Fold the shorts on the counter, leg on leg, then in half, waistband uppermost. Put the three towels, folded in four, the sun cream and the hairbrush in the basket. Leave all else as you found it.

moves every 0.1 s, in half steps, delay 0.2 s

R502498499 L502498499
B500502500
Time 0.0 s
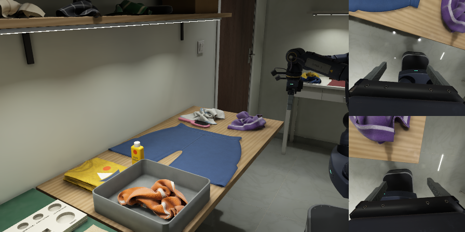C520 R663633659500600500539500592110e741568661 L630608581500600500539500592110e683568526

B500508498
B500517496
B500526494
B500534493
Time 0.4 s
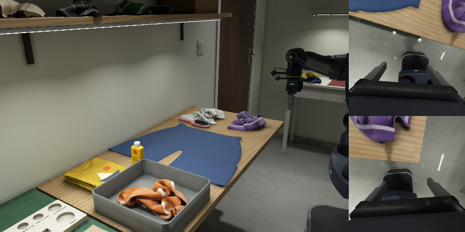C520 R663633658500600500540500592110e741568659 L630608579500600500540500592110e683568525

B500541491
B500548490
B501555488
B501560487
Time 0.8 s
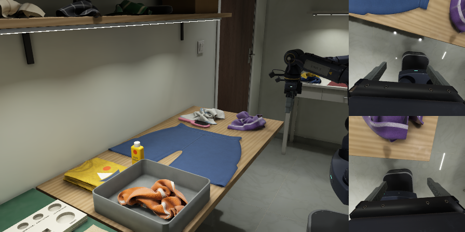C520 R658633645500600500542500591110e737568647 L623608568500600500542500591110e676568514

B500564486
B500567486
B501571485
B501573485
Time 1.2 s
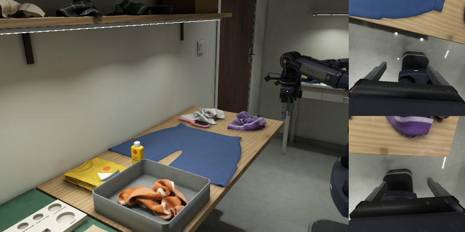C520 R650633625500600500545500589110e729568624 L612608548500600500545500589110e664568494

B501571485
B501570485
B500568486
B500566486
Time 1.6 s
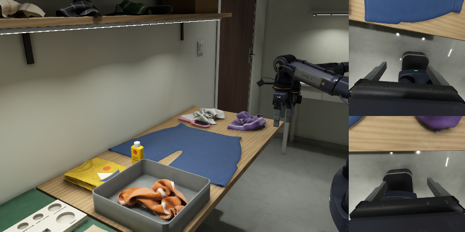C520 R641633603500600500549500587110e719568596 L600608529500600500549500587110e647568469

B500561487
B501558487
B501552489
B500544491
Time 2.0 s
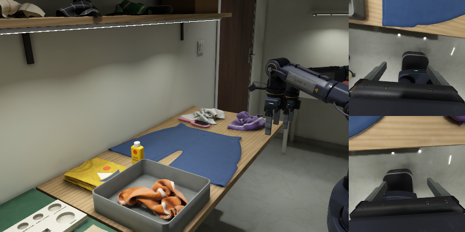C520 R631632582500600500552500585110e708568572 L587608509500600500552500585110e631568447

B500537492
B500530493
B500521495
B500513497
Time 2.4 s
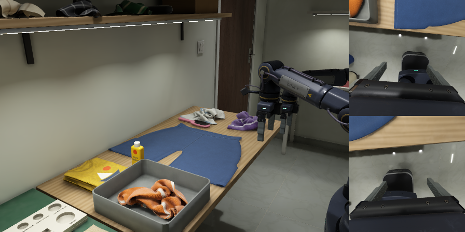C520 R622632566500600500555500584110e700568555 L576608494500600500555500584110e619568433

hold
hold
hold
hold
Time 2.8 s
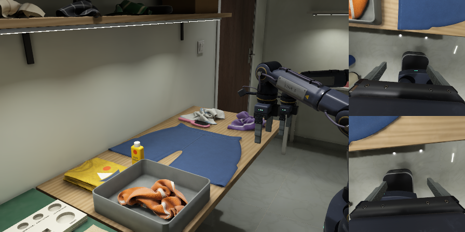C520 R620632562500600500556500583110e697568549 L573608491500600500556500583110e616568428

hold
R489498512503500503497 L494506502503500503497
R476500525505500506490 L485512504505500506491
R462502539506500511500 L475522507506500511500
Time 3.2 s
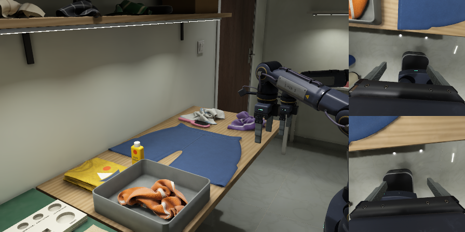C520 R620632563500600500555500583110e697568549 L573608492500600500556500583110e616568428

R450504549509500514481 L469530510509500514483
R437506562511500517500 L460540512511500517500
R429510568514500520490 L455548514514500520491
R429514571515500521500 L453554518515500521500
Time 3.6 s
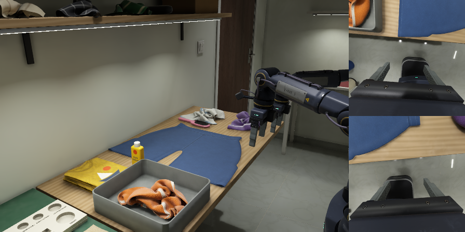C520 R611633572492600505555500583091e693569551 L567614494492600505556500583093e616568427

R432518566516500523491 L456556518515500521491
R434522562515500524500 L457558517515500521500
R436524558515500524490 L459562516515500524491
R439528552516500523500 L461564519515500524500
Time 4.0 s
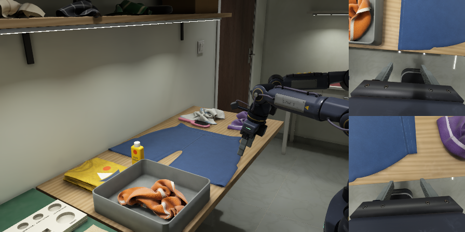C520 R596637587477596515555500583072e684572555 L557626498477596515556500583075e616568425

R443530547515500521495 L462566520515500521495
R446534541512500518500 L465568521512500518500
R449540539510500515500 L468568521510500512500
R460546530 L474562519505500506500
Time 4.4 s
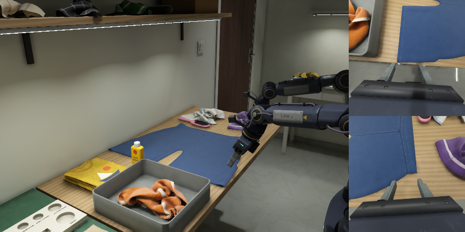C520 R583643598463590525555500583057e678575558 L548640502462589525556500583061e616569425

R469548522 L479556515
R477540513 L485542510
R486528509501500502497 L489528506
R495514504 L495514504501500502500
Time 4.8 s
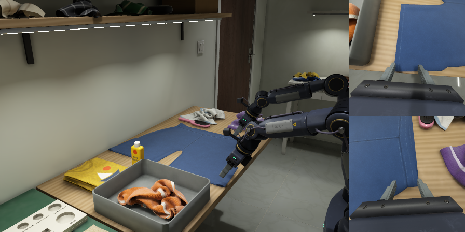C520 R574653604459587527555500583057e670579561 L543654506459587527556500583061e610570431

hold
R502498499
hold
L502500499
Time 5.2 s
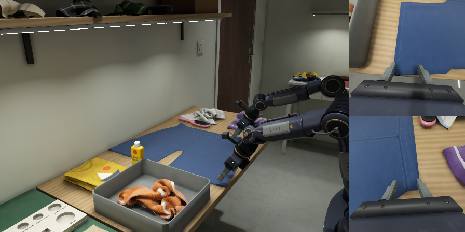C520 R573656605458587528555500583054e667581562 L542656506458587528556500583061e608571433

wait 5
R502496499 L502496499
R503496497
hold
hold
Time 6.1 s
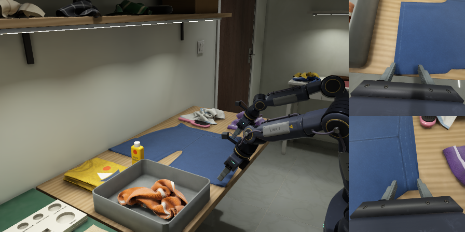C520 R573656605458587528555500583054e667581562 L542656506458587528556500583061e608571433

hold
R502502499 L503502500
R502506499 L503506500
R502510499 L503510500
R502512499 L503512500
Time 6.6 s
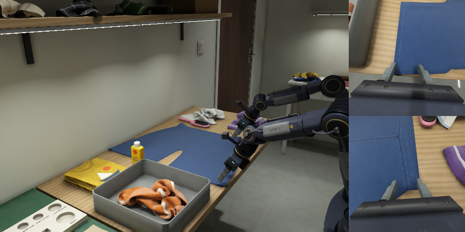C520 R573656605458587528555500583054e667581562 L542657506458587528556500583061e608571433

R500512500 L503512500
R500512500 L503512500
R502512499 L502512499
R502512499 L502512499
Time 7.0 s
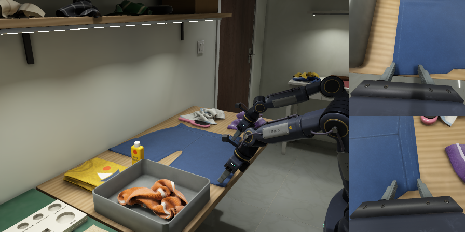C520 R573659605458587528555500583054e667582563 L542659507458587528556500583061e607571434

R502510499 L503510500
R502508499 L503506500500500500497
L503504500
hold
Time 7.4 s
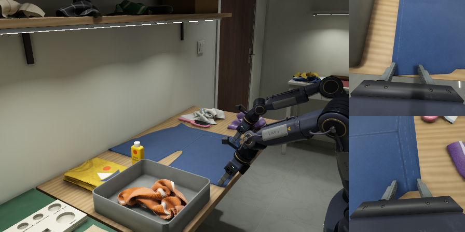C520 R573662605458586528555500583054e666582563 L542662507458586528556500583061e607571436

L502504499500500500509
L502504499
hold
hold
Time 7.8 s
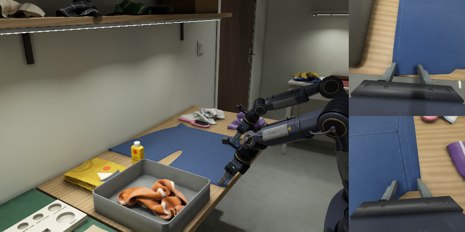C520 R573662605458586528555500583054e666582563 L542662507458586528556500583058e607571436

hold
hold
R502504499500500500495 L502504499499500498493
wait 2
L502504499500500500504
hold
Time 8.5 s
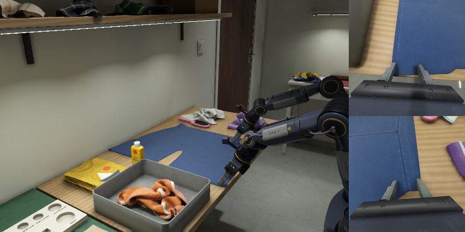C520 R573662605458586529556499583049e666582563 L542662507458586528556500583060e607571436

hold
R500504497497500500495 L502504499499500498494
R499504496 L504504502
R499504493499500498494 L505504503500500497490
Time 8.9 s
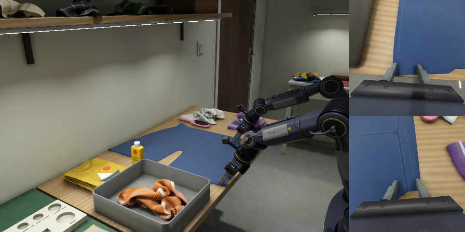C520 R573662605458586529556499583049e666582563 L542662507458586528556500583054e607571436

R499504493 L507504505
R499504493500500500495 L507504505500500500490
R496504493 L507504505500500500492
R496504493497498500495 L507504505500500500490
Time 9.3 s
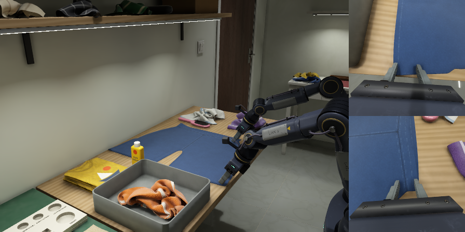C520 R572662604458586528556500583038e665582562 L543662508458587528556500583044e607571436

R498504491 L507504505499500498490
R499504493499500498494 L507504505
R498502491 L507504505
R496502493500500500495 L505504503502500499490
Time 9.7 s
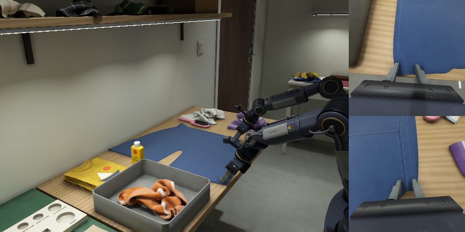C520 R572662603458586528555500583029e665582562 L543662509458586528555501583044e607571437

R496502493 L507504505502500499490
R498502491498500501495 L505504503500500500490
R498502491 L507504505
R498502491499500498493 L507504505499500498493
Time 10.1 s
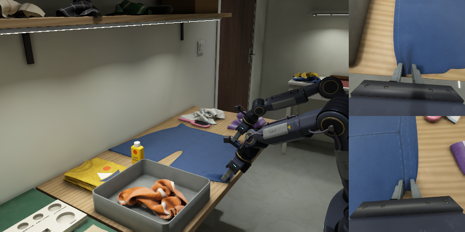C520 R571662602458586528556499583019e664582562 L544662510458586528555500583024e607571438

R496502493499500498493 L507504505499500498493
R498502494500498500495 L505504503
R496502493500498500495 L507504505
R499502493500500500495
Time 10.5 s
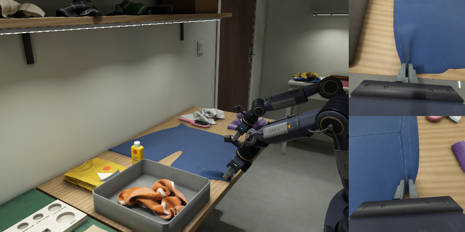C520 R570662601459587528556500583010e664582561 L545662511458586528555500583007e607571438

hold
L503504500
R500502497
hold
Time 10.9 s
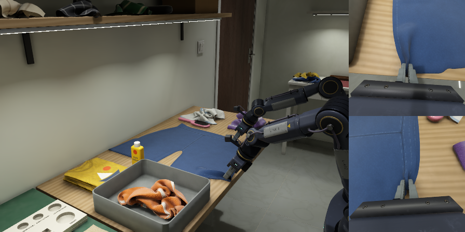C520 R570662601458586528556500583009e664582561 L546662512458586527555501583007e607571439

hold
R503498495 L506498498
R509492492 L511492494
R515484490 L514482489
R521476488 L519472485
R526474484 L524470483
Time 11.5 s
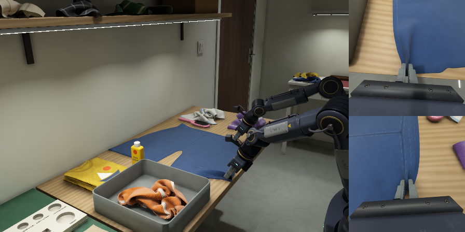C520 R570661600458586528556500583009e664581560 L546661512458587527556501583006e608571438

R530476480 L530472480
R535484479499500498500 L537480475
R538490477497500497500 L538486474500500497500
R543494473497500497500 L541490471499500496500
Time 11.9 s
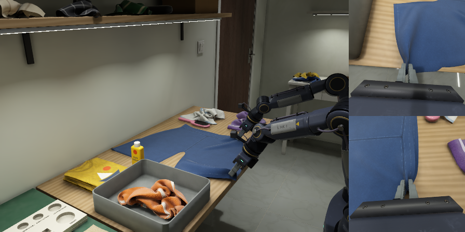C520 R575657598458586528556500583009e670578558 L550656508458587528556500583006e612569432

R543496470 L546492470497500497500
R546496470497500497500 L547494469497500497500
R546496470 L549494468
R546496468497500497500 L547494469497500497500
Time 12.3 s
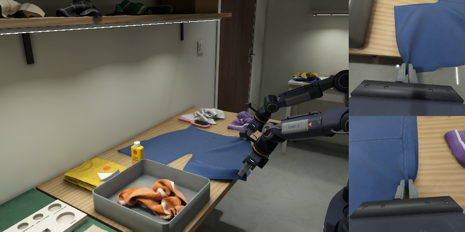C520 R584655592460587527556500583009e677574556 L560653502460587527556500583006e618568424

R549498468 L549494468
R546498470499500496500 L546496470497500497500
R546496470 L544494469
R541494471497500497500 L541492471497500497500
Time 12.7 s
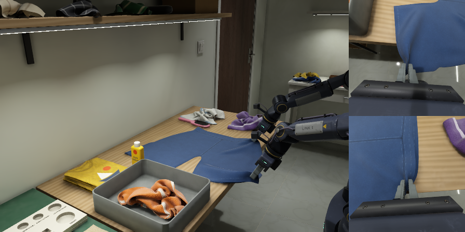C520 R594655585461588526556500583009e686571553 L570652496461589526556500583006e624568416

R543494473497500497500 L540490473
R538490474497498497500 L534484478497500497500
R535486477497498497500 L530476480496500495500
R529480482498500494500 L524464485498500494500
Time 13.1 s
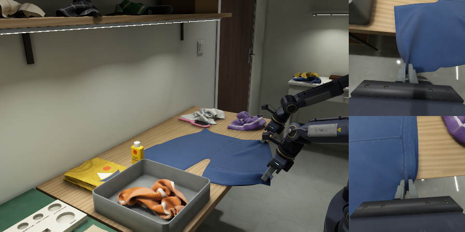C520 R603654579463590525556500583009e694569550 L578651490463590525556500583006e629569408

R521476485496500493500 L517456489498500494500
R511476494496500495500 L505454496496500495500
R504480499496500495500 L494456505495500494500
R498484501496500495500 L485456510495500494500
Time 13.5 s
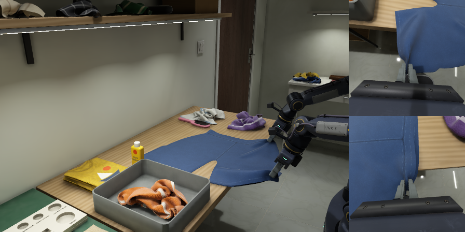C520 R609650575466591523555500583009e700568548 L583644486466591523556500583006e633571403

R498484501498500494500 L480456514496500495500
R498486501498500494500 L476458515497498497500
R497486503496500495500 L473460517497498497500
R497486503496500495500 L471460518496500495500
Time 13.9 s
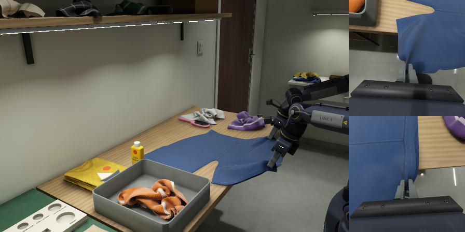C520 R609647575469593520555500583009e700568549 L581636488470593520556500583006e631570406

R497486503496500495500 L471462518496500495500
R497488503498500494500 L471464518496500495500
R497488503498500494500 L471466518496500495500
R497488503495500494500 L472468520497500497500
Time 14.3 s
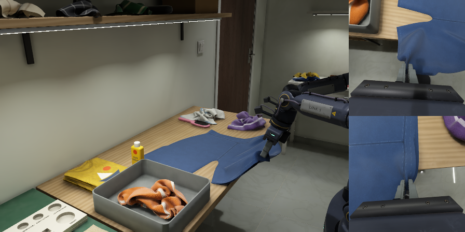C520 R608644576473595518555500583009e697568549 L574626492473595518555500583006e627568413

R495488504495500494500 L472470520497500497500
R493488504496500493500 L470470520496500495500
R493488504496500493500 L468472521498500494500
R494490505495500494500 L466474522499500496500
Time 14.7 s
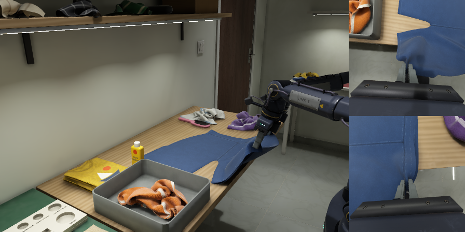C520 R607642577478596515555500583009e694569550 L568620497476596515555500583006e622568420

R494490505496500495500 L466476522497500497500
R494492505496500495500 L470480520497500497500
R494494505498500494500 L474482516497500497500
R495494504499500496500 L482486512
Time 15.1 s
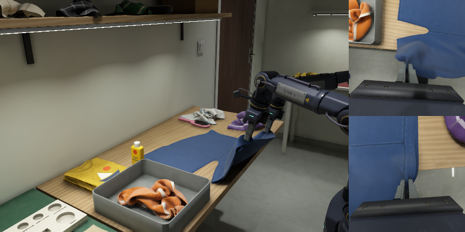C520 R605639578482598512555500583009e690569551 L561614501480597513555500583006e616568430

R497494503499500498500 L486492509499500498500
L494496502
hold
L502498499
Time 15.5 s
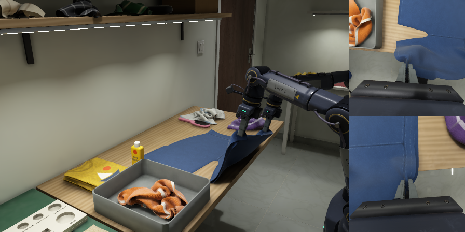C520 R603639579485598510555500583009e687570552 L556612505483598512556500583006e612569436

hold
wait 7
B503500500
B512500500
B524500500
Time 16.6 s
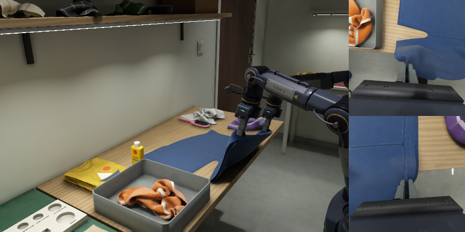C520 R603638579485598510555500583009e687570552 L556611505483598512556500583006e612569436

B536500500
L498500501 B547500500
B555500500
B561500500
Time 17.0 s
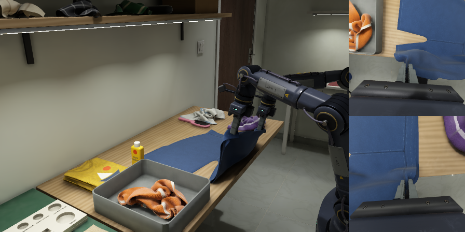C520 R596638584485598510555500583009e679570557 L548611510483598512556500583006e604569441

B565500501
B565500501
B562500500
B557500500
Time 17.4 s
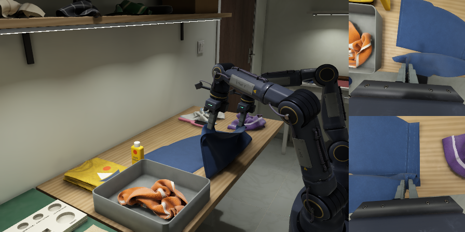C520 R577638596485598510555500583009e658570571 L530611522483598512556500583006e583569455

B551500500
B541500500
B528500500
B516500500
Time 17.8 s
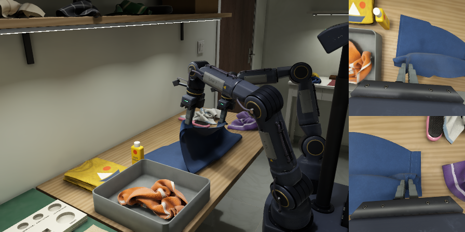C520 R553639612485598510555500583009e637570585 L506611538483598512555500583006e562569469

hold
hold
hold
hold
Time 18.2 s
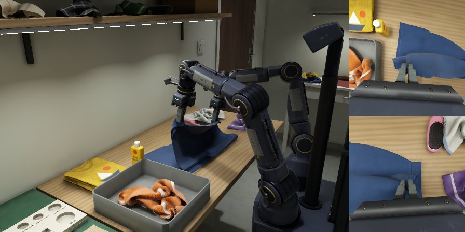C520 R547638616485598510555500583009e631570589 L499611542483598512555500583006e556569473

R500500500 L500500500
hold
hold
hold
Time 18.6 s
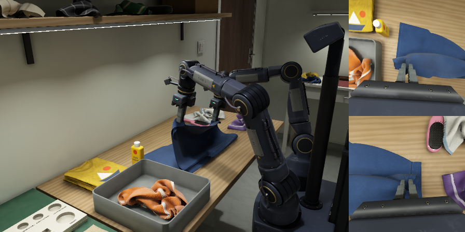C520 R547639616485598510555500583009e630570589 L499611542483598512555500583006e555569473

hold
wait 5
Re498490501 Le499488498
R502500499e497482503 L502500499e500480497
Re494476502 Le500474497
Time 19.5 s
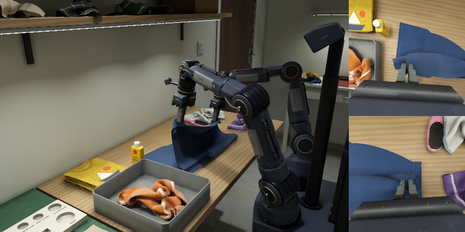C520 R547638616485598510555500583009e631570589 L499611542483598512555500583006e556569473

Re494474502 Le499472496
Re493470504 Le499468496
Re493468504 Le500466497
Re491466505 Le500462497
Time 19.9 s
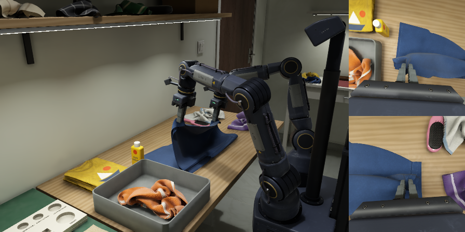C520 R547639616485598510555500583009e630565590 L499612542483598512555500583006e556564473

Re489464506 Le499460498
Re488462507 Le497460500
Re487462506 Le497460500
Re487464506 Le496460501
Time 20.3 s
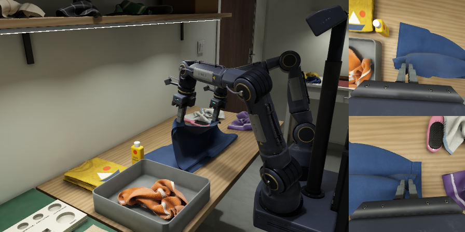C520 R547639616485598510555500583009e628558591 L499611542483598512555500583006e556556472

Re485464507 Le496460501
Re485464507 Le494458502
Re484464505 Le495458504
Re484466505 Le495462504
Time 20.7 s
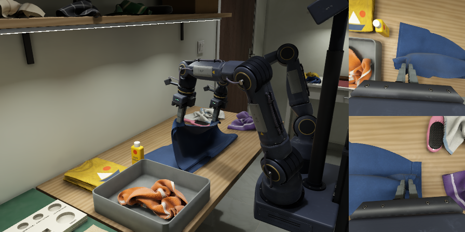C520 R547639616485598510555500583009e625550592 L499612542483598512555500583006e555547472

Re485472507 Le495468504
R502496499e487476506 L502496499e495472504
Re490480503 Le495478504
Re491486502 Le495484504
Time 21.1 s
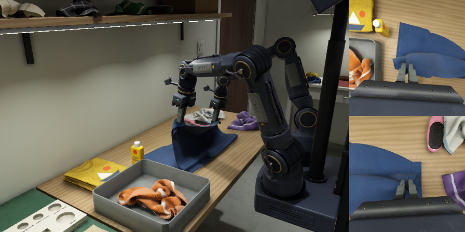C520 R547639616485598510555500583009e622543593 L499612542483598512555500583006e554539472

hold
Re497494503 Le500494503
hold
L502496499
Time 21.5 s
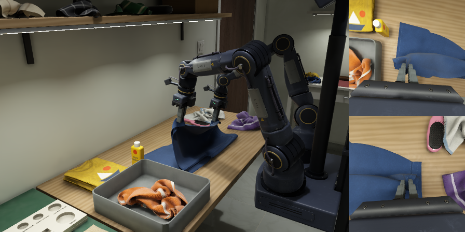C520 R547639616485598510555500583009e621540594 L499612542483598512555500583006e553536473

hold
hold
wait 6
R500498500499500498500 L500498500
R500498500496500495500 L497500503499500498500
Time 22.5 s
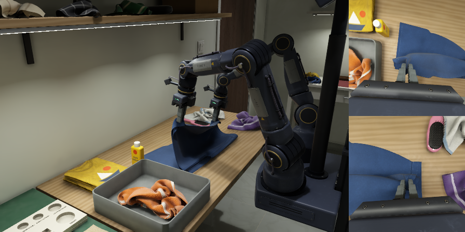C520 R547639616485598510555500583009e620539594 L499611542483598512555500583006e554535473

R500500500495500491500 L494502505496500495500
R500502500494500489500 L492502506496500495500
R500502500491500486500 L488504507498500494500
R500502500489500483500 L486506509496500493500
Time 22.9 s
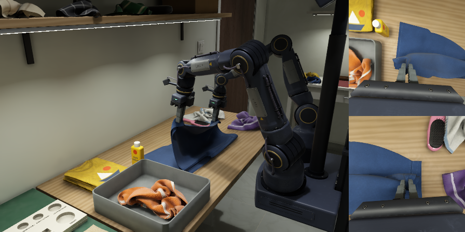C520 R547639616490599507555500583009e619540595 L498612543485598510555500583006e552535475

R498504501488500482500 L483510511494500492500
R498504501489500483500 L485512513494500492500
R498504501489498483500 L486512511495500491500
R498504501489498483500 L486512511495500491500
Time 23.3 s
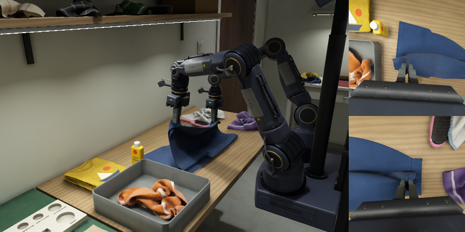C520 R546640617502600499556500583009e613544597 L495614545490599506556500583006e548538480

R498506501489500483500 L483514511495500494500
R498506501489500483500 L485516510495500494500
R498506501488500482500 L485516510494500492500
R498506501488500482500 L485518513494500492500
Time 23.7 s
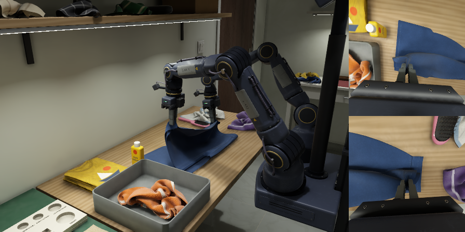C520 R545641617514599490555500583009e606549600 L491617548496600503556500583006e543541486

R498506501489500483500 L485520513495500491500
R498506501489500483500 L483520511496500493500
R498508501489500483500 L483518511495500494500
R498508501489500483500 L485518513494500492500
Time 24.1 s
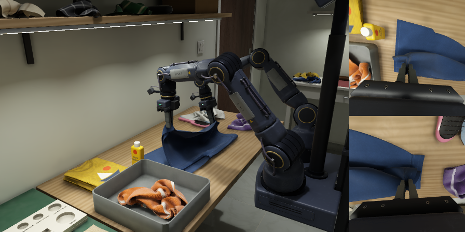C520 R545643618527595482555500583009e598556602 L487621551503600498555500583006e537546493

R498508501488500482500 L483522514494500492500
R498508501488498482500 L483526511495500491500
R498510501490498482500 L483528511495500491500
R498510501490500482500 L483530511494500492500
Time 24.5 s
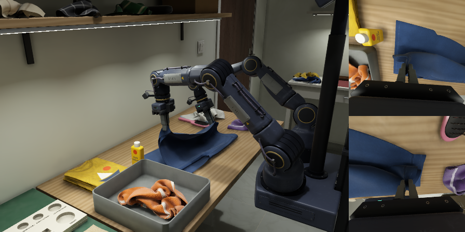C520 R544644618539588474555501583009e590565604 L484626554509599494556500583006e532553500

R498512501489500483500 L483532514494500492500
R498512501489500483500 L483534514494500492500
R500512500490500485500e457552476 L486530511496500493500
Re454530460 L488526507498500494500
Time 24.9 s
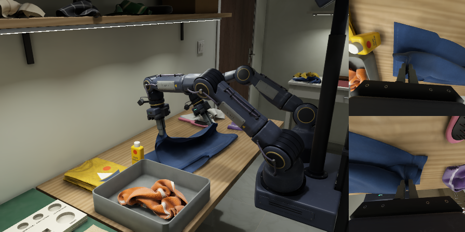C520 R543647619550580467555500584009e583576606 L479633557515598490556500583006e527563507

R500498497 L489522506497500497500
L495514504
L500506503499500498500
hold
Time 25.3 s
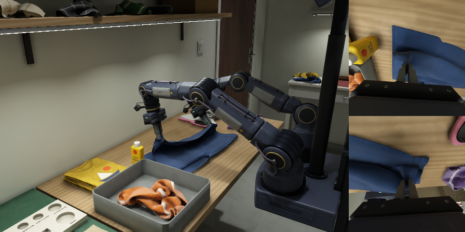C520 R543648619554576464555500584009e576582601 L477639559519597487556500583006e523572512

L502498499
R502498499
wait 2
R505496496501504502500 L506492495500494503500
R511490494504508502500 L515484490500490503500
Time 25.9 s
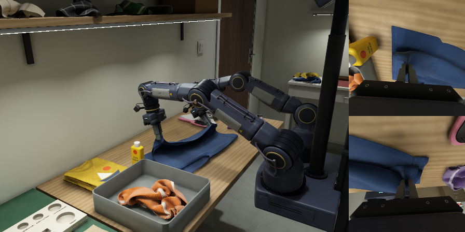C520 R543648619554576464555500584009e576582601 L476639559520597487556500583006e522574513

R515484490507514505500 L524474485501484504500
R518480488509518508500 L529470482501480504500
R521476485513522510500 L534462478501474504500
R523474484515526509500 L537460475501470504500
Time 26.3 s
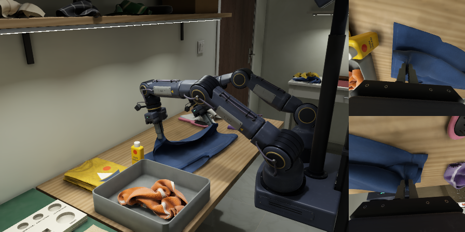C520 R544647618551578464560499580009e578576600 L479637558519597488550501587006e524568510

R524472483516528510500 L541456474502468506500
R524472483514530511500 L543456473501468507500
R524472483514528511500e547438475 L541458474501468507495
R526476484516528510500 L537460475501468507500
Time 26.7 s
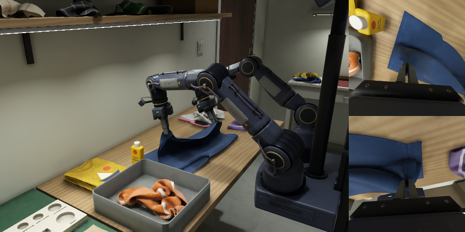C520 R549642615538585464574495567009e588561597 L486629553517598493530501595006e531555502

R524476483516528510500 L537462475502468506500
R523476484514528511500 L539464476502468506500
R523478484514528511500 L537466475499468506500
R521480485516528510500 L534468478499468506500
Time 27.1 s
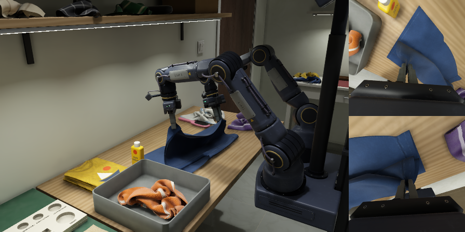C520 R553637612526591467585495552009e599548592 L493621548514599497510502600005e539545493

R521482485516528510500 L532472479501468507500
R521484485515528509500 L532474479502468506500
R521486485512530505500 L532476479501468504500
R521486485510532502500 L529476479500468503500
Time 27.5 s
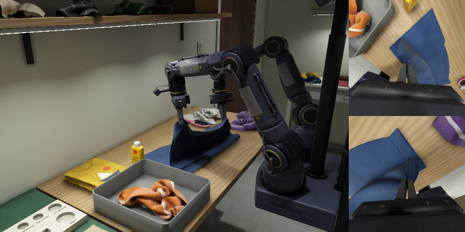C520 R558633608510596475596498530004e611539586 L502614543508600501483501598004e548538485

R521486485507532499490 L529478479497468503500
R520488486506532498500 L530480480498470501500
R521488488506534498500 L529480482498470501500
R520488486506534498500 L529480482498468501500
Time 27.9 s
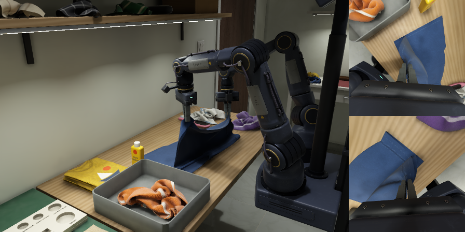C520 R562630605502598481600499507004e620534582 L508609538505600502460500592004e554535478

R521488485506534498500 L529480482498468501500
R521488485507532496500 L529480482498468501500
R518490488507532496500 L527482483498470501500
R518490488505534496500 L526482481498468501500
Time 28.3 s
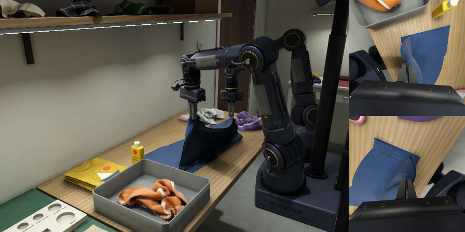C520 R566628602500599485598497481004e627532579 L514605535504600503440500580004e559533472

R520490486505534496500 L524484483498468501500
R520490486506534498500 L526484484498468501500
R518492488506534498500 L526486484498470501500
R518492488506534498500 L523486484498468501500
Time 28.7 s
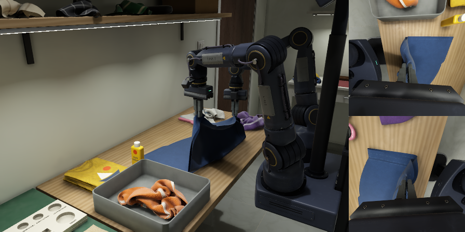C520 R570626600499599488592496461004e634531577 L518602531503600502425500566004e563532467

R518494488506534498500 L523488484498468501500
R518494488506534498500 L523490484498468501500
R517494489506534498500 L523492487498470501500
R517496489505532496500 L520492489498470501500
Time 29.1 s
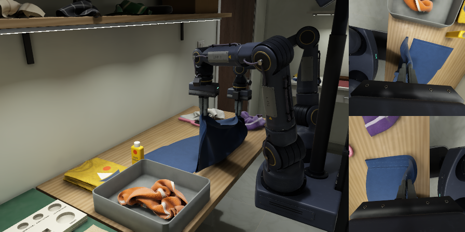C520 R573625597499600493579497439004e640530576 L523600528501600502412500547004e566532462

R514496491505528496500 L517494489498474501500
R511496491504524499500 L514496489498478501500
R509498492504518499500 L511496491498484501500
R509500495502512499500 L509498495498488501500
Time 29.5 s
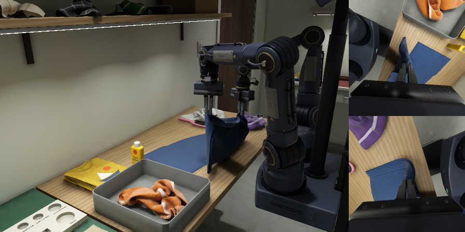C520 R577624595500600498560498420004e644530576 L528598525500600501403500524004e568532458

R504500499502508499500
L503498497500498500500
R502498499
L502498499
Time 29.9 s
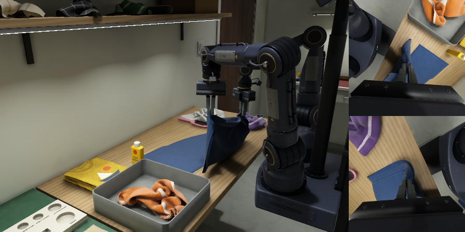C520 R578624594500600500552499415004e646530576 L529598524499600500401499515004e568532457

hold
hold
hold
hold
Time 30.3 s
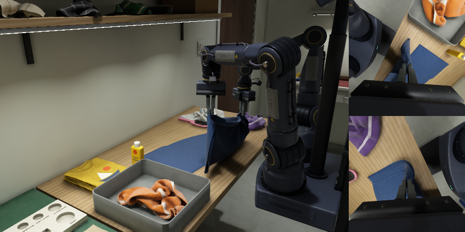C520 R578624594500600500552500414004e646530576 L529598524500600500401500515004e568532457

hold
hold
hold
hold
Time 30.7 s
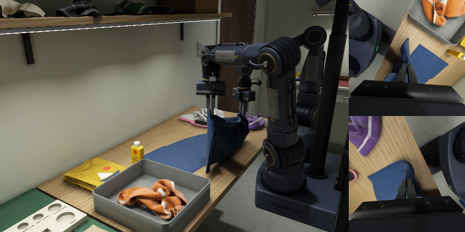C520 R578624594500600500552500414004e646530576 L529598524500600500401500515004e568532457

hold
hold
hold
hold
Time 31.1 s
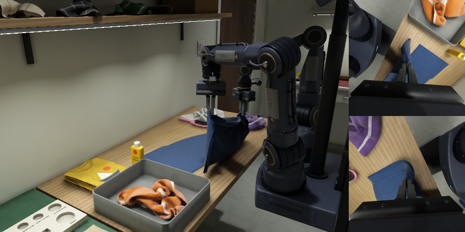C520 R578624594500600500552500414004e646530576 L529598524500600500401500515004e568532457

hold
hold
R497500503499500498500 L497502503
R491504505497498497500 L491506508499500498500
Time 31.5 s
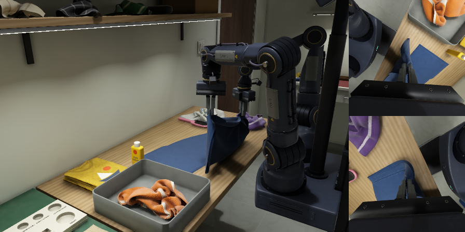C520 R578624594500600500552500414004e646530576 L529598524500600500401500515004e568532457

R485508510496498495500e455498480 L480510514497502497500
R479510512495498494500 L474512519497502497500
R473510514495496491500 L469518522497504497500
R473514517494496489500 L465522526498504494500
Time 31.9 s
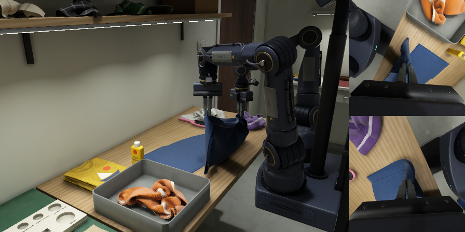C520 R575625596503600498553496415004e640530574 L526600527501600499401501516004e567532460

R474518516492496491500 L462526526498504494500
R477518516492496491500 L462528526497504497500
R479516515494496492500 L465530526497504497500
R480516514494496492500 L465532523497504497500
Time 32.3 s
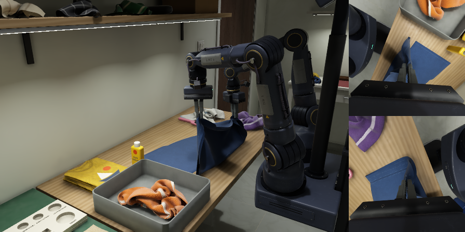C520 R569629599511599493555488417004e625531571 L518605532505600496402506519004e562532471

R483518511495496494500 L466534522497502497500
R485518510495498494500 L466536522500502497500
R485518510495498494500 L468538524500502497500
R485518510495498494500 L468538521497502497500
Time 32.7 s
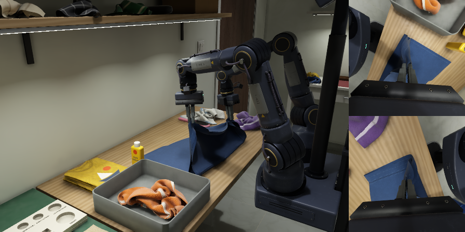C520 R565633602517598489556481420004e614535573 L511612538508600494403509521004e556534482

R486518509495498494500 L469540522497502497500
R488520510495498494500 L468540521497504497500
R488520510495496494500 L468542521
R486520509495496494500 L468542524500502497500
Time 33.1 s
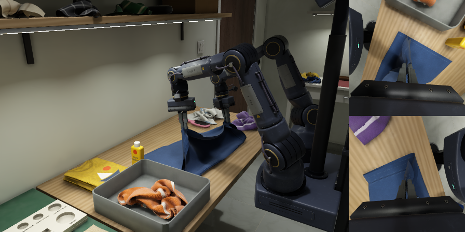C520 R562637604521597485557476421004e605539575 L503621543511599493403512523004e549539491

R485518510495498494500 L468540524499502496500
R485518510495498494500 L468538521497504497500
R483520511494498492500 L468540521499502498500
R483520511494498492500 L466538522499502498500
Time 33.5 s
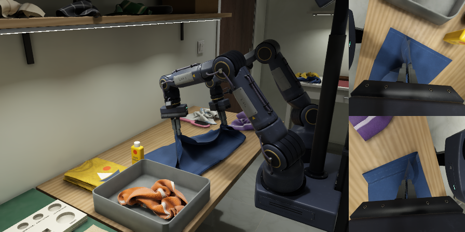C520 R558641607526595482557470423004e598543577 L496630548513599491404515525004e542545500

R482522512494496492500 L465538523500502497500
R483522514494496492500 L466536522500504497500
R483520514492498494500 L466536522
R482520512492498494500 L466536522500502500500
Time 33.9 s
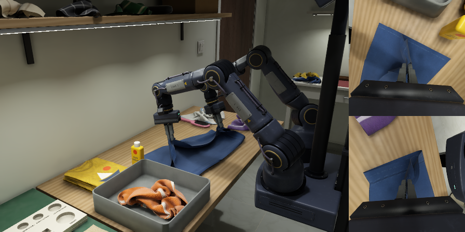C520 R554646609532592479557463427004e590550581 L489639553515598490405517527004e535554507

R482520512494496492500 L466536522499504498500
R480522514494496492500 L466536522
R482518512495498494500 L470530520500502500500
R488516510496500495500 L476524517500502500500
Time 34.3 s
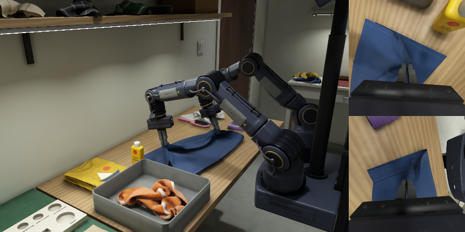C520 R550651612538589475556456430004e583559585 L481647558516598489406519529004e529565514

R492510506497500497500 L483518511
R494508505497498497500 L488512507500502500500
L494506502
hold
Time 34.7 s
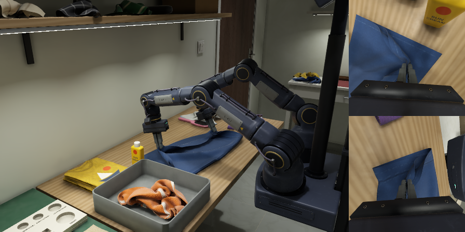C520 R547654615541587472555452432004e578566588 L476652561517598489407519530004e525575518

hold
hold
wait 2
R500498500498498501500 L500498500500502500500
R498500501498496501500 L498500501503504500500
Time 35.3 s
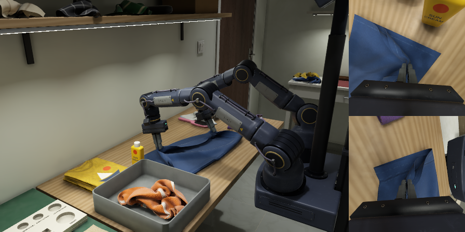C520 R546654615542586472555452432004e578567589 L475653562517598489407519531004e524577519

R495502504496494501500 L497502503503508500500
R495502504494492502500 L494502502503510503500
R494502505495490504500 L493504504503512503500
R492502506495488504500 L493504504504514502500
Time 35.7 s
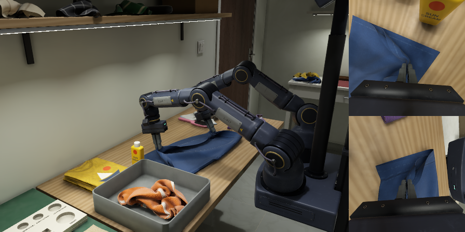C520 R545655616542586472558451435004e577569589 L474653562516598489408519535004e524578519

R489502506494486505500 L493506504505516503500
R489502506494486505500 L491504505505516503500
R491502508494486505500 L492502506505516503500
R491502508493486504500 L491506505504516502500
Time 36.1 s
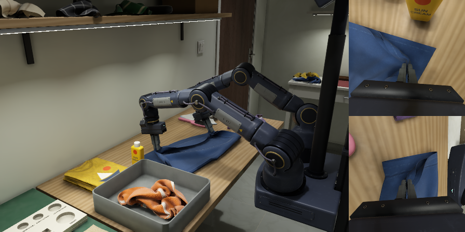C520 R543656617542587472565450443004e576571591 L472655563513599491412516545004e523579519

R491504508493486504500 L491506505505516503500
R491504508494486505500 L491506505505514503500
R492500506494488505500 L493502504503512503500
R494500505495492504500 L494502502503512503500
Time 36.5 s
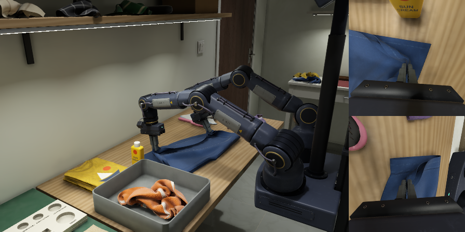C520 R541656619542586472572449453004e575574593 L470656565510599493417512555004e523580519

R497502503497494503500 L497502503503510503500
R498500501498494501500 L498502501501506502500
L500500500
hold
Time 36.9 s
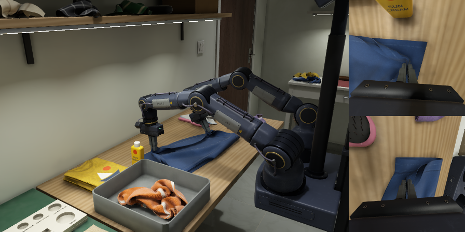C520 R539657620542586472576450459004e575577595 L469657566508599494422510561004e522580519

hold
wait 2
R500500500500500500524 L500500500501500502523
R498500501500500500529 L498498501501500502529
R494498502 L496498501
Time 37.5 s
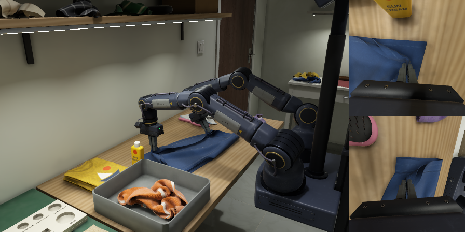C520 R539657620542586472576450459004e575577595 L469657566509599494422510562004e522581519

R491498505 L493496504
R491496508 L491494505
R491492508 L494492505500502500500
R492486506501496504500 L497488503500504500500
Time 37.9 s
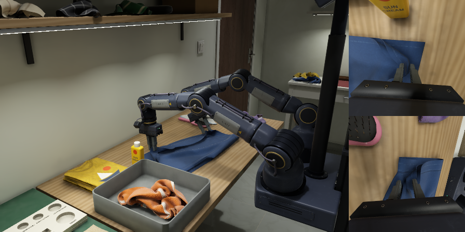C520 R538657621542586472576450459030e574579595 L467657567508600494422510561016e522583520

R491484505501492507500 L498480501501508502500
R488480507500490513500 L500472500504512502500
R486476511500486516500 L500466500505516503500
R489470512502480519500 L502460499504522505500
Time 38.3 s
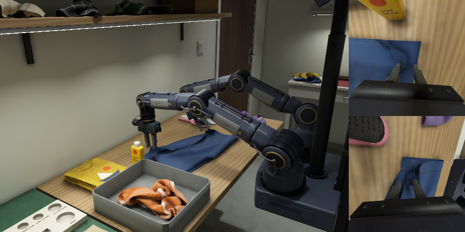C520 R535654623540588474579453462033e574580596 L466653568507600495425509565033e521585521

R494468508502476519503 L502458499504526505500
R498466507501472517500 L503460497504528502500
R501468504501470514500 L505464496503530500503
R504470502501470514500 L509466495501530502500
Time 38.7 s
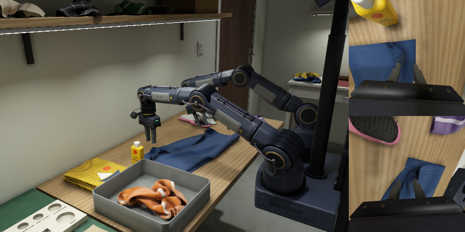C520 R533649625532592479589463473033e577574595 L466646568504600497434505575033e523579519

R507472502501470514500 L512466493501530502504
R510472502503470513500 L516468492501532502500
R510470502503470513503 L518468490501532502500
R511472501502470512500 L520470489501530502500
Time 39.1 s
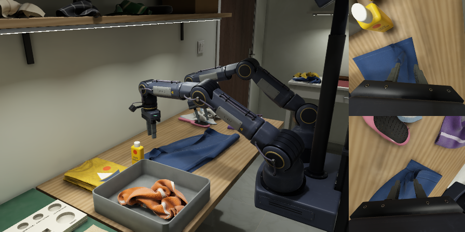C520 R533643626526596486596473493036e582565593 L467639567503600497453504588037e524574517

R514474501500468513500 L522472489501530502503
R517476499500468513500 L525474487503532500500
R520476499501470514500 L528474487503532500500
R523476497503470513500 L531478485500530500500
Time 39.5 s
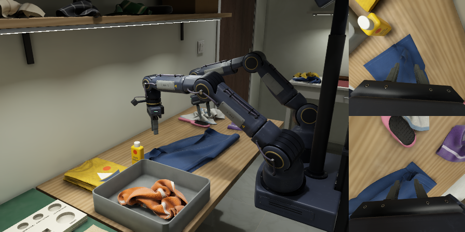C520 R535637627519598493597482516039e588557592 L471633565501600498474502597040e527566513

R526476497502470512504 L533480483500530500500
R529480494500470513500 L534484482501530502500
R532482492500470513505 L537486482501530502503
R532484492502474512500 L536490484501526502500
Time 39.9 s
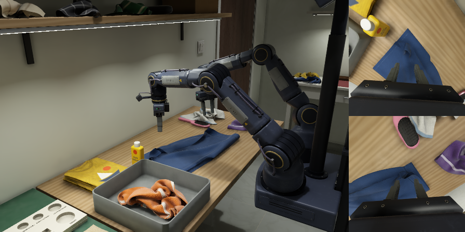C520 R540632626510600498591492540039e598548591 L478628562500600499500501600040e531558507

R529488492502478509500 L531494485500522500500
R523492494501484507500 L524496488500518500500
R518494493501490504500 L518496490502512499500
R510496497500494503500 L511498494
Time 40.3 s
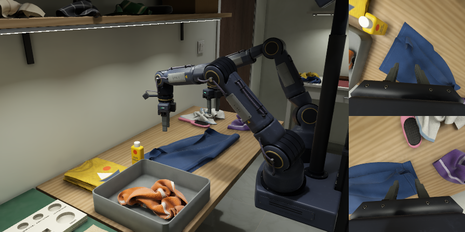C520 R547629625502600500583499556044e609542590 L484627558500600500519501598043e535551501

R503498497500498500500 L505500496500502500500
L502500499
R502498499
R502500496500500500491 L502498499500498500492
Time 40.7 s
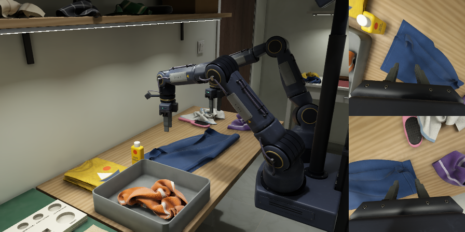C520 R548629625500600500581500559044e612540590 L486626558500600500524500597043e536550499

R499510486 L507500502
R494524471501500502474 L512502505500500500475
R490542459503500503500 L520504509
R486554452505500503473 L526506513500500500478
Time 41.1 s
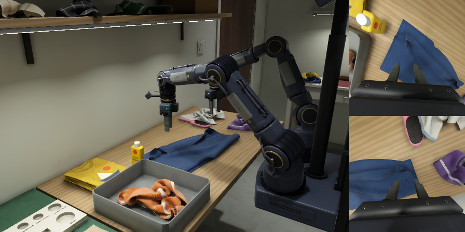C520 R548631623500600500581500559034e612540590 L487627558500600500523500597029e536550499

R489562458505500503500 L527506514
R492568468505500503500 L528510516
R495570481 L531512516
R497570487 L531512516
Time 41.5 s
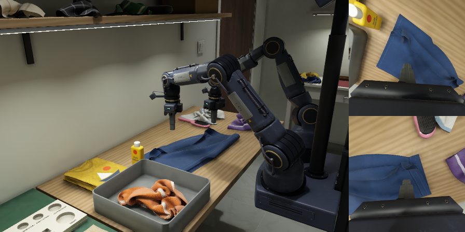C520 R545643614498600503581500559000e608541587 L492628561500600500523500597000e537549500

R499560493 L526510513
R500544500 L518508509
R499522511 L512504505
R498508523 L510502502
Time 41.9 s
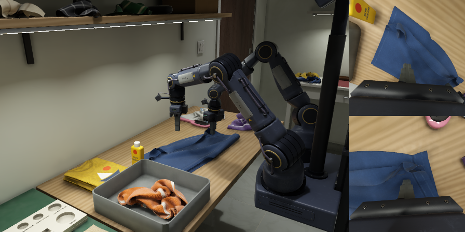C520 R544657612498600504581499559000e601545588 L497631564500600500523500597000e539548502

R496502537 L511502504
R497500547 L512504505
R497500557 L514506507
R496500558 L514504507
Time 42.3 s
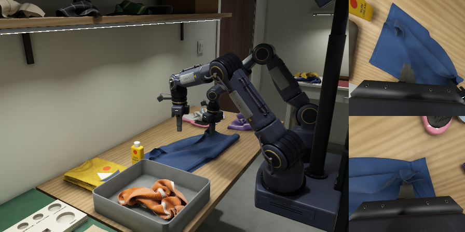C520 R543659616498600504581500559000e598548591 L499632565500600500523500597000e540548503

R494500562 L515502509
R495500561 L514502511
R501498551 L517504515e497506505
R506494542500498500500 L520506518
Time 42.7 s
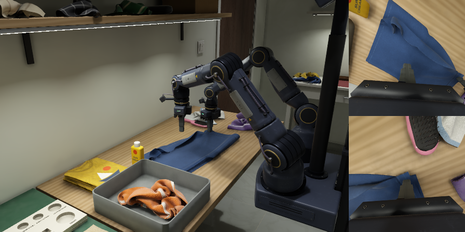C520 R542660631498600504581500559000e597552597 L502633567500600500523500597000e540548504

R512476527501492502500 L525510521
R518456519501488502500 L531512529
R521446514500486500500 L534512532
R523448512499484498500 L533512535
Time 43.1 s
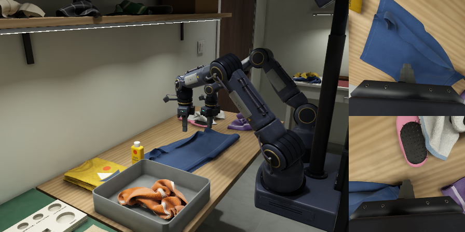C520 R543658638497600504579500561000e599554601 L506635571500600500523500597000e541549506

R527452511499484498500 L533512535
R532456510499486498500 L535510536
R535460508497488497500 L535508533
R539460507497486497500 L536508535
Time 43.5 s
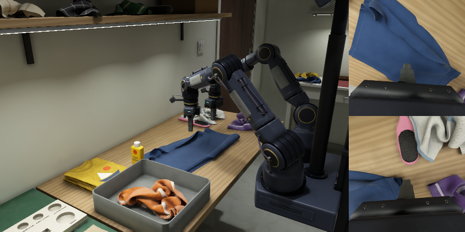C520 R549646642497600503571500570000e606549601 L514638580500600500523501597000e543551512

R542462507499486498500 L535508533
R546462506499486498500 L536508535
R548464505497486497500 L538508536
R548468502497488497500 L536506535
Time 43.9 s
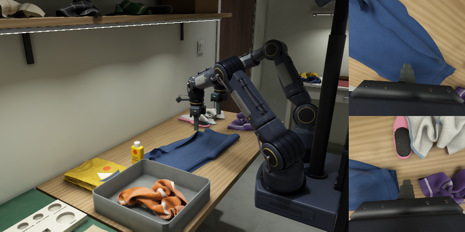C520 R557638644498600501563500577000e614546601 L521640587500600500523501597000e545553517

R541476500499490498500 L528502528
R533482499499492498500 L524502519
R517490499 L512500508
hold
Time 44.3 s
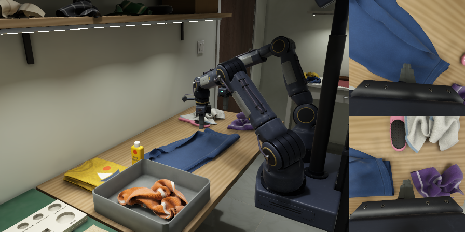C520 R566633645499600500557500582000e622542599 L527641594500600500523500597000e548555523

hold
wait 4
R499498496 L499498496
hold
hold
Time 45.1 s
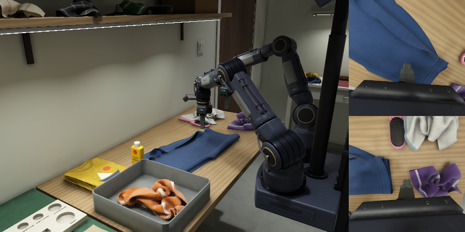C520 R568632645500600499556501583000e623541599 L529641596500600500523500597000e549556524

hold
L506508511500506500500
L512520524500510500500
L516534536500516500500
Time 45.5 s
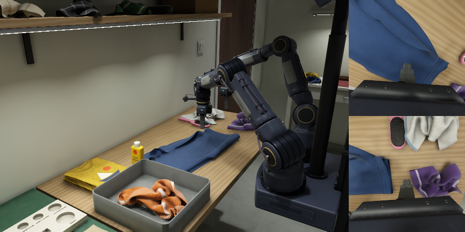C520 R568632645500600499556501583000e623541599 L529641595500600500523500597000e549556524

L513544538501520502500
L505554535501524502500
L496554524500522500500
L490546513502518499500
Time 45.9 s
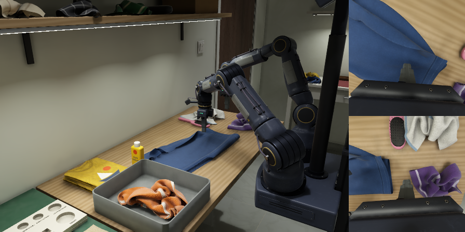C520 R568632645500600499556501583000e623541599 L532650603499600500536501593000e549562531

L489534509503514500500
L484518505501512502500
L479504506503512503500
L470500504503516503500
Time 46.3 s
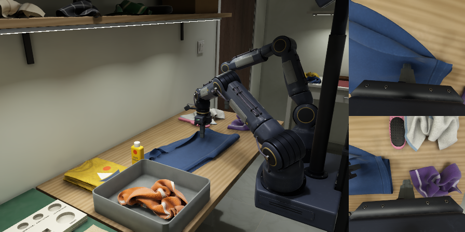C520 R567632645500600499556500583000e623541599 L529659607500600500548500588000e547570536

L461500503504520505500
L456498500504520505500
L458498496504520505500
L458498490504522505500
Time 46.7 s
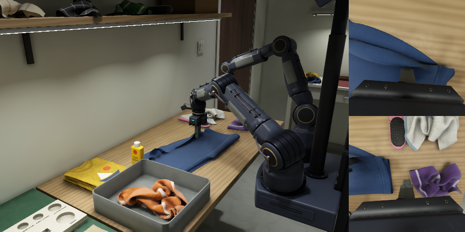C520 R568632645500600499556501583000e623541599 L522660608497600502558500581000e545573536

L459500487502520506500
L458500480501516507500
L454500473499512508500
L454498465498510510500
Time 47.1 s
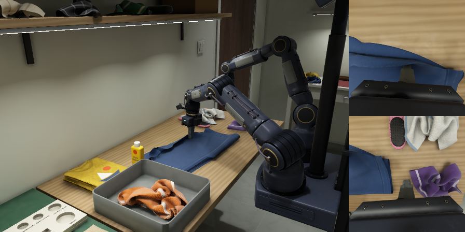C520 R568632645500600499556501583000e623541599 L513660607494600504570501572000e541574534

L453498461499510511500
L451498455498512510500
L449498454498512510500
L451498455498510510500
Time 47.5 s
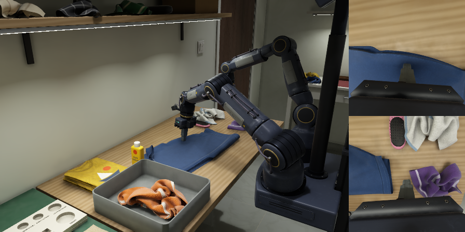C520 R568632645500600499556501583000e623541599 L503660599487599504575507566000e538572530

L455498457499508508500
L454498460501504507500
L454500460501502504500
L453498461501500504500
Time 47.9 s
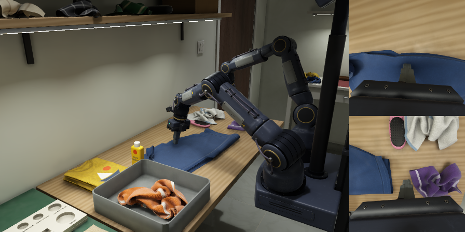C520 R568632645500600499556501583000e623541599 L493660590481598504579513560000e535569525

L454498460501500504500
L457500463501500504500
L456500461501500504500e477502472
L456498461504500505500
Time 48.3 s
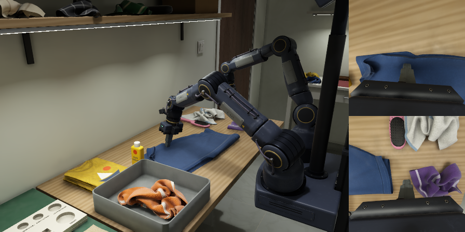C520 R567632645500600499556501583000e623541599 L482660582478597505579515560000e531567519

L456498461504500505500
L458498462501500504500
L456498461501500504500
L456498461
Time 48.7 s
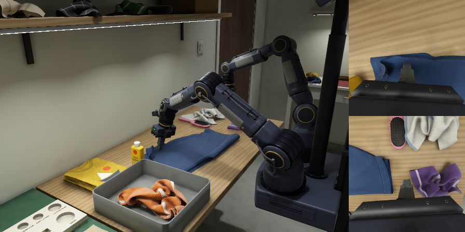C520 R567631644500600499556500583000e623541599 L473660575475597506578516560000e527567513

L456498461503500503500
L457498460503500503500
L457498460501500504500
L450498458501500504500
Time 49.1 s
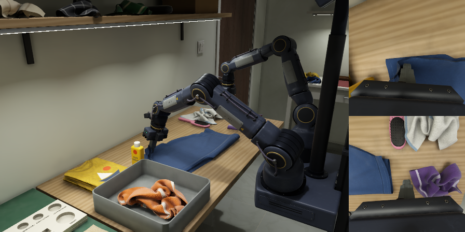C520 R567632644500600499556500583000e623541599 L463660567473596508578517560000e523568508

R502498499 L446498453501500504500
L456498461501498504500
L470492473501498504500
L489472483503494500500
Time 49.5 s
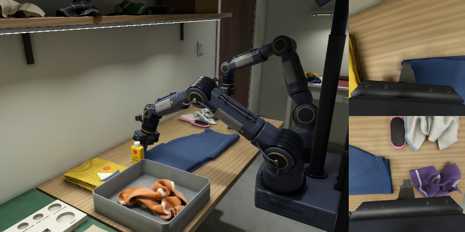C520 R567631644500600499556500583000e623541599 L452660558470595508577519560000e520569503

L503450487503488495510
L514442491504486492506
L521446494502488490509
L525452495502490490500
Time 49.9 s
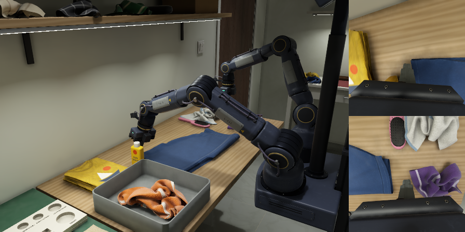C520 R567631644500600499556500583000e623541599 L450653554471595508574517565000e520567500

L530454499502490490510
L537458501502492490500
L542460504501492492514
L548462505501492492500
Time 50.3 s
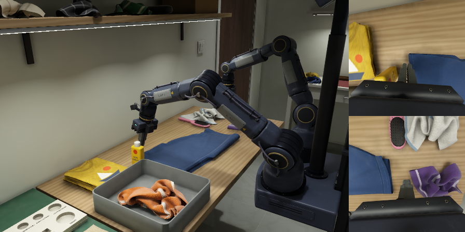C520 R567631644500600499556500583000e623541599 L455644554476597508570511571002e522562497

R502498499 L556464508502490490504
L560468508502490490500
L563470511501492492500
L554478510501494492500
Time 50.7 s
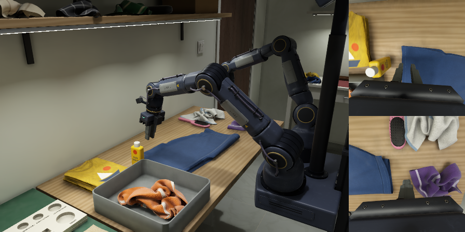C520 R567631644500600499556500583000e623541599 L466635556483598508565505576020e527556496

L542486507501496494500
L523494502500498497500
L508496501500500497503
hold
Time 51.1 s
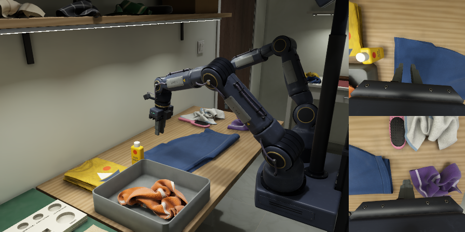C520 R567631644500600499556500583000e623541599 L477631558487599508562502578020e532551495

L500500497500500500500
hold
hold
hold
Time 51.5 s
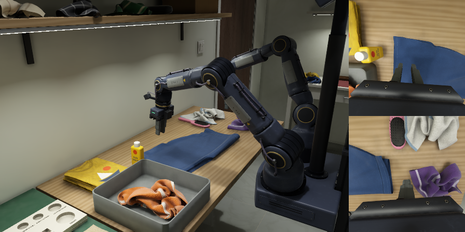C520 R567631644500600499556500583000e623541599 L477631557488599508562501578023e532551495

hold
hold
L503498500
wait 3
R507498502 L509500505
R514496507500500500510 L521500514500498500503
R520494512500500500507 L535498523497498500500
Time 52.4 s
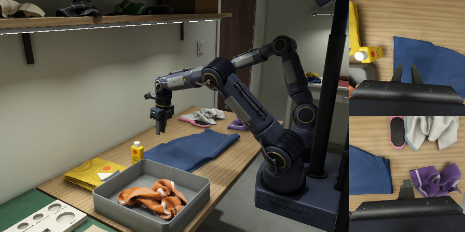C520 R568631644500600499556500583000e623541599 L477631558488599508562501578023e532551495

R525492515501500502508 L545498530497498500508
R534490519 L559500540496498498500
R541490521500500500510 L568500545496498498504
R545488523 L572502550496498498500
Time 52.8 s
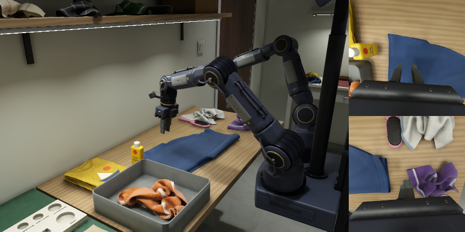C520 R571630647500600499556500583000e626541599 L484631563488599506561502579031e534550498

R545488523502500499504 L572502550496498498504
R543488524 L569502550
R543488521500500500503 L568502548497498500504e516508536
R543486521 L569504550496498498500
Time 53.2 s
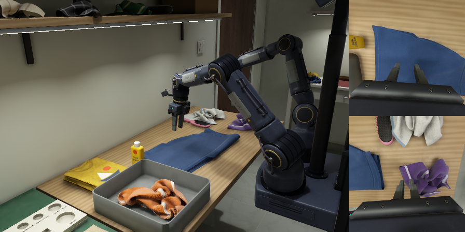C520 R580628652500600500556500583014e630540599 L498632573489599503560504580039e539550505

R543486521500500500504 L566504549496498498505
R543486521 L569504550497498497500
R545486520500500500504 L569504550496498498503
R548484520 L570504551496498498500
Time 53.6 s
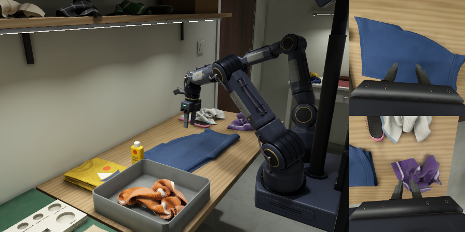C520 R589626657500600500555500583021e634539599 L513633584490600500559506581048e543551513

R548484520500500500504 L571506553497498500503
R549482519 L575510557497498500500
R551480518502500499505 L579512559496500498503
R554478518 L582514562
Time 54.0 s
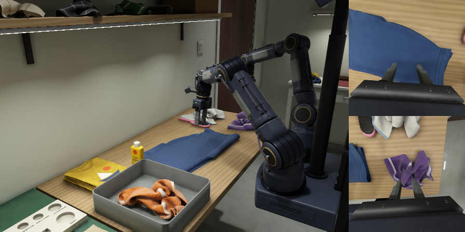C520 R599623662500600499555501583029e638539599 L528634596491600497557508581054e550555524

R554480518500500500505 L578516560497500500500
R552480517 L575522557497500500500
R550482516500500500504 L566524549497500500505
R544486516 L551528541497500500500
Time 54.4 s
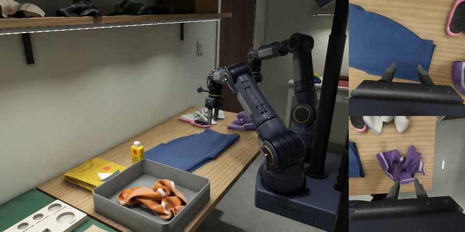C520 R610619667500600500555500583039e642538598 L545637609492599493557510581057e559563537

R541490516 L538532531497500500500
R534494513 L521538519499500498500
R525496508 L510540510
R515498506 L504538502500500500500
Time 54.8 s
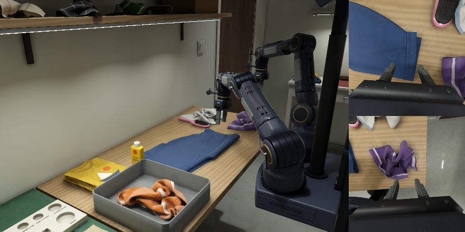C520 R620617671500600500555501583043e644539598 L556644619492599491557512581062e566574547

R511498504 L502532499
L500518497
hold
hold
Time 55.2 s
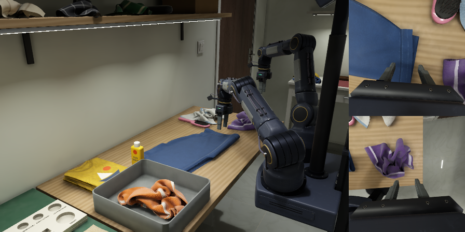C520 R624616673500600500555500583043e644539599 L558651620492599490557513581062e567578549

hold
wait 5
L499502496
L498508494502500499504
L496516493
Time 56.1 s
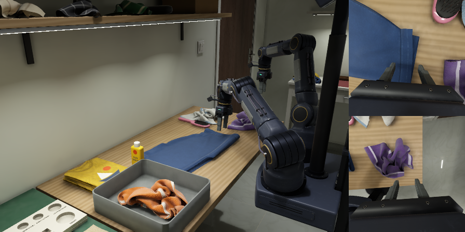C520 R624616673500600500555500583043e644539599 L558653620492599490557513581062e567578549

L498520491502500499506
L498522494
L499522496502500499500
L500524497
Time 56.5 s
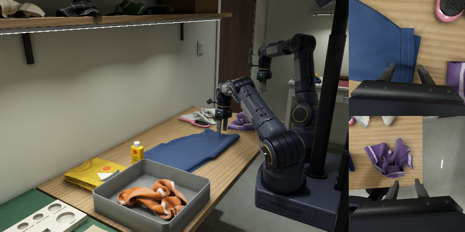C520 R624616673500600500555500583043e644539599 L557657619493599491557511581067e566578549

L500524497
L500520497
L500514497
hold
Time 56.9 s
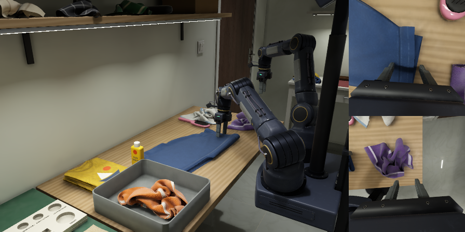C520 R624616673500600500555500583043e644539599 L557662619494599491557511581068e565580549

hold
L500506497498500501495
hold
hold
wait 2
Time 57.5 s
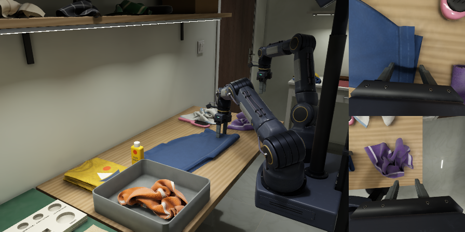C520 R624616673500600500555500583043e644539599 L557662619494599492558510581068e564580549

hold
L498506494498500501494
L496506493
L495504491498500501494
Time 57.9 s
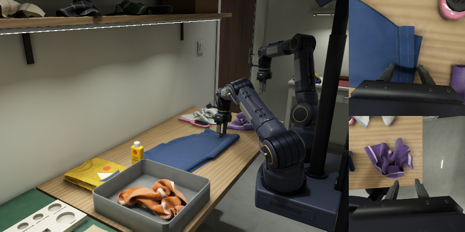C520 R624616673500600500555500583043e644539599 L557663619494600492558510581063e565580549

L496504488
L496504488497500503493
L494504487
L495504491497500503494
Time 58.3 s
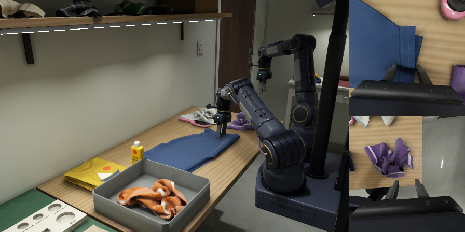C520 R624616673500600500555500583043e644539599 L557663619494600492558509581052e564580549

L494504489
L495504491498500501494
L496504488497500503500
L497504490497500503494
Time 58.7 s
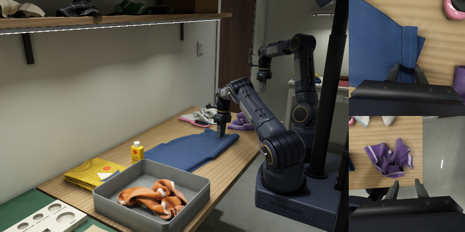C520 R624616673500600500555500583043e644539599 L556663618493599491557511581040e564579549

L495504491
L496504493498500501494
L495504491497500503500
L498504491497500503494
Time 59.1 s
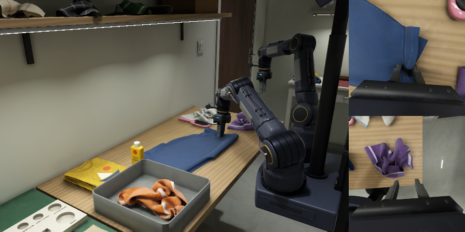C520 R624616673500600500555500583043e644539599 L555663617492599490557513581029e564579549

L498502491497500503500
L497504490497500503490
L495504491495500504490
L496506493494500502493
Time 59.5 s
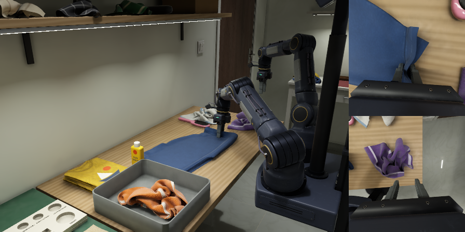C520 R624616673500600500555500583043e644539599 L554663616490599487557516581019e565579549

L498508491494500502494
L499510493
L499510493498500501500
hold
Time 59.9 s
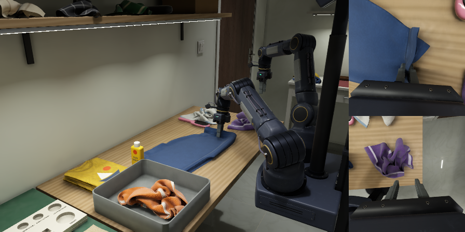C520 R624616673500600500555500583043e644539599 L553662615488598484556520580009e565580549

hold
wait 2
L499504493
L498496491497500500500
L494484489497500503500
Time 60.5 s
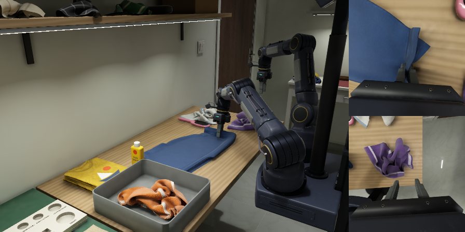C520 R624616673500600500555500583043e644539599 L553662614487598483556521580008e566580550

L493472488497500503500
L489462480497500503500
L485458476
L483458473
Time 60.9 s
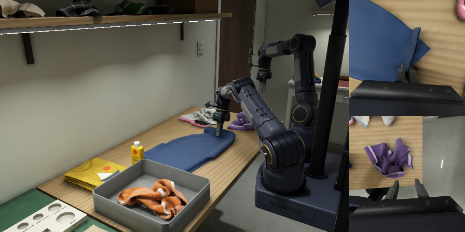C520 R624616673500600500555500583043e644539599 L552659613486597481556523580007e566578549

L480460470
L479464468
L478464464e479466471
L478466464
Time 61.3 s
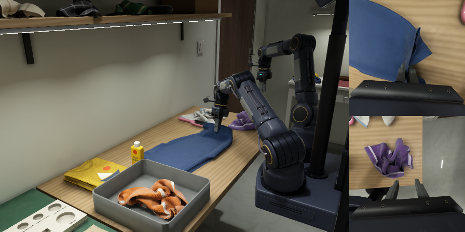C520 R624616673500600500555500583043e644539599 L548651608486597481556524579007e564571544

L478466464
L478466464502500499500
L479466465503500497500
L479468465506500495500
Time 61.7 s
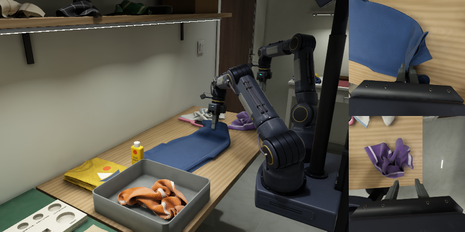C520 R624616673500600500555500583043e644539599 L544644601486597481556524579007e560563537

L479468465508500494500
L479468465508500494500
L481470467508500494500
L482474471506500495500
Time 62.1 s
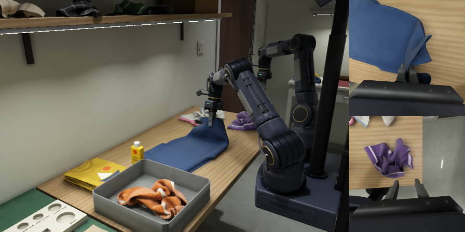C520 R624616673500600500555500583043e644539599 L539637594489598485557519580007e556555528

L484478474505500496500
L489484480505500496500
L493488485
hold
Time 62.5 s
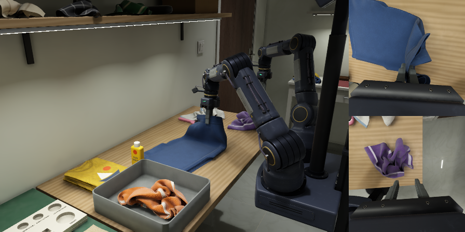C520 R624616673500600500555500583043e644539599 L535631588493599490557513581007e553550520

hold
L500498497
hold
hold
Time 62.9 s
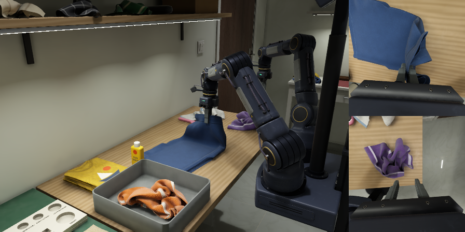C520 R624616673500600500555500583043e644539599 L534630586494599491557511581007e552549518

hold
L500498497503500500500
hold
hold
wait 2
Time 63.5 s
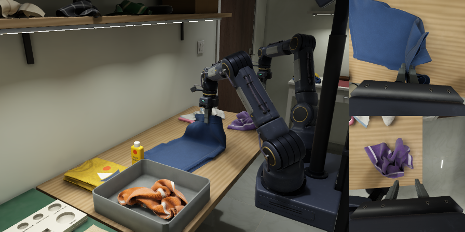C520 R624616673500600500555500583043e644539599 L534630586494599492557510581007e552548517

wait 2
L499494493503500497500
L497490490506500495500
L490484485512500493500
L488482482517500489500
L485480476521500485500
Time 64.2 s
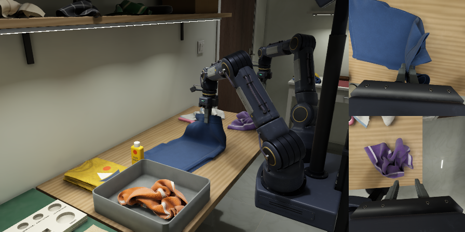C520 R624616673500600500555500583043e644539599 L533629585495600494558508581007e551548515

L484478471524500483500
L483480470526500481500
L480484470526500481500
L480490470526500481500
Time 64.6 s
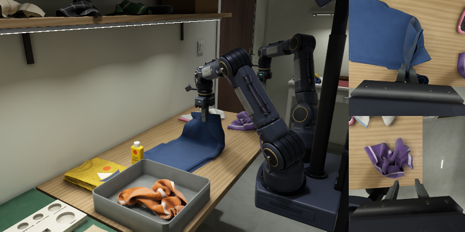C520 R624616673500600500555500583043e644539599 L530626581505600508557490581007e547544503

L482494471526500481500
L482498471526500481500
L483502473524500483500
L483508473524500483500
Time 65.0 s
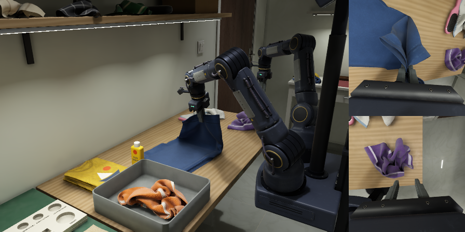C520 R624616673500600500555500583043e644539599 L527624576517595525555470578007e541543489

L483512473526502481500
L482516471528502480500
L483518470526500481500
L482520468526500481500
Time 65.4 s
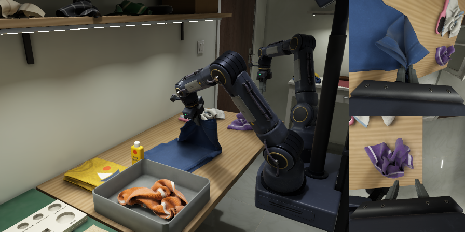C520 R624616673500600500555500583043e644539599 L522625570531585544549447569007e536545479

L479522468524500483500
L475528463520500486500
L474532459512500493500
L469542453
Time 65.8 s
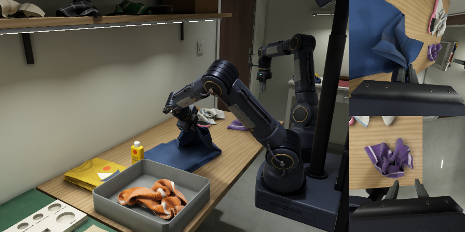C520 R624616673500600500555500583043e644539599 L518630564541570558541429557007e529551470

L465550448498500501500
L462556444494500502500
L463556442493500504500
L470550450489500509500
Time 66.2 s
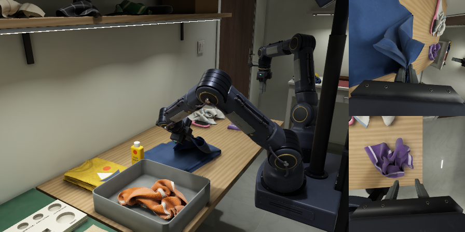C520 R624616673500600500555500583043e644539599 L511639554543566562539425553007e524556465

L474540459486500511500
L480530470485500510500
L484520477488500507500
L493510488
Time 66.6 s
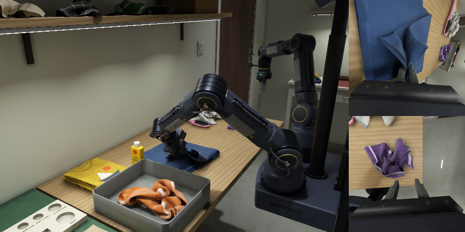C520 R624616673500600500555500583043e644539599 L504650544540572556542431559007e522559464

L498502494
hold
hold
hold
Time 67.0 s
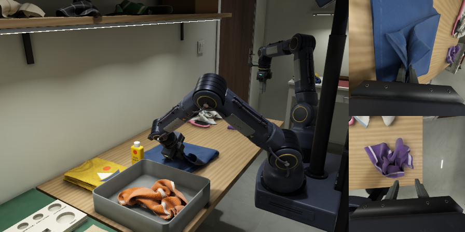C520 R624616673500600500555500583043e644539599 L502653541537577552544436562007e522559465

hold
L503498500
L503500500
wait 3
L499498496498500501500
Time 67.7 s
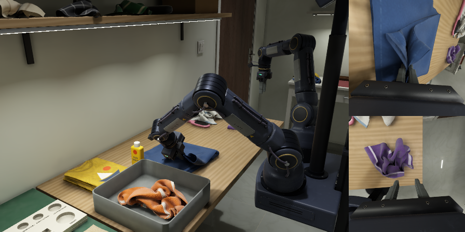C520 R624616673500600500555500583043e644539599 L502653541537577552544436562007e522559465

L498500494497500503500
L495502491495500504500
L493504488494500505500
L491504486494500505500
L494504487494500505500
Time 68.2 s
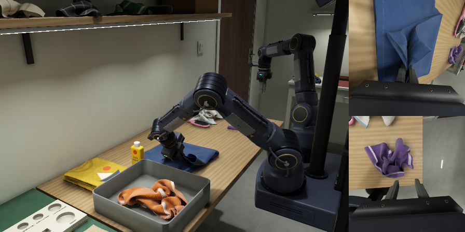C520 R624616673500600500555500583043e644539599 L501653540536579550546438564007e522559465

L496504488492500506500
L494502489492500506500
L494502489495500504500
L495502491497500503500
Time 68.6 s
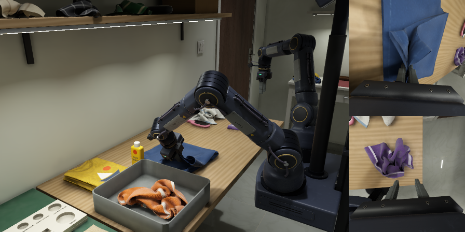C520 R624616673500600500555500583043e644539599 L500654538533582546548443567007e523557466

hold
L500498497498500501500
hold
hold
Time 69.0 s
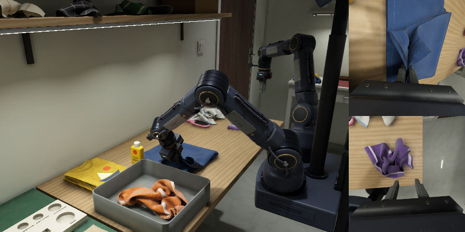C520 R624616673500600500555500583043e644539599 L499655537531584545549445568007e523557467

hold
hold
L502498499500500500520
hold
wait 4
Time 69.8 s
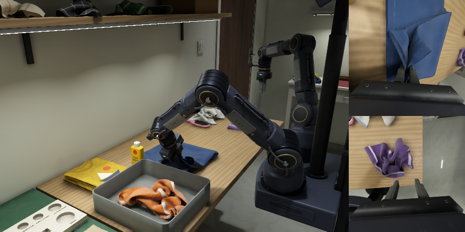C520 R624616673500600500555500583043e644539599 L499655536531584544549446568018e524557467

L499500498500500500508
hold
L496496493
L492488481
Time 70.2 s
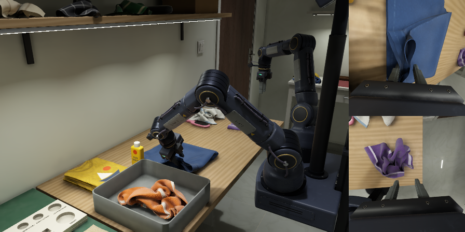C520 R624616673500600500555500583043e644539599 L499655536531584544549446568035e524557467

L484480471
L478468464
L477460459498500501500
L480452462495500504500
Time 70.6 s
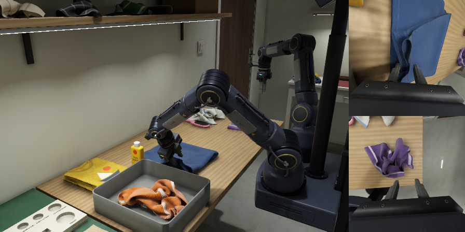C520 R624616673500600500555500583043e644539599 L496653533531584544549446568035e524556465

L489452470489500506500
L495448475483500511500
L502446480480500514500
L509450482479500515500
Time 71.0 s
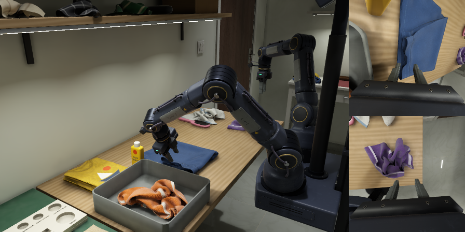C520 R624616673500600500555500583043e644539599 L492643526529586541550450571035e529551462

L515458487479498515500
L524458491479498515500
L531462493480498514500
L537466495480498514500
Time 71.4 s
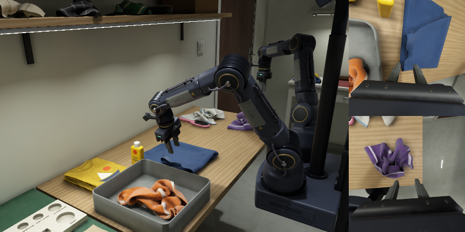C520 R624616673500600500555500583043e644539599 L494633522519594527554467577035e539544463

L543468499479498515497
L551470502479498515500
L555474507480498514500
L546482506485498510500
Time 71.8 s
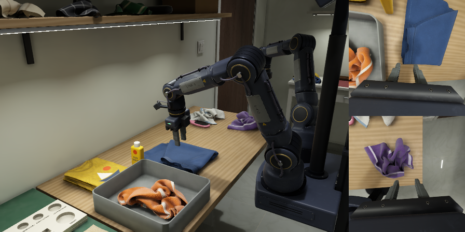C520 R624616673500600500555500583043e644539599 L501626522508599513555485582035e548538463

L534490503489500506500
L518494500494500502500
hold
hold
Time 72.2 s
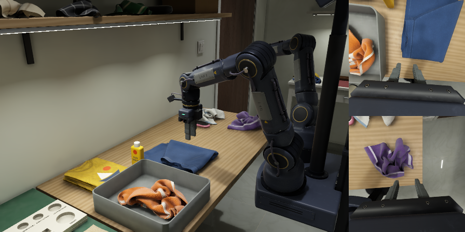C520 R624616673500600500555500583043e644539600 L511622523500600501555500583032e554535463

L502500499
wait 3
R500498497
R499498496 B500499500
R496498493 B500497500
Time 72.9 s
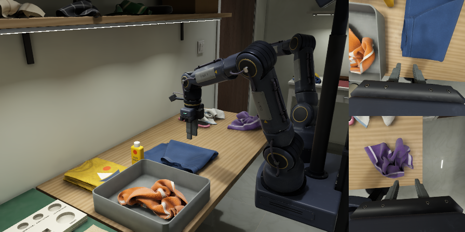C520 R624616673500600500555500583043e644539599 L511621523500600500555500584032e554535463

R498498491 B500496500
R497500490 B501494500
R494498487 B501493500
R493498485 B501492500
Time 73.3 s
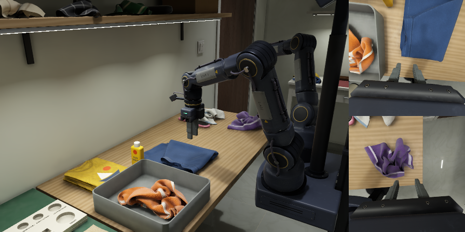C520 R624616673500600500555500583043e645539600 L512621524500600500555500584032e555535464

R493498482 B500491500
R491498479 B500490500
R491498479 B501489500
R488498476 B501488500
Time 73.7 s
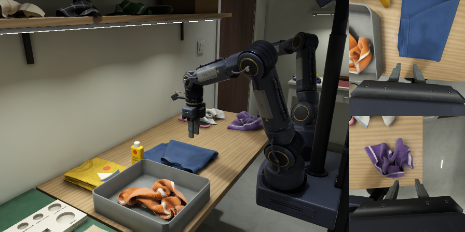C520 R624616673500600500555500583043e648538601 L514622527500600500555500584032e556535467

R487498477 B501487500
R487498475 B501487499
R486498473 B501486499
R484500471 B501485500
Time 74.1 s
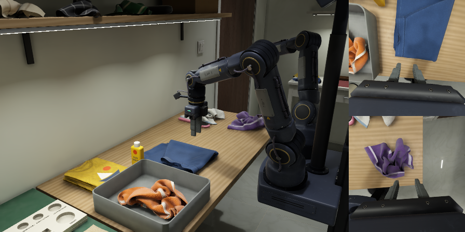C520 R624616673500600500555500583043e652537602 L516621532500600500555500584032e559535471

R486498470 B501484500
R486498470 B501484500
R485498469 B501483500
R485500469 B501483500
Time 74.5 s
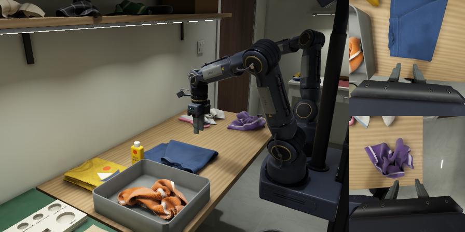C520 R624616673500600500556500583043e657535605 L520622538500600500555500583032e562535477

R485500469 B501483500
R483498467 B501483500
R483498470 B501483500
R483498470 B501483500
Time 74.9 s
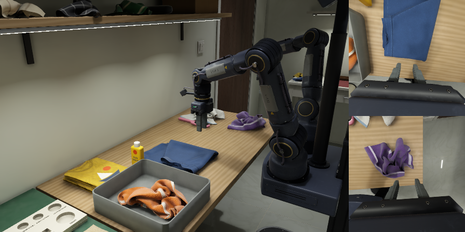C520 R624616672500600500555500583043e663535608 L523621544500600500555500583032e566535483

R485498469 B501483500
R485498469 B501483499
R485498469 B501484499
R484498471 B501484500
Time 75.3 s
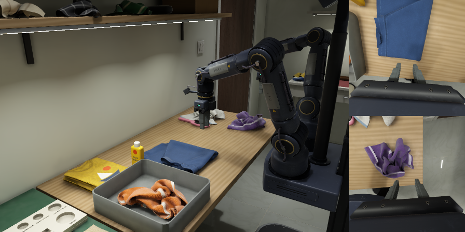C520 R624616672500600500556500583043e669534613 L527622550500600500555500583032e569535490

R484498471 B501485500
R486500473 B501485500
R490500475 B501486500
R488498476 B501487500
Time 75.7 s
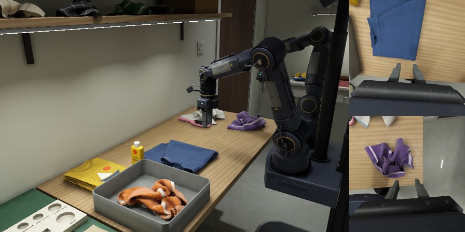C520 R624616673500600500556500583043e674534617 L530621556500600500555500583032e573535496

R489498478 B501488500
R489498478 B501489500
R491498479 B500490500
R492498484 B500491500
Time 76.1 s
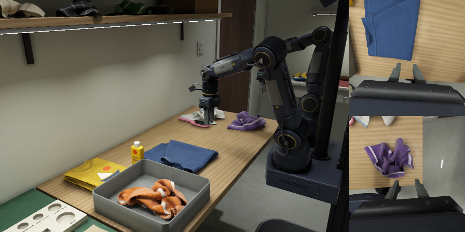C520 R624616672500600500556500583043e678534621 L533622561500600500555500583032e575535500

R493498485 B501492500
R494500487 B501493500
R496500488 B500495500
R498498491 B500496500
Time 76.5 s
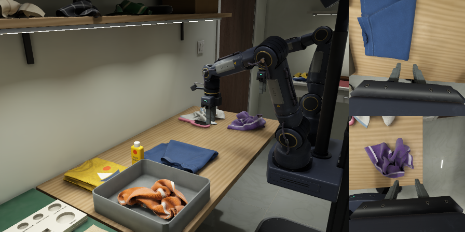C520 R624616673500600500556500583043e680533624 L535621564500600500555500583032e578535504

R499498493 B500497500
hold
hold
hold
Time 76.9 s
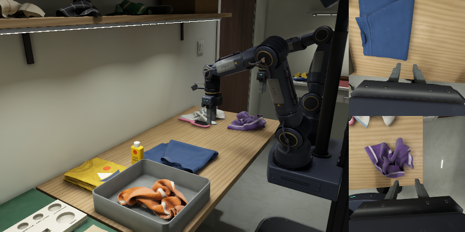C520 R624616672500600500556500583043e682533625 L536621565500600500555500583032e578535505

R497502500499496498500
R494504499496490498500
R490508500493484498500
R487512500492478496500
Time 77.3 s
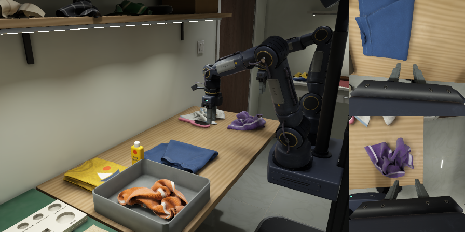C520 R624617672501600499554501584043e681533626 L536621566500600500555500583032e579535506

R484516500491472495500
R484518500488468495497
R484520500488466495500
R486518499488466495500
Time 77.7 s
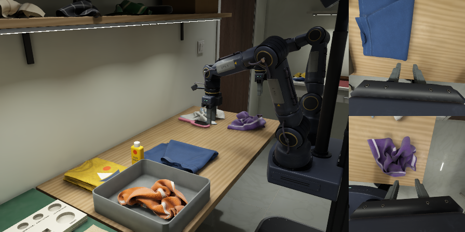C520 R620620673505600493538505592043e675534629 L536622566500600500555500583032e579535506

R487520497486464493500
R490520498486464493500
R492520496488466495500
R495520497488468495500
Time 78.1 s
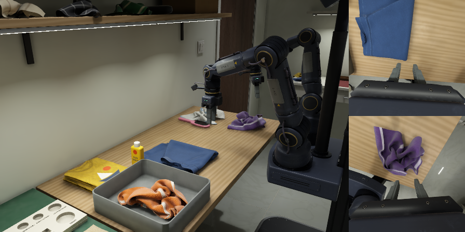C520 R617624673513598485513514598040e667536635 L536622566500600500555500583032e579535505

R496522495488466495500
R496524495488466495497
R497522497489466493500
R499522498489464493496
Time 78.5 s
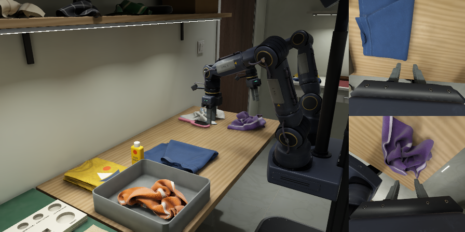C520 R616629672521596480489523597040e660539640 L536622566500600500555500583032e579535505

R500522497486466493500
R500524497486466493500
R502522496485468497500
R506522495482468500500
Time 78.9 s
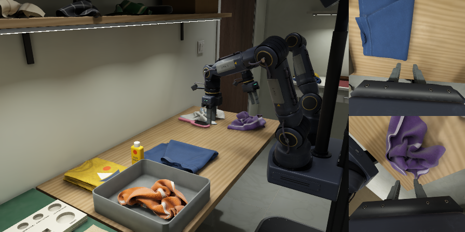C520 R615634672532592477467533588036e654542645 L536621566500600500555500583032e579535505

R512524493479468499500
R514524491479470499500
R517524489479470499500
R520526486479470499500
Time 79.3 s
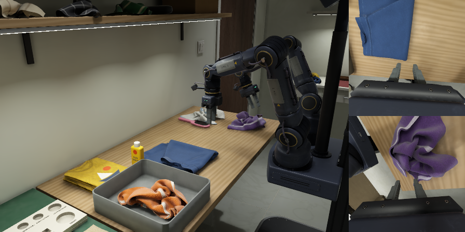C520 R617640671539588473448545572036e649546649 L536622566500600500555500583032e579535505

R520522486483474498500
R517518489486480499497
R512512490490484500497
R509510492493488501497
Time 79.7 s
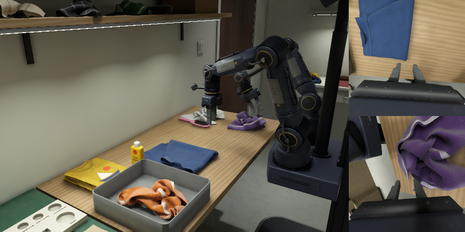C520 R620645669546584469435555553036e647549652 L536622566500600500555500583032e579535505

hold
hold
R502498499500500500500
hold
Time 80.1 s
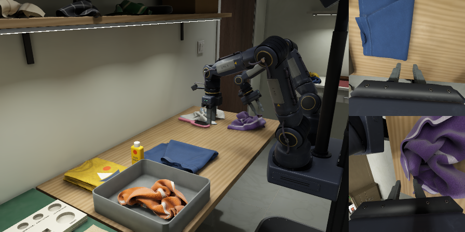C520 R622647667548582469432557545033e647550654 L536622566500600500555500583032e579535505

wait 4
R503500500
hold
hold
hold
R505504496
R508512494
R512520490
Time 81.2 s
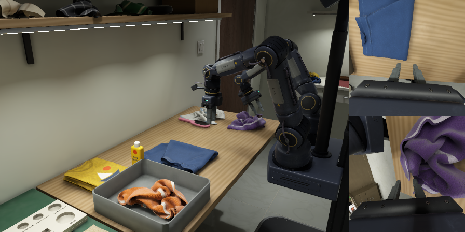C520 R622647668548582469432557546033e647550654 L536622566500600500555500583032e579535505

R515524487
R518528488
R517528489
R512522490
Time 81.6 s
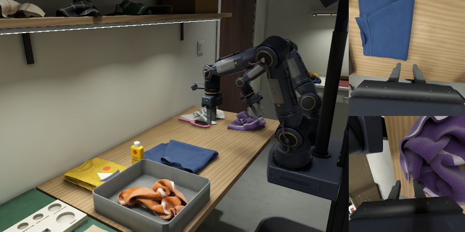C520 R624651666548582469432557546033e647551654 L536622566500600500555500583032e579535505

R509514492
R506508495
hold
R502498499
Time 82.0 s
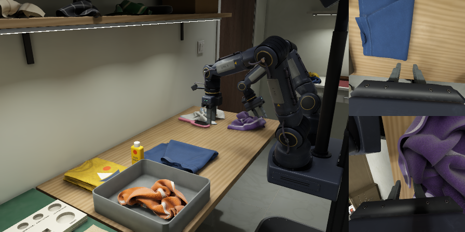C520 R627656664548582469432557545033e647552655 L536622566500600500555500583032e579535505

hold
hold
hold
R502498499500500500487
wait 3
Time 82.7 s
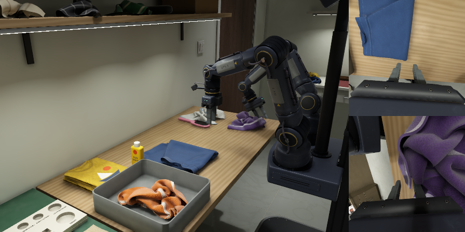C520 R627656664548582469432557546033e647552655 L536622566500600500555500583032e579535505

hold
hold
R502500499500500500495
hold
R502500499500500500485
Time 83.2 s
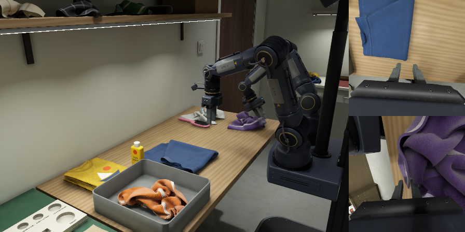C520 R627656664548582469432557546015e647552655 L536622566500600500555500583032e579535505

hold
hold
hold
hold
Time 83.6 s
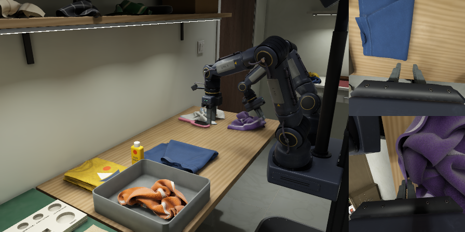C520 R627656664548582469432557545003e647552655 L536622566500600500555500583032e579535505

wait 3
R499490498503500503500 L503500500502504499500
R496480498504500505500 L504500502504510499503
R492470496505500509500 L505500503506516498500
R489462496507500512500 L507500505507520496500
R483452495510500515500 L508500506510526497500
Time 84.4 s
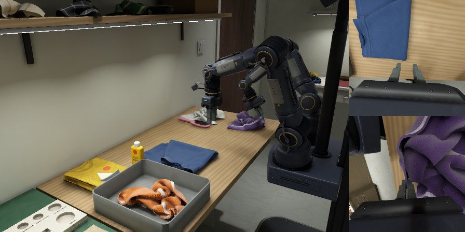C520 R627654664546584470430555547003e648550654 L536622566500600502559498581032e579535505

R481446495511500517500 L510502510512530496500
R481442492512500518500 L512502511512532496500
R481442492512500518500 L512502511512532496504
R480444491510500518500 L512502511513532497500
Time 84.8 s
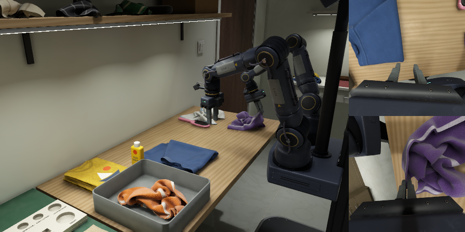C520 R623643663536590476425543550003e655544648 L538622568505599509574491567035e579536504

R478444489508500516500 L510502512516530497500
R477446488506500513500 L511502514519528498500
R476446486504502512500 L513504513520528499500
R475444485503502513500 L514504514521528501500
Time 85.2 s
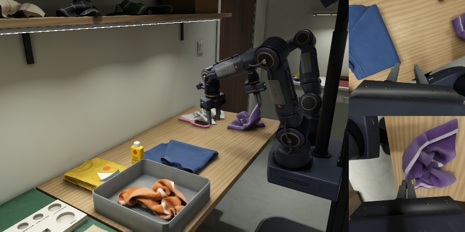C520 R618632661524596483420530553003e664538640 L540623571510598517587483547039e578536503

R476446483503500513500 L514504514521528501503
R474446480504500512500 L513504515523528499500
R474448480503500510500 L513504515523526499500
R472446479502500512500 L515504516521528501500
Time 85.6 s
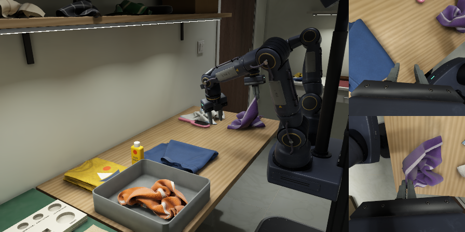C520 R613621659517598485419522554003e669536635 L542624574514595528594478527039e578536501

R474448480502502512500 L515504516520528499500
R472450479504502512500 L515504519520526499500
R472448479504500512500 L515506519523528499500
R475450479503500513500 L518506519521528501503
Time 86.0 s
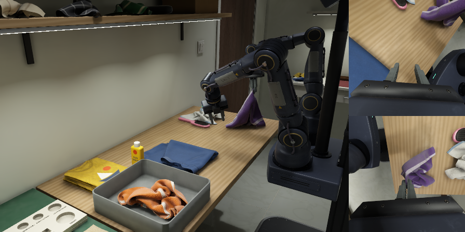C520 R606609654508599488417513555003e672535632 L545625578523589540597474501042e577537500

R475450479502500512500 L519504520521526501500
R476450481502500512500 L519504523524524501500
R475452482502500512500 L519504523527522504504
R475452482500500513500 L522504526526520507500
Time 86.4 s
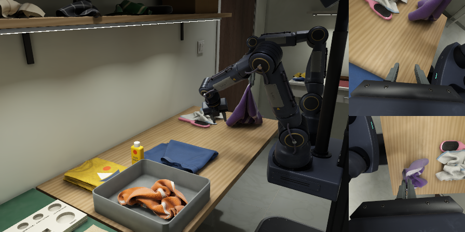C520 R601600650500599490417506555003e674534630 L548626582531583547595476480042e572539500

R476452481499500511500 L525504531526520507500
R478454482499502511500 L527504533528522506500
R476456481502502512500 L527504533528520506503
R479460484500500510500 L523504528525518505500
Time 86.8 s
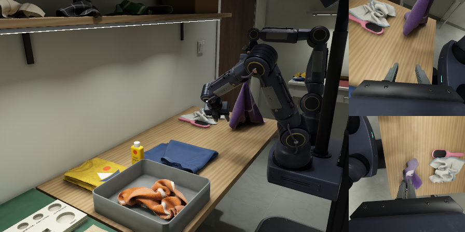C520 R595588646491599490417498555003e675534629 L554628589537572558590487459046e568542500

R484466487499500508500 L520504525519514505500
R488476492501500507500 L515502519515510503500
R494484492 L511500514510508502500
R498490494500500503500 L508500506506504501500
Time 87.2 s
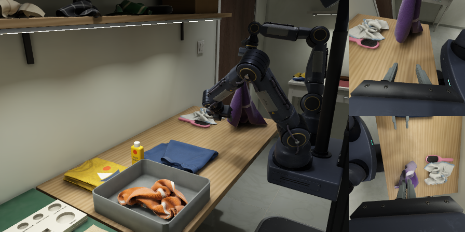C520 R590580643485598490417493556003e675534629 L558629595542563565585498447049e562546500

L504498502
hold
hold
R502498499501500502500
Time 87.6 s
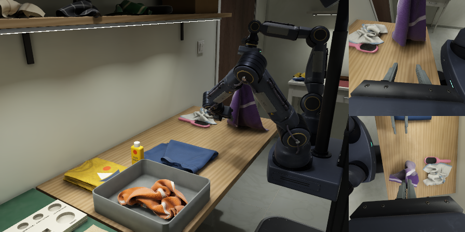C520 R590579642483598490417492556003e675534629 L559629596544561566583500445049e560547500

hold
hold
hold
hold
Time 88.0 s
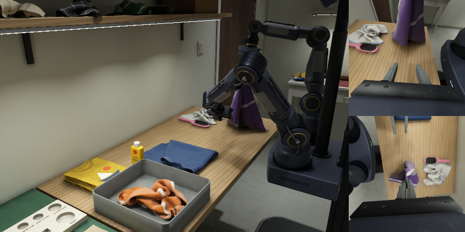C520 R590579642483598491417491556003e675534628 L559629596544561566583500445049e560547500

hold
hold
hold
hold
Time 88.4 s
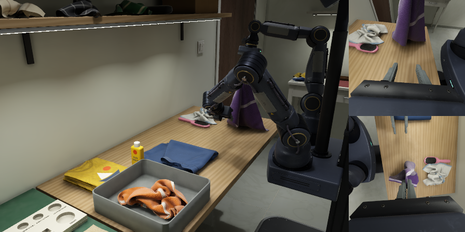C520 R590579642483598491417491556003e675534628 L559629596544561566583500445049e560547500

hold
hold
hold
hold
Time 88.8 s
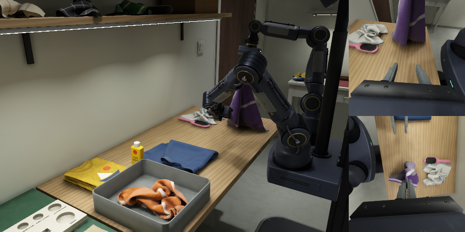C520 R590579642483598491417491556003e675534628 L559629596544561566583500445049e560547500

hold
hold
hold
hold
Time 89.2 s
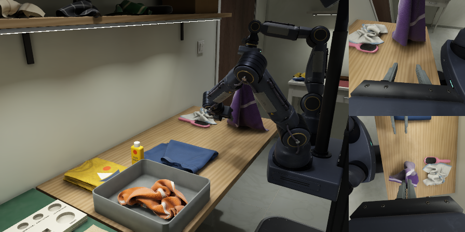C520 R590579642483598491417491556003e675534628 L559629596544561566583500445049e560547500

hold
hold
hold
hold
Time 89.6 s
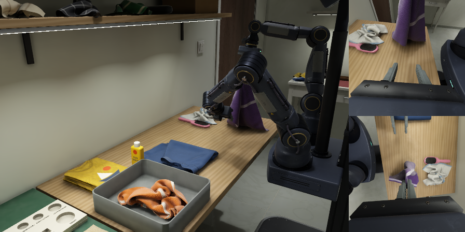C520 R590579642483598491417491556003e675534628 L559629596544561566583500445049e560547500

hold
hold
hold
hold
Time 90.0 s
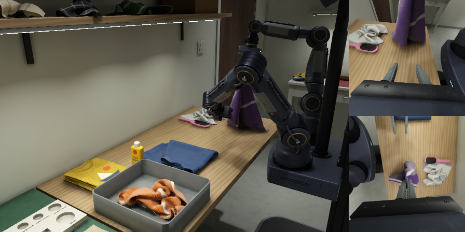C520 R590579642483598491417491556003e675534628 L559629596544561566583500445049e560547500

hold
hold
hold
hold
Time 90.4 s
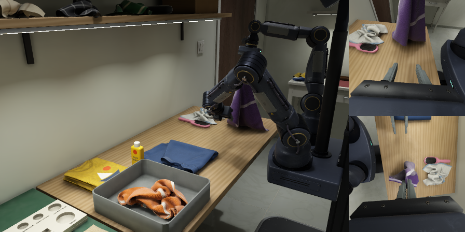C520 R590579642483598491417491556003e675534628 L559629596544561566583500445049e560547500

hold
hold
R503492500501496502500
R504482502505490503500
R507472502507484505500
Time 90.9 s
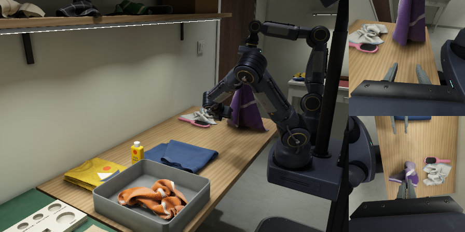C520 R590579642483598491417491556003e675534628 L559629596544561566583500445049e560547500

R508464504508478506500
R509456505512470508500
R509450505513466510500
R508452504513466510500
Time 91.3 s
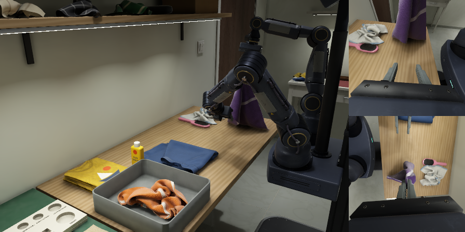C520 R590574643481598493412486546003e676533628 L559629596544561566583500445049e560547500

R508460504512464508500
R508468504512462508500
R509476505512464508500
R508482504514464507500
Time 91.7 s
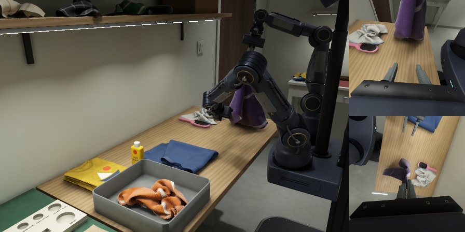C520 R592565644476597496405478524003e678533627 L559629596544561566583500445049e560547500

R507486502515464506500
R507488502514464504500
R508490504514464504500
R508490504514464504500
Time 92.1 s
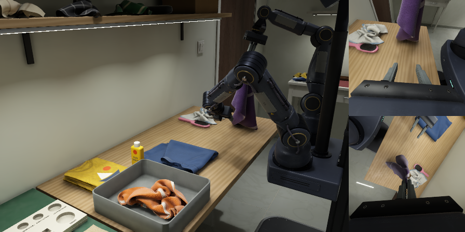C520 R593560645472596499404472491003e680533626 L559629596544561566583500445049e560547500

R507490502514462504500
R507492502514462504500
R505494503514464504500
R505494503514464504500
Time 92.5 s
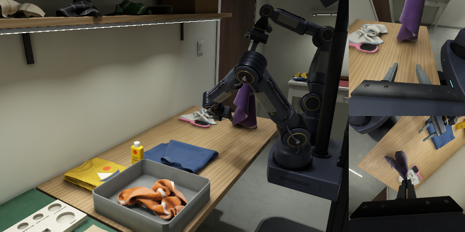C520 R594558646470595500410471467003e681533625 L559629596544561566583500445049e560547500

R506492501511464504500
R506494501512462505500
R506496501514464504500
R506496501513470503500
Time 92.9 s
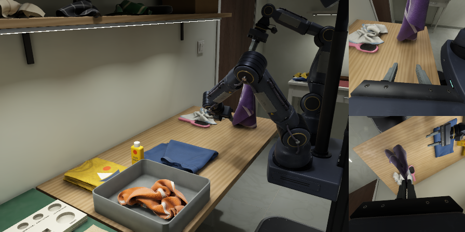C520 R595557647466594500426474438003e683533624 L559629596544561566583500445049e560547500

R503496500510474502500
R502498499507480502500
R502498499504486502500
R503498497504492502500
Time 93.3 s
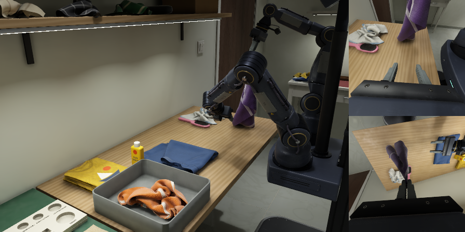C520 R596556647464593500443478421003e685534623 L559629596544561566583500445049e560547500

hold
R503498497500498500500
hold
hold
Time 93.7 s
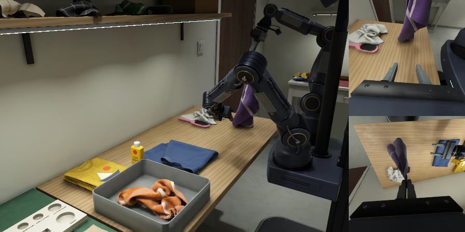C520 R596556647463593501448480417003e685534623 L559629596544561566583500445049e560547500

hold
hold
hold
hold
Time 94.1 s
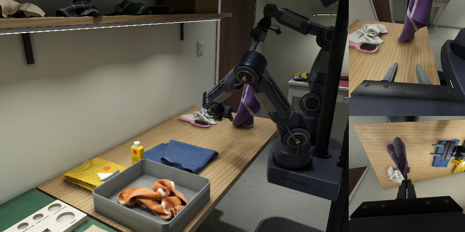C520 R596556647463593500449480417003e685534623 L559629596544561566583500445049e560547500

hold
hold
hold
hold
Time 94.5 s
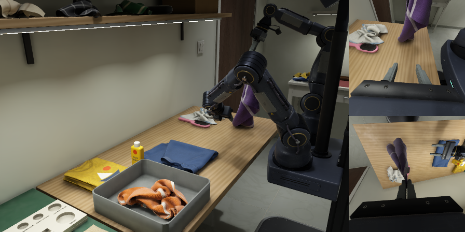C520 R596556647463593500449480417003e685534623 L559629596544561566583500445049e560547500

hold
hold
hold
hold
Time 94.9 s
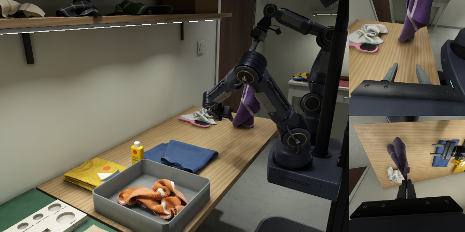C520 R596556647463593500449480417003e685534623 L559629596544561566583500445049e560547500

L507488505502502499500
L511476514505504496497
L518462522508506494500
L524452527509508492500
L531438534512510490500
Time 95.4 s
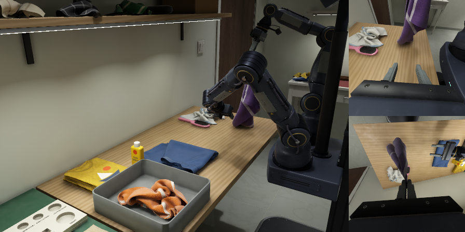C520 R596556647463593500449480417003e685534623 L560626598546559566582499443049e560547500

L533430540515510487495
L534426542515510487500
L535422543515512487497
L535424543517512486500
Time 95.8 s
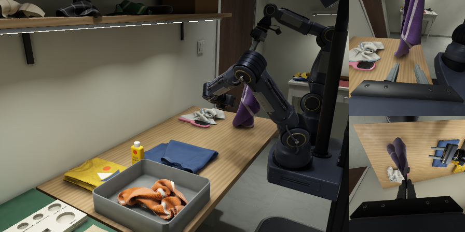C520 R596556647463593500449480417003e685534623 L566612606555549568578499437041e560547501

L535424543517512486500
L535422543516510485500
L536426541515510487496
L533432537514510489500
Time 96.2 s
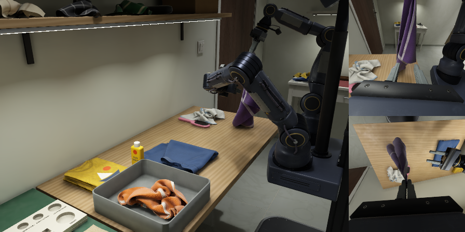C520 R596556647463593500449480417003e685534623 L574596616565535567572499431038e557549505

L525444531512508490500
L519458523509506492500
L514472514506504495500
L509484505
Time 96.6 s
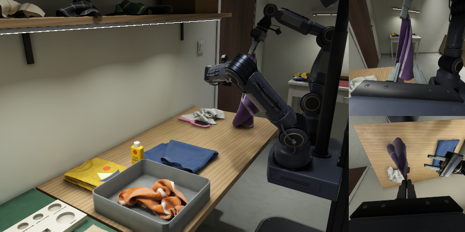C520 R596556647463593500449480417003e685534623 L580583624572523565567500426034e554550510

L503494500502500499500
hold
hold
hold
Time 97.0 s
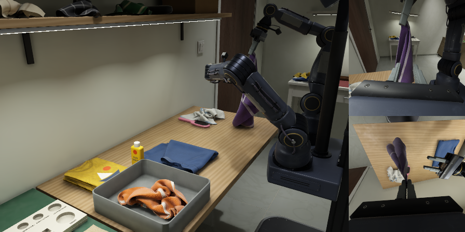C520 R596556647463593500449480417003e685534623 L581580625573521565566500425034e553551512

L508492504500500500497
L516484507
L527478511
L533474515
L535476518500500500496
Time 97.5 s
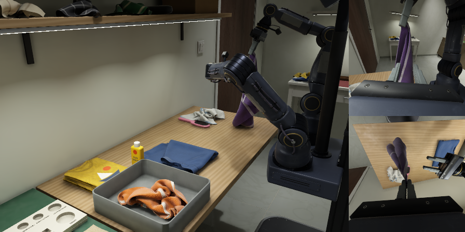C520 R596556647463593500449480417003e685534623 L582579626573521565566500425034e553551512

L535478521500500500494
L535482521
L533488522
L533494522
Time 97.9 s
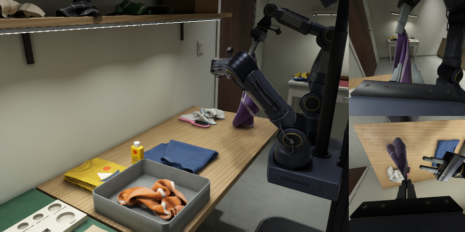C520 R596556647463593500449480417003e685534623 L590574630574521564566500425025e555549515

L535498523
L533500525
L533502525
L534508526
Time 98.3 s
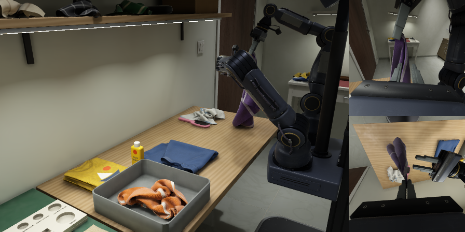C520 R596556647463593500449480417003e685534623 L597572635574521564566500425025e556549520

L532510526
L526510523
L520508515
L511506507
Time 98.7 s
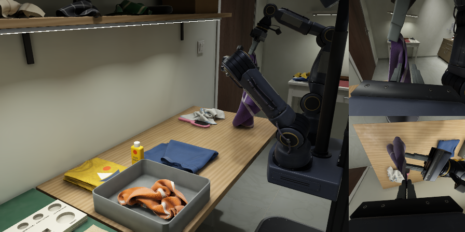C520 R596556647463593500449480417003e685534623 L603574641574521564566500425025e555550526

hold
hold
hold
hold
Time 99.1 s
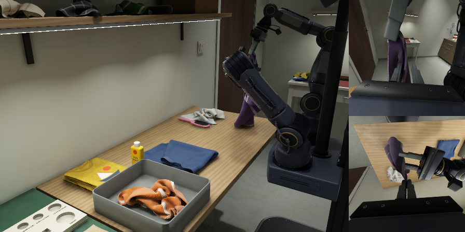C520 R596556647463593500449480417003e685534623 L606575644574521565566500425025e555550529

hold
hold
hold
hold
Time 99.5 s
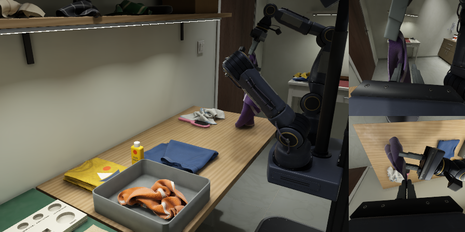C520 R596556647463593500449480417003e685534623 L606575644574521565566500425025e555550529

hold
hold
hold
hold
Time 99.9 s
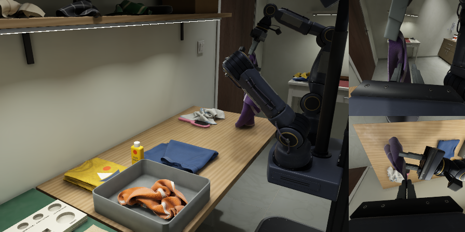C520 R596556647463593500449480417003e685534623 L606575644574521565566500425025e555550529

hold
hold
hold
hold
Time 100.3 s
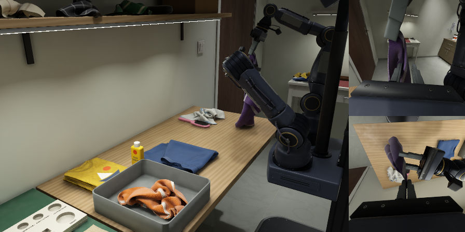C520 R596556647463593500449480417003e685534623 L606575644574521565566500425025e555550529

hold
hold
hold
L502500499500500500493
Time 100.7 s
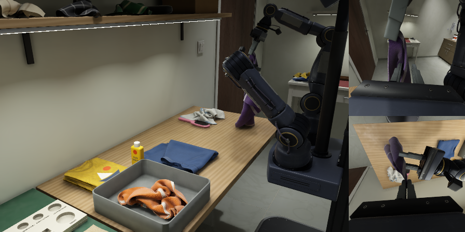C520 R596556647463593500449480417003e685534623 L606575644574521565566500425025e555550529

L503506500
L503514503500500500488
L503522503
L501530502
L500534500
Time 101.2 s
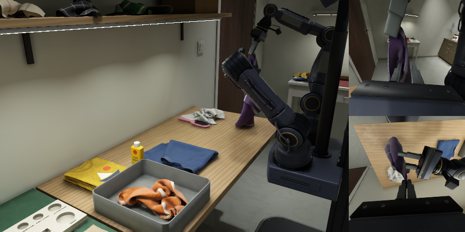C520 R596556647463593500449480417003e685534623 L606578644574521565566500425021e554551530

L500536500
L499536498
L499538498
L499536498
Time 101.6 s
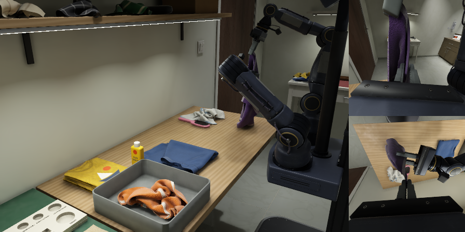C520 R596556647463593500449480417003e685534623 L606585645574521564566500425013e551554531

L500534497
L499528498
L499520498
L500510497
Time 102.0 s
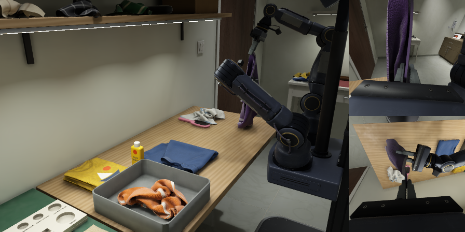C520 R596556647463593500449480417003e685534623 L605593645574521565566500425013e548559533

hold
hold
hold
hold
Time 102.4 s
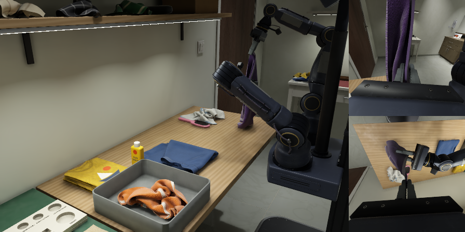C520 R596556647463593500449480417003e685534623 L605595645574521565566500425013e546560533

hold
hold
hold
hold
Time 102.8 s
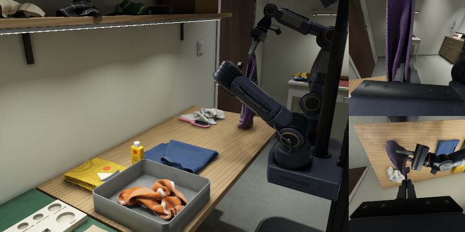C520 R596556647463593500449480417003e685534623 L605595645574521565566500425013e546560533

hold
hold
hold
hold
hold
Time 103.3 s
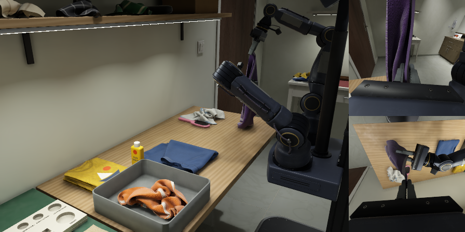C520 R596556647463593500449480417003e685534623 L605595645574521565566500425013e546560533

hold
hold
L500506497
L497516497
L495526497
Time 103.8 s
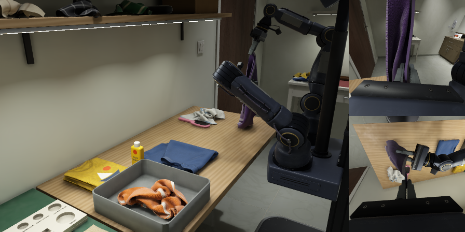C520 R596556647463593500449480417003e685534623 L605595645574521565566500425013e546560533

L493532495
L493536495e488518504
L493536495
L495536497
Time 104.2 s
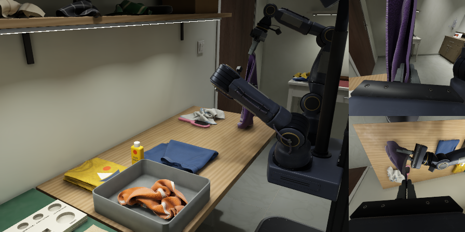C520 R596556647463593500449480417003e685534623 L604601644574521565566500425013e544564534

L493538495
L493538495
L493534495
L496528495
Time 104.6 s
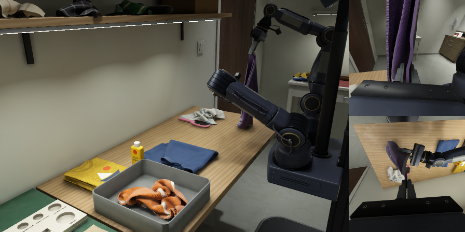C520 R596556647463593500449480417003e685534623 L602610644574521565566500425013e541568535

L497520497
hold
L500502497
hold
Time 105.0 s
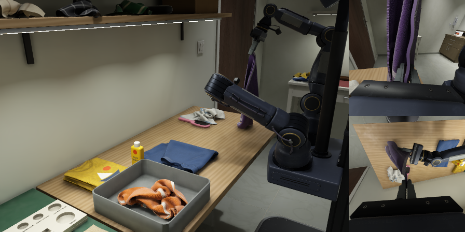C520 R596556647463593500449480417003e685534623 L601615643574521565566500425013e539573536

hold
L502498499
hold
L500498497
L495498494
L490498488
L483498483
L481498480
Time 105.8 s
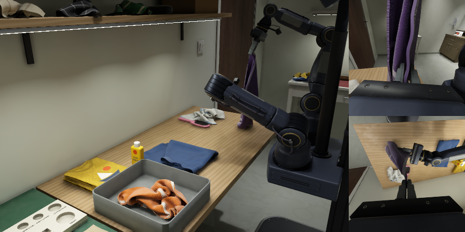C520 R596556647463593500449480417003e685534623 L601615643574521565566500425013e539573535

L479496478
L481496480
L483498483
L488498489
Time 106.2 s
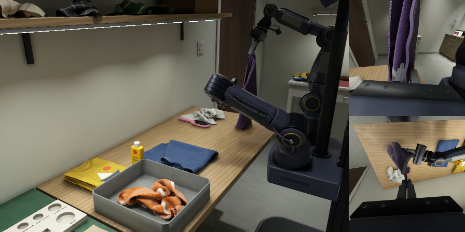C520 R596556647463593500449480417003e685534623 L597615639573521565566500425013e538572531

L495498494
hold
hold
hold
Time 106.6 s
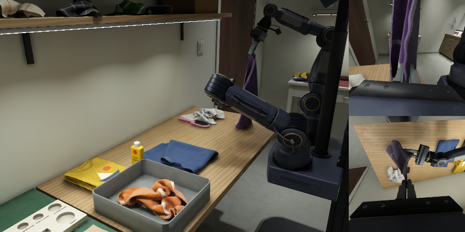C520 R596556647463593500449480417003e685534623 L594615637574521565566500425013e538571528

hold
hold
hold
hold
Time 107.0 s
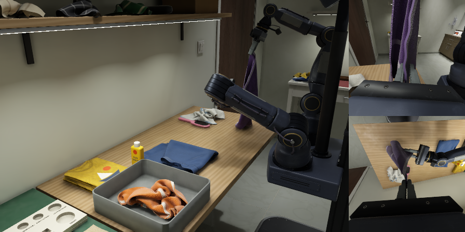C520 R596556647463593500449480417003e685534623 L594615637574521565566500425013e538571528

L495496494
L490494488
L483492483
L481492480
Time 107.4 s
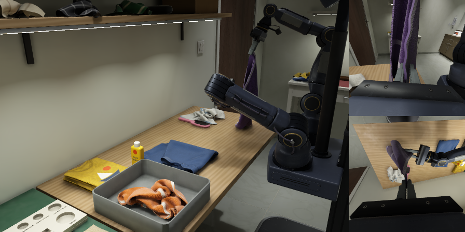C520 R596556647463593500449480417003e685534623 L593614636574521565566500425013e538571528

L483492483
L489494486
hold
L499498496
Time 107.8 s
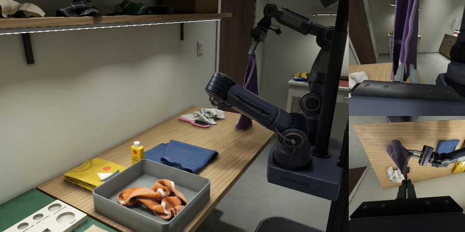C520 R596556647463593500449480417003e685534623 L589613633573521565566500425013e538570524

L502498499501500502493
L502498499501500502493
L502498499500500500493
hold
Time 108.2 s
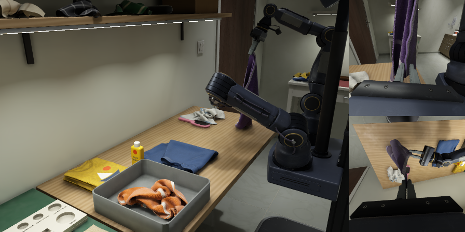C520 R596556647463593500449480417003e685534623 L589613632573521565566500425013e538569523

hold
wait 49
R500500500500504500500 L496498493498498504500
R500500500497510500500 L490496485496494508500
R499500498497514500500 L484492477494492515500e530454473
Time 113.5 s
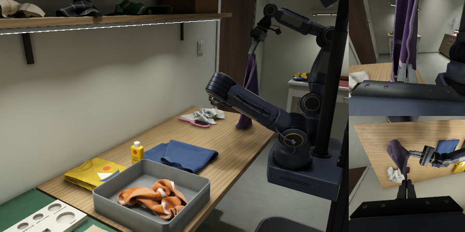C520 R596556647463593500449480417003e685534623 L589613632573521565566500425004e538569523

R496500498496518498500 L480490472492490519500e540442467
R494500499494524499500 L473486467491486523500e552434460
R493500501493528501500 L467482463489482524500
R491502502492532499500 L464476459487482529500
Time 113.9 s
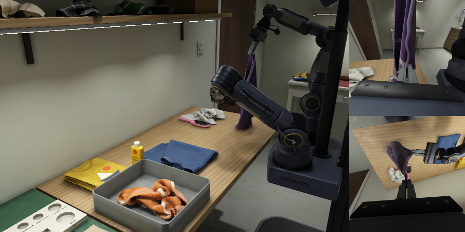C520 R595557647463593501442478422003e684534623 L586612629568529567569503428004e544561517

R490502503492532499500 L466476461487482529500
R491502505493532498500 L467474465487484529500
R490500503492532499500 L465472467486484530500
R490500503492532499500 L463470468484486528500
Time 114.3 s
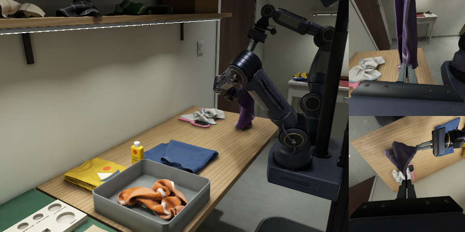C520 R593557648465594504427475437003e682533625 L578608621552546572577511437004e559546508

R488502504492534499500 L463468468481486524500
R488502504493534501500 L463464471478488521500
R487502506491536502500 L462458472477490519500
R485500507491536502500 L460456476477492519500
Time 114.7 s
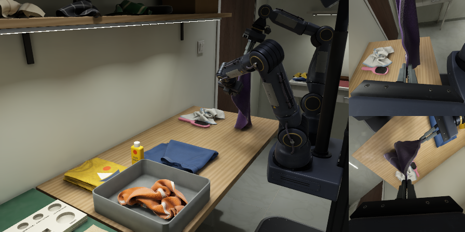C520 R590558649467594506412472460003e679533626 L569601613531565570580521445004e575538502

R484500508493534501500 L461456478477492519500
R482502507493534501500 L461452478476490517500
R484500505491536502500 L464450481476490517500
R487500506491536502500 L465450485477492519500
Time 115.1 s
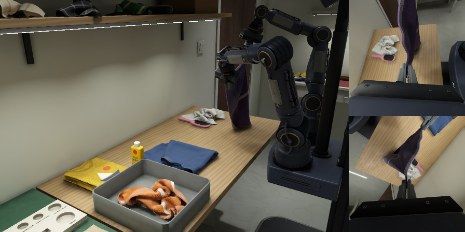C520 R587558651468594509406470486003e675533628 L561592608516579559581523446004e581535502

R485502507491536502500 L467452488477492519500
R485502507491536502500 L470450491478492521500
R484502505491534502500 L472450492480492519500
R485502504491534505500 L474450493481492518500
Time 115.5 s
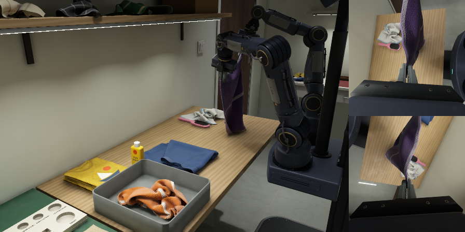C520 R583559653470595511406469514003e671534629 L553581605501590544581525447004e580535506

R485502504491534505500 L475450495481492518500
R488500504493530504500 L479456496483494517500
R490500503494526502500 L483462498486496514500
R491502502494518502500 L487472500490496510500
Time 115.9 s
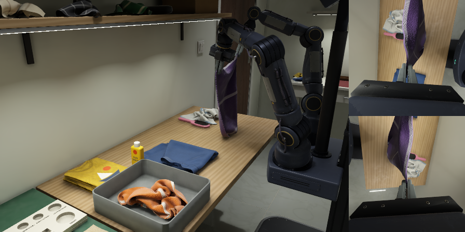C520 R579560654471595512413468539003e667534630 L546571604487594531581528448004e577535513

R496500501497512503500 L493480501494496508500
R500498500498508501500 L497488500
R502498499
hold
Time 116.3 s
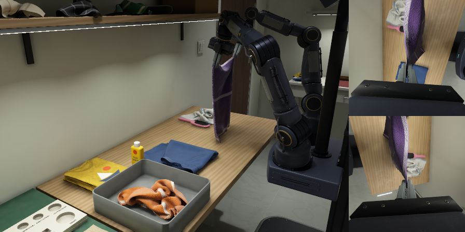C520 R577560655471595513420469551003e665534631 L543565604479595523580530448004e576536520

hold
hold
hold
hold
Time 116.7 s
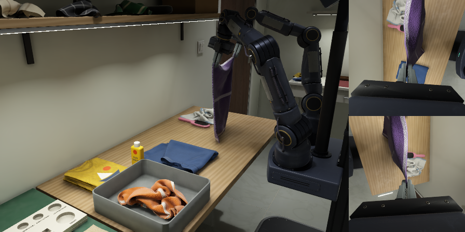C520 R577560655471595513421469553003e665534631 L543564604477595522580531448004e576536520

hold
hold
hold
hold
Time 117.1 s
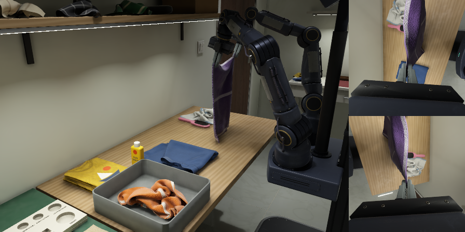C520 R577560655471595513421469553003e665534631 L543564604478595522580531448004e576536520

hold
hold
hold
hold
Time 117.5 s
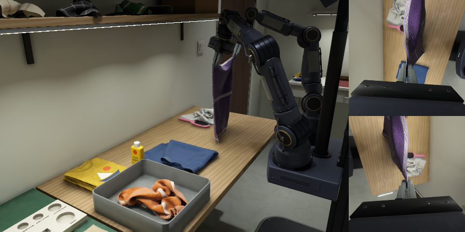C520 R577560655471595513421469553003e665534631 L543564604478595522580531448004e576536520

hold
hold
hold
hold
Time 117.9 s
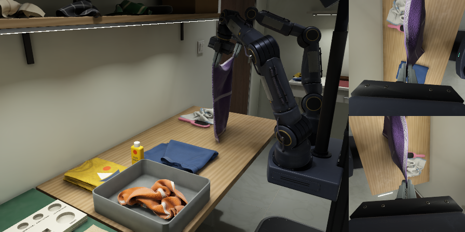C520 R577560655471595513421469553003e665534631 L543564604478595522580531448004e576536520

hold
hold
hold
hold
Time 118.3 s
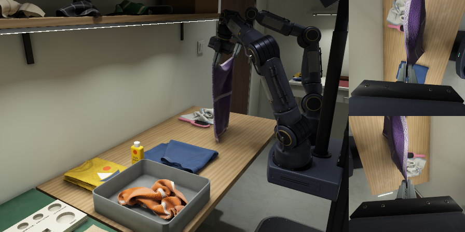C520 R577560655471595513421469553003e665534631 L543564604478595522580531448004e576536520

hold
hold
hold
hold
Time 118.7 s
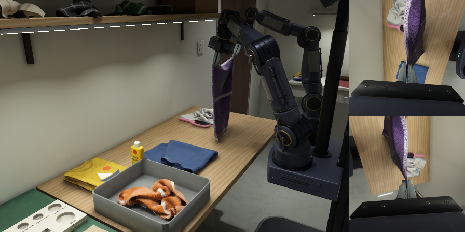C520 R577560655471595513421469553003e665534631 L543564604478595522580531448004e576536520

hold
R498498501501500502500 L496490498500500503500
R494496508503500503500 L489480499501500504500
R487496513504502505500 L478474502502500506500
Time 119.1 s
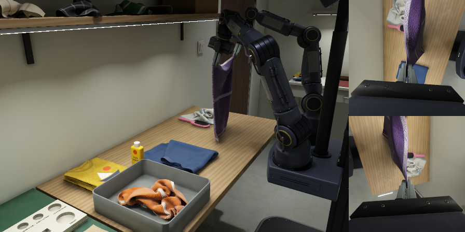C520 R577560655471595513421469553003e665534631 L543564604478595522580531448004e576536520

R480496516505502503500 L472472507501500507500
R474494519505502503500 L470478511501500507500
R472494520504500505500 L470486517502500506500
R477496516504500505500 L476492515
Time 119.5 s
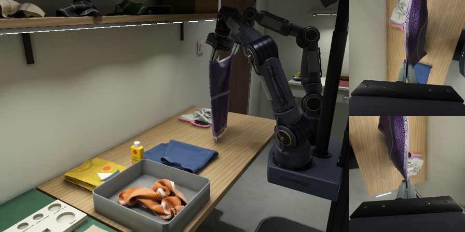C520 R574560658469594516422466553003e663534631 L539559605474594522579534449004e576536523

R483496511 L482496510503500503500
R496500501 L496500501
R508502494 L508504494500500500500
R520506489499500498500 L518506488499500498500
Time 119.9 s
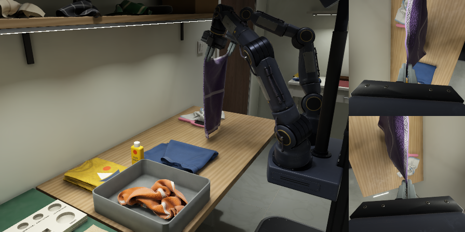C520 R569559662467593518423463552003e658535633 L533558608471593524578537449004e574538528

R526512484497500497500 L524510483497500497500
R529516479496500495500 L529514479497500497500
R534518475496500495500 L535518477496500495500
R538520474496500495500 L538518474496500495500
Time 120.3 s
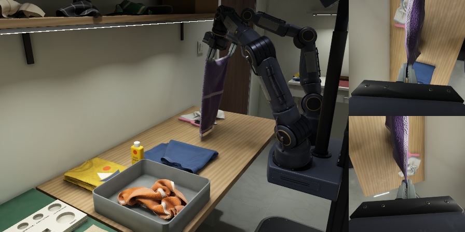C520 R572561660468593517423464552003e661535632 L536559606472593523578536449004e575537525

R537520475496500495500 L537520475496500495500
R537522475496500495500 L537520475496500493500
R537522475495502494500 L537522475496500493500
R537522475495502494500 L537522475496500493500
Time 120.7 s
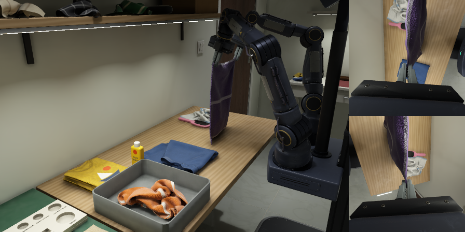C520 R579565655471595515421468553003e669534630 L543564601475595520579532448004e578535519

R535524477496500493500 L535524477496500495500
R534526478496500493500 L534526478496500495500
R532526479495500494500 L532526476495500494500
R532528479495500494500 L531528478496500493500
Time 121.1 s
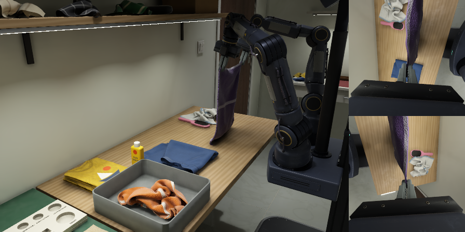C520 R587571650476596512420473554003e675533627 L551569596480596518581527447004e580534513

R532530479496500495500 L532530479496500493500
R529530479498500494500 L530530480496500495500
R529532479498500494500 L528532480496500495500
R528534480495500494500 L528534480496500495500
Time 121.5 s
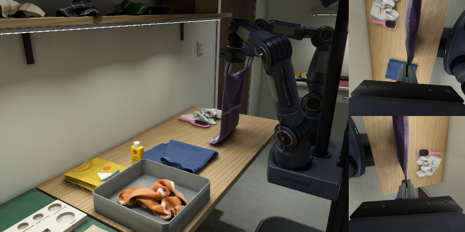C520 R593577646480597509419478554003e681533625 L557575592484598515582521446004e583533508

R527534483495500494500 L526536481495500494500
R523530487496500495500 L521530485
R518526488496500495500 L518526488499500496500
R514520489 L515520490499500496500
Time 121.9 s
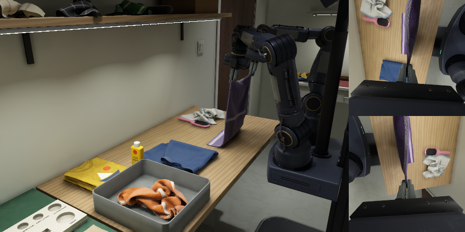C520 R599585642484598507418483555003e685534623 L563583588488598512582517446004e585533505

R511514491 L511514491
R506506495499500498500 L506506495
hold
hold
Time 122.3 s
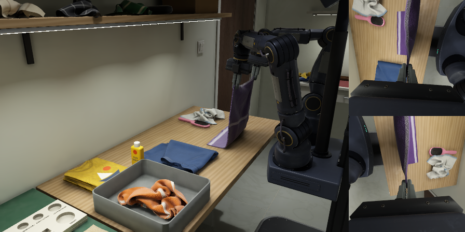C520 R601589640486599505418485555003e687534622 L566588586490599511583514446004e586533503

R502500499
hold
hold
R502498499
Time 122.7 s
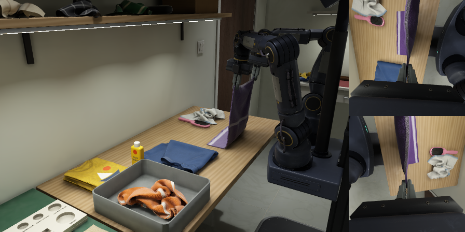C520 R602590640486599505418486555003e687534623 L566588586490599511583514446004e586533503

hold
hold
hold
hold
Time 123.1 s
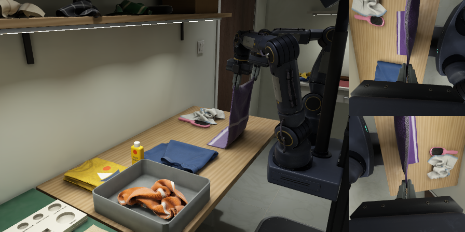C520 R602590640486599505418486555003e687534623 L566588586490599511583514446004e586533503

hold
hold
R506502495 L506502492499500498500
R511506488500500497500 L513508487
R516510485 L519514479499500498500
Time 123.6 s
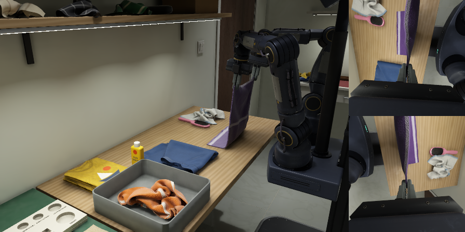C520 R602590640486599505418486555003e687534623 L566588586490599511583514446004e586533503

R520516481497498497500 L524520473497498497500
R525522477496496495500 L529528469496496495500
R528528474496496495500 L532534466496496495500
R528534474496496495500 L532538466498498494500
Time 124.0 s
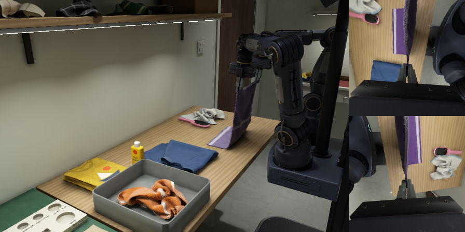C520 R605593637488599504417488554003e689534622 L570592582492599509583512446004e589533500

R527536476498496494500 L532540469498498494500
R526540478498498494500 L528544474496496495500
R526542481496498495500 L528544477496496495500
R524546483494498492500 L528548480495498491500
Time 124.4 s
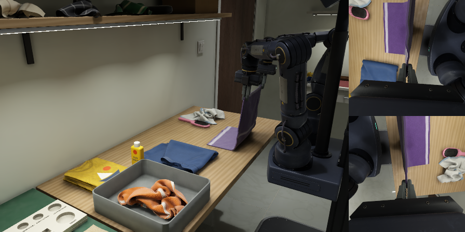C520 R611600632492600502415492552003e692535620 L576600575496600507585507448004e592533495

R524550483493498488500 L526550484493500488500
R520552489490500485500 L520552489491500486500
R513552494490500485500 L512552493490500485500
R498546501490500485500 L498548501490500485500
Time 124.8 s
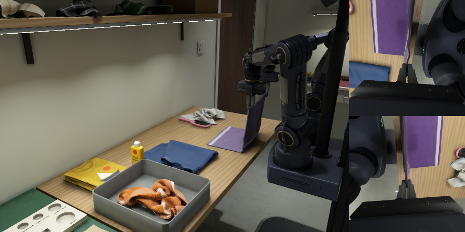C520 R616611628498600497414500551003e693535620 L582611572502600503586499449004e593533495

R485542507489498483500 L485542507489502483500
R471540516488500482500 L473538514489502483500
R465538521489500483500 L465538521489500483500
R464536522489500483500 L464536522489500483500
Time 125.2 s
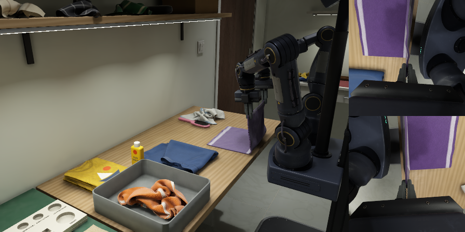C520 R614621629511599489415515550003e682533625 L580621572514599495585485449004e586533502

R465534521489500483500 L464536522489500483500
R465536521490500485500 L464536519489500483500
R468536518491500486500 L468536518491500486500
R470536517491500486500 L470536517491500486500
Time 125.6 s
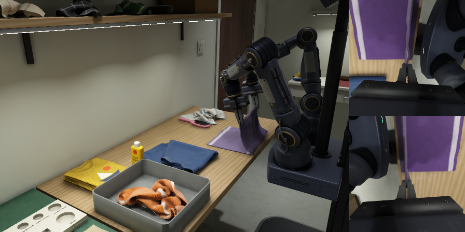C520 R607628633522596481417528549003e663535634 L573628577525596487582472450004e573537515

R470534517491498486500 L470536517491500486500
R470536520491498486500 L468536518491500486500
R468536518491500486500 L468536518491500486500
R468536518491500486500 L468536518491500486500
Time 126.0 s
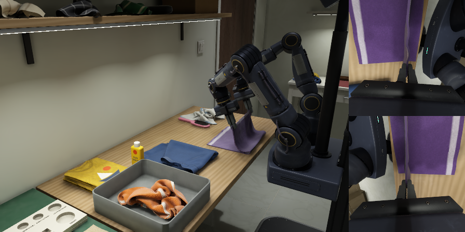C520 R599637638533591474421541545003e648541641 L565637581537591480578458453004e562544526

R467536519491500486500 L468536518493500488500
R467536519491500489500 L467536519492500491500
R467536519492500491500 L467536519492502491500
R468534518495500491500 L467534519494502492500
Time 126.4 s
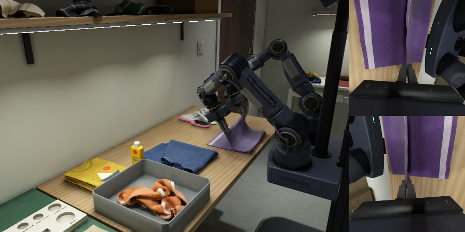C520 R592645643542585469426552542003e634551647 L558645586546585474573448456004e553554535

R468534518495500491500 L467534519495500491500
R473530517495500494500 L471530516496500493500
R476526515496500495500 L477526513496500495500
R482518510497500497500 L483518511497500497500
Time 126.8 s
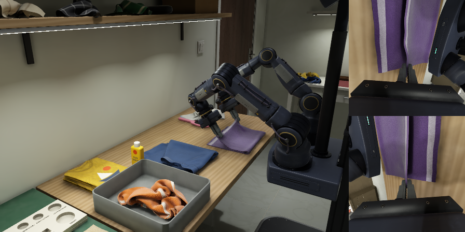C520 R585652646547581465429558540003e622562651 L552652590550581470569442458004e547564544

R488512507497500497500 L488512507
R495506504 L494506502
L500502500500500500500
hold
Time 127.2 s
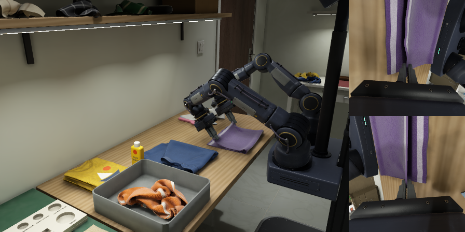C520 R581656649549579463431561539003e617569653 L547656592553579469568439459004e544571548

hold
R497500500 L496500501
R493504504 L491504502
R488506507 L485508504
R486508511 L482508507
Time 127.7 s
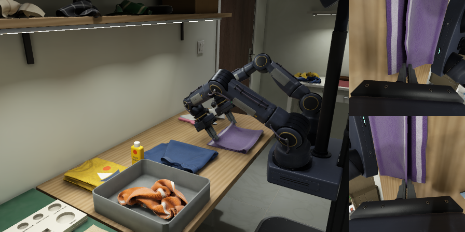C520 R581657649549579463431561539003e616569653 L547657593553579469568439459004e544572549

R488508510 L484508505
R491506508 L490506503
L496502501
R500500500502500499500
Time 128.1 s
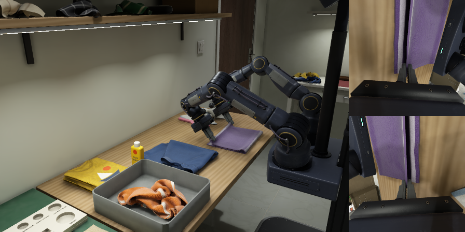C520 R577659652549579463431561538003e614573653 L543659594553579469567438459004e543575550

hold
hold
R503498500500500500515 L500500497500500500514
hold
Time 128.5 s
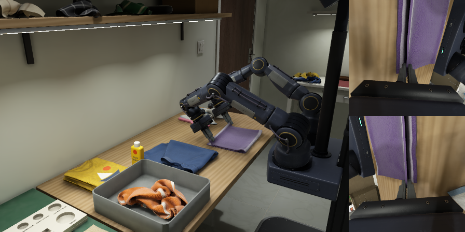C520 R577659652549579463431561539003e613574653 L542659594553579469568438459004e543575551

L502498499
hold
hold
hold
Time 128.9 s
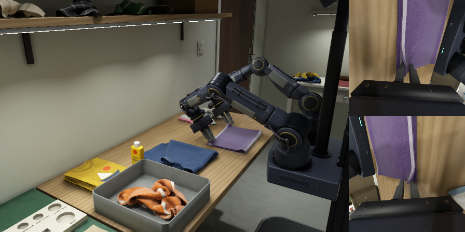C520 R577659652549579463431561539018e613574653 L542659594553579469567438459018e543576551

R499498498 L500498500
R494488502 L493488504
R486476509 L488476507
R482468512 L482468510
R483466514 L480468511
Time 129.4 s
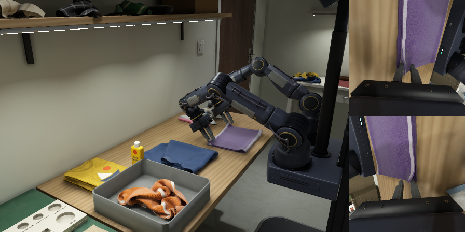C520 R576658653550579463431561539018e613574653 L542658595553579469568438459018e543576551

R483466514 L480468511
R485468513 L482468510
R494476505504506502500 L488472504498496504500
R503482500511512504505 L496476498498490510503
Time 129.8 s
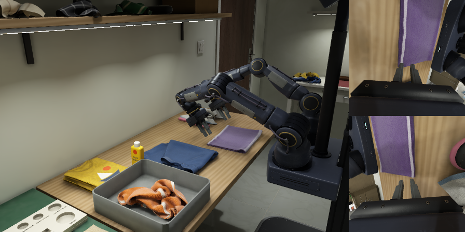C520 R572650656549579463431561539018e611575652 L537651598553579469568439459018e544576553

R513476500518520503500 L500470490498484517500
R517472499522526505508 L499464486498478520505
R517472499523528507500 L497462484498476523500
R516474497523528507511 L496462483498478523500
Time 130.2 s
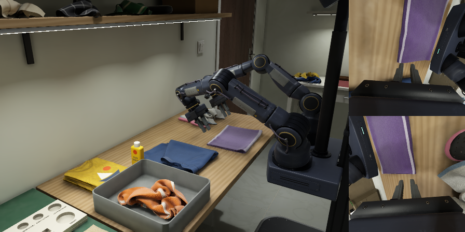C520 R572646657544583466435555552018e614570651 L535645597549583472576444466023e545571551

R517478496525528505500 L496464480496478521500
R519480495526528507503 L496464480498476523504
R519484495523528507500 L498466478498476523500
R518488493523528507503 L497468477496476521500
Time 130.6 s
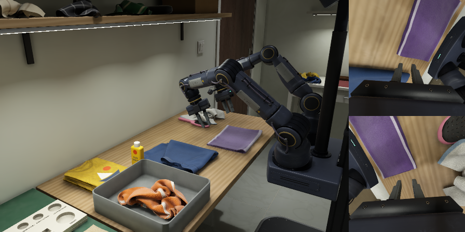C520 R576641656533591474446541574032e623558648 L534637593539590478589457482027e550560544

R518492493519530505500 L495472475498474520500
R516496492512534505500 L497474474498472517500
R519498492508536506500 L499474470500470516500
R521500491505536506504 L497474468501470514503
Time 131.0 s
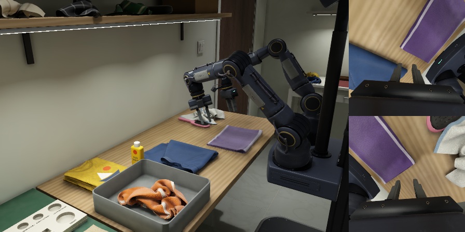C520 R579639655525595482463526589035e631549643 L533631589528594483596471500027e556551537

R520500489505536506500 L498474466503470513500
R518500488505538506503 L499476464502468512500
R521500488505538506500 L501478460502468512500
R521502488505536506500 L501478460503468513500
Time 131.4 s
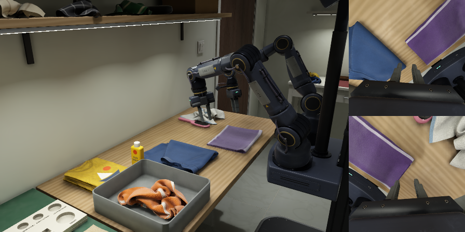C520 R583639653515597481488521597042e638544641 L532626582521597490596481522030e562544528

R523504487505536506500 L501478458503468513500
R525504487505538506504 L502478452501468514500
R523506487505536506500 L502482452500470513500
R524508485505536506503 L502484452502468512503
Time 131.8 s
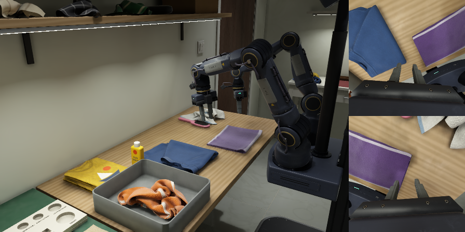C520 R588640651505598482514517597046e645540638 L532621573514599496589489545030e570539519

R523510484505536506500 L501484448503468513500
R524512485505536506500 L503484446501470514500
R520510486504528505500 L503488456500476510500
R515508490504520505500 L503492469501482507500
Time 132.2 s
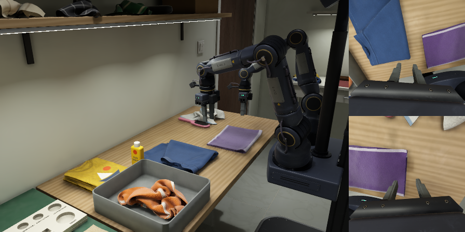C520 R593642648496599486539515591049e652537635 L532618562504600500577497564033e579535509

R509504495503512503500 L502496483501490504500
L502498493
hold
hold
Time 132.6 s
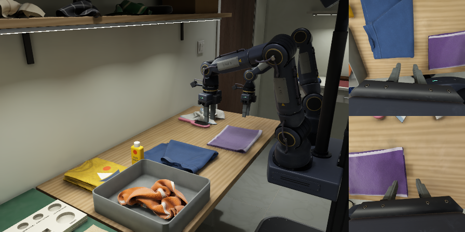C520 R595644646492599489551514585049e656535633 L533616557500600501569500572033e584534503

R501504494
R498508488
R496514485502500499500
R493520482
R494526479
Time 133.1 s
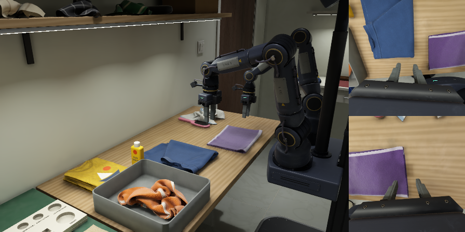C520 R595645645492599488551514585049e656535633 L533617557500600500569500572033e584534502

R492530478502498499500
R495532481
R497534487
R499536493
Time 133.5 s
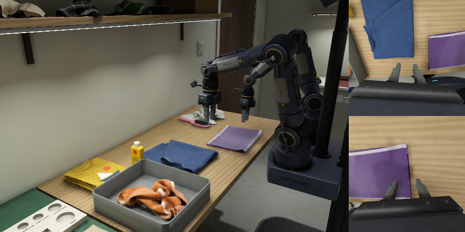C520 R593651641493599490550513586049e650537633 L533617557500600500569500572033e584534502

R500536497
R502532499500500500500
R502528499
R502520499
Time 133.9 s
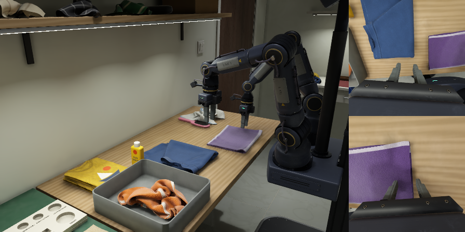C520 R592658639493599490550512586049e644539634 L533617557500600500569500572033e584534502

R502514499
hold
hold
R502508499499500498495
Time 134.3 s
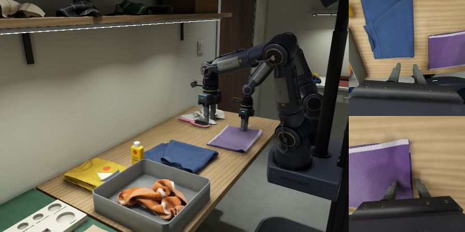C520 R592662639493599490550512586049e641540636 L533616557500600500569500572033e584534502

hold
R502508499498500501500
hold
hold
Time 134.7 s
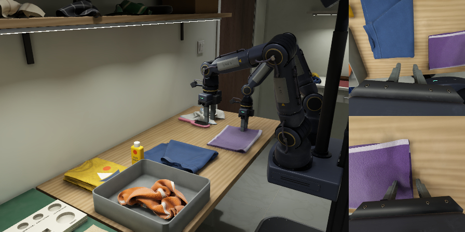C520 R592663639495599490550511586049e640541635 L533617557500600500569500572033e584534503

hold
hold
hold
R499506496498500501494
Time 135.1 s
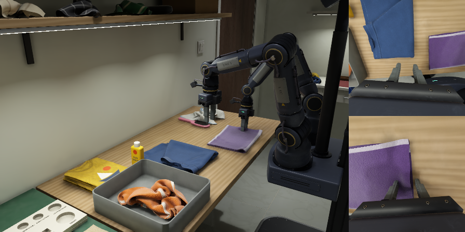C520 R593663640494599491550511586045e640541635 L533617557500600500569500572033e584534503

hold
R498506494498500501495
R498506491
R499506493498500501495
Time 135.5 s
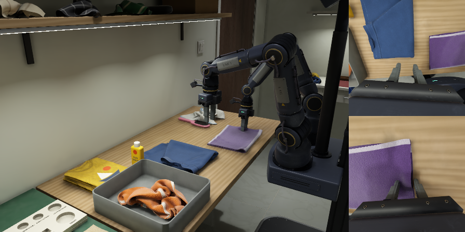C520 R592663640494599490550511586039e640541635 L533617557500600500569500572033e584534503

R499506493
R499506493498500501496
R499506493498500501500
R501506494497500500496
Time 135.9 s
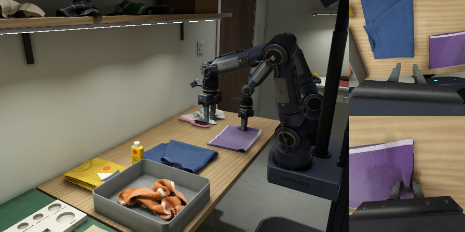C520 R592663639493599489550513586028e640541636 L533617557500600500569500572033e584534503

R499506493497500500500
R501506494498500501495
R499506493497500503500
R501506494497500503492
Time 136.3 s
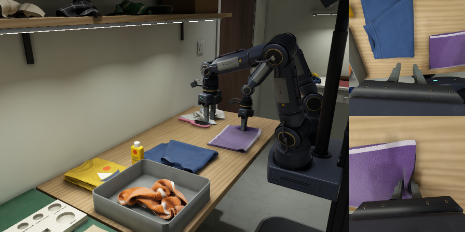C520 R591663637493599487550515585020e640541636 L533617557500600500569500572033e584534503

R499506493496500501492
R501506494496500501495
R501506494497500503495
R499506493497500503500
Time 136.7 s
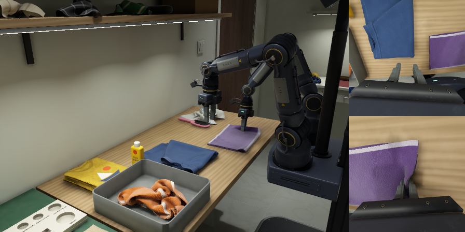C520 R590663636491598485550518585010e641541637 L533617557500600500569500572033e584534503

hold
hold
hold
R499496493498500501500 L498498491500498500500
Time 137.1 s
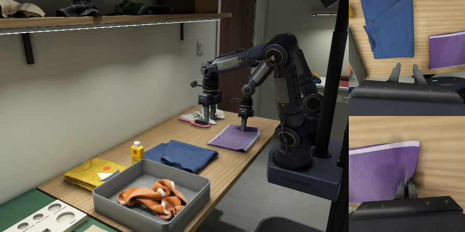C520 R590663636489598482550521584008e642542639 L533617557500600500569500572033e584534503

R496486485 L493498482498498501500
R489474478497498500500 L488498473498496501500
R484462471 L486500467497496503500
R480452462504500499500 L483500460497496503500
R476446452511500494500 L481500451497494503500
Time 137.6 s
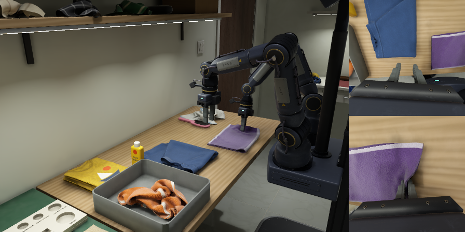C520 R589660633489598481549522584006e643541637 L531617554499600500568501573033e585534502

R473446447514500491500 L479498445495494504500
R474454452515500493500 L478498448495494504500
R477464459516500492500 L478498448495494504500
R482472468520500489500 L478500448495494504500
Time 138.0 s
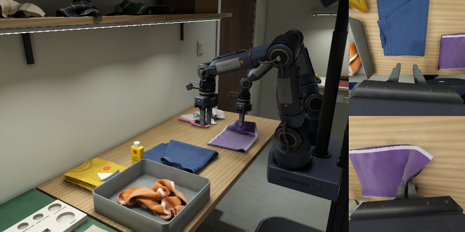C520 R583649624493599487550515585006e644536628 L527617544497600497565504576033e587534499

R487478475523500487500 L478500448495494504500
R489484478524500485500 L479498450495494504500
R490484482526500484500 L480498447495494504500
R492486484527500486500 L480498447497492503500
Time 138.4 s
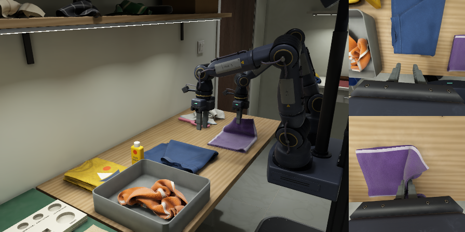C520 R579643617500600501550499586006e640535619 L521617533495600494562508578033e588534498

R493490482525500487500 L479498450497494503500
R492492481526500484500 L479498450495494504500
R490494482526500484500 L480500447495494504500
R490498482527500486500 L481500448495496504500
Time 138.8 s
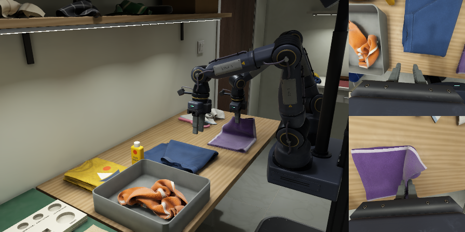C520 R577640613511597520549477584006e633536610 L517617522494599491558511581033e588534497

R489504478527500486500 L483498447
R488508476524500485500 L482498450497500503500
R488514476526500484500 L481498448497500503500
R487520475526500484500 L483498447497500503500
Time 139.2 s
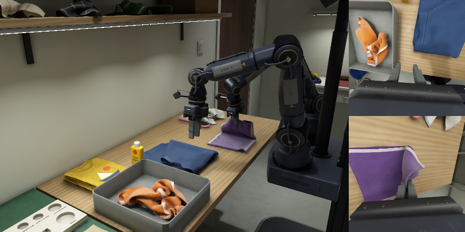C520 R574639608522590538546456578006e623540598 L512617510492599488555514582033e588534496

R487524472525500487500 L483498447497500503500
R486524470524500488500 L484498449497500503500
R482530466518500490500 L485498450497500503500
R478536461511500494500 L484498449497500503500
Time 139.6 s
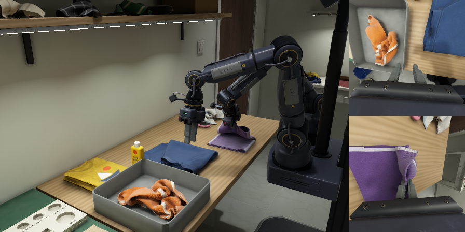C520 R571644602531578554540438568006e613549586 L507617499491599486555517582033e587534496

R480536462503500497500 L485498456497500503500
R481534464 L490498462497500503500
R486530470 L494498471
R491520479 L496498483498500501500
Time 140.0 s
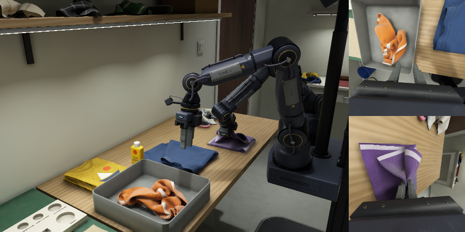C520 R566651595535572560536430562006e605560577 L503617488489598484555519582033e585535496

R497510490 L498498491
hold
R503500500
hold
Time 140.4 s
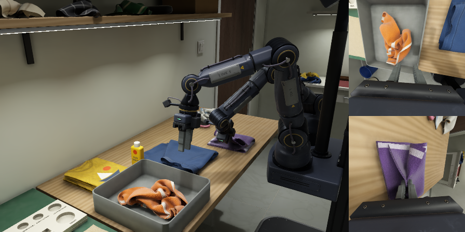C520 R563655590535572560536430562006e602565574 L502617484489598483554520581033e584535497

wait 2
L504496502
R503498503
L504498502
hold
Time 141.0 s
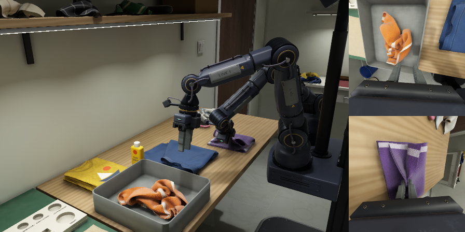C520 R563656590535572560536430562006e602565574 L502617484489598483554520581033e584535496

hold
hold
R500500497
R499502493
R497504490
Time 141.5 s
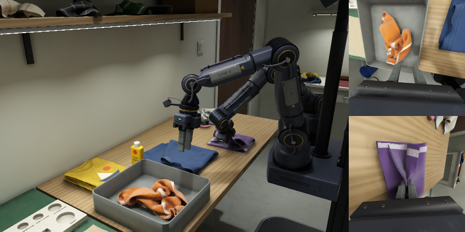C520 R563656590535572560536431562006e602565574 L502617484489598483554520581033e584535496

R494504487
R493504485
R493504485
R496502488
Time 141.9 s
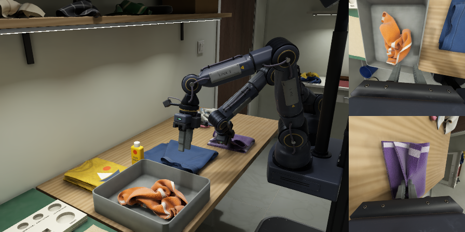C520 R562657587535572560536430562006e601567573 L502617484489598483554520581033e584535496

R498500491
hold
hold
hold
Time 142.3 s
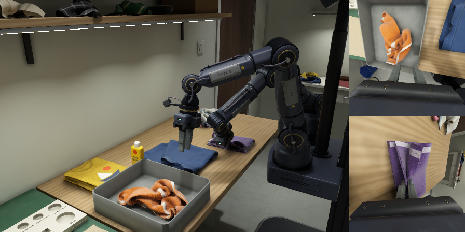C520 R561657585535572560536430562006e600569572 L502617484489598483554520581033e584535496

hold
hold
hold
R503500500500500500515
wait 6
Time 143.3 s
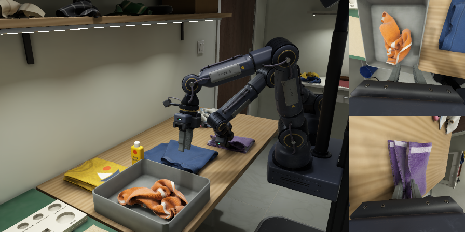C520 R561657585535572560536430562021e600569572 L502617484489598483554520581033e584535496

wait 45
R500498500
R498490494
R496482488
R493478482
R492478481
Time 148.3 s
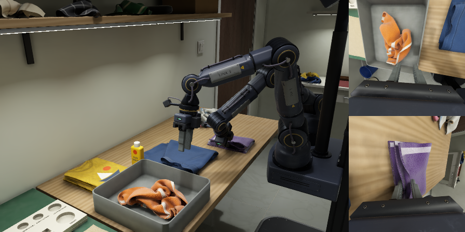C520 R560657585535572560536430562021e600570571 L502617484489598483554520581033e584535496

R489476480
R490476482500500500497
R498480491495500504500
R506486501488500507492
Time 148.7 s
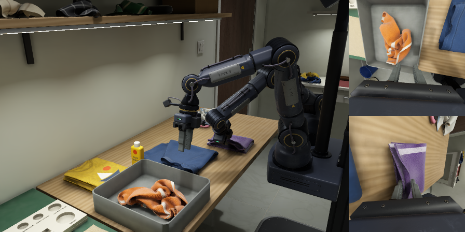C520 R558652581535572560536430562021e600570570 L502617484489598483554520581033e584535496

R512488505479500512500
R515486509474500516495
R516484510471502516500
R516484510470502517496
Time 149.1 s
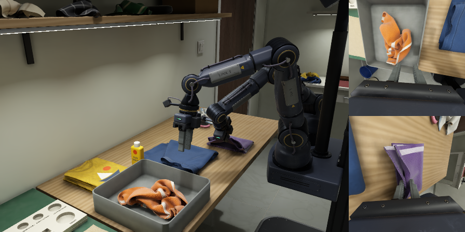C520 R558649580531578554539438568014e603564573 L502617484489598483554520581033e584535496

R516486510470500517500
R516484510470500517500
R516484510470500517500
R515484509471500516500
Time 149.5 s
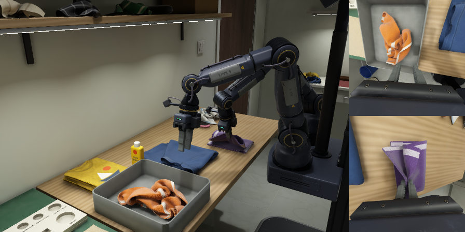C520 R561646582521591535546459579007e611551585 L502617484489598483554520581033e584535496

R514488507477500513500
R511490507483502511500
R508494504489502506500
R504496502
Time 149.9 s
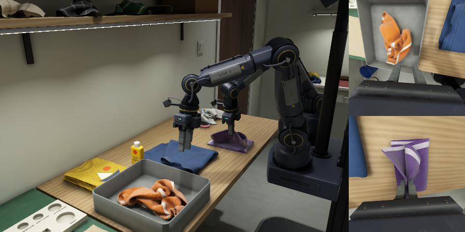C520 R564643584510598516550481585007e620543596 L502617484489598483554520581033e584535496

hold
hold
hold
hold
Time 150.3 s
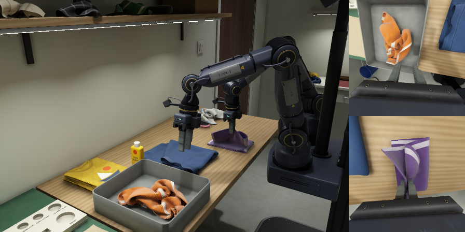C520 R564643584508599512551486585007e622541599 L502617484489598483554520581033e584535496

hold
hold
hold
hold
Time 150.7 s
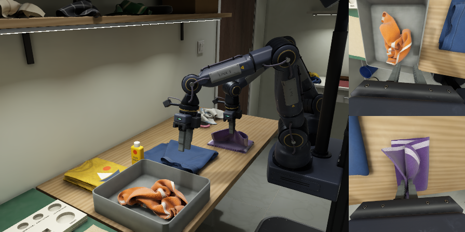C520 R564643584508599512551486585007e622541599 L502617484489598483554520581033e584535497

hold
R505500506502500499500
R507502512505498496500
R507506518511498494500
R505508519514500491500
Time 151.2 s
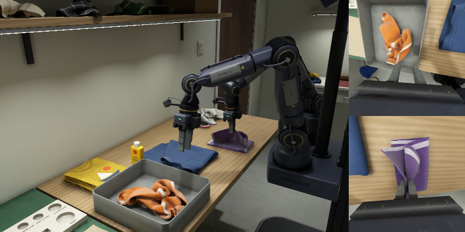C520 R565643585508599512551485585007e622541599 L502617484489598483554520581033e584535496

R505512516514500491500
R504514512514500491500
R503516510515500490500
R501518507515500490500
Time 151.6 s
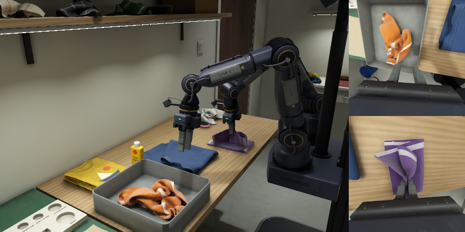C520 R565645588513597520549476584007e619543596 L502617484489598483554520581033e584535496

R495522504515500490500
R494524499514500491500
R489530493515500493500
R487532487514500491500
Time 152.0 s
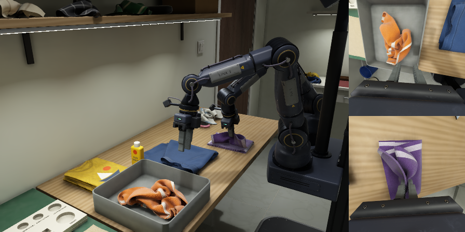C520 R565649590521593531547462580007e613548591 L502617484489598483554521581033e584535496

R487530485512500493500
R490522488509500495500
R495510494
R502504499502500499500
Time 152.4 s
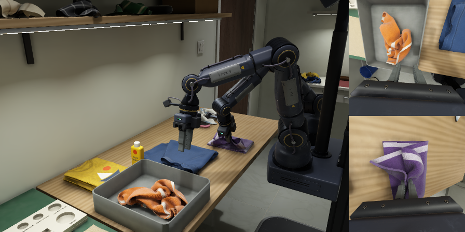C520 R562656587527588540544452576007e606557584 L502617484489598483554521581033e584535496

R503500500
hold
hold
hold
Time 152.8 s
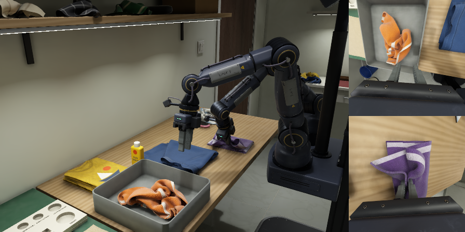C520 R561657586528586542543450575007e604559582 L502617484489598483554520581033e584535496

R501498502500500500514
R501494502500500500534
R500492497
R499490496500500500539
R499490496
R500492497
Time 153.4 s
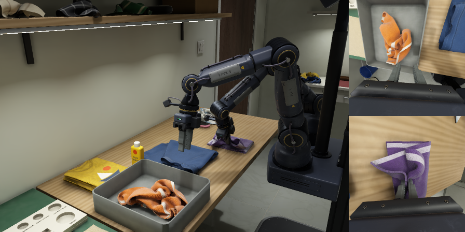C520 R561656586528586542543450575010e604559582 L502617484489598483554520581033e584535496

hold
R500496497
R495484491497500503500
R490470482494500505500
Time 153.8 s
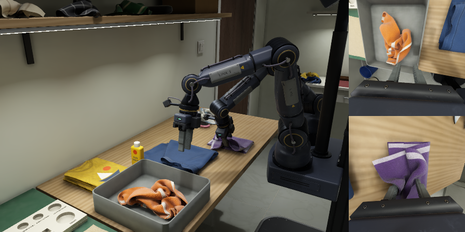C520 R560655586528586542543450575046e604559582 L502617484489598483554520581033e584535496

R487458477491500508500
R489454478486500509500
R496454485483500511500
R505460493480500514500
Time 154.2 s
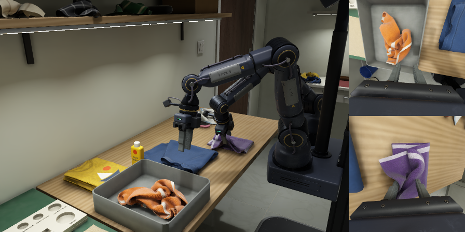C520 R559651583526588539545453576046e606556582 L502617484489598483554520581033e584535496

R515466496479500515500
R522468498477500516500
R530474499479500515500
R534480501477500513500
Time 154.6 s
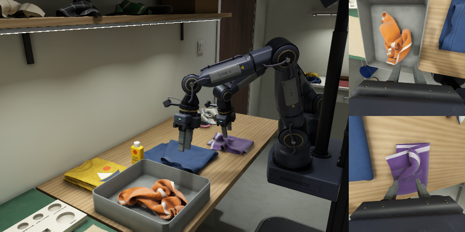C520 R558641580517595525548470582046e614548589 L502617484489598483554520581033e584535496

R533488502482500510500
R527492504486500509500
R515496503
R507498502
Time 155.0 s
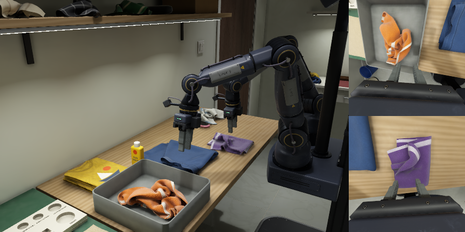C520 R564637580507599510550488585046e624540598 L502617484489598483554520581033e584535497

hold
hold
R506508501500500503492
R509516498501500507476
R513526497502500512500
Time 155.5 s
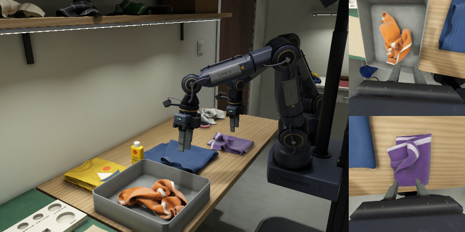C520 R566637580505600508551491586046e626538600 L502617484489598483554520581033e584535497

R515534496500500516462
R513540497500500516500
R510538500500498516476
R504540499499498511500
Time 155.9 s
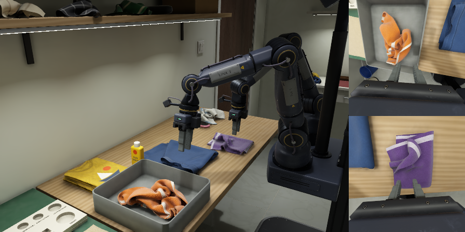C520 R568641579499600508551494586031e628538599 L502617484489598483554520581033e584535497

R503540500501500507500
R501542502
R500538503
R498532504
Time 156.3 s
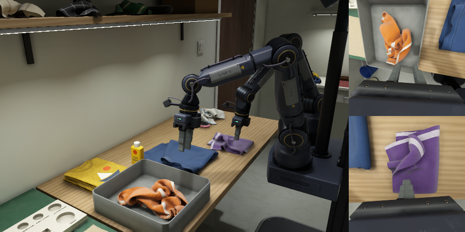C520 R569651579489599508551499586000e627538596 L502617484489598483554520581033e584535496

R498524504
R492512506
R482504510
R469500515
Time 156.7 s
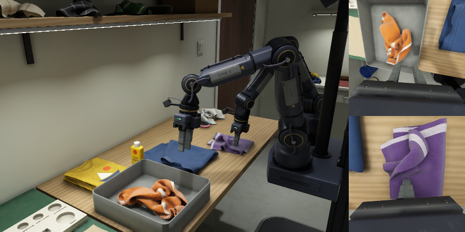C520 R568659580489599508551499586000e622541594 L502617484489598483554520581033e584535497

R461500522
R458500524
R459502523
R458500524
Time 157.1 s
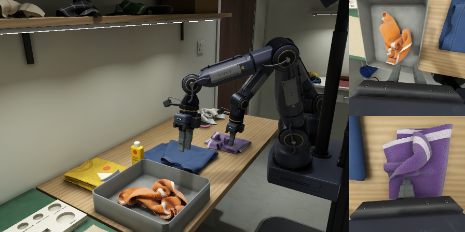C520 R562659583489599508551499586000e619543596 L502617484489598483554520581033e584535497

R457500527
R457500527
R458500524
R452502524
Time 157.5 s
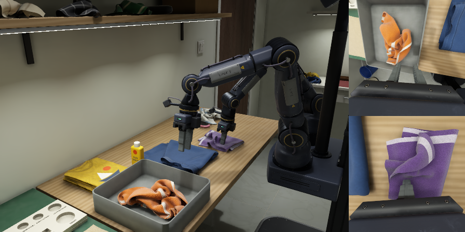C520 R552659588489599508551499586000e613547599 L502617484489598483554520581033e584535496

R448500519
R445500514
R446498510
R464494506
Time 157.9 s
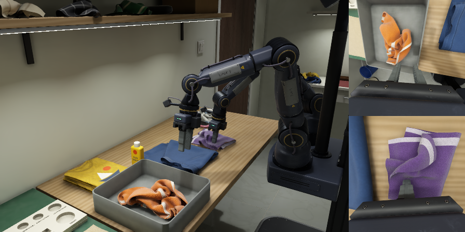C520 R542660593489599508551499586000e608552602 L502617484488598483554521581033e584535496

R481486502
R496466501
R501450502498500501510
R507448499497500500507
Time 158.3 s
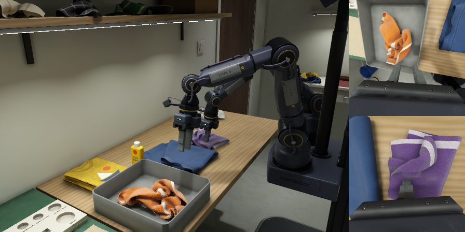C520 R534658594489599508551498586000e604556602 L502617484489598483554520581033e584535496

R512456498497500497509
R517460496498500494500
R526464494498500494500
R534466491495500494504
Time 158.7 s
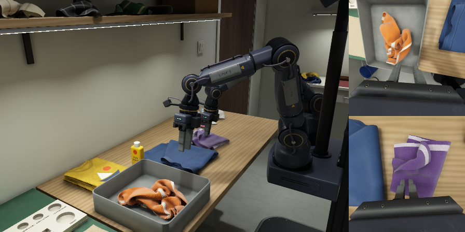C520 R534649594490599507551499586010e608552604 L502617484489598483554520581033e584535496

R541468487495500494508
R546470483496500495500
R553472480496500495504
R560476479496500493500
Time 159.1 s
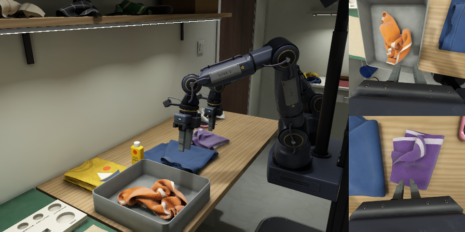C520 R541641592494600504551500586016e613548605 L502617484489598483554520581033e584535496

R562482481496500493500
R554486481496500495500
R541490484497500497500
R524496491
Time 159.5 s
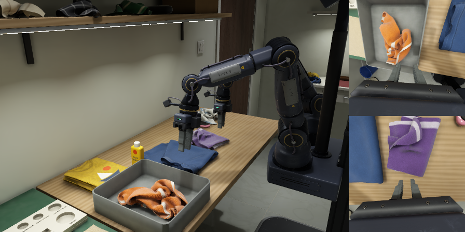C520 R551637588498600502551500586020e621542606 L502617484489598483554520581033e584535496

R509498498499500498503
R503498500500500500500
hold
hold
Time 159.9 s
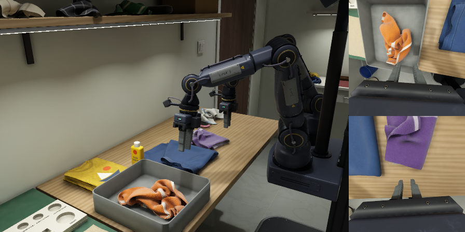C520 R558635585500600500551500586020e624540606 L502617484489598483554520581033e584535496

hold
R501500504498496501500 L505498516502504499500
R501500507498490504496 L509498534503508500496
R500502510495484507500 L513498554504512499500
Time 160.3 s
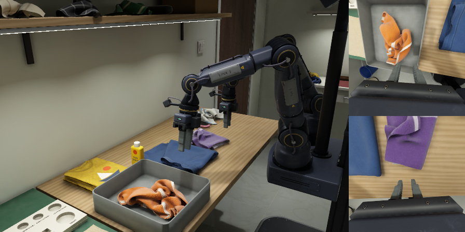C520 R558635585500600500551500586023e624540606 L502617484489598483554520581033e584535497

R500502510495480509493 L519500570507516496491
R497504513495476512500 L520504587509520495500
R496506514493470514497 L524506602512524496496
R494510515491468515500 L525508606512526496500
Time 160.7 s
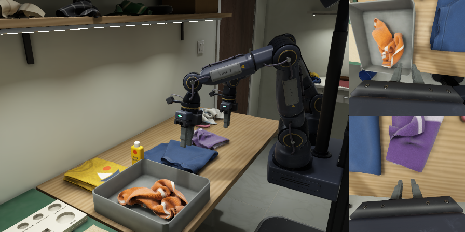C520 R557636587496600497541504591016e626539609 L504617494489599487561517577024e585535496

R496510514491468515497 L526512605512526496495
R495512512491468515500 L527516602512524496500
R495512509491468515500 L527516599512524496496
R495514509492470512500 L527518597512526496500
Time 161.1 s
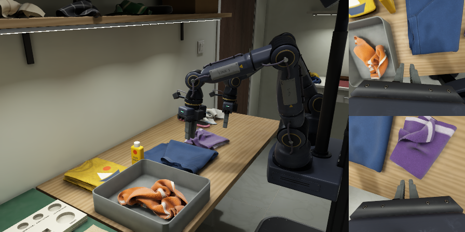C520 R556638590487599490519513597010e628540616 L509619517491600497575509565015e585534497

R493514511492470512497 L529520595512526496497
R495516509491468515500 L527522597513524497500
R495516509491468515495 L529524595513524497494
R494518508491468515500 L529526592512526496500
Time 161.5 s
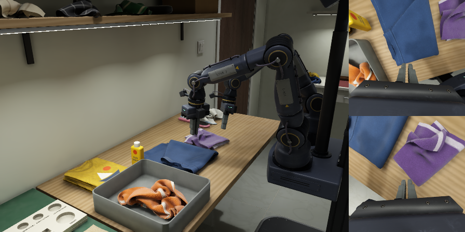C520 R554641592481596480494520598005e628542625 L514624537495600507586501551006e582535500

R492518506491468515500 L529526592512528496500
R492518506493470516500 L531528588513526497500
R492518506494470518500 L534530589514526499500
R493518504495472519500 L532538590515530503500
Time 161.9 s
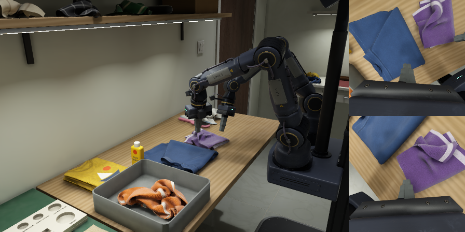C520 R552645594477592469469523592000e627547634 L520630558500599516594495533000e576536506

R490520500496472521500 L532546590515530506500
R489526499495472522500 L533554584515530506500
R489530499495474522500 L531558576515530506500
R492530499495480517500 L523556553511522504500
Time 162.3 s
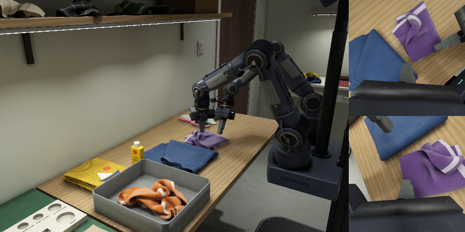C520 R550650595472587460446521582000e625553643 L527638577503597526599493512000e569539513

R493532498499486511500 L518554534508516504500
R496530498499494506500 L511544520
R497524500 L508532509
R500514500 L505516503
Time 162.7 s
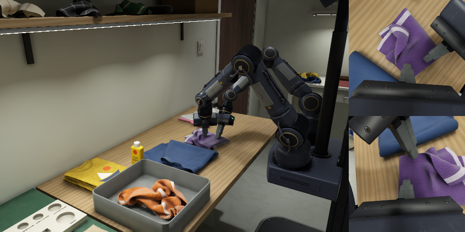C520 R548657594469582453432515572000e622562651 L532651590506594533600496494000e561545520

L503504500
L500500500
hold
L500500500
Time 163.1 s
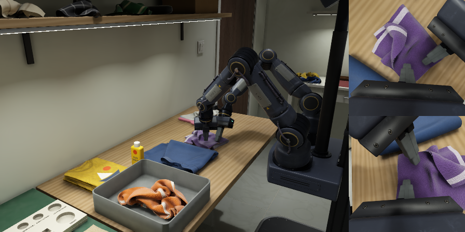C520 R547659594468582452431515571000e621564652 L533655591506594533600497493000e559546522

L501510502
L499518506
L495518512
L487512519
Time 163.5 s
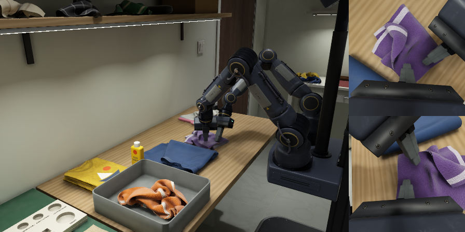C520 R547659594468582452431515571000e621564652 L533656591506594533600497493000e558547523

L476506525
L466502531
L460500533
L461500532501500502500
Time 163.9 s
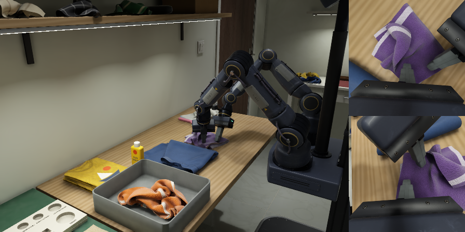C520 R547659594468582452431515571000e621564652 L530659595506594533600496493000e555550526

L460500530502500506500
L459500529502498509500
L460500527502498509500
R504506499 L457500527500498510500
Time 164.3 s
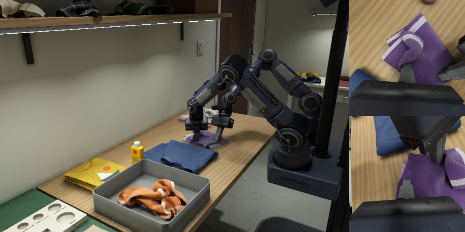C520 R547659594468582452431515571000e621564652 L522659601505594533600497493000e551555531

L456502525500498510500
L453500525502498509500
L451502522502498509500
L448500519502498509500
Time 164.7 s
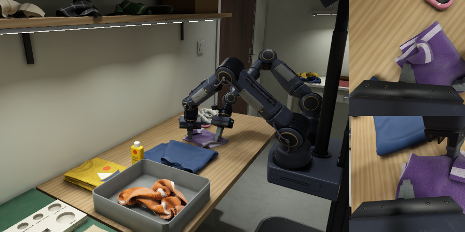C520 R547659594467582452431514571000e621564652 L512659608498594534600504494000e549558536

L455498514501498507500
L462498508501498507500
L477488501500496503500
L489476493497492500500
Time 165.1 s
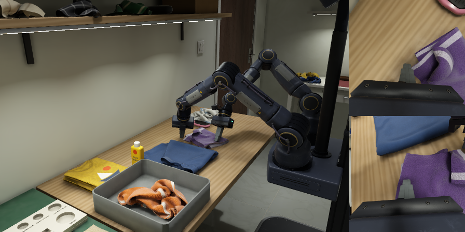C520 R547659594467582452431514571000e621564652 L503660612494594535600509495000e547563540

L497460490495490497500
L500452487493488495510
L500454484496488495506
L502460483498490494508
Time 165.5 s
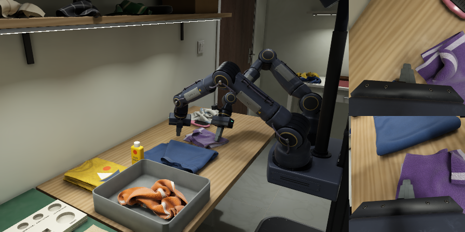C520 R547659594467582452431514571000e621564652 L498655611491594532600509500000e548562540

L502466477496490493500
L502466477495490494507
L505468475495490494500
L506468472498490494500
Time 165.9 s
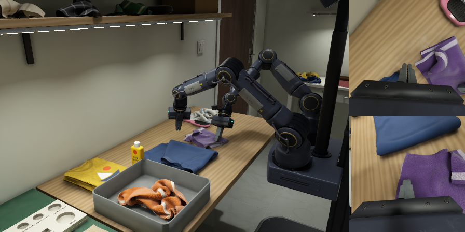C520 R547659594467582452431514571000e621564652 L498647608493595529600505508002e550558538

L507470468498490494500
L509470464496490493505
L511472463496490493500
L511472460496488495503
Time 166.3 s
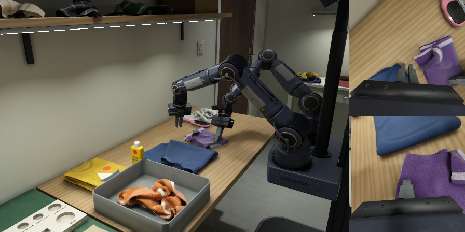C520 R547659594467582452431514571000e621564652 L498641603495596527599501515008e553554535

L513474456496488495500
L515476455496490493500
L514478450496490493500
L515480449496490493505
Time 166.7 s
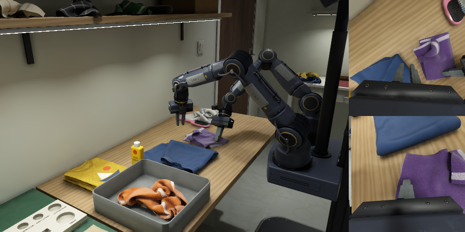C520 R547659594467582452431514571000e621564652 L501634593497597523597497524016e556549530

L517482445496490493500
L517486445496490495500
L515490455496492495500
L512492467
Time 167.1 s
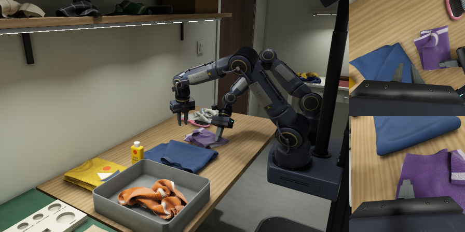C520 R547659594467582452431514571000e621564652 L504630582501598521595492531021e560545523

L506496482499498498500
hold
hold
L503498500
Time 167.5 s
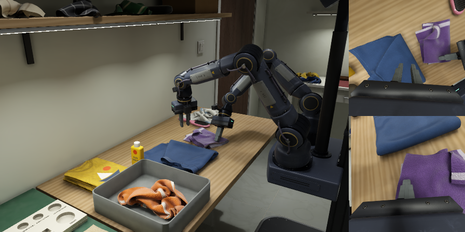C520 R547659594467582452431514571000e621564652 L506629575502598520593491535021e563543519

hold
L507498505503506500500
L511500514507514499496
L519504523513522500500
L526508528516528500493
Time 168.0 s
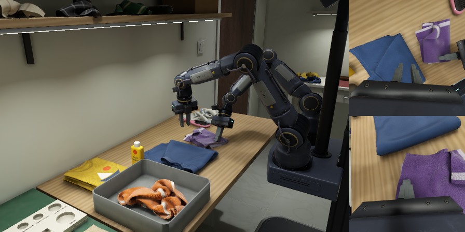C520 R547659594467582452431514571000e621564652 L506629575502598520593491535021e563543519

L528510531515530503500
L531514534517530502495
L532520536516530500500
L530524537516530500500
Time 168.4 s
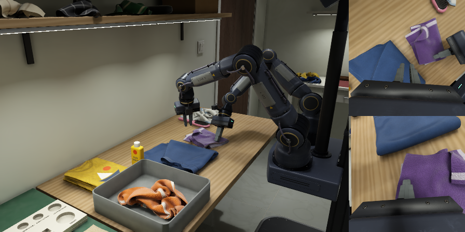C520 R547659594467582452431514571000e621564652 L511631581507595529598489514014e562544517

L533526540517532502500
L534528539517532502496
L534530539516530500500
L534534539516530500495
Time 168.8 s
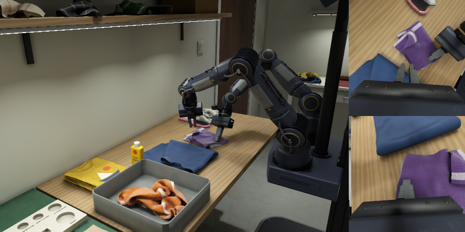C520 R547659594467582452431514571000e621564652 L517636589514592538599489490010e558547517

L536536541517530502500
L536538541517530502500
L538548544520528502500
L535554543521522501500
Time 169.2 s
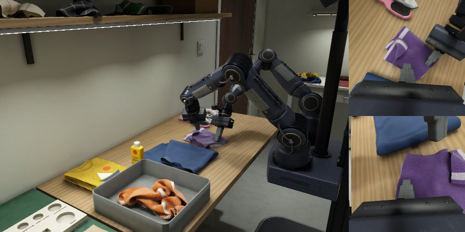C520 R547659594467582452431514571000e621564652 L524643598523587544594492467000e552552518

L532548536520516502500
L523538528514512501500
L506524521
L487512516503502500500
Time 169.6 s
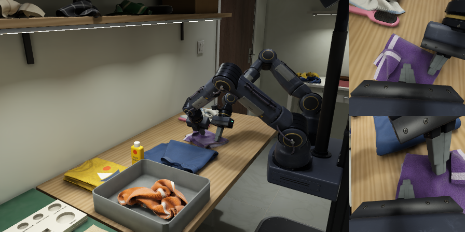C520 R547659594468582452431514571000e621564652 L532654607530580551587499450000e544561520

L471502518
L460500520
L455500521
L453502518
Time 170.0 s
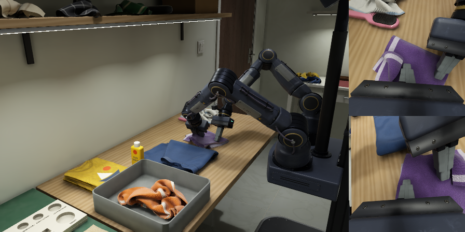C520 R547659594467582452431514571000e621564652 L530658611532579553585501447000e540566523

L451502516498496504500
L452502514498494507500
L452502514496492508500
L446502510495490509500
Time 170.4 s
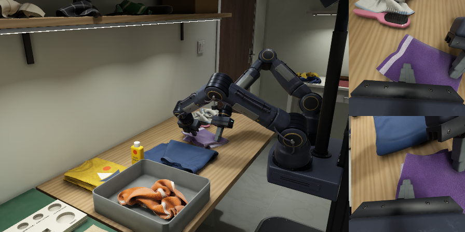C520 R547659594467582452431514571000e621564652 L519658615531579553586501448000e538571527

L442502511495488509500
L442502511495488509500
L448500506494486508500
L459496500494484508500
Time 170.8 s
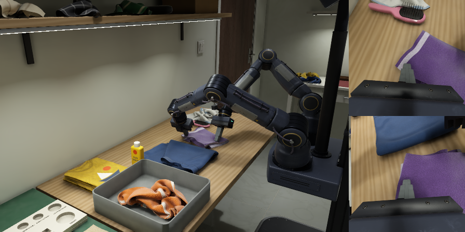C520 R547659594467582452431514571000e621564652 L508658618523582552589505454000e537574532

L477486493493484504500
L490476488492482499500
L500464484490482498500
L505456483490484498500
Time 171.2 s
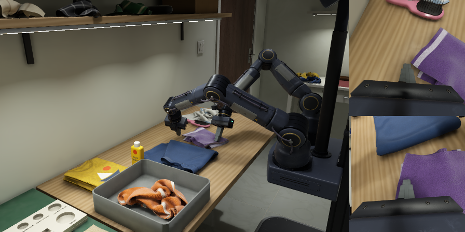C520 R547659594468582452431514571000e621564652 L499658618514586550593506464000e538574536

L505456481492484496500
L504466479491484495510
L504470479491484495507
L505470478492484496508
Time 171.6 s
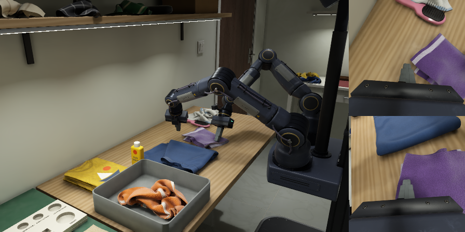C520 R547659594467582452431514571000e621564652 L499650615509589545597502476000e543566535

L507470474492482496500
L508472472491482495509
L507474471492484494500
L507476468493484495503
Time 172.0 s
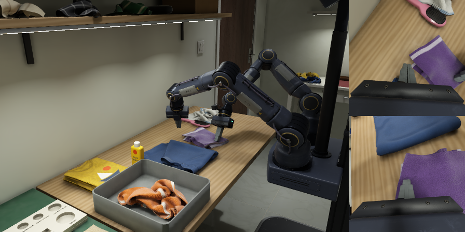C520 R547659594467582452431514571000e621564652 L499643610507591541599498488004e547560534

L511476466492482496500e525474495
L513476466492484496500e525474495
L512476464492484496500
L512476461491482495505
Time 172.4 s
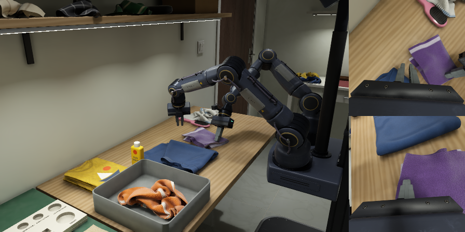C520 R547659594468582452431514571000e621564652 L501638603505593536600494501011e551555532

L514478460491482495500
L514480460492484496500
L514482457492484496500
L516484456492484494505
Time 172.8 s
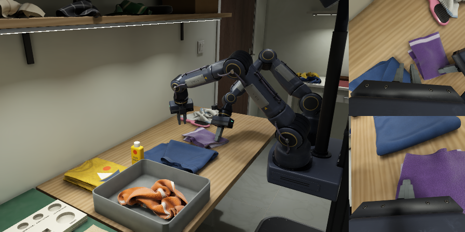C520 R547659594467582452431514571000e621564652 L503634595504595531599491515016e556549529

L518486452492484494500
L517488455492484496500
L515490462493486498500
L512492470495490497500
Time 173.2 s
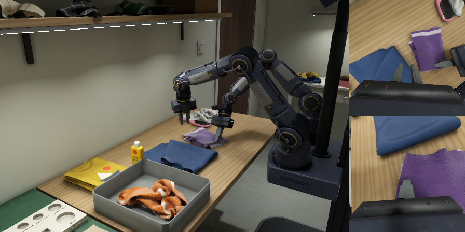C520 R547659594467582452431514571000e621564652 L506630586504597526596488527021e561545525

L507494484
L503498495
hold
hold
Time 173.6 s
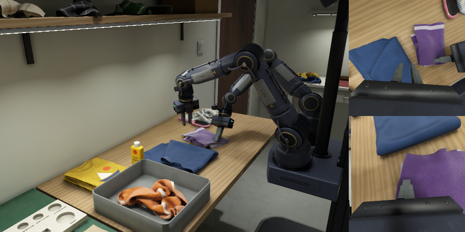C520 R547659594467582452431514571000e621564652 L508629579504597523593488535021e564543522

hold
hold
L502498499
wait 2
L502502509500498500500
L501508520498496501497
L501514533498496501500
L503518542498494501500
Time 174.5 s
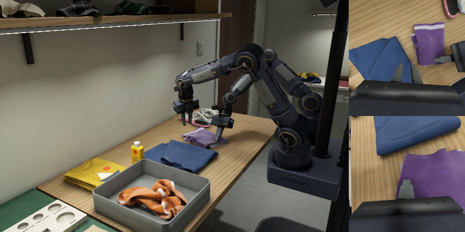C520 R547659594467582452431514571000e621564652 L509629580504597522593488535021e564543522

L504524549498492501500
L505532553498492501492
L503536552498492501500
L504540549498492501500
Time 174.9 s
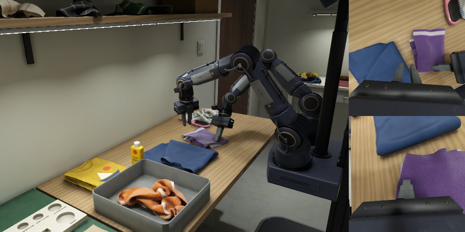C520 R547659594467582452431514571000e621564652 L509633588503598521591489539018e562545529

L501540543498492501500
L503544539498492501490
L503546532497490503500
L503546526497490503500
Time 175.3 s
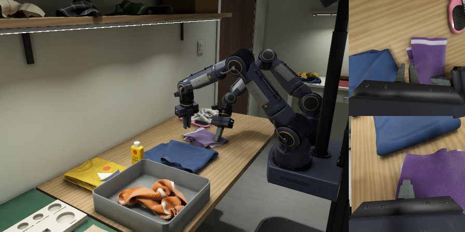C520 R547659594467582452431514571000e621564652 L509642599501598520589490545010e559550538

L501548520498494501500
L500550516500496500500
L500548510
L501542507
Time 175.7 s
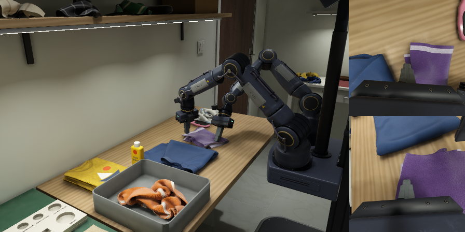C520 R547659594467582452431514571000e621564652 L509652605499598518586492550000e557554545

L503532503
L501522502
L498510504
L495504507
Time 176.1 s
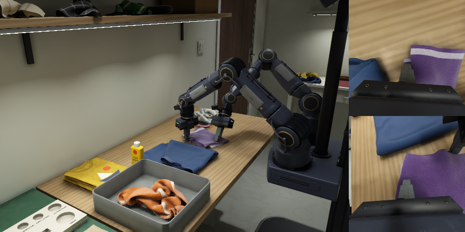C520 R547659594467582452431514571000e621564652 L509661607499598518585492551000e554559549

L492504512
L490504516
L490504519
L488504517
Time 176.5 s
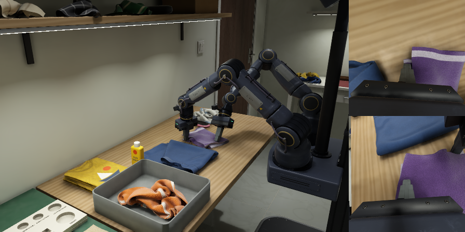C520 R547659594467582452431514571000e621564652 L508662608499598518586492551000e553561550

L488504517
L488504517
L490504516
L493500511
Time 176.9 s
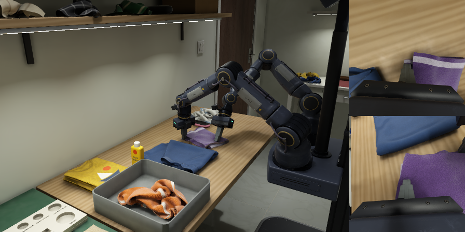C520 R547659594467582452431514571000e621564652 L505662612499598518586492551000e552564553

L497486505
L497466500
L498444494
L497432490500500500510
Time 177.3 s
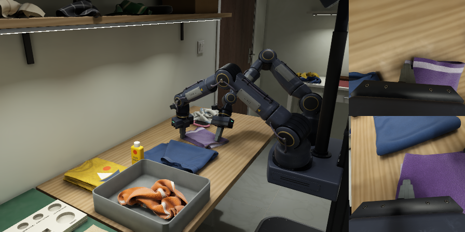C520 R547659594467582452431514571000e621564652 L504662614499598518586492551000e552566554

L499434483499500498508
L502440477500500497512
L506444467500500497500
L510446458500500497514
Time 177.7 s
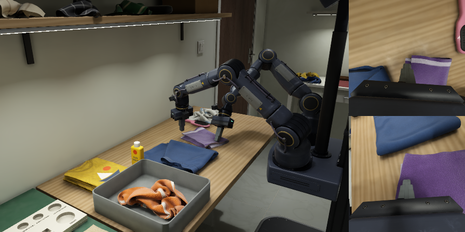C520 R547659594467582452431514571000e621564652 L503649612499598518585491551000e554560551

L515450449500500497500
L520452440499500496506
L524456429
L526462422500502497505
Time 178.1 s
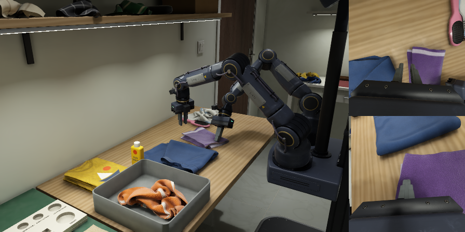C520 R547659594467582452431515571000e621564652 L505638604501598518585490551019e557552542

L532466412500502497500
L533472411499500496503
L529482425
L521490444
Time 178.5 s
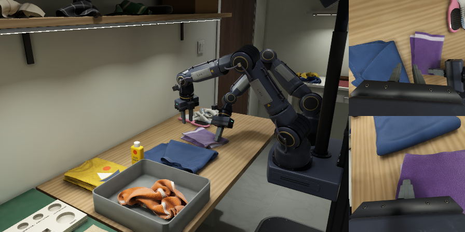C520 R547659594467582452431514571000e621564652 L510629587503598518585488550030e564544528

L513494469499500498500
hold
hold
hold
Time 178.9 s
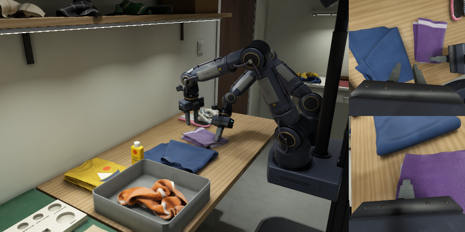C520 R547659594467582452431514571000e621564652 L515627575505598518585487551033e569539519

L501496486
L500494469499498498500
R503504500 L499492449499496498500
R503502500 L499490436497494497500
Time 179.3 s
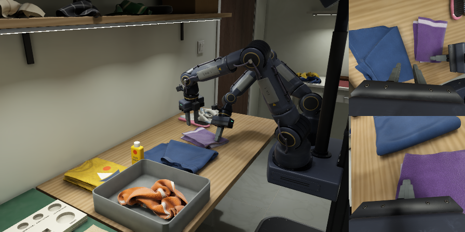C520 R547659594468582452431515571000e621564652 L515626574505598517585487551033e569539519

R506500501 L495488419497494497500
R507496502 L495488409498494494500
R507492502 L497490404498492494500
R505488503 L496490403496492495500
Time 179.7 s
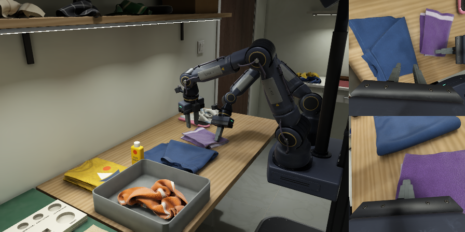C520 R547659595468582452431515571000e621564652 L514625561506598516583486554033e572538512

R507486505 L495492406496494495500
R508484506 L495492409496494495500
R509480505 L495494411496492495500
R509478505 L494496414496492495500
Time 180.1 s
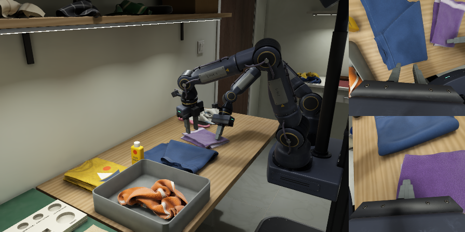C520 R548657595468582452431515571000e623563652 L512623540510598515579483559033e575537505

R508478506 L493496415496492495500
R509476508 L493496415495492497500
R511476507 L492498421495494497500
R512476508 L491498422496494495500
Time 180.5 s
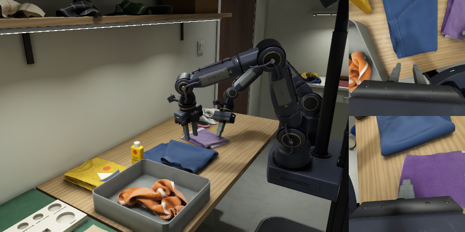C520 R549653597468582453432515571000e626560653 L511622522512598513575482564033e576537502

R510474510 L489500424498494494500
R512474511500498503510 L490500425498494494500
R519470520497496505508 L488502425498494494500
R528466528496494508510 L485502422501496494500
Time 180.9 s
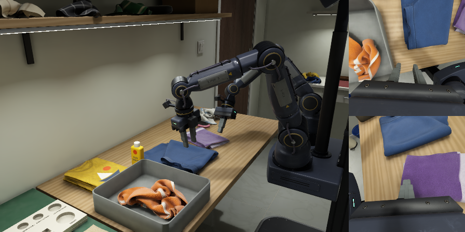C520 R551648598468582453432515571000e631557653 L508622507515598512572481567033e574539500

R536460538496494508500 L484504423502498493500e455526498
R544456544496494508504 L482508421502498493500
R551452556496494508500 L482510424501498494500
R557450560495494507507 L483512426501496494500
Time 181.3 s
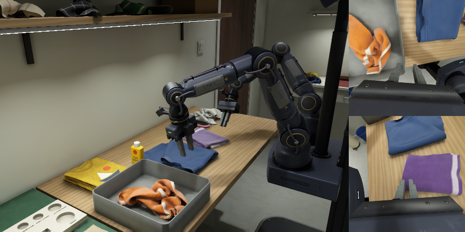C520 R556640604466579450428513569009e641556657 L505623488520597513568477570033e566543499

R560448564495494507500 L484514430501496494500
R563446567496494508504 L485518435502498493500
R564444569496494508500 L488520440501498492500
R564444569496494508505 L490520446501498492497
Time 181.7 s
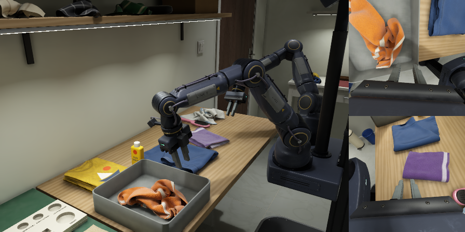C520 R568630617463576446425510565018e660553659 L500625472524596514565473571033e556552496

R561446569496494508500 L494522458501498494500
R559448563496494508503 L499524467502498493500
R555448558495492509500 L502528477504498492497
R551452554493492511500 L506534485507498489500
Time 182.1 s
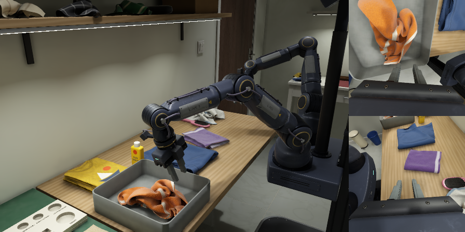C520 R581618631461573443422507562027e677548654 L498630461530594516563468571033e548563490

R545458549495492512500 L507536489508498491500
R536466538496494511500 L505534493506500492500
R528474528496494508500 L505528496503500495500
R521480522497496505503 L503522497503500497500
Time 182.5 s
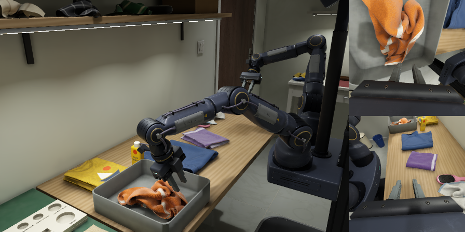C520 R592608643458567439418502558030e685546649 L498637457536591520559461571030e543573486

R513490513 L503510500502500499500
L503502500
hold
hold
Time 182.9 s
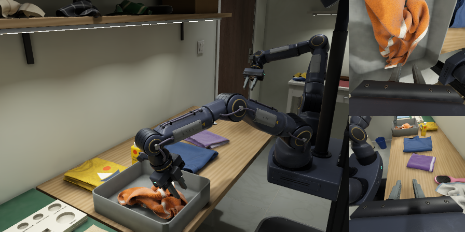C520 R596604647457564436417500556030e687546648 L498642456539589523558457569030e541577484

hold
R503498500
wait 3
L503504500
L506510501
L508516501
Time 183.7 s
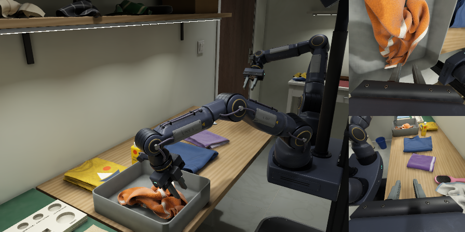C520 R596604647457564436417500556033e687546648 L499642456539589522558457570030e541577484

L508520501
L511528501
L513534503
L515534506
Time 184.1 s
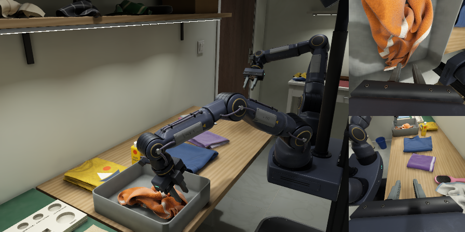C520 R596604647457564436417500556033e687546648 L500646456539589522558457570030e541577484

L516532507
L515528509
L513522510
L512516508
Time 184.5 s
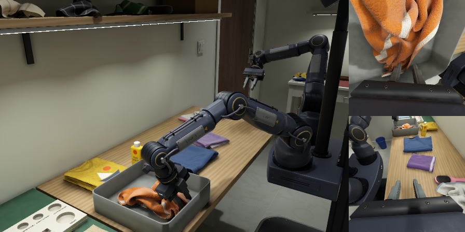C520 R596604647457564436417500556033e687546648 L503654458539589522558457570030e541576485

L509510505
L507506502
hold
hold
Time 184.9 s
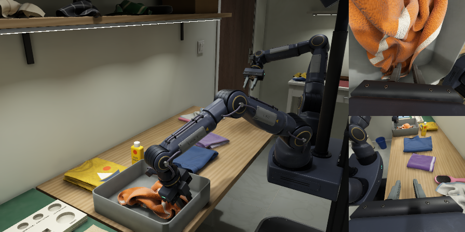C520 R596604647457564436417500556033e687546648 L504657459539589522558457570030e542575486

L503502500502500499490
hold
hold
hold
L503500500500500500497
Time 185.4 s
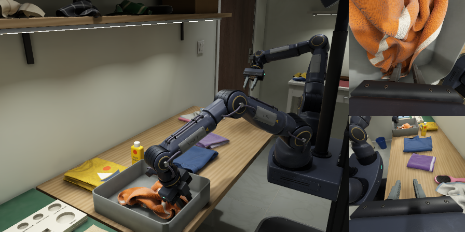C520 R596604647457564436417500556033e687546648 L504657459539589522558457569029e542575486

hold
L503498500
L503498500500500500497
hold
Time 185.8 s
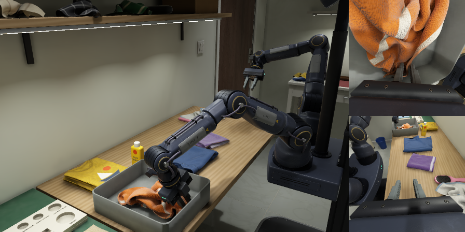C520 R596604647457564436417500556033e687546648 L504658459539589522558457570017e542575486

L503498500500500500493
L503498500500500500493
hold
hold
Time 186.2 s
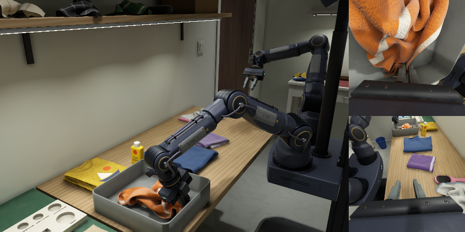C520 R596604647457564436417500556033e687546648 L505658459539589522558457570005e542575486

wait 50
L498486501500500503500
L491470502499500506500
L487452503498500510495
L484440505495498512500
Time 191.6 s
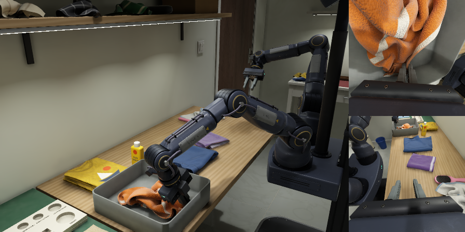C520 R596604647457564436417500556033e687546648 L504657459539589522558458570005e542574486

L482420507493498516500
L482408507494498518500
L484400508492498522500e540440524
L488402510490494526500
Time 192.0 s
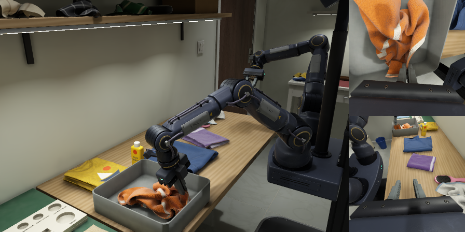C520 R596604647457564436417500556033e687546648 L500642460529594519561467572003e546566488

L492398512489492527500
L495400512487490529500
L495398512487490529500
L496396514487490529500
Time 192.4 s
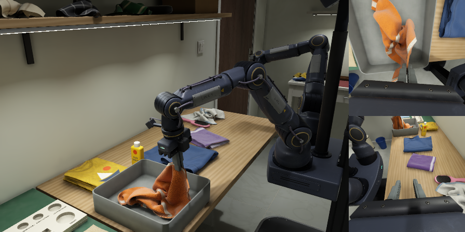C520 R596604647457564436417500556033e687546648 L497621462510599512563484576003e557552492

L499400514487490529500
L503400513488490530500
L504400512492488528500
L509398511495484525500
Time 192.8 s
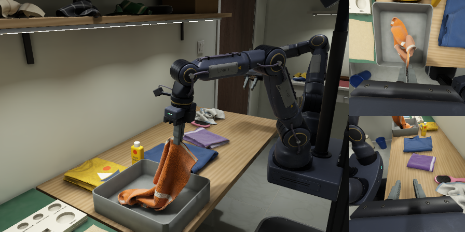C520 R596604647457564436417500556033e687546648 L496599466488599503558505581003e573540495

L510392512497482525500
L516392513502480524500
L519390513502480524500
L521390516502478524500
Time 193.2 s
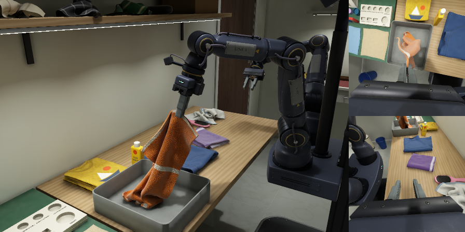C520 R596604647457564436417500556033e687546648 L498577468469595497546518587003e588535494

L524396519503478523500
L525406521503480523500
L529416526505480522500
L530430530510478518500
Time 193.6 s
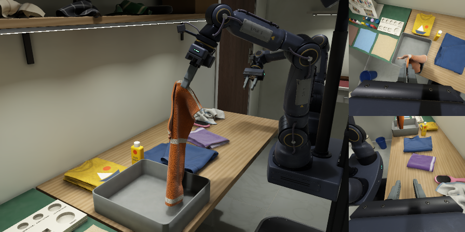C520 R596604647457564436417500556033e687546648 L502554472454588493528522594003e599533491

L539436541519476510500
L546444550525476503500
L553446562528474500500
L558454571530474499500
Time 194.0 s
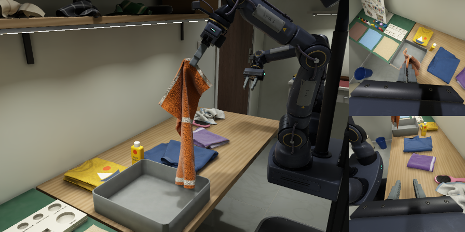C520 R596604647457564436417500556033e687546648 L509539480446584493509515598003e606533488

L560464577530476499500
L560474580530476499500
L560486583530476496500
L557494583528480490500
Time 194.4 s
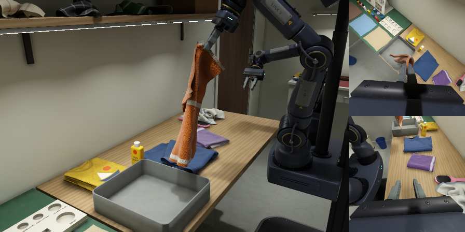C520 R596604647457564436417500556033e687546648 L521530495447585500491494599003e609534486

L556500581525482487500
L557500585525482487500
L559500588525482487500
L561500587525484487500
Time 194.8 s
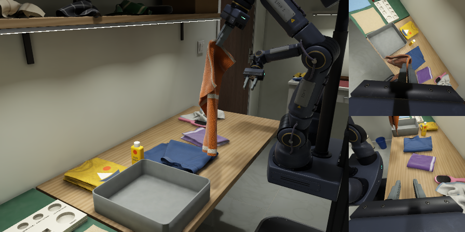C520 R596604647457564436417500556033e687546648 L534529513452587509475476594003e611534485

R503492500 L561500590525482487500
R505484503 L562500592525482487500
R507476505 L559500588524484485500
R509468505500500500503 L559500588524484485500
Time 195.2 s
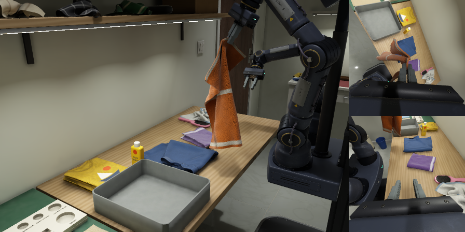C520 R596603648457564436417500555033e687546648 L547529532457589518460463584003e610535485

R514458507498500501500 L559500588525482487500
R515454509 L558500587524482485500
R516450510 L559500588520486484500
R514450511e504496492 L555504589513488484500
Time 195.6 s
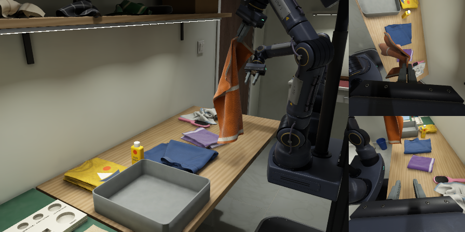C520 R598597649457564436417500556033e687544644 L557529549462589527448456573003e606534486

R514450511 L551508590509488482500
R514452511498500501503 L547512593509488482500
R515452509 L546518594509490482500
R515448509 L547522596509490482500
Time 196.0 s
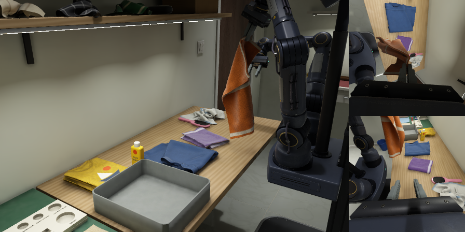C520 R601586652457564436417500556036e688542641 L570530568470590533436456562003e592533495

R515450509497498500500 L541524591509488482500
R515450509 L535526587509488482500
R516450510498500501500 L530528584505490483500e495502561
R518450509498500501503 L527532581500494484500e501502564
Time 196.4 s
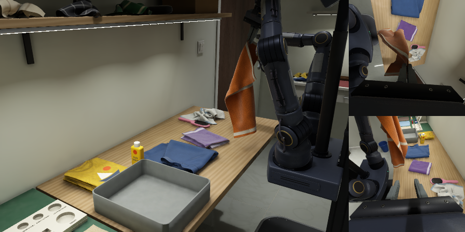C520 R605575655457563435417500555039e687541640 L580536591480591536424462553003e581534511

R516450507 L520540579493496485500e501504571
R515452509500500500504 L512548578487498487500e500510580
R512458508 L506548565487500490500
R512464505498500501500 L502546550490502490500
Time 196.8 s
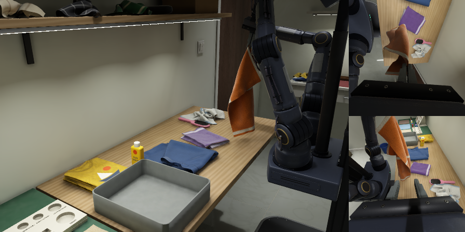C520 R608564658457562435417500556039e687541640 L585544609489594532418473551003e580535526

R508472501 L498534535492502494500
R504480499 L496524524493500495500e506508529
R503488500 L500514513e510502515
hold
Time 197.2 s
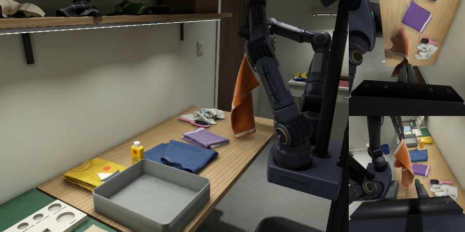C520 R610557659456562435417500556043e687542642 L585553620494597525417482553003e579537539

hold
R501498494
hold
hold
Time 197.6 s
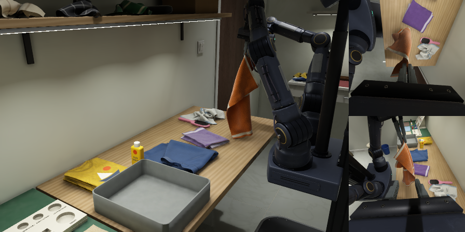C520 R610557660456562434417500556043e687542643 L585554622495597524417482553003e580538541

R499498496 L501498494
R499498493 L499498493
R499498493
hold
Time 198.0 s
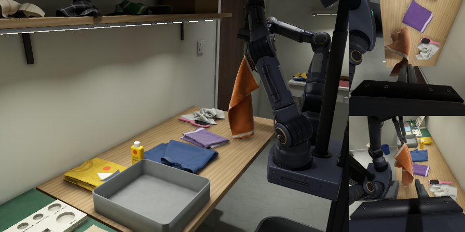C520 R610557659456561434417500556043e687542642 L585554621495597524417483553003e580538540

hold
hold
hold
hold
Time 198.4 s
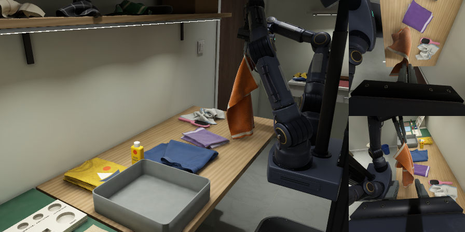C520 R610557659456561434417500556043e687542642 L585554621495597524417482553003e580538540

hold
hold
hold
hold
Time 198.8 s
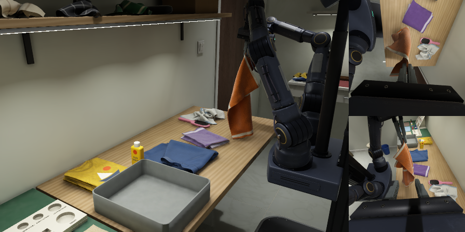C520 R610557659456561434417500556043e687542642 L585554621495597524417483553003e580538540

hold
hold
hold
hold
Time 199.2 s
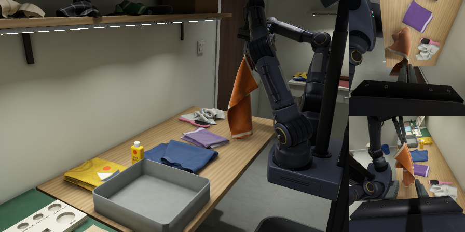C520 R610557659456561434417500556043e687542642 L585554621495597524417483553003e580538540

hold
hold
hold
hold
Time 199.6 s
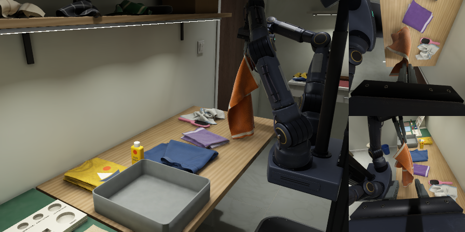C520 R610557659456561434417500556043e687542642 L585554621495597524417483553003e580538540

hold
hold
hold
hold
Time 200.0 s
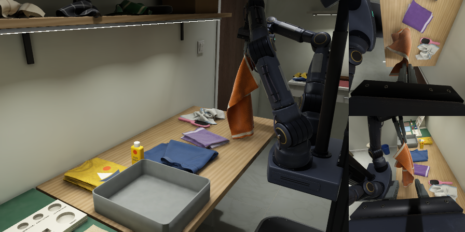C520 R610557659456561434417500556043e687542642 L585554621495597524417483553003e580538540

hold
hold
hold
hold
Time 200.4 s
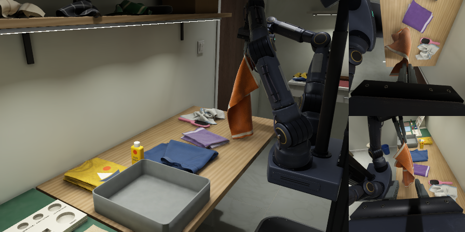C520 R610557659456561434417500556043e687542642 L585554621495597524417483553003e580538540

hold
hold
hold
hold
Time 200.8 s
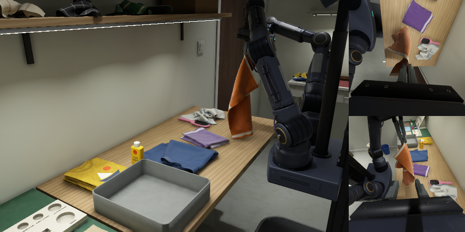C520 R610557659456561434417500556043e687542642 L585554621495597524417483553003e580538540

hold
hold
hold
hold
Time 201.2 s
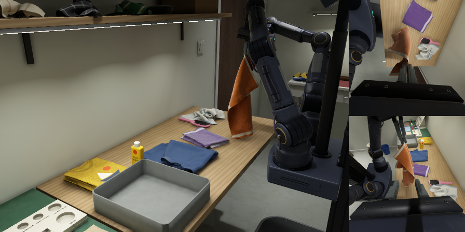C520 R610557659456561434417500556043e687542642 L585554621495597524417483553003e580538540

hold
hold
hold
hold
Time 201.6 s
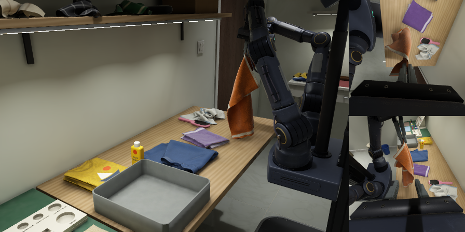C520 R610557659456561434417500556043e687542642 L585554621495597524417483553003e580538540

hold
hold
hold
hold
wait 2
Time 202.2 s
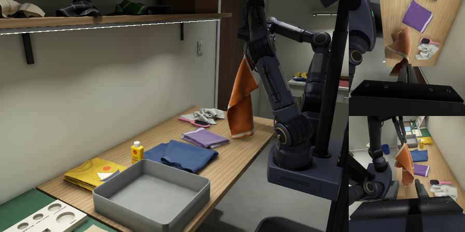C520 R610557659456561434417500556043e687542642 L585554621495597524417482553003e580538540

hold
hold
hold
hold
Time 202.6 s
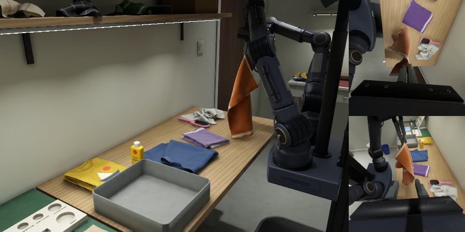C520 R610557659456561434417500556043e687542642 L585554621495597524417483553003e580538540

hold
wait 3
R506496492500502500500
R511494488500506500500
R517492483501512502500
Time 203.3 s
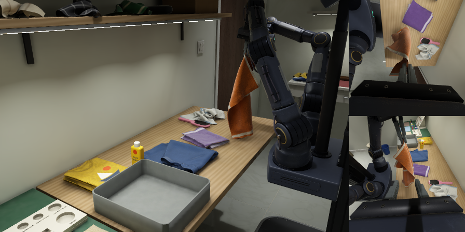C520 R610556659456561434417500556043e687542642 L585554621495597524417483553003e580538540

R522492479500516503500
R524492475498520501500
R520492474498522501500e430458386
R518492472498524501500e443472402
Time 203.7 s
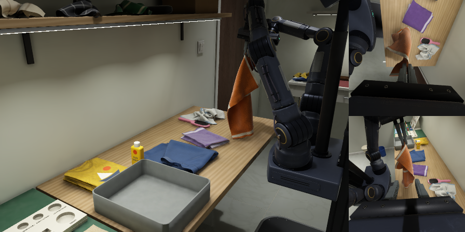C520 R613555656450561438422499562043e685535629 L585554621495597524417483553003e580538540

R518490472500524503497e466486417
R516492472500524503500e473492426
R510494471500524503500e478498432
R506494472497526503500e488500438
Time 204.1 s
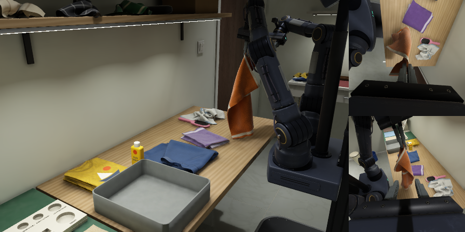C520 R617554651438559449436498577043e673529607 L585554621495597524417483553003e580537540

R503494475497524503500e496504441
R500494474498524501500e500506440
R497496471498524501500e505508439
R494496471500526503500e509510438
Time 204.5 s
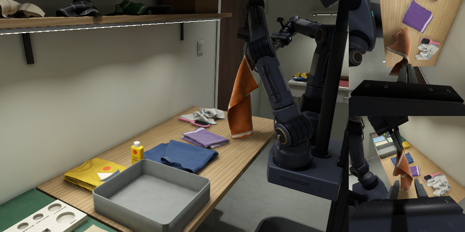C520 R618553646429557459449498586040e670529593 L585554621495597524417483553003e580538540

R493498472500526503500e511514437
R490498472498524501497e512518441
R489498470498524501500e512520441
R487498472500524503500e502522439
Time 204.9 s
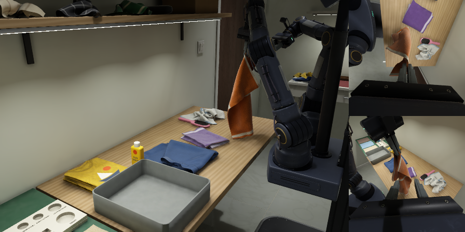C520 R617552640421556475469499595040e671531579 L585554621495597524417483553003e580537540

R488498473500522503500e503522443
R493498482498514501500e517514468
Re533506493
R502500499e538502505
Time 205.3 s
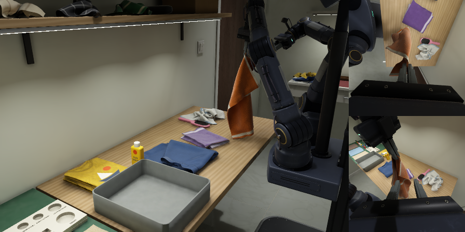C520 R614552634417554488485499599037e672536567 L584554621495597524417483553003e580538540

R499500496500504500500e529506497
R492500484500514503500
R483502473500518503500
R473508467500514500500
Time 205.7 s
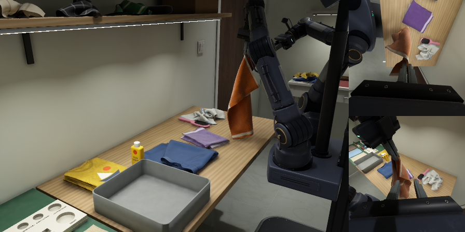C520 R613552634416554490488500599037e679537566 L585554621495597524417483553003e580538540

R463518471500508500500
R454528475
R454532481e504506492
R457528489e514500504
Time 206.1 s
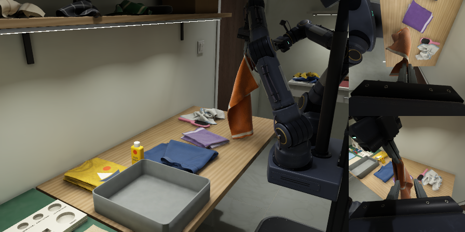C520 R606555628415553498498500600037e677542556 L585554621495597524417482553003e580538540

R465522495
R474516500
R483510501
R493504501
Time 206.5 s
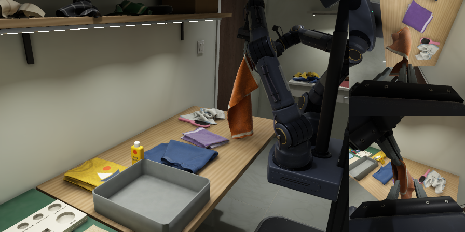C520 R598561626415553498497500600037e678542556 L585554621495597524417482553003e580538540

hold
hold
R502500499500500500485
hold
hold
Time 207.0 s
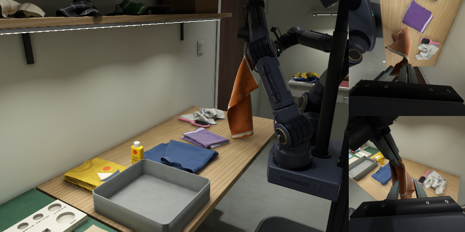C520 R596562626415553498498500600037e678541557 L584554621495597524417482553003e580538540

hold
R502498496500500500493
hold
R502498499500500500485
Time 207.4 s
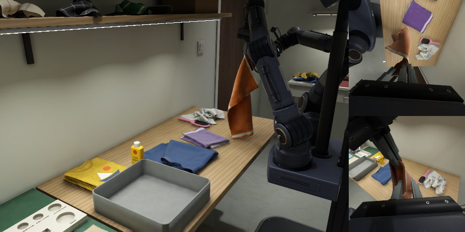C520 R596562626415553498498500600022e678541557 L584554621495597524417482553003e580538540

hold
hold
hold
hold
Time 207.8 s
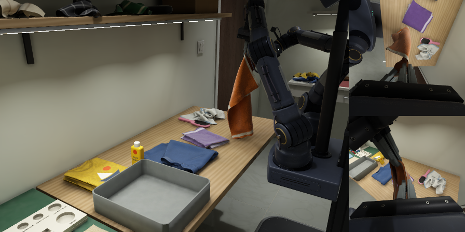C520 R596562626415553498498500600003e678541557 L584554621495597524417482553003e580538540

hold
hold
hold
hold
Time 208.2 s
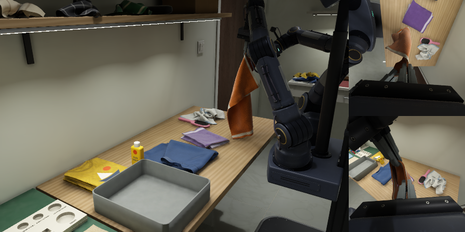C520 R596562626415553498498500600003e678541557 L584554621495597524417482553003e580538540

hold
R502500499
R503500500
hold
hold
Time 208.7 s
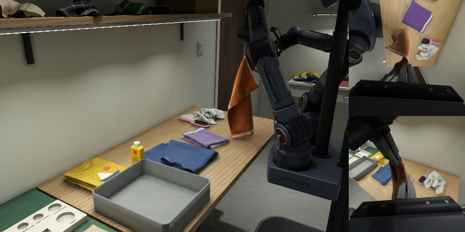C520 R596562626415553498498500600003e678541557 L584554621495597524417482553003e580538540

hold
hold
hold
hold
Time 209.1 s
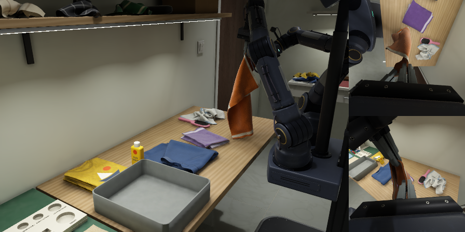C520 R596562627415553498498500600003e678541557 L585554621495597524417483553003e580538540

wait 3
R501498502502498499500 L503500500503500497500
R502498506503494495500 L503502503506500495500
R504498507505490491500 L502506506510502490500
R506498511508488488500 L504510507513502487500
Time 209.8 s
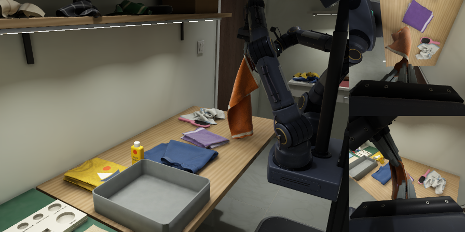C520 R596562627416554497496499600003e678541558 L585554621496597526417483553003e580538540

R506496513510486484500 L503512510519502485500
R505496516510484481500 L504512512522502482500
R505496516510480481500 L504514512522504479500
R505496516512480483500e490480542 L504514512522504479500
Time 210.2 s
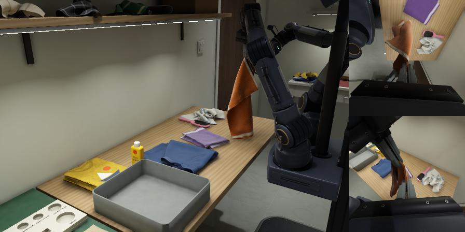C520 R597562630422563493487494599003e677538564 L585557623506593536416485552003e577537534

R505496516512480483500e486482540 L504512512522502479500
R503496513510480481500 L505512509523502481500
R502496512512480480500 L506512511523504481500
R502494509512482483500 L508510509522504479500
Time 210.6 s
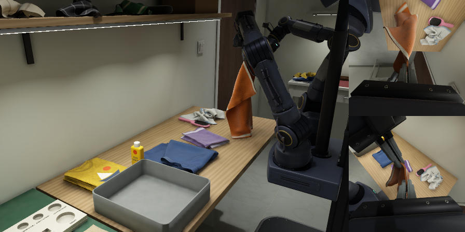C520 R598561634433574488471490595003e675533573 L586560626520584550415489552003e573538525

R501494507512482483500 L508510509522502479500
R499496506515482483500 L508510509522502482500
R498496504517482483500 L508510509520502484500e483512476
R498494504519482485500 L509510508517502483500
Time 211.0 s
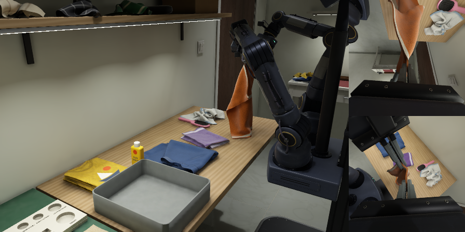C520 R598560636444582486459487590003e674531581 L587562629531573561415492552003e570538517

R495494504519482485500 L508510506519502482500
R495494504520484486500e482496507 L509508508520504484500
R497494503520484486500 L509510508519504485500
R497494503520482486500 L509510508519502485500
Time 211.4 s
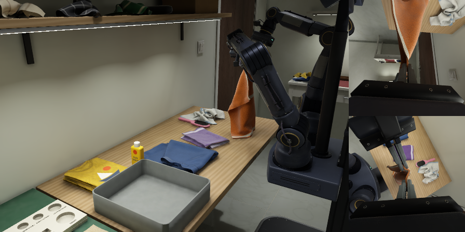C520 R596560637458590492444481581003e672530586 L588565631541557571415495553003e567541512

R498492504520482486500 L509508508519502485500
R498492504520482486500 L509508508517502483500
R495492504519484485500 L508508506517504483500
R495494504519484485500 L508508506519504485500
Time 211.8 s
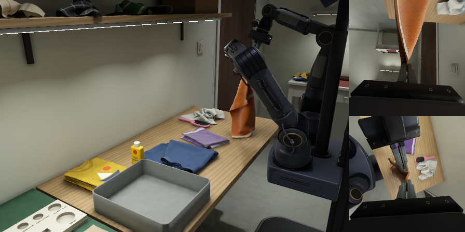C520 R595558638468595501432476569003e668529587 L590567633548542577416497554003e561544509

R497494503517486489500 L506506508517502486500
R498494501514486491500e481502490 L507504505514502489500
R498494501511490494500 L507502502509502492500
R499496498508494494500 L504502502506500495511
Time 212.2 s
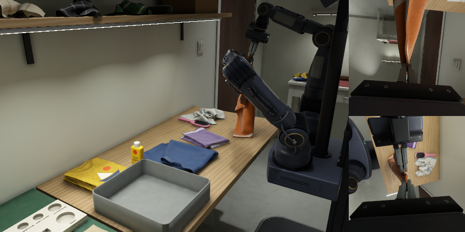C520 R594557639477597510422475558003e664529587 L591569635553526581416499555003e552552510

L503502500503500497500
R503498500 L503500500502500499500
hold
hold
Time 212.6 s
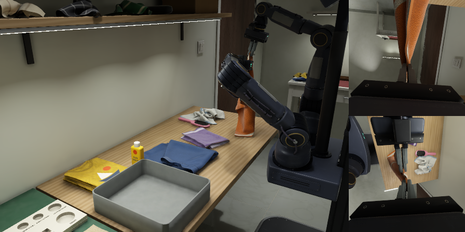C520 R594557639480597514419476554003e661530586 L591569635554521582417500555010e548557510

hold
L502500499
L505504503
L509508508
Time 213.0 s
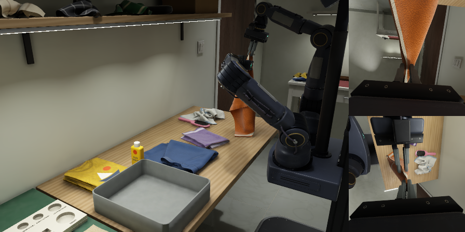C520 R594557639480597513419476554003e661530586 L591569635554521582417500555014e548557510

L509512511
L509514511
L508510506
hold
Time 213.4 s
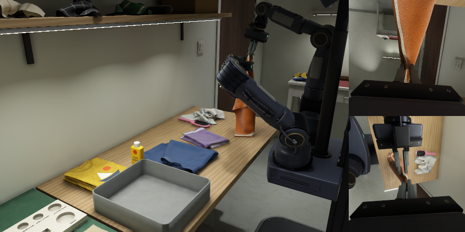C520 R594557639480597513420476554003e661530586 L592571637554521582417500555014e547557512

hold
hold
hold
hold
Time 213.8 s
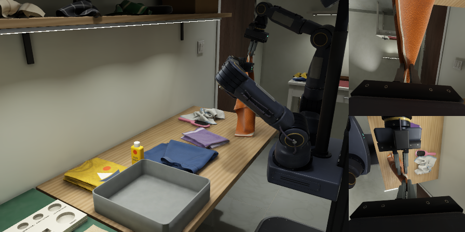C520 R594557639480597513419476554003e662530586 L593572638554521582417500555014e546558513

L501498502
hold
hold
L503500500
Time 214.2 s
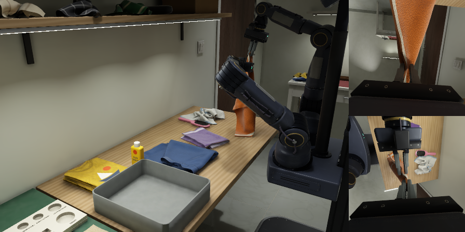C520 R594557639480597513419476554003e661530586 L593572638554521582417500555014e546558513

hold
hold
hold
hold
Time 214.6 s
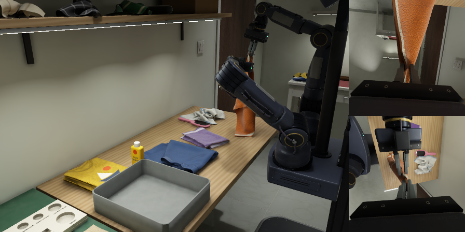C520 R594557639480597513419476554003e661530586 L593572638554521582417500555014e546558514

hold
hold
hold
hold
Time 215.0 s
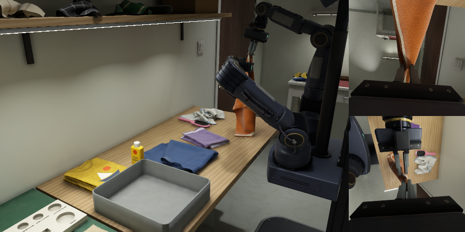C520 R594557639480597513419476554003e661530586 L593572638554521582417500555014e546558514

hold
hold
hold
hold
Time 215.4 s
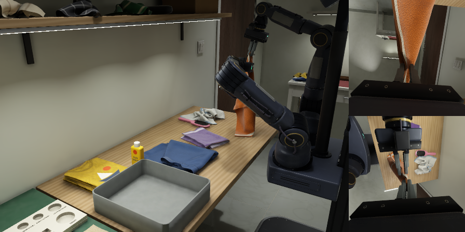C520 R594557639480597513419476554003e661530586 L593572638554521582417500555014e546558514

hold
hold
hold
hold
hold
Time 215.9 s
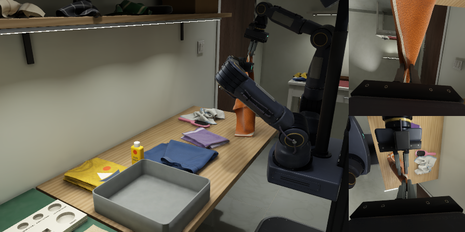C520 R594557639480597513419476554003e661530586 L593572638554521582417500555014e546558514

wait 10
L500506497
L502512496
L501520494
L499526493
L497536490
L497540490
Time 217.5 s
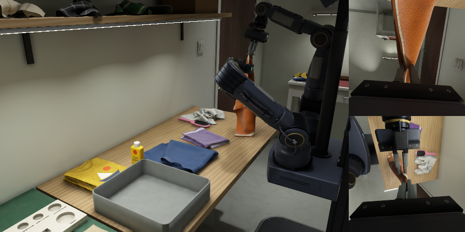C520 R594557639480597513419476554003e661530586 L593575638554521582417500555014e545559513

L498544488e476534496
L498542488
L497544487
L500544487
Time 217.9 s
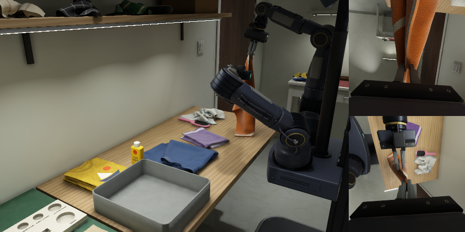C520 R594557639480597513419476554003e661530586 L592583636554520582417500555014e541565512

L500544487
L499544486
L499542486
L501542486
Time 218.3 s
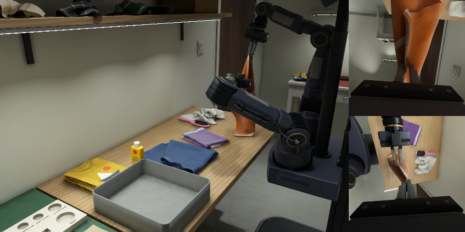C520 R594557639480597513419476554003e661530586 L591593633554520582417500555014e537571511

L503538487
L501530489
L502522490
L502516493
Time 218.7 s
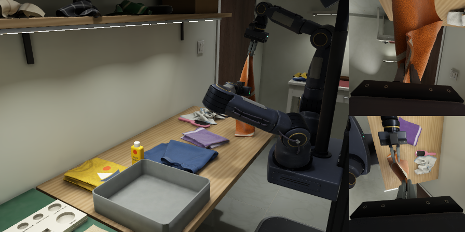C520 R594557639480597513419476554003e661530586 L591602630554520582417500555014e534578509

hold
L502502499
hold
hold
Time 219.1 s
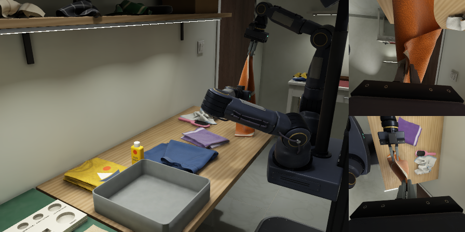C520 R594557639480597513419476554003e661530586 L591606629554520582417500555014e533581508

hold
hold
hold
hold
hold
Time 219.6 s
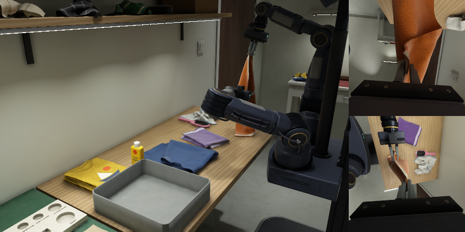C520 R594557639480597513419476554003e661530586 L590606629554521582417500555014e533581508

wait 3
L502500499498500501500
L500502497
L499504493497500503500
L498506491494500502500
L497506490491500505500
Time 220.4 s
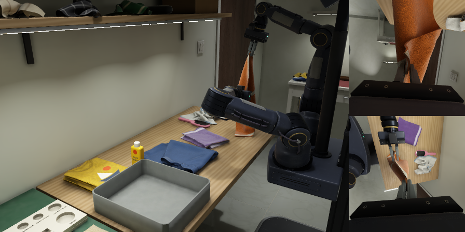C520 R594557639480597513419476554003e661530586 L590606629554521581417500555014e533580508

L496508488492500506500
L496508488492500506500
L496510488491500505500
L496508488489500506500
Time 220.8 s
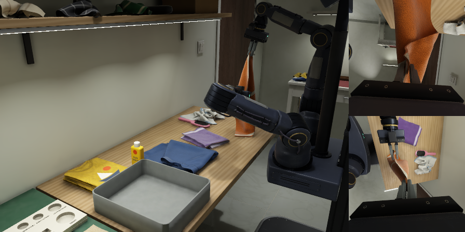C520 R594557639480597513419476554003e661530586 L589608627553527580417500555014e536575507

L496508488492500506500
L497506490494500505500
L497506490494500505500
L499504493495500504500
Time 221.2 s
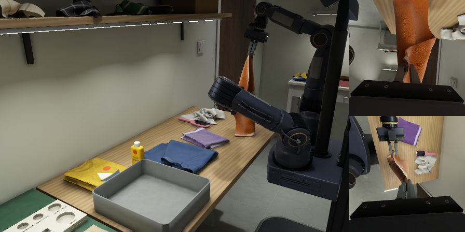C520 R594557639480597513419476554003e661530586 L588610624552534578417500555014e539569505

L501502494497500503500
L500502497
hold
hold
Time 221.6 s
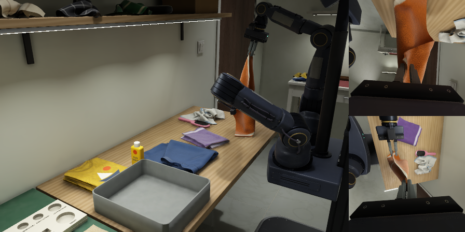C520 R594557639480597513419476554003e661530586 L587611623551538577417500555014e541566504

hold
hold
L503498500500500500486
hold
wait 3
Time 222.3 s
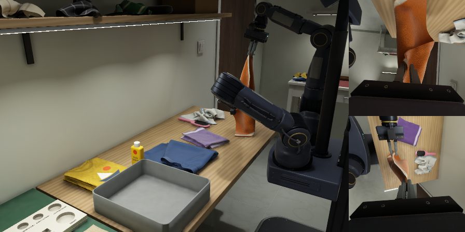C520 R594557639480597513419476554003e661530586 L587611623551539577417500555008e541566504

hold
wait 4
B500496500
B500485500
R504498502500498500500 B500470501
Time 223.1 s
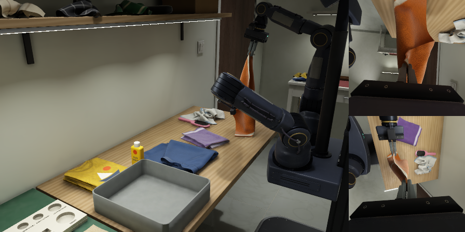C520 R594557639480597513419476554003e661530586 L587611623551539577417500555003e541566504

B500455501
B500447501
B501445501
B501447501
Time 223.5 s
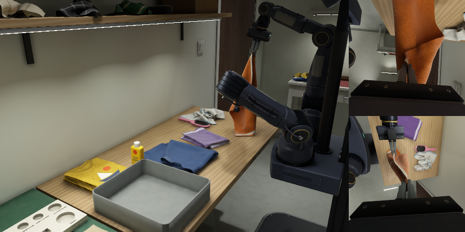C520 R600556648480597514419476553003e668530596 L593611632551538577416500555003e548566514

B500455501
B500470501
B500485500
hold
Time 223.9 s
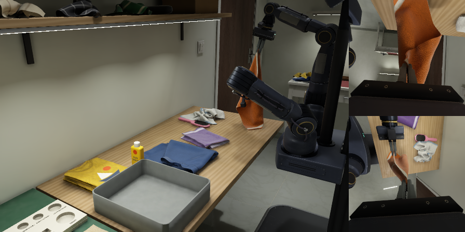C520 R613557669480597513419476553003e680530614 L606611652550539577416500555003e560566532

hold
hold
hold
hold
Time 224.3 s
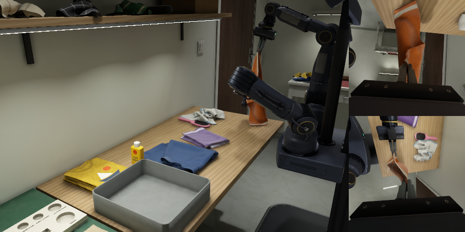C520 R613556670480597513419476553003e682530617 L607611653550538577416500555003e562566535

hold
hold
hold
hold
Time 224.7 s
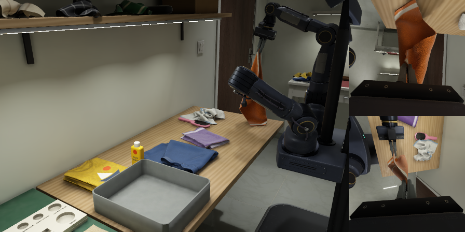C520 R614557670480597513419476553003e682530617 L607611653550539577416500555003e562566535

hold
hold
R508498506497498503500 L504494502497500503500
R514496517494498505500 L505486503495500507500
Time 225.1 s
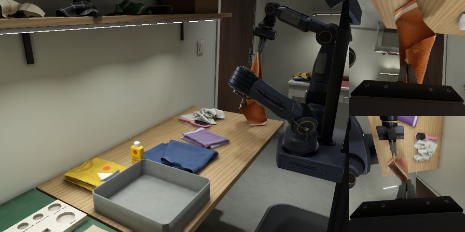C520 R614557670480597513419476553003e682530617 L607611653550539577416500555003e562566535

R523492528491498508500 L505478506492500512500
R526490535489496512500 L506472508487500516500
R531488542484494515500 L506466511484500518500
R535488549480494516500 L507460512482500522500
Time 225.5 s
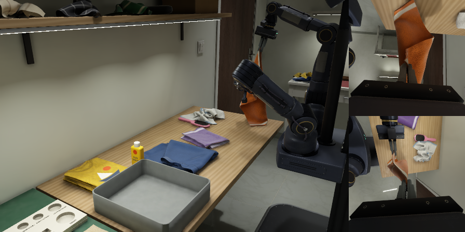C520 R617556674476597508419475553003e684529621 L607608654548545575416498555003e567560536

R536490551480494516500e531500560 L506454513482500525500
R536492551483494517500 L504452512482498525500
R532492549486494514500 L502454512483496524500
R528494550487494513500 L499454514483496524500
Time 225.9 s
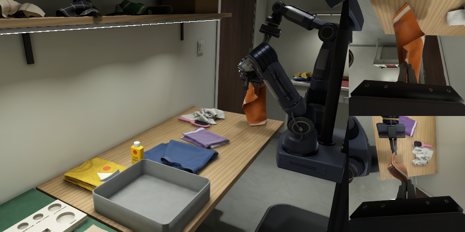C520 R624554685464593493420473554003e692528633 L609599657539562568417491556003e582545541

R523494551487494513500 L494452515481496524500
R518494547487494513500 L491452515481496524500
R511496542489496512500 L489452514482496525500
R501498536493496511500 L482454512482494525500
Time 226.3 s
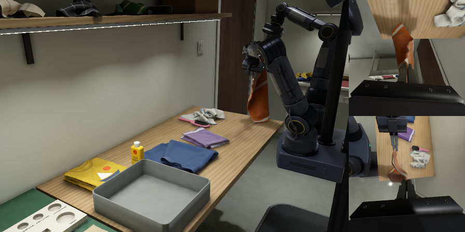C520 R629552696456588482420471553003e699531647 L608589660526576559418485555003e591538546

R487500531 L469452512483492524500
R476502530501500504500 L458454511483492524500
R465504533503500503500 L448452512483494524500
R461504534504500505500 L445452511482494525500
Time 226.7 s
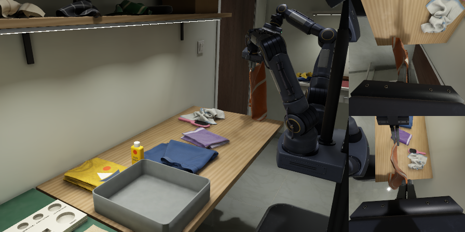C520 R628553704451584477421468552003e706538667 L603579664509587549419478554003e595537555

R459506529507502502500 L445454511483492524500
R456508525510504500500 L442452511483490524500
R452508521512504498500 L441452510483492524500
R451510519512504498500 L439454508483492524500
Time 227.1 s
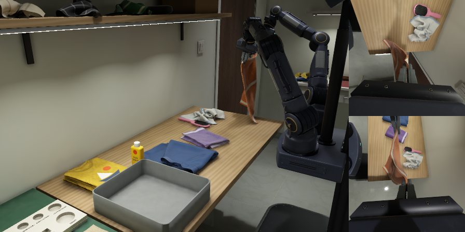C520 R620554712450584481422466552003e702544679 L591570667491592537420471553003e597538568

R455510514509504498500 L447462507485492520500
R459508510509502498500 L453466505487492519500
R468504505507502499500 L461474503491494515500
R478502502506502501500 L474482500495496509500
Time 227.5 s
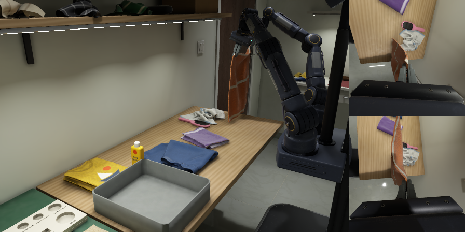C520 R609557716451586488423464552003e693547684 L578561669475594525422465552003e602542584

R489500499 L487490497497498505500
hold
hold
hold
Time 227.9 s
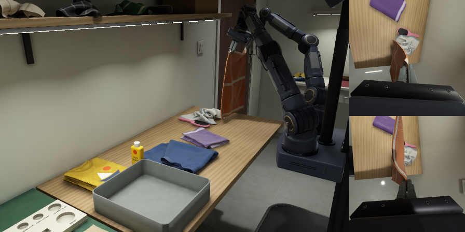C520 R605558717452587491423463551003e689548685 L574558670469593520423463552003e606547594

L500498497
hold
R501498494
hold
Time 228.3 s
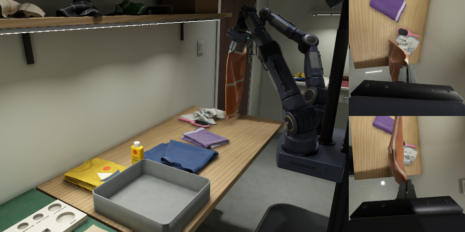C520 R605558717451587491423462551003e689548685 L574558670469593520423463552003e606547594

hold
hold
L500498497501500502500
hold
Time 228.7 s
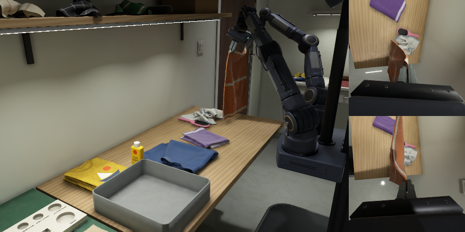C520 R605558717451587491423462551003e689548685 L574558670469593520423463552003e606547595

hold
hold
hold
hold
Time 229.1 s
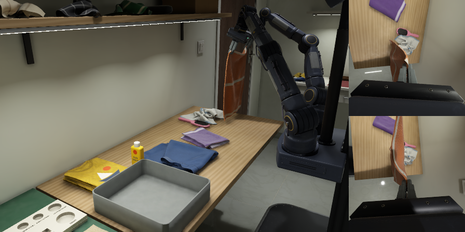C520 R605558717451587491423462551003e689548685 L573558670469593521423462551003e606547594

hold
hold
hold
hold
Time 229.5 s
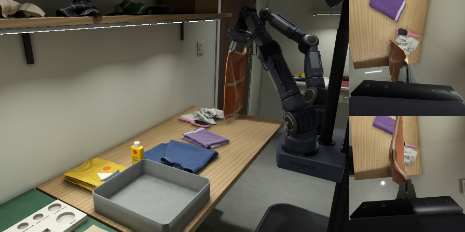C520 R605558717451587491423462551003e689548685 L573558670469593521423463551003e606547594

hold
hold
hold
hold
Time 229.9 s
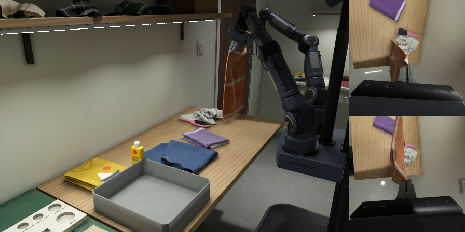C520 R605558717451587491423462551003e689548685 L573558670469593521423463551003e606547594

hold
hold
hold
hold
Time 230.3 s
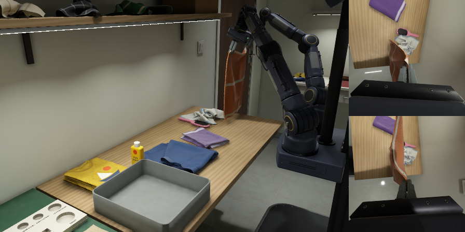C520 R605558717451587491423462551003e689548685 L573558670469593521423463551003e606547594

hold
hold
hold
hold
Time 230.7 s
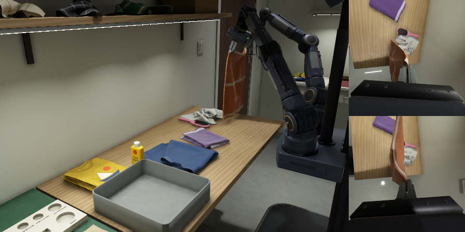C520 R605558717451587491423462551003e689548685 L573558670469593521423463551003e606547594

hold
hold
hold
hold
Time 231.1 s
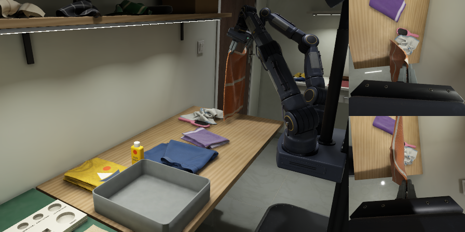C520 R605558717451587491423462551003e689548685 L573558670469593521423463551003e606547594

hold
hold
hold
hold
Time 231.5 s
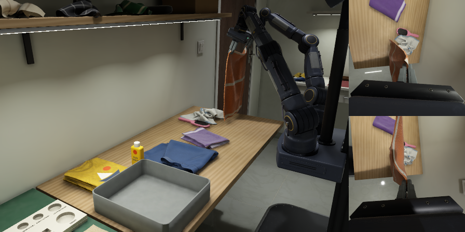C520 R605558717451587491423462551003e689548685 L573558670469593521423463551003e606547594

hold
hold
hold
hold
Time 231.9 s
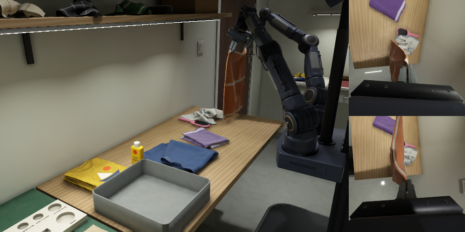C520 R605558717451587491423462551003e689548685 L573558670469593521423463551003e606547594

R506500492502500499500 L508502491500500500500
R514502489500500497500 L514504486499500498500
R522506482497500497500 L522506477499500496500
R529510479496500495500 L528510474498500494500
R537516472498498494500 L534516469498500494500e486482460
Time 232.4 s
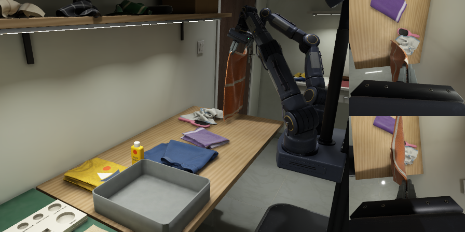C520 R606558716452587491423463551003e691547684 L575558669469593520423463552003e605546592

R543520470496498493500 L542520469496498493500e487484462
R543522470495498494500 L543524467495498494500
R543526470494498492500 L544526469495500494500
R543530470495500491500 L543530467496500493500
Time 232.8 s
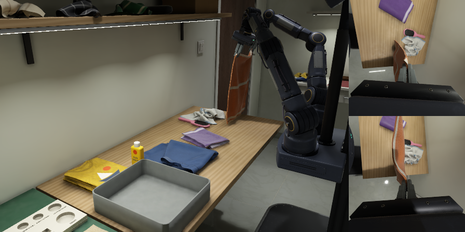C520 R614562711456589488421468552003e698544679 L582562663473595518421468552003e603542583

R541532471496500493500 L540532470495500491500
R540534470496500493500 L538536471495500491500
R538536471496500493500 L538536474496500493500
R537538472495498491500 L537538472495500494500
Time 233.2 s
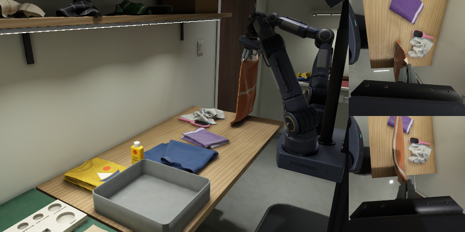C520 R622569706461591485419474553003e704539668 L591569657478597514419474553003e602538575

R535538474495498494500 L535538474495500494500
R535540477495500494500e463476429 L532540476496500493500
R535542477496500493500 L532540476496500493500
R529538479496500493500 L528536480496500493500
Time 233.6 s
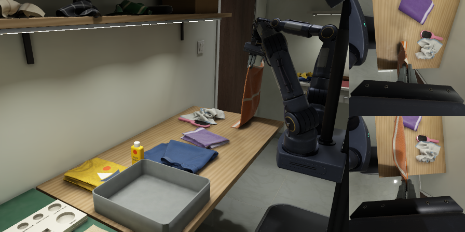C520 R630577700465592481418480553003e702532653 L599577652482598511418479553003e602536570

R523530484 L523532484
R518524488499500496500 L517524486497500497500
R512516490 L512516490497500497500
R508508494499500498500 L506508495
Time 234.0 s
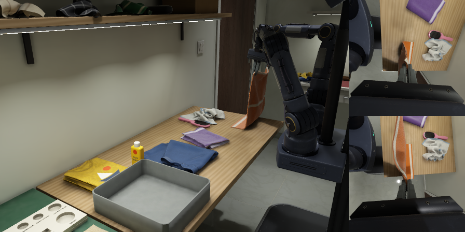C520 R636585697469593479417484554003e696530642 L604585648487599509417484554003e602536566

hold
R500498497499500498500
R500498497
hold
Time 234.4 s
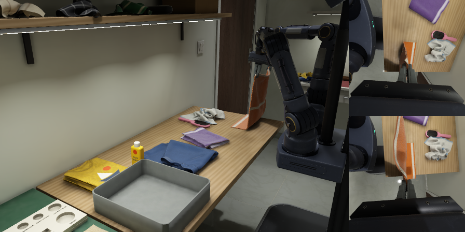C520 R637588696470593478417486554003e695529641 L606588648488599508417486554003e602536566

hold
hold
hold
L501498494
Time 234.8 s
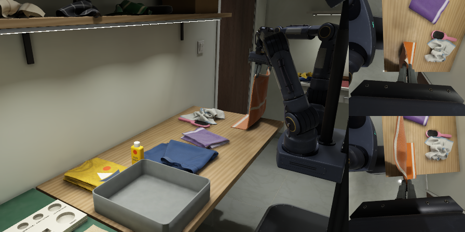C520 R637588696470593478417486554003e696529642 L606588648488599508417486554003e602536566

hold
hold
hold
hold
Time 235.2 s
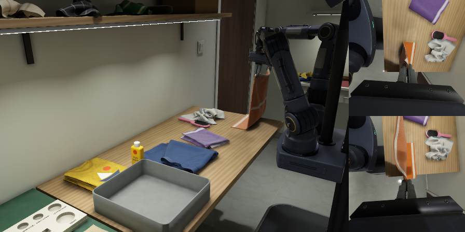C520 R637588696470593478417486554003e696529642 L606588647488599508417486554003e602535565

R508502494 L506502495499500498500
R514506489 L514508489
R520510484499500498500 L520512484500500497500e495500491
R525516480499500496500 L525516480499500496500
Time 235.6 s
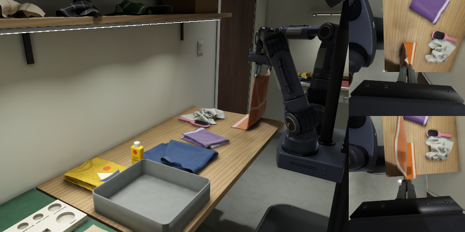C520 R638588695470593478417486554003e695529641 L607588647488599507417486554003e602536565

R531524478498500494500 L529524476
R537528475e483496467 L534528472497500497500
R537532475497500497500e482498468 L535532474496500495500
R532532476496500495500 L531534475498500494500
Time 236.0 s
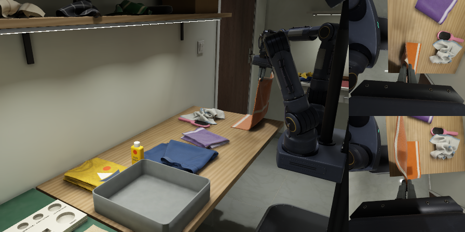C520 R644593691473593477417489554003e693529635 L612593643490599506417488554003e602535563

R531536478496500495500 L528536477498500494500
R531538478498500494500 L528536477498500494500
R528538480498500494500 L526538478496500495500
R523538484498498494500 L524538478496500495500
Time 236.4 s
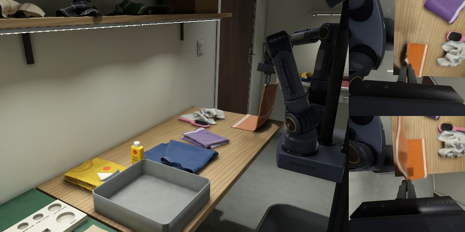C520 R651600687475593475417492555003e691528629 L618600638494600504416492554003e603534560

R522542482495500491500e495500504 L520542481495500491500
R522546482493500488500e496500514 L519546482493500488500
R516546485493500488500 L516548485491500486500
R510546490493500488500 L510546490491500486500
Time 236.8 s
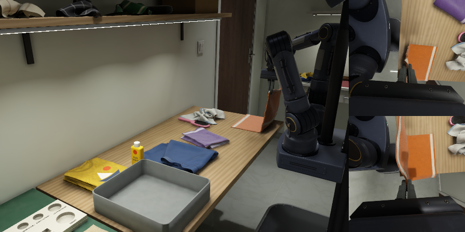C520 R655608684479594473416497555003e690528629 L623608634497600502416497554003e602534560

R499542498490500485500 L499542496491500486500
R490538503489500483500 L487538503490500485500
R480534511489500483500 L478534511489500483500
R473532514489500483500 L470532514489500483500
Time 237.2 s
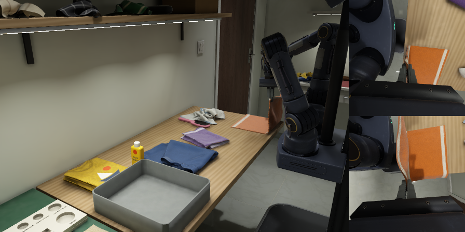C520 R657618682488594467416509554003e693529638 L624618632507600495416509554003e599536563

R467528519490500485500 L468532518490500485500e459532536
R465528521491500486500e547584650 L467532519490500485500
R467532519491502486500 L467532517490500485500
R469532515493502485500 L470530514490500485500
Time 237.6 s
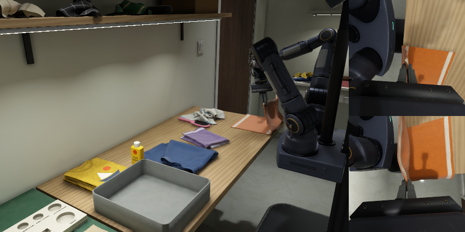C520 R650626686501591458418525552003e708539666 L618627636520597486419524553003e592542571

R472530513493500485500 L472530513491500486500
R473532514491500486500 L471532516491500486500
R473532514491500486500 L471532516493500488500
R471530516493500488500 L473532514493500488500
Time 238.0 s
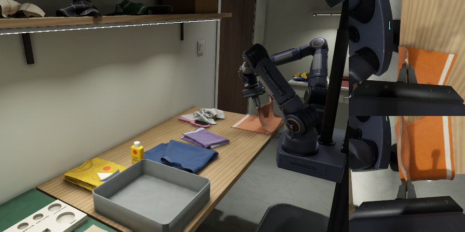C520 R643633690510587453422537551003e706553688 L611633640530593480422537551003e585549579

R471530516493500488500 L471530516493500488500
R471530516493500488500 L471530516493500488500
R471530516493500488500 L471530516493500488500
R471532516493500488500 L471532516493500488500
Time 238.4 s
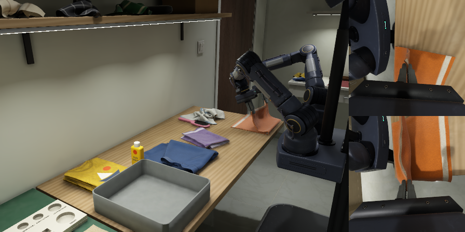C520 R638640693517584448425545549003e698564699 L605640644538589475425545549003e580558586

R471532516494500489500 L473532517494500489500
R471530516495500491500 L473532517495500491500
R471530516496500493500 L471530516496500493500e484550528
R471530516496500493500 L471530516495500494500e486554527
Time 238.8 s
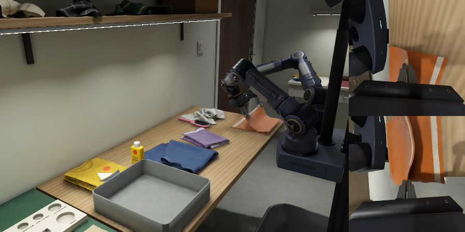C520 R631648698525578443430555545003e688574707 L598647648546584470430555546003e576567592

R476526515495500494500 L473526514495500494500
R479520512496500495500 L479522512496500495500
R485514507499500496500 L485516507499500496500
R490510503 L491510505
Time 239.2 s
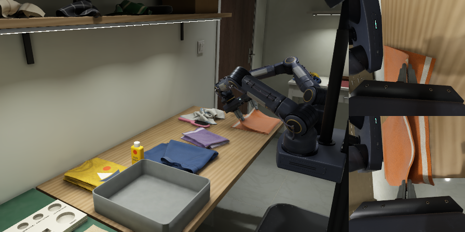C520 R625654702528575440433560543003e679583710 L592654652550580467433560543003e573578598

R496506501499500498500 L496504501499500498500
hold
L500500497
hold
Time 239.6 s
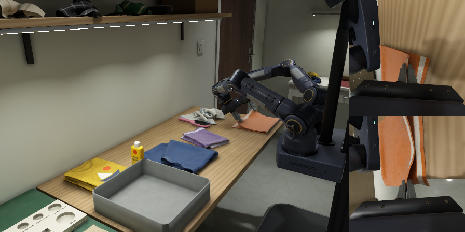C520 R623656703530574440434562543003e674586711 L590656653551579467434561543003e573582600

hold
R497498500 L499500498
R496500501 L496500501
R494502502 L494502502
R493504504 L493504504
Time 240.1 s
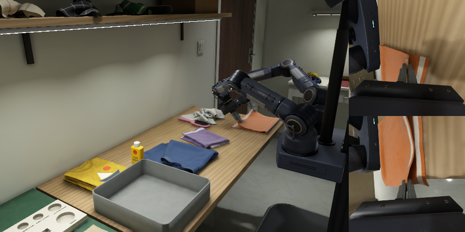C520 R623656703530574439434562543003e674587711 L590656654551579466434561543003e573582601

R488506504 L489506506
R487506506 L487508506
R487506506 L488508504
R491504505 L490504503
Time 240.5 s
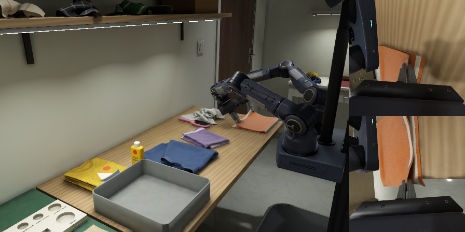C520 R621658705530574439434562543003e672588711 L588657655551579466434561543003e573585602

R493504504 L493502504
R496502501 L496502501
hold
R499498498
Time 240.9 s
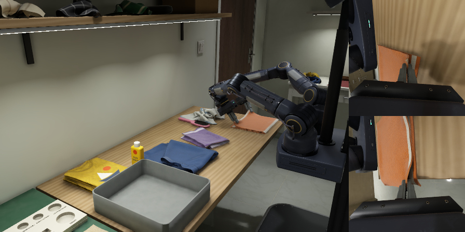C520 R618659706530574439434562543003e669591711 L586659656551579466434561543003e573587604

hold
R500498497
hold
R500498497500500500515 L502500499500500500515
hold
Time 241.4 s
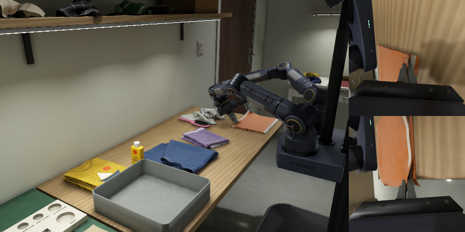C520 R618659706530574439434562543003e669591711 L586659657551579466434561543003e574588604

hold
L500498497
hold
hold
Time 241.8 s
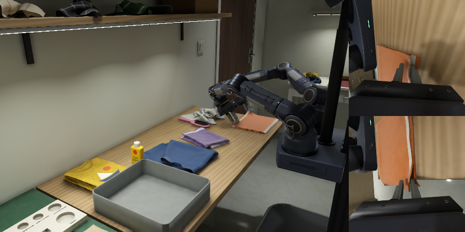C520 R618659706530574439434562543018e669591711 L586659657551579466434561543018e574588604

hold
L500498497
R502496499 L499496498
R498488507 L494486502
R491476515 L487476506
R490470519 L482470510
R488470520 L480468511
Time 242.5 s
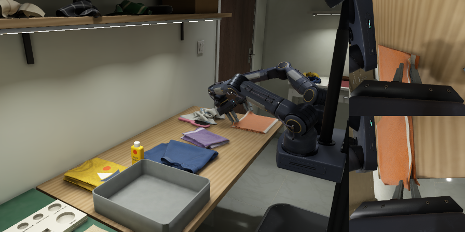C520 R618657708530574439434562543018e668591711 L585657657551579466434562543018e574588604

R489468522 L480466511
R491470520 L482470510
R493480511 L488480504
hold
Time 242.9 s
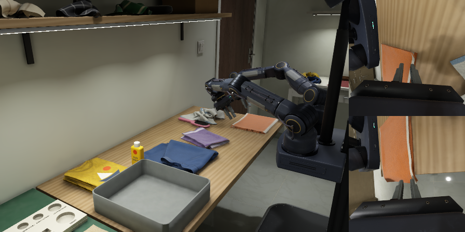C520 R615651713530574439434562543018e665591710 L580651660551579466434561543018e576589607

hold
hold
R503494500501502502500 L499492493504502502500
R504490502500504503500 L496484488508506504500
R505484503498508507500e518502506 L492474484514510504500
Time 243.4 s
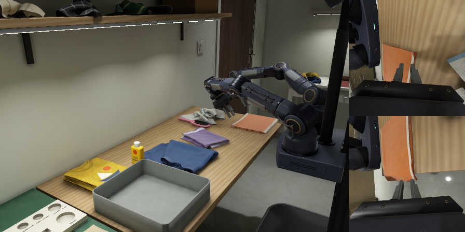C520 R614650714530574439434562543018e663591709 L579649661551579466434561543018e577590608

R507480505496510508503 L489470478517512505503
R509476508498512510500 L484462471521514506500
R512474508497512513500 L481456467525518508500
R512476508497514513500 L480454462526518510500e483440431
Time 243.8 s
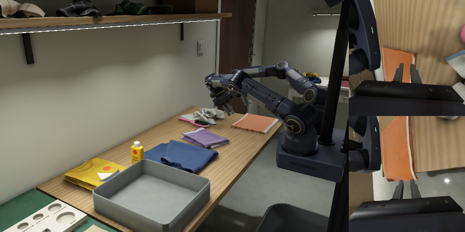C520 R615647715524574437434560545018e667590710 L578645658547583470435556552018e575582602

R512480508496514511500 L478456461526520510500
R512486508495516512500 L476460458528520508500
R512492505493516511503 L477466456526520510504
R515496506491520505500 L476466452523522509500
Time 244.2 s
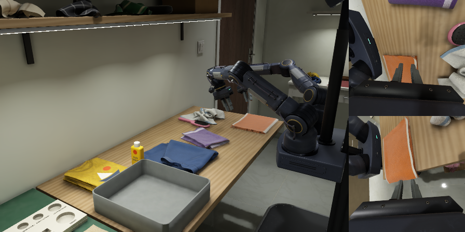C520 R618642717511574434434555551021e674587711 L573635651538591481440540570021e571568588

R517498505486524501500 L477468449520524509500
R521502504484526500500 L474468443518526509500
R524504501483526498503 L479468440518528509505
R527506501483526498500 L480470434518528509500
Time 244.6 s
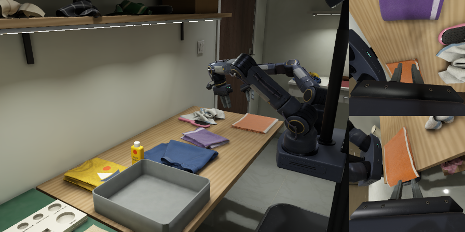C520 R621642719497569428439556556024e682588712 L568629641529595492451522584025e571558572

R528510500483526498500 L478472432518526509500e515474421
R529510497483526498500 L480474431516526510500e518476421
R531510493483524498504 L481476430516526510505
R532510495483526498500 L480478428518526509500
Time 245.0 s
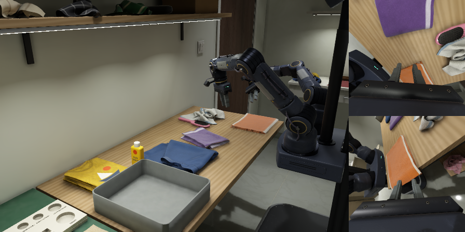C520 R626644720483560422451564559027e691590713 L563622628521598500469507595030e574551555

R531512493483526498500 L480480428518526509503
R526512491484526500500 L480484431518526509500
R525514490483526498500e549514494 L480488431518528509500
R521514491481522495500 L480494434516526507500
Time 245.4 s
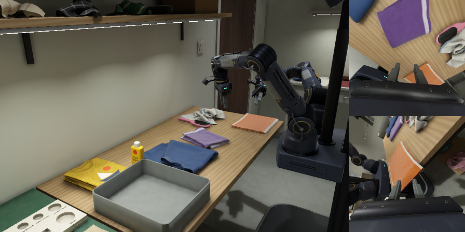C520 R632646719471551419462571559031e701591712 L559618615516598508485495599038e582545538

R517516489477516493503 L478498438514526507504
R517516489472512492500 L479498440511524504500
R518518488471510490504 L480498441510524502500
R517518489471510490500 L480500441508524501500
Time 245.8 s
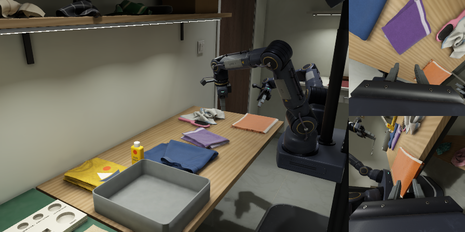C520 R637650717457539419475582552031e709595711 L554616600512598518508481598042e592541527

R515522487470510488500 L479500440507524502504
R515524487470508488500 L479500440508524504500
R515526487470508488500 L479498442510526502500
R515526487470508488500 L479498442510526502500
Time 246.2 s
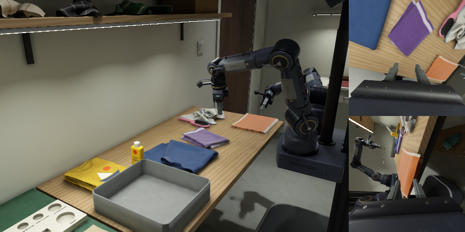C520 R640654715453524415485593534035e711602712 L549616588514596523525475593046e597540522

R514526489471510490500 L480500444510524502503
R515524490474508490500 L482500450507520502500e497508484
R512520493478506492500 L486500460506516501500
R508516494484504493500 L490500469504514502500
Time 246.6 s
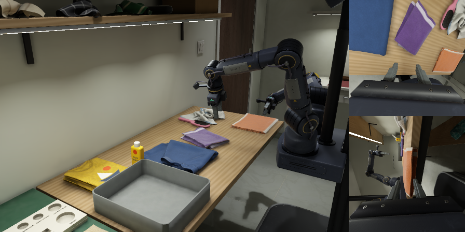C520 R643659713449511414494599516035e713610712 L545616577516595526540469586049e599540520

R506510495489504496500 L492500478504510502500
L497498487
hold
hold
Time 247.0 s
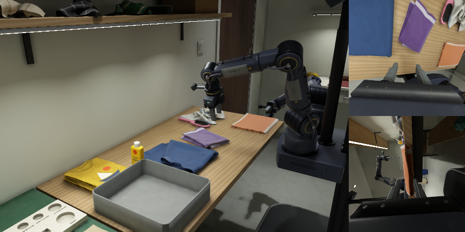C520 R645664712446500416500600500035e714615711 L542616569518594529551466579049e599541518

hold
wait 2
L500500500
R500500500
L502500499
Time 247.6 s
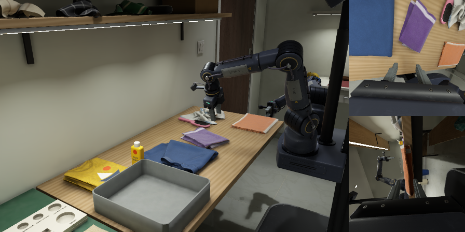C520 R645664712445500416500600500035e714615711 L542616569519594529551466579049e599541517

hold
hold
R500500497498500501503
R499504496496500501507
R496506493493500504500
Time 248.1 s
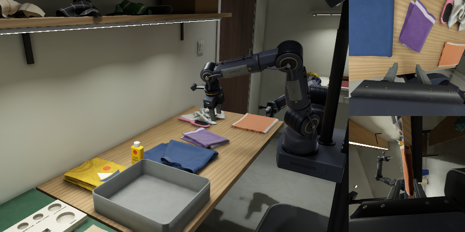C520 R645664712445500416500600500035e714615712 L542616569519594529551466579049e599541517

R492508491492500506513
R490508488491500508500
R489508483488500507507
R488504482486500509500
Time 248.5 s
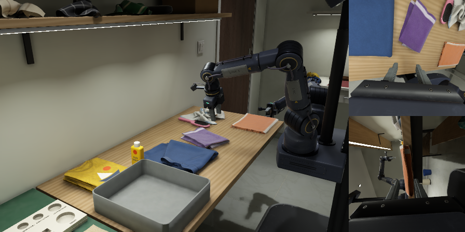C520 R644665711445495416497600495046e713619712 L542616569519594529551466579049e599541517

R488502479486500509505
R485502476486500509500
R484500474486500509500
R483498473491500508500
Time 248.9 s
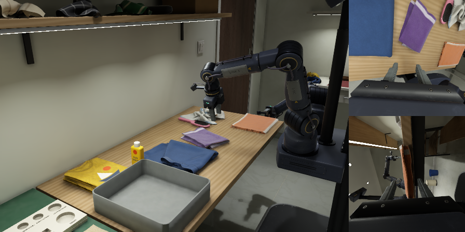C520 R642667707446483417491599486058e712625711 L542616569519594529551466579049e599541517

R483494470494500505500
R484490471
R485490476
R489490480
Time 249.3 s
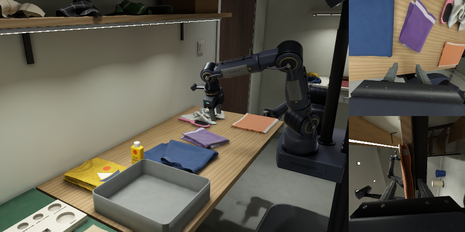C520 R638667702447474419486597478058e711629711 L542616569519594529551466579049e599541517

R493492485500500500496e504498499
R495492491e506500498
R498492494502500499492
R500490497
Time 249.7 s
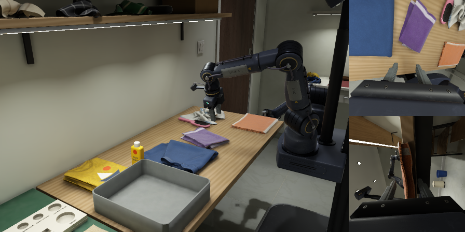C520 R635665698447474419486596478058e712627711 L542616569519594529551466579049e599541517

R502490499503500497487
R500490500506500498500
R501492502509500495495
R504492502511500494500
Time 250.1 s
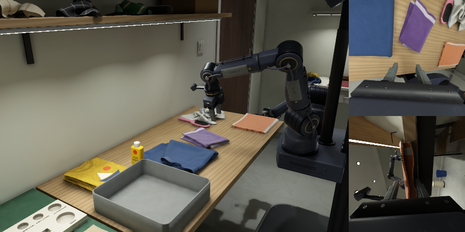C520 R635663697447475419487597479045e713625711 L542616569519594529551466579049e599541517

R504492502512500493494
R504492502514500491500
R504492502514500491496
R504492502514500491500
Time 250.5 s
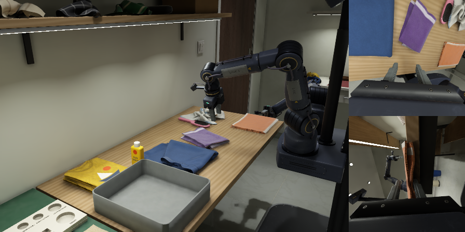C520 R635662698446484417491599486034e714620711 L542616569519594529551466579049e599541517

R503492500514500491497
R499494496511500494500
R495496491508500494497
R494498489
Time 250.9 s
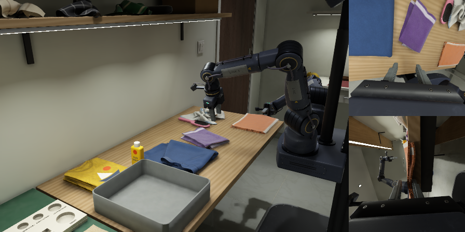C520 R636660698446495416497600496027e715612711 L542616569519594529551466579049e599541517

R494500489
R495500491
R496500493
R499498496
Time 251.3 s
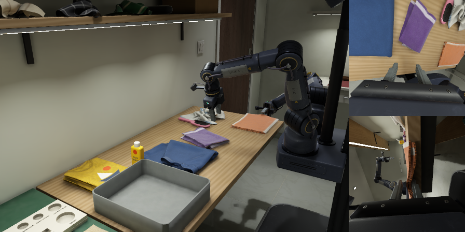C520 R635660697446500416500600500024e715609711 L542616569519594529551466579049e599541517

R500498497
hold
hold
R502502499501500502492
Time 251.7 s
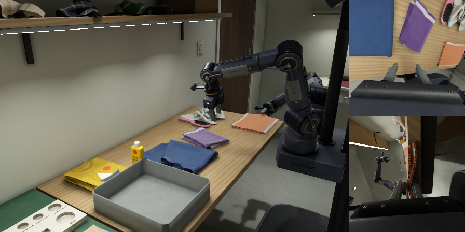C520 R634660696446500416500600500024e715609711 L542616569519594529551466579049e599541517

R502504499501500502476
R502504499500500500500
R500504497
R500502497
hold
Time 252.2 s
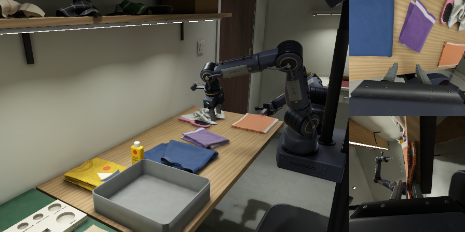C520 R634661696445500416500600500024e715610711 L542616569519594529551466579049e599541517

hold
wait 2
R502498499503500497500
R500496497506500498500
R500494497509500495500
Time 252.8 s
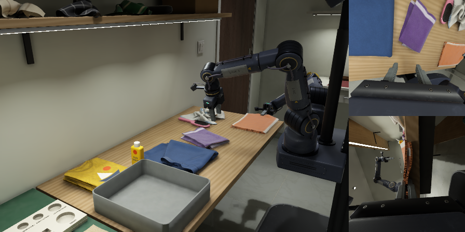C520 R634662695446500416500600500005e715610711 L542616569519594529551466579049e599541517

R500492497512500493500
R499490496515500490500
R499490496517500489500
R498488494518500488500
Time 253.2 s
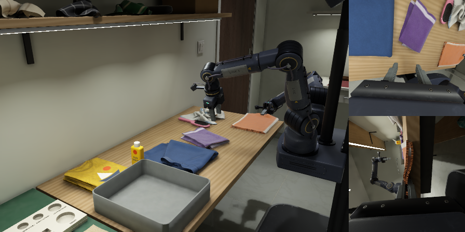C520 R634661695446507416504600506005e715606711 L542616569519594529551466579049e599541517

R498488494521500488500
R498488494521500488500
R498488494520500486500
R496488493518500488500
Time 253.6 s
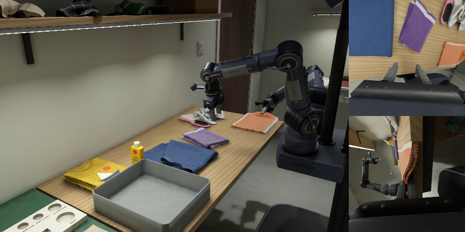C520 R633659694447520418511598516005e715595709 L542616569519594529551466579049e599541517

R496486493520500489500
R496488493520500489500
R496486493520500486500
R498486491520500486500
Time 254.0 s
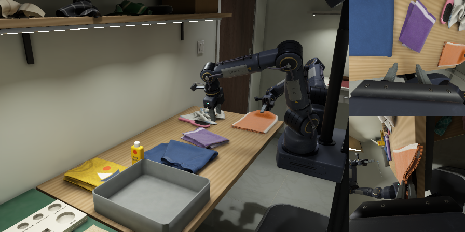C520 R632656693449538423521592532005e713584706 L542616569519594529551466579049e599541517

R498486491518500488500
R495486491518500488500
R494484489520500489500
R494482487520500489500e490456475
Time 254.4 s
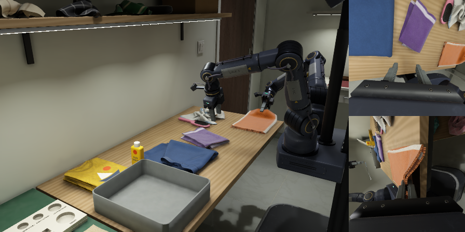C520 R631654692454553429529585544005e711573702 L542616569519594529551466579049e599541517

R494482487518500488500e488458473
R494482487518500488500
R493482488518500488500
R493482488521500488500
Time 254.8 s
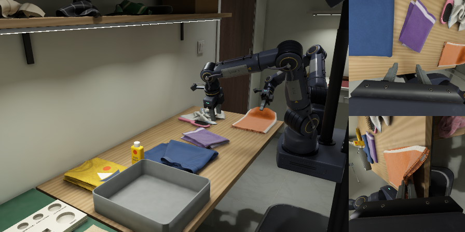C520 R630650689459566437536575555005e708563697 L542616569519594529551466579049e599541517

R494484487521500488500
R493484485518500488500
R493484485518500488500
R491484486518500488500
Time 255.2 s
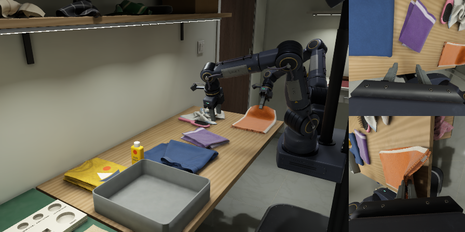C520 R628647687465578448543563565005e704554690 L542616569519594529551466579049e599541517

R493486485518500488500
R493484485518500488500
R493484485520498489500
R490482485520498489500
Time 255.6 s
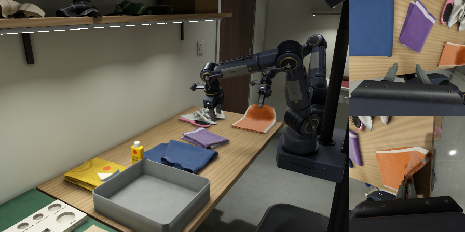C520 R626644684473587458548549572005e700547683 L542616569519594529551466579049e599541517

R493484485517500489500
R497490490512500493500
hold
hold
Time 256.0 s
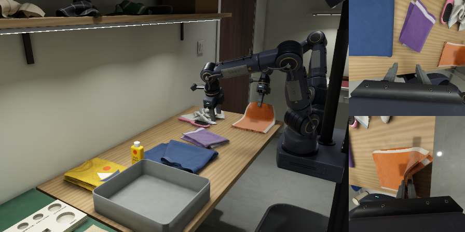C520 R624641681481594470551535578005e698543677 L542616569519594529551466579049e599541517

hold
hold
hold
R498492494508500494500
R493486485515500490500
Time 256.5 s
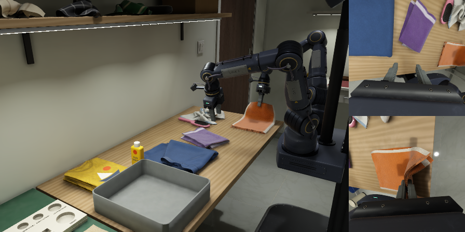C520 R624640680482594472551533579005e697542677 L542616569519594529551466579049e599541517

R490484482520500489500
R492486484518500488500
R492488484518500488500
R492490484518500488500
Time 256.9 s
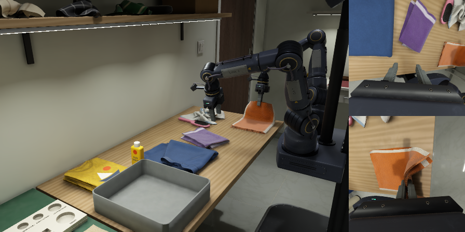C520 R622638678487597481553523582005e695541674 L542616569519594529551466579049e599541517

R492494484518500488500
R492496484521500488500
R493498485520500489500
R493498485518500488500
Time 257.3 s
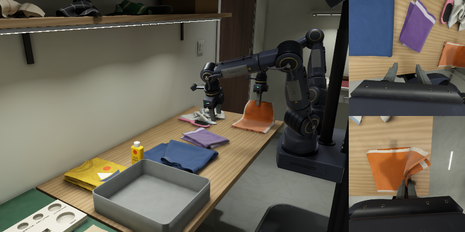C520 R620636674496600494554507584005e691540674 L542616569519594529551466579049e599541517

R491500486518500488500
R491500486520500486500
R494500487518500488500
R494500487520500489500
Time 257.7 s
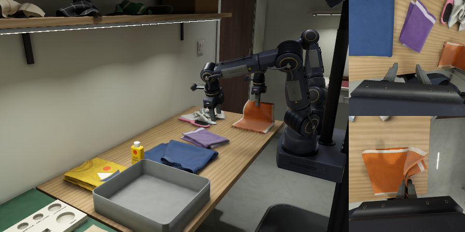C520 R618636671505600508554490583005e683541676 L542616569519594529551466579049e599541517

R494500487520500489500
R493500485518500488500
R492500484518500488500
R492502484518500488500e443516500
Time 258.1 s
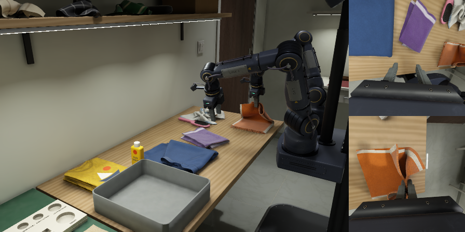C520 R616637669514597522553474581005e674542676 L542616569519594529551466579049e599541517

R492502484520500486500e439518498
R490506482520500486500
R489510480520500489500
R488516479520500489500
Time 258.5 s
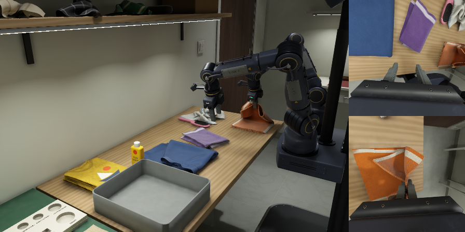C520 R614637665523591534550459576005e662545676 L542616569519594529551466579049e599541517

R488522476518500488500
R488526476518500488500
R487528475518498488500
R486528473520498489500
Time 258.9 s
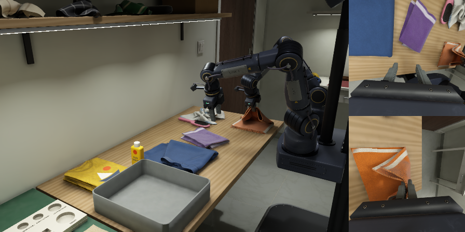C520 R611640661530584545546446570005e647550672 L542616569519594529551466579049e599541517

R484530471520500489500
R484532471517500489500
R484530474514500491500
R488526479511500494500
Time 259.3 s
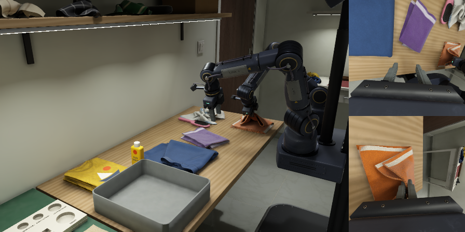C520 R607647655537573557540432561005e632557664 L542617569519594529551466579049e599541517

R492520484509500495500
R496514488
R498506494503500497500
Re494510502
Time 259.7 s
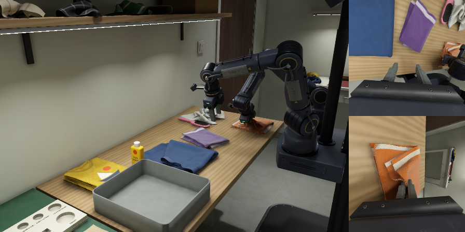C520 R604653650541565563536424555005e622565656 L542617569519594529551466579049e599541518

hold
hold
hold
hold
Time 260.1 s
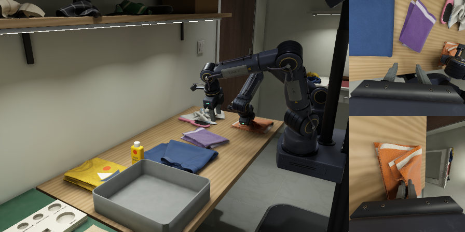C520 R604654649542564564535423554005e621566656 L542617569519594529551466579049e599541517

R504500502
hold
hold
R501498502
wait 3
R502500499
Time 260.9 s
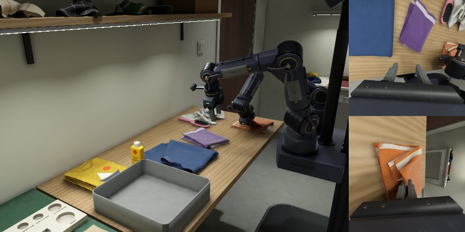C520 R604654649542564564535423554005e621566656 L542617569519594529551466579049e599541517

R499500496
R498502491502500499500
R496502488503500497500
R496502488
R494502489504500499500e491502476
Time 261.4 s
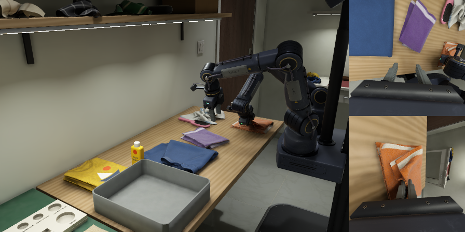C520 R603654648542564564535423554005e620567655 L542617569519594529551466579049e599541517

R496502493e493498472
R498502494502500499512e495496475
R500500497
hold
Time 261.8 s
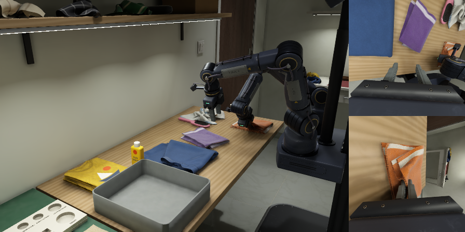C520 R601655646543562566534422552005e618568651 L542617568519594529551466579049e599541518

hold
hold
R503500500
hold
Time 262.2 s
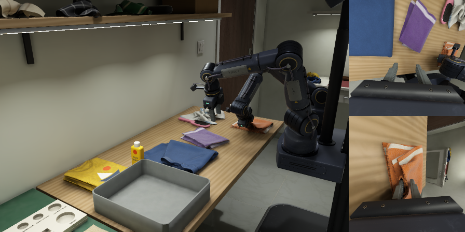C520 R601655646543562566534421552017e618567649 L542617569519594529551466579049e599541517

R503502503
R502502506
R498502507
R495500507
R494500508
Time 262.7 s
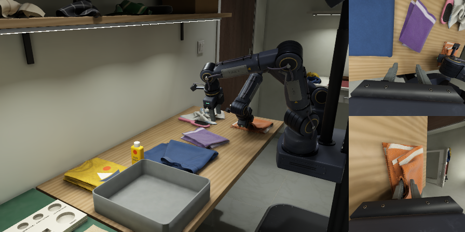C520 R601655646543562566533421552017e618567649 L542617569519594529551466579049e599541517

R490500510
R486500514
R483500517
R481500515
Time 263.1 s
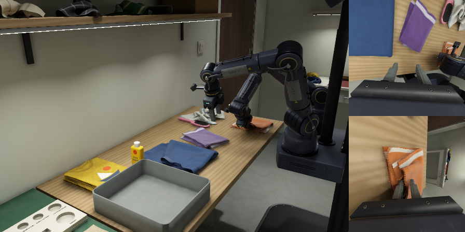C520 R599656648543562566534421552017e617568650 L542617569519594529551466579049e599541517

R480500514
R480500514
R481500515
R481500515
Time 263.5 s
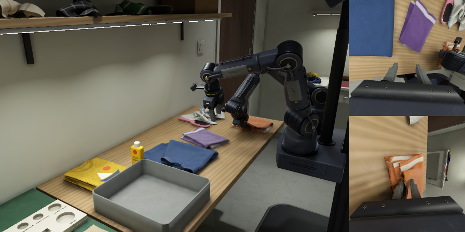C520 R595656651543562566534421552017e617570650 L542617569519594529551466579049e599541517

R481500515
R483500511
R486500509
R491500508
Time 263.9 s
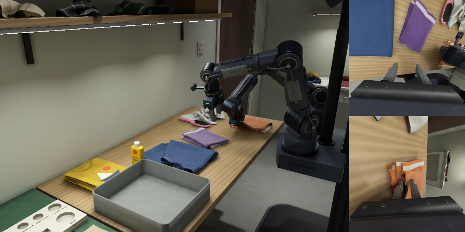C520 R591656654543562566533421552017e616571651 L542617569519594529551466579049e599541517

R492498506
hold
hold
hold
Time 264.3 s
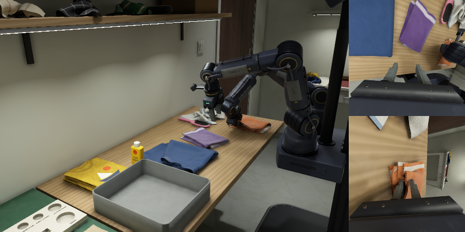C520 R588656656543562566534421552017e615572650 L542617569519594529551466579049e599541517

hold
R499498496500500500503
R495494491500500500505
R492490484
R488484479
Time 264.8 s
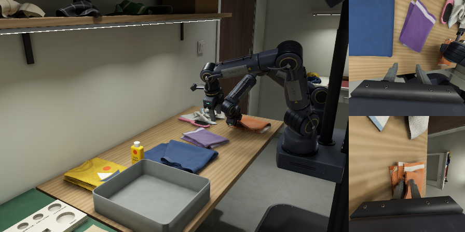C520 R587656655543562566533421552017e615573650 L542617569519594529551466579049e599541517

R483478473e497494464
R480474472498500501500e497488456
R483476483494500502500e504486476
R490480498490502503500
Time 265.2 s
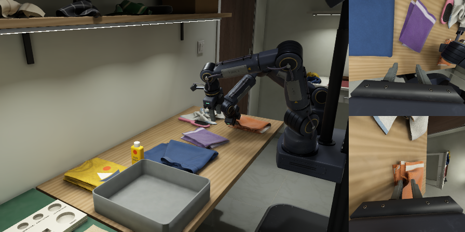C520 R585654652543562566533421552022e614572646 L542617569519594529551466579049e599541517

R495484507485504504500
R497484505483504504497
R497484505483502504500
R497484505483502504500
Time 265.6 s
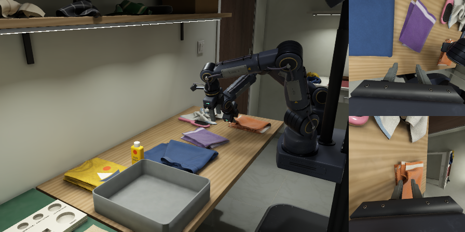C520 R581649649543567561536426557022e616569645 L542617569519594529551466579049e599541518

R495486507483504504500
R494488505484504503500
R494488508484504503500
R495488507483502504500
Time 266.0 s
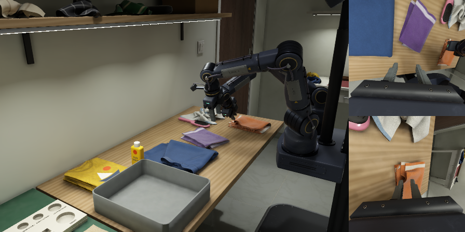C520 R580646650542575551539435565019e619566650 L542616569519594529551466579049e599541517

R495490507483502504497
R494490508483504504500
R494492508483504504500
R494494508484502503500
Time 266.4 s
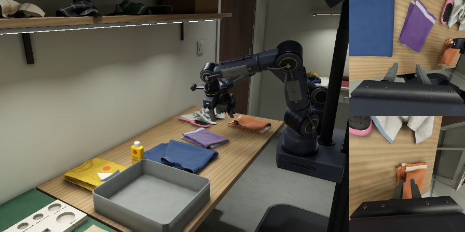C520 R578644651541582540542444572019e621565655 L542617569519594529551466579049e599541517

R495496509487502503500
R496496508488502502500
R498498504491502502500
R500498503494502502500
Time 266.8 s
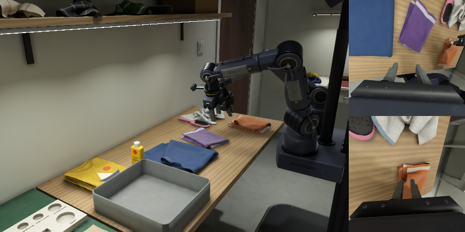C520 R576643653540586530544453576018e623565659 L542617569519594529551466579049e599541517

R500498503
hold
hold
hold
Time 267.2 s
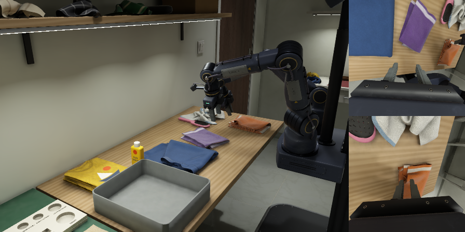C520 R575642654540589524546458578016e624565661 L542617569519594529551466579049e599541517

R504500502497500503500 L509500505500506503500
R507500505494500502497 L516502513500510503500
R506498508494500505500 L525504521499516506500
R508500509492502506500 L532508526501520507497
R509502511489502509500 L539510532502524509500
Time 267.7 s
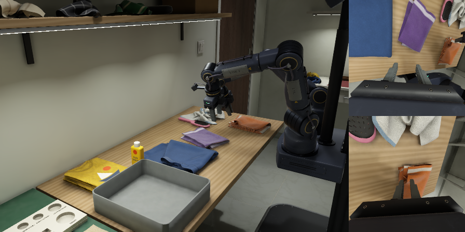C520 R576642654539589523546460579016e624565662 L543617570519594528554466577049e599540518

R509502514485502510500 L546512537502530512500
R509504514485502510497 L547512539503532513500
R509506514488502510496 L546512540503532513500
R510506512488502510500 L546514540502532512500
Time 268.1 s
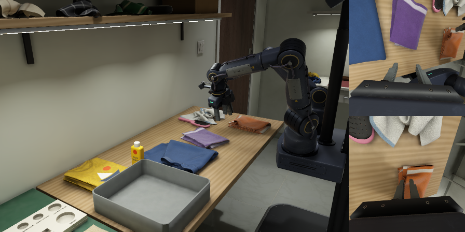C520 R577643657534593515549469581013e629563667 L551619576517595526570470565047e602539519

R510506512486500511500e529498536 L546514540502534512497
R509508511486500511500 L544514539502532512500
R509508511486502511500 L544516539502532512500
R509510511486502511500 L544516539502532512500
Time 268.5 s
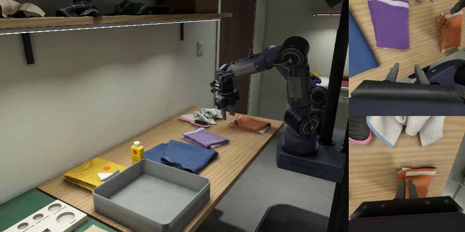C520 R578645659527596505552481583008e635562674 L560623585515596523586476546043e604537521

R509510511488502510492 L543516540502532512500
R509512511488502510500 L542516538502532512500
R509512511486502511500 L542516538502532512496
R509512511486502511500 L540516537503530510500
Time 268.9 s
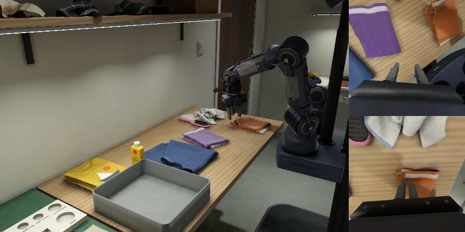C520 R580647662520598497554492584008e640561680 L568626592512597521595483526043e603538522

R509514511488502510500 L540518537504530512495e465514508
R510518510488502510500 L540518540502532512500e456516513
R510522510487502513500 L540516540499534511500
R510526510487500513500 L540516540496534511500
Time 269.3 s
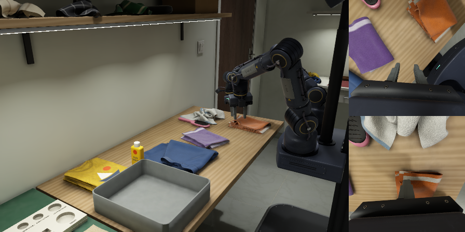C520 R581650664511598486555506583000e646562685 L578630602508598520600492500038e597539523

R511528507489500512500 L542516538496532511500
R507528502491502508500 L540516537498530510497
R504526499495502504500 L540516537498532510500
R503520497 L538516536498532510500
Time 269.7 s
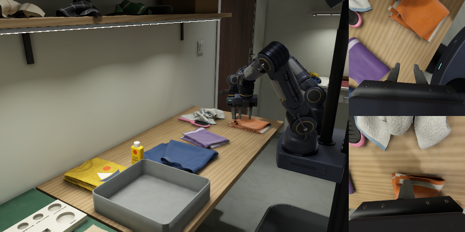C520 R583656666502597477554518582000e651564690 L586634610505599517597500476038e587543530

R503516497 L539516538496532511500
R503510497 L538518536496532511500
L538520536496534511500
L535522536496532508500
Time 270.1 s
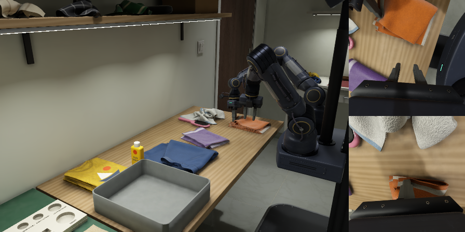C520 R584660666500597475555521581000e651566692 L594638618501599513588506454035e580546541

L533526537498532510497e477526570
L531530534498532510500
L529532533498532510500
L523534528498524507500
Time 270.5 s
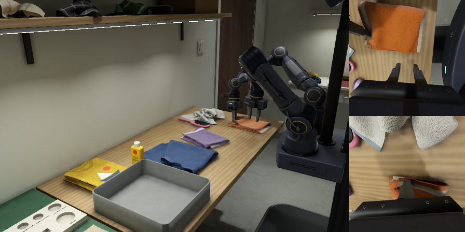C520 R584660666500597475555521581000e651566692 L601643626497599511574510433035e575550556

L516536523498514504500
L511532514500506503500
L508528509
L505516503
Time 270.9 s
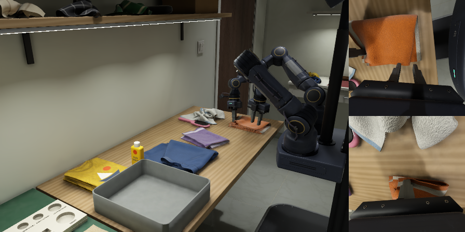C520 R584660666500597475555521581000e651566692 L606651633493599510560512421032e573555569

L503506500
hold
hold
L500502497
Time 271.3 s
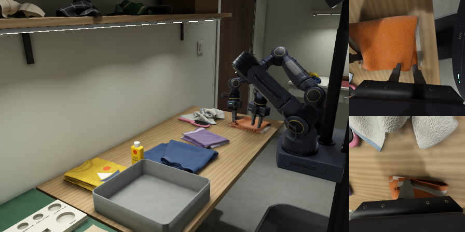C520 R584660666500597475555521581000e651566692 L607655634493599510559512421032e573557573

L500506497
L500512500
L500514500
L502516499
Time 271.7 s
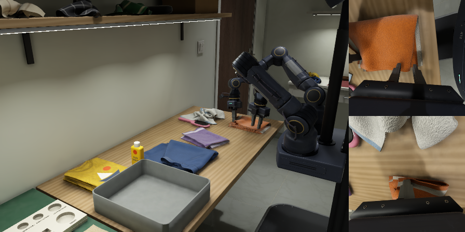C520 R584660666500597475555521581000e651566692 L607656634493599510559512421032e573557573

L502516499
L502514499
L502508499
L502504499
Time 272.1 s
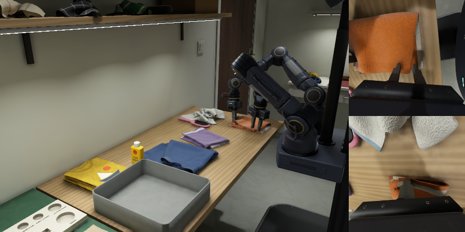C520 R584660666500597475555521581000e651566692 L607660634493599510559512421032e573559576

hold
hold
L502500499500500500495
hold
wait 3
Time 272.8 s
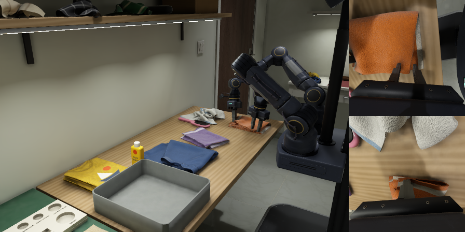C520 R584660666500597475555521581000e651566692 L607660634492599510559513421032e573559576

hold
L502502499499500498495
L503502497500500500500
L503500495501500502495
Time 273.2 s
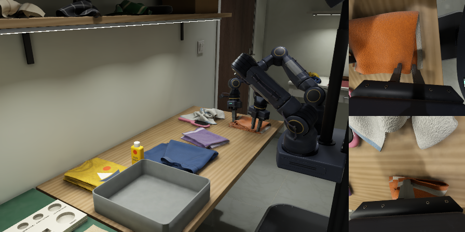C520 R584660666500597475555521581000e651566692 L607660634492599510559513420027e573559576

L503500495503500500500
L503502495503500500497
L505502493501500502500
L505500493501500502492
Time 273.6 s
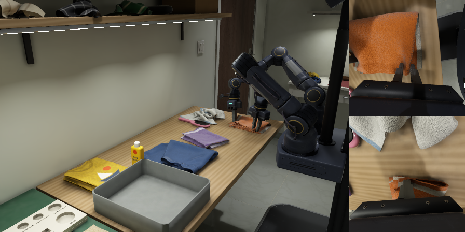C520 R584660666500597475555521581000e651566692 L608660634492599511559514421018e573558576

L505500493501500502492
L504502492501500502500
L505502493501500502500
L503502495
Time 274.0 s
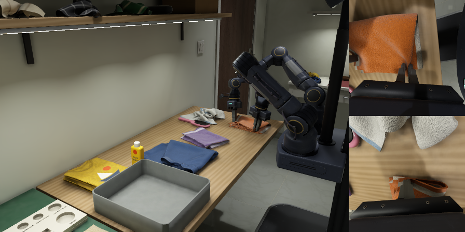C520 R584660666500597475555521581000e651566692 L608660633490599513559516421008e574557576

L502502496500500500500
L502502496
hold
hold
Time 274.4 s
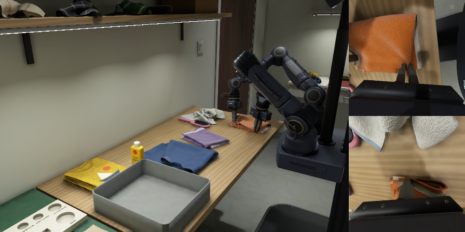C520 R584660666500597475555521581000e651566692 L608660633489598514559518421008e575557575

L502502496500500500500
L503500495501500502500
L503498495501500502500
L503498495503500503500
L505498493505500503500e502498499
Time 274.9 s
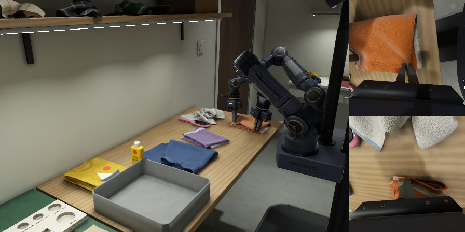C520 R584660666500597475555521581000e651566692 L608660633488598515559519421007e575556575

L506496495507500505500
L506496495507500505500
L506496495505500503500
L506496495507500505500
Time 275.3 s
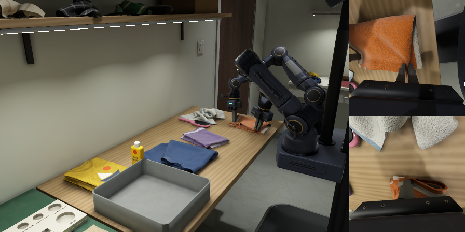C520 R584660666500597475555521581000e651566692 L609659632486597519558524422007e576555575

L506496495507500505500
L505496493507498505500
L505498493504498505500
L506498495504496505500
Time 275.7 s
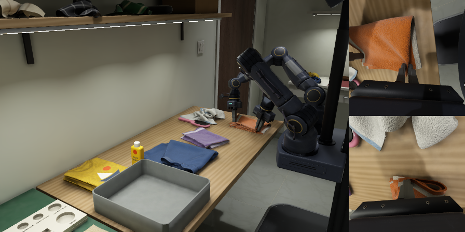C520 R584660666500597475555521581000e651566692 L610658632482595524558530424007e578553575

L506498495504496505500
L508498494504496505500
L508500494504494505500
L508500494504494505500
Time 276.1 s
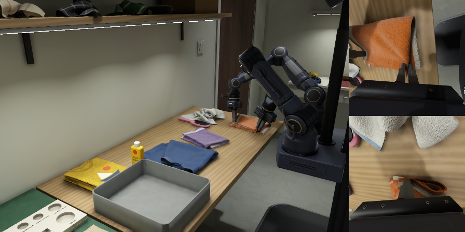C520 R584660666500597475555521581000e651566692 L611658631478594527558535427007e580551576

L508498494504494505500
L508498494504494505500
L509500492504496505500
L509500492504496505500
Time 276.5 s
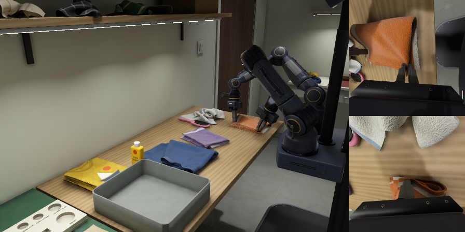C520 R584660666501597474555521581000e651566692 L611658631473592529560540431007e583551578

L509500492504496505500
R500504503501500502500 L509498492503494503500
L509498492503494503500
L511500491503496503500
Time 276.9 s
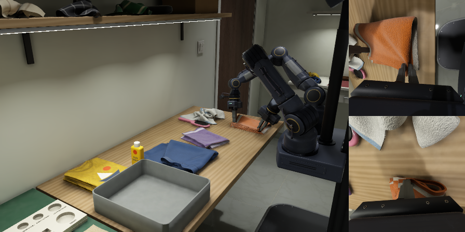C520 R584660666501597474555521581000e651566692 L612658631468589531561545435008e585550581

L511500491503496503500
L509500492503496503500
L508500494503496503500
L508500494
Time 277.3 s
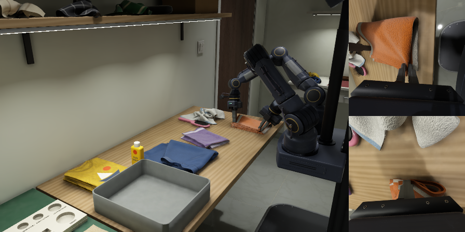C520 R584661666501597474555521581000e651566692 L613658630464587533562549439007e588550584

L506498495501498502500
hold
hold
hold
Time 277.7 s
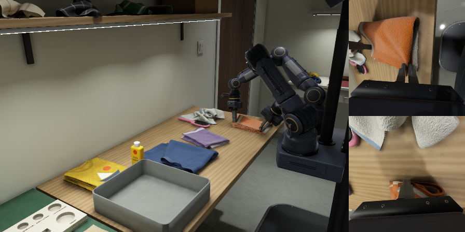C520 R584661666500597474555521581000e651566692 L614658630462586534562551441007e589550586

R500498500 L502502496497500500515
R500494500 L503504495497500500519
R498488501 L505500496500500500500
R497480500 L506496495500500500520
R498470501e508496501 L506490495
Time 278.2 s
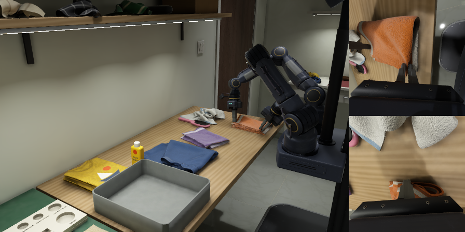C520 R584660666500597474555521581000e652566692 L614658630462586533562550440010e590550587

R500464503 L506486495
R500474503
hold
R502498499
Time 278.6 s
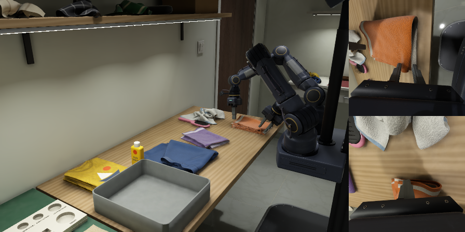C520 R584655667500597475555521581000e654564692 L615657629462586533562550440030e590549585

hold
L502498499
R503492503498500501500 L502492499500496497500
R505484509498500504500 L503486500501492494504
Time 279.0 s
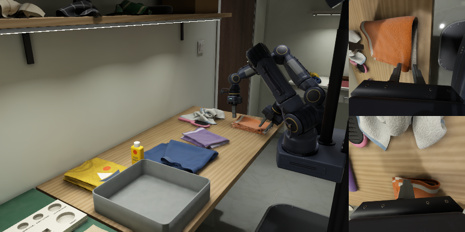C520 R584653667500597475555521581000e654563692 L616656629462586532563550440030e590549585

R508474516498500504500 L503478500501488492500
R512468518497500505500 L501474502500486490507
R515462524495502509500 L503468503499480486500
R517458530495502509500 L505466506499476483506
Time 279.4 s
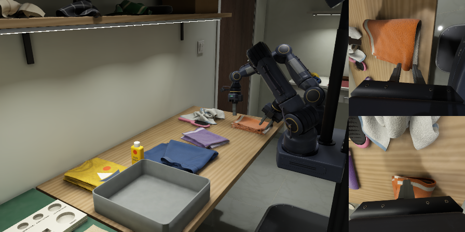C520 R585650670498596473554524581000e657562692 L616653629464588530569547445030e590547582

R520460530496502508500 L507470505499474483500
R520466530498500507510 L505476506499474486500
R522470531499500506507 L503480510500474490500
R522472534503500503508 L503482513498472491503
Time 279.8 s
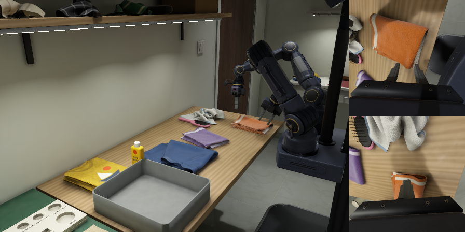C520 R588642676491595470554530579000e666559693 L617647630470592523582538457040e589545575

R524474532 L501486514498470491500e495508512
R522476531503500500505 L500486518498470491500
R521478532504502502500 L498486523499472493500
R524476532 L499486524499472493503
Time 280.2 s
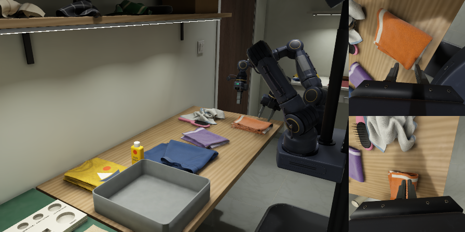C520 R593636683489595471553530580007e673556692 L617643634472595516592531476043e588546576

R524478532504500502500 L499490524498470491500
R522480534504500502504 L497490525498470491500
R524482532e521498501 L496490527499472493500
R525482534503500500503e521498501 L494492528499472493503
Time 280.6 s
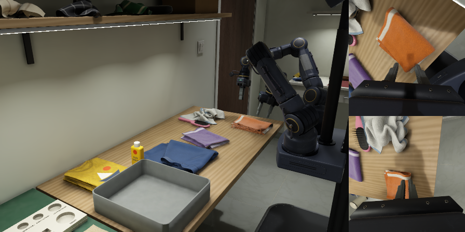C520 R598631691487596474553529580012e678553691 L617641639475597509597525496046e588547579

R525484537506500501500e520498499 L497494528501470492500
R525486537e517496496 L499494527501472492500
R526484535504500502500e519496495 L499496527499472493500
R528486537504500502505 L499498524498472494500
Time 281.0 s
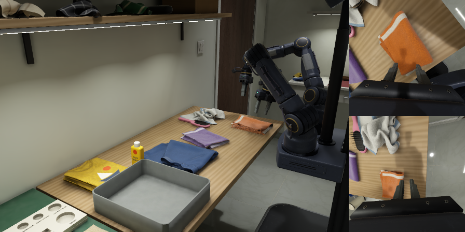C520 R603628699487596476553527581015e683552690 L616639646480598503597519517049e588549583

R529488538506502501500 L499498524496470498500
R529486538507502502504 L499500524496470501503
R534486539507500502500 L502502524496470501500
R537488539506500501503 L502504524496472501504
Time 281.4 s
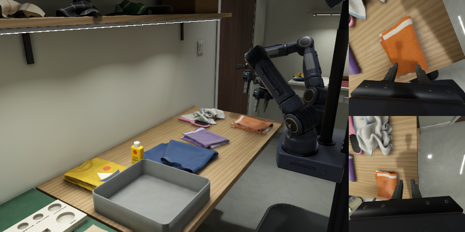C520 R609625707485597480553525581024e687551689 L615639652483598497591517537049e590552589

R540490542506500501500 L502504527494470502500
R539490541507500502503 L500506526494470502505
R541490541508502501500 L502506527494470502500e510526538
R542490538507502499500 L502508524496472501500
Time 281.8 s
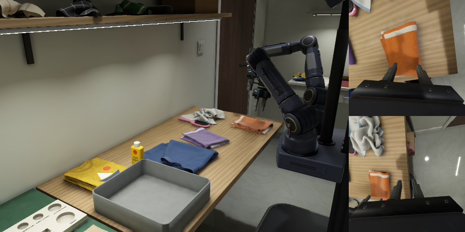C520 R617623717484597484553522582030e691550687 L616640658484598489581520556054e593555596

R539492535506500501500 L502508522496476501500
R531494529504500502503 L502506519496480501500
R525496521 L503504513498484501500
R518496516503500500500 L500504510498488501500
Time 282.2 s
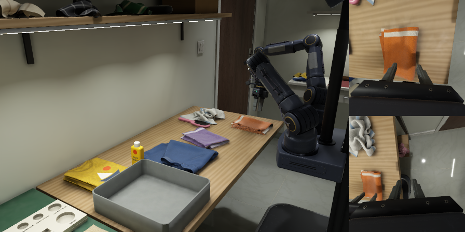C520 R624622724484598488553519583030e695548685 L616642663485597482569523568054e596561604

hold
R503498500
hold
hold
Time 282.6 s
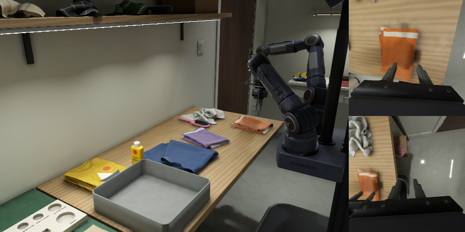C520 R628622728483598490553518583033e697548684 L616643665486597479563525574054e598563607

hold
hold
R499498493
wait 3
L499504496
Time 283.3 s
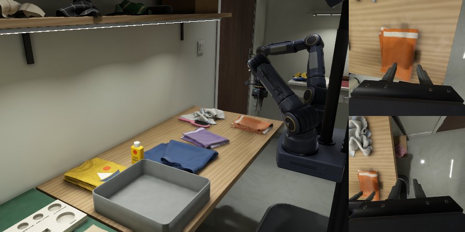C520 R628622728483598490553518583033e697547684 L616643665486597479563525574054e598563607

L499510496500500500497
L499516496501500502500
L497520497
L497526497503502500500
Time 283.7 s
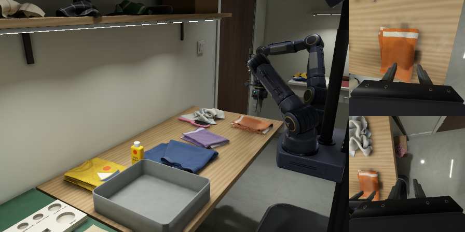C520 R628622728483598490553518583033e697547684 L616644665486597479563525574054e598563607

L497532497501502502492
L500536497503502503500
R500498497 L502536499
L500534497
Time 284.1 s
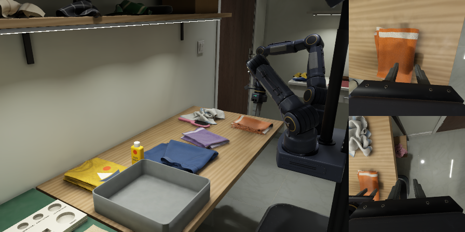C520 R628622728483598490553518583033e697547684 L615650665485597481563524573045e597565608

L500534497
L500528497
L500524497
L499518498e494514505
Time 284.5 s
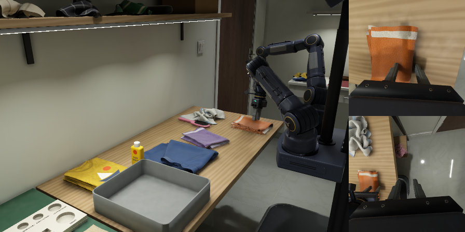C520 R628622728483598490553518583033e697547684 L615658665484597481564525573045e597567610

L500514497e494514505
hold
L500502497
hold
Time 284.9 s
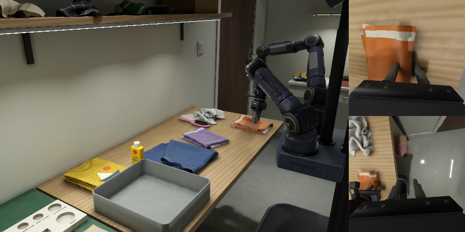C520 R628622728483598490553518583033e697548684 L615662665484597482564524573045e597570611

hold
L498502494498502501493
L496504493497502503487
L494504489494500505500
L493502488492500506484
L496500493492500506500
L498502494491500508494
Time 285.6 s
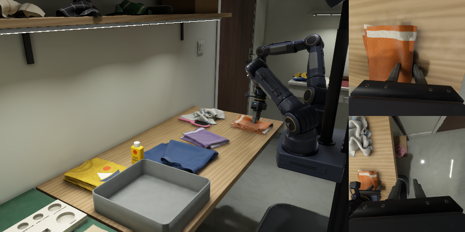C520 R628622728483598490553518583033e697548684 L615662664482596479563527572032e597570612

L496502493490500510500
L496502493490500510495
L496502493488500510500
L496502493488500510495
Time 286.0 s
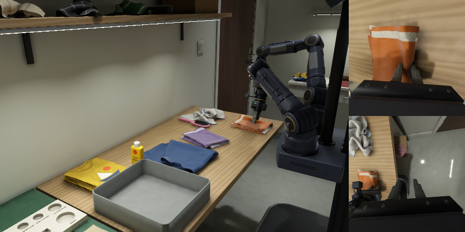C520 R628622728483598490553518583033e697548684 L614661663477593473561536570022e601571614

L496502493488500510500
L496500493489500512500
hold
L499502496497500503500
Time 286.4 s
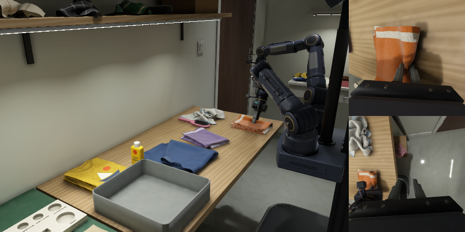C520 R628622728483598490553518583033e697548684 L613661663470589465558546567016e605574618

L499502496
L499502496500500500492
L499502496500500500492
L499502496500500500492
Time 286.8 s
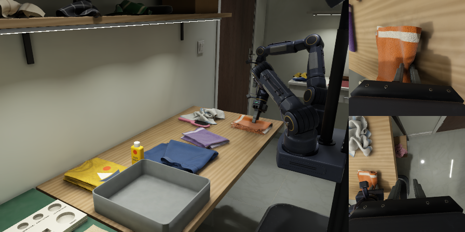C520 R628622728483598490553518583033e697548684 L613661662467587462557550565016e607575619

hold
L499502496500500500494
L499502496500500500494
L499504496500500500495
L499504496500500500495
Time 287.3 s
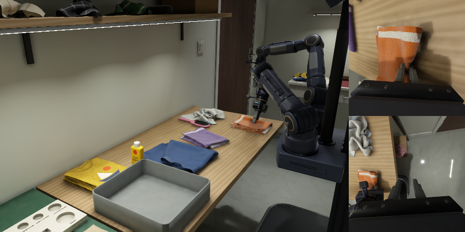C520 R628622728483598490553518583033e697548684 L613661662467587463557550565010e607575619

L499504496500500500495
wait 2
L498494494
L495484491
L493472488502500499500
L491458486503500497500
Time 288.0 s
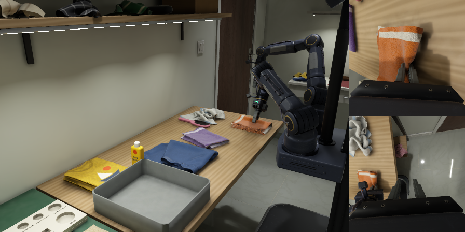C520 R628622728483598490553518583033e697548684 L613660662467587463557550565009e607574619

L489448483505500496500
L485440479505498496500e477462465
R500498497 L480438475505498496500e471462459
L477438472506498495500
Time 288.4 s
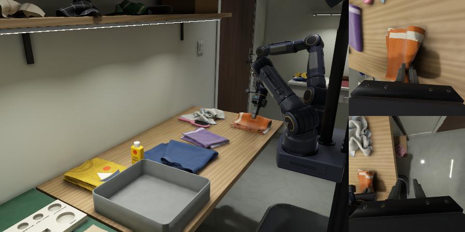C520 R628622728483598490553518583033e697548684 L611651660469589465558547567009e604568614

L478442469509496495500
L476444468509496495500
L475446466506496495500
L474444465506496495500
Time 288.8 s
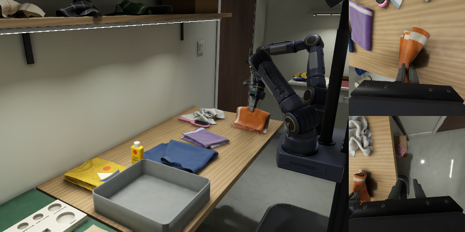C520 R628622728483598490553518583033e697548684 L606639654473591470558541570009e598559603

L475446463507496496500
L474444462507498499500
L474446462507498499500
L471446462506496498500e485476440
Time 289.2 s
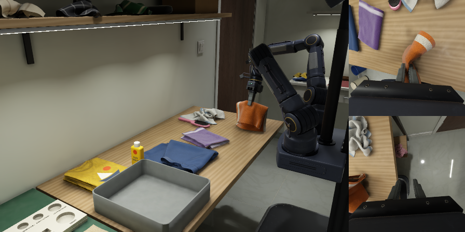C520 R628622728483598490553518583033e697548684 L600627647476594474558535573009e594550591

L471450459507496496500
L470454457507496499500
L470458454507496499500
L472462453506496498500
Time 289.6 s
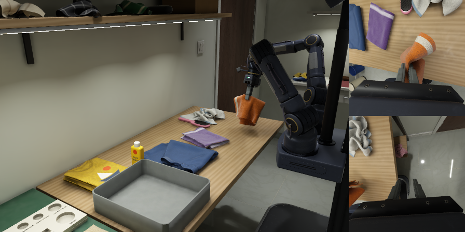C520 R628622728483598490553518583033e697548684 L594616639478595478557531576009e592544578

L471468452
L468470448504496499500
L467472447
L466474443503496500500
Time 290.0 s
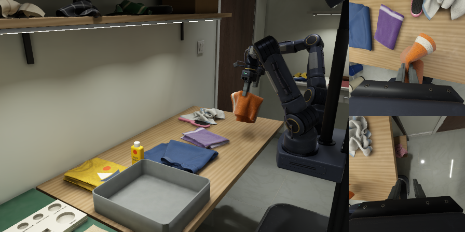C520 R628622728483598490553518583033e697548684 L587609629479596481556528578009e592540564

L465476441502496499500
L465478441502496499500
L468484448
L475488456503498500500
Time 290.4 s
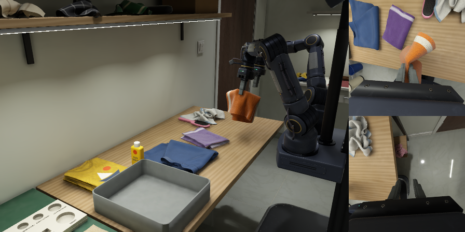C520 R628622728483598490553518583033e697548684 L580604617480596482554526580009e595537551

L481492467
L485494476502498499500
L491496486
L498498494
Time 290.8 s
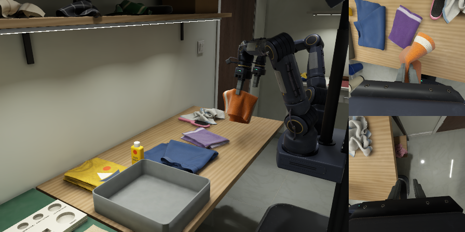C520 R628622728483598490553518583033e697548684 L574601609481597483553525581009e598535542

L500498497501498502500
hold
hold
hold
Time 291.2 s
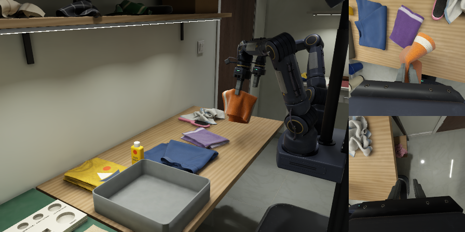C520 R628622728483598490553518583033e697548684 L573601608481597483552525582009e599535541

hold
hold
hold
hold
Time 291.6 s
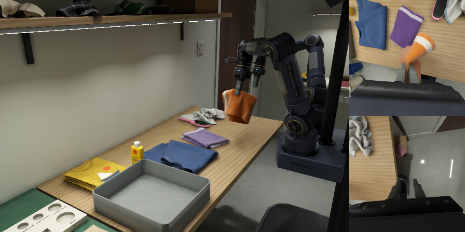C520 R628622728483598490553518583033e697548684 L573601608481597483552525582009e599535541

hold
hold
hold
hold
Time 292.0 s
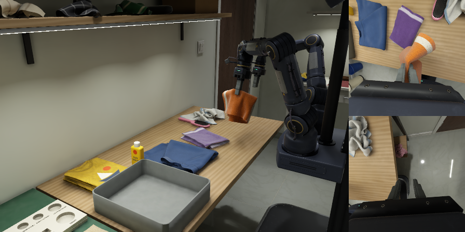C520 R628622728483598490553518583033e697548684 L573601608481597483552525582009e599535541

hold
hold
hold
hold
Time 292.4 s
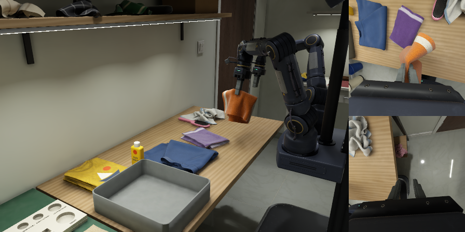C520 R628622728483598490553518583033e697548684 L573601608481597483552525582009e599535541

hold
hold
hold
hold
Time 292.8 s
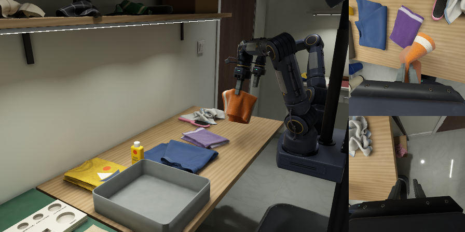C520 R628622728483598490553518583033e697548684 L573601608481597483552525582009e599535541

hold
hold
hold
hold
hold
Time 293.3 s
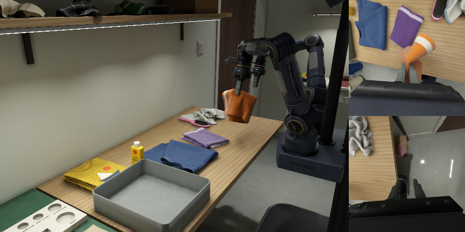C520 R628622728483598490553518583033e697548684 L573601608481597483552525582009e599535541

hold
L500498497502504499500
L497494497502508499500
L492492496500514500500
L489490496499518498500
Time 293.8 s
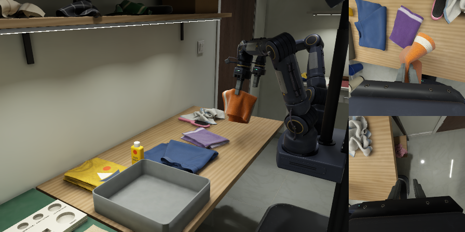C520 R628622728483598490553518583033e697548684 L573601608481597484554524580009e599535541

L488488495500524497500
L485486494500528497500
L483486495499530498500
L483484495499530498500
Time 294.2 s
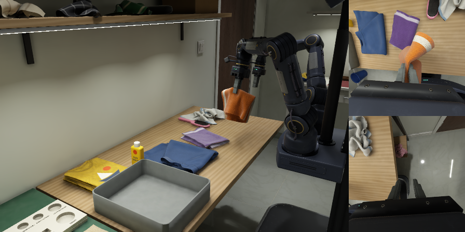C520 R628622728483598490553518583033e697548684 L571599607480597487566524572009e599535539

L483484495499530498500
L482486494499532498500
L483488495497532497500
L483488495499532496500
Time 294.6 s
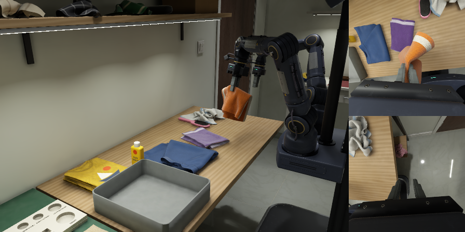C520 R628622728483598490553518583033e697548684 L567596607478597490580523555009e600535537

L483490495500530497500
L485490494499530498500
L485490497499530498500
L485490497499530498500
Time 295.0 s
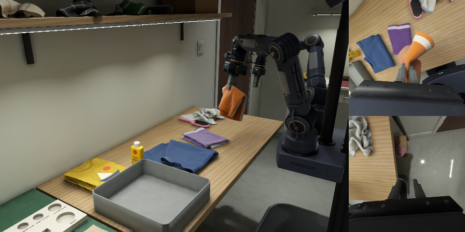C520 R628622728483598490553518583033e697548684 L563594606479598494591522536009e600535535

L483490495499532498500
L483492495500532500500e494504492
L482492497500532500500
L482492497500530500500
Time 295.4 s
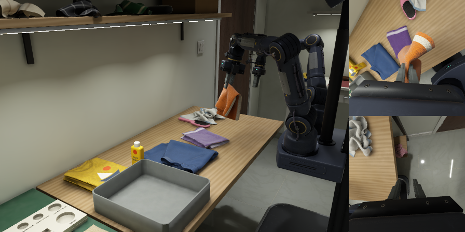C520 R628622728483598490553518583033e697548684 L559592606479598498597521514009e600535534

L485492497498530501500
L485492497498530501500
L483494498500530500500
L483494498500530500500
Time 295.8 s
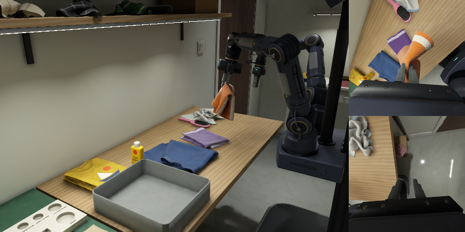C520 R628622728483598490553518583033e697548684 L556591606479598502598521495009e600536533

L483494498498532501500
L483494498498532501500
L483494498500532500500
L485494497500530500500
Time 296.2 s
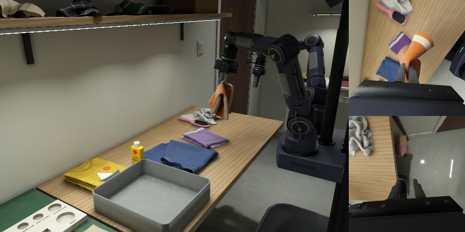C520 R628622728483598490553518583033e697548684 L551590606480598506593521470009e599536532

L486496499500526500500
L489498499500522500500
L490498498500516500500
L495498497501512502500
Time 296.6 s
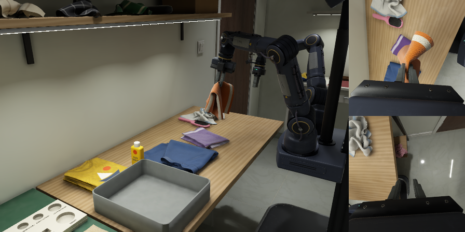C520 R628622728483598490553518583033e697548684 L548589606482598510586521454009e597537532

L499498498
hold
hold
hold
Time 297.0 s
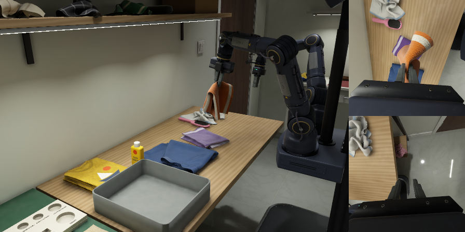C520 R628622728483598490553518583033e697548684 L547589606482598512582521447009e597537532

hold
hold
B500502500
B500507500
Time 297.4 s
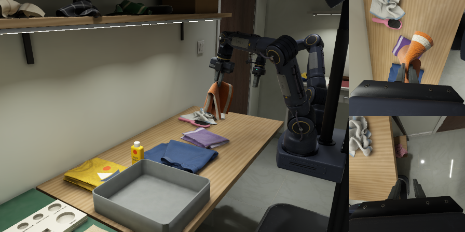C520 R628622728483598490553518583033e697548684 L547589606482598512582521447009e597537532

L500498497500502500500 B500515500
B500522500
B499529500
B499537500
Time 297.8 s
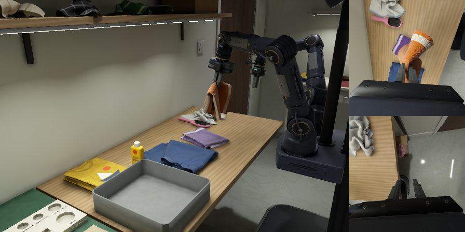C520 R626622724483598489553518583033e695548682 L545589603482598511582521446009e595537529

B500543500
B500549500
L500500497 B499554500
B499558500
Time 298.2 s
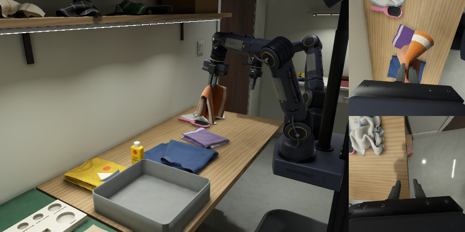C520 R617622710483598490553518583033e687548669 L536589589482598512582521446009e587537517

B499564501
B499567501
B499569500
B499572500
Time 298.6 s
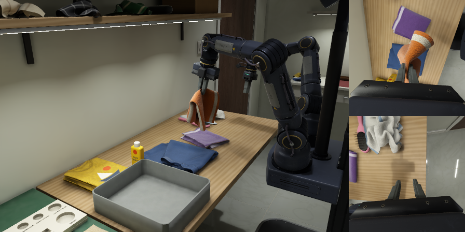C520 R602621689483598490553518583033e673548648 L522589567482598512582521447009e574537495

B499572500
B499573500
B499573500
B499571501
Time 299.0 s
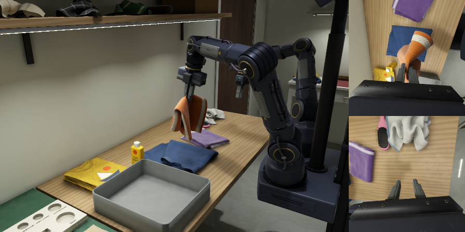C520 R588622666483598490553518583033e657548623 L507589544482598512582521447009e557537470

B499570501
B499568500
B499563500
B499559500
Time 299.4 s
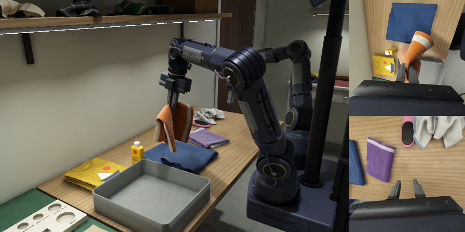C520 R571622640483598490553518583033e640548597 L490589518482598512582521447009e541537444

B500555500
B500549500
B499543500
B499536500
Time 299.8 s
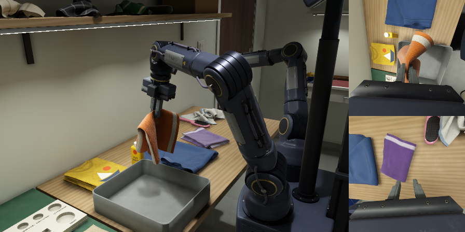C520 R555621615483598490553518583033e626548575 L475589493482598512582521447009e527537422

B500531500
B500524501
B500516500
B500508500
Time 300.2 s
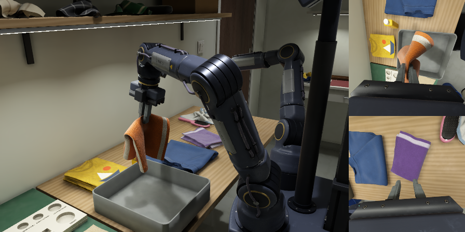C520 R547621603483598490553518583033e617548561 L467589481482598512582521447009e518537408

hold
hold
hold
hold
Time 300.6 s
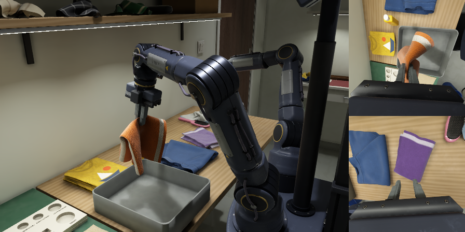C520 R546622600483598490553518583033e615548557 L465589478482598512582521447009e515537404

hold
hold
hold
hold
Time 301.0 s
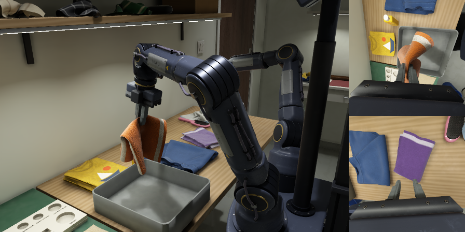C520 R546622601483598490553518583033e615548557 L465589478482598512582521447009e516537404

hold
hold
hold
hold
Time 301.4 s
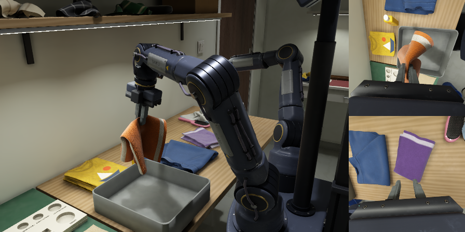C520 R546622601483598490553518583033e615548557 L465589478482598512582521447009e516537404

hold
hold
hold
hold
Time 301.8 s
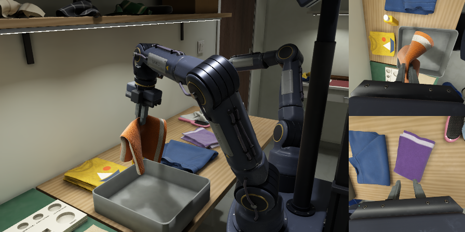C520 R546622601483598490553518583033e615548557 L465589479482598512582521447009e516537404

hold
hold
hold
hold
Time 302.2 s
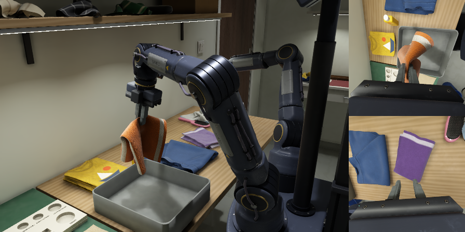C520 R546622601483598490553518583033e615548557 L465589479482598512582521447009e516537404

hold
hold
hold
hold
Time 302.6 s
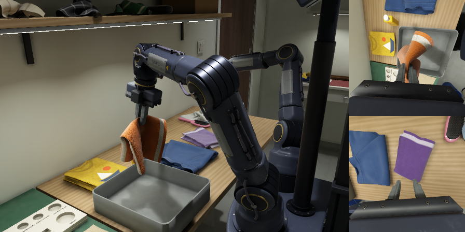C520 R546622601483598490553518583033e615548557 L465589478482598512582521447009e516537404

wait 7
L497506500
L491514502
L484522505
L481530508499502498500
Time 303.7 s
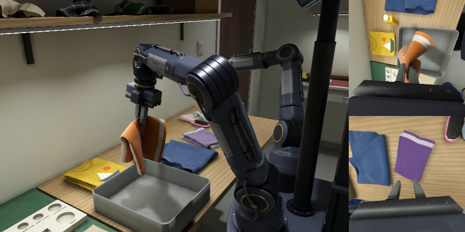C520 R546622601483598490553518583033e615548557 L465590479482598512582521447009e515537405

L478540511
L478548511499502498500
L479550509
L482550507499502498500
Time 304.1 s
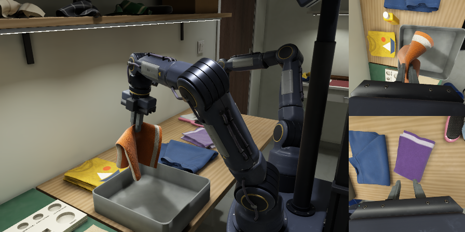C520 R546622601483598490553518583033e615548557 L460597481484598511582520446009e511539407

L488550504
L494554502499502498500
L497554500500500500500
L500556497501500502500
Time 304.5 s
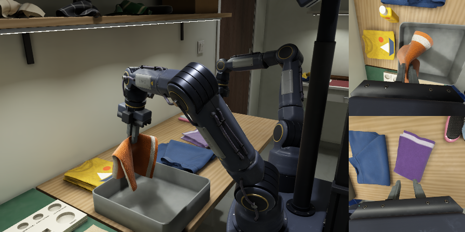C520 R546622601483598490553518583033e615548557 L457607483485598510582518446009e505542409

L503554497504502505500
L503554497504502505500
L506552495504502507500
L514548491505500509500
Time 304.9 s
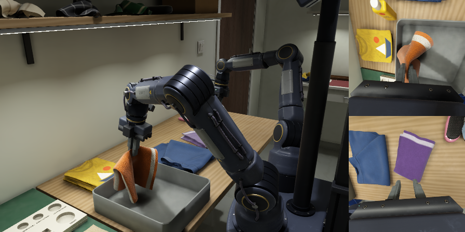C520 R546622601483598490553518583033e615548557 L456621483483598511582520446009e503543410

L523546484505500509500
L528544480506502508500
L529546479508502509500
L529544479506500511500
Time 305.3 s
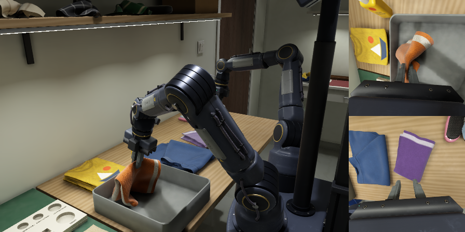C520 R546622601483598490553518583033e615548557 L460632481478597514580526447009e504543409

L528542480506500511500
L528542480506500511500
L528542480506500511500
L530542480509500511500
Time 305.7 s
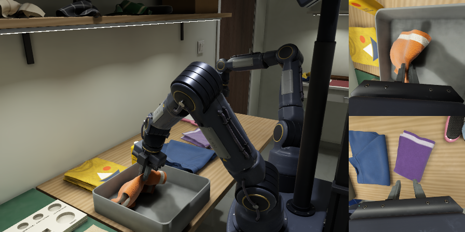C520 R546622601483598490553518583033e615548557 L465642477472594519578534448009e507541407

L530540480508500509500
L530538480505502509500e494502508
L526534481505502509500
L523528484506500508500
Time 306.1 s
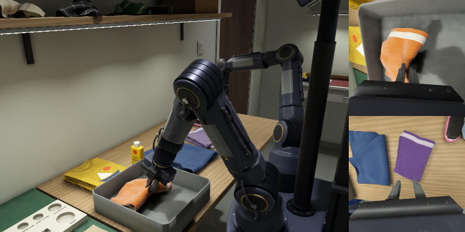C520 R546622601483598490553518583033e615548557 L471650473466591523576541450009e509540408

L517520489
L512514493503500503500
L506506495
hold
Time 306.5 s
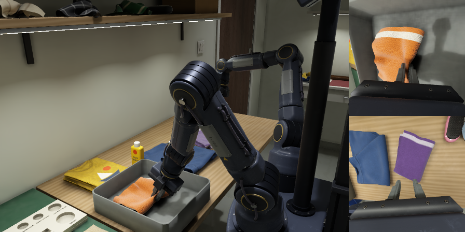C520 R546622601483598490553518583033e615548558 L476657470462589526574546451009e506541410

L500498497
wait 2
L502500499500500500510
L502502499500500500520
hold
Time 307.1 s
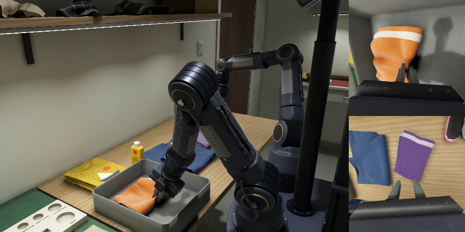C520 R546622601483598490553518583033e615548558 L476657469461588526574547451009e506541410

L500498497501500502531
L503492497
L506488495500500500506
L512482493
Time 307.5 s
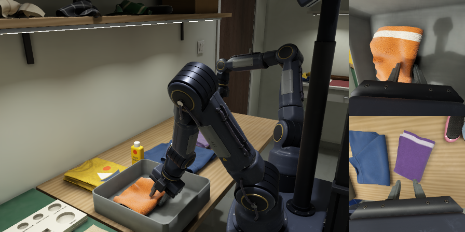C520 R546622601483598490553518583033e615548557 L477658469461588526574547451040e505542410

L515478490
L517470489
L515462487500500500504
L510454490497498497500
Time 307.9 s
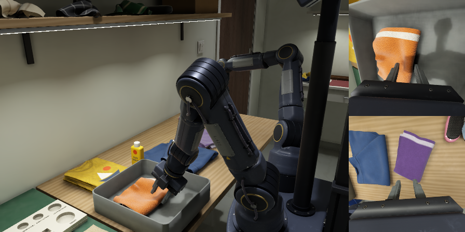C520 R546622601483598490553518583033e615548557 L479654468461588526574547451041e510539408

L502448493494500492500
L492442496491500486500
L486440499489500483500
L480438501488500479500
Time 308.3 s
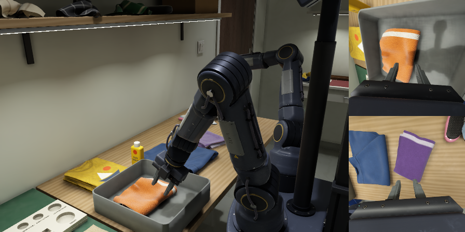C520 R546622601483598490553518583033e615548558 L480643466464590523575543450045e521535402

L480438504488500479500
L480438504490502482500
L483438504493502488500
L483444504492500491500
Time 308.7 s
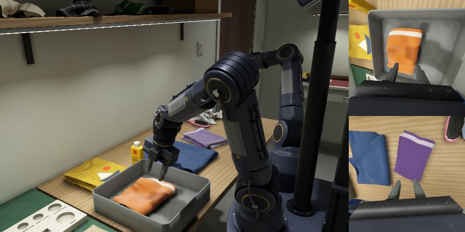C520 R546622601483598490553518583033e615548558 L476630467477596515580527447045e525535400

L485454504494500492500
L488462504498500494500
L494474502497500497500
L497486500
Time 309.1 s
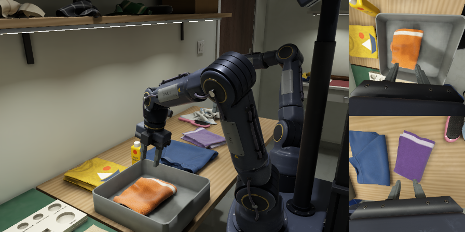C520 R546622601483598490553518583033e615548558 L472619468484598511582519445045e523535400

L499494498
hold
hold
R496496485501496502500 L500504497
R489494470504490502503 L499508493502500499500
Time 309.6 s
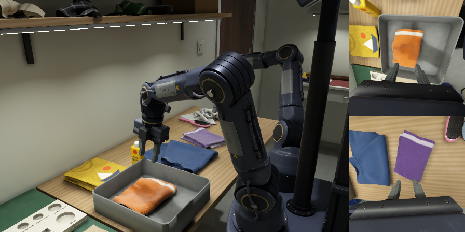C520 R546622601483598490553518583033e615548558 L471616468485598509582518445045e522535401

R482490456504484502500 L500512487
R474486443505478503504 L501514486503500500500
R467486428507472505500 L502518483
R463484414508468504503 L500520482503502500500
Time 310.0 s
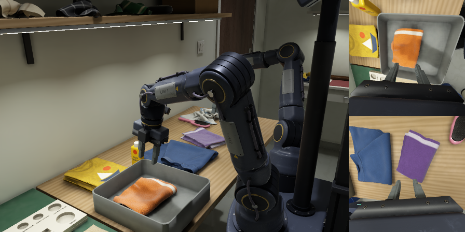C520 R543621595483598490547517587033e615546555 L471618467486598510582517445045e522535401

R462486409508466504500 L499522480
R460488406508464506500 L501524479504502502500
R461490411508466506500 L501524479504502502500
R462492409508466506504 L502522480
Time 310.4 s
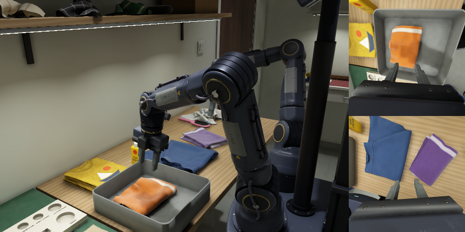C520 R535618578482598492525513596039e614542550 L471622464486598512581519445045e524535400

R461494408508466506500e490500500 L500524482503502500500
R461496408509464505500 L500524482
R463498411510466502500 L499522480503502500500
R463498407510466502500 L501524479503504500500
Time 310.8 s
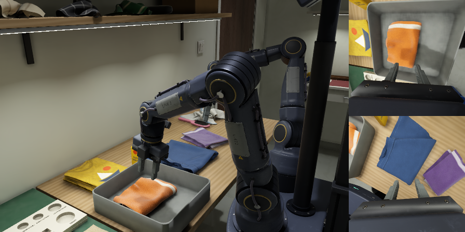C520 R527616559480598493499507600043e613540547 L471628460485598515580520444045e525535399

R461502405511466504500 L501524479
R463504407513466503500 L502522480504502502500
R463506404513466503500 L500522482
R463506404513466503500 L502522480503502500500
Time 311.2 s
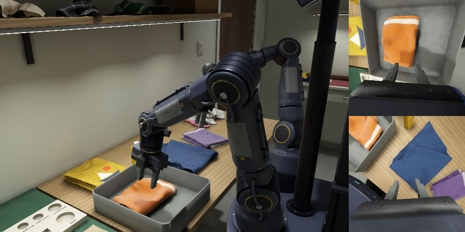C520 R518617540479598496474499597043e606541549 L471633456486598517579521443045e526535398

R464508408511468501500e424516508 L502520483
R464510408511466501500e417518503 L501518486501502502500
R466512414513468503500e420516493 L501512492
R467514416513468503500 L502506493
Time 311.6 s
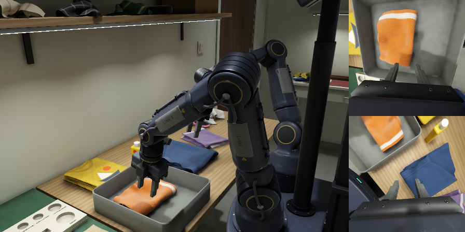C520 R511618522479598499454490588043e592544551 L471637452485597519578523442045e526535398

R469520417510472502500 L501502494
R471528426508478501500
R472544428510482500500 L503500500
R473558432508484501500 L503500500
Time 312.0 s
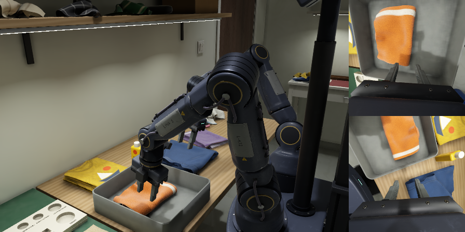C520 R502622501477597503433482572043e574547548 L470640450485597519578524442045e525535397

R478562441508486501500
R483554454507490502500
R488540466504492502500e457524476
R491528476503494500500
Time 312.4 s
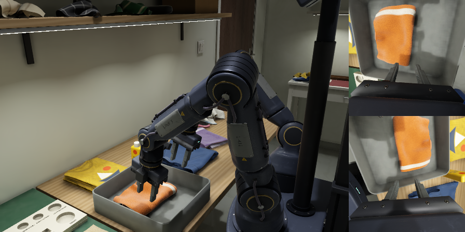C520 R496633487477597507424478562043e558552539 L470640450485597519578524442045e525535397

R497514490
hold
hold
hold
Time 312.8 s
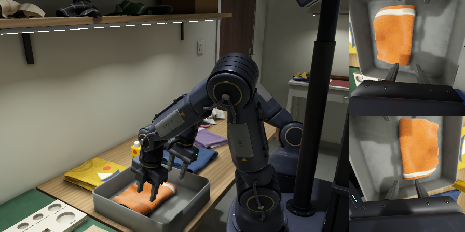C520 R493640481477597509422476558043e551556535 L470640450485597519578524442045e525535397

R503500500
hold
hold
R503498500 L504498502
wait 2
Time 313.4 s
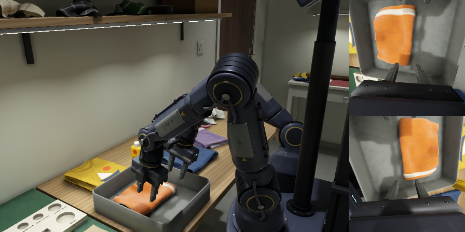C520 R494640481477597509422476558043e551556535 L470640450485597519578524442045e525535397

hold
R500504500 L501504502
R500510500 L500510503
R498518501 L500518503502500499500
R496522501500498500500 L498522504
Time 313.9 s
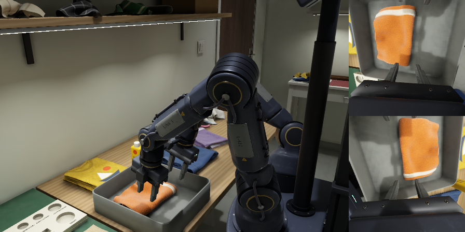C520 R493641481477597509422476558043e551556535 L470641451485597519578524442045e525535398

R494530499 L495528504501502502500
R494534502 L494534505
R494536502500498503500 L494536505
R494536502 L495536507500502500500
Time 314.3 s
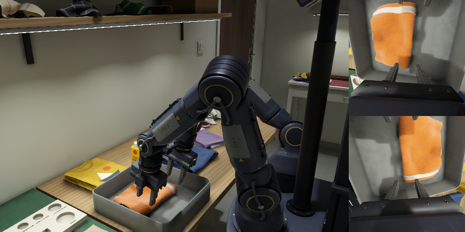C520 R492646481477597509422476557043e548558535 L469646451485597520578524442045e520537398

R494536502500498500500 L495536507e460518504
R493536504 L495534507
R493532504 L497530505
R497524503e487518503 L501524507
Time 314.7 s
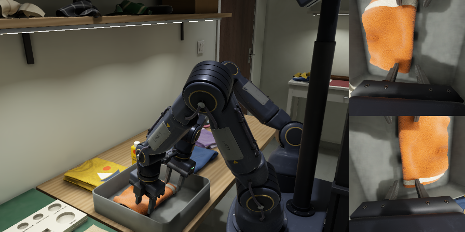C520 R490654482476597508421476556043e545561534 L468654453485597521577524441045e512540400

R498518501 L501518504
R500514503 L501512504
L500506503
hold
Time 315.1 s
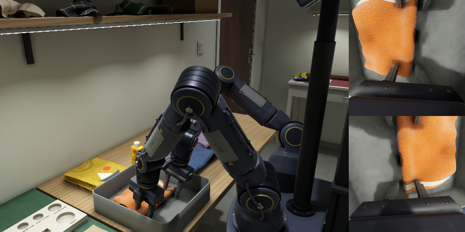C520 R489659482476597508421476556043e542565534 L467659454485597521577524441045e506543402

hold
R498504504501500502495 L498504504501500502493
R494502505503500503489 L495504507503500503487
R492502506505500506500 L494504508505500506500
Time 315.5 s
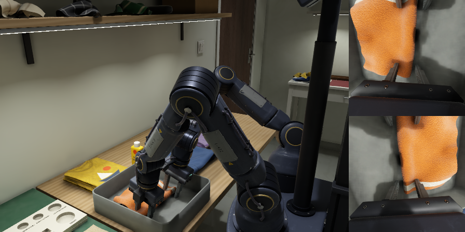C520 R489660482476597508421476556043e542565534 L467660454485597520577524441045e506543402

R492504506505500509483 L494504508508500509483
R495504507506500511500 L497502505508500509500
R497502505508500509492 L498502504508500509493
R498502504508500509500 L497502505509500511500
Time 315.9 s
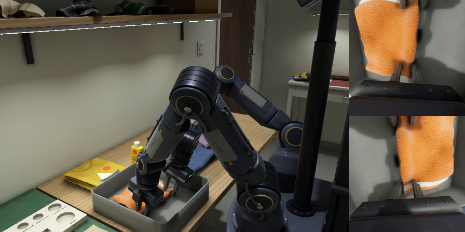C520 R487660484471595512422470555027e542564533 L465660455480595524576530442028e506543403

R500502503507500512497 L497502503509500511496
R498502504509500514500 L495502504507500512500
R497502505510502512495 L498502504510500512494
R497502505510500512500 L497504505510500512500
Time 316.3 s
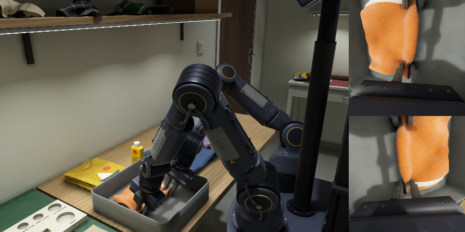C520 R486660484464592517425460553019e542562529 L465660456473592529573539444020e507542404

R498502504510500512500 L500502503509500511500
L498502504506500508500
R498502504503500503492 L497502503503500503492
R498502504500500500492 L498504504501500502492
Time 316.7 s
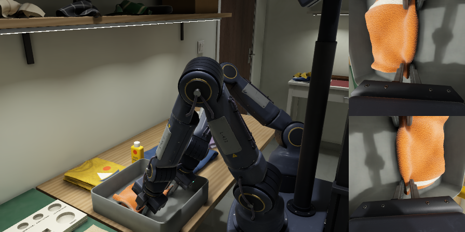C520 R486660484456587523429450550015e542560525 L464660456465587535569549447016e510539412

R501502502500500500495 L500504500500500500494
R501504502500500500495 L500504500500500500494
R501504502500500500495 L500502500500500500494
hold
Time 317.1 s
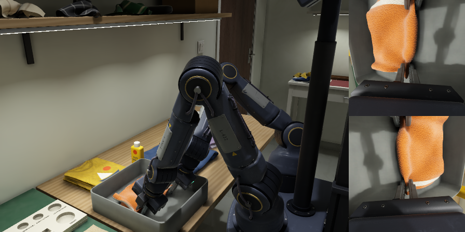C520 R486660485455586524430450550010e542560524 L464660456465586536568550447012e510538414

L500504500499500498495
L500504500499500498495
L500504500500500500495
hold
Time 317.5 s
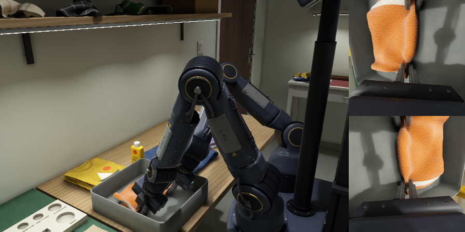C520 R486660485455586524430450550009e542560524 L464660456465586536568550447010e510538414

hold
hold
hold
R500496503499500498500 L501498502497498497500
R498488504497500497500 L500490500
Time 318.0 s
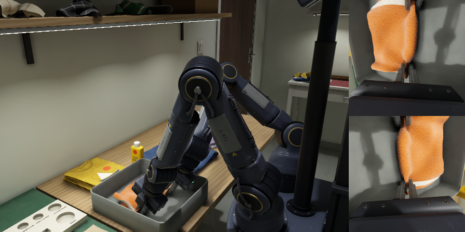C520 R486660485455586524430450550009e542560524 L464660456464586537568551447010e510538414

R498478507497498497500 L497480500497496497500
R496472508497496497500 L496472498496494495500
R492462509496496495500 L493460501496492495500
R489452512495496494500 L490452503495492494500
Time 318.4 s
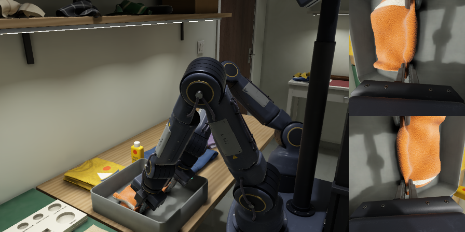C520 R485657486457587522428452550009e543559526 L463657457466587534571548448009e511538409

R486450514494498492500 L488450507494494492500
R483450514495498491500e513500528 L488450510495496491500
R481454515494500489500 L485454513495498491500
R480456516494500489500 L479456515494500489500
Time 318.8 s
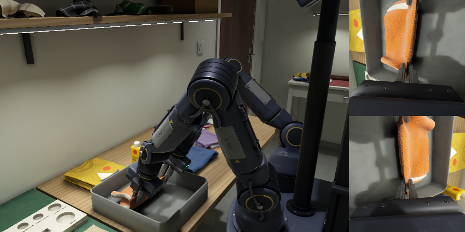C520 R482648488460590518425457550009e548557531 L461649457468590529575543449009e515538400

R477456519492500491500 L476456517493500488500
R476456517492500491500 L476456517493500488500
R477454516493500488500 L477454519492500491500
R480454514493500488500 L478454518492500491500
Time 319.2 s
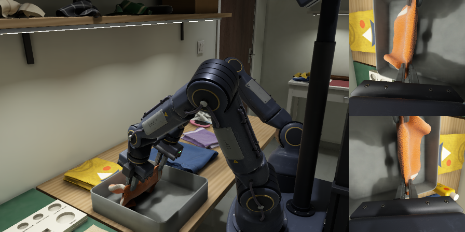C520 R477639491467593514422465552009e549557535 L456639460475594525578535448009e515538399

R481454515494500489500 L480454516492498491500e475510505
R481454515494500492500 L482454512494498489500e474512506
R481452515492500491500 L482452512494500489500
R483454514494500489500 L483452514494500489500
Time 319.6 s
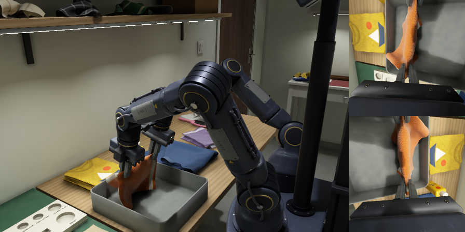C520 R472628495475597508419475553008e548559537 L451628464483597520581525447009e512540401

R486456511494500489500 L485456513492500491500
R488464507495500491500 L488462510494500492500
R492472506496500495500 L492472506496500495500
R497478505497500497500 L495480504497500497500
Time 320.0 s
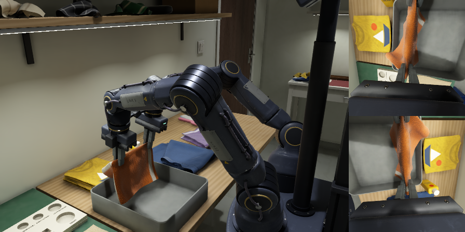C520 R468620497481598504418482554008e546560535 L447620467489598516582518445009e507542404

L500488503497500497500
R501496502499500498500
hold
R503498500
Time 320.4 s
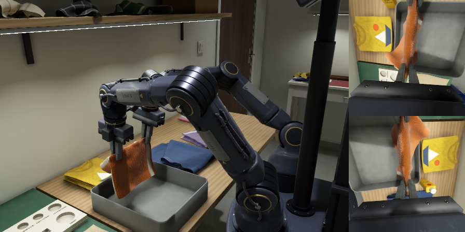C520 R467615498484599502417486555008e545561534 L445615468493599514582514445009e505543405

hold
hold
R504498502
R505498503
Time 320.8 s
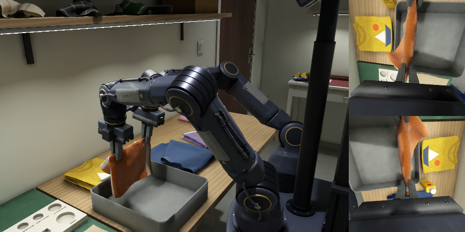C520 R466615498484599502417486555008e545561534 L445615468493599514582514445009e505543405

hold
hold
hold
hold
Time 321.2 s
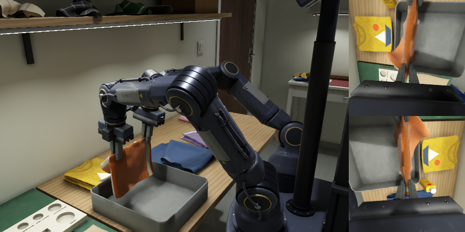C520 R467615499484599502417486555008e545561534 L445615468493599514582514445009e505543405

hold
hold
hold
hold
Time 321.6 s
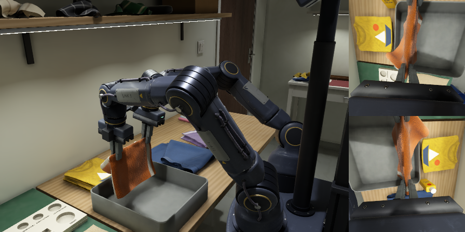C520 R467615499484599502417486555008e545561534 L445615468493599514582514445009e505543405

hold
hold
hold
hold
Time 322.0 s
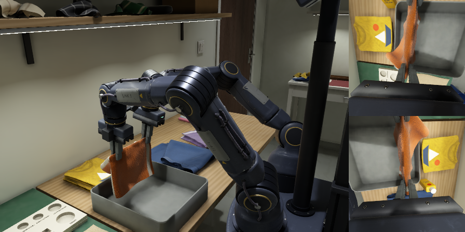C520 R467615499484599502417486555008e545561534 L445615468493599514582514445009e505543405

hold
hold
hold
hold
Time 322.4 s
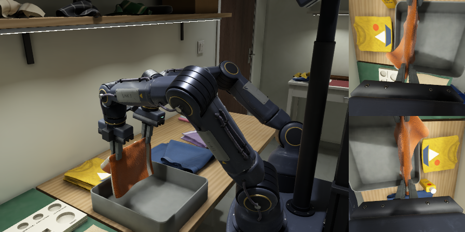C520 R467615499484599502417486555008e545561534 L445615468493599514582514445009e505543405

hold
hold
hold
hold
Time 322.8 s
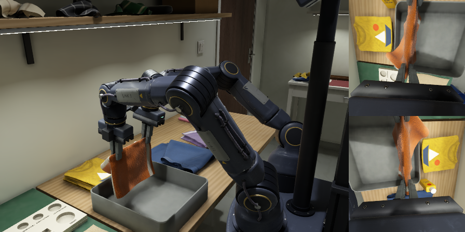C520 R467615499484599502417486555008e545561534 L445615468493599514582514445009e505543405

hold
hold
hold
hold
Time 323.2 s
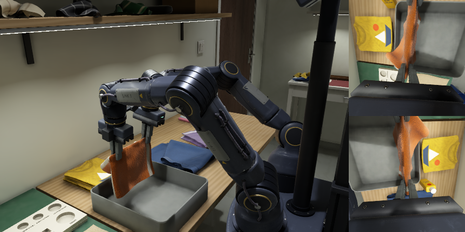C520 R467615499484599502417486555008e545561534 L445615468493599514582514445009e505543405

hold
hold
hold
hold
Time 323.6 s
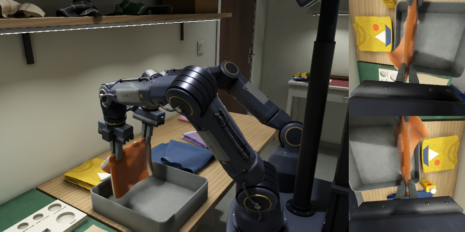C520 R467615499484599502417486555008e545561534 L445615468493599514582514445009e505543405

hold
hold
hold
hold
hold
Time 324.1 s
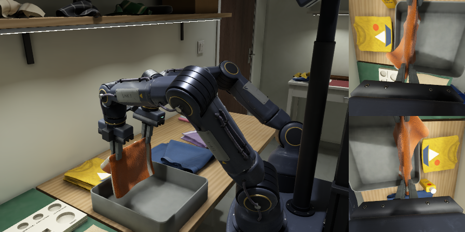C520 R467615499484599502417486555008e545561534 L445615468493599514582514445009e505543405

R497504505 L495504504
R489512509 L491512508
R485520513 L486520511
R485524513 L486526511
R489530512e485522507 L489530509
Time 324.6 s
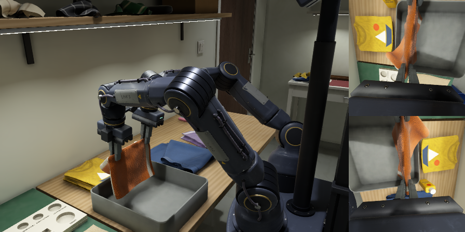C520 R465616499484599502417486555008e544562534 L444617469493599514582514445009e503544406

R495536507e490520510 L494536505
R509536498503500503500e502506512 L507536496502498506500
R521536488506500508500e513494513 L523536487505498509500
R532532482506500511500 L532530482506500511500
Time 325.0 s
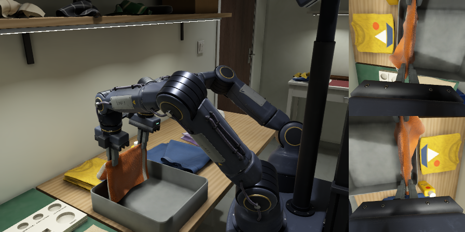C520 R462622501484599502417486555008e542566535 L441622470493599514582514445009e499546408

R534532482505500509500 L533530481506500508500
R533532481505500509500 L533532481506500508500
R533530481506500508500 L532530479505500509500
R533530481506500508500 L532530479505500509500
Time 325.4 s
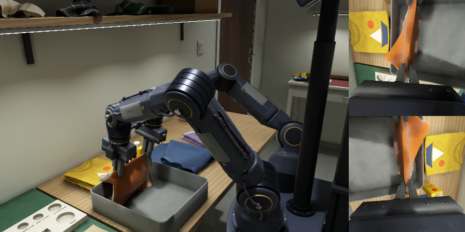C520 R467631498478597506419478554008e545563537 L446631467486597518581521446009e504544404

R533530481505500509500 L533530481506500511500
R532530482506500511500 L532530482506500511500
R532532482507500512500 L530532480506500511500
R529532482508500509500 L527532483506500511500
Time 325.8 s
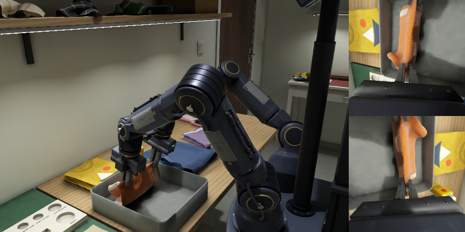C520 R474638494472596510420471553008e548560537 L453638463480596522580529447009e510541401

R530532483508500509500e497496487 L527532483507500512500
R529532484506500511500 L527532483507500512500
R529534484507500512500 L529534482506500511500
R529534484508500509500 L527534483506500511500
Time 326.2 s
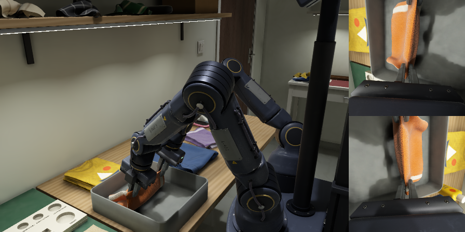C520 R479644490466593514422464552008e548558534 L458645459474593525578536448009e514539399

R527534483508500509500 L527532483506500511500
R520524489504500507500 L520522489505500506500
R513514494502500506500 L513512494503500503500
R510508497 L513512497501500502500e501492533
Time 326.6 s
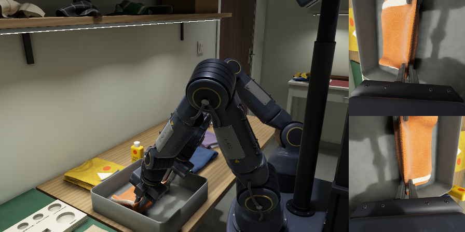C520 R485653486459589519426455549008e546557529 L464653455466589530574545451009e515538401

R507508496503500503500 L513512497501502502500e506488552
R507508496503500503500 L507506496503500503500e511486561
R510510497503500503500 L508506494501500504500
R510510497504500505500 L506506492501500504500
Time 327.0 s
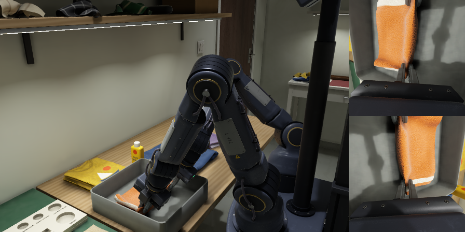C520 R487656485456588520427452549008e545557526 L467656454465588532573547451009e515537408

L502504493501498504500
R503500497
hold
hold
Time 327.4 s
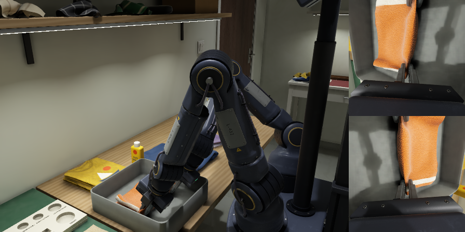C520 R489658484454586522428450548008e544557524 L468657453462586534572550452009e517535418

R503500500500498500510 L500502497499500498510
R503500500500500500509 L500502497499500498509
R501498502500500500500
hold
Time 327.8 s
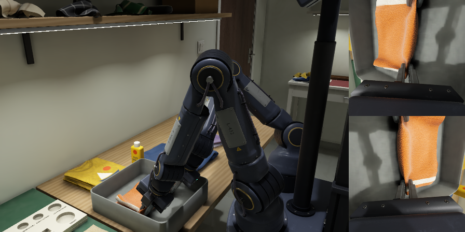C520 R489658484455586522428450548008e544557524 L468657453462586534572550452009e517535418

hold
hold
hold
hold
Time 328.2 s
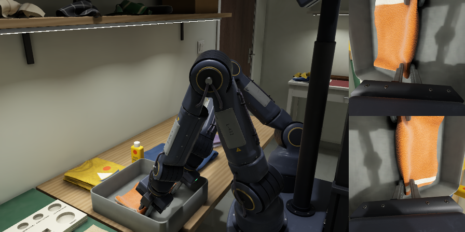C520 R489658484455586522428450548017e545557524 L468658453463587534572550452018e517535418

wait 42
R502498499500500500511 L501500502498500501511
L501498502
R503496500500500500522 L503496500500500500522
R503492500 L502492499
R503488500 L502488499
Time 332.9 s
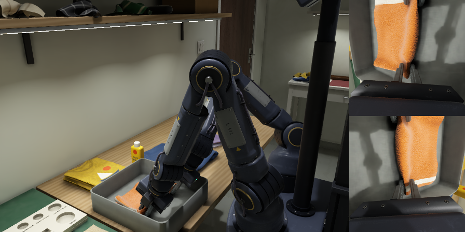C520 R489658484455586522428450548018e544557524 L467658453462587533572550452018e517535419

R509480498 L507482496
R513474494 L513474494e521500437
R513474494 L512474493e517504429
R512480496 L506480492e513508440
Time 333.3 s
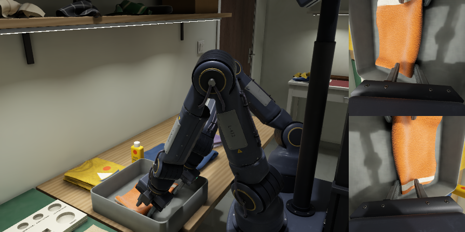C520 R489655484455587522428450548039e546556525 L468656453463587533573550452040e519535413

R509482498 L506482495e515506455
R510482497 L509480495e520502468
R510482497 L510480497e522498479
R512476496 L511476494
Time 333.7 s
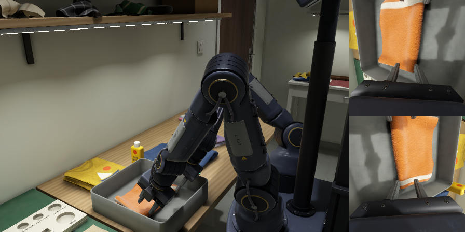C520 R491651483455586522428450548039e549553525 L469651451462587533573550452040e523536400

R515470493 L515470490
R518470493 L515470490
R513478497 L511478494
R506488498 L506488498
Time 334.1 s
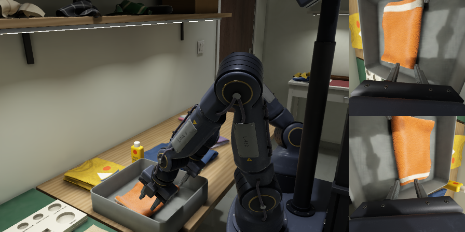C520 R493646482455586522428450548039e552551525 L471646449462587533573550452040e530534396

L503494500
hold
hold
L501500502500500500497
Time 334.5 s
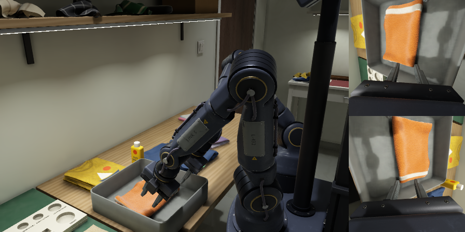C520 R495643481455586522428450548039e554549525 L473643448463587533573550452040e535533396

R500496503497500500500 L501498504499500498500
R495492507496498498500 L496498508497500497500
R489488512495498494500 L493498514495500494500
R483488514494496492503 L488498517494500492489
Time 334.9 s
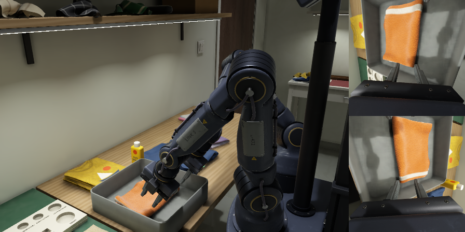C520 R495643481455587522428450548039e554549526 L472643449463587533573549452040e534533396

R478484518492496491500 L485496520493500488500
R475482520490496490500 L483496524491500486494
R474482522488494489500 L480498526491500486500
R471484521489494486500e492524538 L479498528491500486494
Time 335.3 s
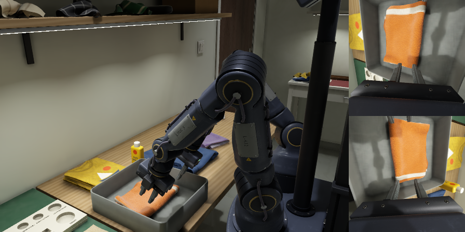C520 R491640484459590516424457548039e555550531 L470643452469590529576542450028e528535396

R471486521490494488500e487528534 L479498525490500485500
R471490521488494489500 L479498525489500486494
R472494520491494489500 L479498525490498488500
R471496521491492489503 L477498526490498488500
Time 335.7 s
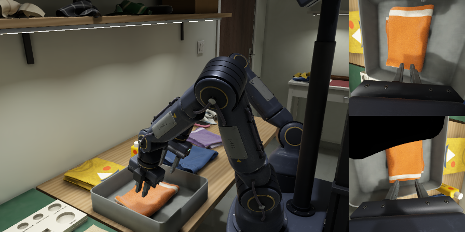C520 R485637488467594508419467548042e554555538 L465643457478595524579532448016e518538399

R471498518491490489500 L477504526490500490500
R468500521491490489504 L473512527489500493496
R470500520492490491500 L473520527491500495500
R470498520492488491500 L475526526489500496495e446534531
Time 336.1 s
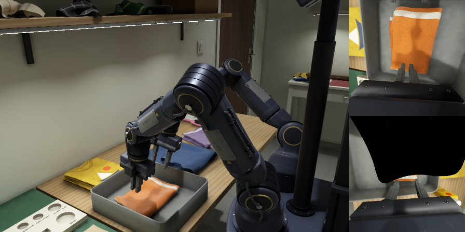C520 R478636493476597499413479545042e551560542 L460643463488598515582518446010e507542403

R468498518492488491500 L476528522489500496500
R468500518492488491500 L479530515487500497500
R473498517494490492500 L481534502488500502500
R477498513495492494503 L480534491489500506500
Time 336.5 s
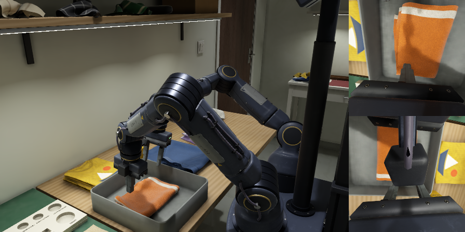C520 R470636497484598491408488538046e546567544 L454649468492599507583511445000e496548410

R484498508496494495500 L478530479492498506500
R489498506497496497500 L477522472495498504500
R495498504 L479514471497500503500
L483508473
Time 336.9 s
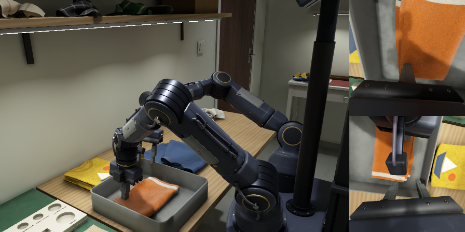C520 R465636500490598486406495533049e541573543 L449656467490599499583508445000e491552415

L489504480
L493502485
L498496491
L502488496503500500500
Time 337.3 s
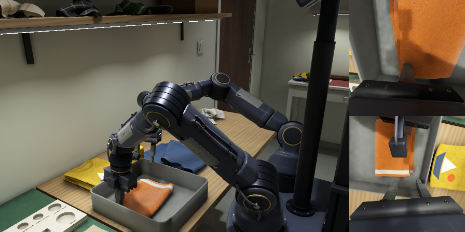C520 R464636500491598486405496532049e541574543 L445658462489599498583508444000e490553413

L506478501504500499500
L507468502505500496500
L508460504508500494500
L509454505511500494511
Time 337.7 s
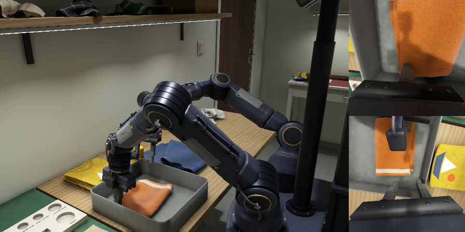C520 R464636501490599486405496532049e541574543 L445656461489599500583509445000e492552411

L511452504509500495500
L512452505505500496522
L515454506505500496500
L516452507505502496523
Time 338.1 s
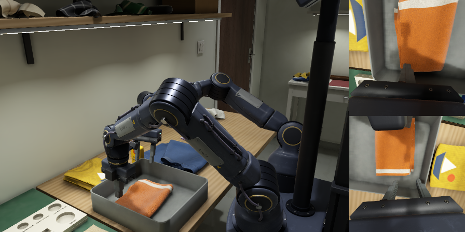C520 R464636500490599486405495532049e541574543 L446647461493600506583509445000e496549407

L514460504505500496500
L512466505504500499504
L509474505
L507482502502500499500
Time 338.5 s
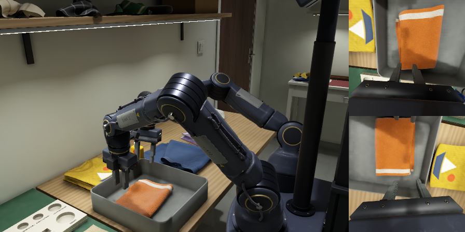C520 R464636500490599486405495532049e541574543 L449638463496600509583508445029e500546405

L504490502
hold
hold
L503498500
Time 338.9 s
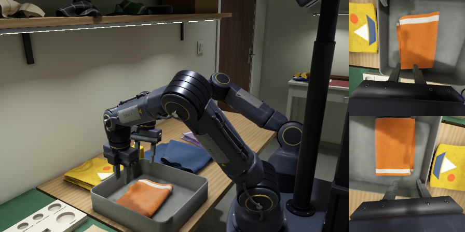C520 R464636500490599486405495532049e541574543 L450634463497599511583509445033e502545404

B500496500
B500487500
B500477500
B500469500
B500461500
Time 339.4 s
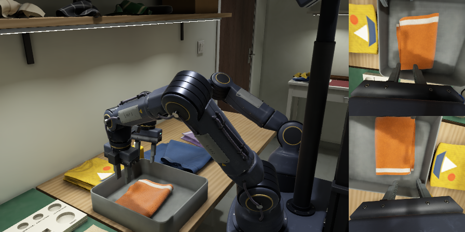C520 R465636502491599486405496532049e542574545 L451634465497599511583509445033e503545406

B500453500
B501446499
B501440499
B500437499
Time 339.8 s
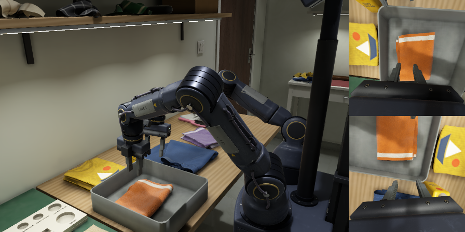C520 R474636516490599486405495532049e551574558 L460634478497599511583509445033e512545420

B500432500
B500429500
B500429500
B500430499
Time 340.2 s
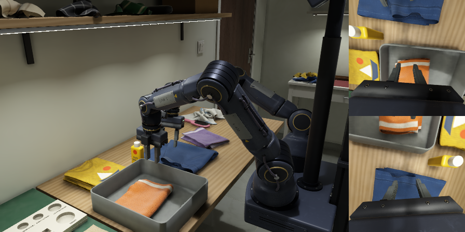C520 R489636538490599486405495532049e566574581 L474634501497599511583509445033e526545443

B501430499
B501435499
B500439500
B500443500
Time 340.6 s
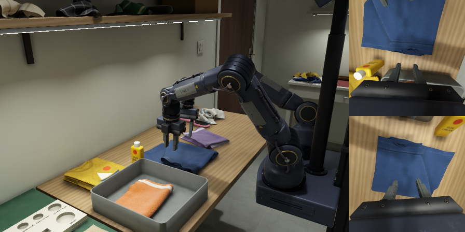C520 R506636565490598486406495532049e582574606 L491634527497599511583509445033e543545468

B500450500
B501456500
B500464500
B500473499
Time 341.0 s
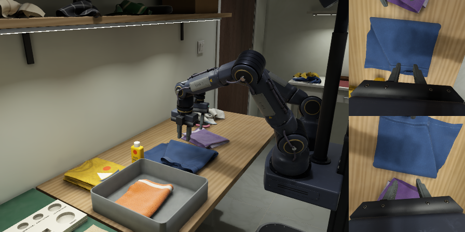C520 R519636585490598486406495532049e596574627 L505634548497599510583509445033e556545489

B500482499
B500491500
hold
hold
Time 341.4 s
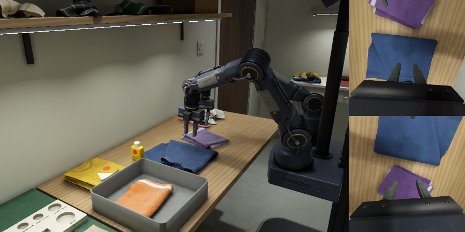C520 R526636596490598485406495533049e603574637 L512634559497599510583509445033e563545499

hold
hold
R505498506501496502500 L512498505500496500500
R507498512501494502500 L522498511498490501500
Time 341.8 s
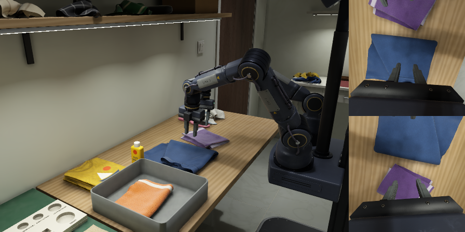C520 R526636596490599486406495533049e603574638 L512634559497599511583509445033e564545500

R511498522500490503500 L531498516498486501500
R513498528501486504500 L539498522498482501503
R513498535502482506500 L550498529497476503500
R514498540502478506497 L558500533497472503505
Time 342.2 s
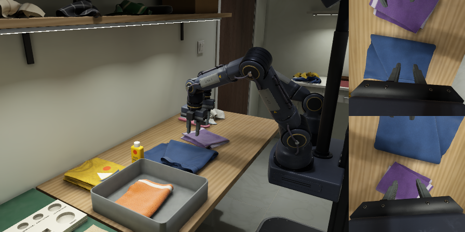C520 R527636598490598486404494528049e604573640 L515634561496599510586509450033e565544500

R517500543501478504500 L559500534497470503500
R516500541502478506500 L556500534497470503500
R515500537502478506500 L553500537497470503500
R515498537502478506500 L552502538496470501503
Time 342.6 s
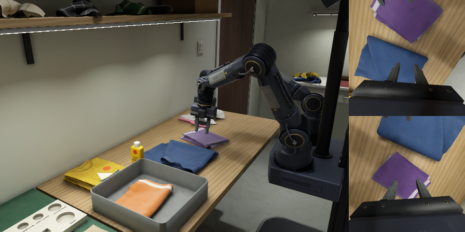C520 R529636605488598486402490515049e609573646 L525634566493599507593509465038e569541504

R513498538502478506500 L550502539496470501500
R512498537502478506500 L547502539497470503500
R511500532502478506500 L542502538498470504500
R511502532502476506500e515514524 L540504540501470504500
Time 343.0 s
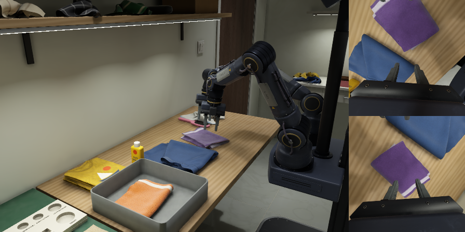C520 R532636615486598485401486497046e614573651 L537635575490599501599510489041e569540510

R511502532501476504500e513516523 L539504541501472504500
R511504532501476504500e512514521 L537508542501470507503
R510506531501476504500e512512518 L536508541501470507500
R510510528502476506500e512514518 L537510542502470506500
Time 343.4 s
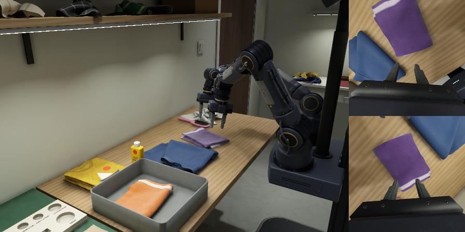C520 R535637622485598484404482479046e618575656 L546636584487599498598513511041e569540518

R510512528502478506500e510516518 L536514541504470507500
R509512526501476504500 L534514539502472509500
R509514526501476504500 L533516540501472507500
R507516525501476504500 L532518539501470507500
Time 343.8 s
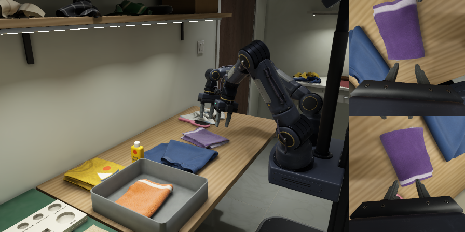C520 R536639628484597482409479464046e621578660 L552638592483598496594518530044e570541528

R505514522503480503500 L528516534502474506500
R505510516503484503500 L522512526502480506500
R503508510503488503500 L516508520501484504500
R504506507500490503500 L513506515501490502500
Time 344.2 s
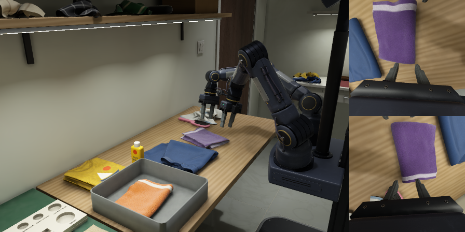C520 R538642634485597480418477447046e623581663 L560642601478597492583523551044e572542540

L505502506501494502500
L503500500
hold
hold
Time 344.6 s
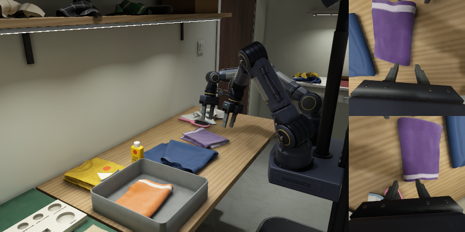C520 R538644636485597479423475442046e624582665 L562644605477597491577524558044e573543545

hold
hold
hold
R499498498 L499498498
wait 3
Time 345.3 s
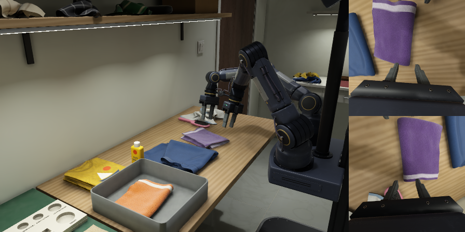C520 R538644636485597479422475442046e623582665 L562644605476597491577524559044e574543545

R500504497 L500506497
R501510494 L497512497
R498520491 L493520495
R496524493 L492524494
R495532491 L491532495
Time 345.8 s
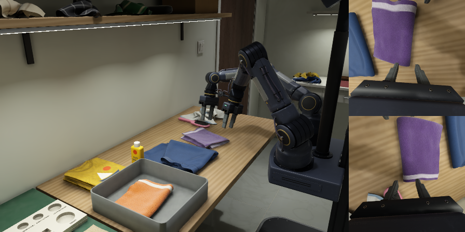C520 R538645636485597479423475442046e623583665 L562645605476597491577524559044e573544545

R496538488 L491538495
R496540488 L491540495
R494540489501498502500e486528501 L491538495e481518515
R495536491 L492534494
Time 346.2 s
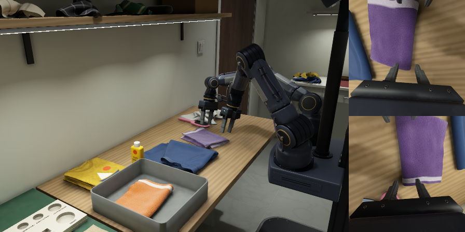C520 R537651634485597479422476442046e621586665 L560651604476597491577524559044e571546548

R496528493500500500500 L493530495
R498520494 L497522497
R499514496 L497514497
hold
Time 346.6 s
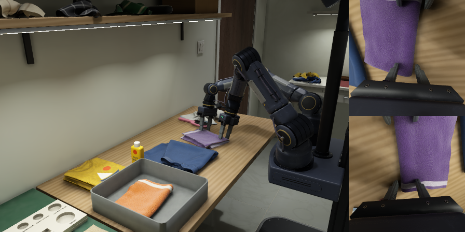C520 R535660632485597480423476441046e619590665 L557660603476597491577524559044e569549551

R500502497
L500502497
hold
R500504497500500500491 L499502498500500500494
R498502494498500501500 L497502497498500501500
R496502493498500504485 L495502494497500503488
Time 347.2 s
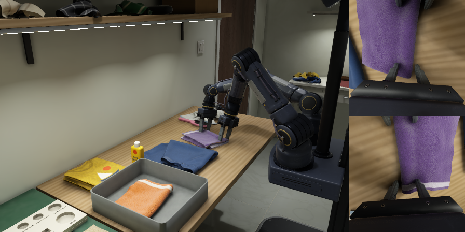C520 R535661632485597480423476441046e618591665 L557661603476597491577524559044e568550552

R492502491495500507500 L491502492497500505500
R495502494495500507490 L495500494496500508493
R496502495494500508500 L496500495495500509500
R499502496494500508495 L496500495492500509495
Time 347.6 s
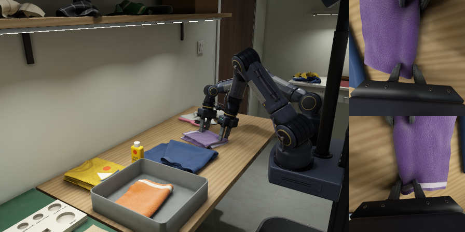C520 R534661631481596477424472442026e619592665 L556661602474596489577528558027e569550553

R498500494492500509500 L495500494490500510500
R498502494492500512496 L495502494492500512495
R496502495490500513500 L496502495492500512500
R496502495490500513495 L496500493490498513495
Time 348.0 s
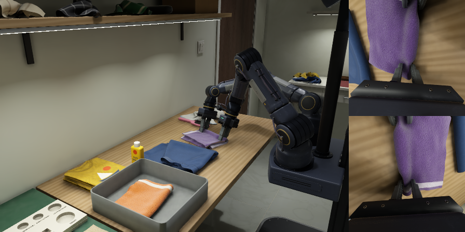C520 R533661630475593473426463444019e621593667 L555661601467593483574537556019e571550556

R496500495490500513500 L495500494490498513500
R498500494490500513500 L496500495490500513500
hold
L500500497497500503500
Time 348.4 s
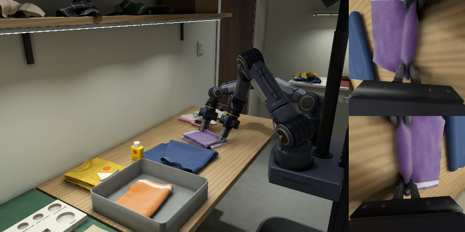C520 R532661630466588466430452447015e626596671 L554661601458588477570547554016e575551561

hold
R500502497500500500492 L500502497500500500492
R500502497500500500492 L500502497500500500492
R500502497500500500492 L500500497500500500492
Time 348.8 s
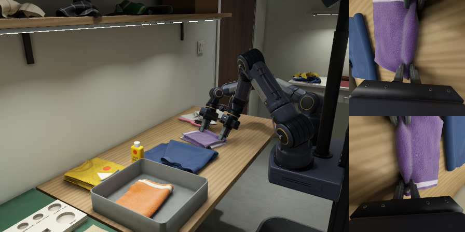C520 R532661630464587465431450448015e627597672 L554661601456586475569550552016e576552563

R500502497500500500494
R500502497500500500495 L500500497500500500493
R499504498500500500495 L502502496500500500494
R499504498500500500495 L502502496500500500495
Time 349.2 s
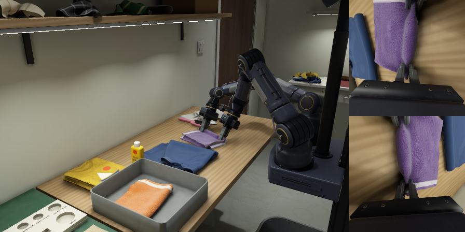C520 R532661630464586465431450448010e627597672 L554661601456586475569550552011e576552563

L502504496500500500495
L502504496499500498495
hold
hold
R497496497502500499500 L501494494502500499500
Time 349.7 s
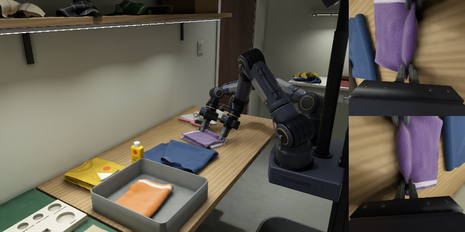C520 R532661630464586464431450448009e627597672 L554661601455586475569551552010e577552563

R495486494502500496500 L496486493502500496500
R490472490503500495500 L494474489503500495500
R487462490505500493500 L490462488505500493500
R484448487505500493500e474478477 L485448484506500492500
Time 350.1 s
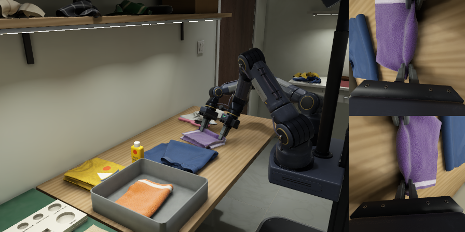C520 R531659629465587465431451447008e626596671 L553659600456587476569549552009e576551561

R480440485506502492500e472472472 L482440481505502491500
R479438481508504491500e465466464 L478440479507504489500
R478440479510506490500e463464458 L475442479507506489500
R478440479508508488500e459466453 L473442476508506488500
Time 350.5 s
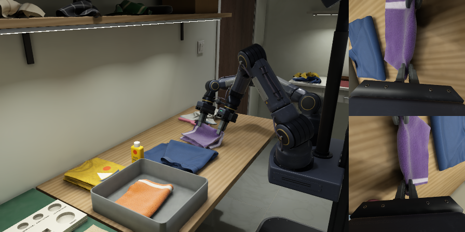C520 R528650627470590468428456446008e621591666 L550649598461590480572543554009e574545550

R481442480508508488500e461470452 L474442477508506488500
R485444484508508488500e464474452 L475444476508506488500
R490446488510510487500e471474452 L478444474508508488500
R497448490507514489500e481474461 L481448474505514491500
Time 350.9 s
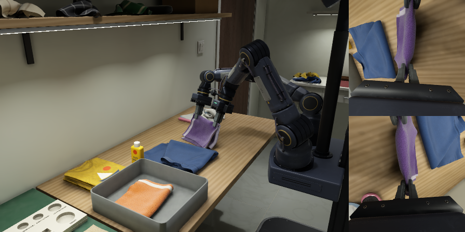C520 R523637623476594475422466447008e613584657 L544637593468594487578534553009e573540535

R502448490505520491500e489474468 L484450474504522492500
R509448492504526492500 L486450473502524490500
R512448490504528492500 L484450471502526490500
R515450487504526492500 L486450473501526492500
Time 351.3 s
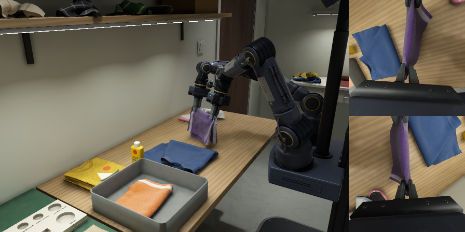C520 R522626620481596481415475454008e609578649 L540626588474596494585526546009e574537522

R520454486504526492500 L487454475502526493500
R523458487504526492500 L487456477504526492500
R521460485504526492500 L487462477501526492500
R523464484502526493500 L488464479501526492500
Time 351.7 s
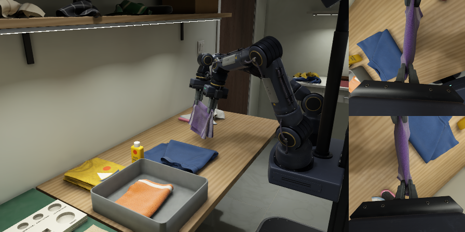C520 R525615618484598487406481471008e609571644 L536615582480598500594519529009e577536512

R523468484501526494500 L491468479501526494500
R524470483501526494500 L492468481501526494500
R526470481501526494500 L494470479499528496500
R529472479501526494500 L494472479499528496500
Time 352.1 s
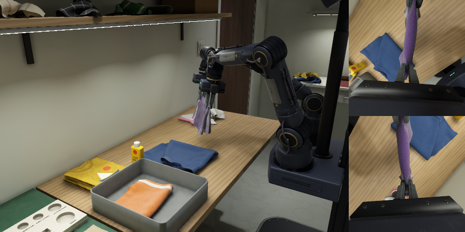C520 R529608614487599491402486489008e611565640 L533608578486599505598513512009e578536507

R531472478499528496500 L496474480499526496500
R532476479499528496500e512486498 L499476480499526496500
R534478478499526496500 L500476482499528496500
R534480478499526496500 L500480482499526496500
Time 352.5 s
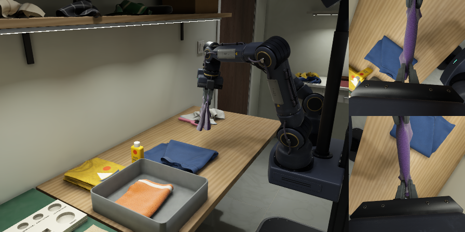C520 R534602610489599494401489508008e614560638 L531602574491599507599510492009e580535504

R537480475499528496500 L500482482499526496500
R537484475499528496500 L503484485499528496500
R535486477499526496500 L504486486499528496500
R537490475499526496500 L505490488499528498500
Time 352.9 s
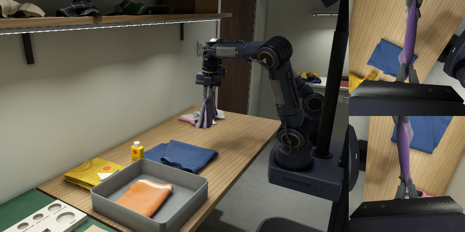C520 R540598606491599495403492525008e617556637 L531598570495600508597507475009e581535502

R537492475499526496500 L507492489499526498500
R532492479499524498500 L508494491499522498500
R529494482499520498500 L506494492499520498500
R523496487499514498500 L506496495499516498500
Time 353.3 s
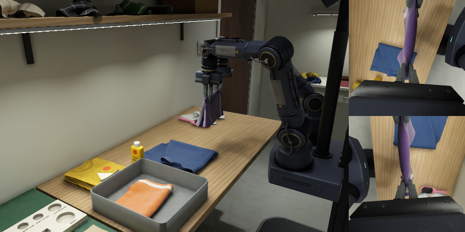C520 R548596600493600496411495545008e622552636 L532596567499600508589504455009e581535501

R518498490499510498500 L505498496499510498500
R510498497500506500500 L504500499500506500500
R504498499
hold
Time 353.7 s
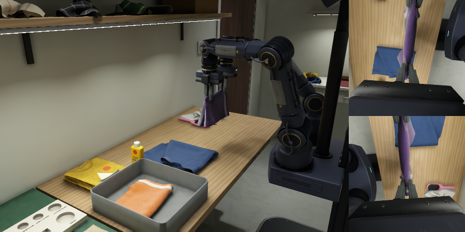C520 R553595596493600496416496555008e625550636 L532595566501600508584503445009e581535500

L502498499
R503498500500502500500
hold
L503498500
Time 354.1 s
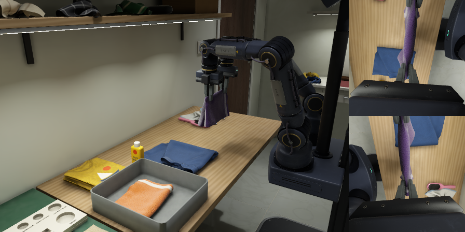C520 R553595596493600496417496555008e625549636 L532595566501600508583503444009e581535500

hold
hold
L504498499
B500502500
L503498500 B500507500
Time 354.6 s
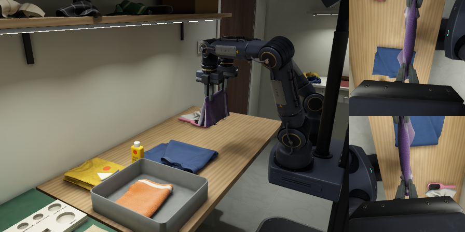C520 R553595596493600496417496555008e625549636 L533595566501600508583503445009e581535500

B500515500
B500524500
B500533500
B500540500
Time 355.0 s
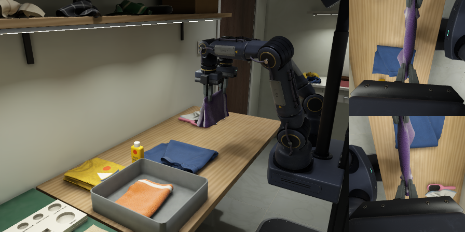C520 R551595593493600496417496555008e623549633 L531595563501600508583503445009e580535498

B499547500
B499553500
B500558500
B500564500
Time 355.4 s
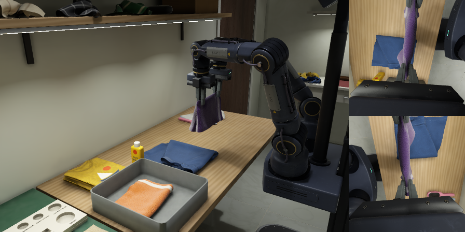C520 R541595578493600496417496555008e614549619 L520595547501600508583503445009e571535484

B499566500
B499569500
B500570501
B500573501
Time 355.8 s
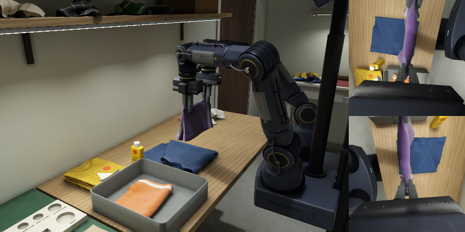C520 R526595555493600496417496555008e600549597 L505595524501600508583503445009e556535462

B499573500
B499571500
B500569500
B500564500
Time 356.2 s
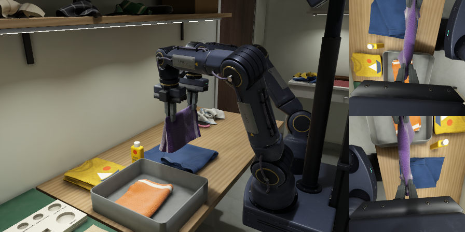C520 R511595532493600496417496555008e583549572 L491595502501600508583503445009e539535436

B500561500
B499555500
B499550500
B500544500
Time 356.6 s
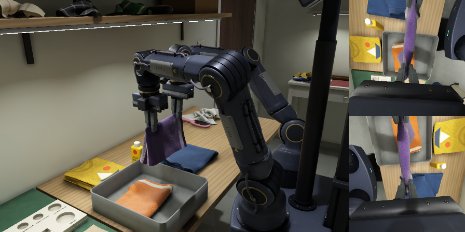C520 R494595506493600496417496555008e567549548 L473595475501600508583503445009e524535412

B500536501
R504500505 B500530500
B500521500
B500512500
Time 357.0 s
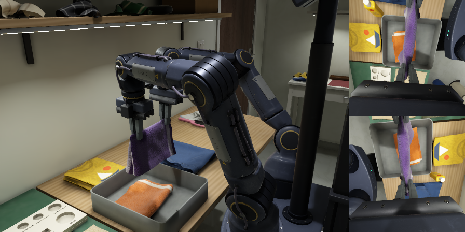C520 R484595491493600496417496555008e557549532 L464595460501600508583503445009e513535396

hold
hold
hold
hold
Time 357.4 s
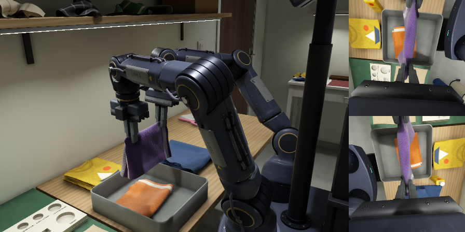C520 R482595487493600496417496555008e554549527 L461595457501600508583504445009e510535391

L502498499
L503498500
hold
hold
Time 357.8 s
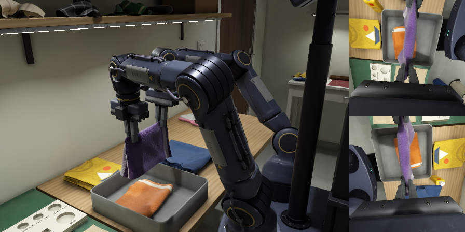C520 R482595487493600496417496555008e554549527 L461595457501600508583503445009e510535391

hold
hold
hold
hold
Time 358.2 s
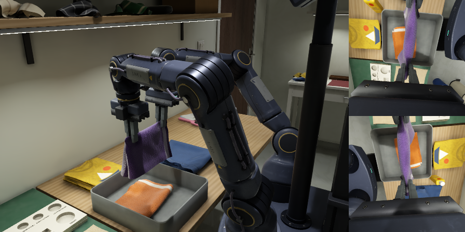C520 R482595487493600496417496555008e554549527 L461595457501600508583503445009e510535391

hold
R507502496 L507502496
R514506491 L514506491
R520510489501500502500 L520510486501500502500
R523514484 L524514483
R529522482 L529522479
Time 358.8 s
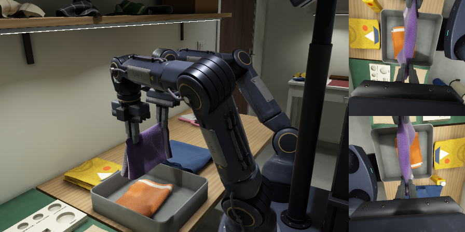C520 R483596486493600496417496555008e554549527 L462596456501600508583503445009e511535390

R532526479501500502500 L532526476500500503500
R532528479 L532528476
R529530479500498503500 L532530476501500502500
R528532480 L529532479501498502500
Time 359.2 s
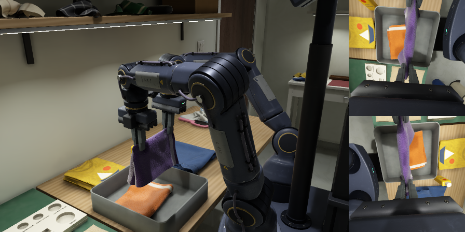C520 R488601483492600497416495555008e558547528 L468601452500600509584505445009e517534386

R527534483501500502500 L529534479
R526536484501500502500 L529536479
R523538484501498502500 L528538480501498502500
R523542484500496500500 L526540481
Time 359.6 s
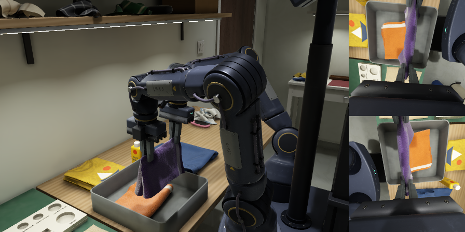C520 R494608478491600498416494554008e561546528 L474608447498600509584506447009e524533382

R521542485500496500500e495508507 L526542481500498500500
R515538490e491510508 L518540488500496500500
R507534496500498500500e489510506 L508534494
R486526509499498498500e482512507 L489526506499500498500
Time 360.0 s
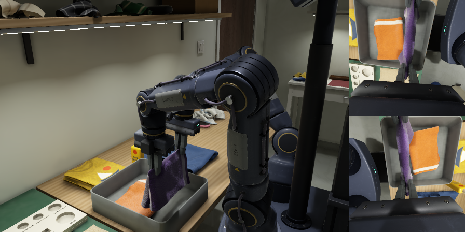C520 R498617475491600498414493551008e560547529 L479617443498600510585507448009e528533380

R470522520497500497500 L471522518496500495500
R459516526496500495500 L459516526496500495500
R459512526498500494500 L458510524496500495500
R461506524498500494500 L461504522496500495500
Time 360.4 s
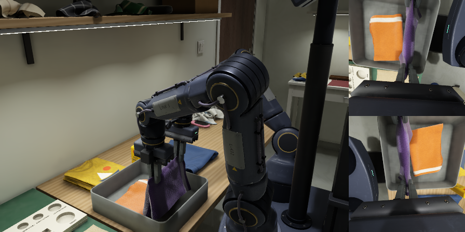C520 R497623475492600497414495550008e557550531 L478623444499600509586505449009e522533383

R461504524496500493500 L461504524495500494500
R463504525495500494500 L462506523495500494500
R463508525496500493500 L462508523495500491500
R465512521495500491500 L465512521495502491500
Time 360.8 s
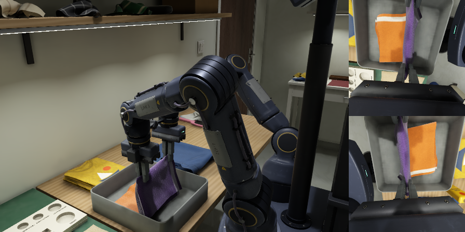C520 R486625482497600494414501550008e550555532 L468625450504600506586499450009e510535390

R465518521494502489500 L465518521494502489500
R468524521494502489500 L467524519492500491500
R470526520494500489500 L468526518492500491500
R471528518495500491500 L470528517495500491500
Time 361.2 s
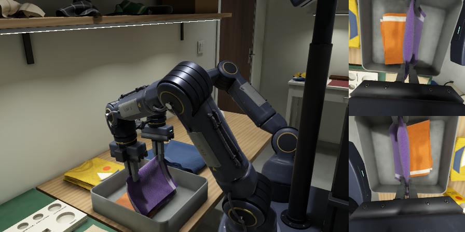C520 R478628486504599490414508550008e543561532 L460628455511599502586492449009e499540397

R473530517495500491500 L473530517495500491500
R474532516495500491500e465548498 L474532516494500492500
R476534517495500491500e466548497 L474534516492500491500
R476536517495500491500 L476536515494500489500
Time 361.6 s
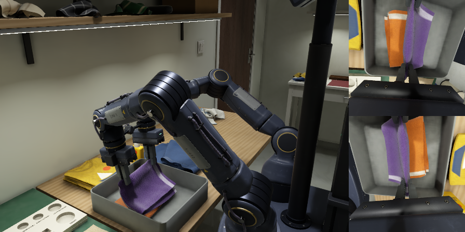C520 R471635490511598486415516550008e536569531 L453635458518598498585484450009e489546404

R479536515495500491500 L477536513495500491500
R480538514495500491500 L479536512495500494500
R480538514495500494500 L480536514495500494500
R483534511496500495500 L483534511495500494500
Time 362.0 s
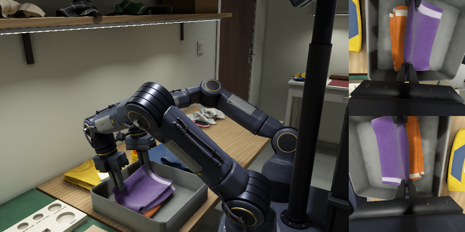C520 R466642494517597482416524549008e530578530 L447643462525597494584476451009e480554411

R486528509498500494500 L486528509496500495500
R492520506 L491520505497500497500
R497514503499500498500 L497514503
R500508503499500498500 L498508501
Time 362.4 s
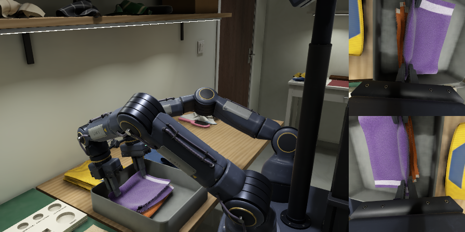C520 R462649496521596479417529548008e525586527 L443649464529595491583471452009e474561417

hold
hold
hold
R503500500500500500510 L502500499500500500510
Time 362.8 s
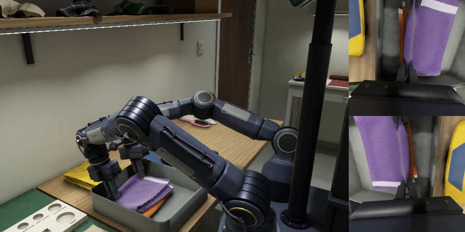C520 R460652497523595478418531548008e523588526 L442652465530595491582470452009e473563418

R503502500500500500520 L502502499500500500520
R501500502 L501500502
R500498503500500500529 L500496503500500500529
R497492503 L497492503
R497488503 L497490503
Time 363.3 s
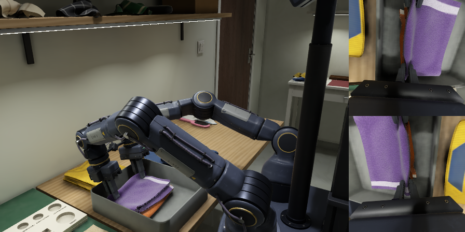C520 R460652497523595478418531548019e523588526 L442652465530595491582470452009e473563418

R498486501 L498486504
R500482503 L498480504
R498474504 L498474504
R498466504501500502500 L498466504
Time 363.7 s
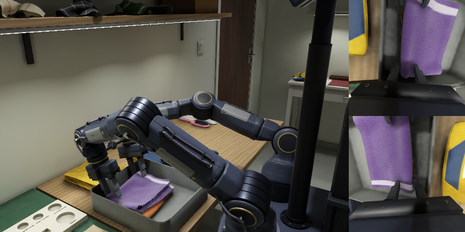C520 R459651498523595478418531548037e523588525 L441651465530595491582469452038e473563418

R500462500502500506500 L501462502501500504500
R503458500502500509500 L503458500504500507500
R507456499504500512500 L506458498506500511500
R512460498507500515500 L509460498509500514500
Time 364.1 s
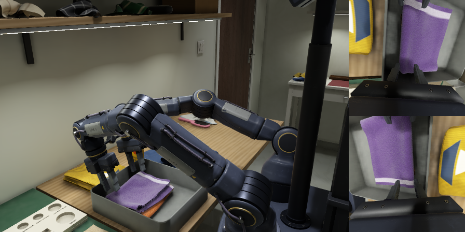C520 R458644498522595479417529548037e523585524 L440644466529595491583471452038e475561418

R517462496507500518500 L513460494508500516500
R523464497507500518500e541458531 L515462493508500516500
R525470495505500516500 L516470492507500512500
R522476495504500515500 L515478493506500511500
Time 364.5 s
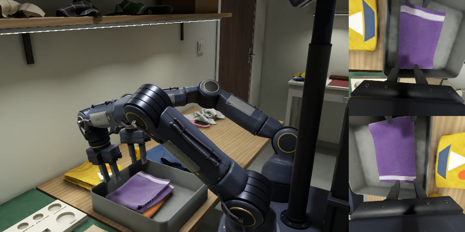C520 R460636498511598483415518549037e530576528 L441636465519598497585482451038e481553413

R517484496503500510500 L513484494505500509500
R515488496502500506500 L512488496504500507500
L507492496
hold
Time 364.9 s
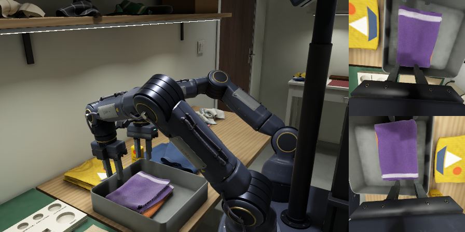C520 R465631497501599487413507550037e537569532 L444631464511599501586491450038e487547407

hold
hold
hold
B500497500
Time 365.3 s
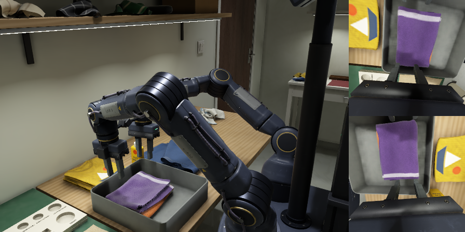C520 R465630496500599487413506550037e538568533 L445630464510600502586493450038e488546406

B500492500
B500485500
B500479500
B500473500
B500468500
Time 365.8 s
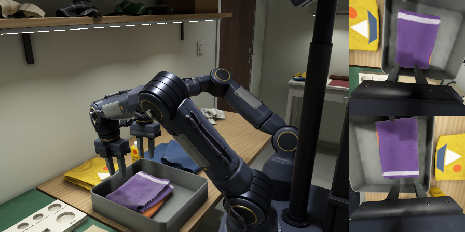C520 R467630499500599487413507550037e540568535 L446630466510600502586493450038e490546409

B500462500
B500457499
B500452499
B500446500
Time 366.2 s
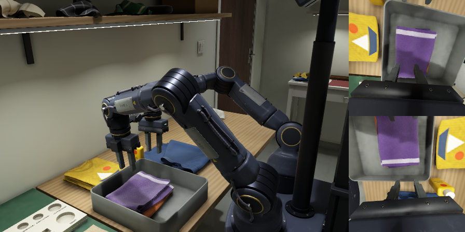C520 R475630510500599487413507550037e548568547 L454630477510600502586493450038e497546420

B500442500
B500439500
B500435499
B500434499
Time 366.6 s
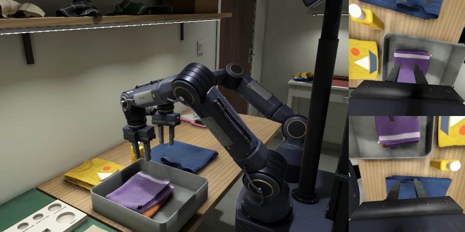C520 R487630529500599487413507550037e560568565 L466630496510600502586493450038e509546439

B501431500
B501428500
B500427499
B500427499
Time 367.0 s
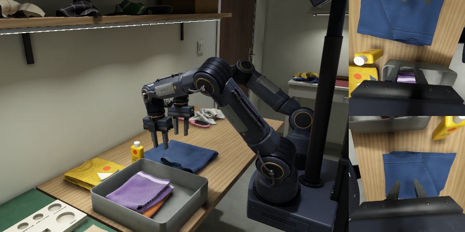C520 R501630550500599487414507550037e576568589 L480630517510600502586493450038e525546463

B500424500
B500426500
B500426499
B500427499
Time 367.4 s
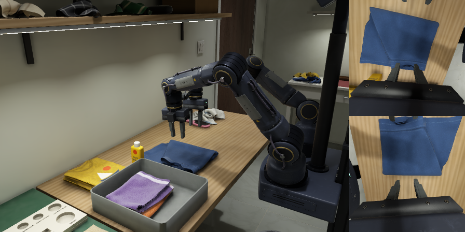C520 R521630580500599487414507550037e593568616 L500630547510600502586493450038e543546490

B500428500
B500430500
B500431500
B500435499
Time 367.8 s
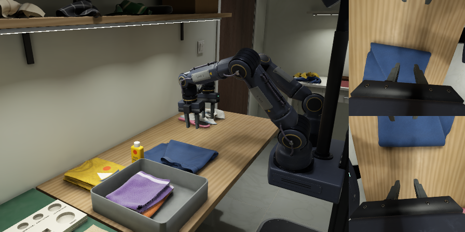C520 R536630603500599487414507550037e611568642 L515630570510600502586493449038e560546516

B500438499
B500443500
B501449500
B501453500
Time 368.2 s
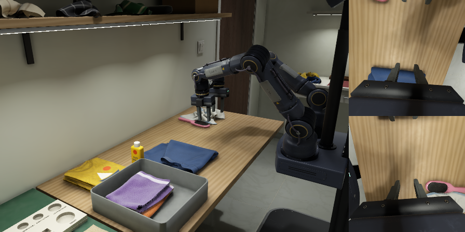C520 R554630630500599487414507550037e627568665 L533630597510600502586493449038e576546539

B500457500
B500463500
B500467499
B500474499
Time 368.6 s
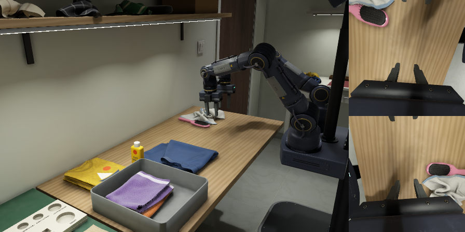C520 R565630647500599487414507550037e638568682 L544630614510600502586493449038e587546556

B500480500
B500485500
B500492500
hold
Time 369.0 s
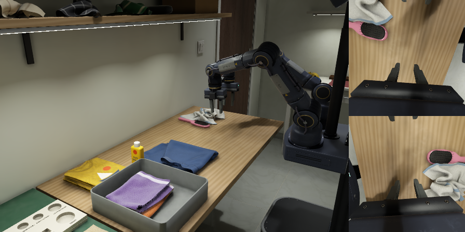C520 R572630657500599487414507550037e645568692 L551630624510600502586493449038e594546567

hold
hold
hold
R501500502501502502500 L498498504501496502500
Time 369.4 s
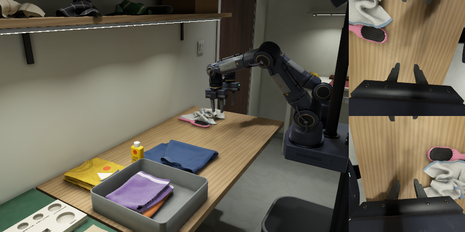C520 R573630658500599487414507550037e646568694 L552630626510600502586493449038e595546568

R501502502500506503500 L492498506504492502500
R500504503500510503500 L488498510507486505500
R498508504499512506500 L482500512508480506500
R498510504501514507500 L476500517511476507500
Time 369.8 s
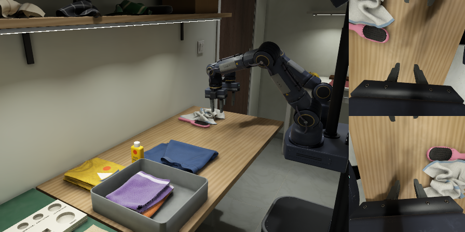C520 R573631659499599488415506552037e646567694 L551630627509600503587494452038e595546568

R497510505501516507500 L469498522514474507500
R495510507501518507500 L467498527514472507500
R494512508500520510500 L464500529514470507500
R492512506500518510500 L464500529513470510500
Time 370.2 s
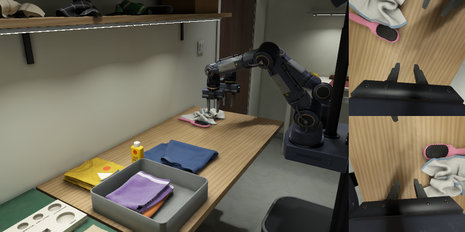C520 R572632659494599488419503559037e648566695 L546630629504599510593500464038e594547568

R492512506501518507500 L463500528513470510500
R491512508501520507500 L461500532513470510500
R491512508501518507500 L461502532514470507500
R492512509501518507500 L461502532514470507500
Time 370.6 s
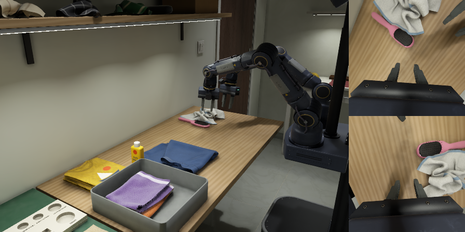C520 R570635661487599490428498570037e650565696 L538631636495598520599508486038e593548570

R491512508499518508500 L461502534514472507500
R489512506499518508500 L460504540514474504500
R489512509498516507500 L461506544514476499500
R487512506498516507500 L465512555515478496500
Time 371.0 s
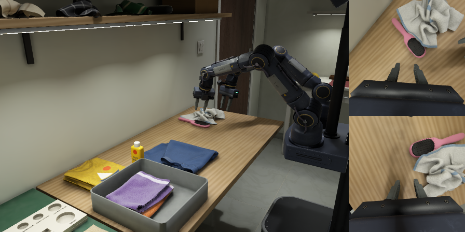C520 R567639663479598493441494580037e650564696 L528631644483595528598514512038e591550575

R485514507498516507500 L468516562515478496500
R484514505498516504500 L470520571515478496500
R482512507498516504500 L471522575513476497500
R479512506498516507500 L473526581513476497500
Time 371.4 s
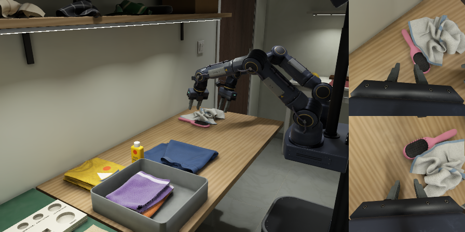C520 R564642664474596494451492587037e650565696 L520634655480592535595509530038e586556582

R478514505498516507500 L476528587516478497500
R480512504498516507500 L475530593516478497500
R478512505498514507500e486516499 L476532594515478496500
R479512506498512504500 L481530585513480497500
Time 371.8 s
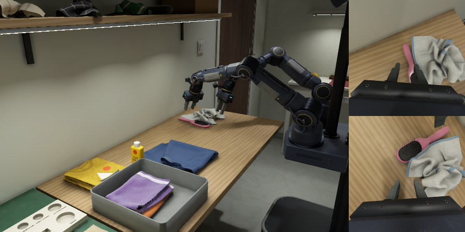C520 R559645666470595496462492592037e648566694 L514640672477589540588502547038e581567595

R484510503498512504500 L484526572510484500500
R487506500498510504500 L489518556507488499500
R493504501500506503500 L493510536506490498500
L497504518
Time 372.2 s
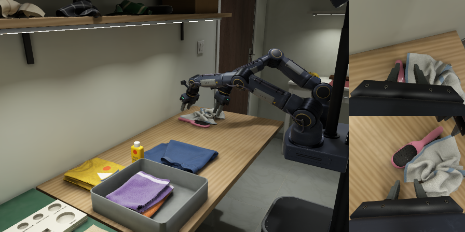C520 R555648667466594498472492596037e645568694 L509647691473586544581495559038e580583610

R500498500
hold
hold
R502504499 L502504499
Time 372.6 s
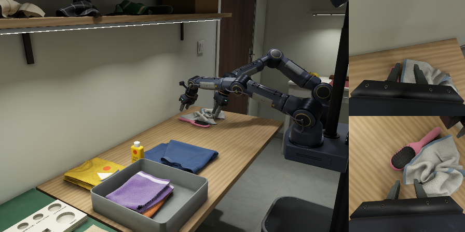C520 R553649667465594499475492596037e644569693 L508649696472585545578492562038e581591615

R502510499 L503508500
R500516500 L504514502501498502500
R497518500 L505518503
R497524500 L504524505500498500500
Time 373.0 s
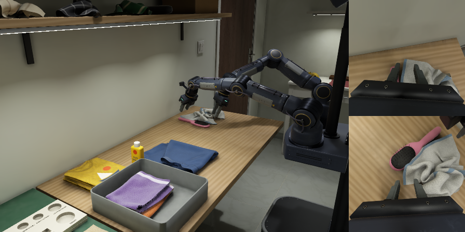C520 R553650667465594498475492596037e644569693 L508650696472585545578492562038e581591616

R497530500 L502530506500498500500
R496532501 L501530504500496500500
R496532501 L501530504
R496526498 L501524504
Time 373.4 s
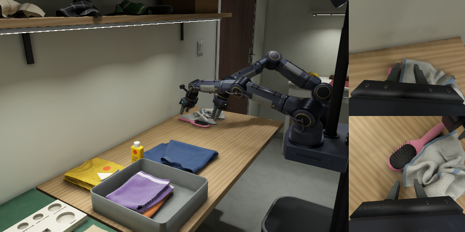C520 R552655667465594498475492596037e642572693 L508655698471585545577493564038e581594617

R497522497 L501522504
R499516498 L500516503
R500512500 L501512502
hold
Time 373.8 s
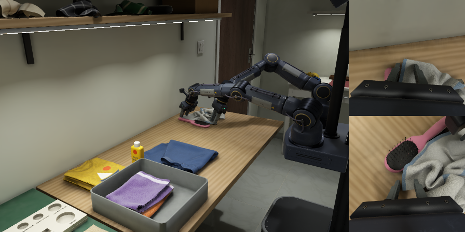C520 R551661667465594499475492596037e640575692 L507661699471585544576493565038e581600619

hold
R500506503500500500495 L503504500500500500496
R498506504500500500491 L506504501502500499491
R498504507503500500500 L508504504
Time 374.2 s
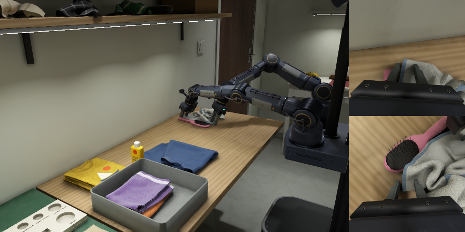C520 R551662667465594498475492596037e639576692 L507662699470585545576493565038e581602619

R499504508504502502488 L509504505500500497486
R501504507504502502500 L509504505502500496500
R501504507503500500495 L508504501503500497495
R499504508506500501500 L508504501503500497500
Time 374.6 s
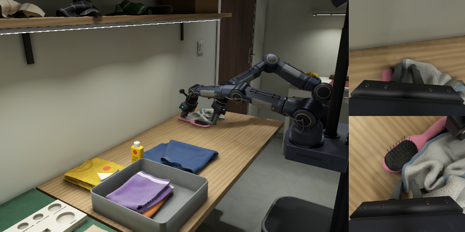C520 R551662668464593499475491596023e639576692 L508662700471584545576492565024e581602620

R501504507506500501496 L508504501502500496495
R501504507506500501500 L508504501502500496500
R501504507506500501500 L508504501502500496500
hold
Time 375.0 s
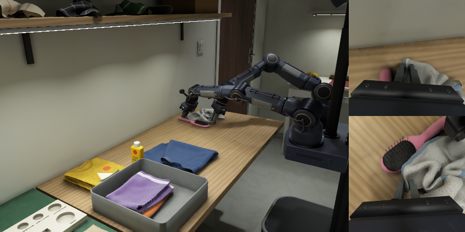C520 R550662669464593502475488596014e639575691 L509662701472584547575488565014e581602619

hold
L504504499
R502504506501502502493 L504504499499500498493
R502504506501502502493 L504504499499500498493
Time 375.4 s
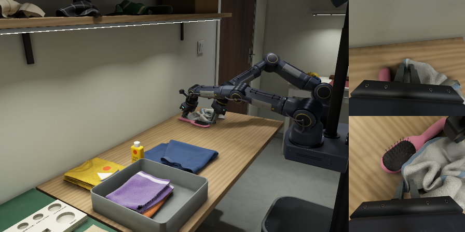C520 R550662669463593504475486596015e639575691 L509662701474584548575486565014e581602619

R502504506502500499493 L504504499500502500493
hold
L503504497500500500500
hold
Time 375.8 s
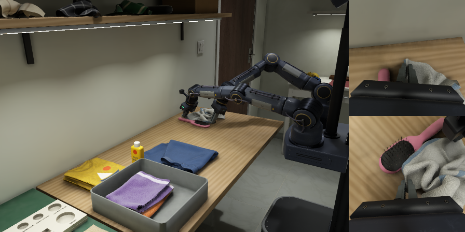C520 R550662670463593504475486596006e639575691 L509662701474584548575486564006e581603619

hold
L503504497499500498490
hold
hold
hold
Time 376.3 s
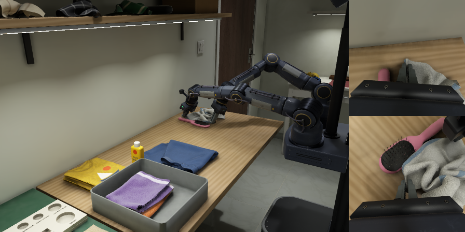C520 R550662670463593504475486596006e639575691 L509662701475584548575485564004e581603619

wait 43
R507494502502502499500 L505496496498498501500
R513484503500504497500 L507484496501496502500
R518468503501506494495 L510468497501492502500
R521454504501506494500e514482504 L512454496503490500500
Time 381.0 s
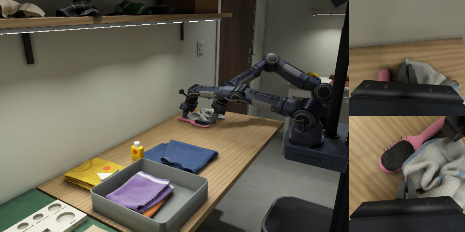C520 R550662670463593504475486596006e639574690 L509662701475584548575485565004e581602619

R527444504501508492500e518476503 L513444494503486500500
R532438510501510489500e521472501 L515438493503484500500
R533438509502510490500e520472499 L516440492503482500500
R533442512504506492500e521472501 L516442492503480497500
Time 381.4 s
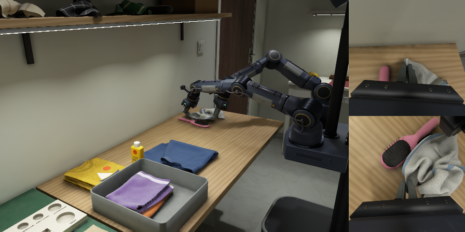C520 R554653671468595507480486597004e643569691 L511653701470583548570485570004e582590617

R533448515502500496500 L517448489502476496500
R531452516502494499500 L517450486502474496500
R534456519503492500500 L517454483502474496500
R535458518506492501500 L518456480502472496500
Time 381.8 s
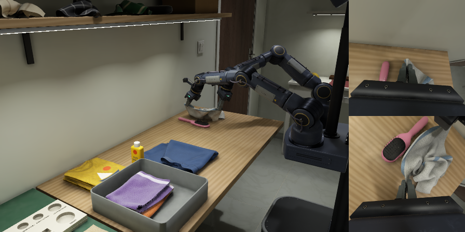C520 R561641673474596509482486597004e648562691 L514641699465582545558482579004e586578615

R534460519506490501500 L518460478502472496500
R534462519504490502500 L518462478502472496500
R533464522504490502500 L519462476502472496500
R535464521504490502500 L521464475502472496500
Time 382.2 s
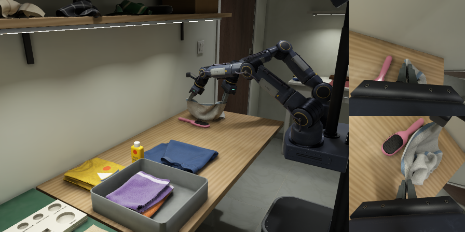C520 R568632677473596510476483596004e657556694 L517632695459583539541479589004e593568615

R533464522503490500500 L521464472502472496500
R533464522504490499500 L521464472501474494500
R532464523506490501500 L524462473501474494500
R529462520504490502500 L525462474502472496500
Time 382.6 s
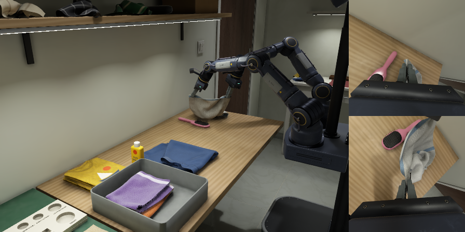C520 R575625682470595510469480593004e666551696 L521625690454583531522477595004e599560614

R528462521504490502500 L527462476502472496500
R528460521506490501500 L527460476502472496500
R525458521504490502500 L528458474502474496500
R524456519504488502500 L532456476503474495500
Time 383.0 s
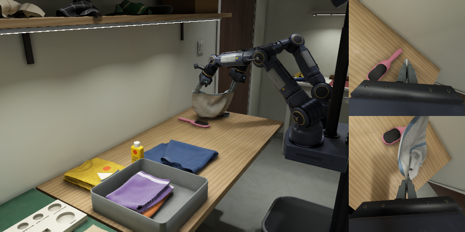C520 R581617687469594511463477590004e675547697 L526617685452585523502475597004e606554614

R523454522504484502500 L535454477506472495500
R522450521504482502500e535496508 L537452475506472495500
R522450521503482503500 L540450473506474495500
R522450521503482503500 L540450473506474495500
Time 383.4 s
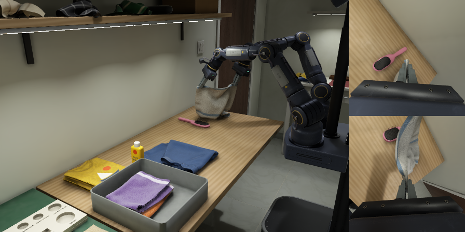C520 R586608692467594511455474586004e683545697 L533608680451586516482472594004e613549612

R521448522504482502500 L542446469506472495500
R519448520504482502500 L544448469506474495500
R518446519503482503500 L544446469506474495500
R520444518504482505500 L543446470506474495500
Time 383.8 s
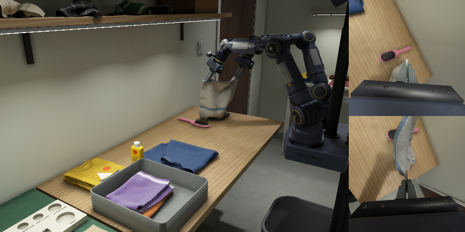C520 R591597697464593508445471578004e690543698 L541597675452587511463469588004e620543608

R518444516505482503500 L543444470506472495500
R516446513503482503500 L541444471506472495500
R514444514503482503500 L541444471506474495500
R514444511503482503500 L540444473506476495500
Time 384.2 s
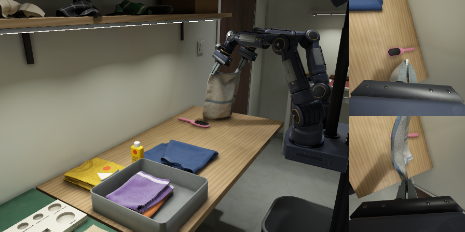C520 R594586701460592506436468570004e695542697 L550586669453588506446466577004e626539603

R514442507504486502500 L538444474506480495500
R512442505503488503500 L537442475507482496500
R511442504503488503500 L536442478507484496500
R512442505503488503500 L536440481507486496500
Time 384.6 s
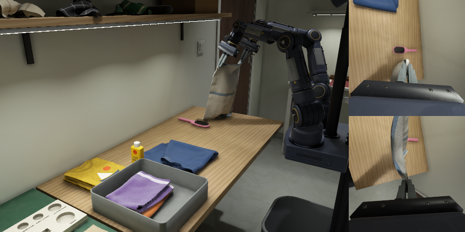C520 R597573704458591502428465561004e697541696 L559573663456590502432465565004e630536600

R510448502501490502500 L530448483506488498500
R507454499501490502500 L525456487506488498500
R504468499 L518468490504492499500
R502478499501496502500 L514478491504494499500
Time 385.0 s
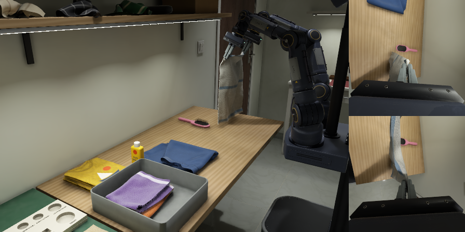C520 R600562705456590500424463554004e696541696 L566561659457590502426463556004e633534597

R502488499 L508488494
hold
L500498497
hold
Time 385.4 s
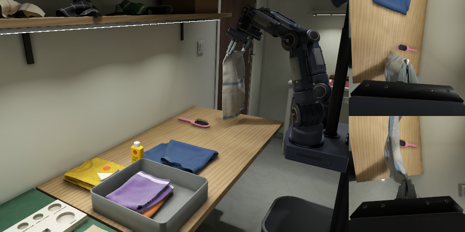C520 R600557706456590499423463552004e694541696 L569557658458591503423463551004e634534596

R503498497500498500500
hold
hold
R500498497 L501498494
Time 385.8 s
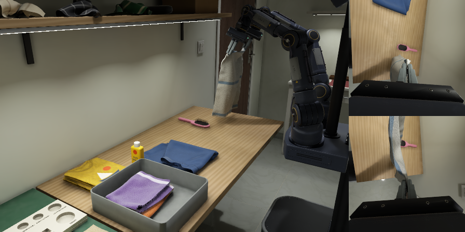C520 R600557706456590499423463552004e694541696 L569556658458591503423463551004e634534596

hold
hold
L502500499
hold
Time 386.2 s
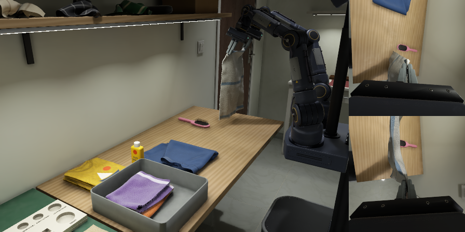C520 R600556706456590498423463551004e694541696 L569556658458591503423463551004e634534596

hold
hold
hold
hold
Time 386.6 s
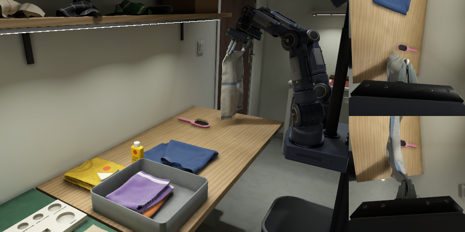C520 R600557706456590498423463551004e694541696 L569557658458591503423463551004e634534596

hold
hold
hold
hold
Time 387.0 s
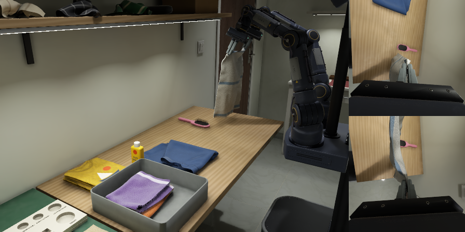C520 R600557706456590498423463551004e694541696 L569557658458591503423463551004e634534596

hold
hold
hold
hold
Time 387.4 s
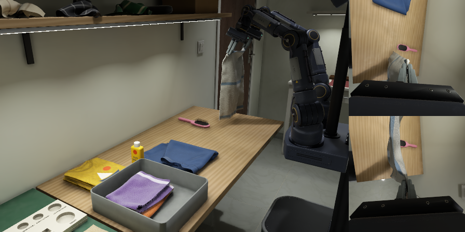C520 R600557706456590498423463551004e694541696 L569557658458591503423463551004e634534596

hold
hold
hold
hold
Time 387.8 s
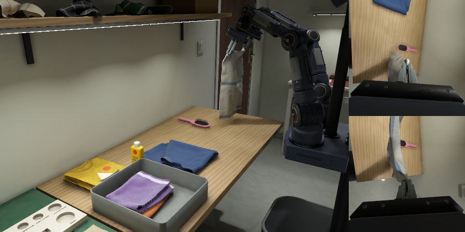C520 R600557706456590498423463551004e694541696 L569557658458591503423463551004e634534596

hold
hold
hold
hold
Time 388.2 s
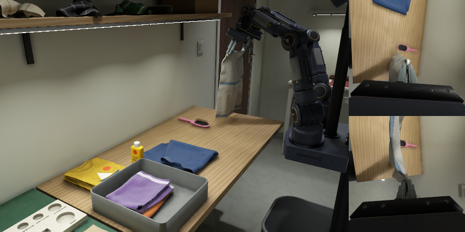C520 R600557706456590498423463551004e694541696 L569557658458591503423463551004e634534596

hold
hold
hold
hold
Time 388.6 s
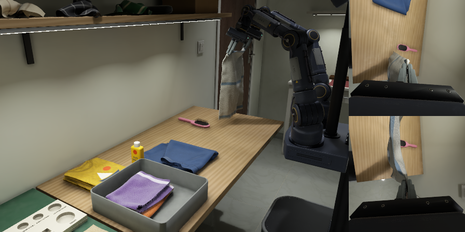C520 R600557706456590498423463551004e694541696 L569557658458591503423463551004e634534596

hold
hold
hold
hold
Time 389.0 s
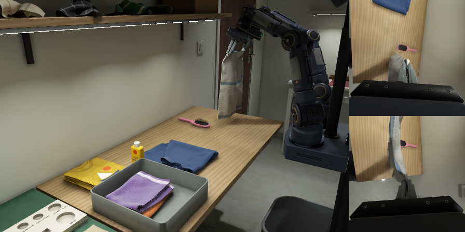C520 R600557706456590498423463551004e694541696 L569557658458591503423463551004e634534596

hold
hold
hold
hold
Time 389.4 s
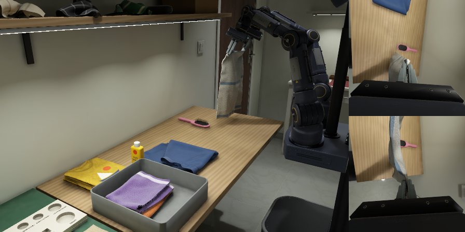C520 R600557706456590498423463551004e694541696 L569557658458591503423463551004e634534596

hold
hold
hold
hold
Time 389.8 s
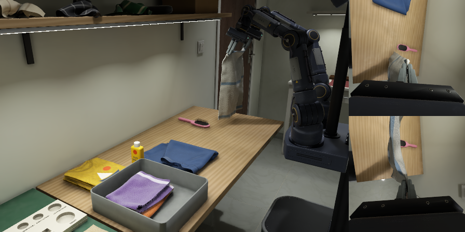C520 R600557706456590498423463551004e694541696 L569557658458591503423463551004e634534596

hold
hold
hold
hold
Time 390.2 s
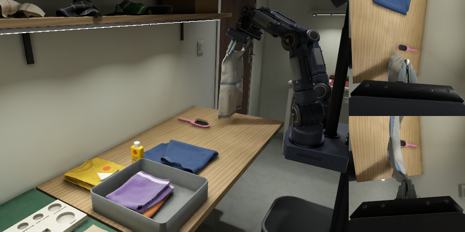C520 R600557706456590498423463551004e694541696 L569557658458591503423463551004e634534596

hold
hold
hold
hold
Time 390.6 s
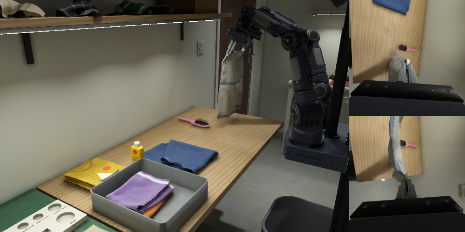C520 R600557706456590498423463551004e694541696 L569557658458591503423463551004e634534596

hold
hold
hold
hold
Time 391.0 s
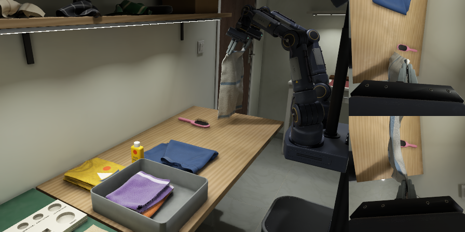C520 R600557706456590498423463551004e694541696 L569557658458591503423463551004e634534596

hold
hold
hold
hold
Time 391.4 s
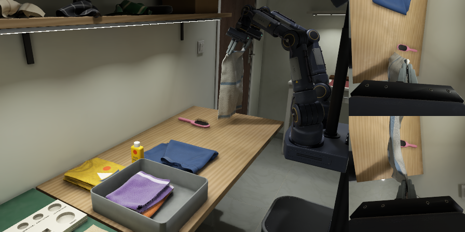C520 R600557706456590498423463551004e694541696 L569557658458591503423463551004e634534596

hold
hold
hold
R506502495502500499500 L506502492
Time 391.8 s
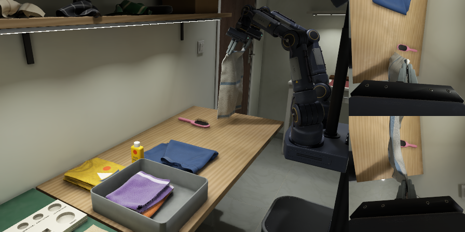C520 R600557706456590498423463551004e694541696 L569557658458591503423463551004e634534596

R514508491500500497500e508502504 L511508488500500497500
R521514488501500494500 L517514483499500493500
R525522487501502492500 L522522479498500491500
R530526480500502490500 L529526476498500491500
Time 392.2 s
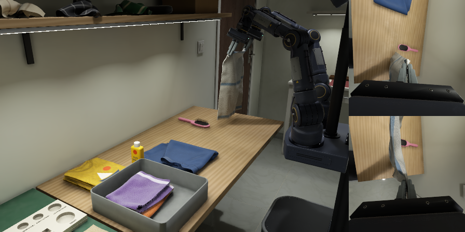C520 R602558705457590498422464551004e695541696 L570558657459591503422464552004e634533595

R537528475498500488500 L535528474500500490500
R540530473497500490500 L538530471498500491500
R540528473496500493500 L538530471496500493500
R540528473496500493500 L540530473495500491500
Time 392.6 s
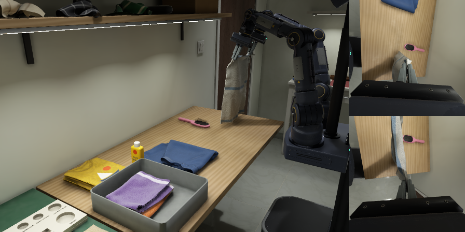C520 R609564701464593498420470553004e701540694 L576564652465594502420469552004e636531588

R538530474496500493500 L538530474495500491500
R537532475496500493500 L535532474496500493500
R537534475495498494500 L537534475496498493500
R534534475495498494500 L535534477495498494500
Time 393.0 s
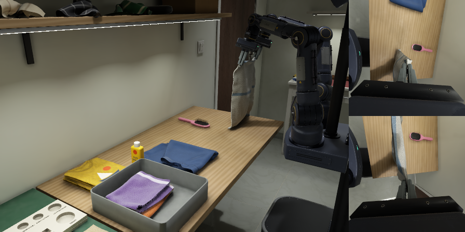C520 R617571696468595496419475554004e709537689 L584571647470595499419476554004e638530580

R534538478495500494500 L534538478495500494500
R534540478496500493500 L532538476496500493500
R531538478496500493500 L529538479496500493500
R526534481495500494500 L526534481498500494500
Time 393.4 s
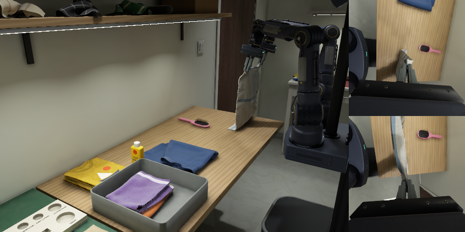C520 R624579691472596493418480554004e715535682 L591579642474597496418481554004e639529574

R521530485496500495500 L521530485496500495500
R515520487497500497500 L517522489
R512514493 L512516493497500497500
R507508496 L508508494
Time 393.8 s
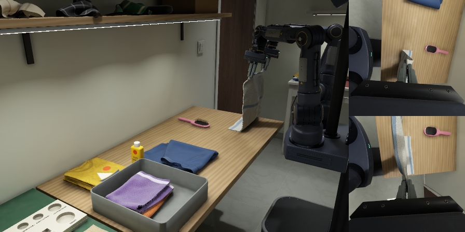C520 R628586688476597491418485555004e719534677 L596586639478597493417485554004e639529570

R503502497499500498500
hold
hold
hold
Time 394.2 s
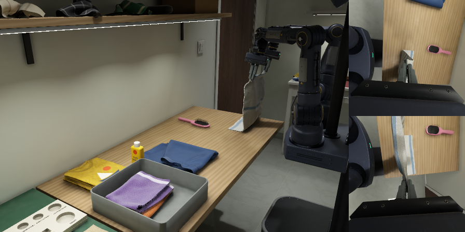C520 R629588687477597490418486555004e719533676 L597588638479597493417486554004e639529569

hold
L502498499
hold
hold
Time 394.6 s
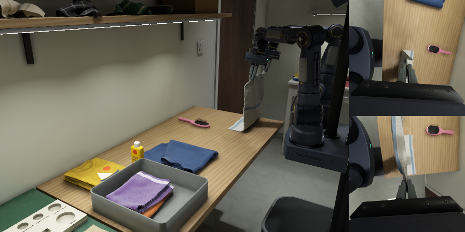C520 R629588687477597490418486555004e719533676 L597588638479597493417486554004e639529569

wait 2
R508502494 L508502494
R514506489500500497500 L514506489500500497500
R521510485 L521510485
R526516481499500496500 L524516483499500496500
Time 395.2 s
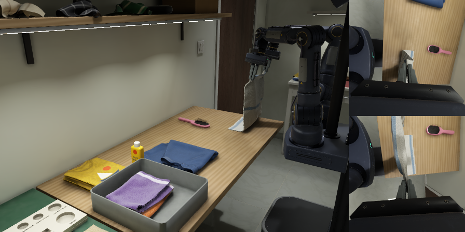C520 R630588687477597490418486555004e720533675 L598588638479597493417486554004e639529569

R532522479 L531522478499500496500
R535526477499500496500 L535526477499500496500
R537528475498500494500 L535528477498500494500
R535530477498500494500 L534530478498500494500
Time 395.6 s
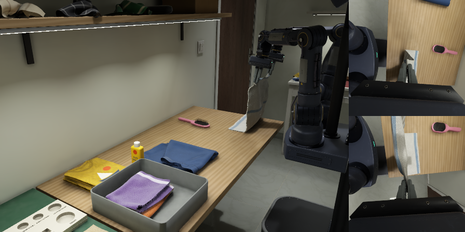C520 R636592683479597490417488555004e723532669 L603592634481598493417488555004e639529565

R530532480498500494500e509496464 L531532478501500494500
R530534480501500494500e507498468 L529534479501500494500
R528536480501500494500e509500477 L528536480498500494500
R524536483498500494500 L526536484498500494500
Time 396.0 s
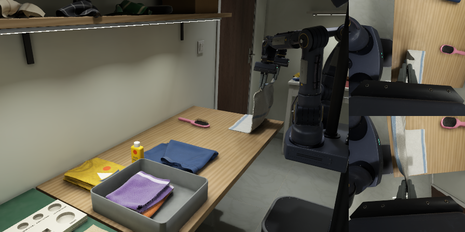C520 R643599679483598489417492555004e726532661 L610599629485598492417491555004e637529559

R524538485496500493500 L524538485496500493500
R524540485495500491500 L523540484495500491500
R520544486494500489500 L520544486494500489500
R517546489493500488500 L517546489493500488500
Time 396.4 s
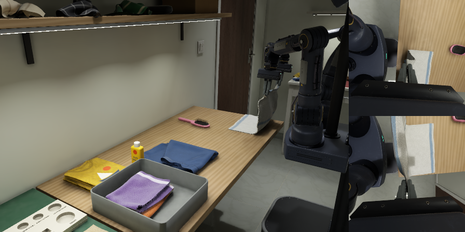C520 R648608675487598487417496555004e727532657 L615608626489599490417497555004e637529558

R509542495491500486500 L508544494491500486500
R500538500489500486500 L499538498491500486500
R489536506489500486500 L489534506492500484500
R483534511490500485500 L482532512490500482500
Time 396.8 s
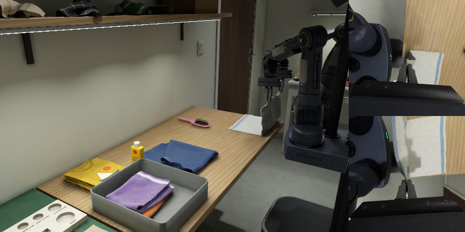C520 R650617673496598482417507555004e724532664 L618617624498599484417507555004e638529563

R476530515490500485500 L474530516490500485500
R471528518490500485500 L471530516490500485500
R470528520490500485500 L470530517490500485500
R470530520490500485500 L471530518490500485500
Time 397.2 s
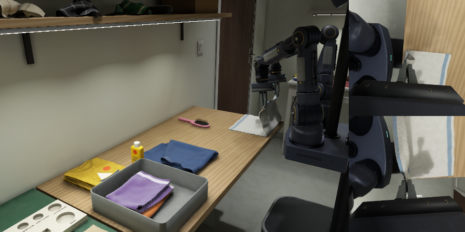C520 R646624676507596474418520554004e715536684 L614624627509597477418520554004e637529576

R473530517490500485500e444546571 L473530517491500486500
R476530515491500486500e447546561 L474530516491500486500
R475530513493500488500 L476530515493500488500
R475530513494500489500 L476530515493500488500
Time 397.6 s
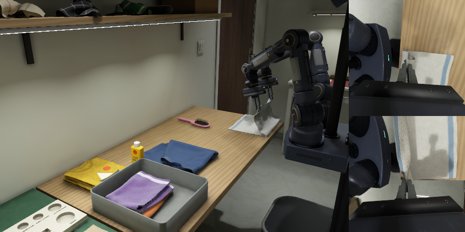C520 R640631681517593467421533552004e703545702 L607631631520593470421533552004e633533592

R474530516493500488500 L473530514493500488500
R473530517493500488500 L473530514493500488500
R474528516493500488500 L474528516493500488500
R474528516493500488500 L474528516493500488500
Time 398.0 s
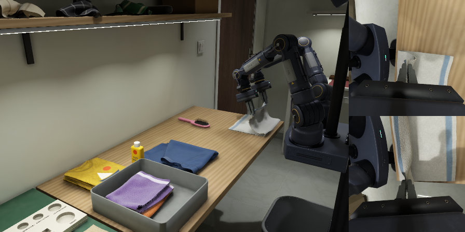C520 R634638684526589462425543550004e692554711 L601638635528589465425543550004e626539604

R474530516494500489500 L474530516494500489500
R473530514494500489500 L473532514494500489500
R474528516494500492500 L473530514495500491500
R474530516494500492500 L473530517494500492500
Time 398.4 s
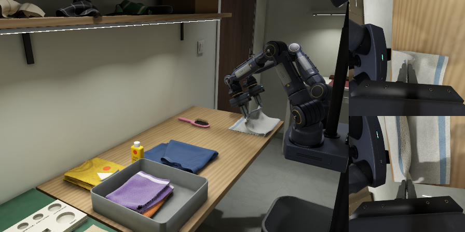C520 R628645688533584457429552547004e682563716 L595645639535585460429552547004e619548614

R473530517496500493500 L473530517495500494500
R473530517496500493500 L473530517496500493500
R475524513495500494500 L476526515496500493500
R480522511496500495500 L480522511496500495500
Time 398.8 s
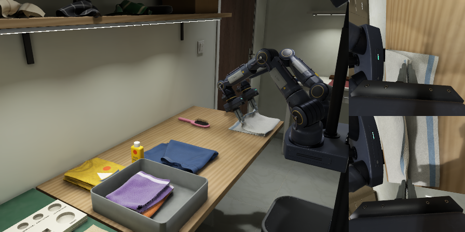C520 R622651692538581454432558545004e673572719 L589651643540581457432558545004e612557621

R486516509499500496500 L485516507497500497500
R491510505 L491508505
R496504501499500498500 L496504501499500498500
hold
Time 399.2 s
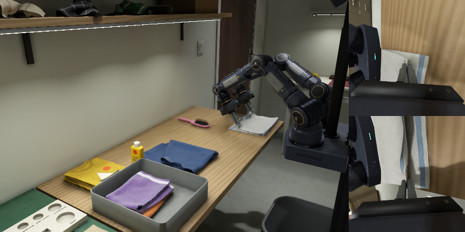C520 R618656695540578452434561544004e667578719 L585656645543578455434561544004e607565625

hold
hold
R497500500 L498500501
R494502502503498500500 L494504502503498500500
R491506505504498502500 L491506505504498502500
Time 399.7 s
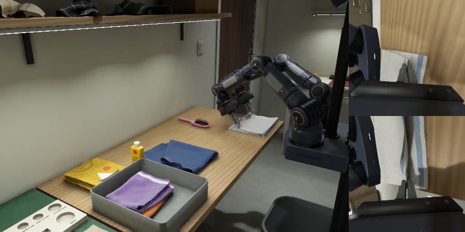C520 R618656695541578452434561544004e666580719 L585656646543578455434561543004e606567626

R488508504505498503500 L488506504505498503500
R488508507505498503500 L488508507505498503500
R488508507505498503500 L488510507505498503500
R491506505505498503500 L491508505505500503500
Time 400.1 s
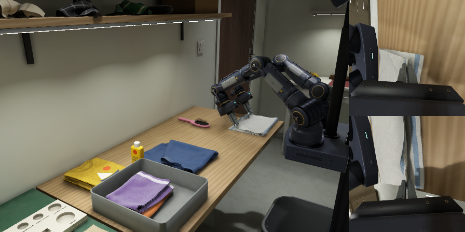C520 R615657697540580454433559544004e664580719 L583657647542580457433559544004e605568626

R494504502505498503513 L494504502505500503514
R497502500509498505500 L497500500509496505500
R499500498516496510524 L499500498514496511525
R500496497521496519500 L500498497519498520500
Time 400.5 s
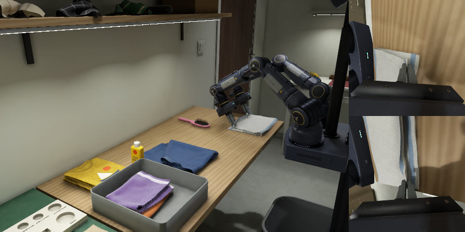C520 R613659698539582458431556546004e663580718 L581659649540582460431556546004e604568626

R502494499522498526514 L502496499520500528525
R502496499520500530500 L500496500521500532500
R500498500520500530500e546464499 L500498500520500530500
R499498498512500518500 L500498500512500518500
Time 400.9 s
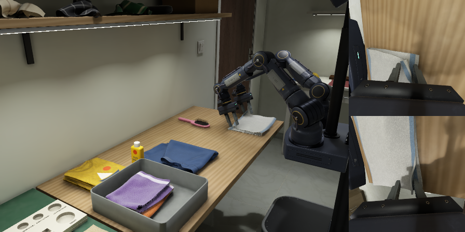C520 R613659698529591471424540551036e668573717 L580659649530591472424540551037e609559621

hold
hold
hold
hold
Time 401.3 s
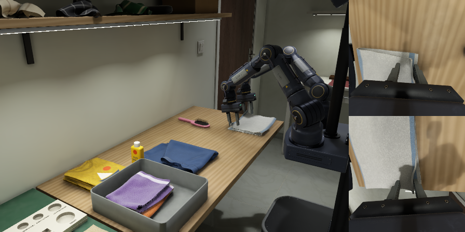C520 R613659698515597479419524553036e674568716 L580659649516597481419524554037e615553618

R502498499503500503500 L500498497503500500500
R498500501505500503500 L499500498504500502500
R497500503507500502500 L497500500507498505500
R494500502508500504500 L495500504508498506500
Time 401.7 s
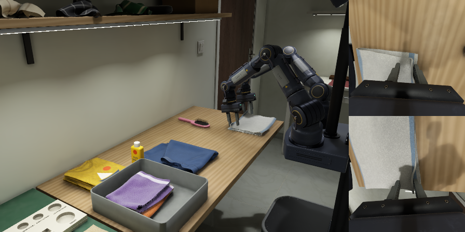C520 R613659698515597480419524554036e674567716 L580659649516597481419524554037e615552617

R493500504511498507500 L491500505511500507500
R489500506514498507500 L489500506511500507500
R485500507514498507500 L485502507512498508500
R484500508514500507500 L484502508512498508500
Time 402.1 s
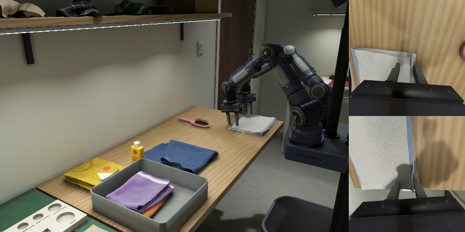C520 R612659699512598485418518554036e674566715 L579659650512598487418518554037e615551616

R482502512513500510500 L480502511510500510500
R480502514510500512500 L479500515510500512500
R476502515509500514500 L477502516510500512500
R474500516509500511500 L474500516510500512500
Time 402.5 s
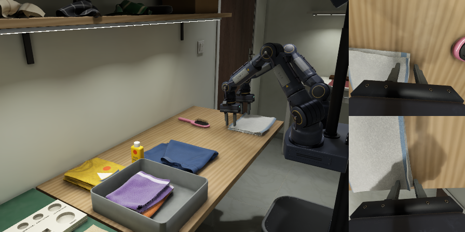C520 R608660701506600495417508555036e673564713 L575660652507600495417508555037e615550614

R476494515506498508500 L477496513505502509500
R480488511505496506503 L480488511502504506500
R487480506 L486478509503504503500
R490472503501496502500 L493472504501504502500
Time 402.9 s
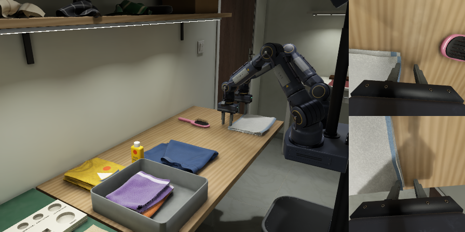C520 R602660705499600501416498555036e672564713 L570660656498600501417498555037e615550615

R494472502 L494474502
R497478500 L497480503500502500500
R499488498 L499490498
hold
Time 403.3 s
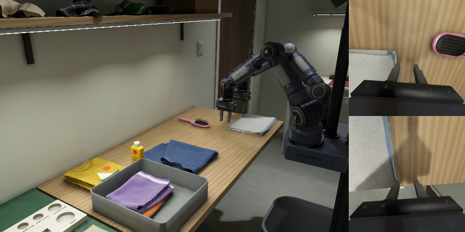C520 R600655706497600502415496553039e672563712 L568655657497600502418496558037e615549613

hold
L502498499
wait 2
R500496497500496500500 L505494496500504500503
R499492496500490500500 L509490492500508500504
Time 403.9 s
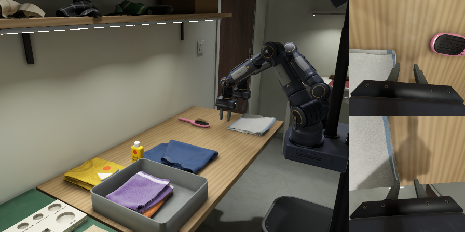C520 R600654706497600502415496553039e673562712 L567654657497600502419497558037e615549613

R496486495500486500500 L514486489503514500500
R496484495499482498504 L519482485503518500506
R496480493500476497500 L523478481502524499500
R495478491500472497506 L528476480500528500500
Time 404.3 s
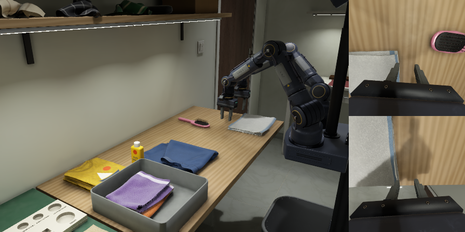C520 R599652706497600501411497546039e673562712 L569652656497600503423496564043e616547611

R494476489499470498500 L529476479500530500500
R494480489499470498500 L529476479502530499504
R494482489500470500500 L529478479502530499500
R493482488502472499504 L529480479503530500500
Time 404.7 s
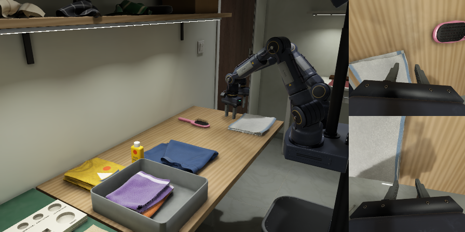C520 R598648704498600500404498526045e672562711 L575647652498600504438496578047e618542604

R496484488500472497500 L531484478503528500500
R494488487499470498500 L532488479502528499504
R493490488499470498500e492512506 L532490479500530500500
R494492487499472498503 L532492482498530501500
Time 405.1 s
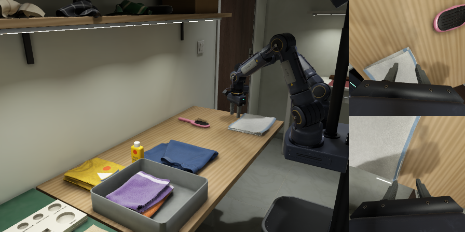C520 R596645702500600500400500505049e671562711 L581644647499600506456494590051e620538595

R495494484499472498500 L533492483498528504500
R496494483499470498500 L537492485498528504500
R498492481499470498500 L538492487498530504500
R498494481497472500503 L539494491497530503504
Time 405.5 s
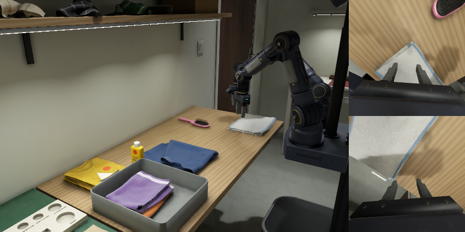C520 R595643699501600499401501483052e669564712 L588642644498600506477494597051e622535589

R498494478497472500500 L541496493497528503500
R498494478499470498500 L542496494498528504505
R498494476499470498500 L546496496498528504500
R498496473499472498500 L546496499498530504507
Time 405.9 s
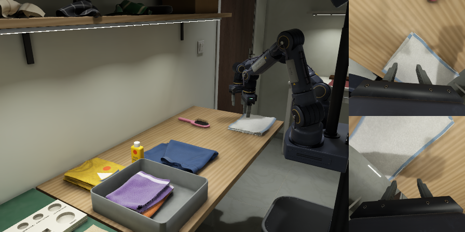C520 R594642695502600498407501462055e668565712 L596641642497600504499496600051e625533585

R500498472500472500500 L544496500498530504500
R499498470498470501504 L547496500498528504500
R499498467497470500500 L547498503498528501500
R499500464497472497500 L549502506498530501500
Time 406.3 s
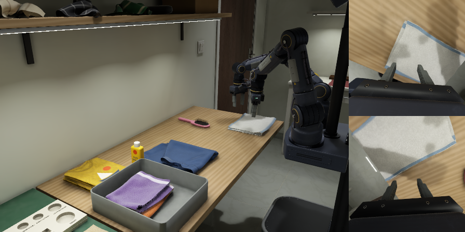C520 R594642690503600498418501443055e666566711 L606640642495600504521497598058e628532583

R500508456499472498500e480514498 L553510514498528501500
R502514449497472500500 L557518523498528501503
R505516452497476500500 L553522524498524501500
R503514456497478500500 L547522523498522501500
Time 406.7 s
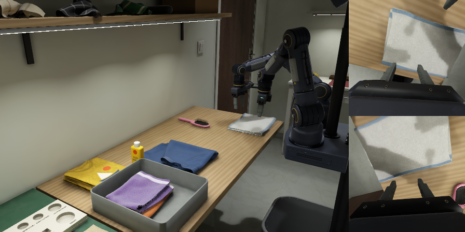C520 R593642683505600497430501428059e663568710 L615641644494600504539499592058e630531584

R502512465498484501500 L536516519500516500500
R503510475500490500500 L525510515500510500500
R503504485500494500500 L515506506500506500500
L506502501
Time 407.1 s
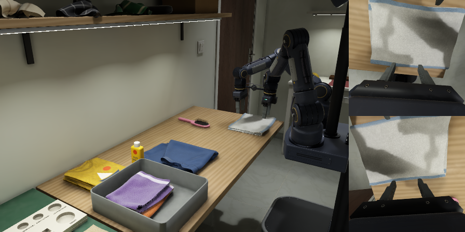C520 R594646673505600496443500418059e659569709 L625646650494600504554500584061e633532591

hold
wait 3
L500498500
hold
hold
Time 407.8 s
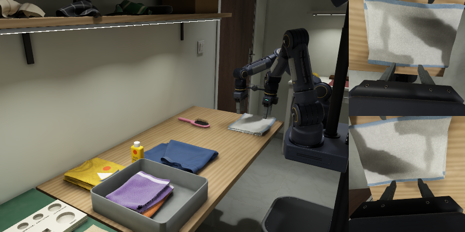C520 R594646672506600496445500417059e658570709 L626647650494600504555500583061e633533592

hold
R502504499 L502504499
R503510500 L502510499
R504518499 L502518499
R504522499 L503522500
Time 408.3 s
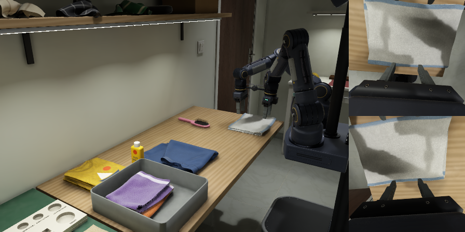C520 R594647672505600496445500417059e658570709 L626647650494600504555500583061e633533593

R503528497 L504528499
R506534498 L502534499
R505536496 L502536499
R503534497 L502536499
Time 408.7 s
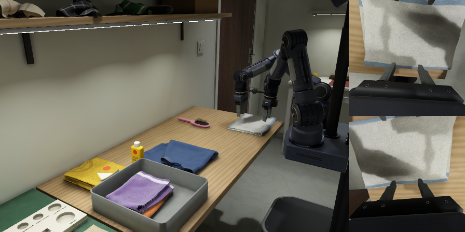C520 R594652672506600496445500417059e658572709 L627652651494600504555500583061e633534597

R503530497 L500532500
R504526499 L497524500
R503520497 L500518500
R503512497 L502512499500500500497
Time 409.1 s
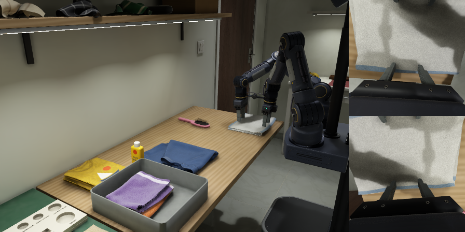C520 R595658672506600496445500417059e656575710 L627659651494600504555500583061e633537603

R502506499 L502508499
hold
hold
hold
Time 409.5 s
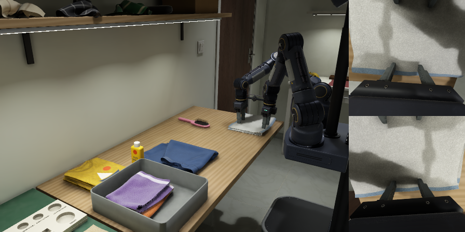C520 R595662672505600496445500417059e656575710 L626662651494600504555500583058e633538606

hold
R503504497499500498495 L500504497500500500496
hold
hold
hold
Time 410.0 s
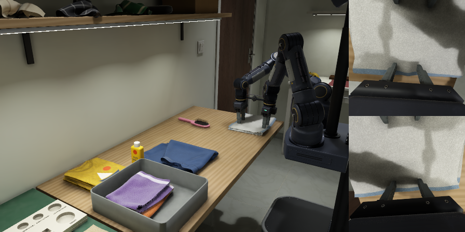C520 R595662672505600496445500416059e656576710 L626662651494600504555500583055e633538606

hold
hold
R502504499500500500494 L502504499500500500494
hold
hold
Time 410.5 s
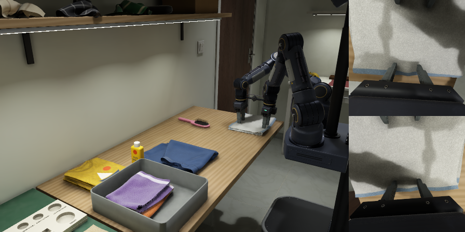C520 R595662672506600496445500416054e656576710 L626662651494600504555500583055e633538605

hold
hold
hold
R502504499500500500494 L500504497500500500494
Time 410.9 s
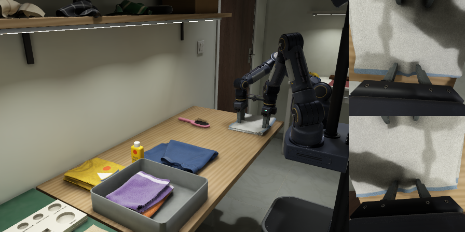C520 R595662672505600496445500416049e656576710 L626662651494600504555500583049e633538606

hold
hold
hold
hold
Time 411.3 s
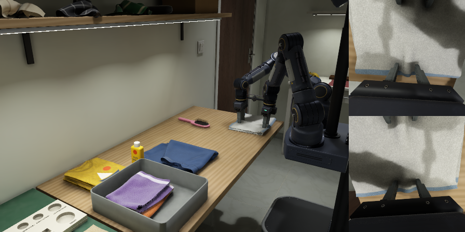C520 R595662672505600496445500416049e656576711 L626662651494600504555500583043e633538605

hold
R500504497500500500494 L500504497500500500494
hold
hold
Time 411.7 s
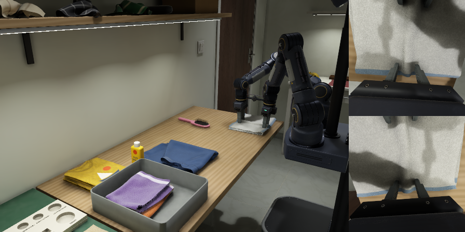C520 R595662672505600496445500416043e656576710 L626662651494600504555500583043e633538605

R502504499
hold
hold
R502504499500500500495 L502504499500500500494
hold
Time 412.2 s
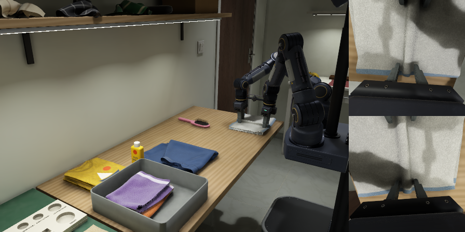C520 R595662672505600496445500416037e656576710 L626662651494600504555500583038e633538605

hold
hold
hold
hold
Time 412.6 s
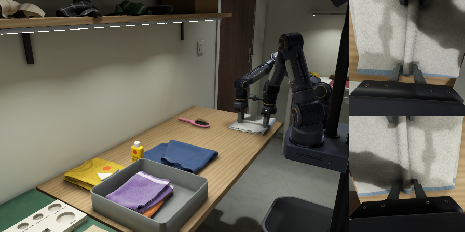C520 R595662672505600496445500416033e656576710 L626662651494600504555500583032e633538605

R502504499499502498494 L502504499500500500494
hold
hold
hold
R502504499500500500494 L500504497500500500494
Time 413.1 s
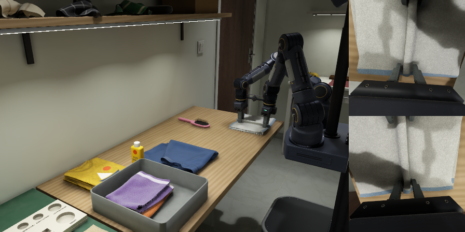C520 R595662672506600496445500417027e656576710 L626662651494600504555500583032e633538605

hold
R502504499502500499493 L500504497500500500493
hold
R502504499500500500500
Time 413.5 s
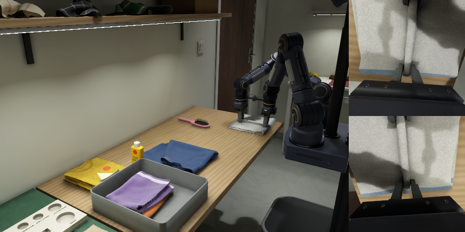C520 R595662672505600496445499417022e656576711 L626662651494600504555500583022e633538605

R502504499500500500492 L500504497500500500492
R502504499500500500492 L500504497500500500492
R500504497500500500494 L500504497498500501494
R500504497500500500494 L500504497498500501494
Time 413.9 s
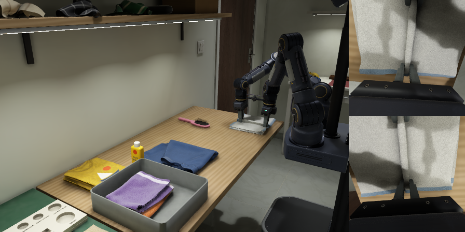C520 R595662672506600496445500417012e655576710 L626662651494600504555500583013e633538605

R502504499500500500494 L500504497500500500494
L500504497500500500494
L500504497500500500494
R500504497500500500494
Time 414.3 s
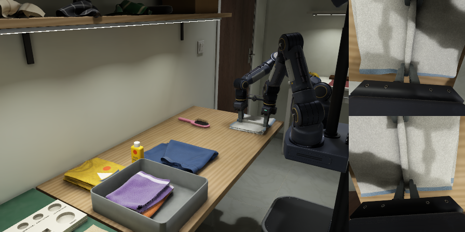C520 R595662672505600496445500417012e655575710 L626662651494600504555500583011e633538606

R500504497500500500494
R502504499500500500495
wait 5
R500496497e500506503 L499496496
R500484497 L499484496
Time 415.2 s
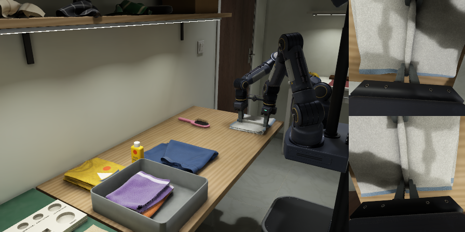C520 R595662672505600496445500417011e656575710 L627662651494600504555500583010e633538605

R502472499 L500472497
R502458499 L502460499
R499446498 L502446499
R497438500 L500438500
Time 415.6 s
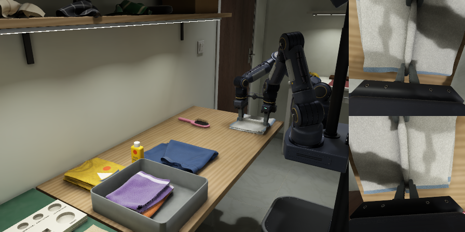C520 R595659672506600496445500417010e656575710 L626659651494600504555500583010e633537603

R497434500 L499434498
R497432500499502498500 L499434498498502501500
R497430500 L497430500
R497430503500502500500 L496430498500504500500
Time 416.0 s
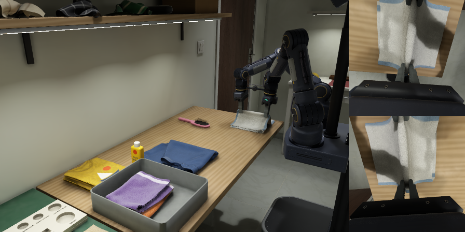C520 R595645672505600496444500417010e659569709 L626645651494600504555500583010e633533593

R497434503500504500500e506484492 L493434498
R496440501500504500500e504488492 L492440496500504500500
R496448501500510500500e502488490 L491448495498510501500
R496456501501516502500 L488458495498516501500
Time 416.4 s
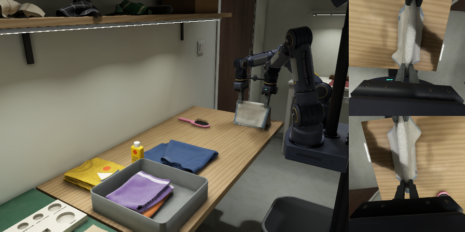C520 R594630673506600495442500418010e662564707 L624630651494600504557500582010e632531583

R497460503500522500500 L484462493500520500500
R496464501500524500500 L480464488500524500500
R494468499500524500500 L476468481498524501500
R496468498500524500500 L472468479498526501500
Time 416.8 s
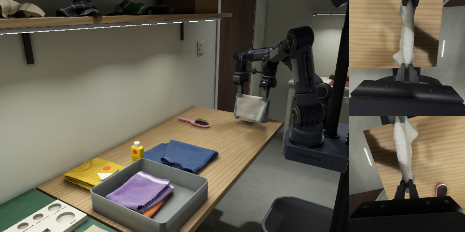C520 R593621673505600495432499426010e663561704 L621621650495600505567500574010e631530577

R497470500500524500500 L470472476500524500500
R497472500500524500500 L467472475500524500500
R494474499498524501500 L464474472498526501500
R496476498500524503500 L466476474498526501500
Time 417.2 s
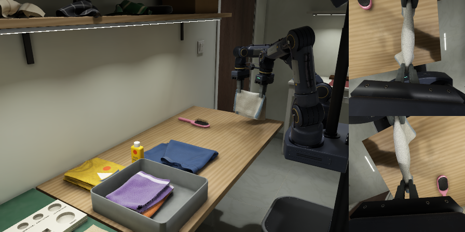C520 R592615673504600494420499439010e663558702 L615615645495600505580500561010e629530570

R496476498501526502500 L467476475498524501500
R497478497500526500500 L467478475500524503500
R499478496500524500500 L465480477500524503500
R499480496500524500500 L468480480500524500500
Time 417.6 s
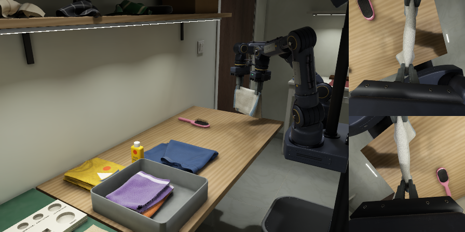C520 R590610673502600493411498455009e664556700 L607610640496600505589501545010e628530564

R498480494500524500500 L468480480498524501500
R498482491500524503500 L469482481498524501500
R498482491500524503500 L466482481498524501500
R500482490501524502500 L465482482500524503500
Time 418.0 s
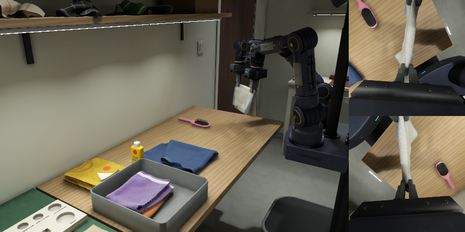C520 R589606672500600493404498472008e664554698 L600606636496600506596502528010e627531560

R497482487501524502500 L465484482500524503500
R496482485501526502500 L464482481500526503500
R496484485500526500500 L465484482498526501500
R496484483500526500500 L463484484498524501500
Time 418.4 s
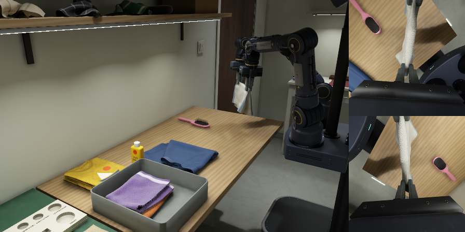C520 R589602670497600493401497487008e665552696 L593603633496600507599503512010e626531558

R496484483500524503500 L463486484501524502500
R496486480500524503500 L463486484501524502500
R496488480500524500500 L466488484500524503500
R495488481500526500500 L465488485500524503500
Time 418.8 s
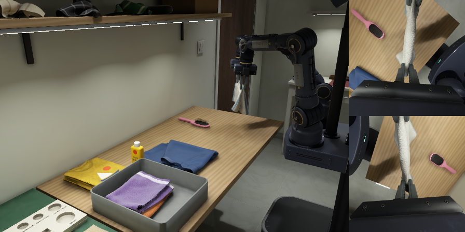C520 R587599666495600494400496508008e665550693 L584599629497600508600504491010e625532557

R496490480500526503500e494498492 L465490485500524503500
R496490480500524503500 L466492487498524501500
R496492480501524502500 L466492487498524501500
R495492478501526502500 L465492485500524503500
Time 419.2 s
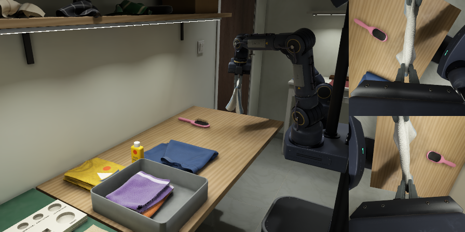C520 R586597662493600495404495526008e664549690 L576597626497600508596505473010e624532558

R495494475501526502500 L465492485501524502500
R495494475500524503500 L466494487501524502500
R494496477498520501500 L470496488500520503500
R496496480500518500500 L477496491500518503500
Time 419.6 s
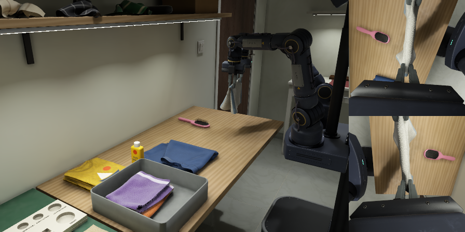C520 R584596657491600497410494544008e662548687 L568596623498600509590506456010e622532559

R497496484501514502500 L481496492501514502500
R500498490501510502500 L489498496501508502500
L496498498498504501500
hold
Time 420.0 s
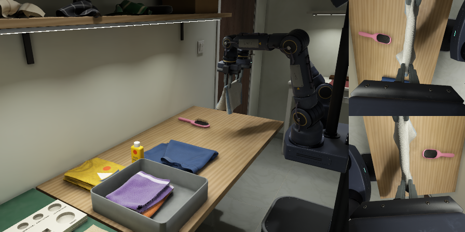C520 R583595653490599498416493554008e661547684 L562595621498599510584507446010e620533561

R503498500
hold
hold
hold
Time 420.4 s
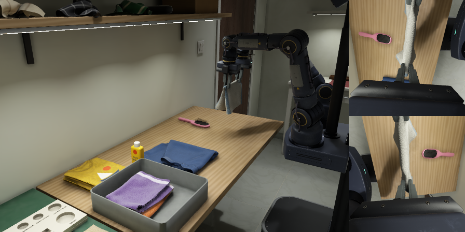C520 R583595653490599498417493555008e661547683 L562595621498600509583507445010e619533561

hold
hold
hold
hold
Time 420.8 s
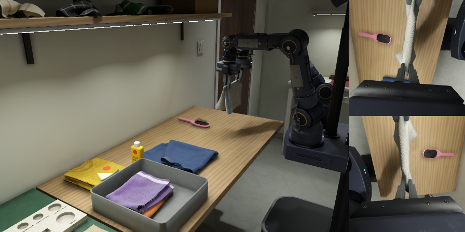C520 R583595652490599498417493555008e661547683 L562595621498600509583507445010e619533561

hold
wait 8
B500501500
B500505500
B500511500
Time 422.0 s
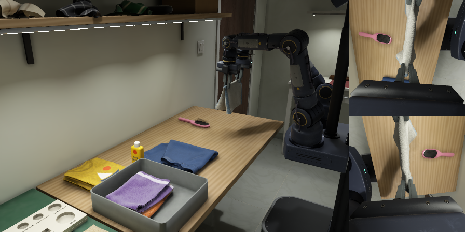C520 R583595652490599498416493555008e661547683 L562595621498600509583507445010e619533561

B500518500
B500524500
B500530500
R502498499500502500500 B500536501
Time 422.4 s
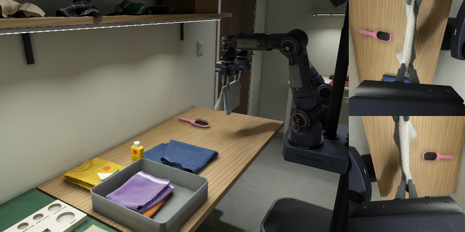C520 R580595648490599498417493555008e658547680 L559595617498600509583507445010e617533557

B500540501
B500546500
B500551500
B500555501
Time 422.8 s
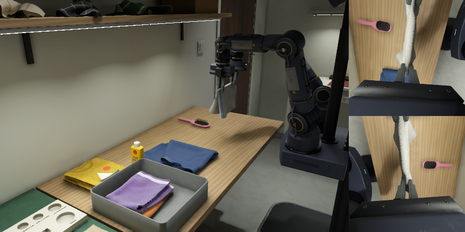C520 R571595635490599498417493555008e650547668 L550595603498600509583507445010e609533545

B500560501
B499562501
B499566501
B500568501
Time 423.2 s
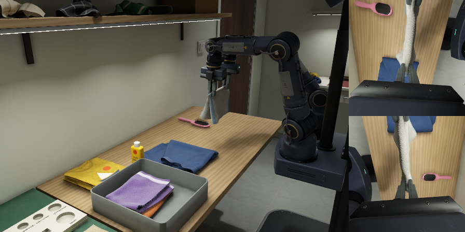C520 R559595617490599498417493555008e637547648 L538595586498600509583507445010e596533526

B500572500
B500574500
B500573501
L503498500 B500574501
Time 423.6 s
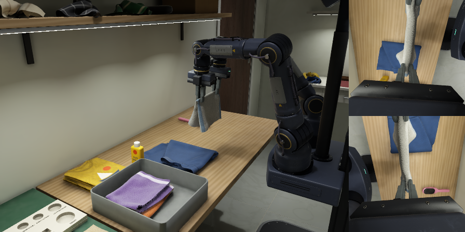C520 R541595589490599498417493555008e620547623 L520595558498600509583507445010e580533501

B500574501
B500574501
B500573501
B499573501
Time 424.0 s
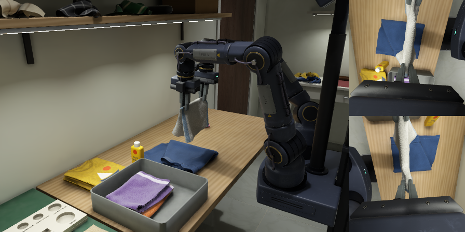C520 R523595562490599498416493554008e602547597 L502595531498600509584507446010e562533474

B499572500
B500567500
B500564501
B500563501
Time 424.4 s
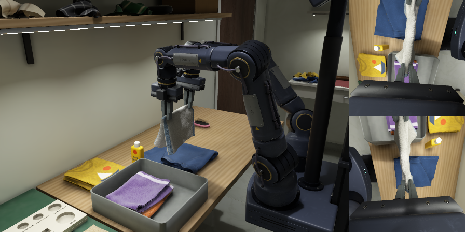C520 R506595536490599498416493554008e585547571 L485595504498600509584507446010e545533448

B500558501
B500554501
B500550500
B500544500
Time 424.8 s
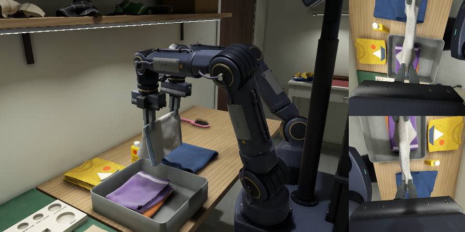C520 R491595514490599498416493554008e570547549 L471595482498600509584507446010e531533426

B500539501
B500535500
B500528500
B500522500
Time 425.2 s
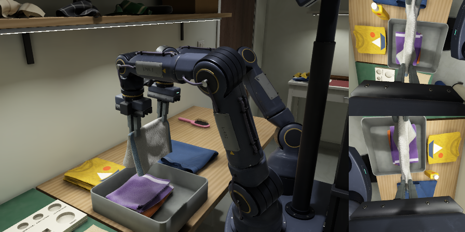C520 R481595498490599498416493554008e560547532 L461595467498600509584507446010e520533409

B500516500
B500510500
hold
hold
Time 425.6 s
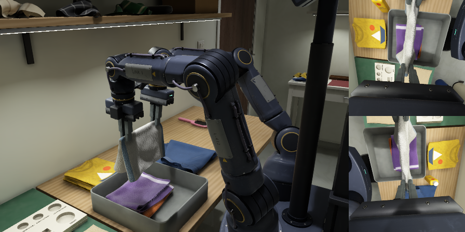C520 R476595491490599498416493554008e554547524 L456595460498600509584507446010e514533401

hold
hold
hold
L503498500
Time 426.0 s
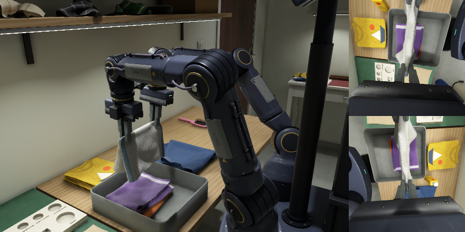C520 R476595491490599498416493554008e554547523 L456595459498600509584507446010e514533400

hold
hold
R495500504 L497500503
R489504509 L489504506
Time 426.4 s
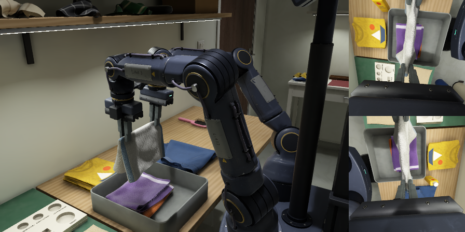C520 R476595491490599498416493554008e553547523 L456595459498600509584507446010e514533400

R482508512 L480508511
R476512515 L477512513
R470518517 L470516517
R465522521500500500500 L466522518500498500500
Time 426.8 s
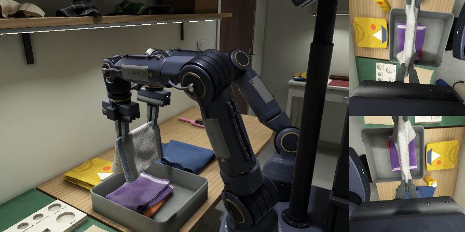C520 R474596492490599498416493554008e552548523 L453596461498600509584507446010e512533402

R465524521 L467524519
R468526521 L468526518
R471528521501500502500 L471528518501500502500
R472532520 L471532518503500503500
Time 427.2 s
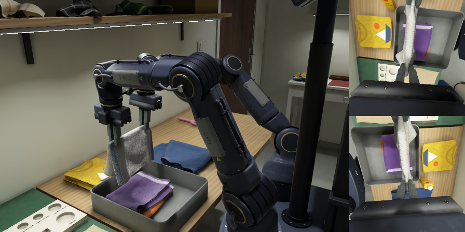C520 R465602497491600497416494554008e546553522 L445602465498600509585506447010e507536409

R471538518503500503500 L471538518
R471540518504500505500 L471540518501500504500
R481540515504500505500 L480540514502500506500
R491540508502500506500 L491540508505500506500
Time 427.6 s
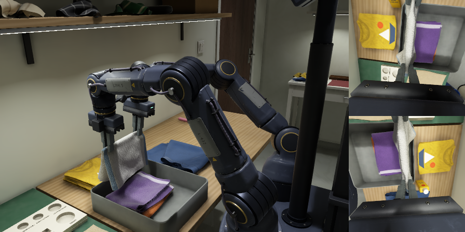C520 R458609501489599499416492553008e541557522 L438609469497599510584508447010e501539414

R509536495504500507500 L511534494505500506500
R525532487505500509500 L526532484505500509500
R536526481505502509500 L536526478505500509500
R539522478505502509500e529480513 L539522478505500509500
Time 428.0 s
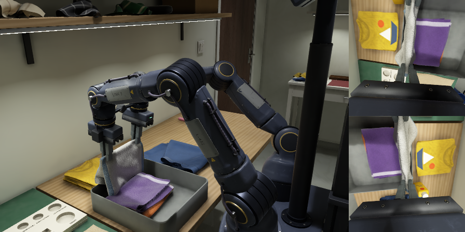C520 R457618502485599501416487552008e540559524 L437618470493599513584513447010e500540415

R541520477506500508500 L539518476505500509500
R541516477506500508500 L539516476505500509500
R539518476505500509500 L538518477505500509500
R536524478506500511500 L536524478505500509500
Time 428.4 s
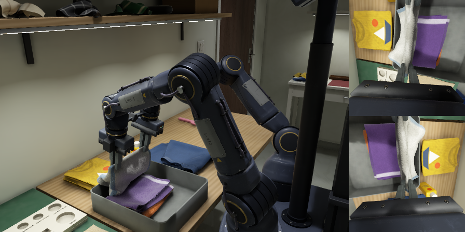C520 R465623497480598505417480552008e547554527 L445623465486598517583520448010e506536407

R533528481506500511500 L533528481506500511500
R532530482506500511500 L530530480506500511500
R530532483506500511500 L529532482506500511500
R530534483507500512500 L529534482506500511500
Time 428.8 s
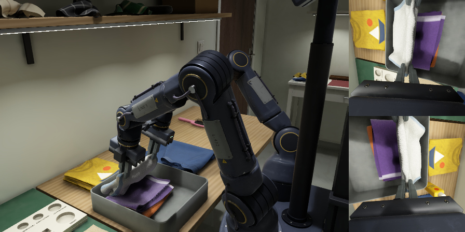C520 R472629492472596509419472551008e552549526 L452629461479596521581529449010e512534400

R529536484507500512500 L527536483507500512500
R526536484507500512500 L526536484507498512500
R525536487507500512500 L526538484507498512500
R524536488507500512500 L523536487507500512500
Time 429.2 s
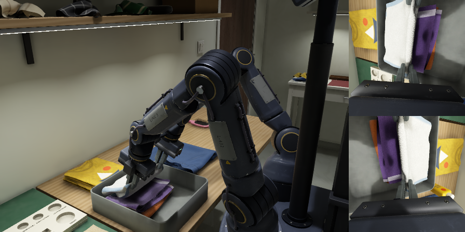C520 R478637489465593514421463549008e555546523 L458637457472592526578538451010e515533397

R522532489508502509500 L522534489506502511500
R518528490506502508500 L518528490504500507500
R513520494505500506500 L512520493502500506500
R510514497504500505500 L509514495504500505500
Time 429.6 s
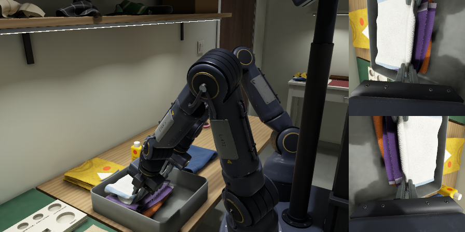C520 R482644486458589518425455548008e554545518 L462645454465589530575546453010e516533398

L507506496
R504502499
hold
hold
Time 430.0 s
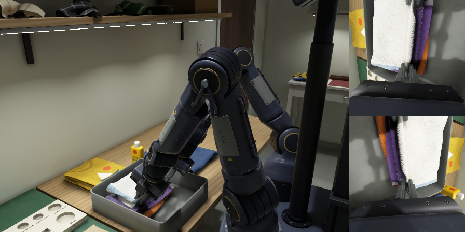C520 R484647485456587520426452547008e552545515 L464647453463587532574549454010e517532402

R501498502498498501510 L503500500500500500510
L503500500500500500508
R503498500
hold
hold
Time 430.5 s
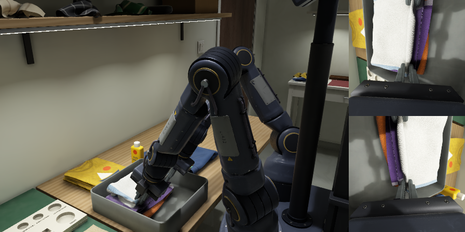C520 R484647485455587519426452546008e553545516 L464647454463587532574549454010e517532402

hold
hold
hold
hold
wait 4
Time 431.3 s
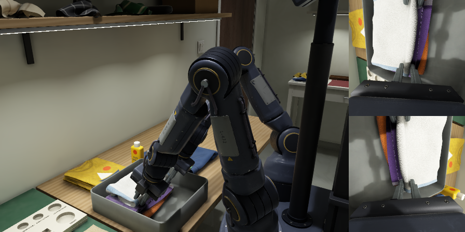C520 R484647485455587519426452546018e553544515 L464647454463587532574549454018e517532402

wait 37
R503498500500500500511 L502498499500500500511
L502496499
R500496500500500500522 L500494500500500500522
R500492500 L503492500
R503488500 L503490500
R509480498 L507480496
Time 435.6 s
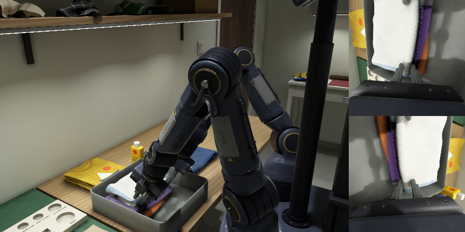C520 R484647485455587519426452546030e553544516 L464647453463587532574548454028e517532401

R513470494 L511470491
R519462492e525488505 L518462488
R522458492e529486507 L520458486
R522458492e529486504 L518458488
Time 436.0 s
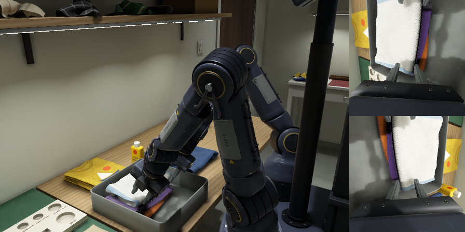C520 R485643485455587519426452546040e556543516 L465643453463587532574548454040e519532395

R519462492e528488500 L515462490
R513474494e520492499 L511472491
R507482496e513496500 L508482494
R504490499e504498499
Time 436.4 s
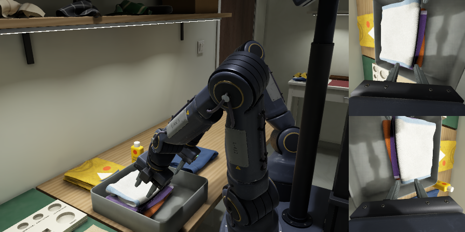C520 R489634483455587519426452546040e562540517 L468634450463587532574548454040e526533383

L503496500
L503498500
hold
hold
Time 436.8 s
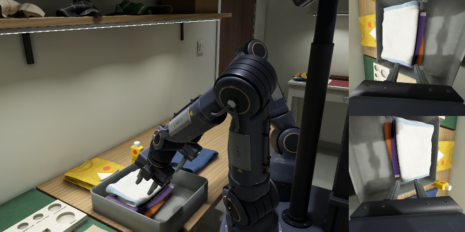C520 R490632483455587519426452546040e564539517 L469632449463587532574548454040e527534380

B500495500
B500486500
B500475500
B501465500
B501457500
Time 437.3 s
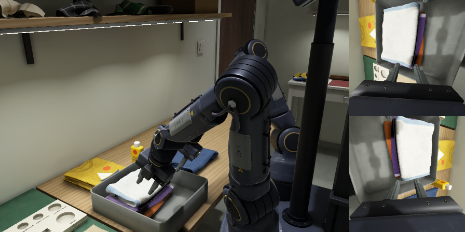C520 R491632484456587519426452546040e566539519 L470632451463587532574548454040e529534382

B501449500
B500442499
B500438499
B501435500
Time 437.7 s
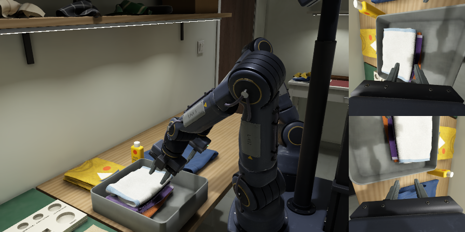C520 R499632498455587519426452546040e575539535 L478632464463587532574548454040e538534397

B501430500
B501431500
B501432500
B501436500
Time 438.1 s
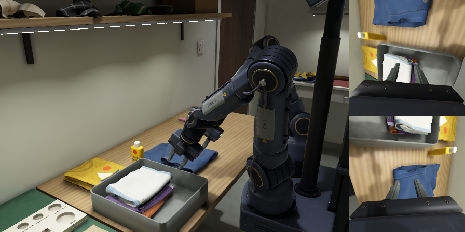C520 R514632520455587519426452546040e590539558 L493632487463587532574548454040e553534421

B501440499
B501447499
B500453500
B500461500
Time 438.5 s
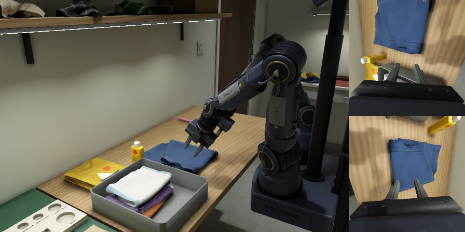C520 R531632548455587519426452547040e605539581 L510632514463587532574548453040e568534444

B500471500
B501482500
L499500496500500500500 B500492500
hold
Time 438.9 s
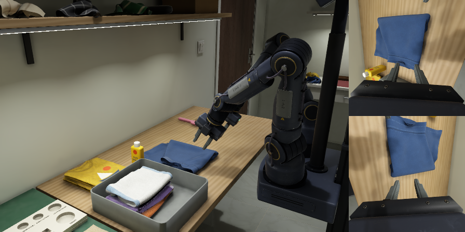C520 R541632562455587519426452547040e615539596 L520632528463587532574548453040e577534458

hold
hold
hold
hold
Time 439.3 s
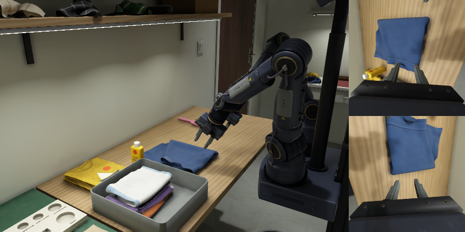C520 R542632563455587519426452547040e616539597 L520632529463587532574548453040e579534460

hold
R503496513498504501500 L496494498502496499500
R504494527496510501500 L489490496503492497503
R504494543494516499500 L482486494503486495500
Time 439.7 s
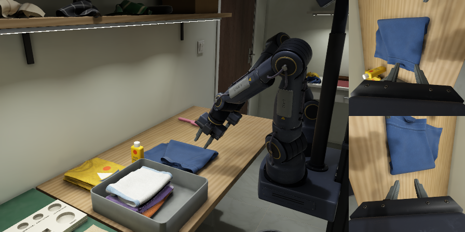C520 R542632563455587519426452547040e616539597 L520632530463587532574548453040e579534460

R504492556492520499503 L477480493505480493504
R501490571490526500500 L468478493506476492500
R501490584488530502504 L462476492508472491506
R501492590486532501500 L458476490508470491500
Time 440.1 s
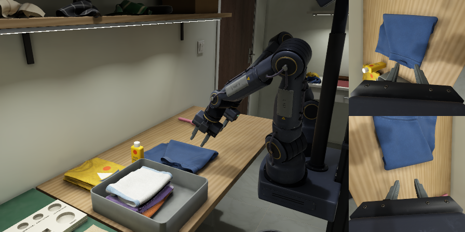C520 R542631574458589520432455558040e620538600 L516629528463588530581546464044e579534460

R498494587486532501500 L460476492508470491500
R497494588487534500500 L458478493508468491500
R496494583487532500503 L457482494508470491505
R493496583487532500500 L457484494508470491500
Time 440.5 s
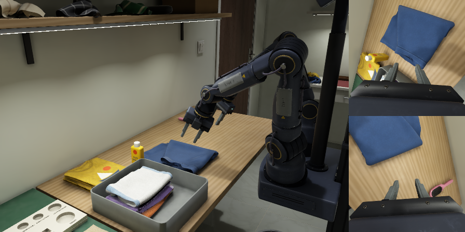C520 R541630592462590521449461577044e626538606 L506624527463589527590541486046e577533463

R491496584487534500500 L458486496507470489500
R491498580488532502500 L459488497508470491500
R491498580488532502500 L458490499510470490504
R488498577487532500500 L458492499510470490500
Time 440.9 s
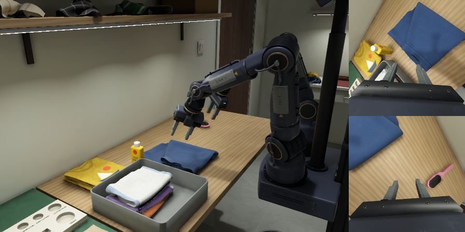C520 R539629610467592520470470590047e628540610 L497621526465590524594534509051e574532468

R485498577487532500504 L456496500508470491500
R484502575488534502500 L457498501508470491500
R482506576490534500505 L457498501508470491503
R481508572490532500500 L457500501506472492500
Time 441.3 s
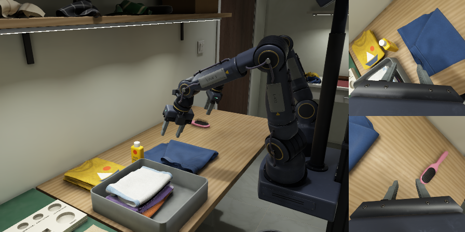C520 R537629625471594519489477597047e626543615 L488620526466591523592527529055e569532475

R481512572490534500500 L457502501508472494500
R477518573490534500500e464540529 L455504505509472492500
R476524571490534500503 L455506505508472491503
R474526570491534502500 L455508508508472491500
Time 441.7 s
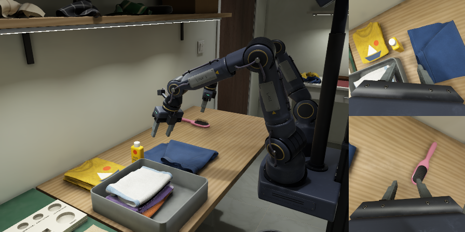C520 R532631643476596518517486598052e620549619 L477621526467592521583518553058e562534483

R474528570491534502500 L455508508509470492500
R473532568490532500500 L455510508509470492500
R471534565490532500500 L457512507506472492500
R473530558493528501500 L461512509506476492500
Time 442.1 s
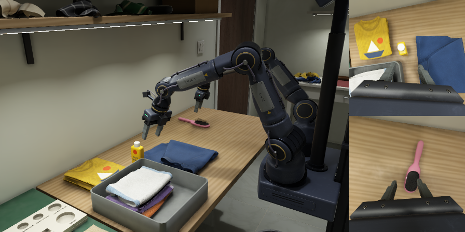C520 R527637657480597516539493592055e611559625 L469623528470593520573509568061e554537491

R478524546493524501503 L468510508506480495503
R482518535496518501500 L475508505505484496500
R488514523498512501500 L484506503503490497500
R495506509498506501500
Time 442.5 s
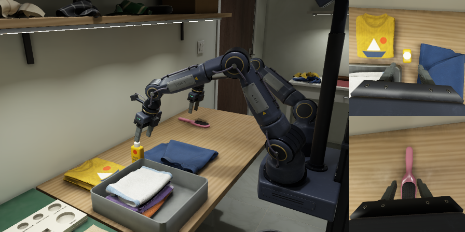C520 R520644670483598513559499581055e601572628 L459626530471594519558501581061e547542497

R500500503 L500498500501498502500
hold
hold
hold
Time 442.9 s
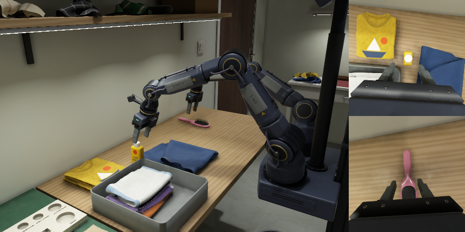C520 R519645673484598512562501579058e598577629 L458626531471594519555500583064e545544498

hold
R503504500 L501504502
R501508502500502500500 L500512503
R501516502 L497518505
R500520503500502500497 L495524507500500500497
R499526506500504500500 L492530509
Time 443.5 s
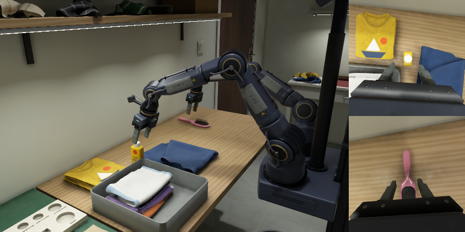C520 R519647673484598512562500578058e597578629 L457628531471594519555500583064e545544499

R498530507501504502496 L492538509
R497532505 L490540510e478522523
R497530503500502500500 L491540508500500500497
R497528503 L489538509
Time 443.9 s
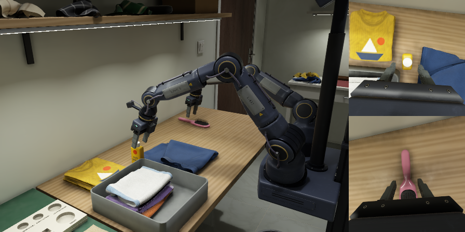C520 R518651674484598513564500577058e596581630 L456633533472594519555500583061e541547501

R497528503500500500496 L489538506
R500524503 L492534506
R500520503 L494528505501500502497
R498512501 L495520504
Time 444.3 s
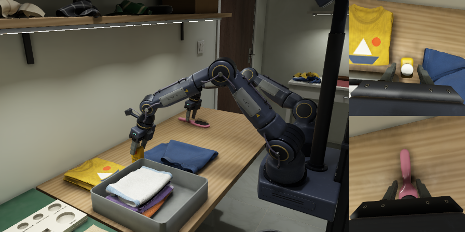C520 R517659675484598513564500577050e594585630 L453643535472594519555500583058e537552505

R500508500 L497514503500500500500
R502504499 L498506501
hold
hold
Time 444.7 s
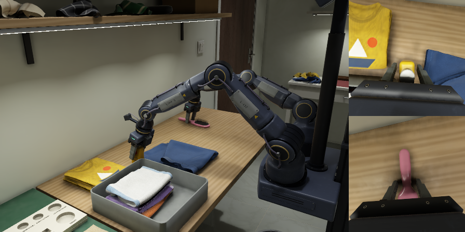C520 R516662676484598513564500577050e593587630 L451648536472594519555500583055e534554506

hold
hold
hold
L504498499
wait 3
R502498499500500500493 L500498500500500500493
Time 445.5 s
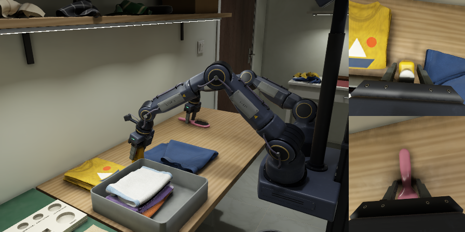C520 R516663676484598513564500577050e593588630 L452649536472594519555500583055e534554506

hold
hold
R503498497500500500493
L502498499500500500493
R503498500500500500493 L502498499500500500493
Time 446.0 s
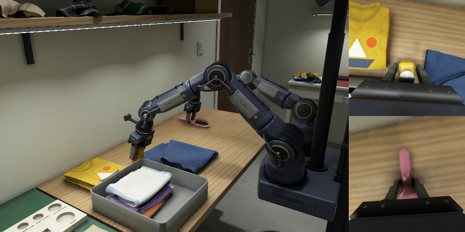C520 R516663675484598513564500577037e593588630 L451649536472594519555500583048e534555506

L502498499500500500493
R502500499500500500493 L502498499500500500493
L503498500500500500493
R502498499501500502493 L503498500501500502493
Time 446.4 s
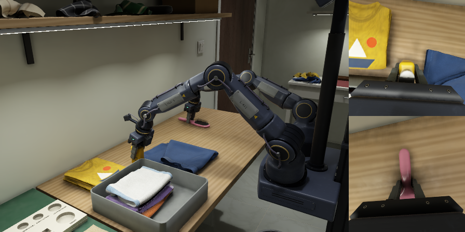C520 R517663676484598513564500577026e593588630 L451649536472594519555500583034e534555506

hold
R503498500500500500493 L502500499500500500500
R503500500500500500504 L502500499500500500493
L502500499500500500504
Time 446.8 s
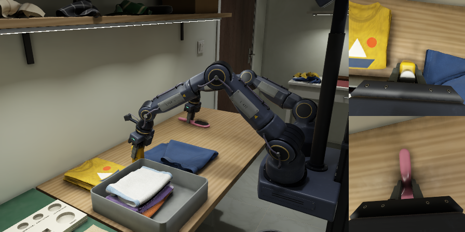C520 R516663675484598513564500577025e593587630 L451648536471594519555500583032e534554506

R503498497
hold
hold
hold
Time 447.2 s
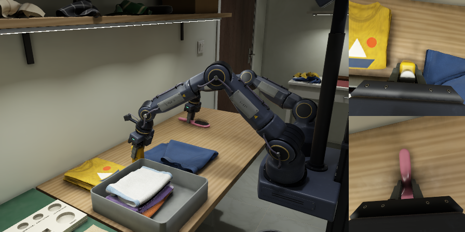C520 R517663676484598513564500577025e593587630 L451648536472594519555500583032e534555506

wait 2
R502490499 L502484499
R502480499 L500468500
R503466497 L498448501
R503458495 L501438502
R505448488500494500500 L500426500500502500500
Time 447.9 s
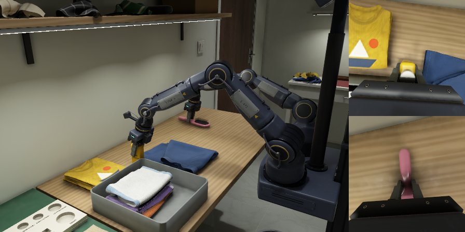C520 R517660676484598513564500577025e593587630 L451645536472594519555500583032e535554506

R506442479500488500500 L502424499500506500500
R510438458500478500500 L503424497500510500500
R514440435499472498500 L505430496500512500500
R515444418499470498500e538440490 L506438495500514500500
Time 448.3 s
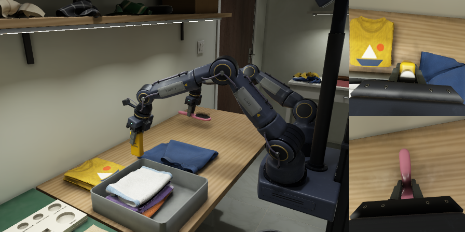C520 R517649672483598513560500580025e596580629 L451630536472594519558500582032e539550504

R515450408500468500500 L508450494500514500500
R513464409500468500500 L508464491501516502500
R512472410499468498500 L511476488501522502500
R510478411499468498500 L513484484500526500500
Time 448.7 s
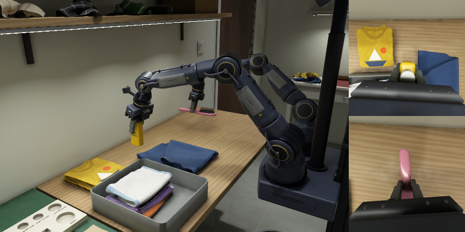C520 R520638655480598509539500592025e604566627 L452618535474594522566500575032e541547500

R510480411500468500500 L518488480500526500500
R508482408500468500500 L522488477500526500500
R508482408497468500500 L527488473500528500500
R507486407497468500500 L527490470500528500500
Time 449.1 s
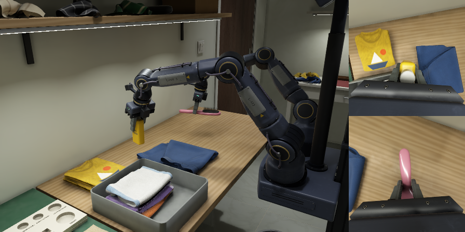C520 R522634636479598504517499599025e609558623 L455615531478594527578500562032e542545495

R507488407500470500500 L530490468500526500500
R507488407500470500500 L533490465500526500500
R507488407500468500500 L533492465500528500500
R507492407500468500500 L532494466499526498500
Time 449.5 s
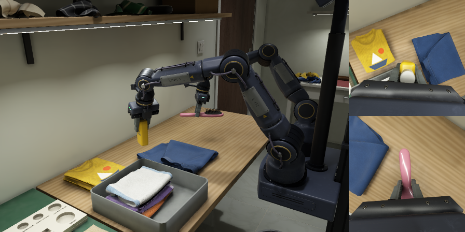C520 R523632616479598499493500600025e611553619 L461613525484594530589500545032e544543489

R507494407500468500500e488498489 L532494466500526500500
R508494406500468500500 L533496465500528500500
R509498407499470498500 L532496466500528500500
R509498407499472498500 L532498469500528500500
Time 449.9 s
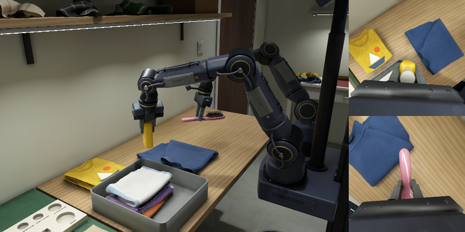C520 R524630596480598494470500595025e610551615 L467612518491594533597500526032e547541482

R511498409500474500500 L530498470500528500500
R512498410498474501500 L532498469499528498500
R512498407498474501500 L533496468500528500500
R511498409500474500500 L534498469500528500500
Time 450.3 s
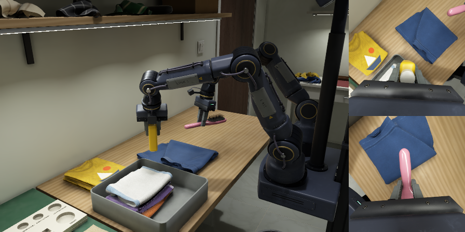C520 R525630576482598490451500587025e606550611 L473613511498594534600500505032e550540478

R512498410500474500500 L533498468500528500500
R512498410500474500500 L533498468500530500500
R513498409500474500500 L534498469500530500500
R513498409500474500500 L534498469500528500500
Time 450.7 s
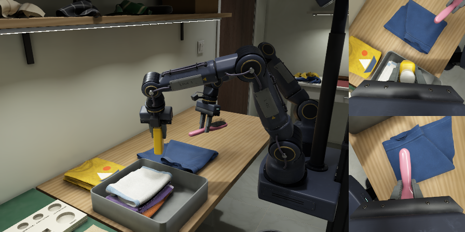C520 R527630556484598486435500576025e601550605 L480613504505594534599500484032e552539474

R513498409498474501500e467514465 L535498467500528500500
R513498409498474501500e467516463 L537500467500528500500
R515498411500474500500e469514458 L537500467499528498500
R512496420500478500500 L533500471497526500500
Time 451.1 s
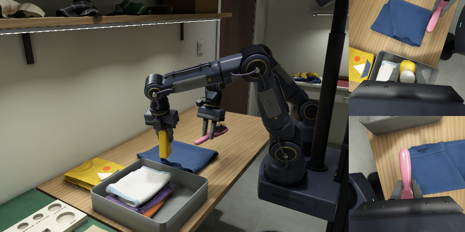C520 R529630539487598484423500564025e595552597 L486613498512594533594500466032e555538472

R509498436500482500500 L527500476500520500500
R509498451500486500500 L522498482500514500500
R509498467500490500500 L515498487500510500500
R506498485 L509498495500506500500
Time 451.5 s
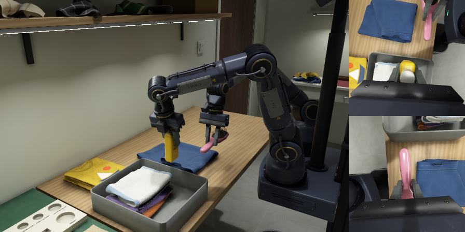C520 R531630521490598482413500549025e589555589 L493614491518594529586500448032e558538470

L504498499
R503498500
hold
hold
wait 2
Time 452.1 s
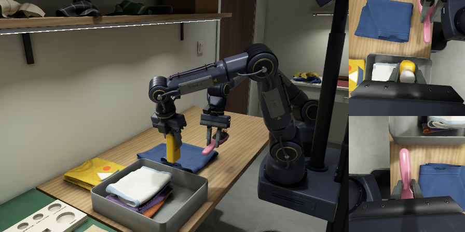C520 R532630518491598482411500546025e588555586 L494614490519594529584500445032e558537469

R503500503 L504498502
hold
R504498502
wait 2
B500503500
B500510500
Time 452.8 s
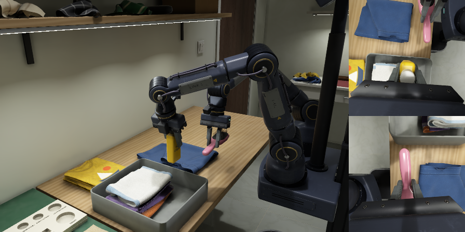C520 R532630518491598482411500547025e588555586 L494614490519594529584500445032e559537469

B500522500
L500498497 B500534500
B499544501
B499551501
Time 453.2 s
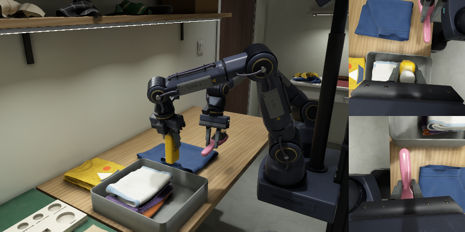C520 R530630515490598481411500547025e585555583 L492614487519594528584500445032e556537465

R503498500 B500558501
B500563500
B499568500
B499567501
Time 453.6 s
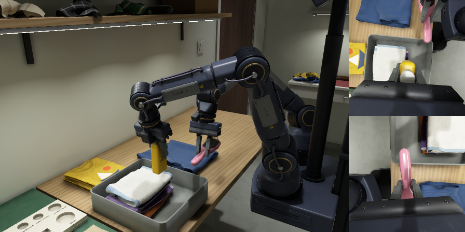C520 R518630496491598482411500546025e574555565 L480614468519594529584500445032e545537447

B499565501
B500560501
B500556501
B499547501
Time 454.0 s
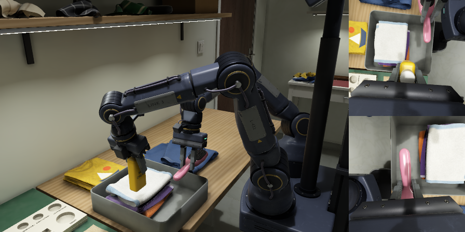C520 R503630472491598482411500546025e558555541 L465614443519594529584500446032e530537423

B499538500
B500526500
B500515500
hold
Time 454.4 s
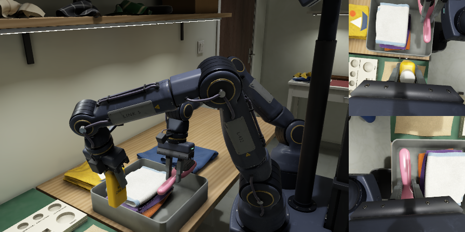C520 R491630454491598482411500546025e547555523 L454614425519594529584500446032e519537406

hold
hold
hold
hold
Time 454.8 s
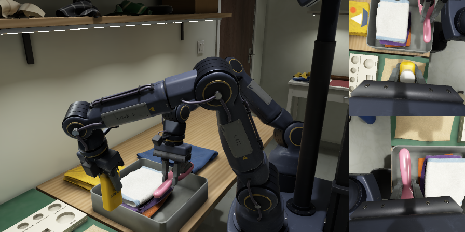C520 R489630451491598482411500546025e545555520 L452614423519594529584500446032e517537402

hold
hold
R506506501
R508514501499498498500
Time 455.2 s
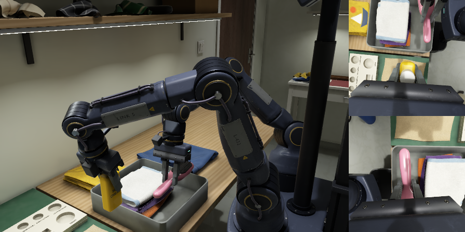C520 R489630451491598482411500546025e545555520 L452614423519594529584500446032e516537402

R510524502497498497500
R513530503496496495500
R511542501496496495500
R508548501497498497500
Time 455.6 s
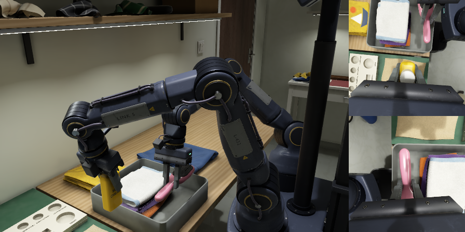C520 R491634451492598480411502545025e544556521 L452614423519594529584500446032e516537402

R507552499
R506552501
R503552500
R503550500
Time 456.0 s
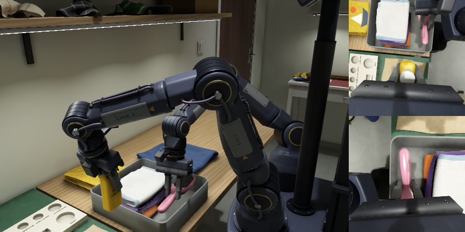C520 R492645451495598479410505543025e541560521 L452614423519594529584500446032e516537402

R504544499500500500500
R504536499
R504526499
R503520500
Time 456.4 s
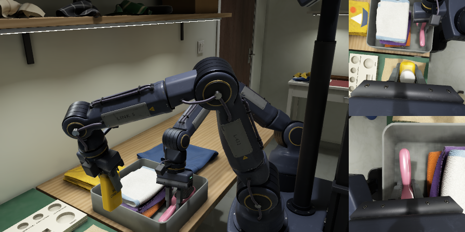C520 R492655451495598479410505543025e538564520 L452614423519594529584500446032e516537402

R503514500
R503510500
R503508500
R501506502
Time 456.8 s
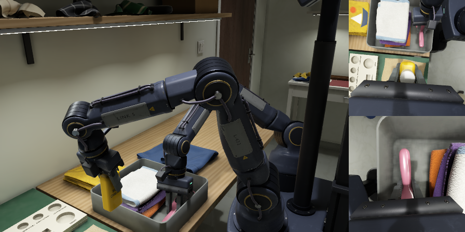C520 R492660451495598479410505543025e536566519 L452614423519594529584500446032e516537402

hold
hold
hold
R503500500500500500510
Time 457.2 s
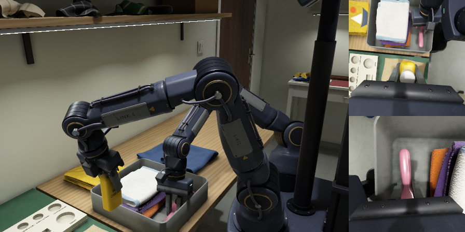C520 R492661451495598479410505544024e536566519 L452614423519594529584500446032e516537402

R503500500500500500508
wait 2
R503498500
hold
R503498500498500501505
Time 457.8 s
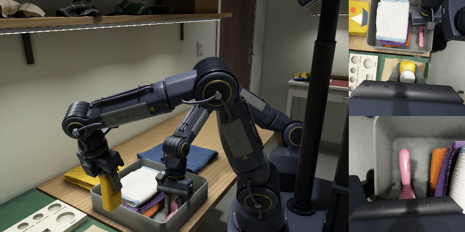C520 R492661451495598479410505544032e536567519 L452614423519594529584500446032e516537402

hold
hold
hold
hold
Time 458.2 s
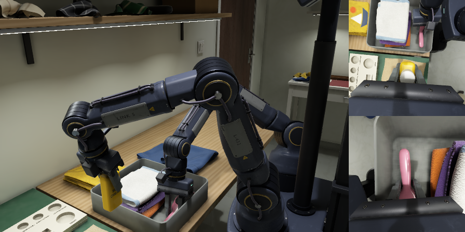C520 R492661451495597478410505543032e536566519 L452614423519594529584500446032e516537402

hold
R501496502
R501494502
R503488500
R503478500
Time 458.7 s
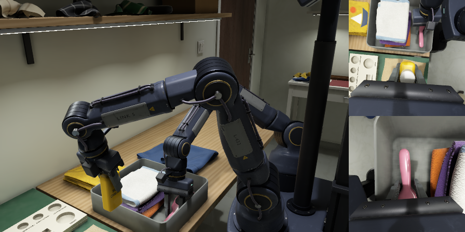C520 R492661451495597478410505543037e536566519 L452614423519594529584500446032e516537402

R501462502
R501448504e513486513
R502434509
R506420513
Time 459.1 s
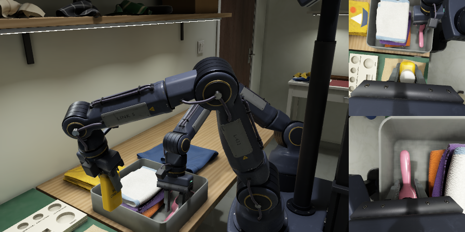C520 R492657451495597478410505544037e538564520 L452614423519594529584500446032e516537402

R511408520
R517410527
R523418535502504499508
R530434543503512500500
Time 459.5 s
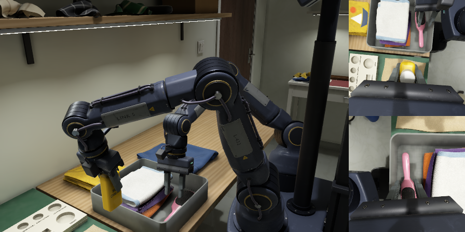C520 R493640454495597478410505544037e544558524 L452614423519594529584500446032e516537402

R537444552501518502516
R545452564503524503500
R549458573503526503508 L505498503
R552462579503526503500e587466540 L512500508
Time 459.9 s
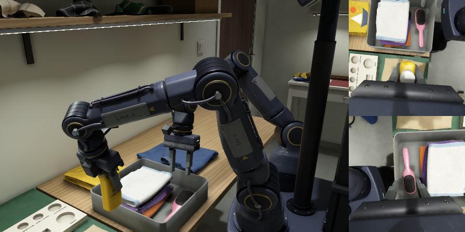C520 R499625463492598480414504550054e556549530 L452614423519594529584500446032e516537402

R553470578503524500507 L521504514
R552478576503524500500 L529506520
R552480576501524502505 L537508526
R550482578501522502500 L545510533
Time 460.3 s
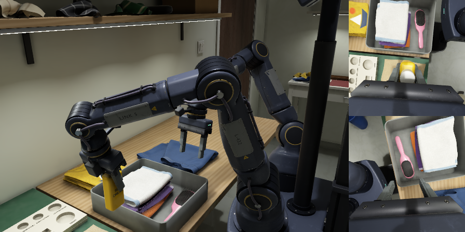C520 R509617479487598483425501566068e575541538 L454615424519594529584500446032e518537402

R550484578502520499505 L549512538
R550486578500520497500 L549514538500502500500
R550488578500520500504 L548512536
R552490579500520500500 L549512538
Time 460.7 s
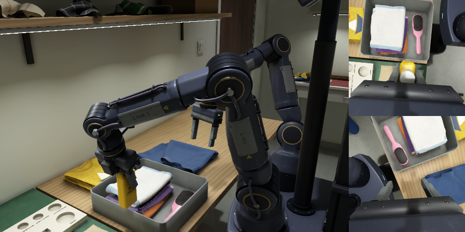C520 R520614496483598487437500578078e596536540 L462617431519594529584500446032e524535401

R549492576502518499504 L548512536
R542496564502516499500 L540510530
R532498549500514500500 L531508522
R526498538500510500500 L524506517
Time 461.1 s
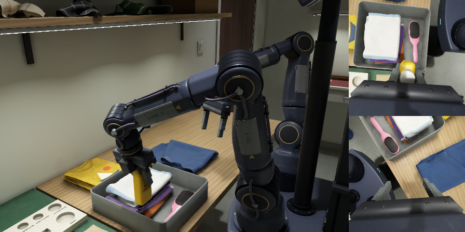C520 R530612512482598489449500586086e615534534 L472621439519594528583500445032e529534399

R517498524502506499500 L516502510
L508500504500502500500
R503500503
hold
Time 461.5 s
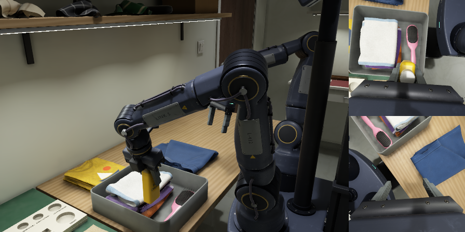C520 R535611520481598490455500589086e622533529 L477622443519594528583500445032e531533398

hold
R502498499
hold
R500498497
L502498499
hold
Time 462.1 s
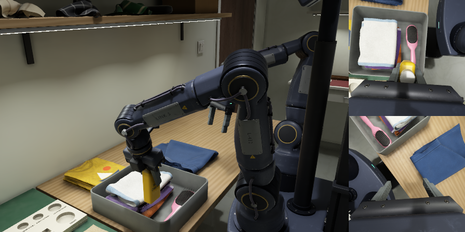C520 R535611521482598491456500590086e622533529 L477622443519594528583500444032e531533398

hold
L502504499
L500514500500498500500
L500524500
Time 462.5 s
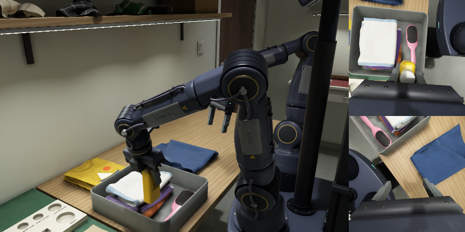C520 R535611520482598491456500590086e621533529 L477623443519594528583500444032e531533398

L500532500500496500500
L502540499
L502548499501496502500
L502550499
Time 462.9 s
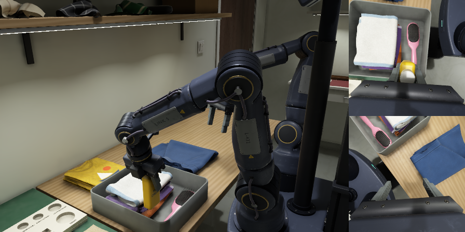C520 R535611520482598491456500590086e621533529 L477628443519594529584500446032e528534399

L502548499498498501500
L502542499
L503536500
L503526500
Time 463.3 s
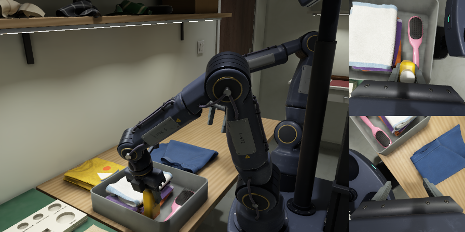C520 R535611520482598491456500590086e621533529 L477640443518594529585500447032e523535402

L502518499
L502512499
L502510499
L502508499
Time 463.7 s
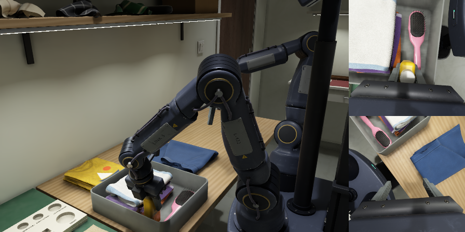C520 R535611520482598491456500590086e621533529 L477646443518594529585500448032e519536403

L502506499
hold
L503500500
hold
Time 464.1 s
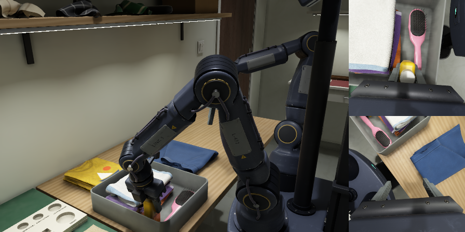C520 R535611520482598491456500590086e621533529 L477647443518594529585500448032e517537404

hold
L503500500500500500510
L503500500500500500504
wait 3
L502498499500500500508
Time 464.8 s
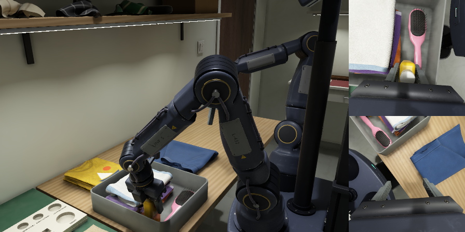C520 R535611520482598491456500590086e621533529 L477647443518594529585500448042e517537404

hold
hold
hold
hold
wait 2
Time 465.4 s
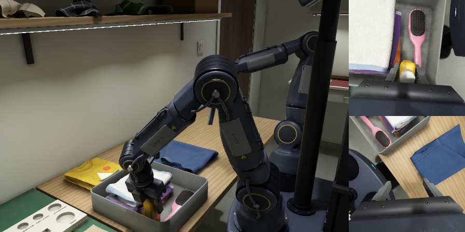C520 R535611520482598491456500590086e621533529 L477647443518594529585500448045e517537404

L503500500500500500506
hold
hold
hold
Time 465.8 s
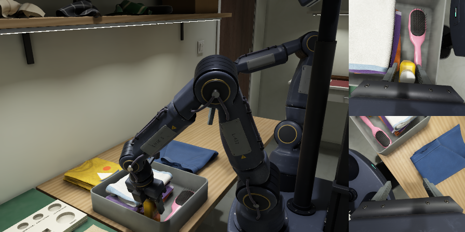C520 R535611520482598491456500590086e621533529 L477648443518594529585500448050e517537404

L502498499
L502496499
L500492497500500500503
L499484496
L496472493501500502504
L496462488
L492452484500500500500
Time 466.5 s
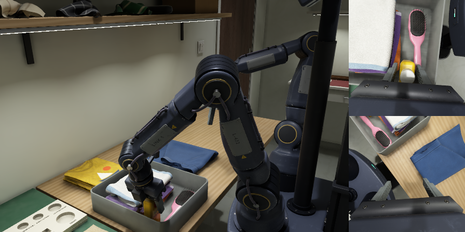C520 R535611520482598491456500590086e621533529 L477647442518594529585500448050e518536403

L489438480
L489432480500500500505
L491432479
L489432478502496499515
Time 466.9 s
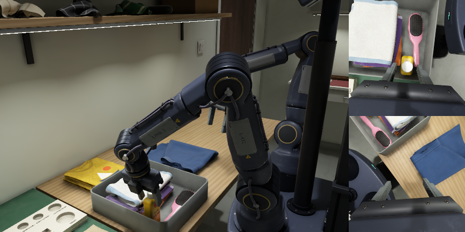C520 R535611520482598491456500590086e621533529 L474636439518594529585500448054e524535401

L490434475502490499500
L493434472502484499519
L494436471503480497500
L496442470503480497516
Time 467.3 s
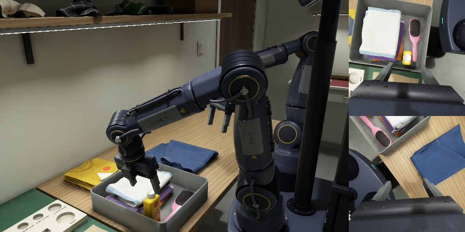C520 R535611520482598491456500590086e621533529 L472623435517594530586500450074e531533398

L499450470502484499500
L501462476502488499505
L502472483502490499500
L501482489
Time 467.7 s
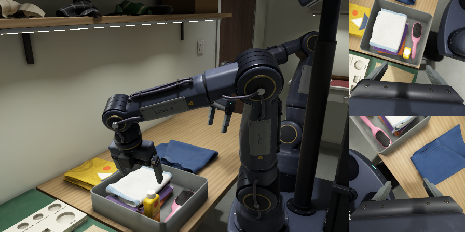C520 R535611520482598491456500590086e621533529 L471609428513593534593500463105e537533396

L501492494500498500500
hold
hold
hold
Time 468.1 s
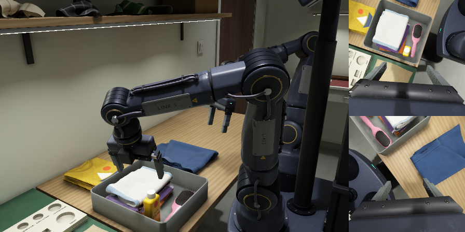C520 R535611520482598491456500590086e621533529 L471605425512593535595500468110e539533395

hold
hold
hold
hold
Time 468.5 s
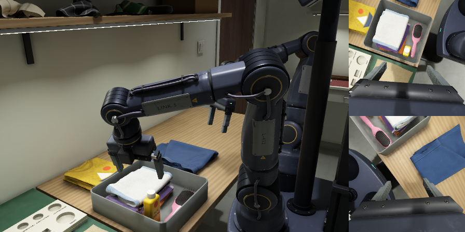C520 R535611520482598491456500590086e621533529 L470605425512593535595500468110e539533395

hold
hold
hold
hold
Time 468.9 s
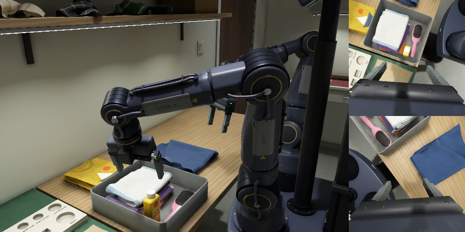C520 R535611520482598491456500590086e621533529 L470605425512593535595500468110e539533395

done
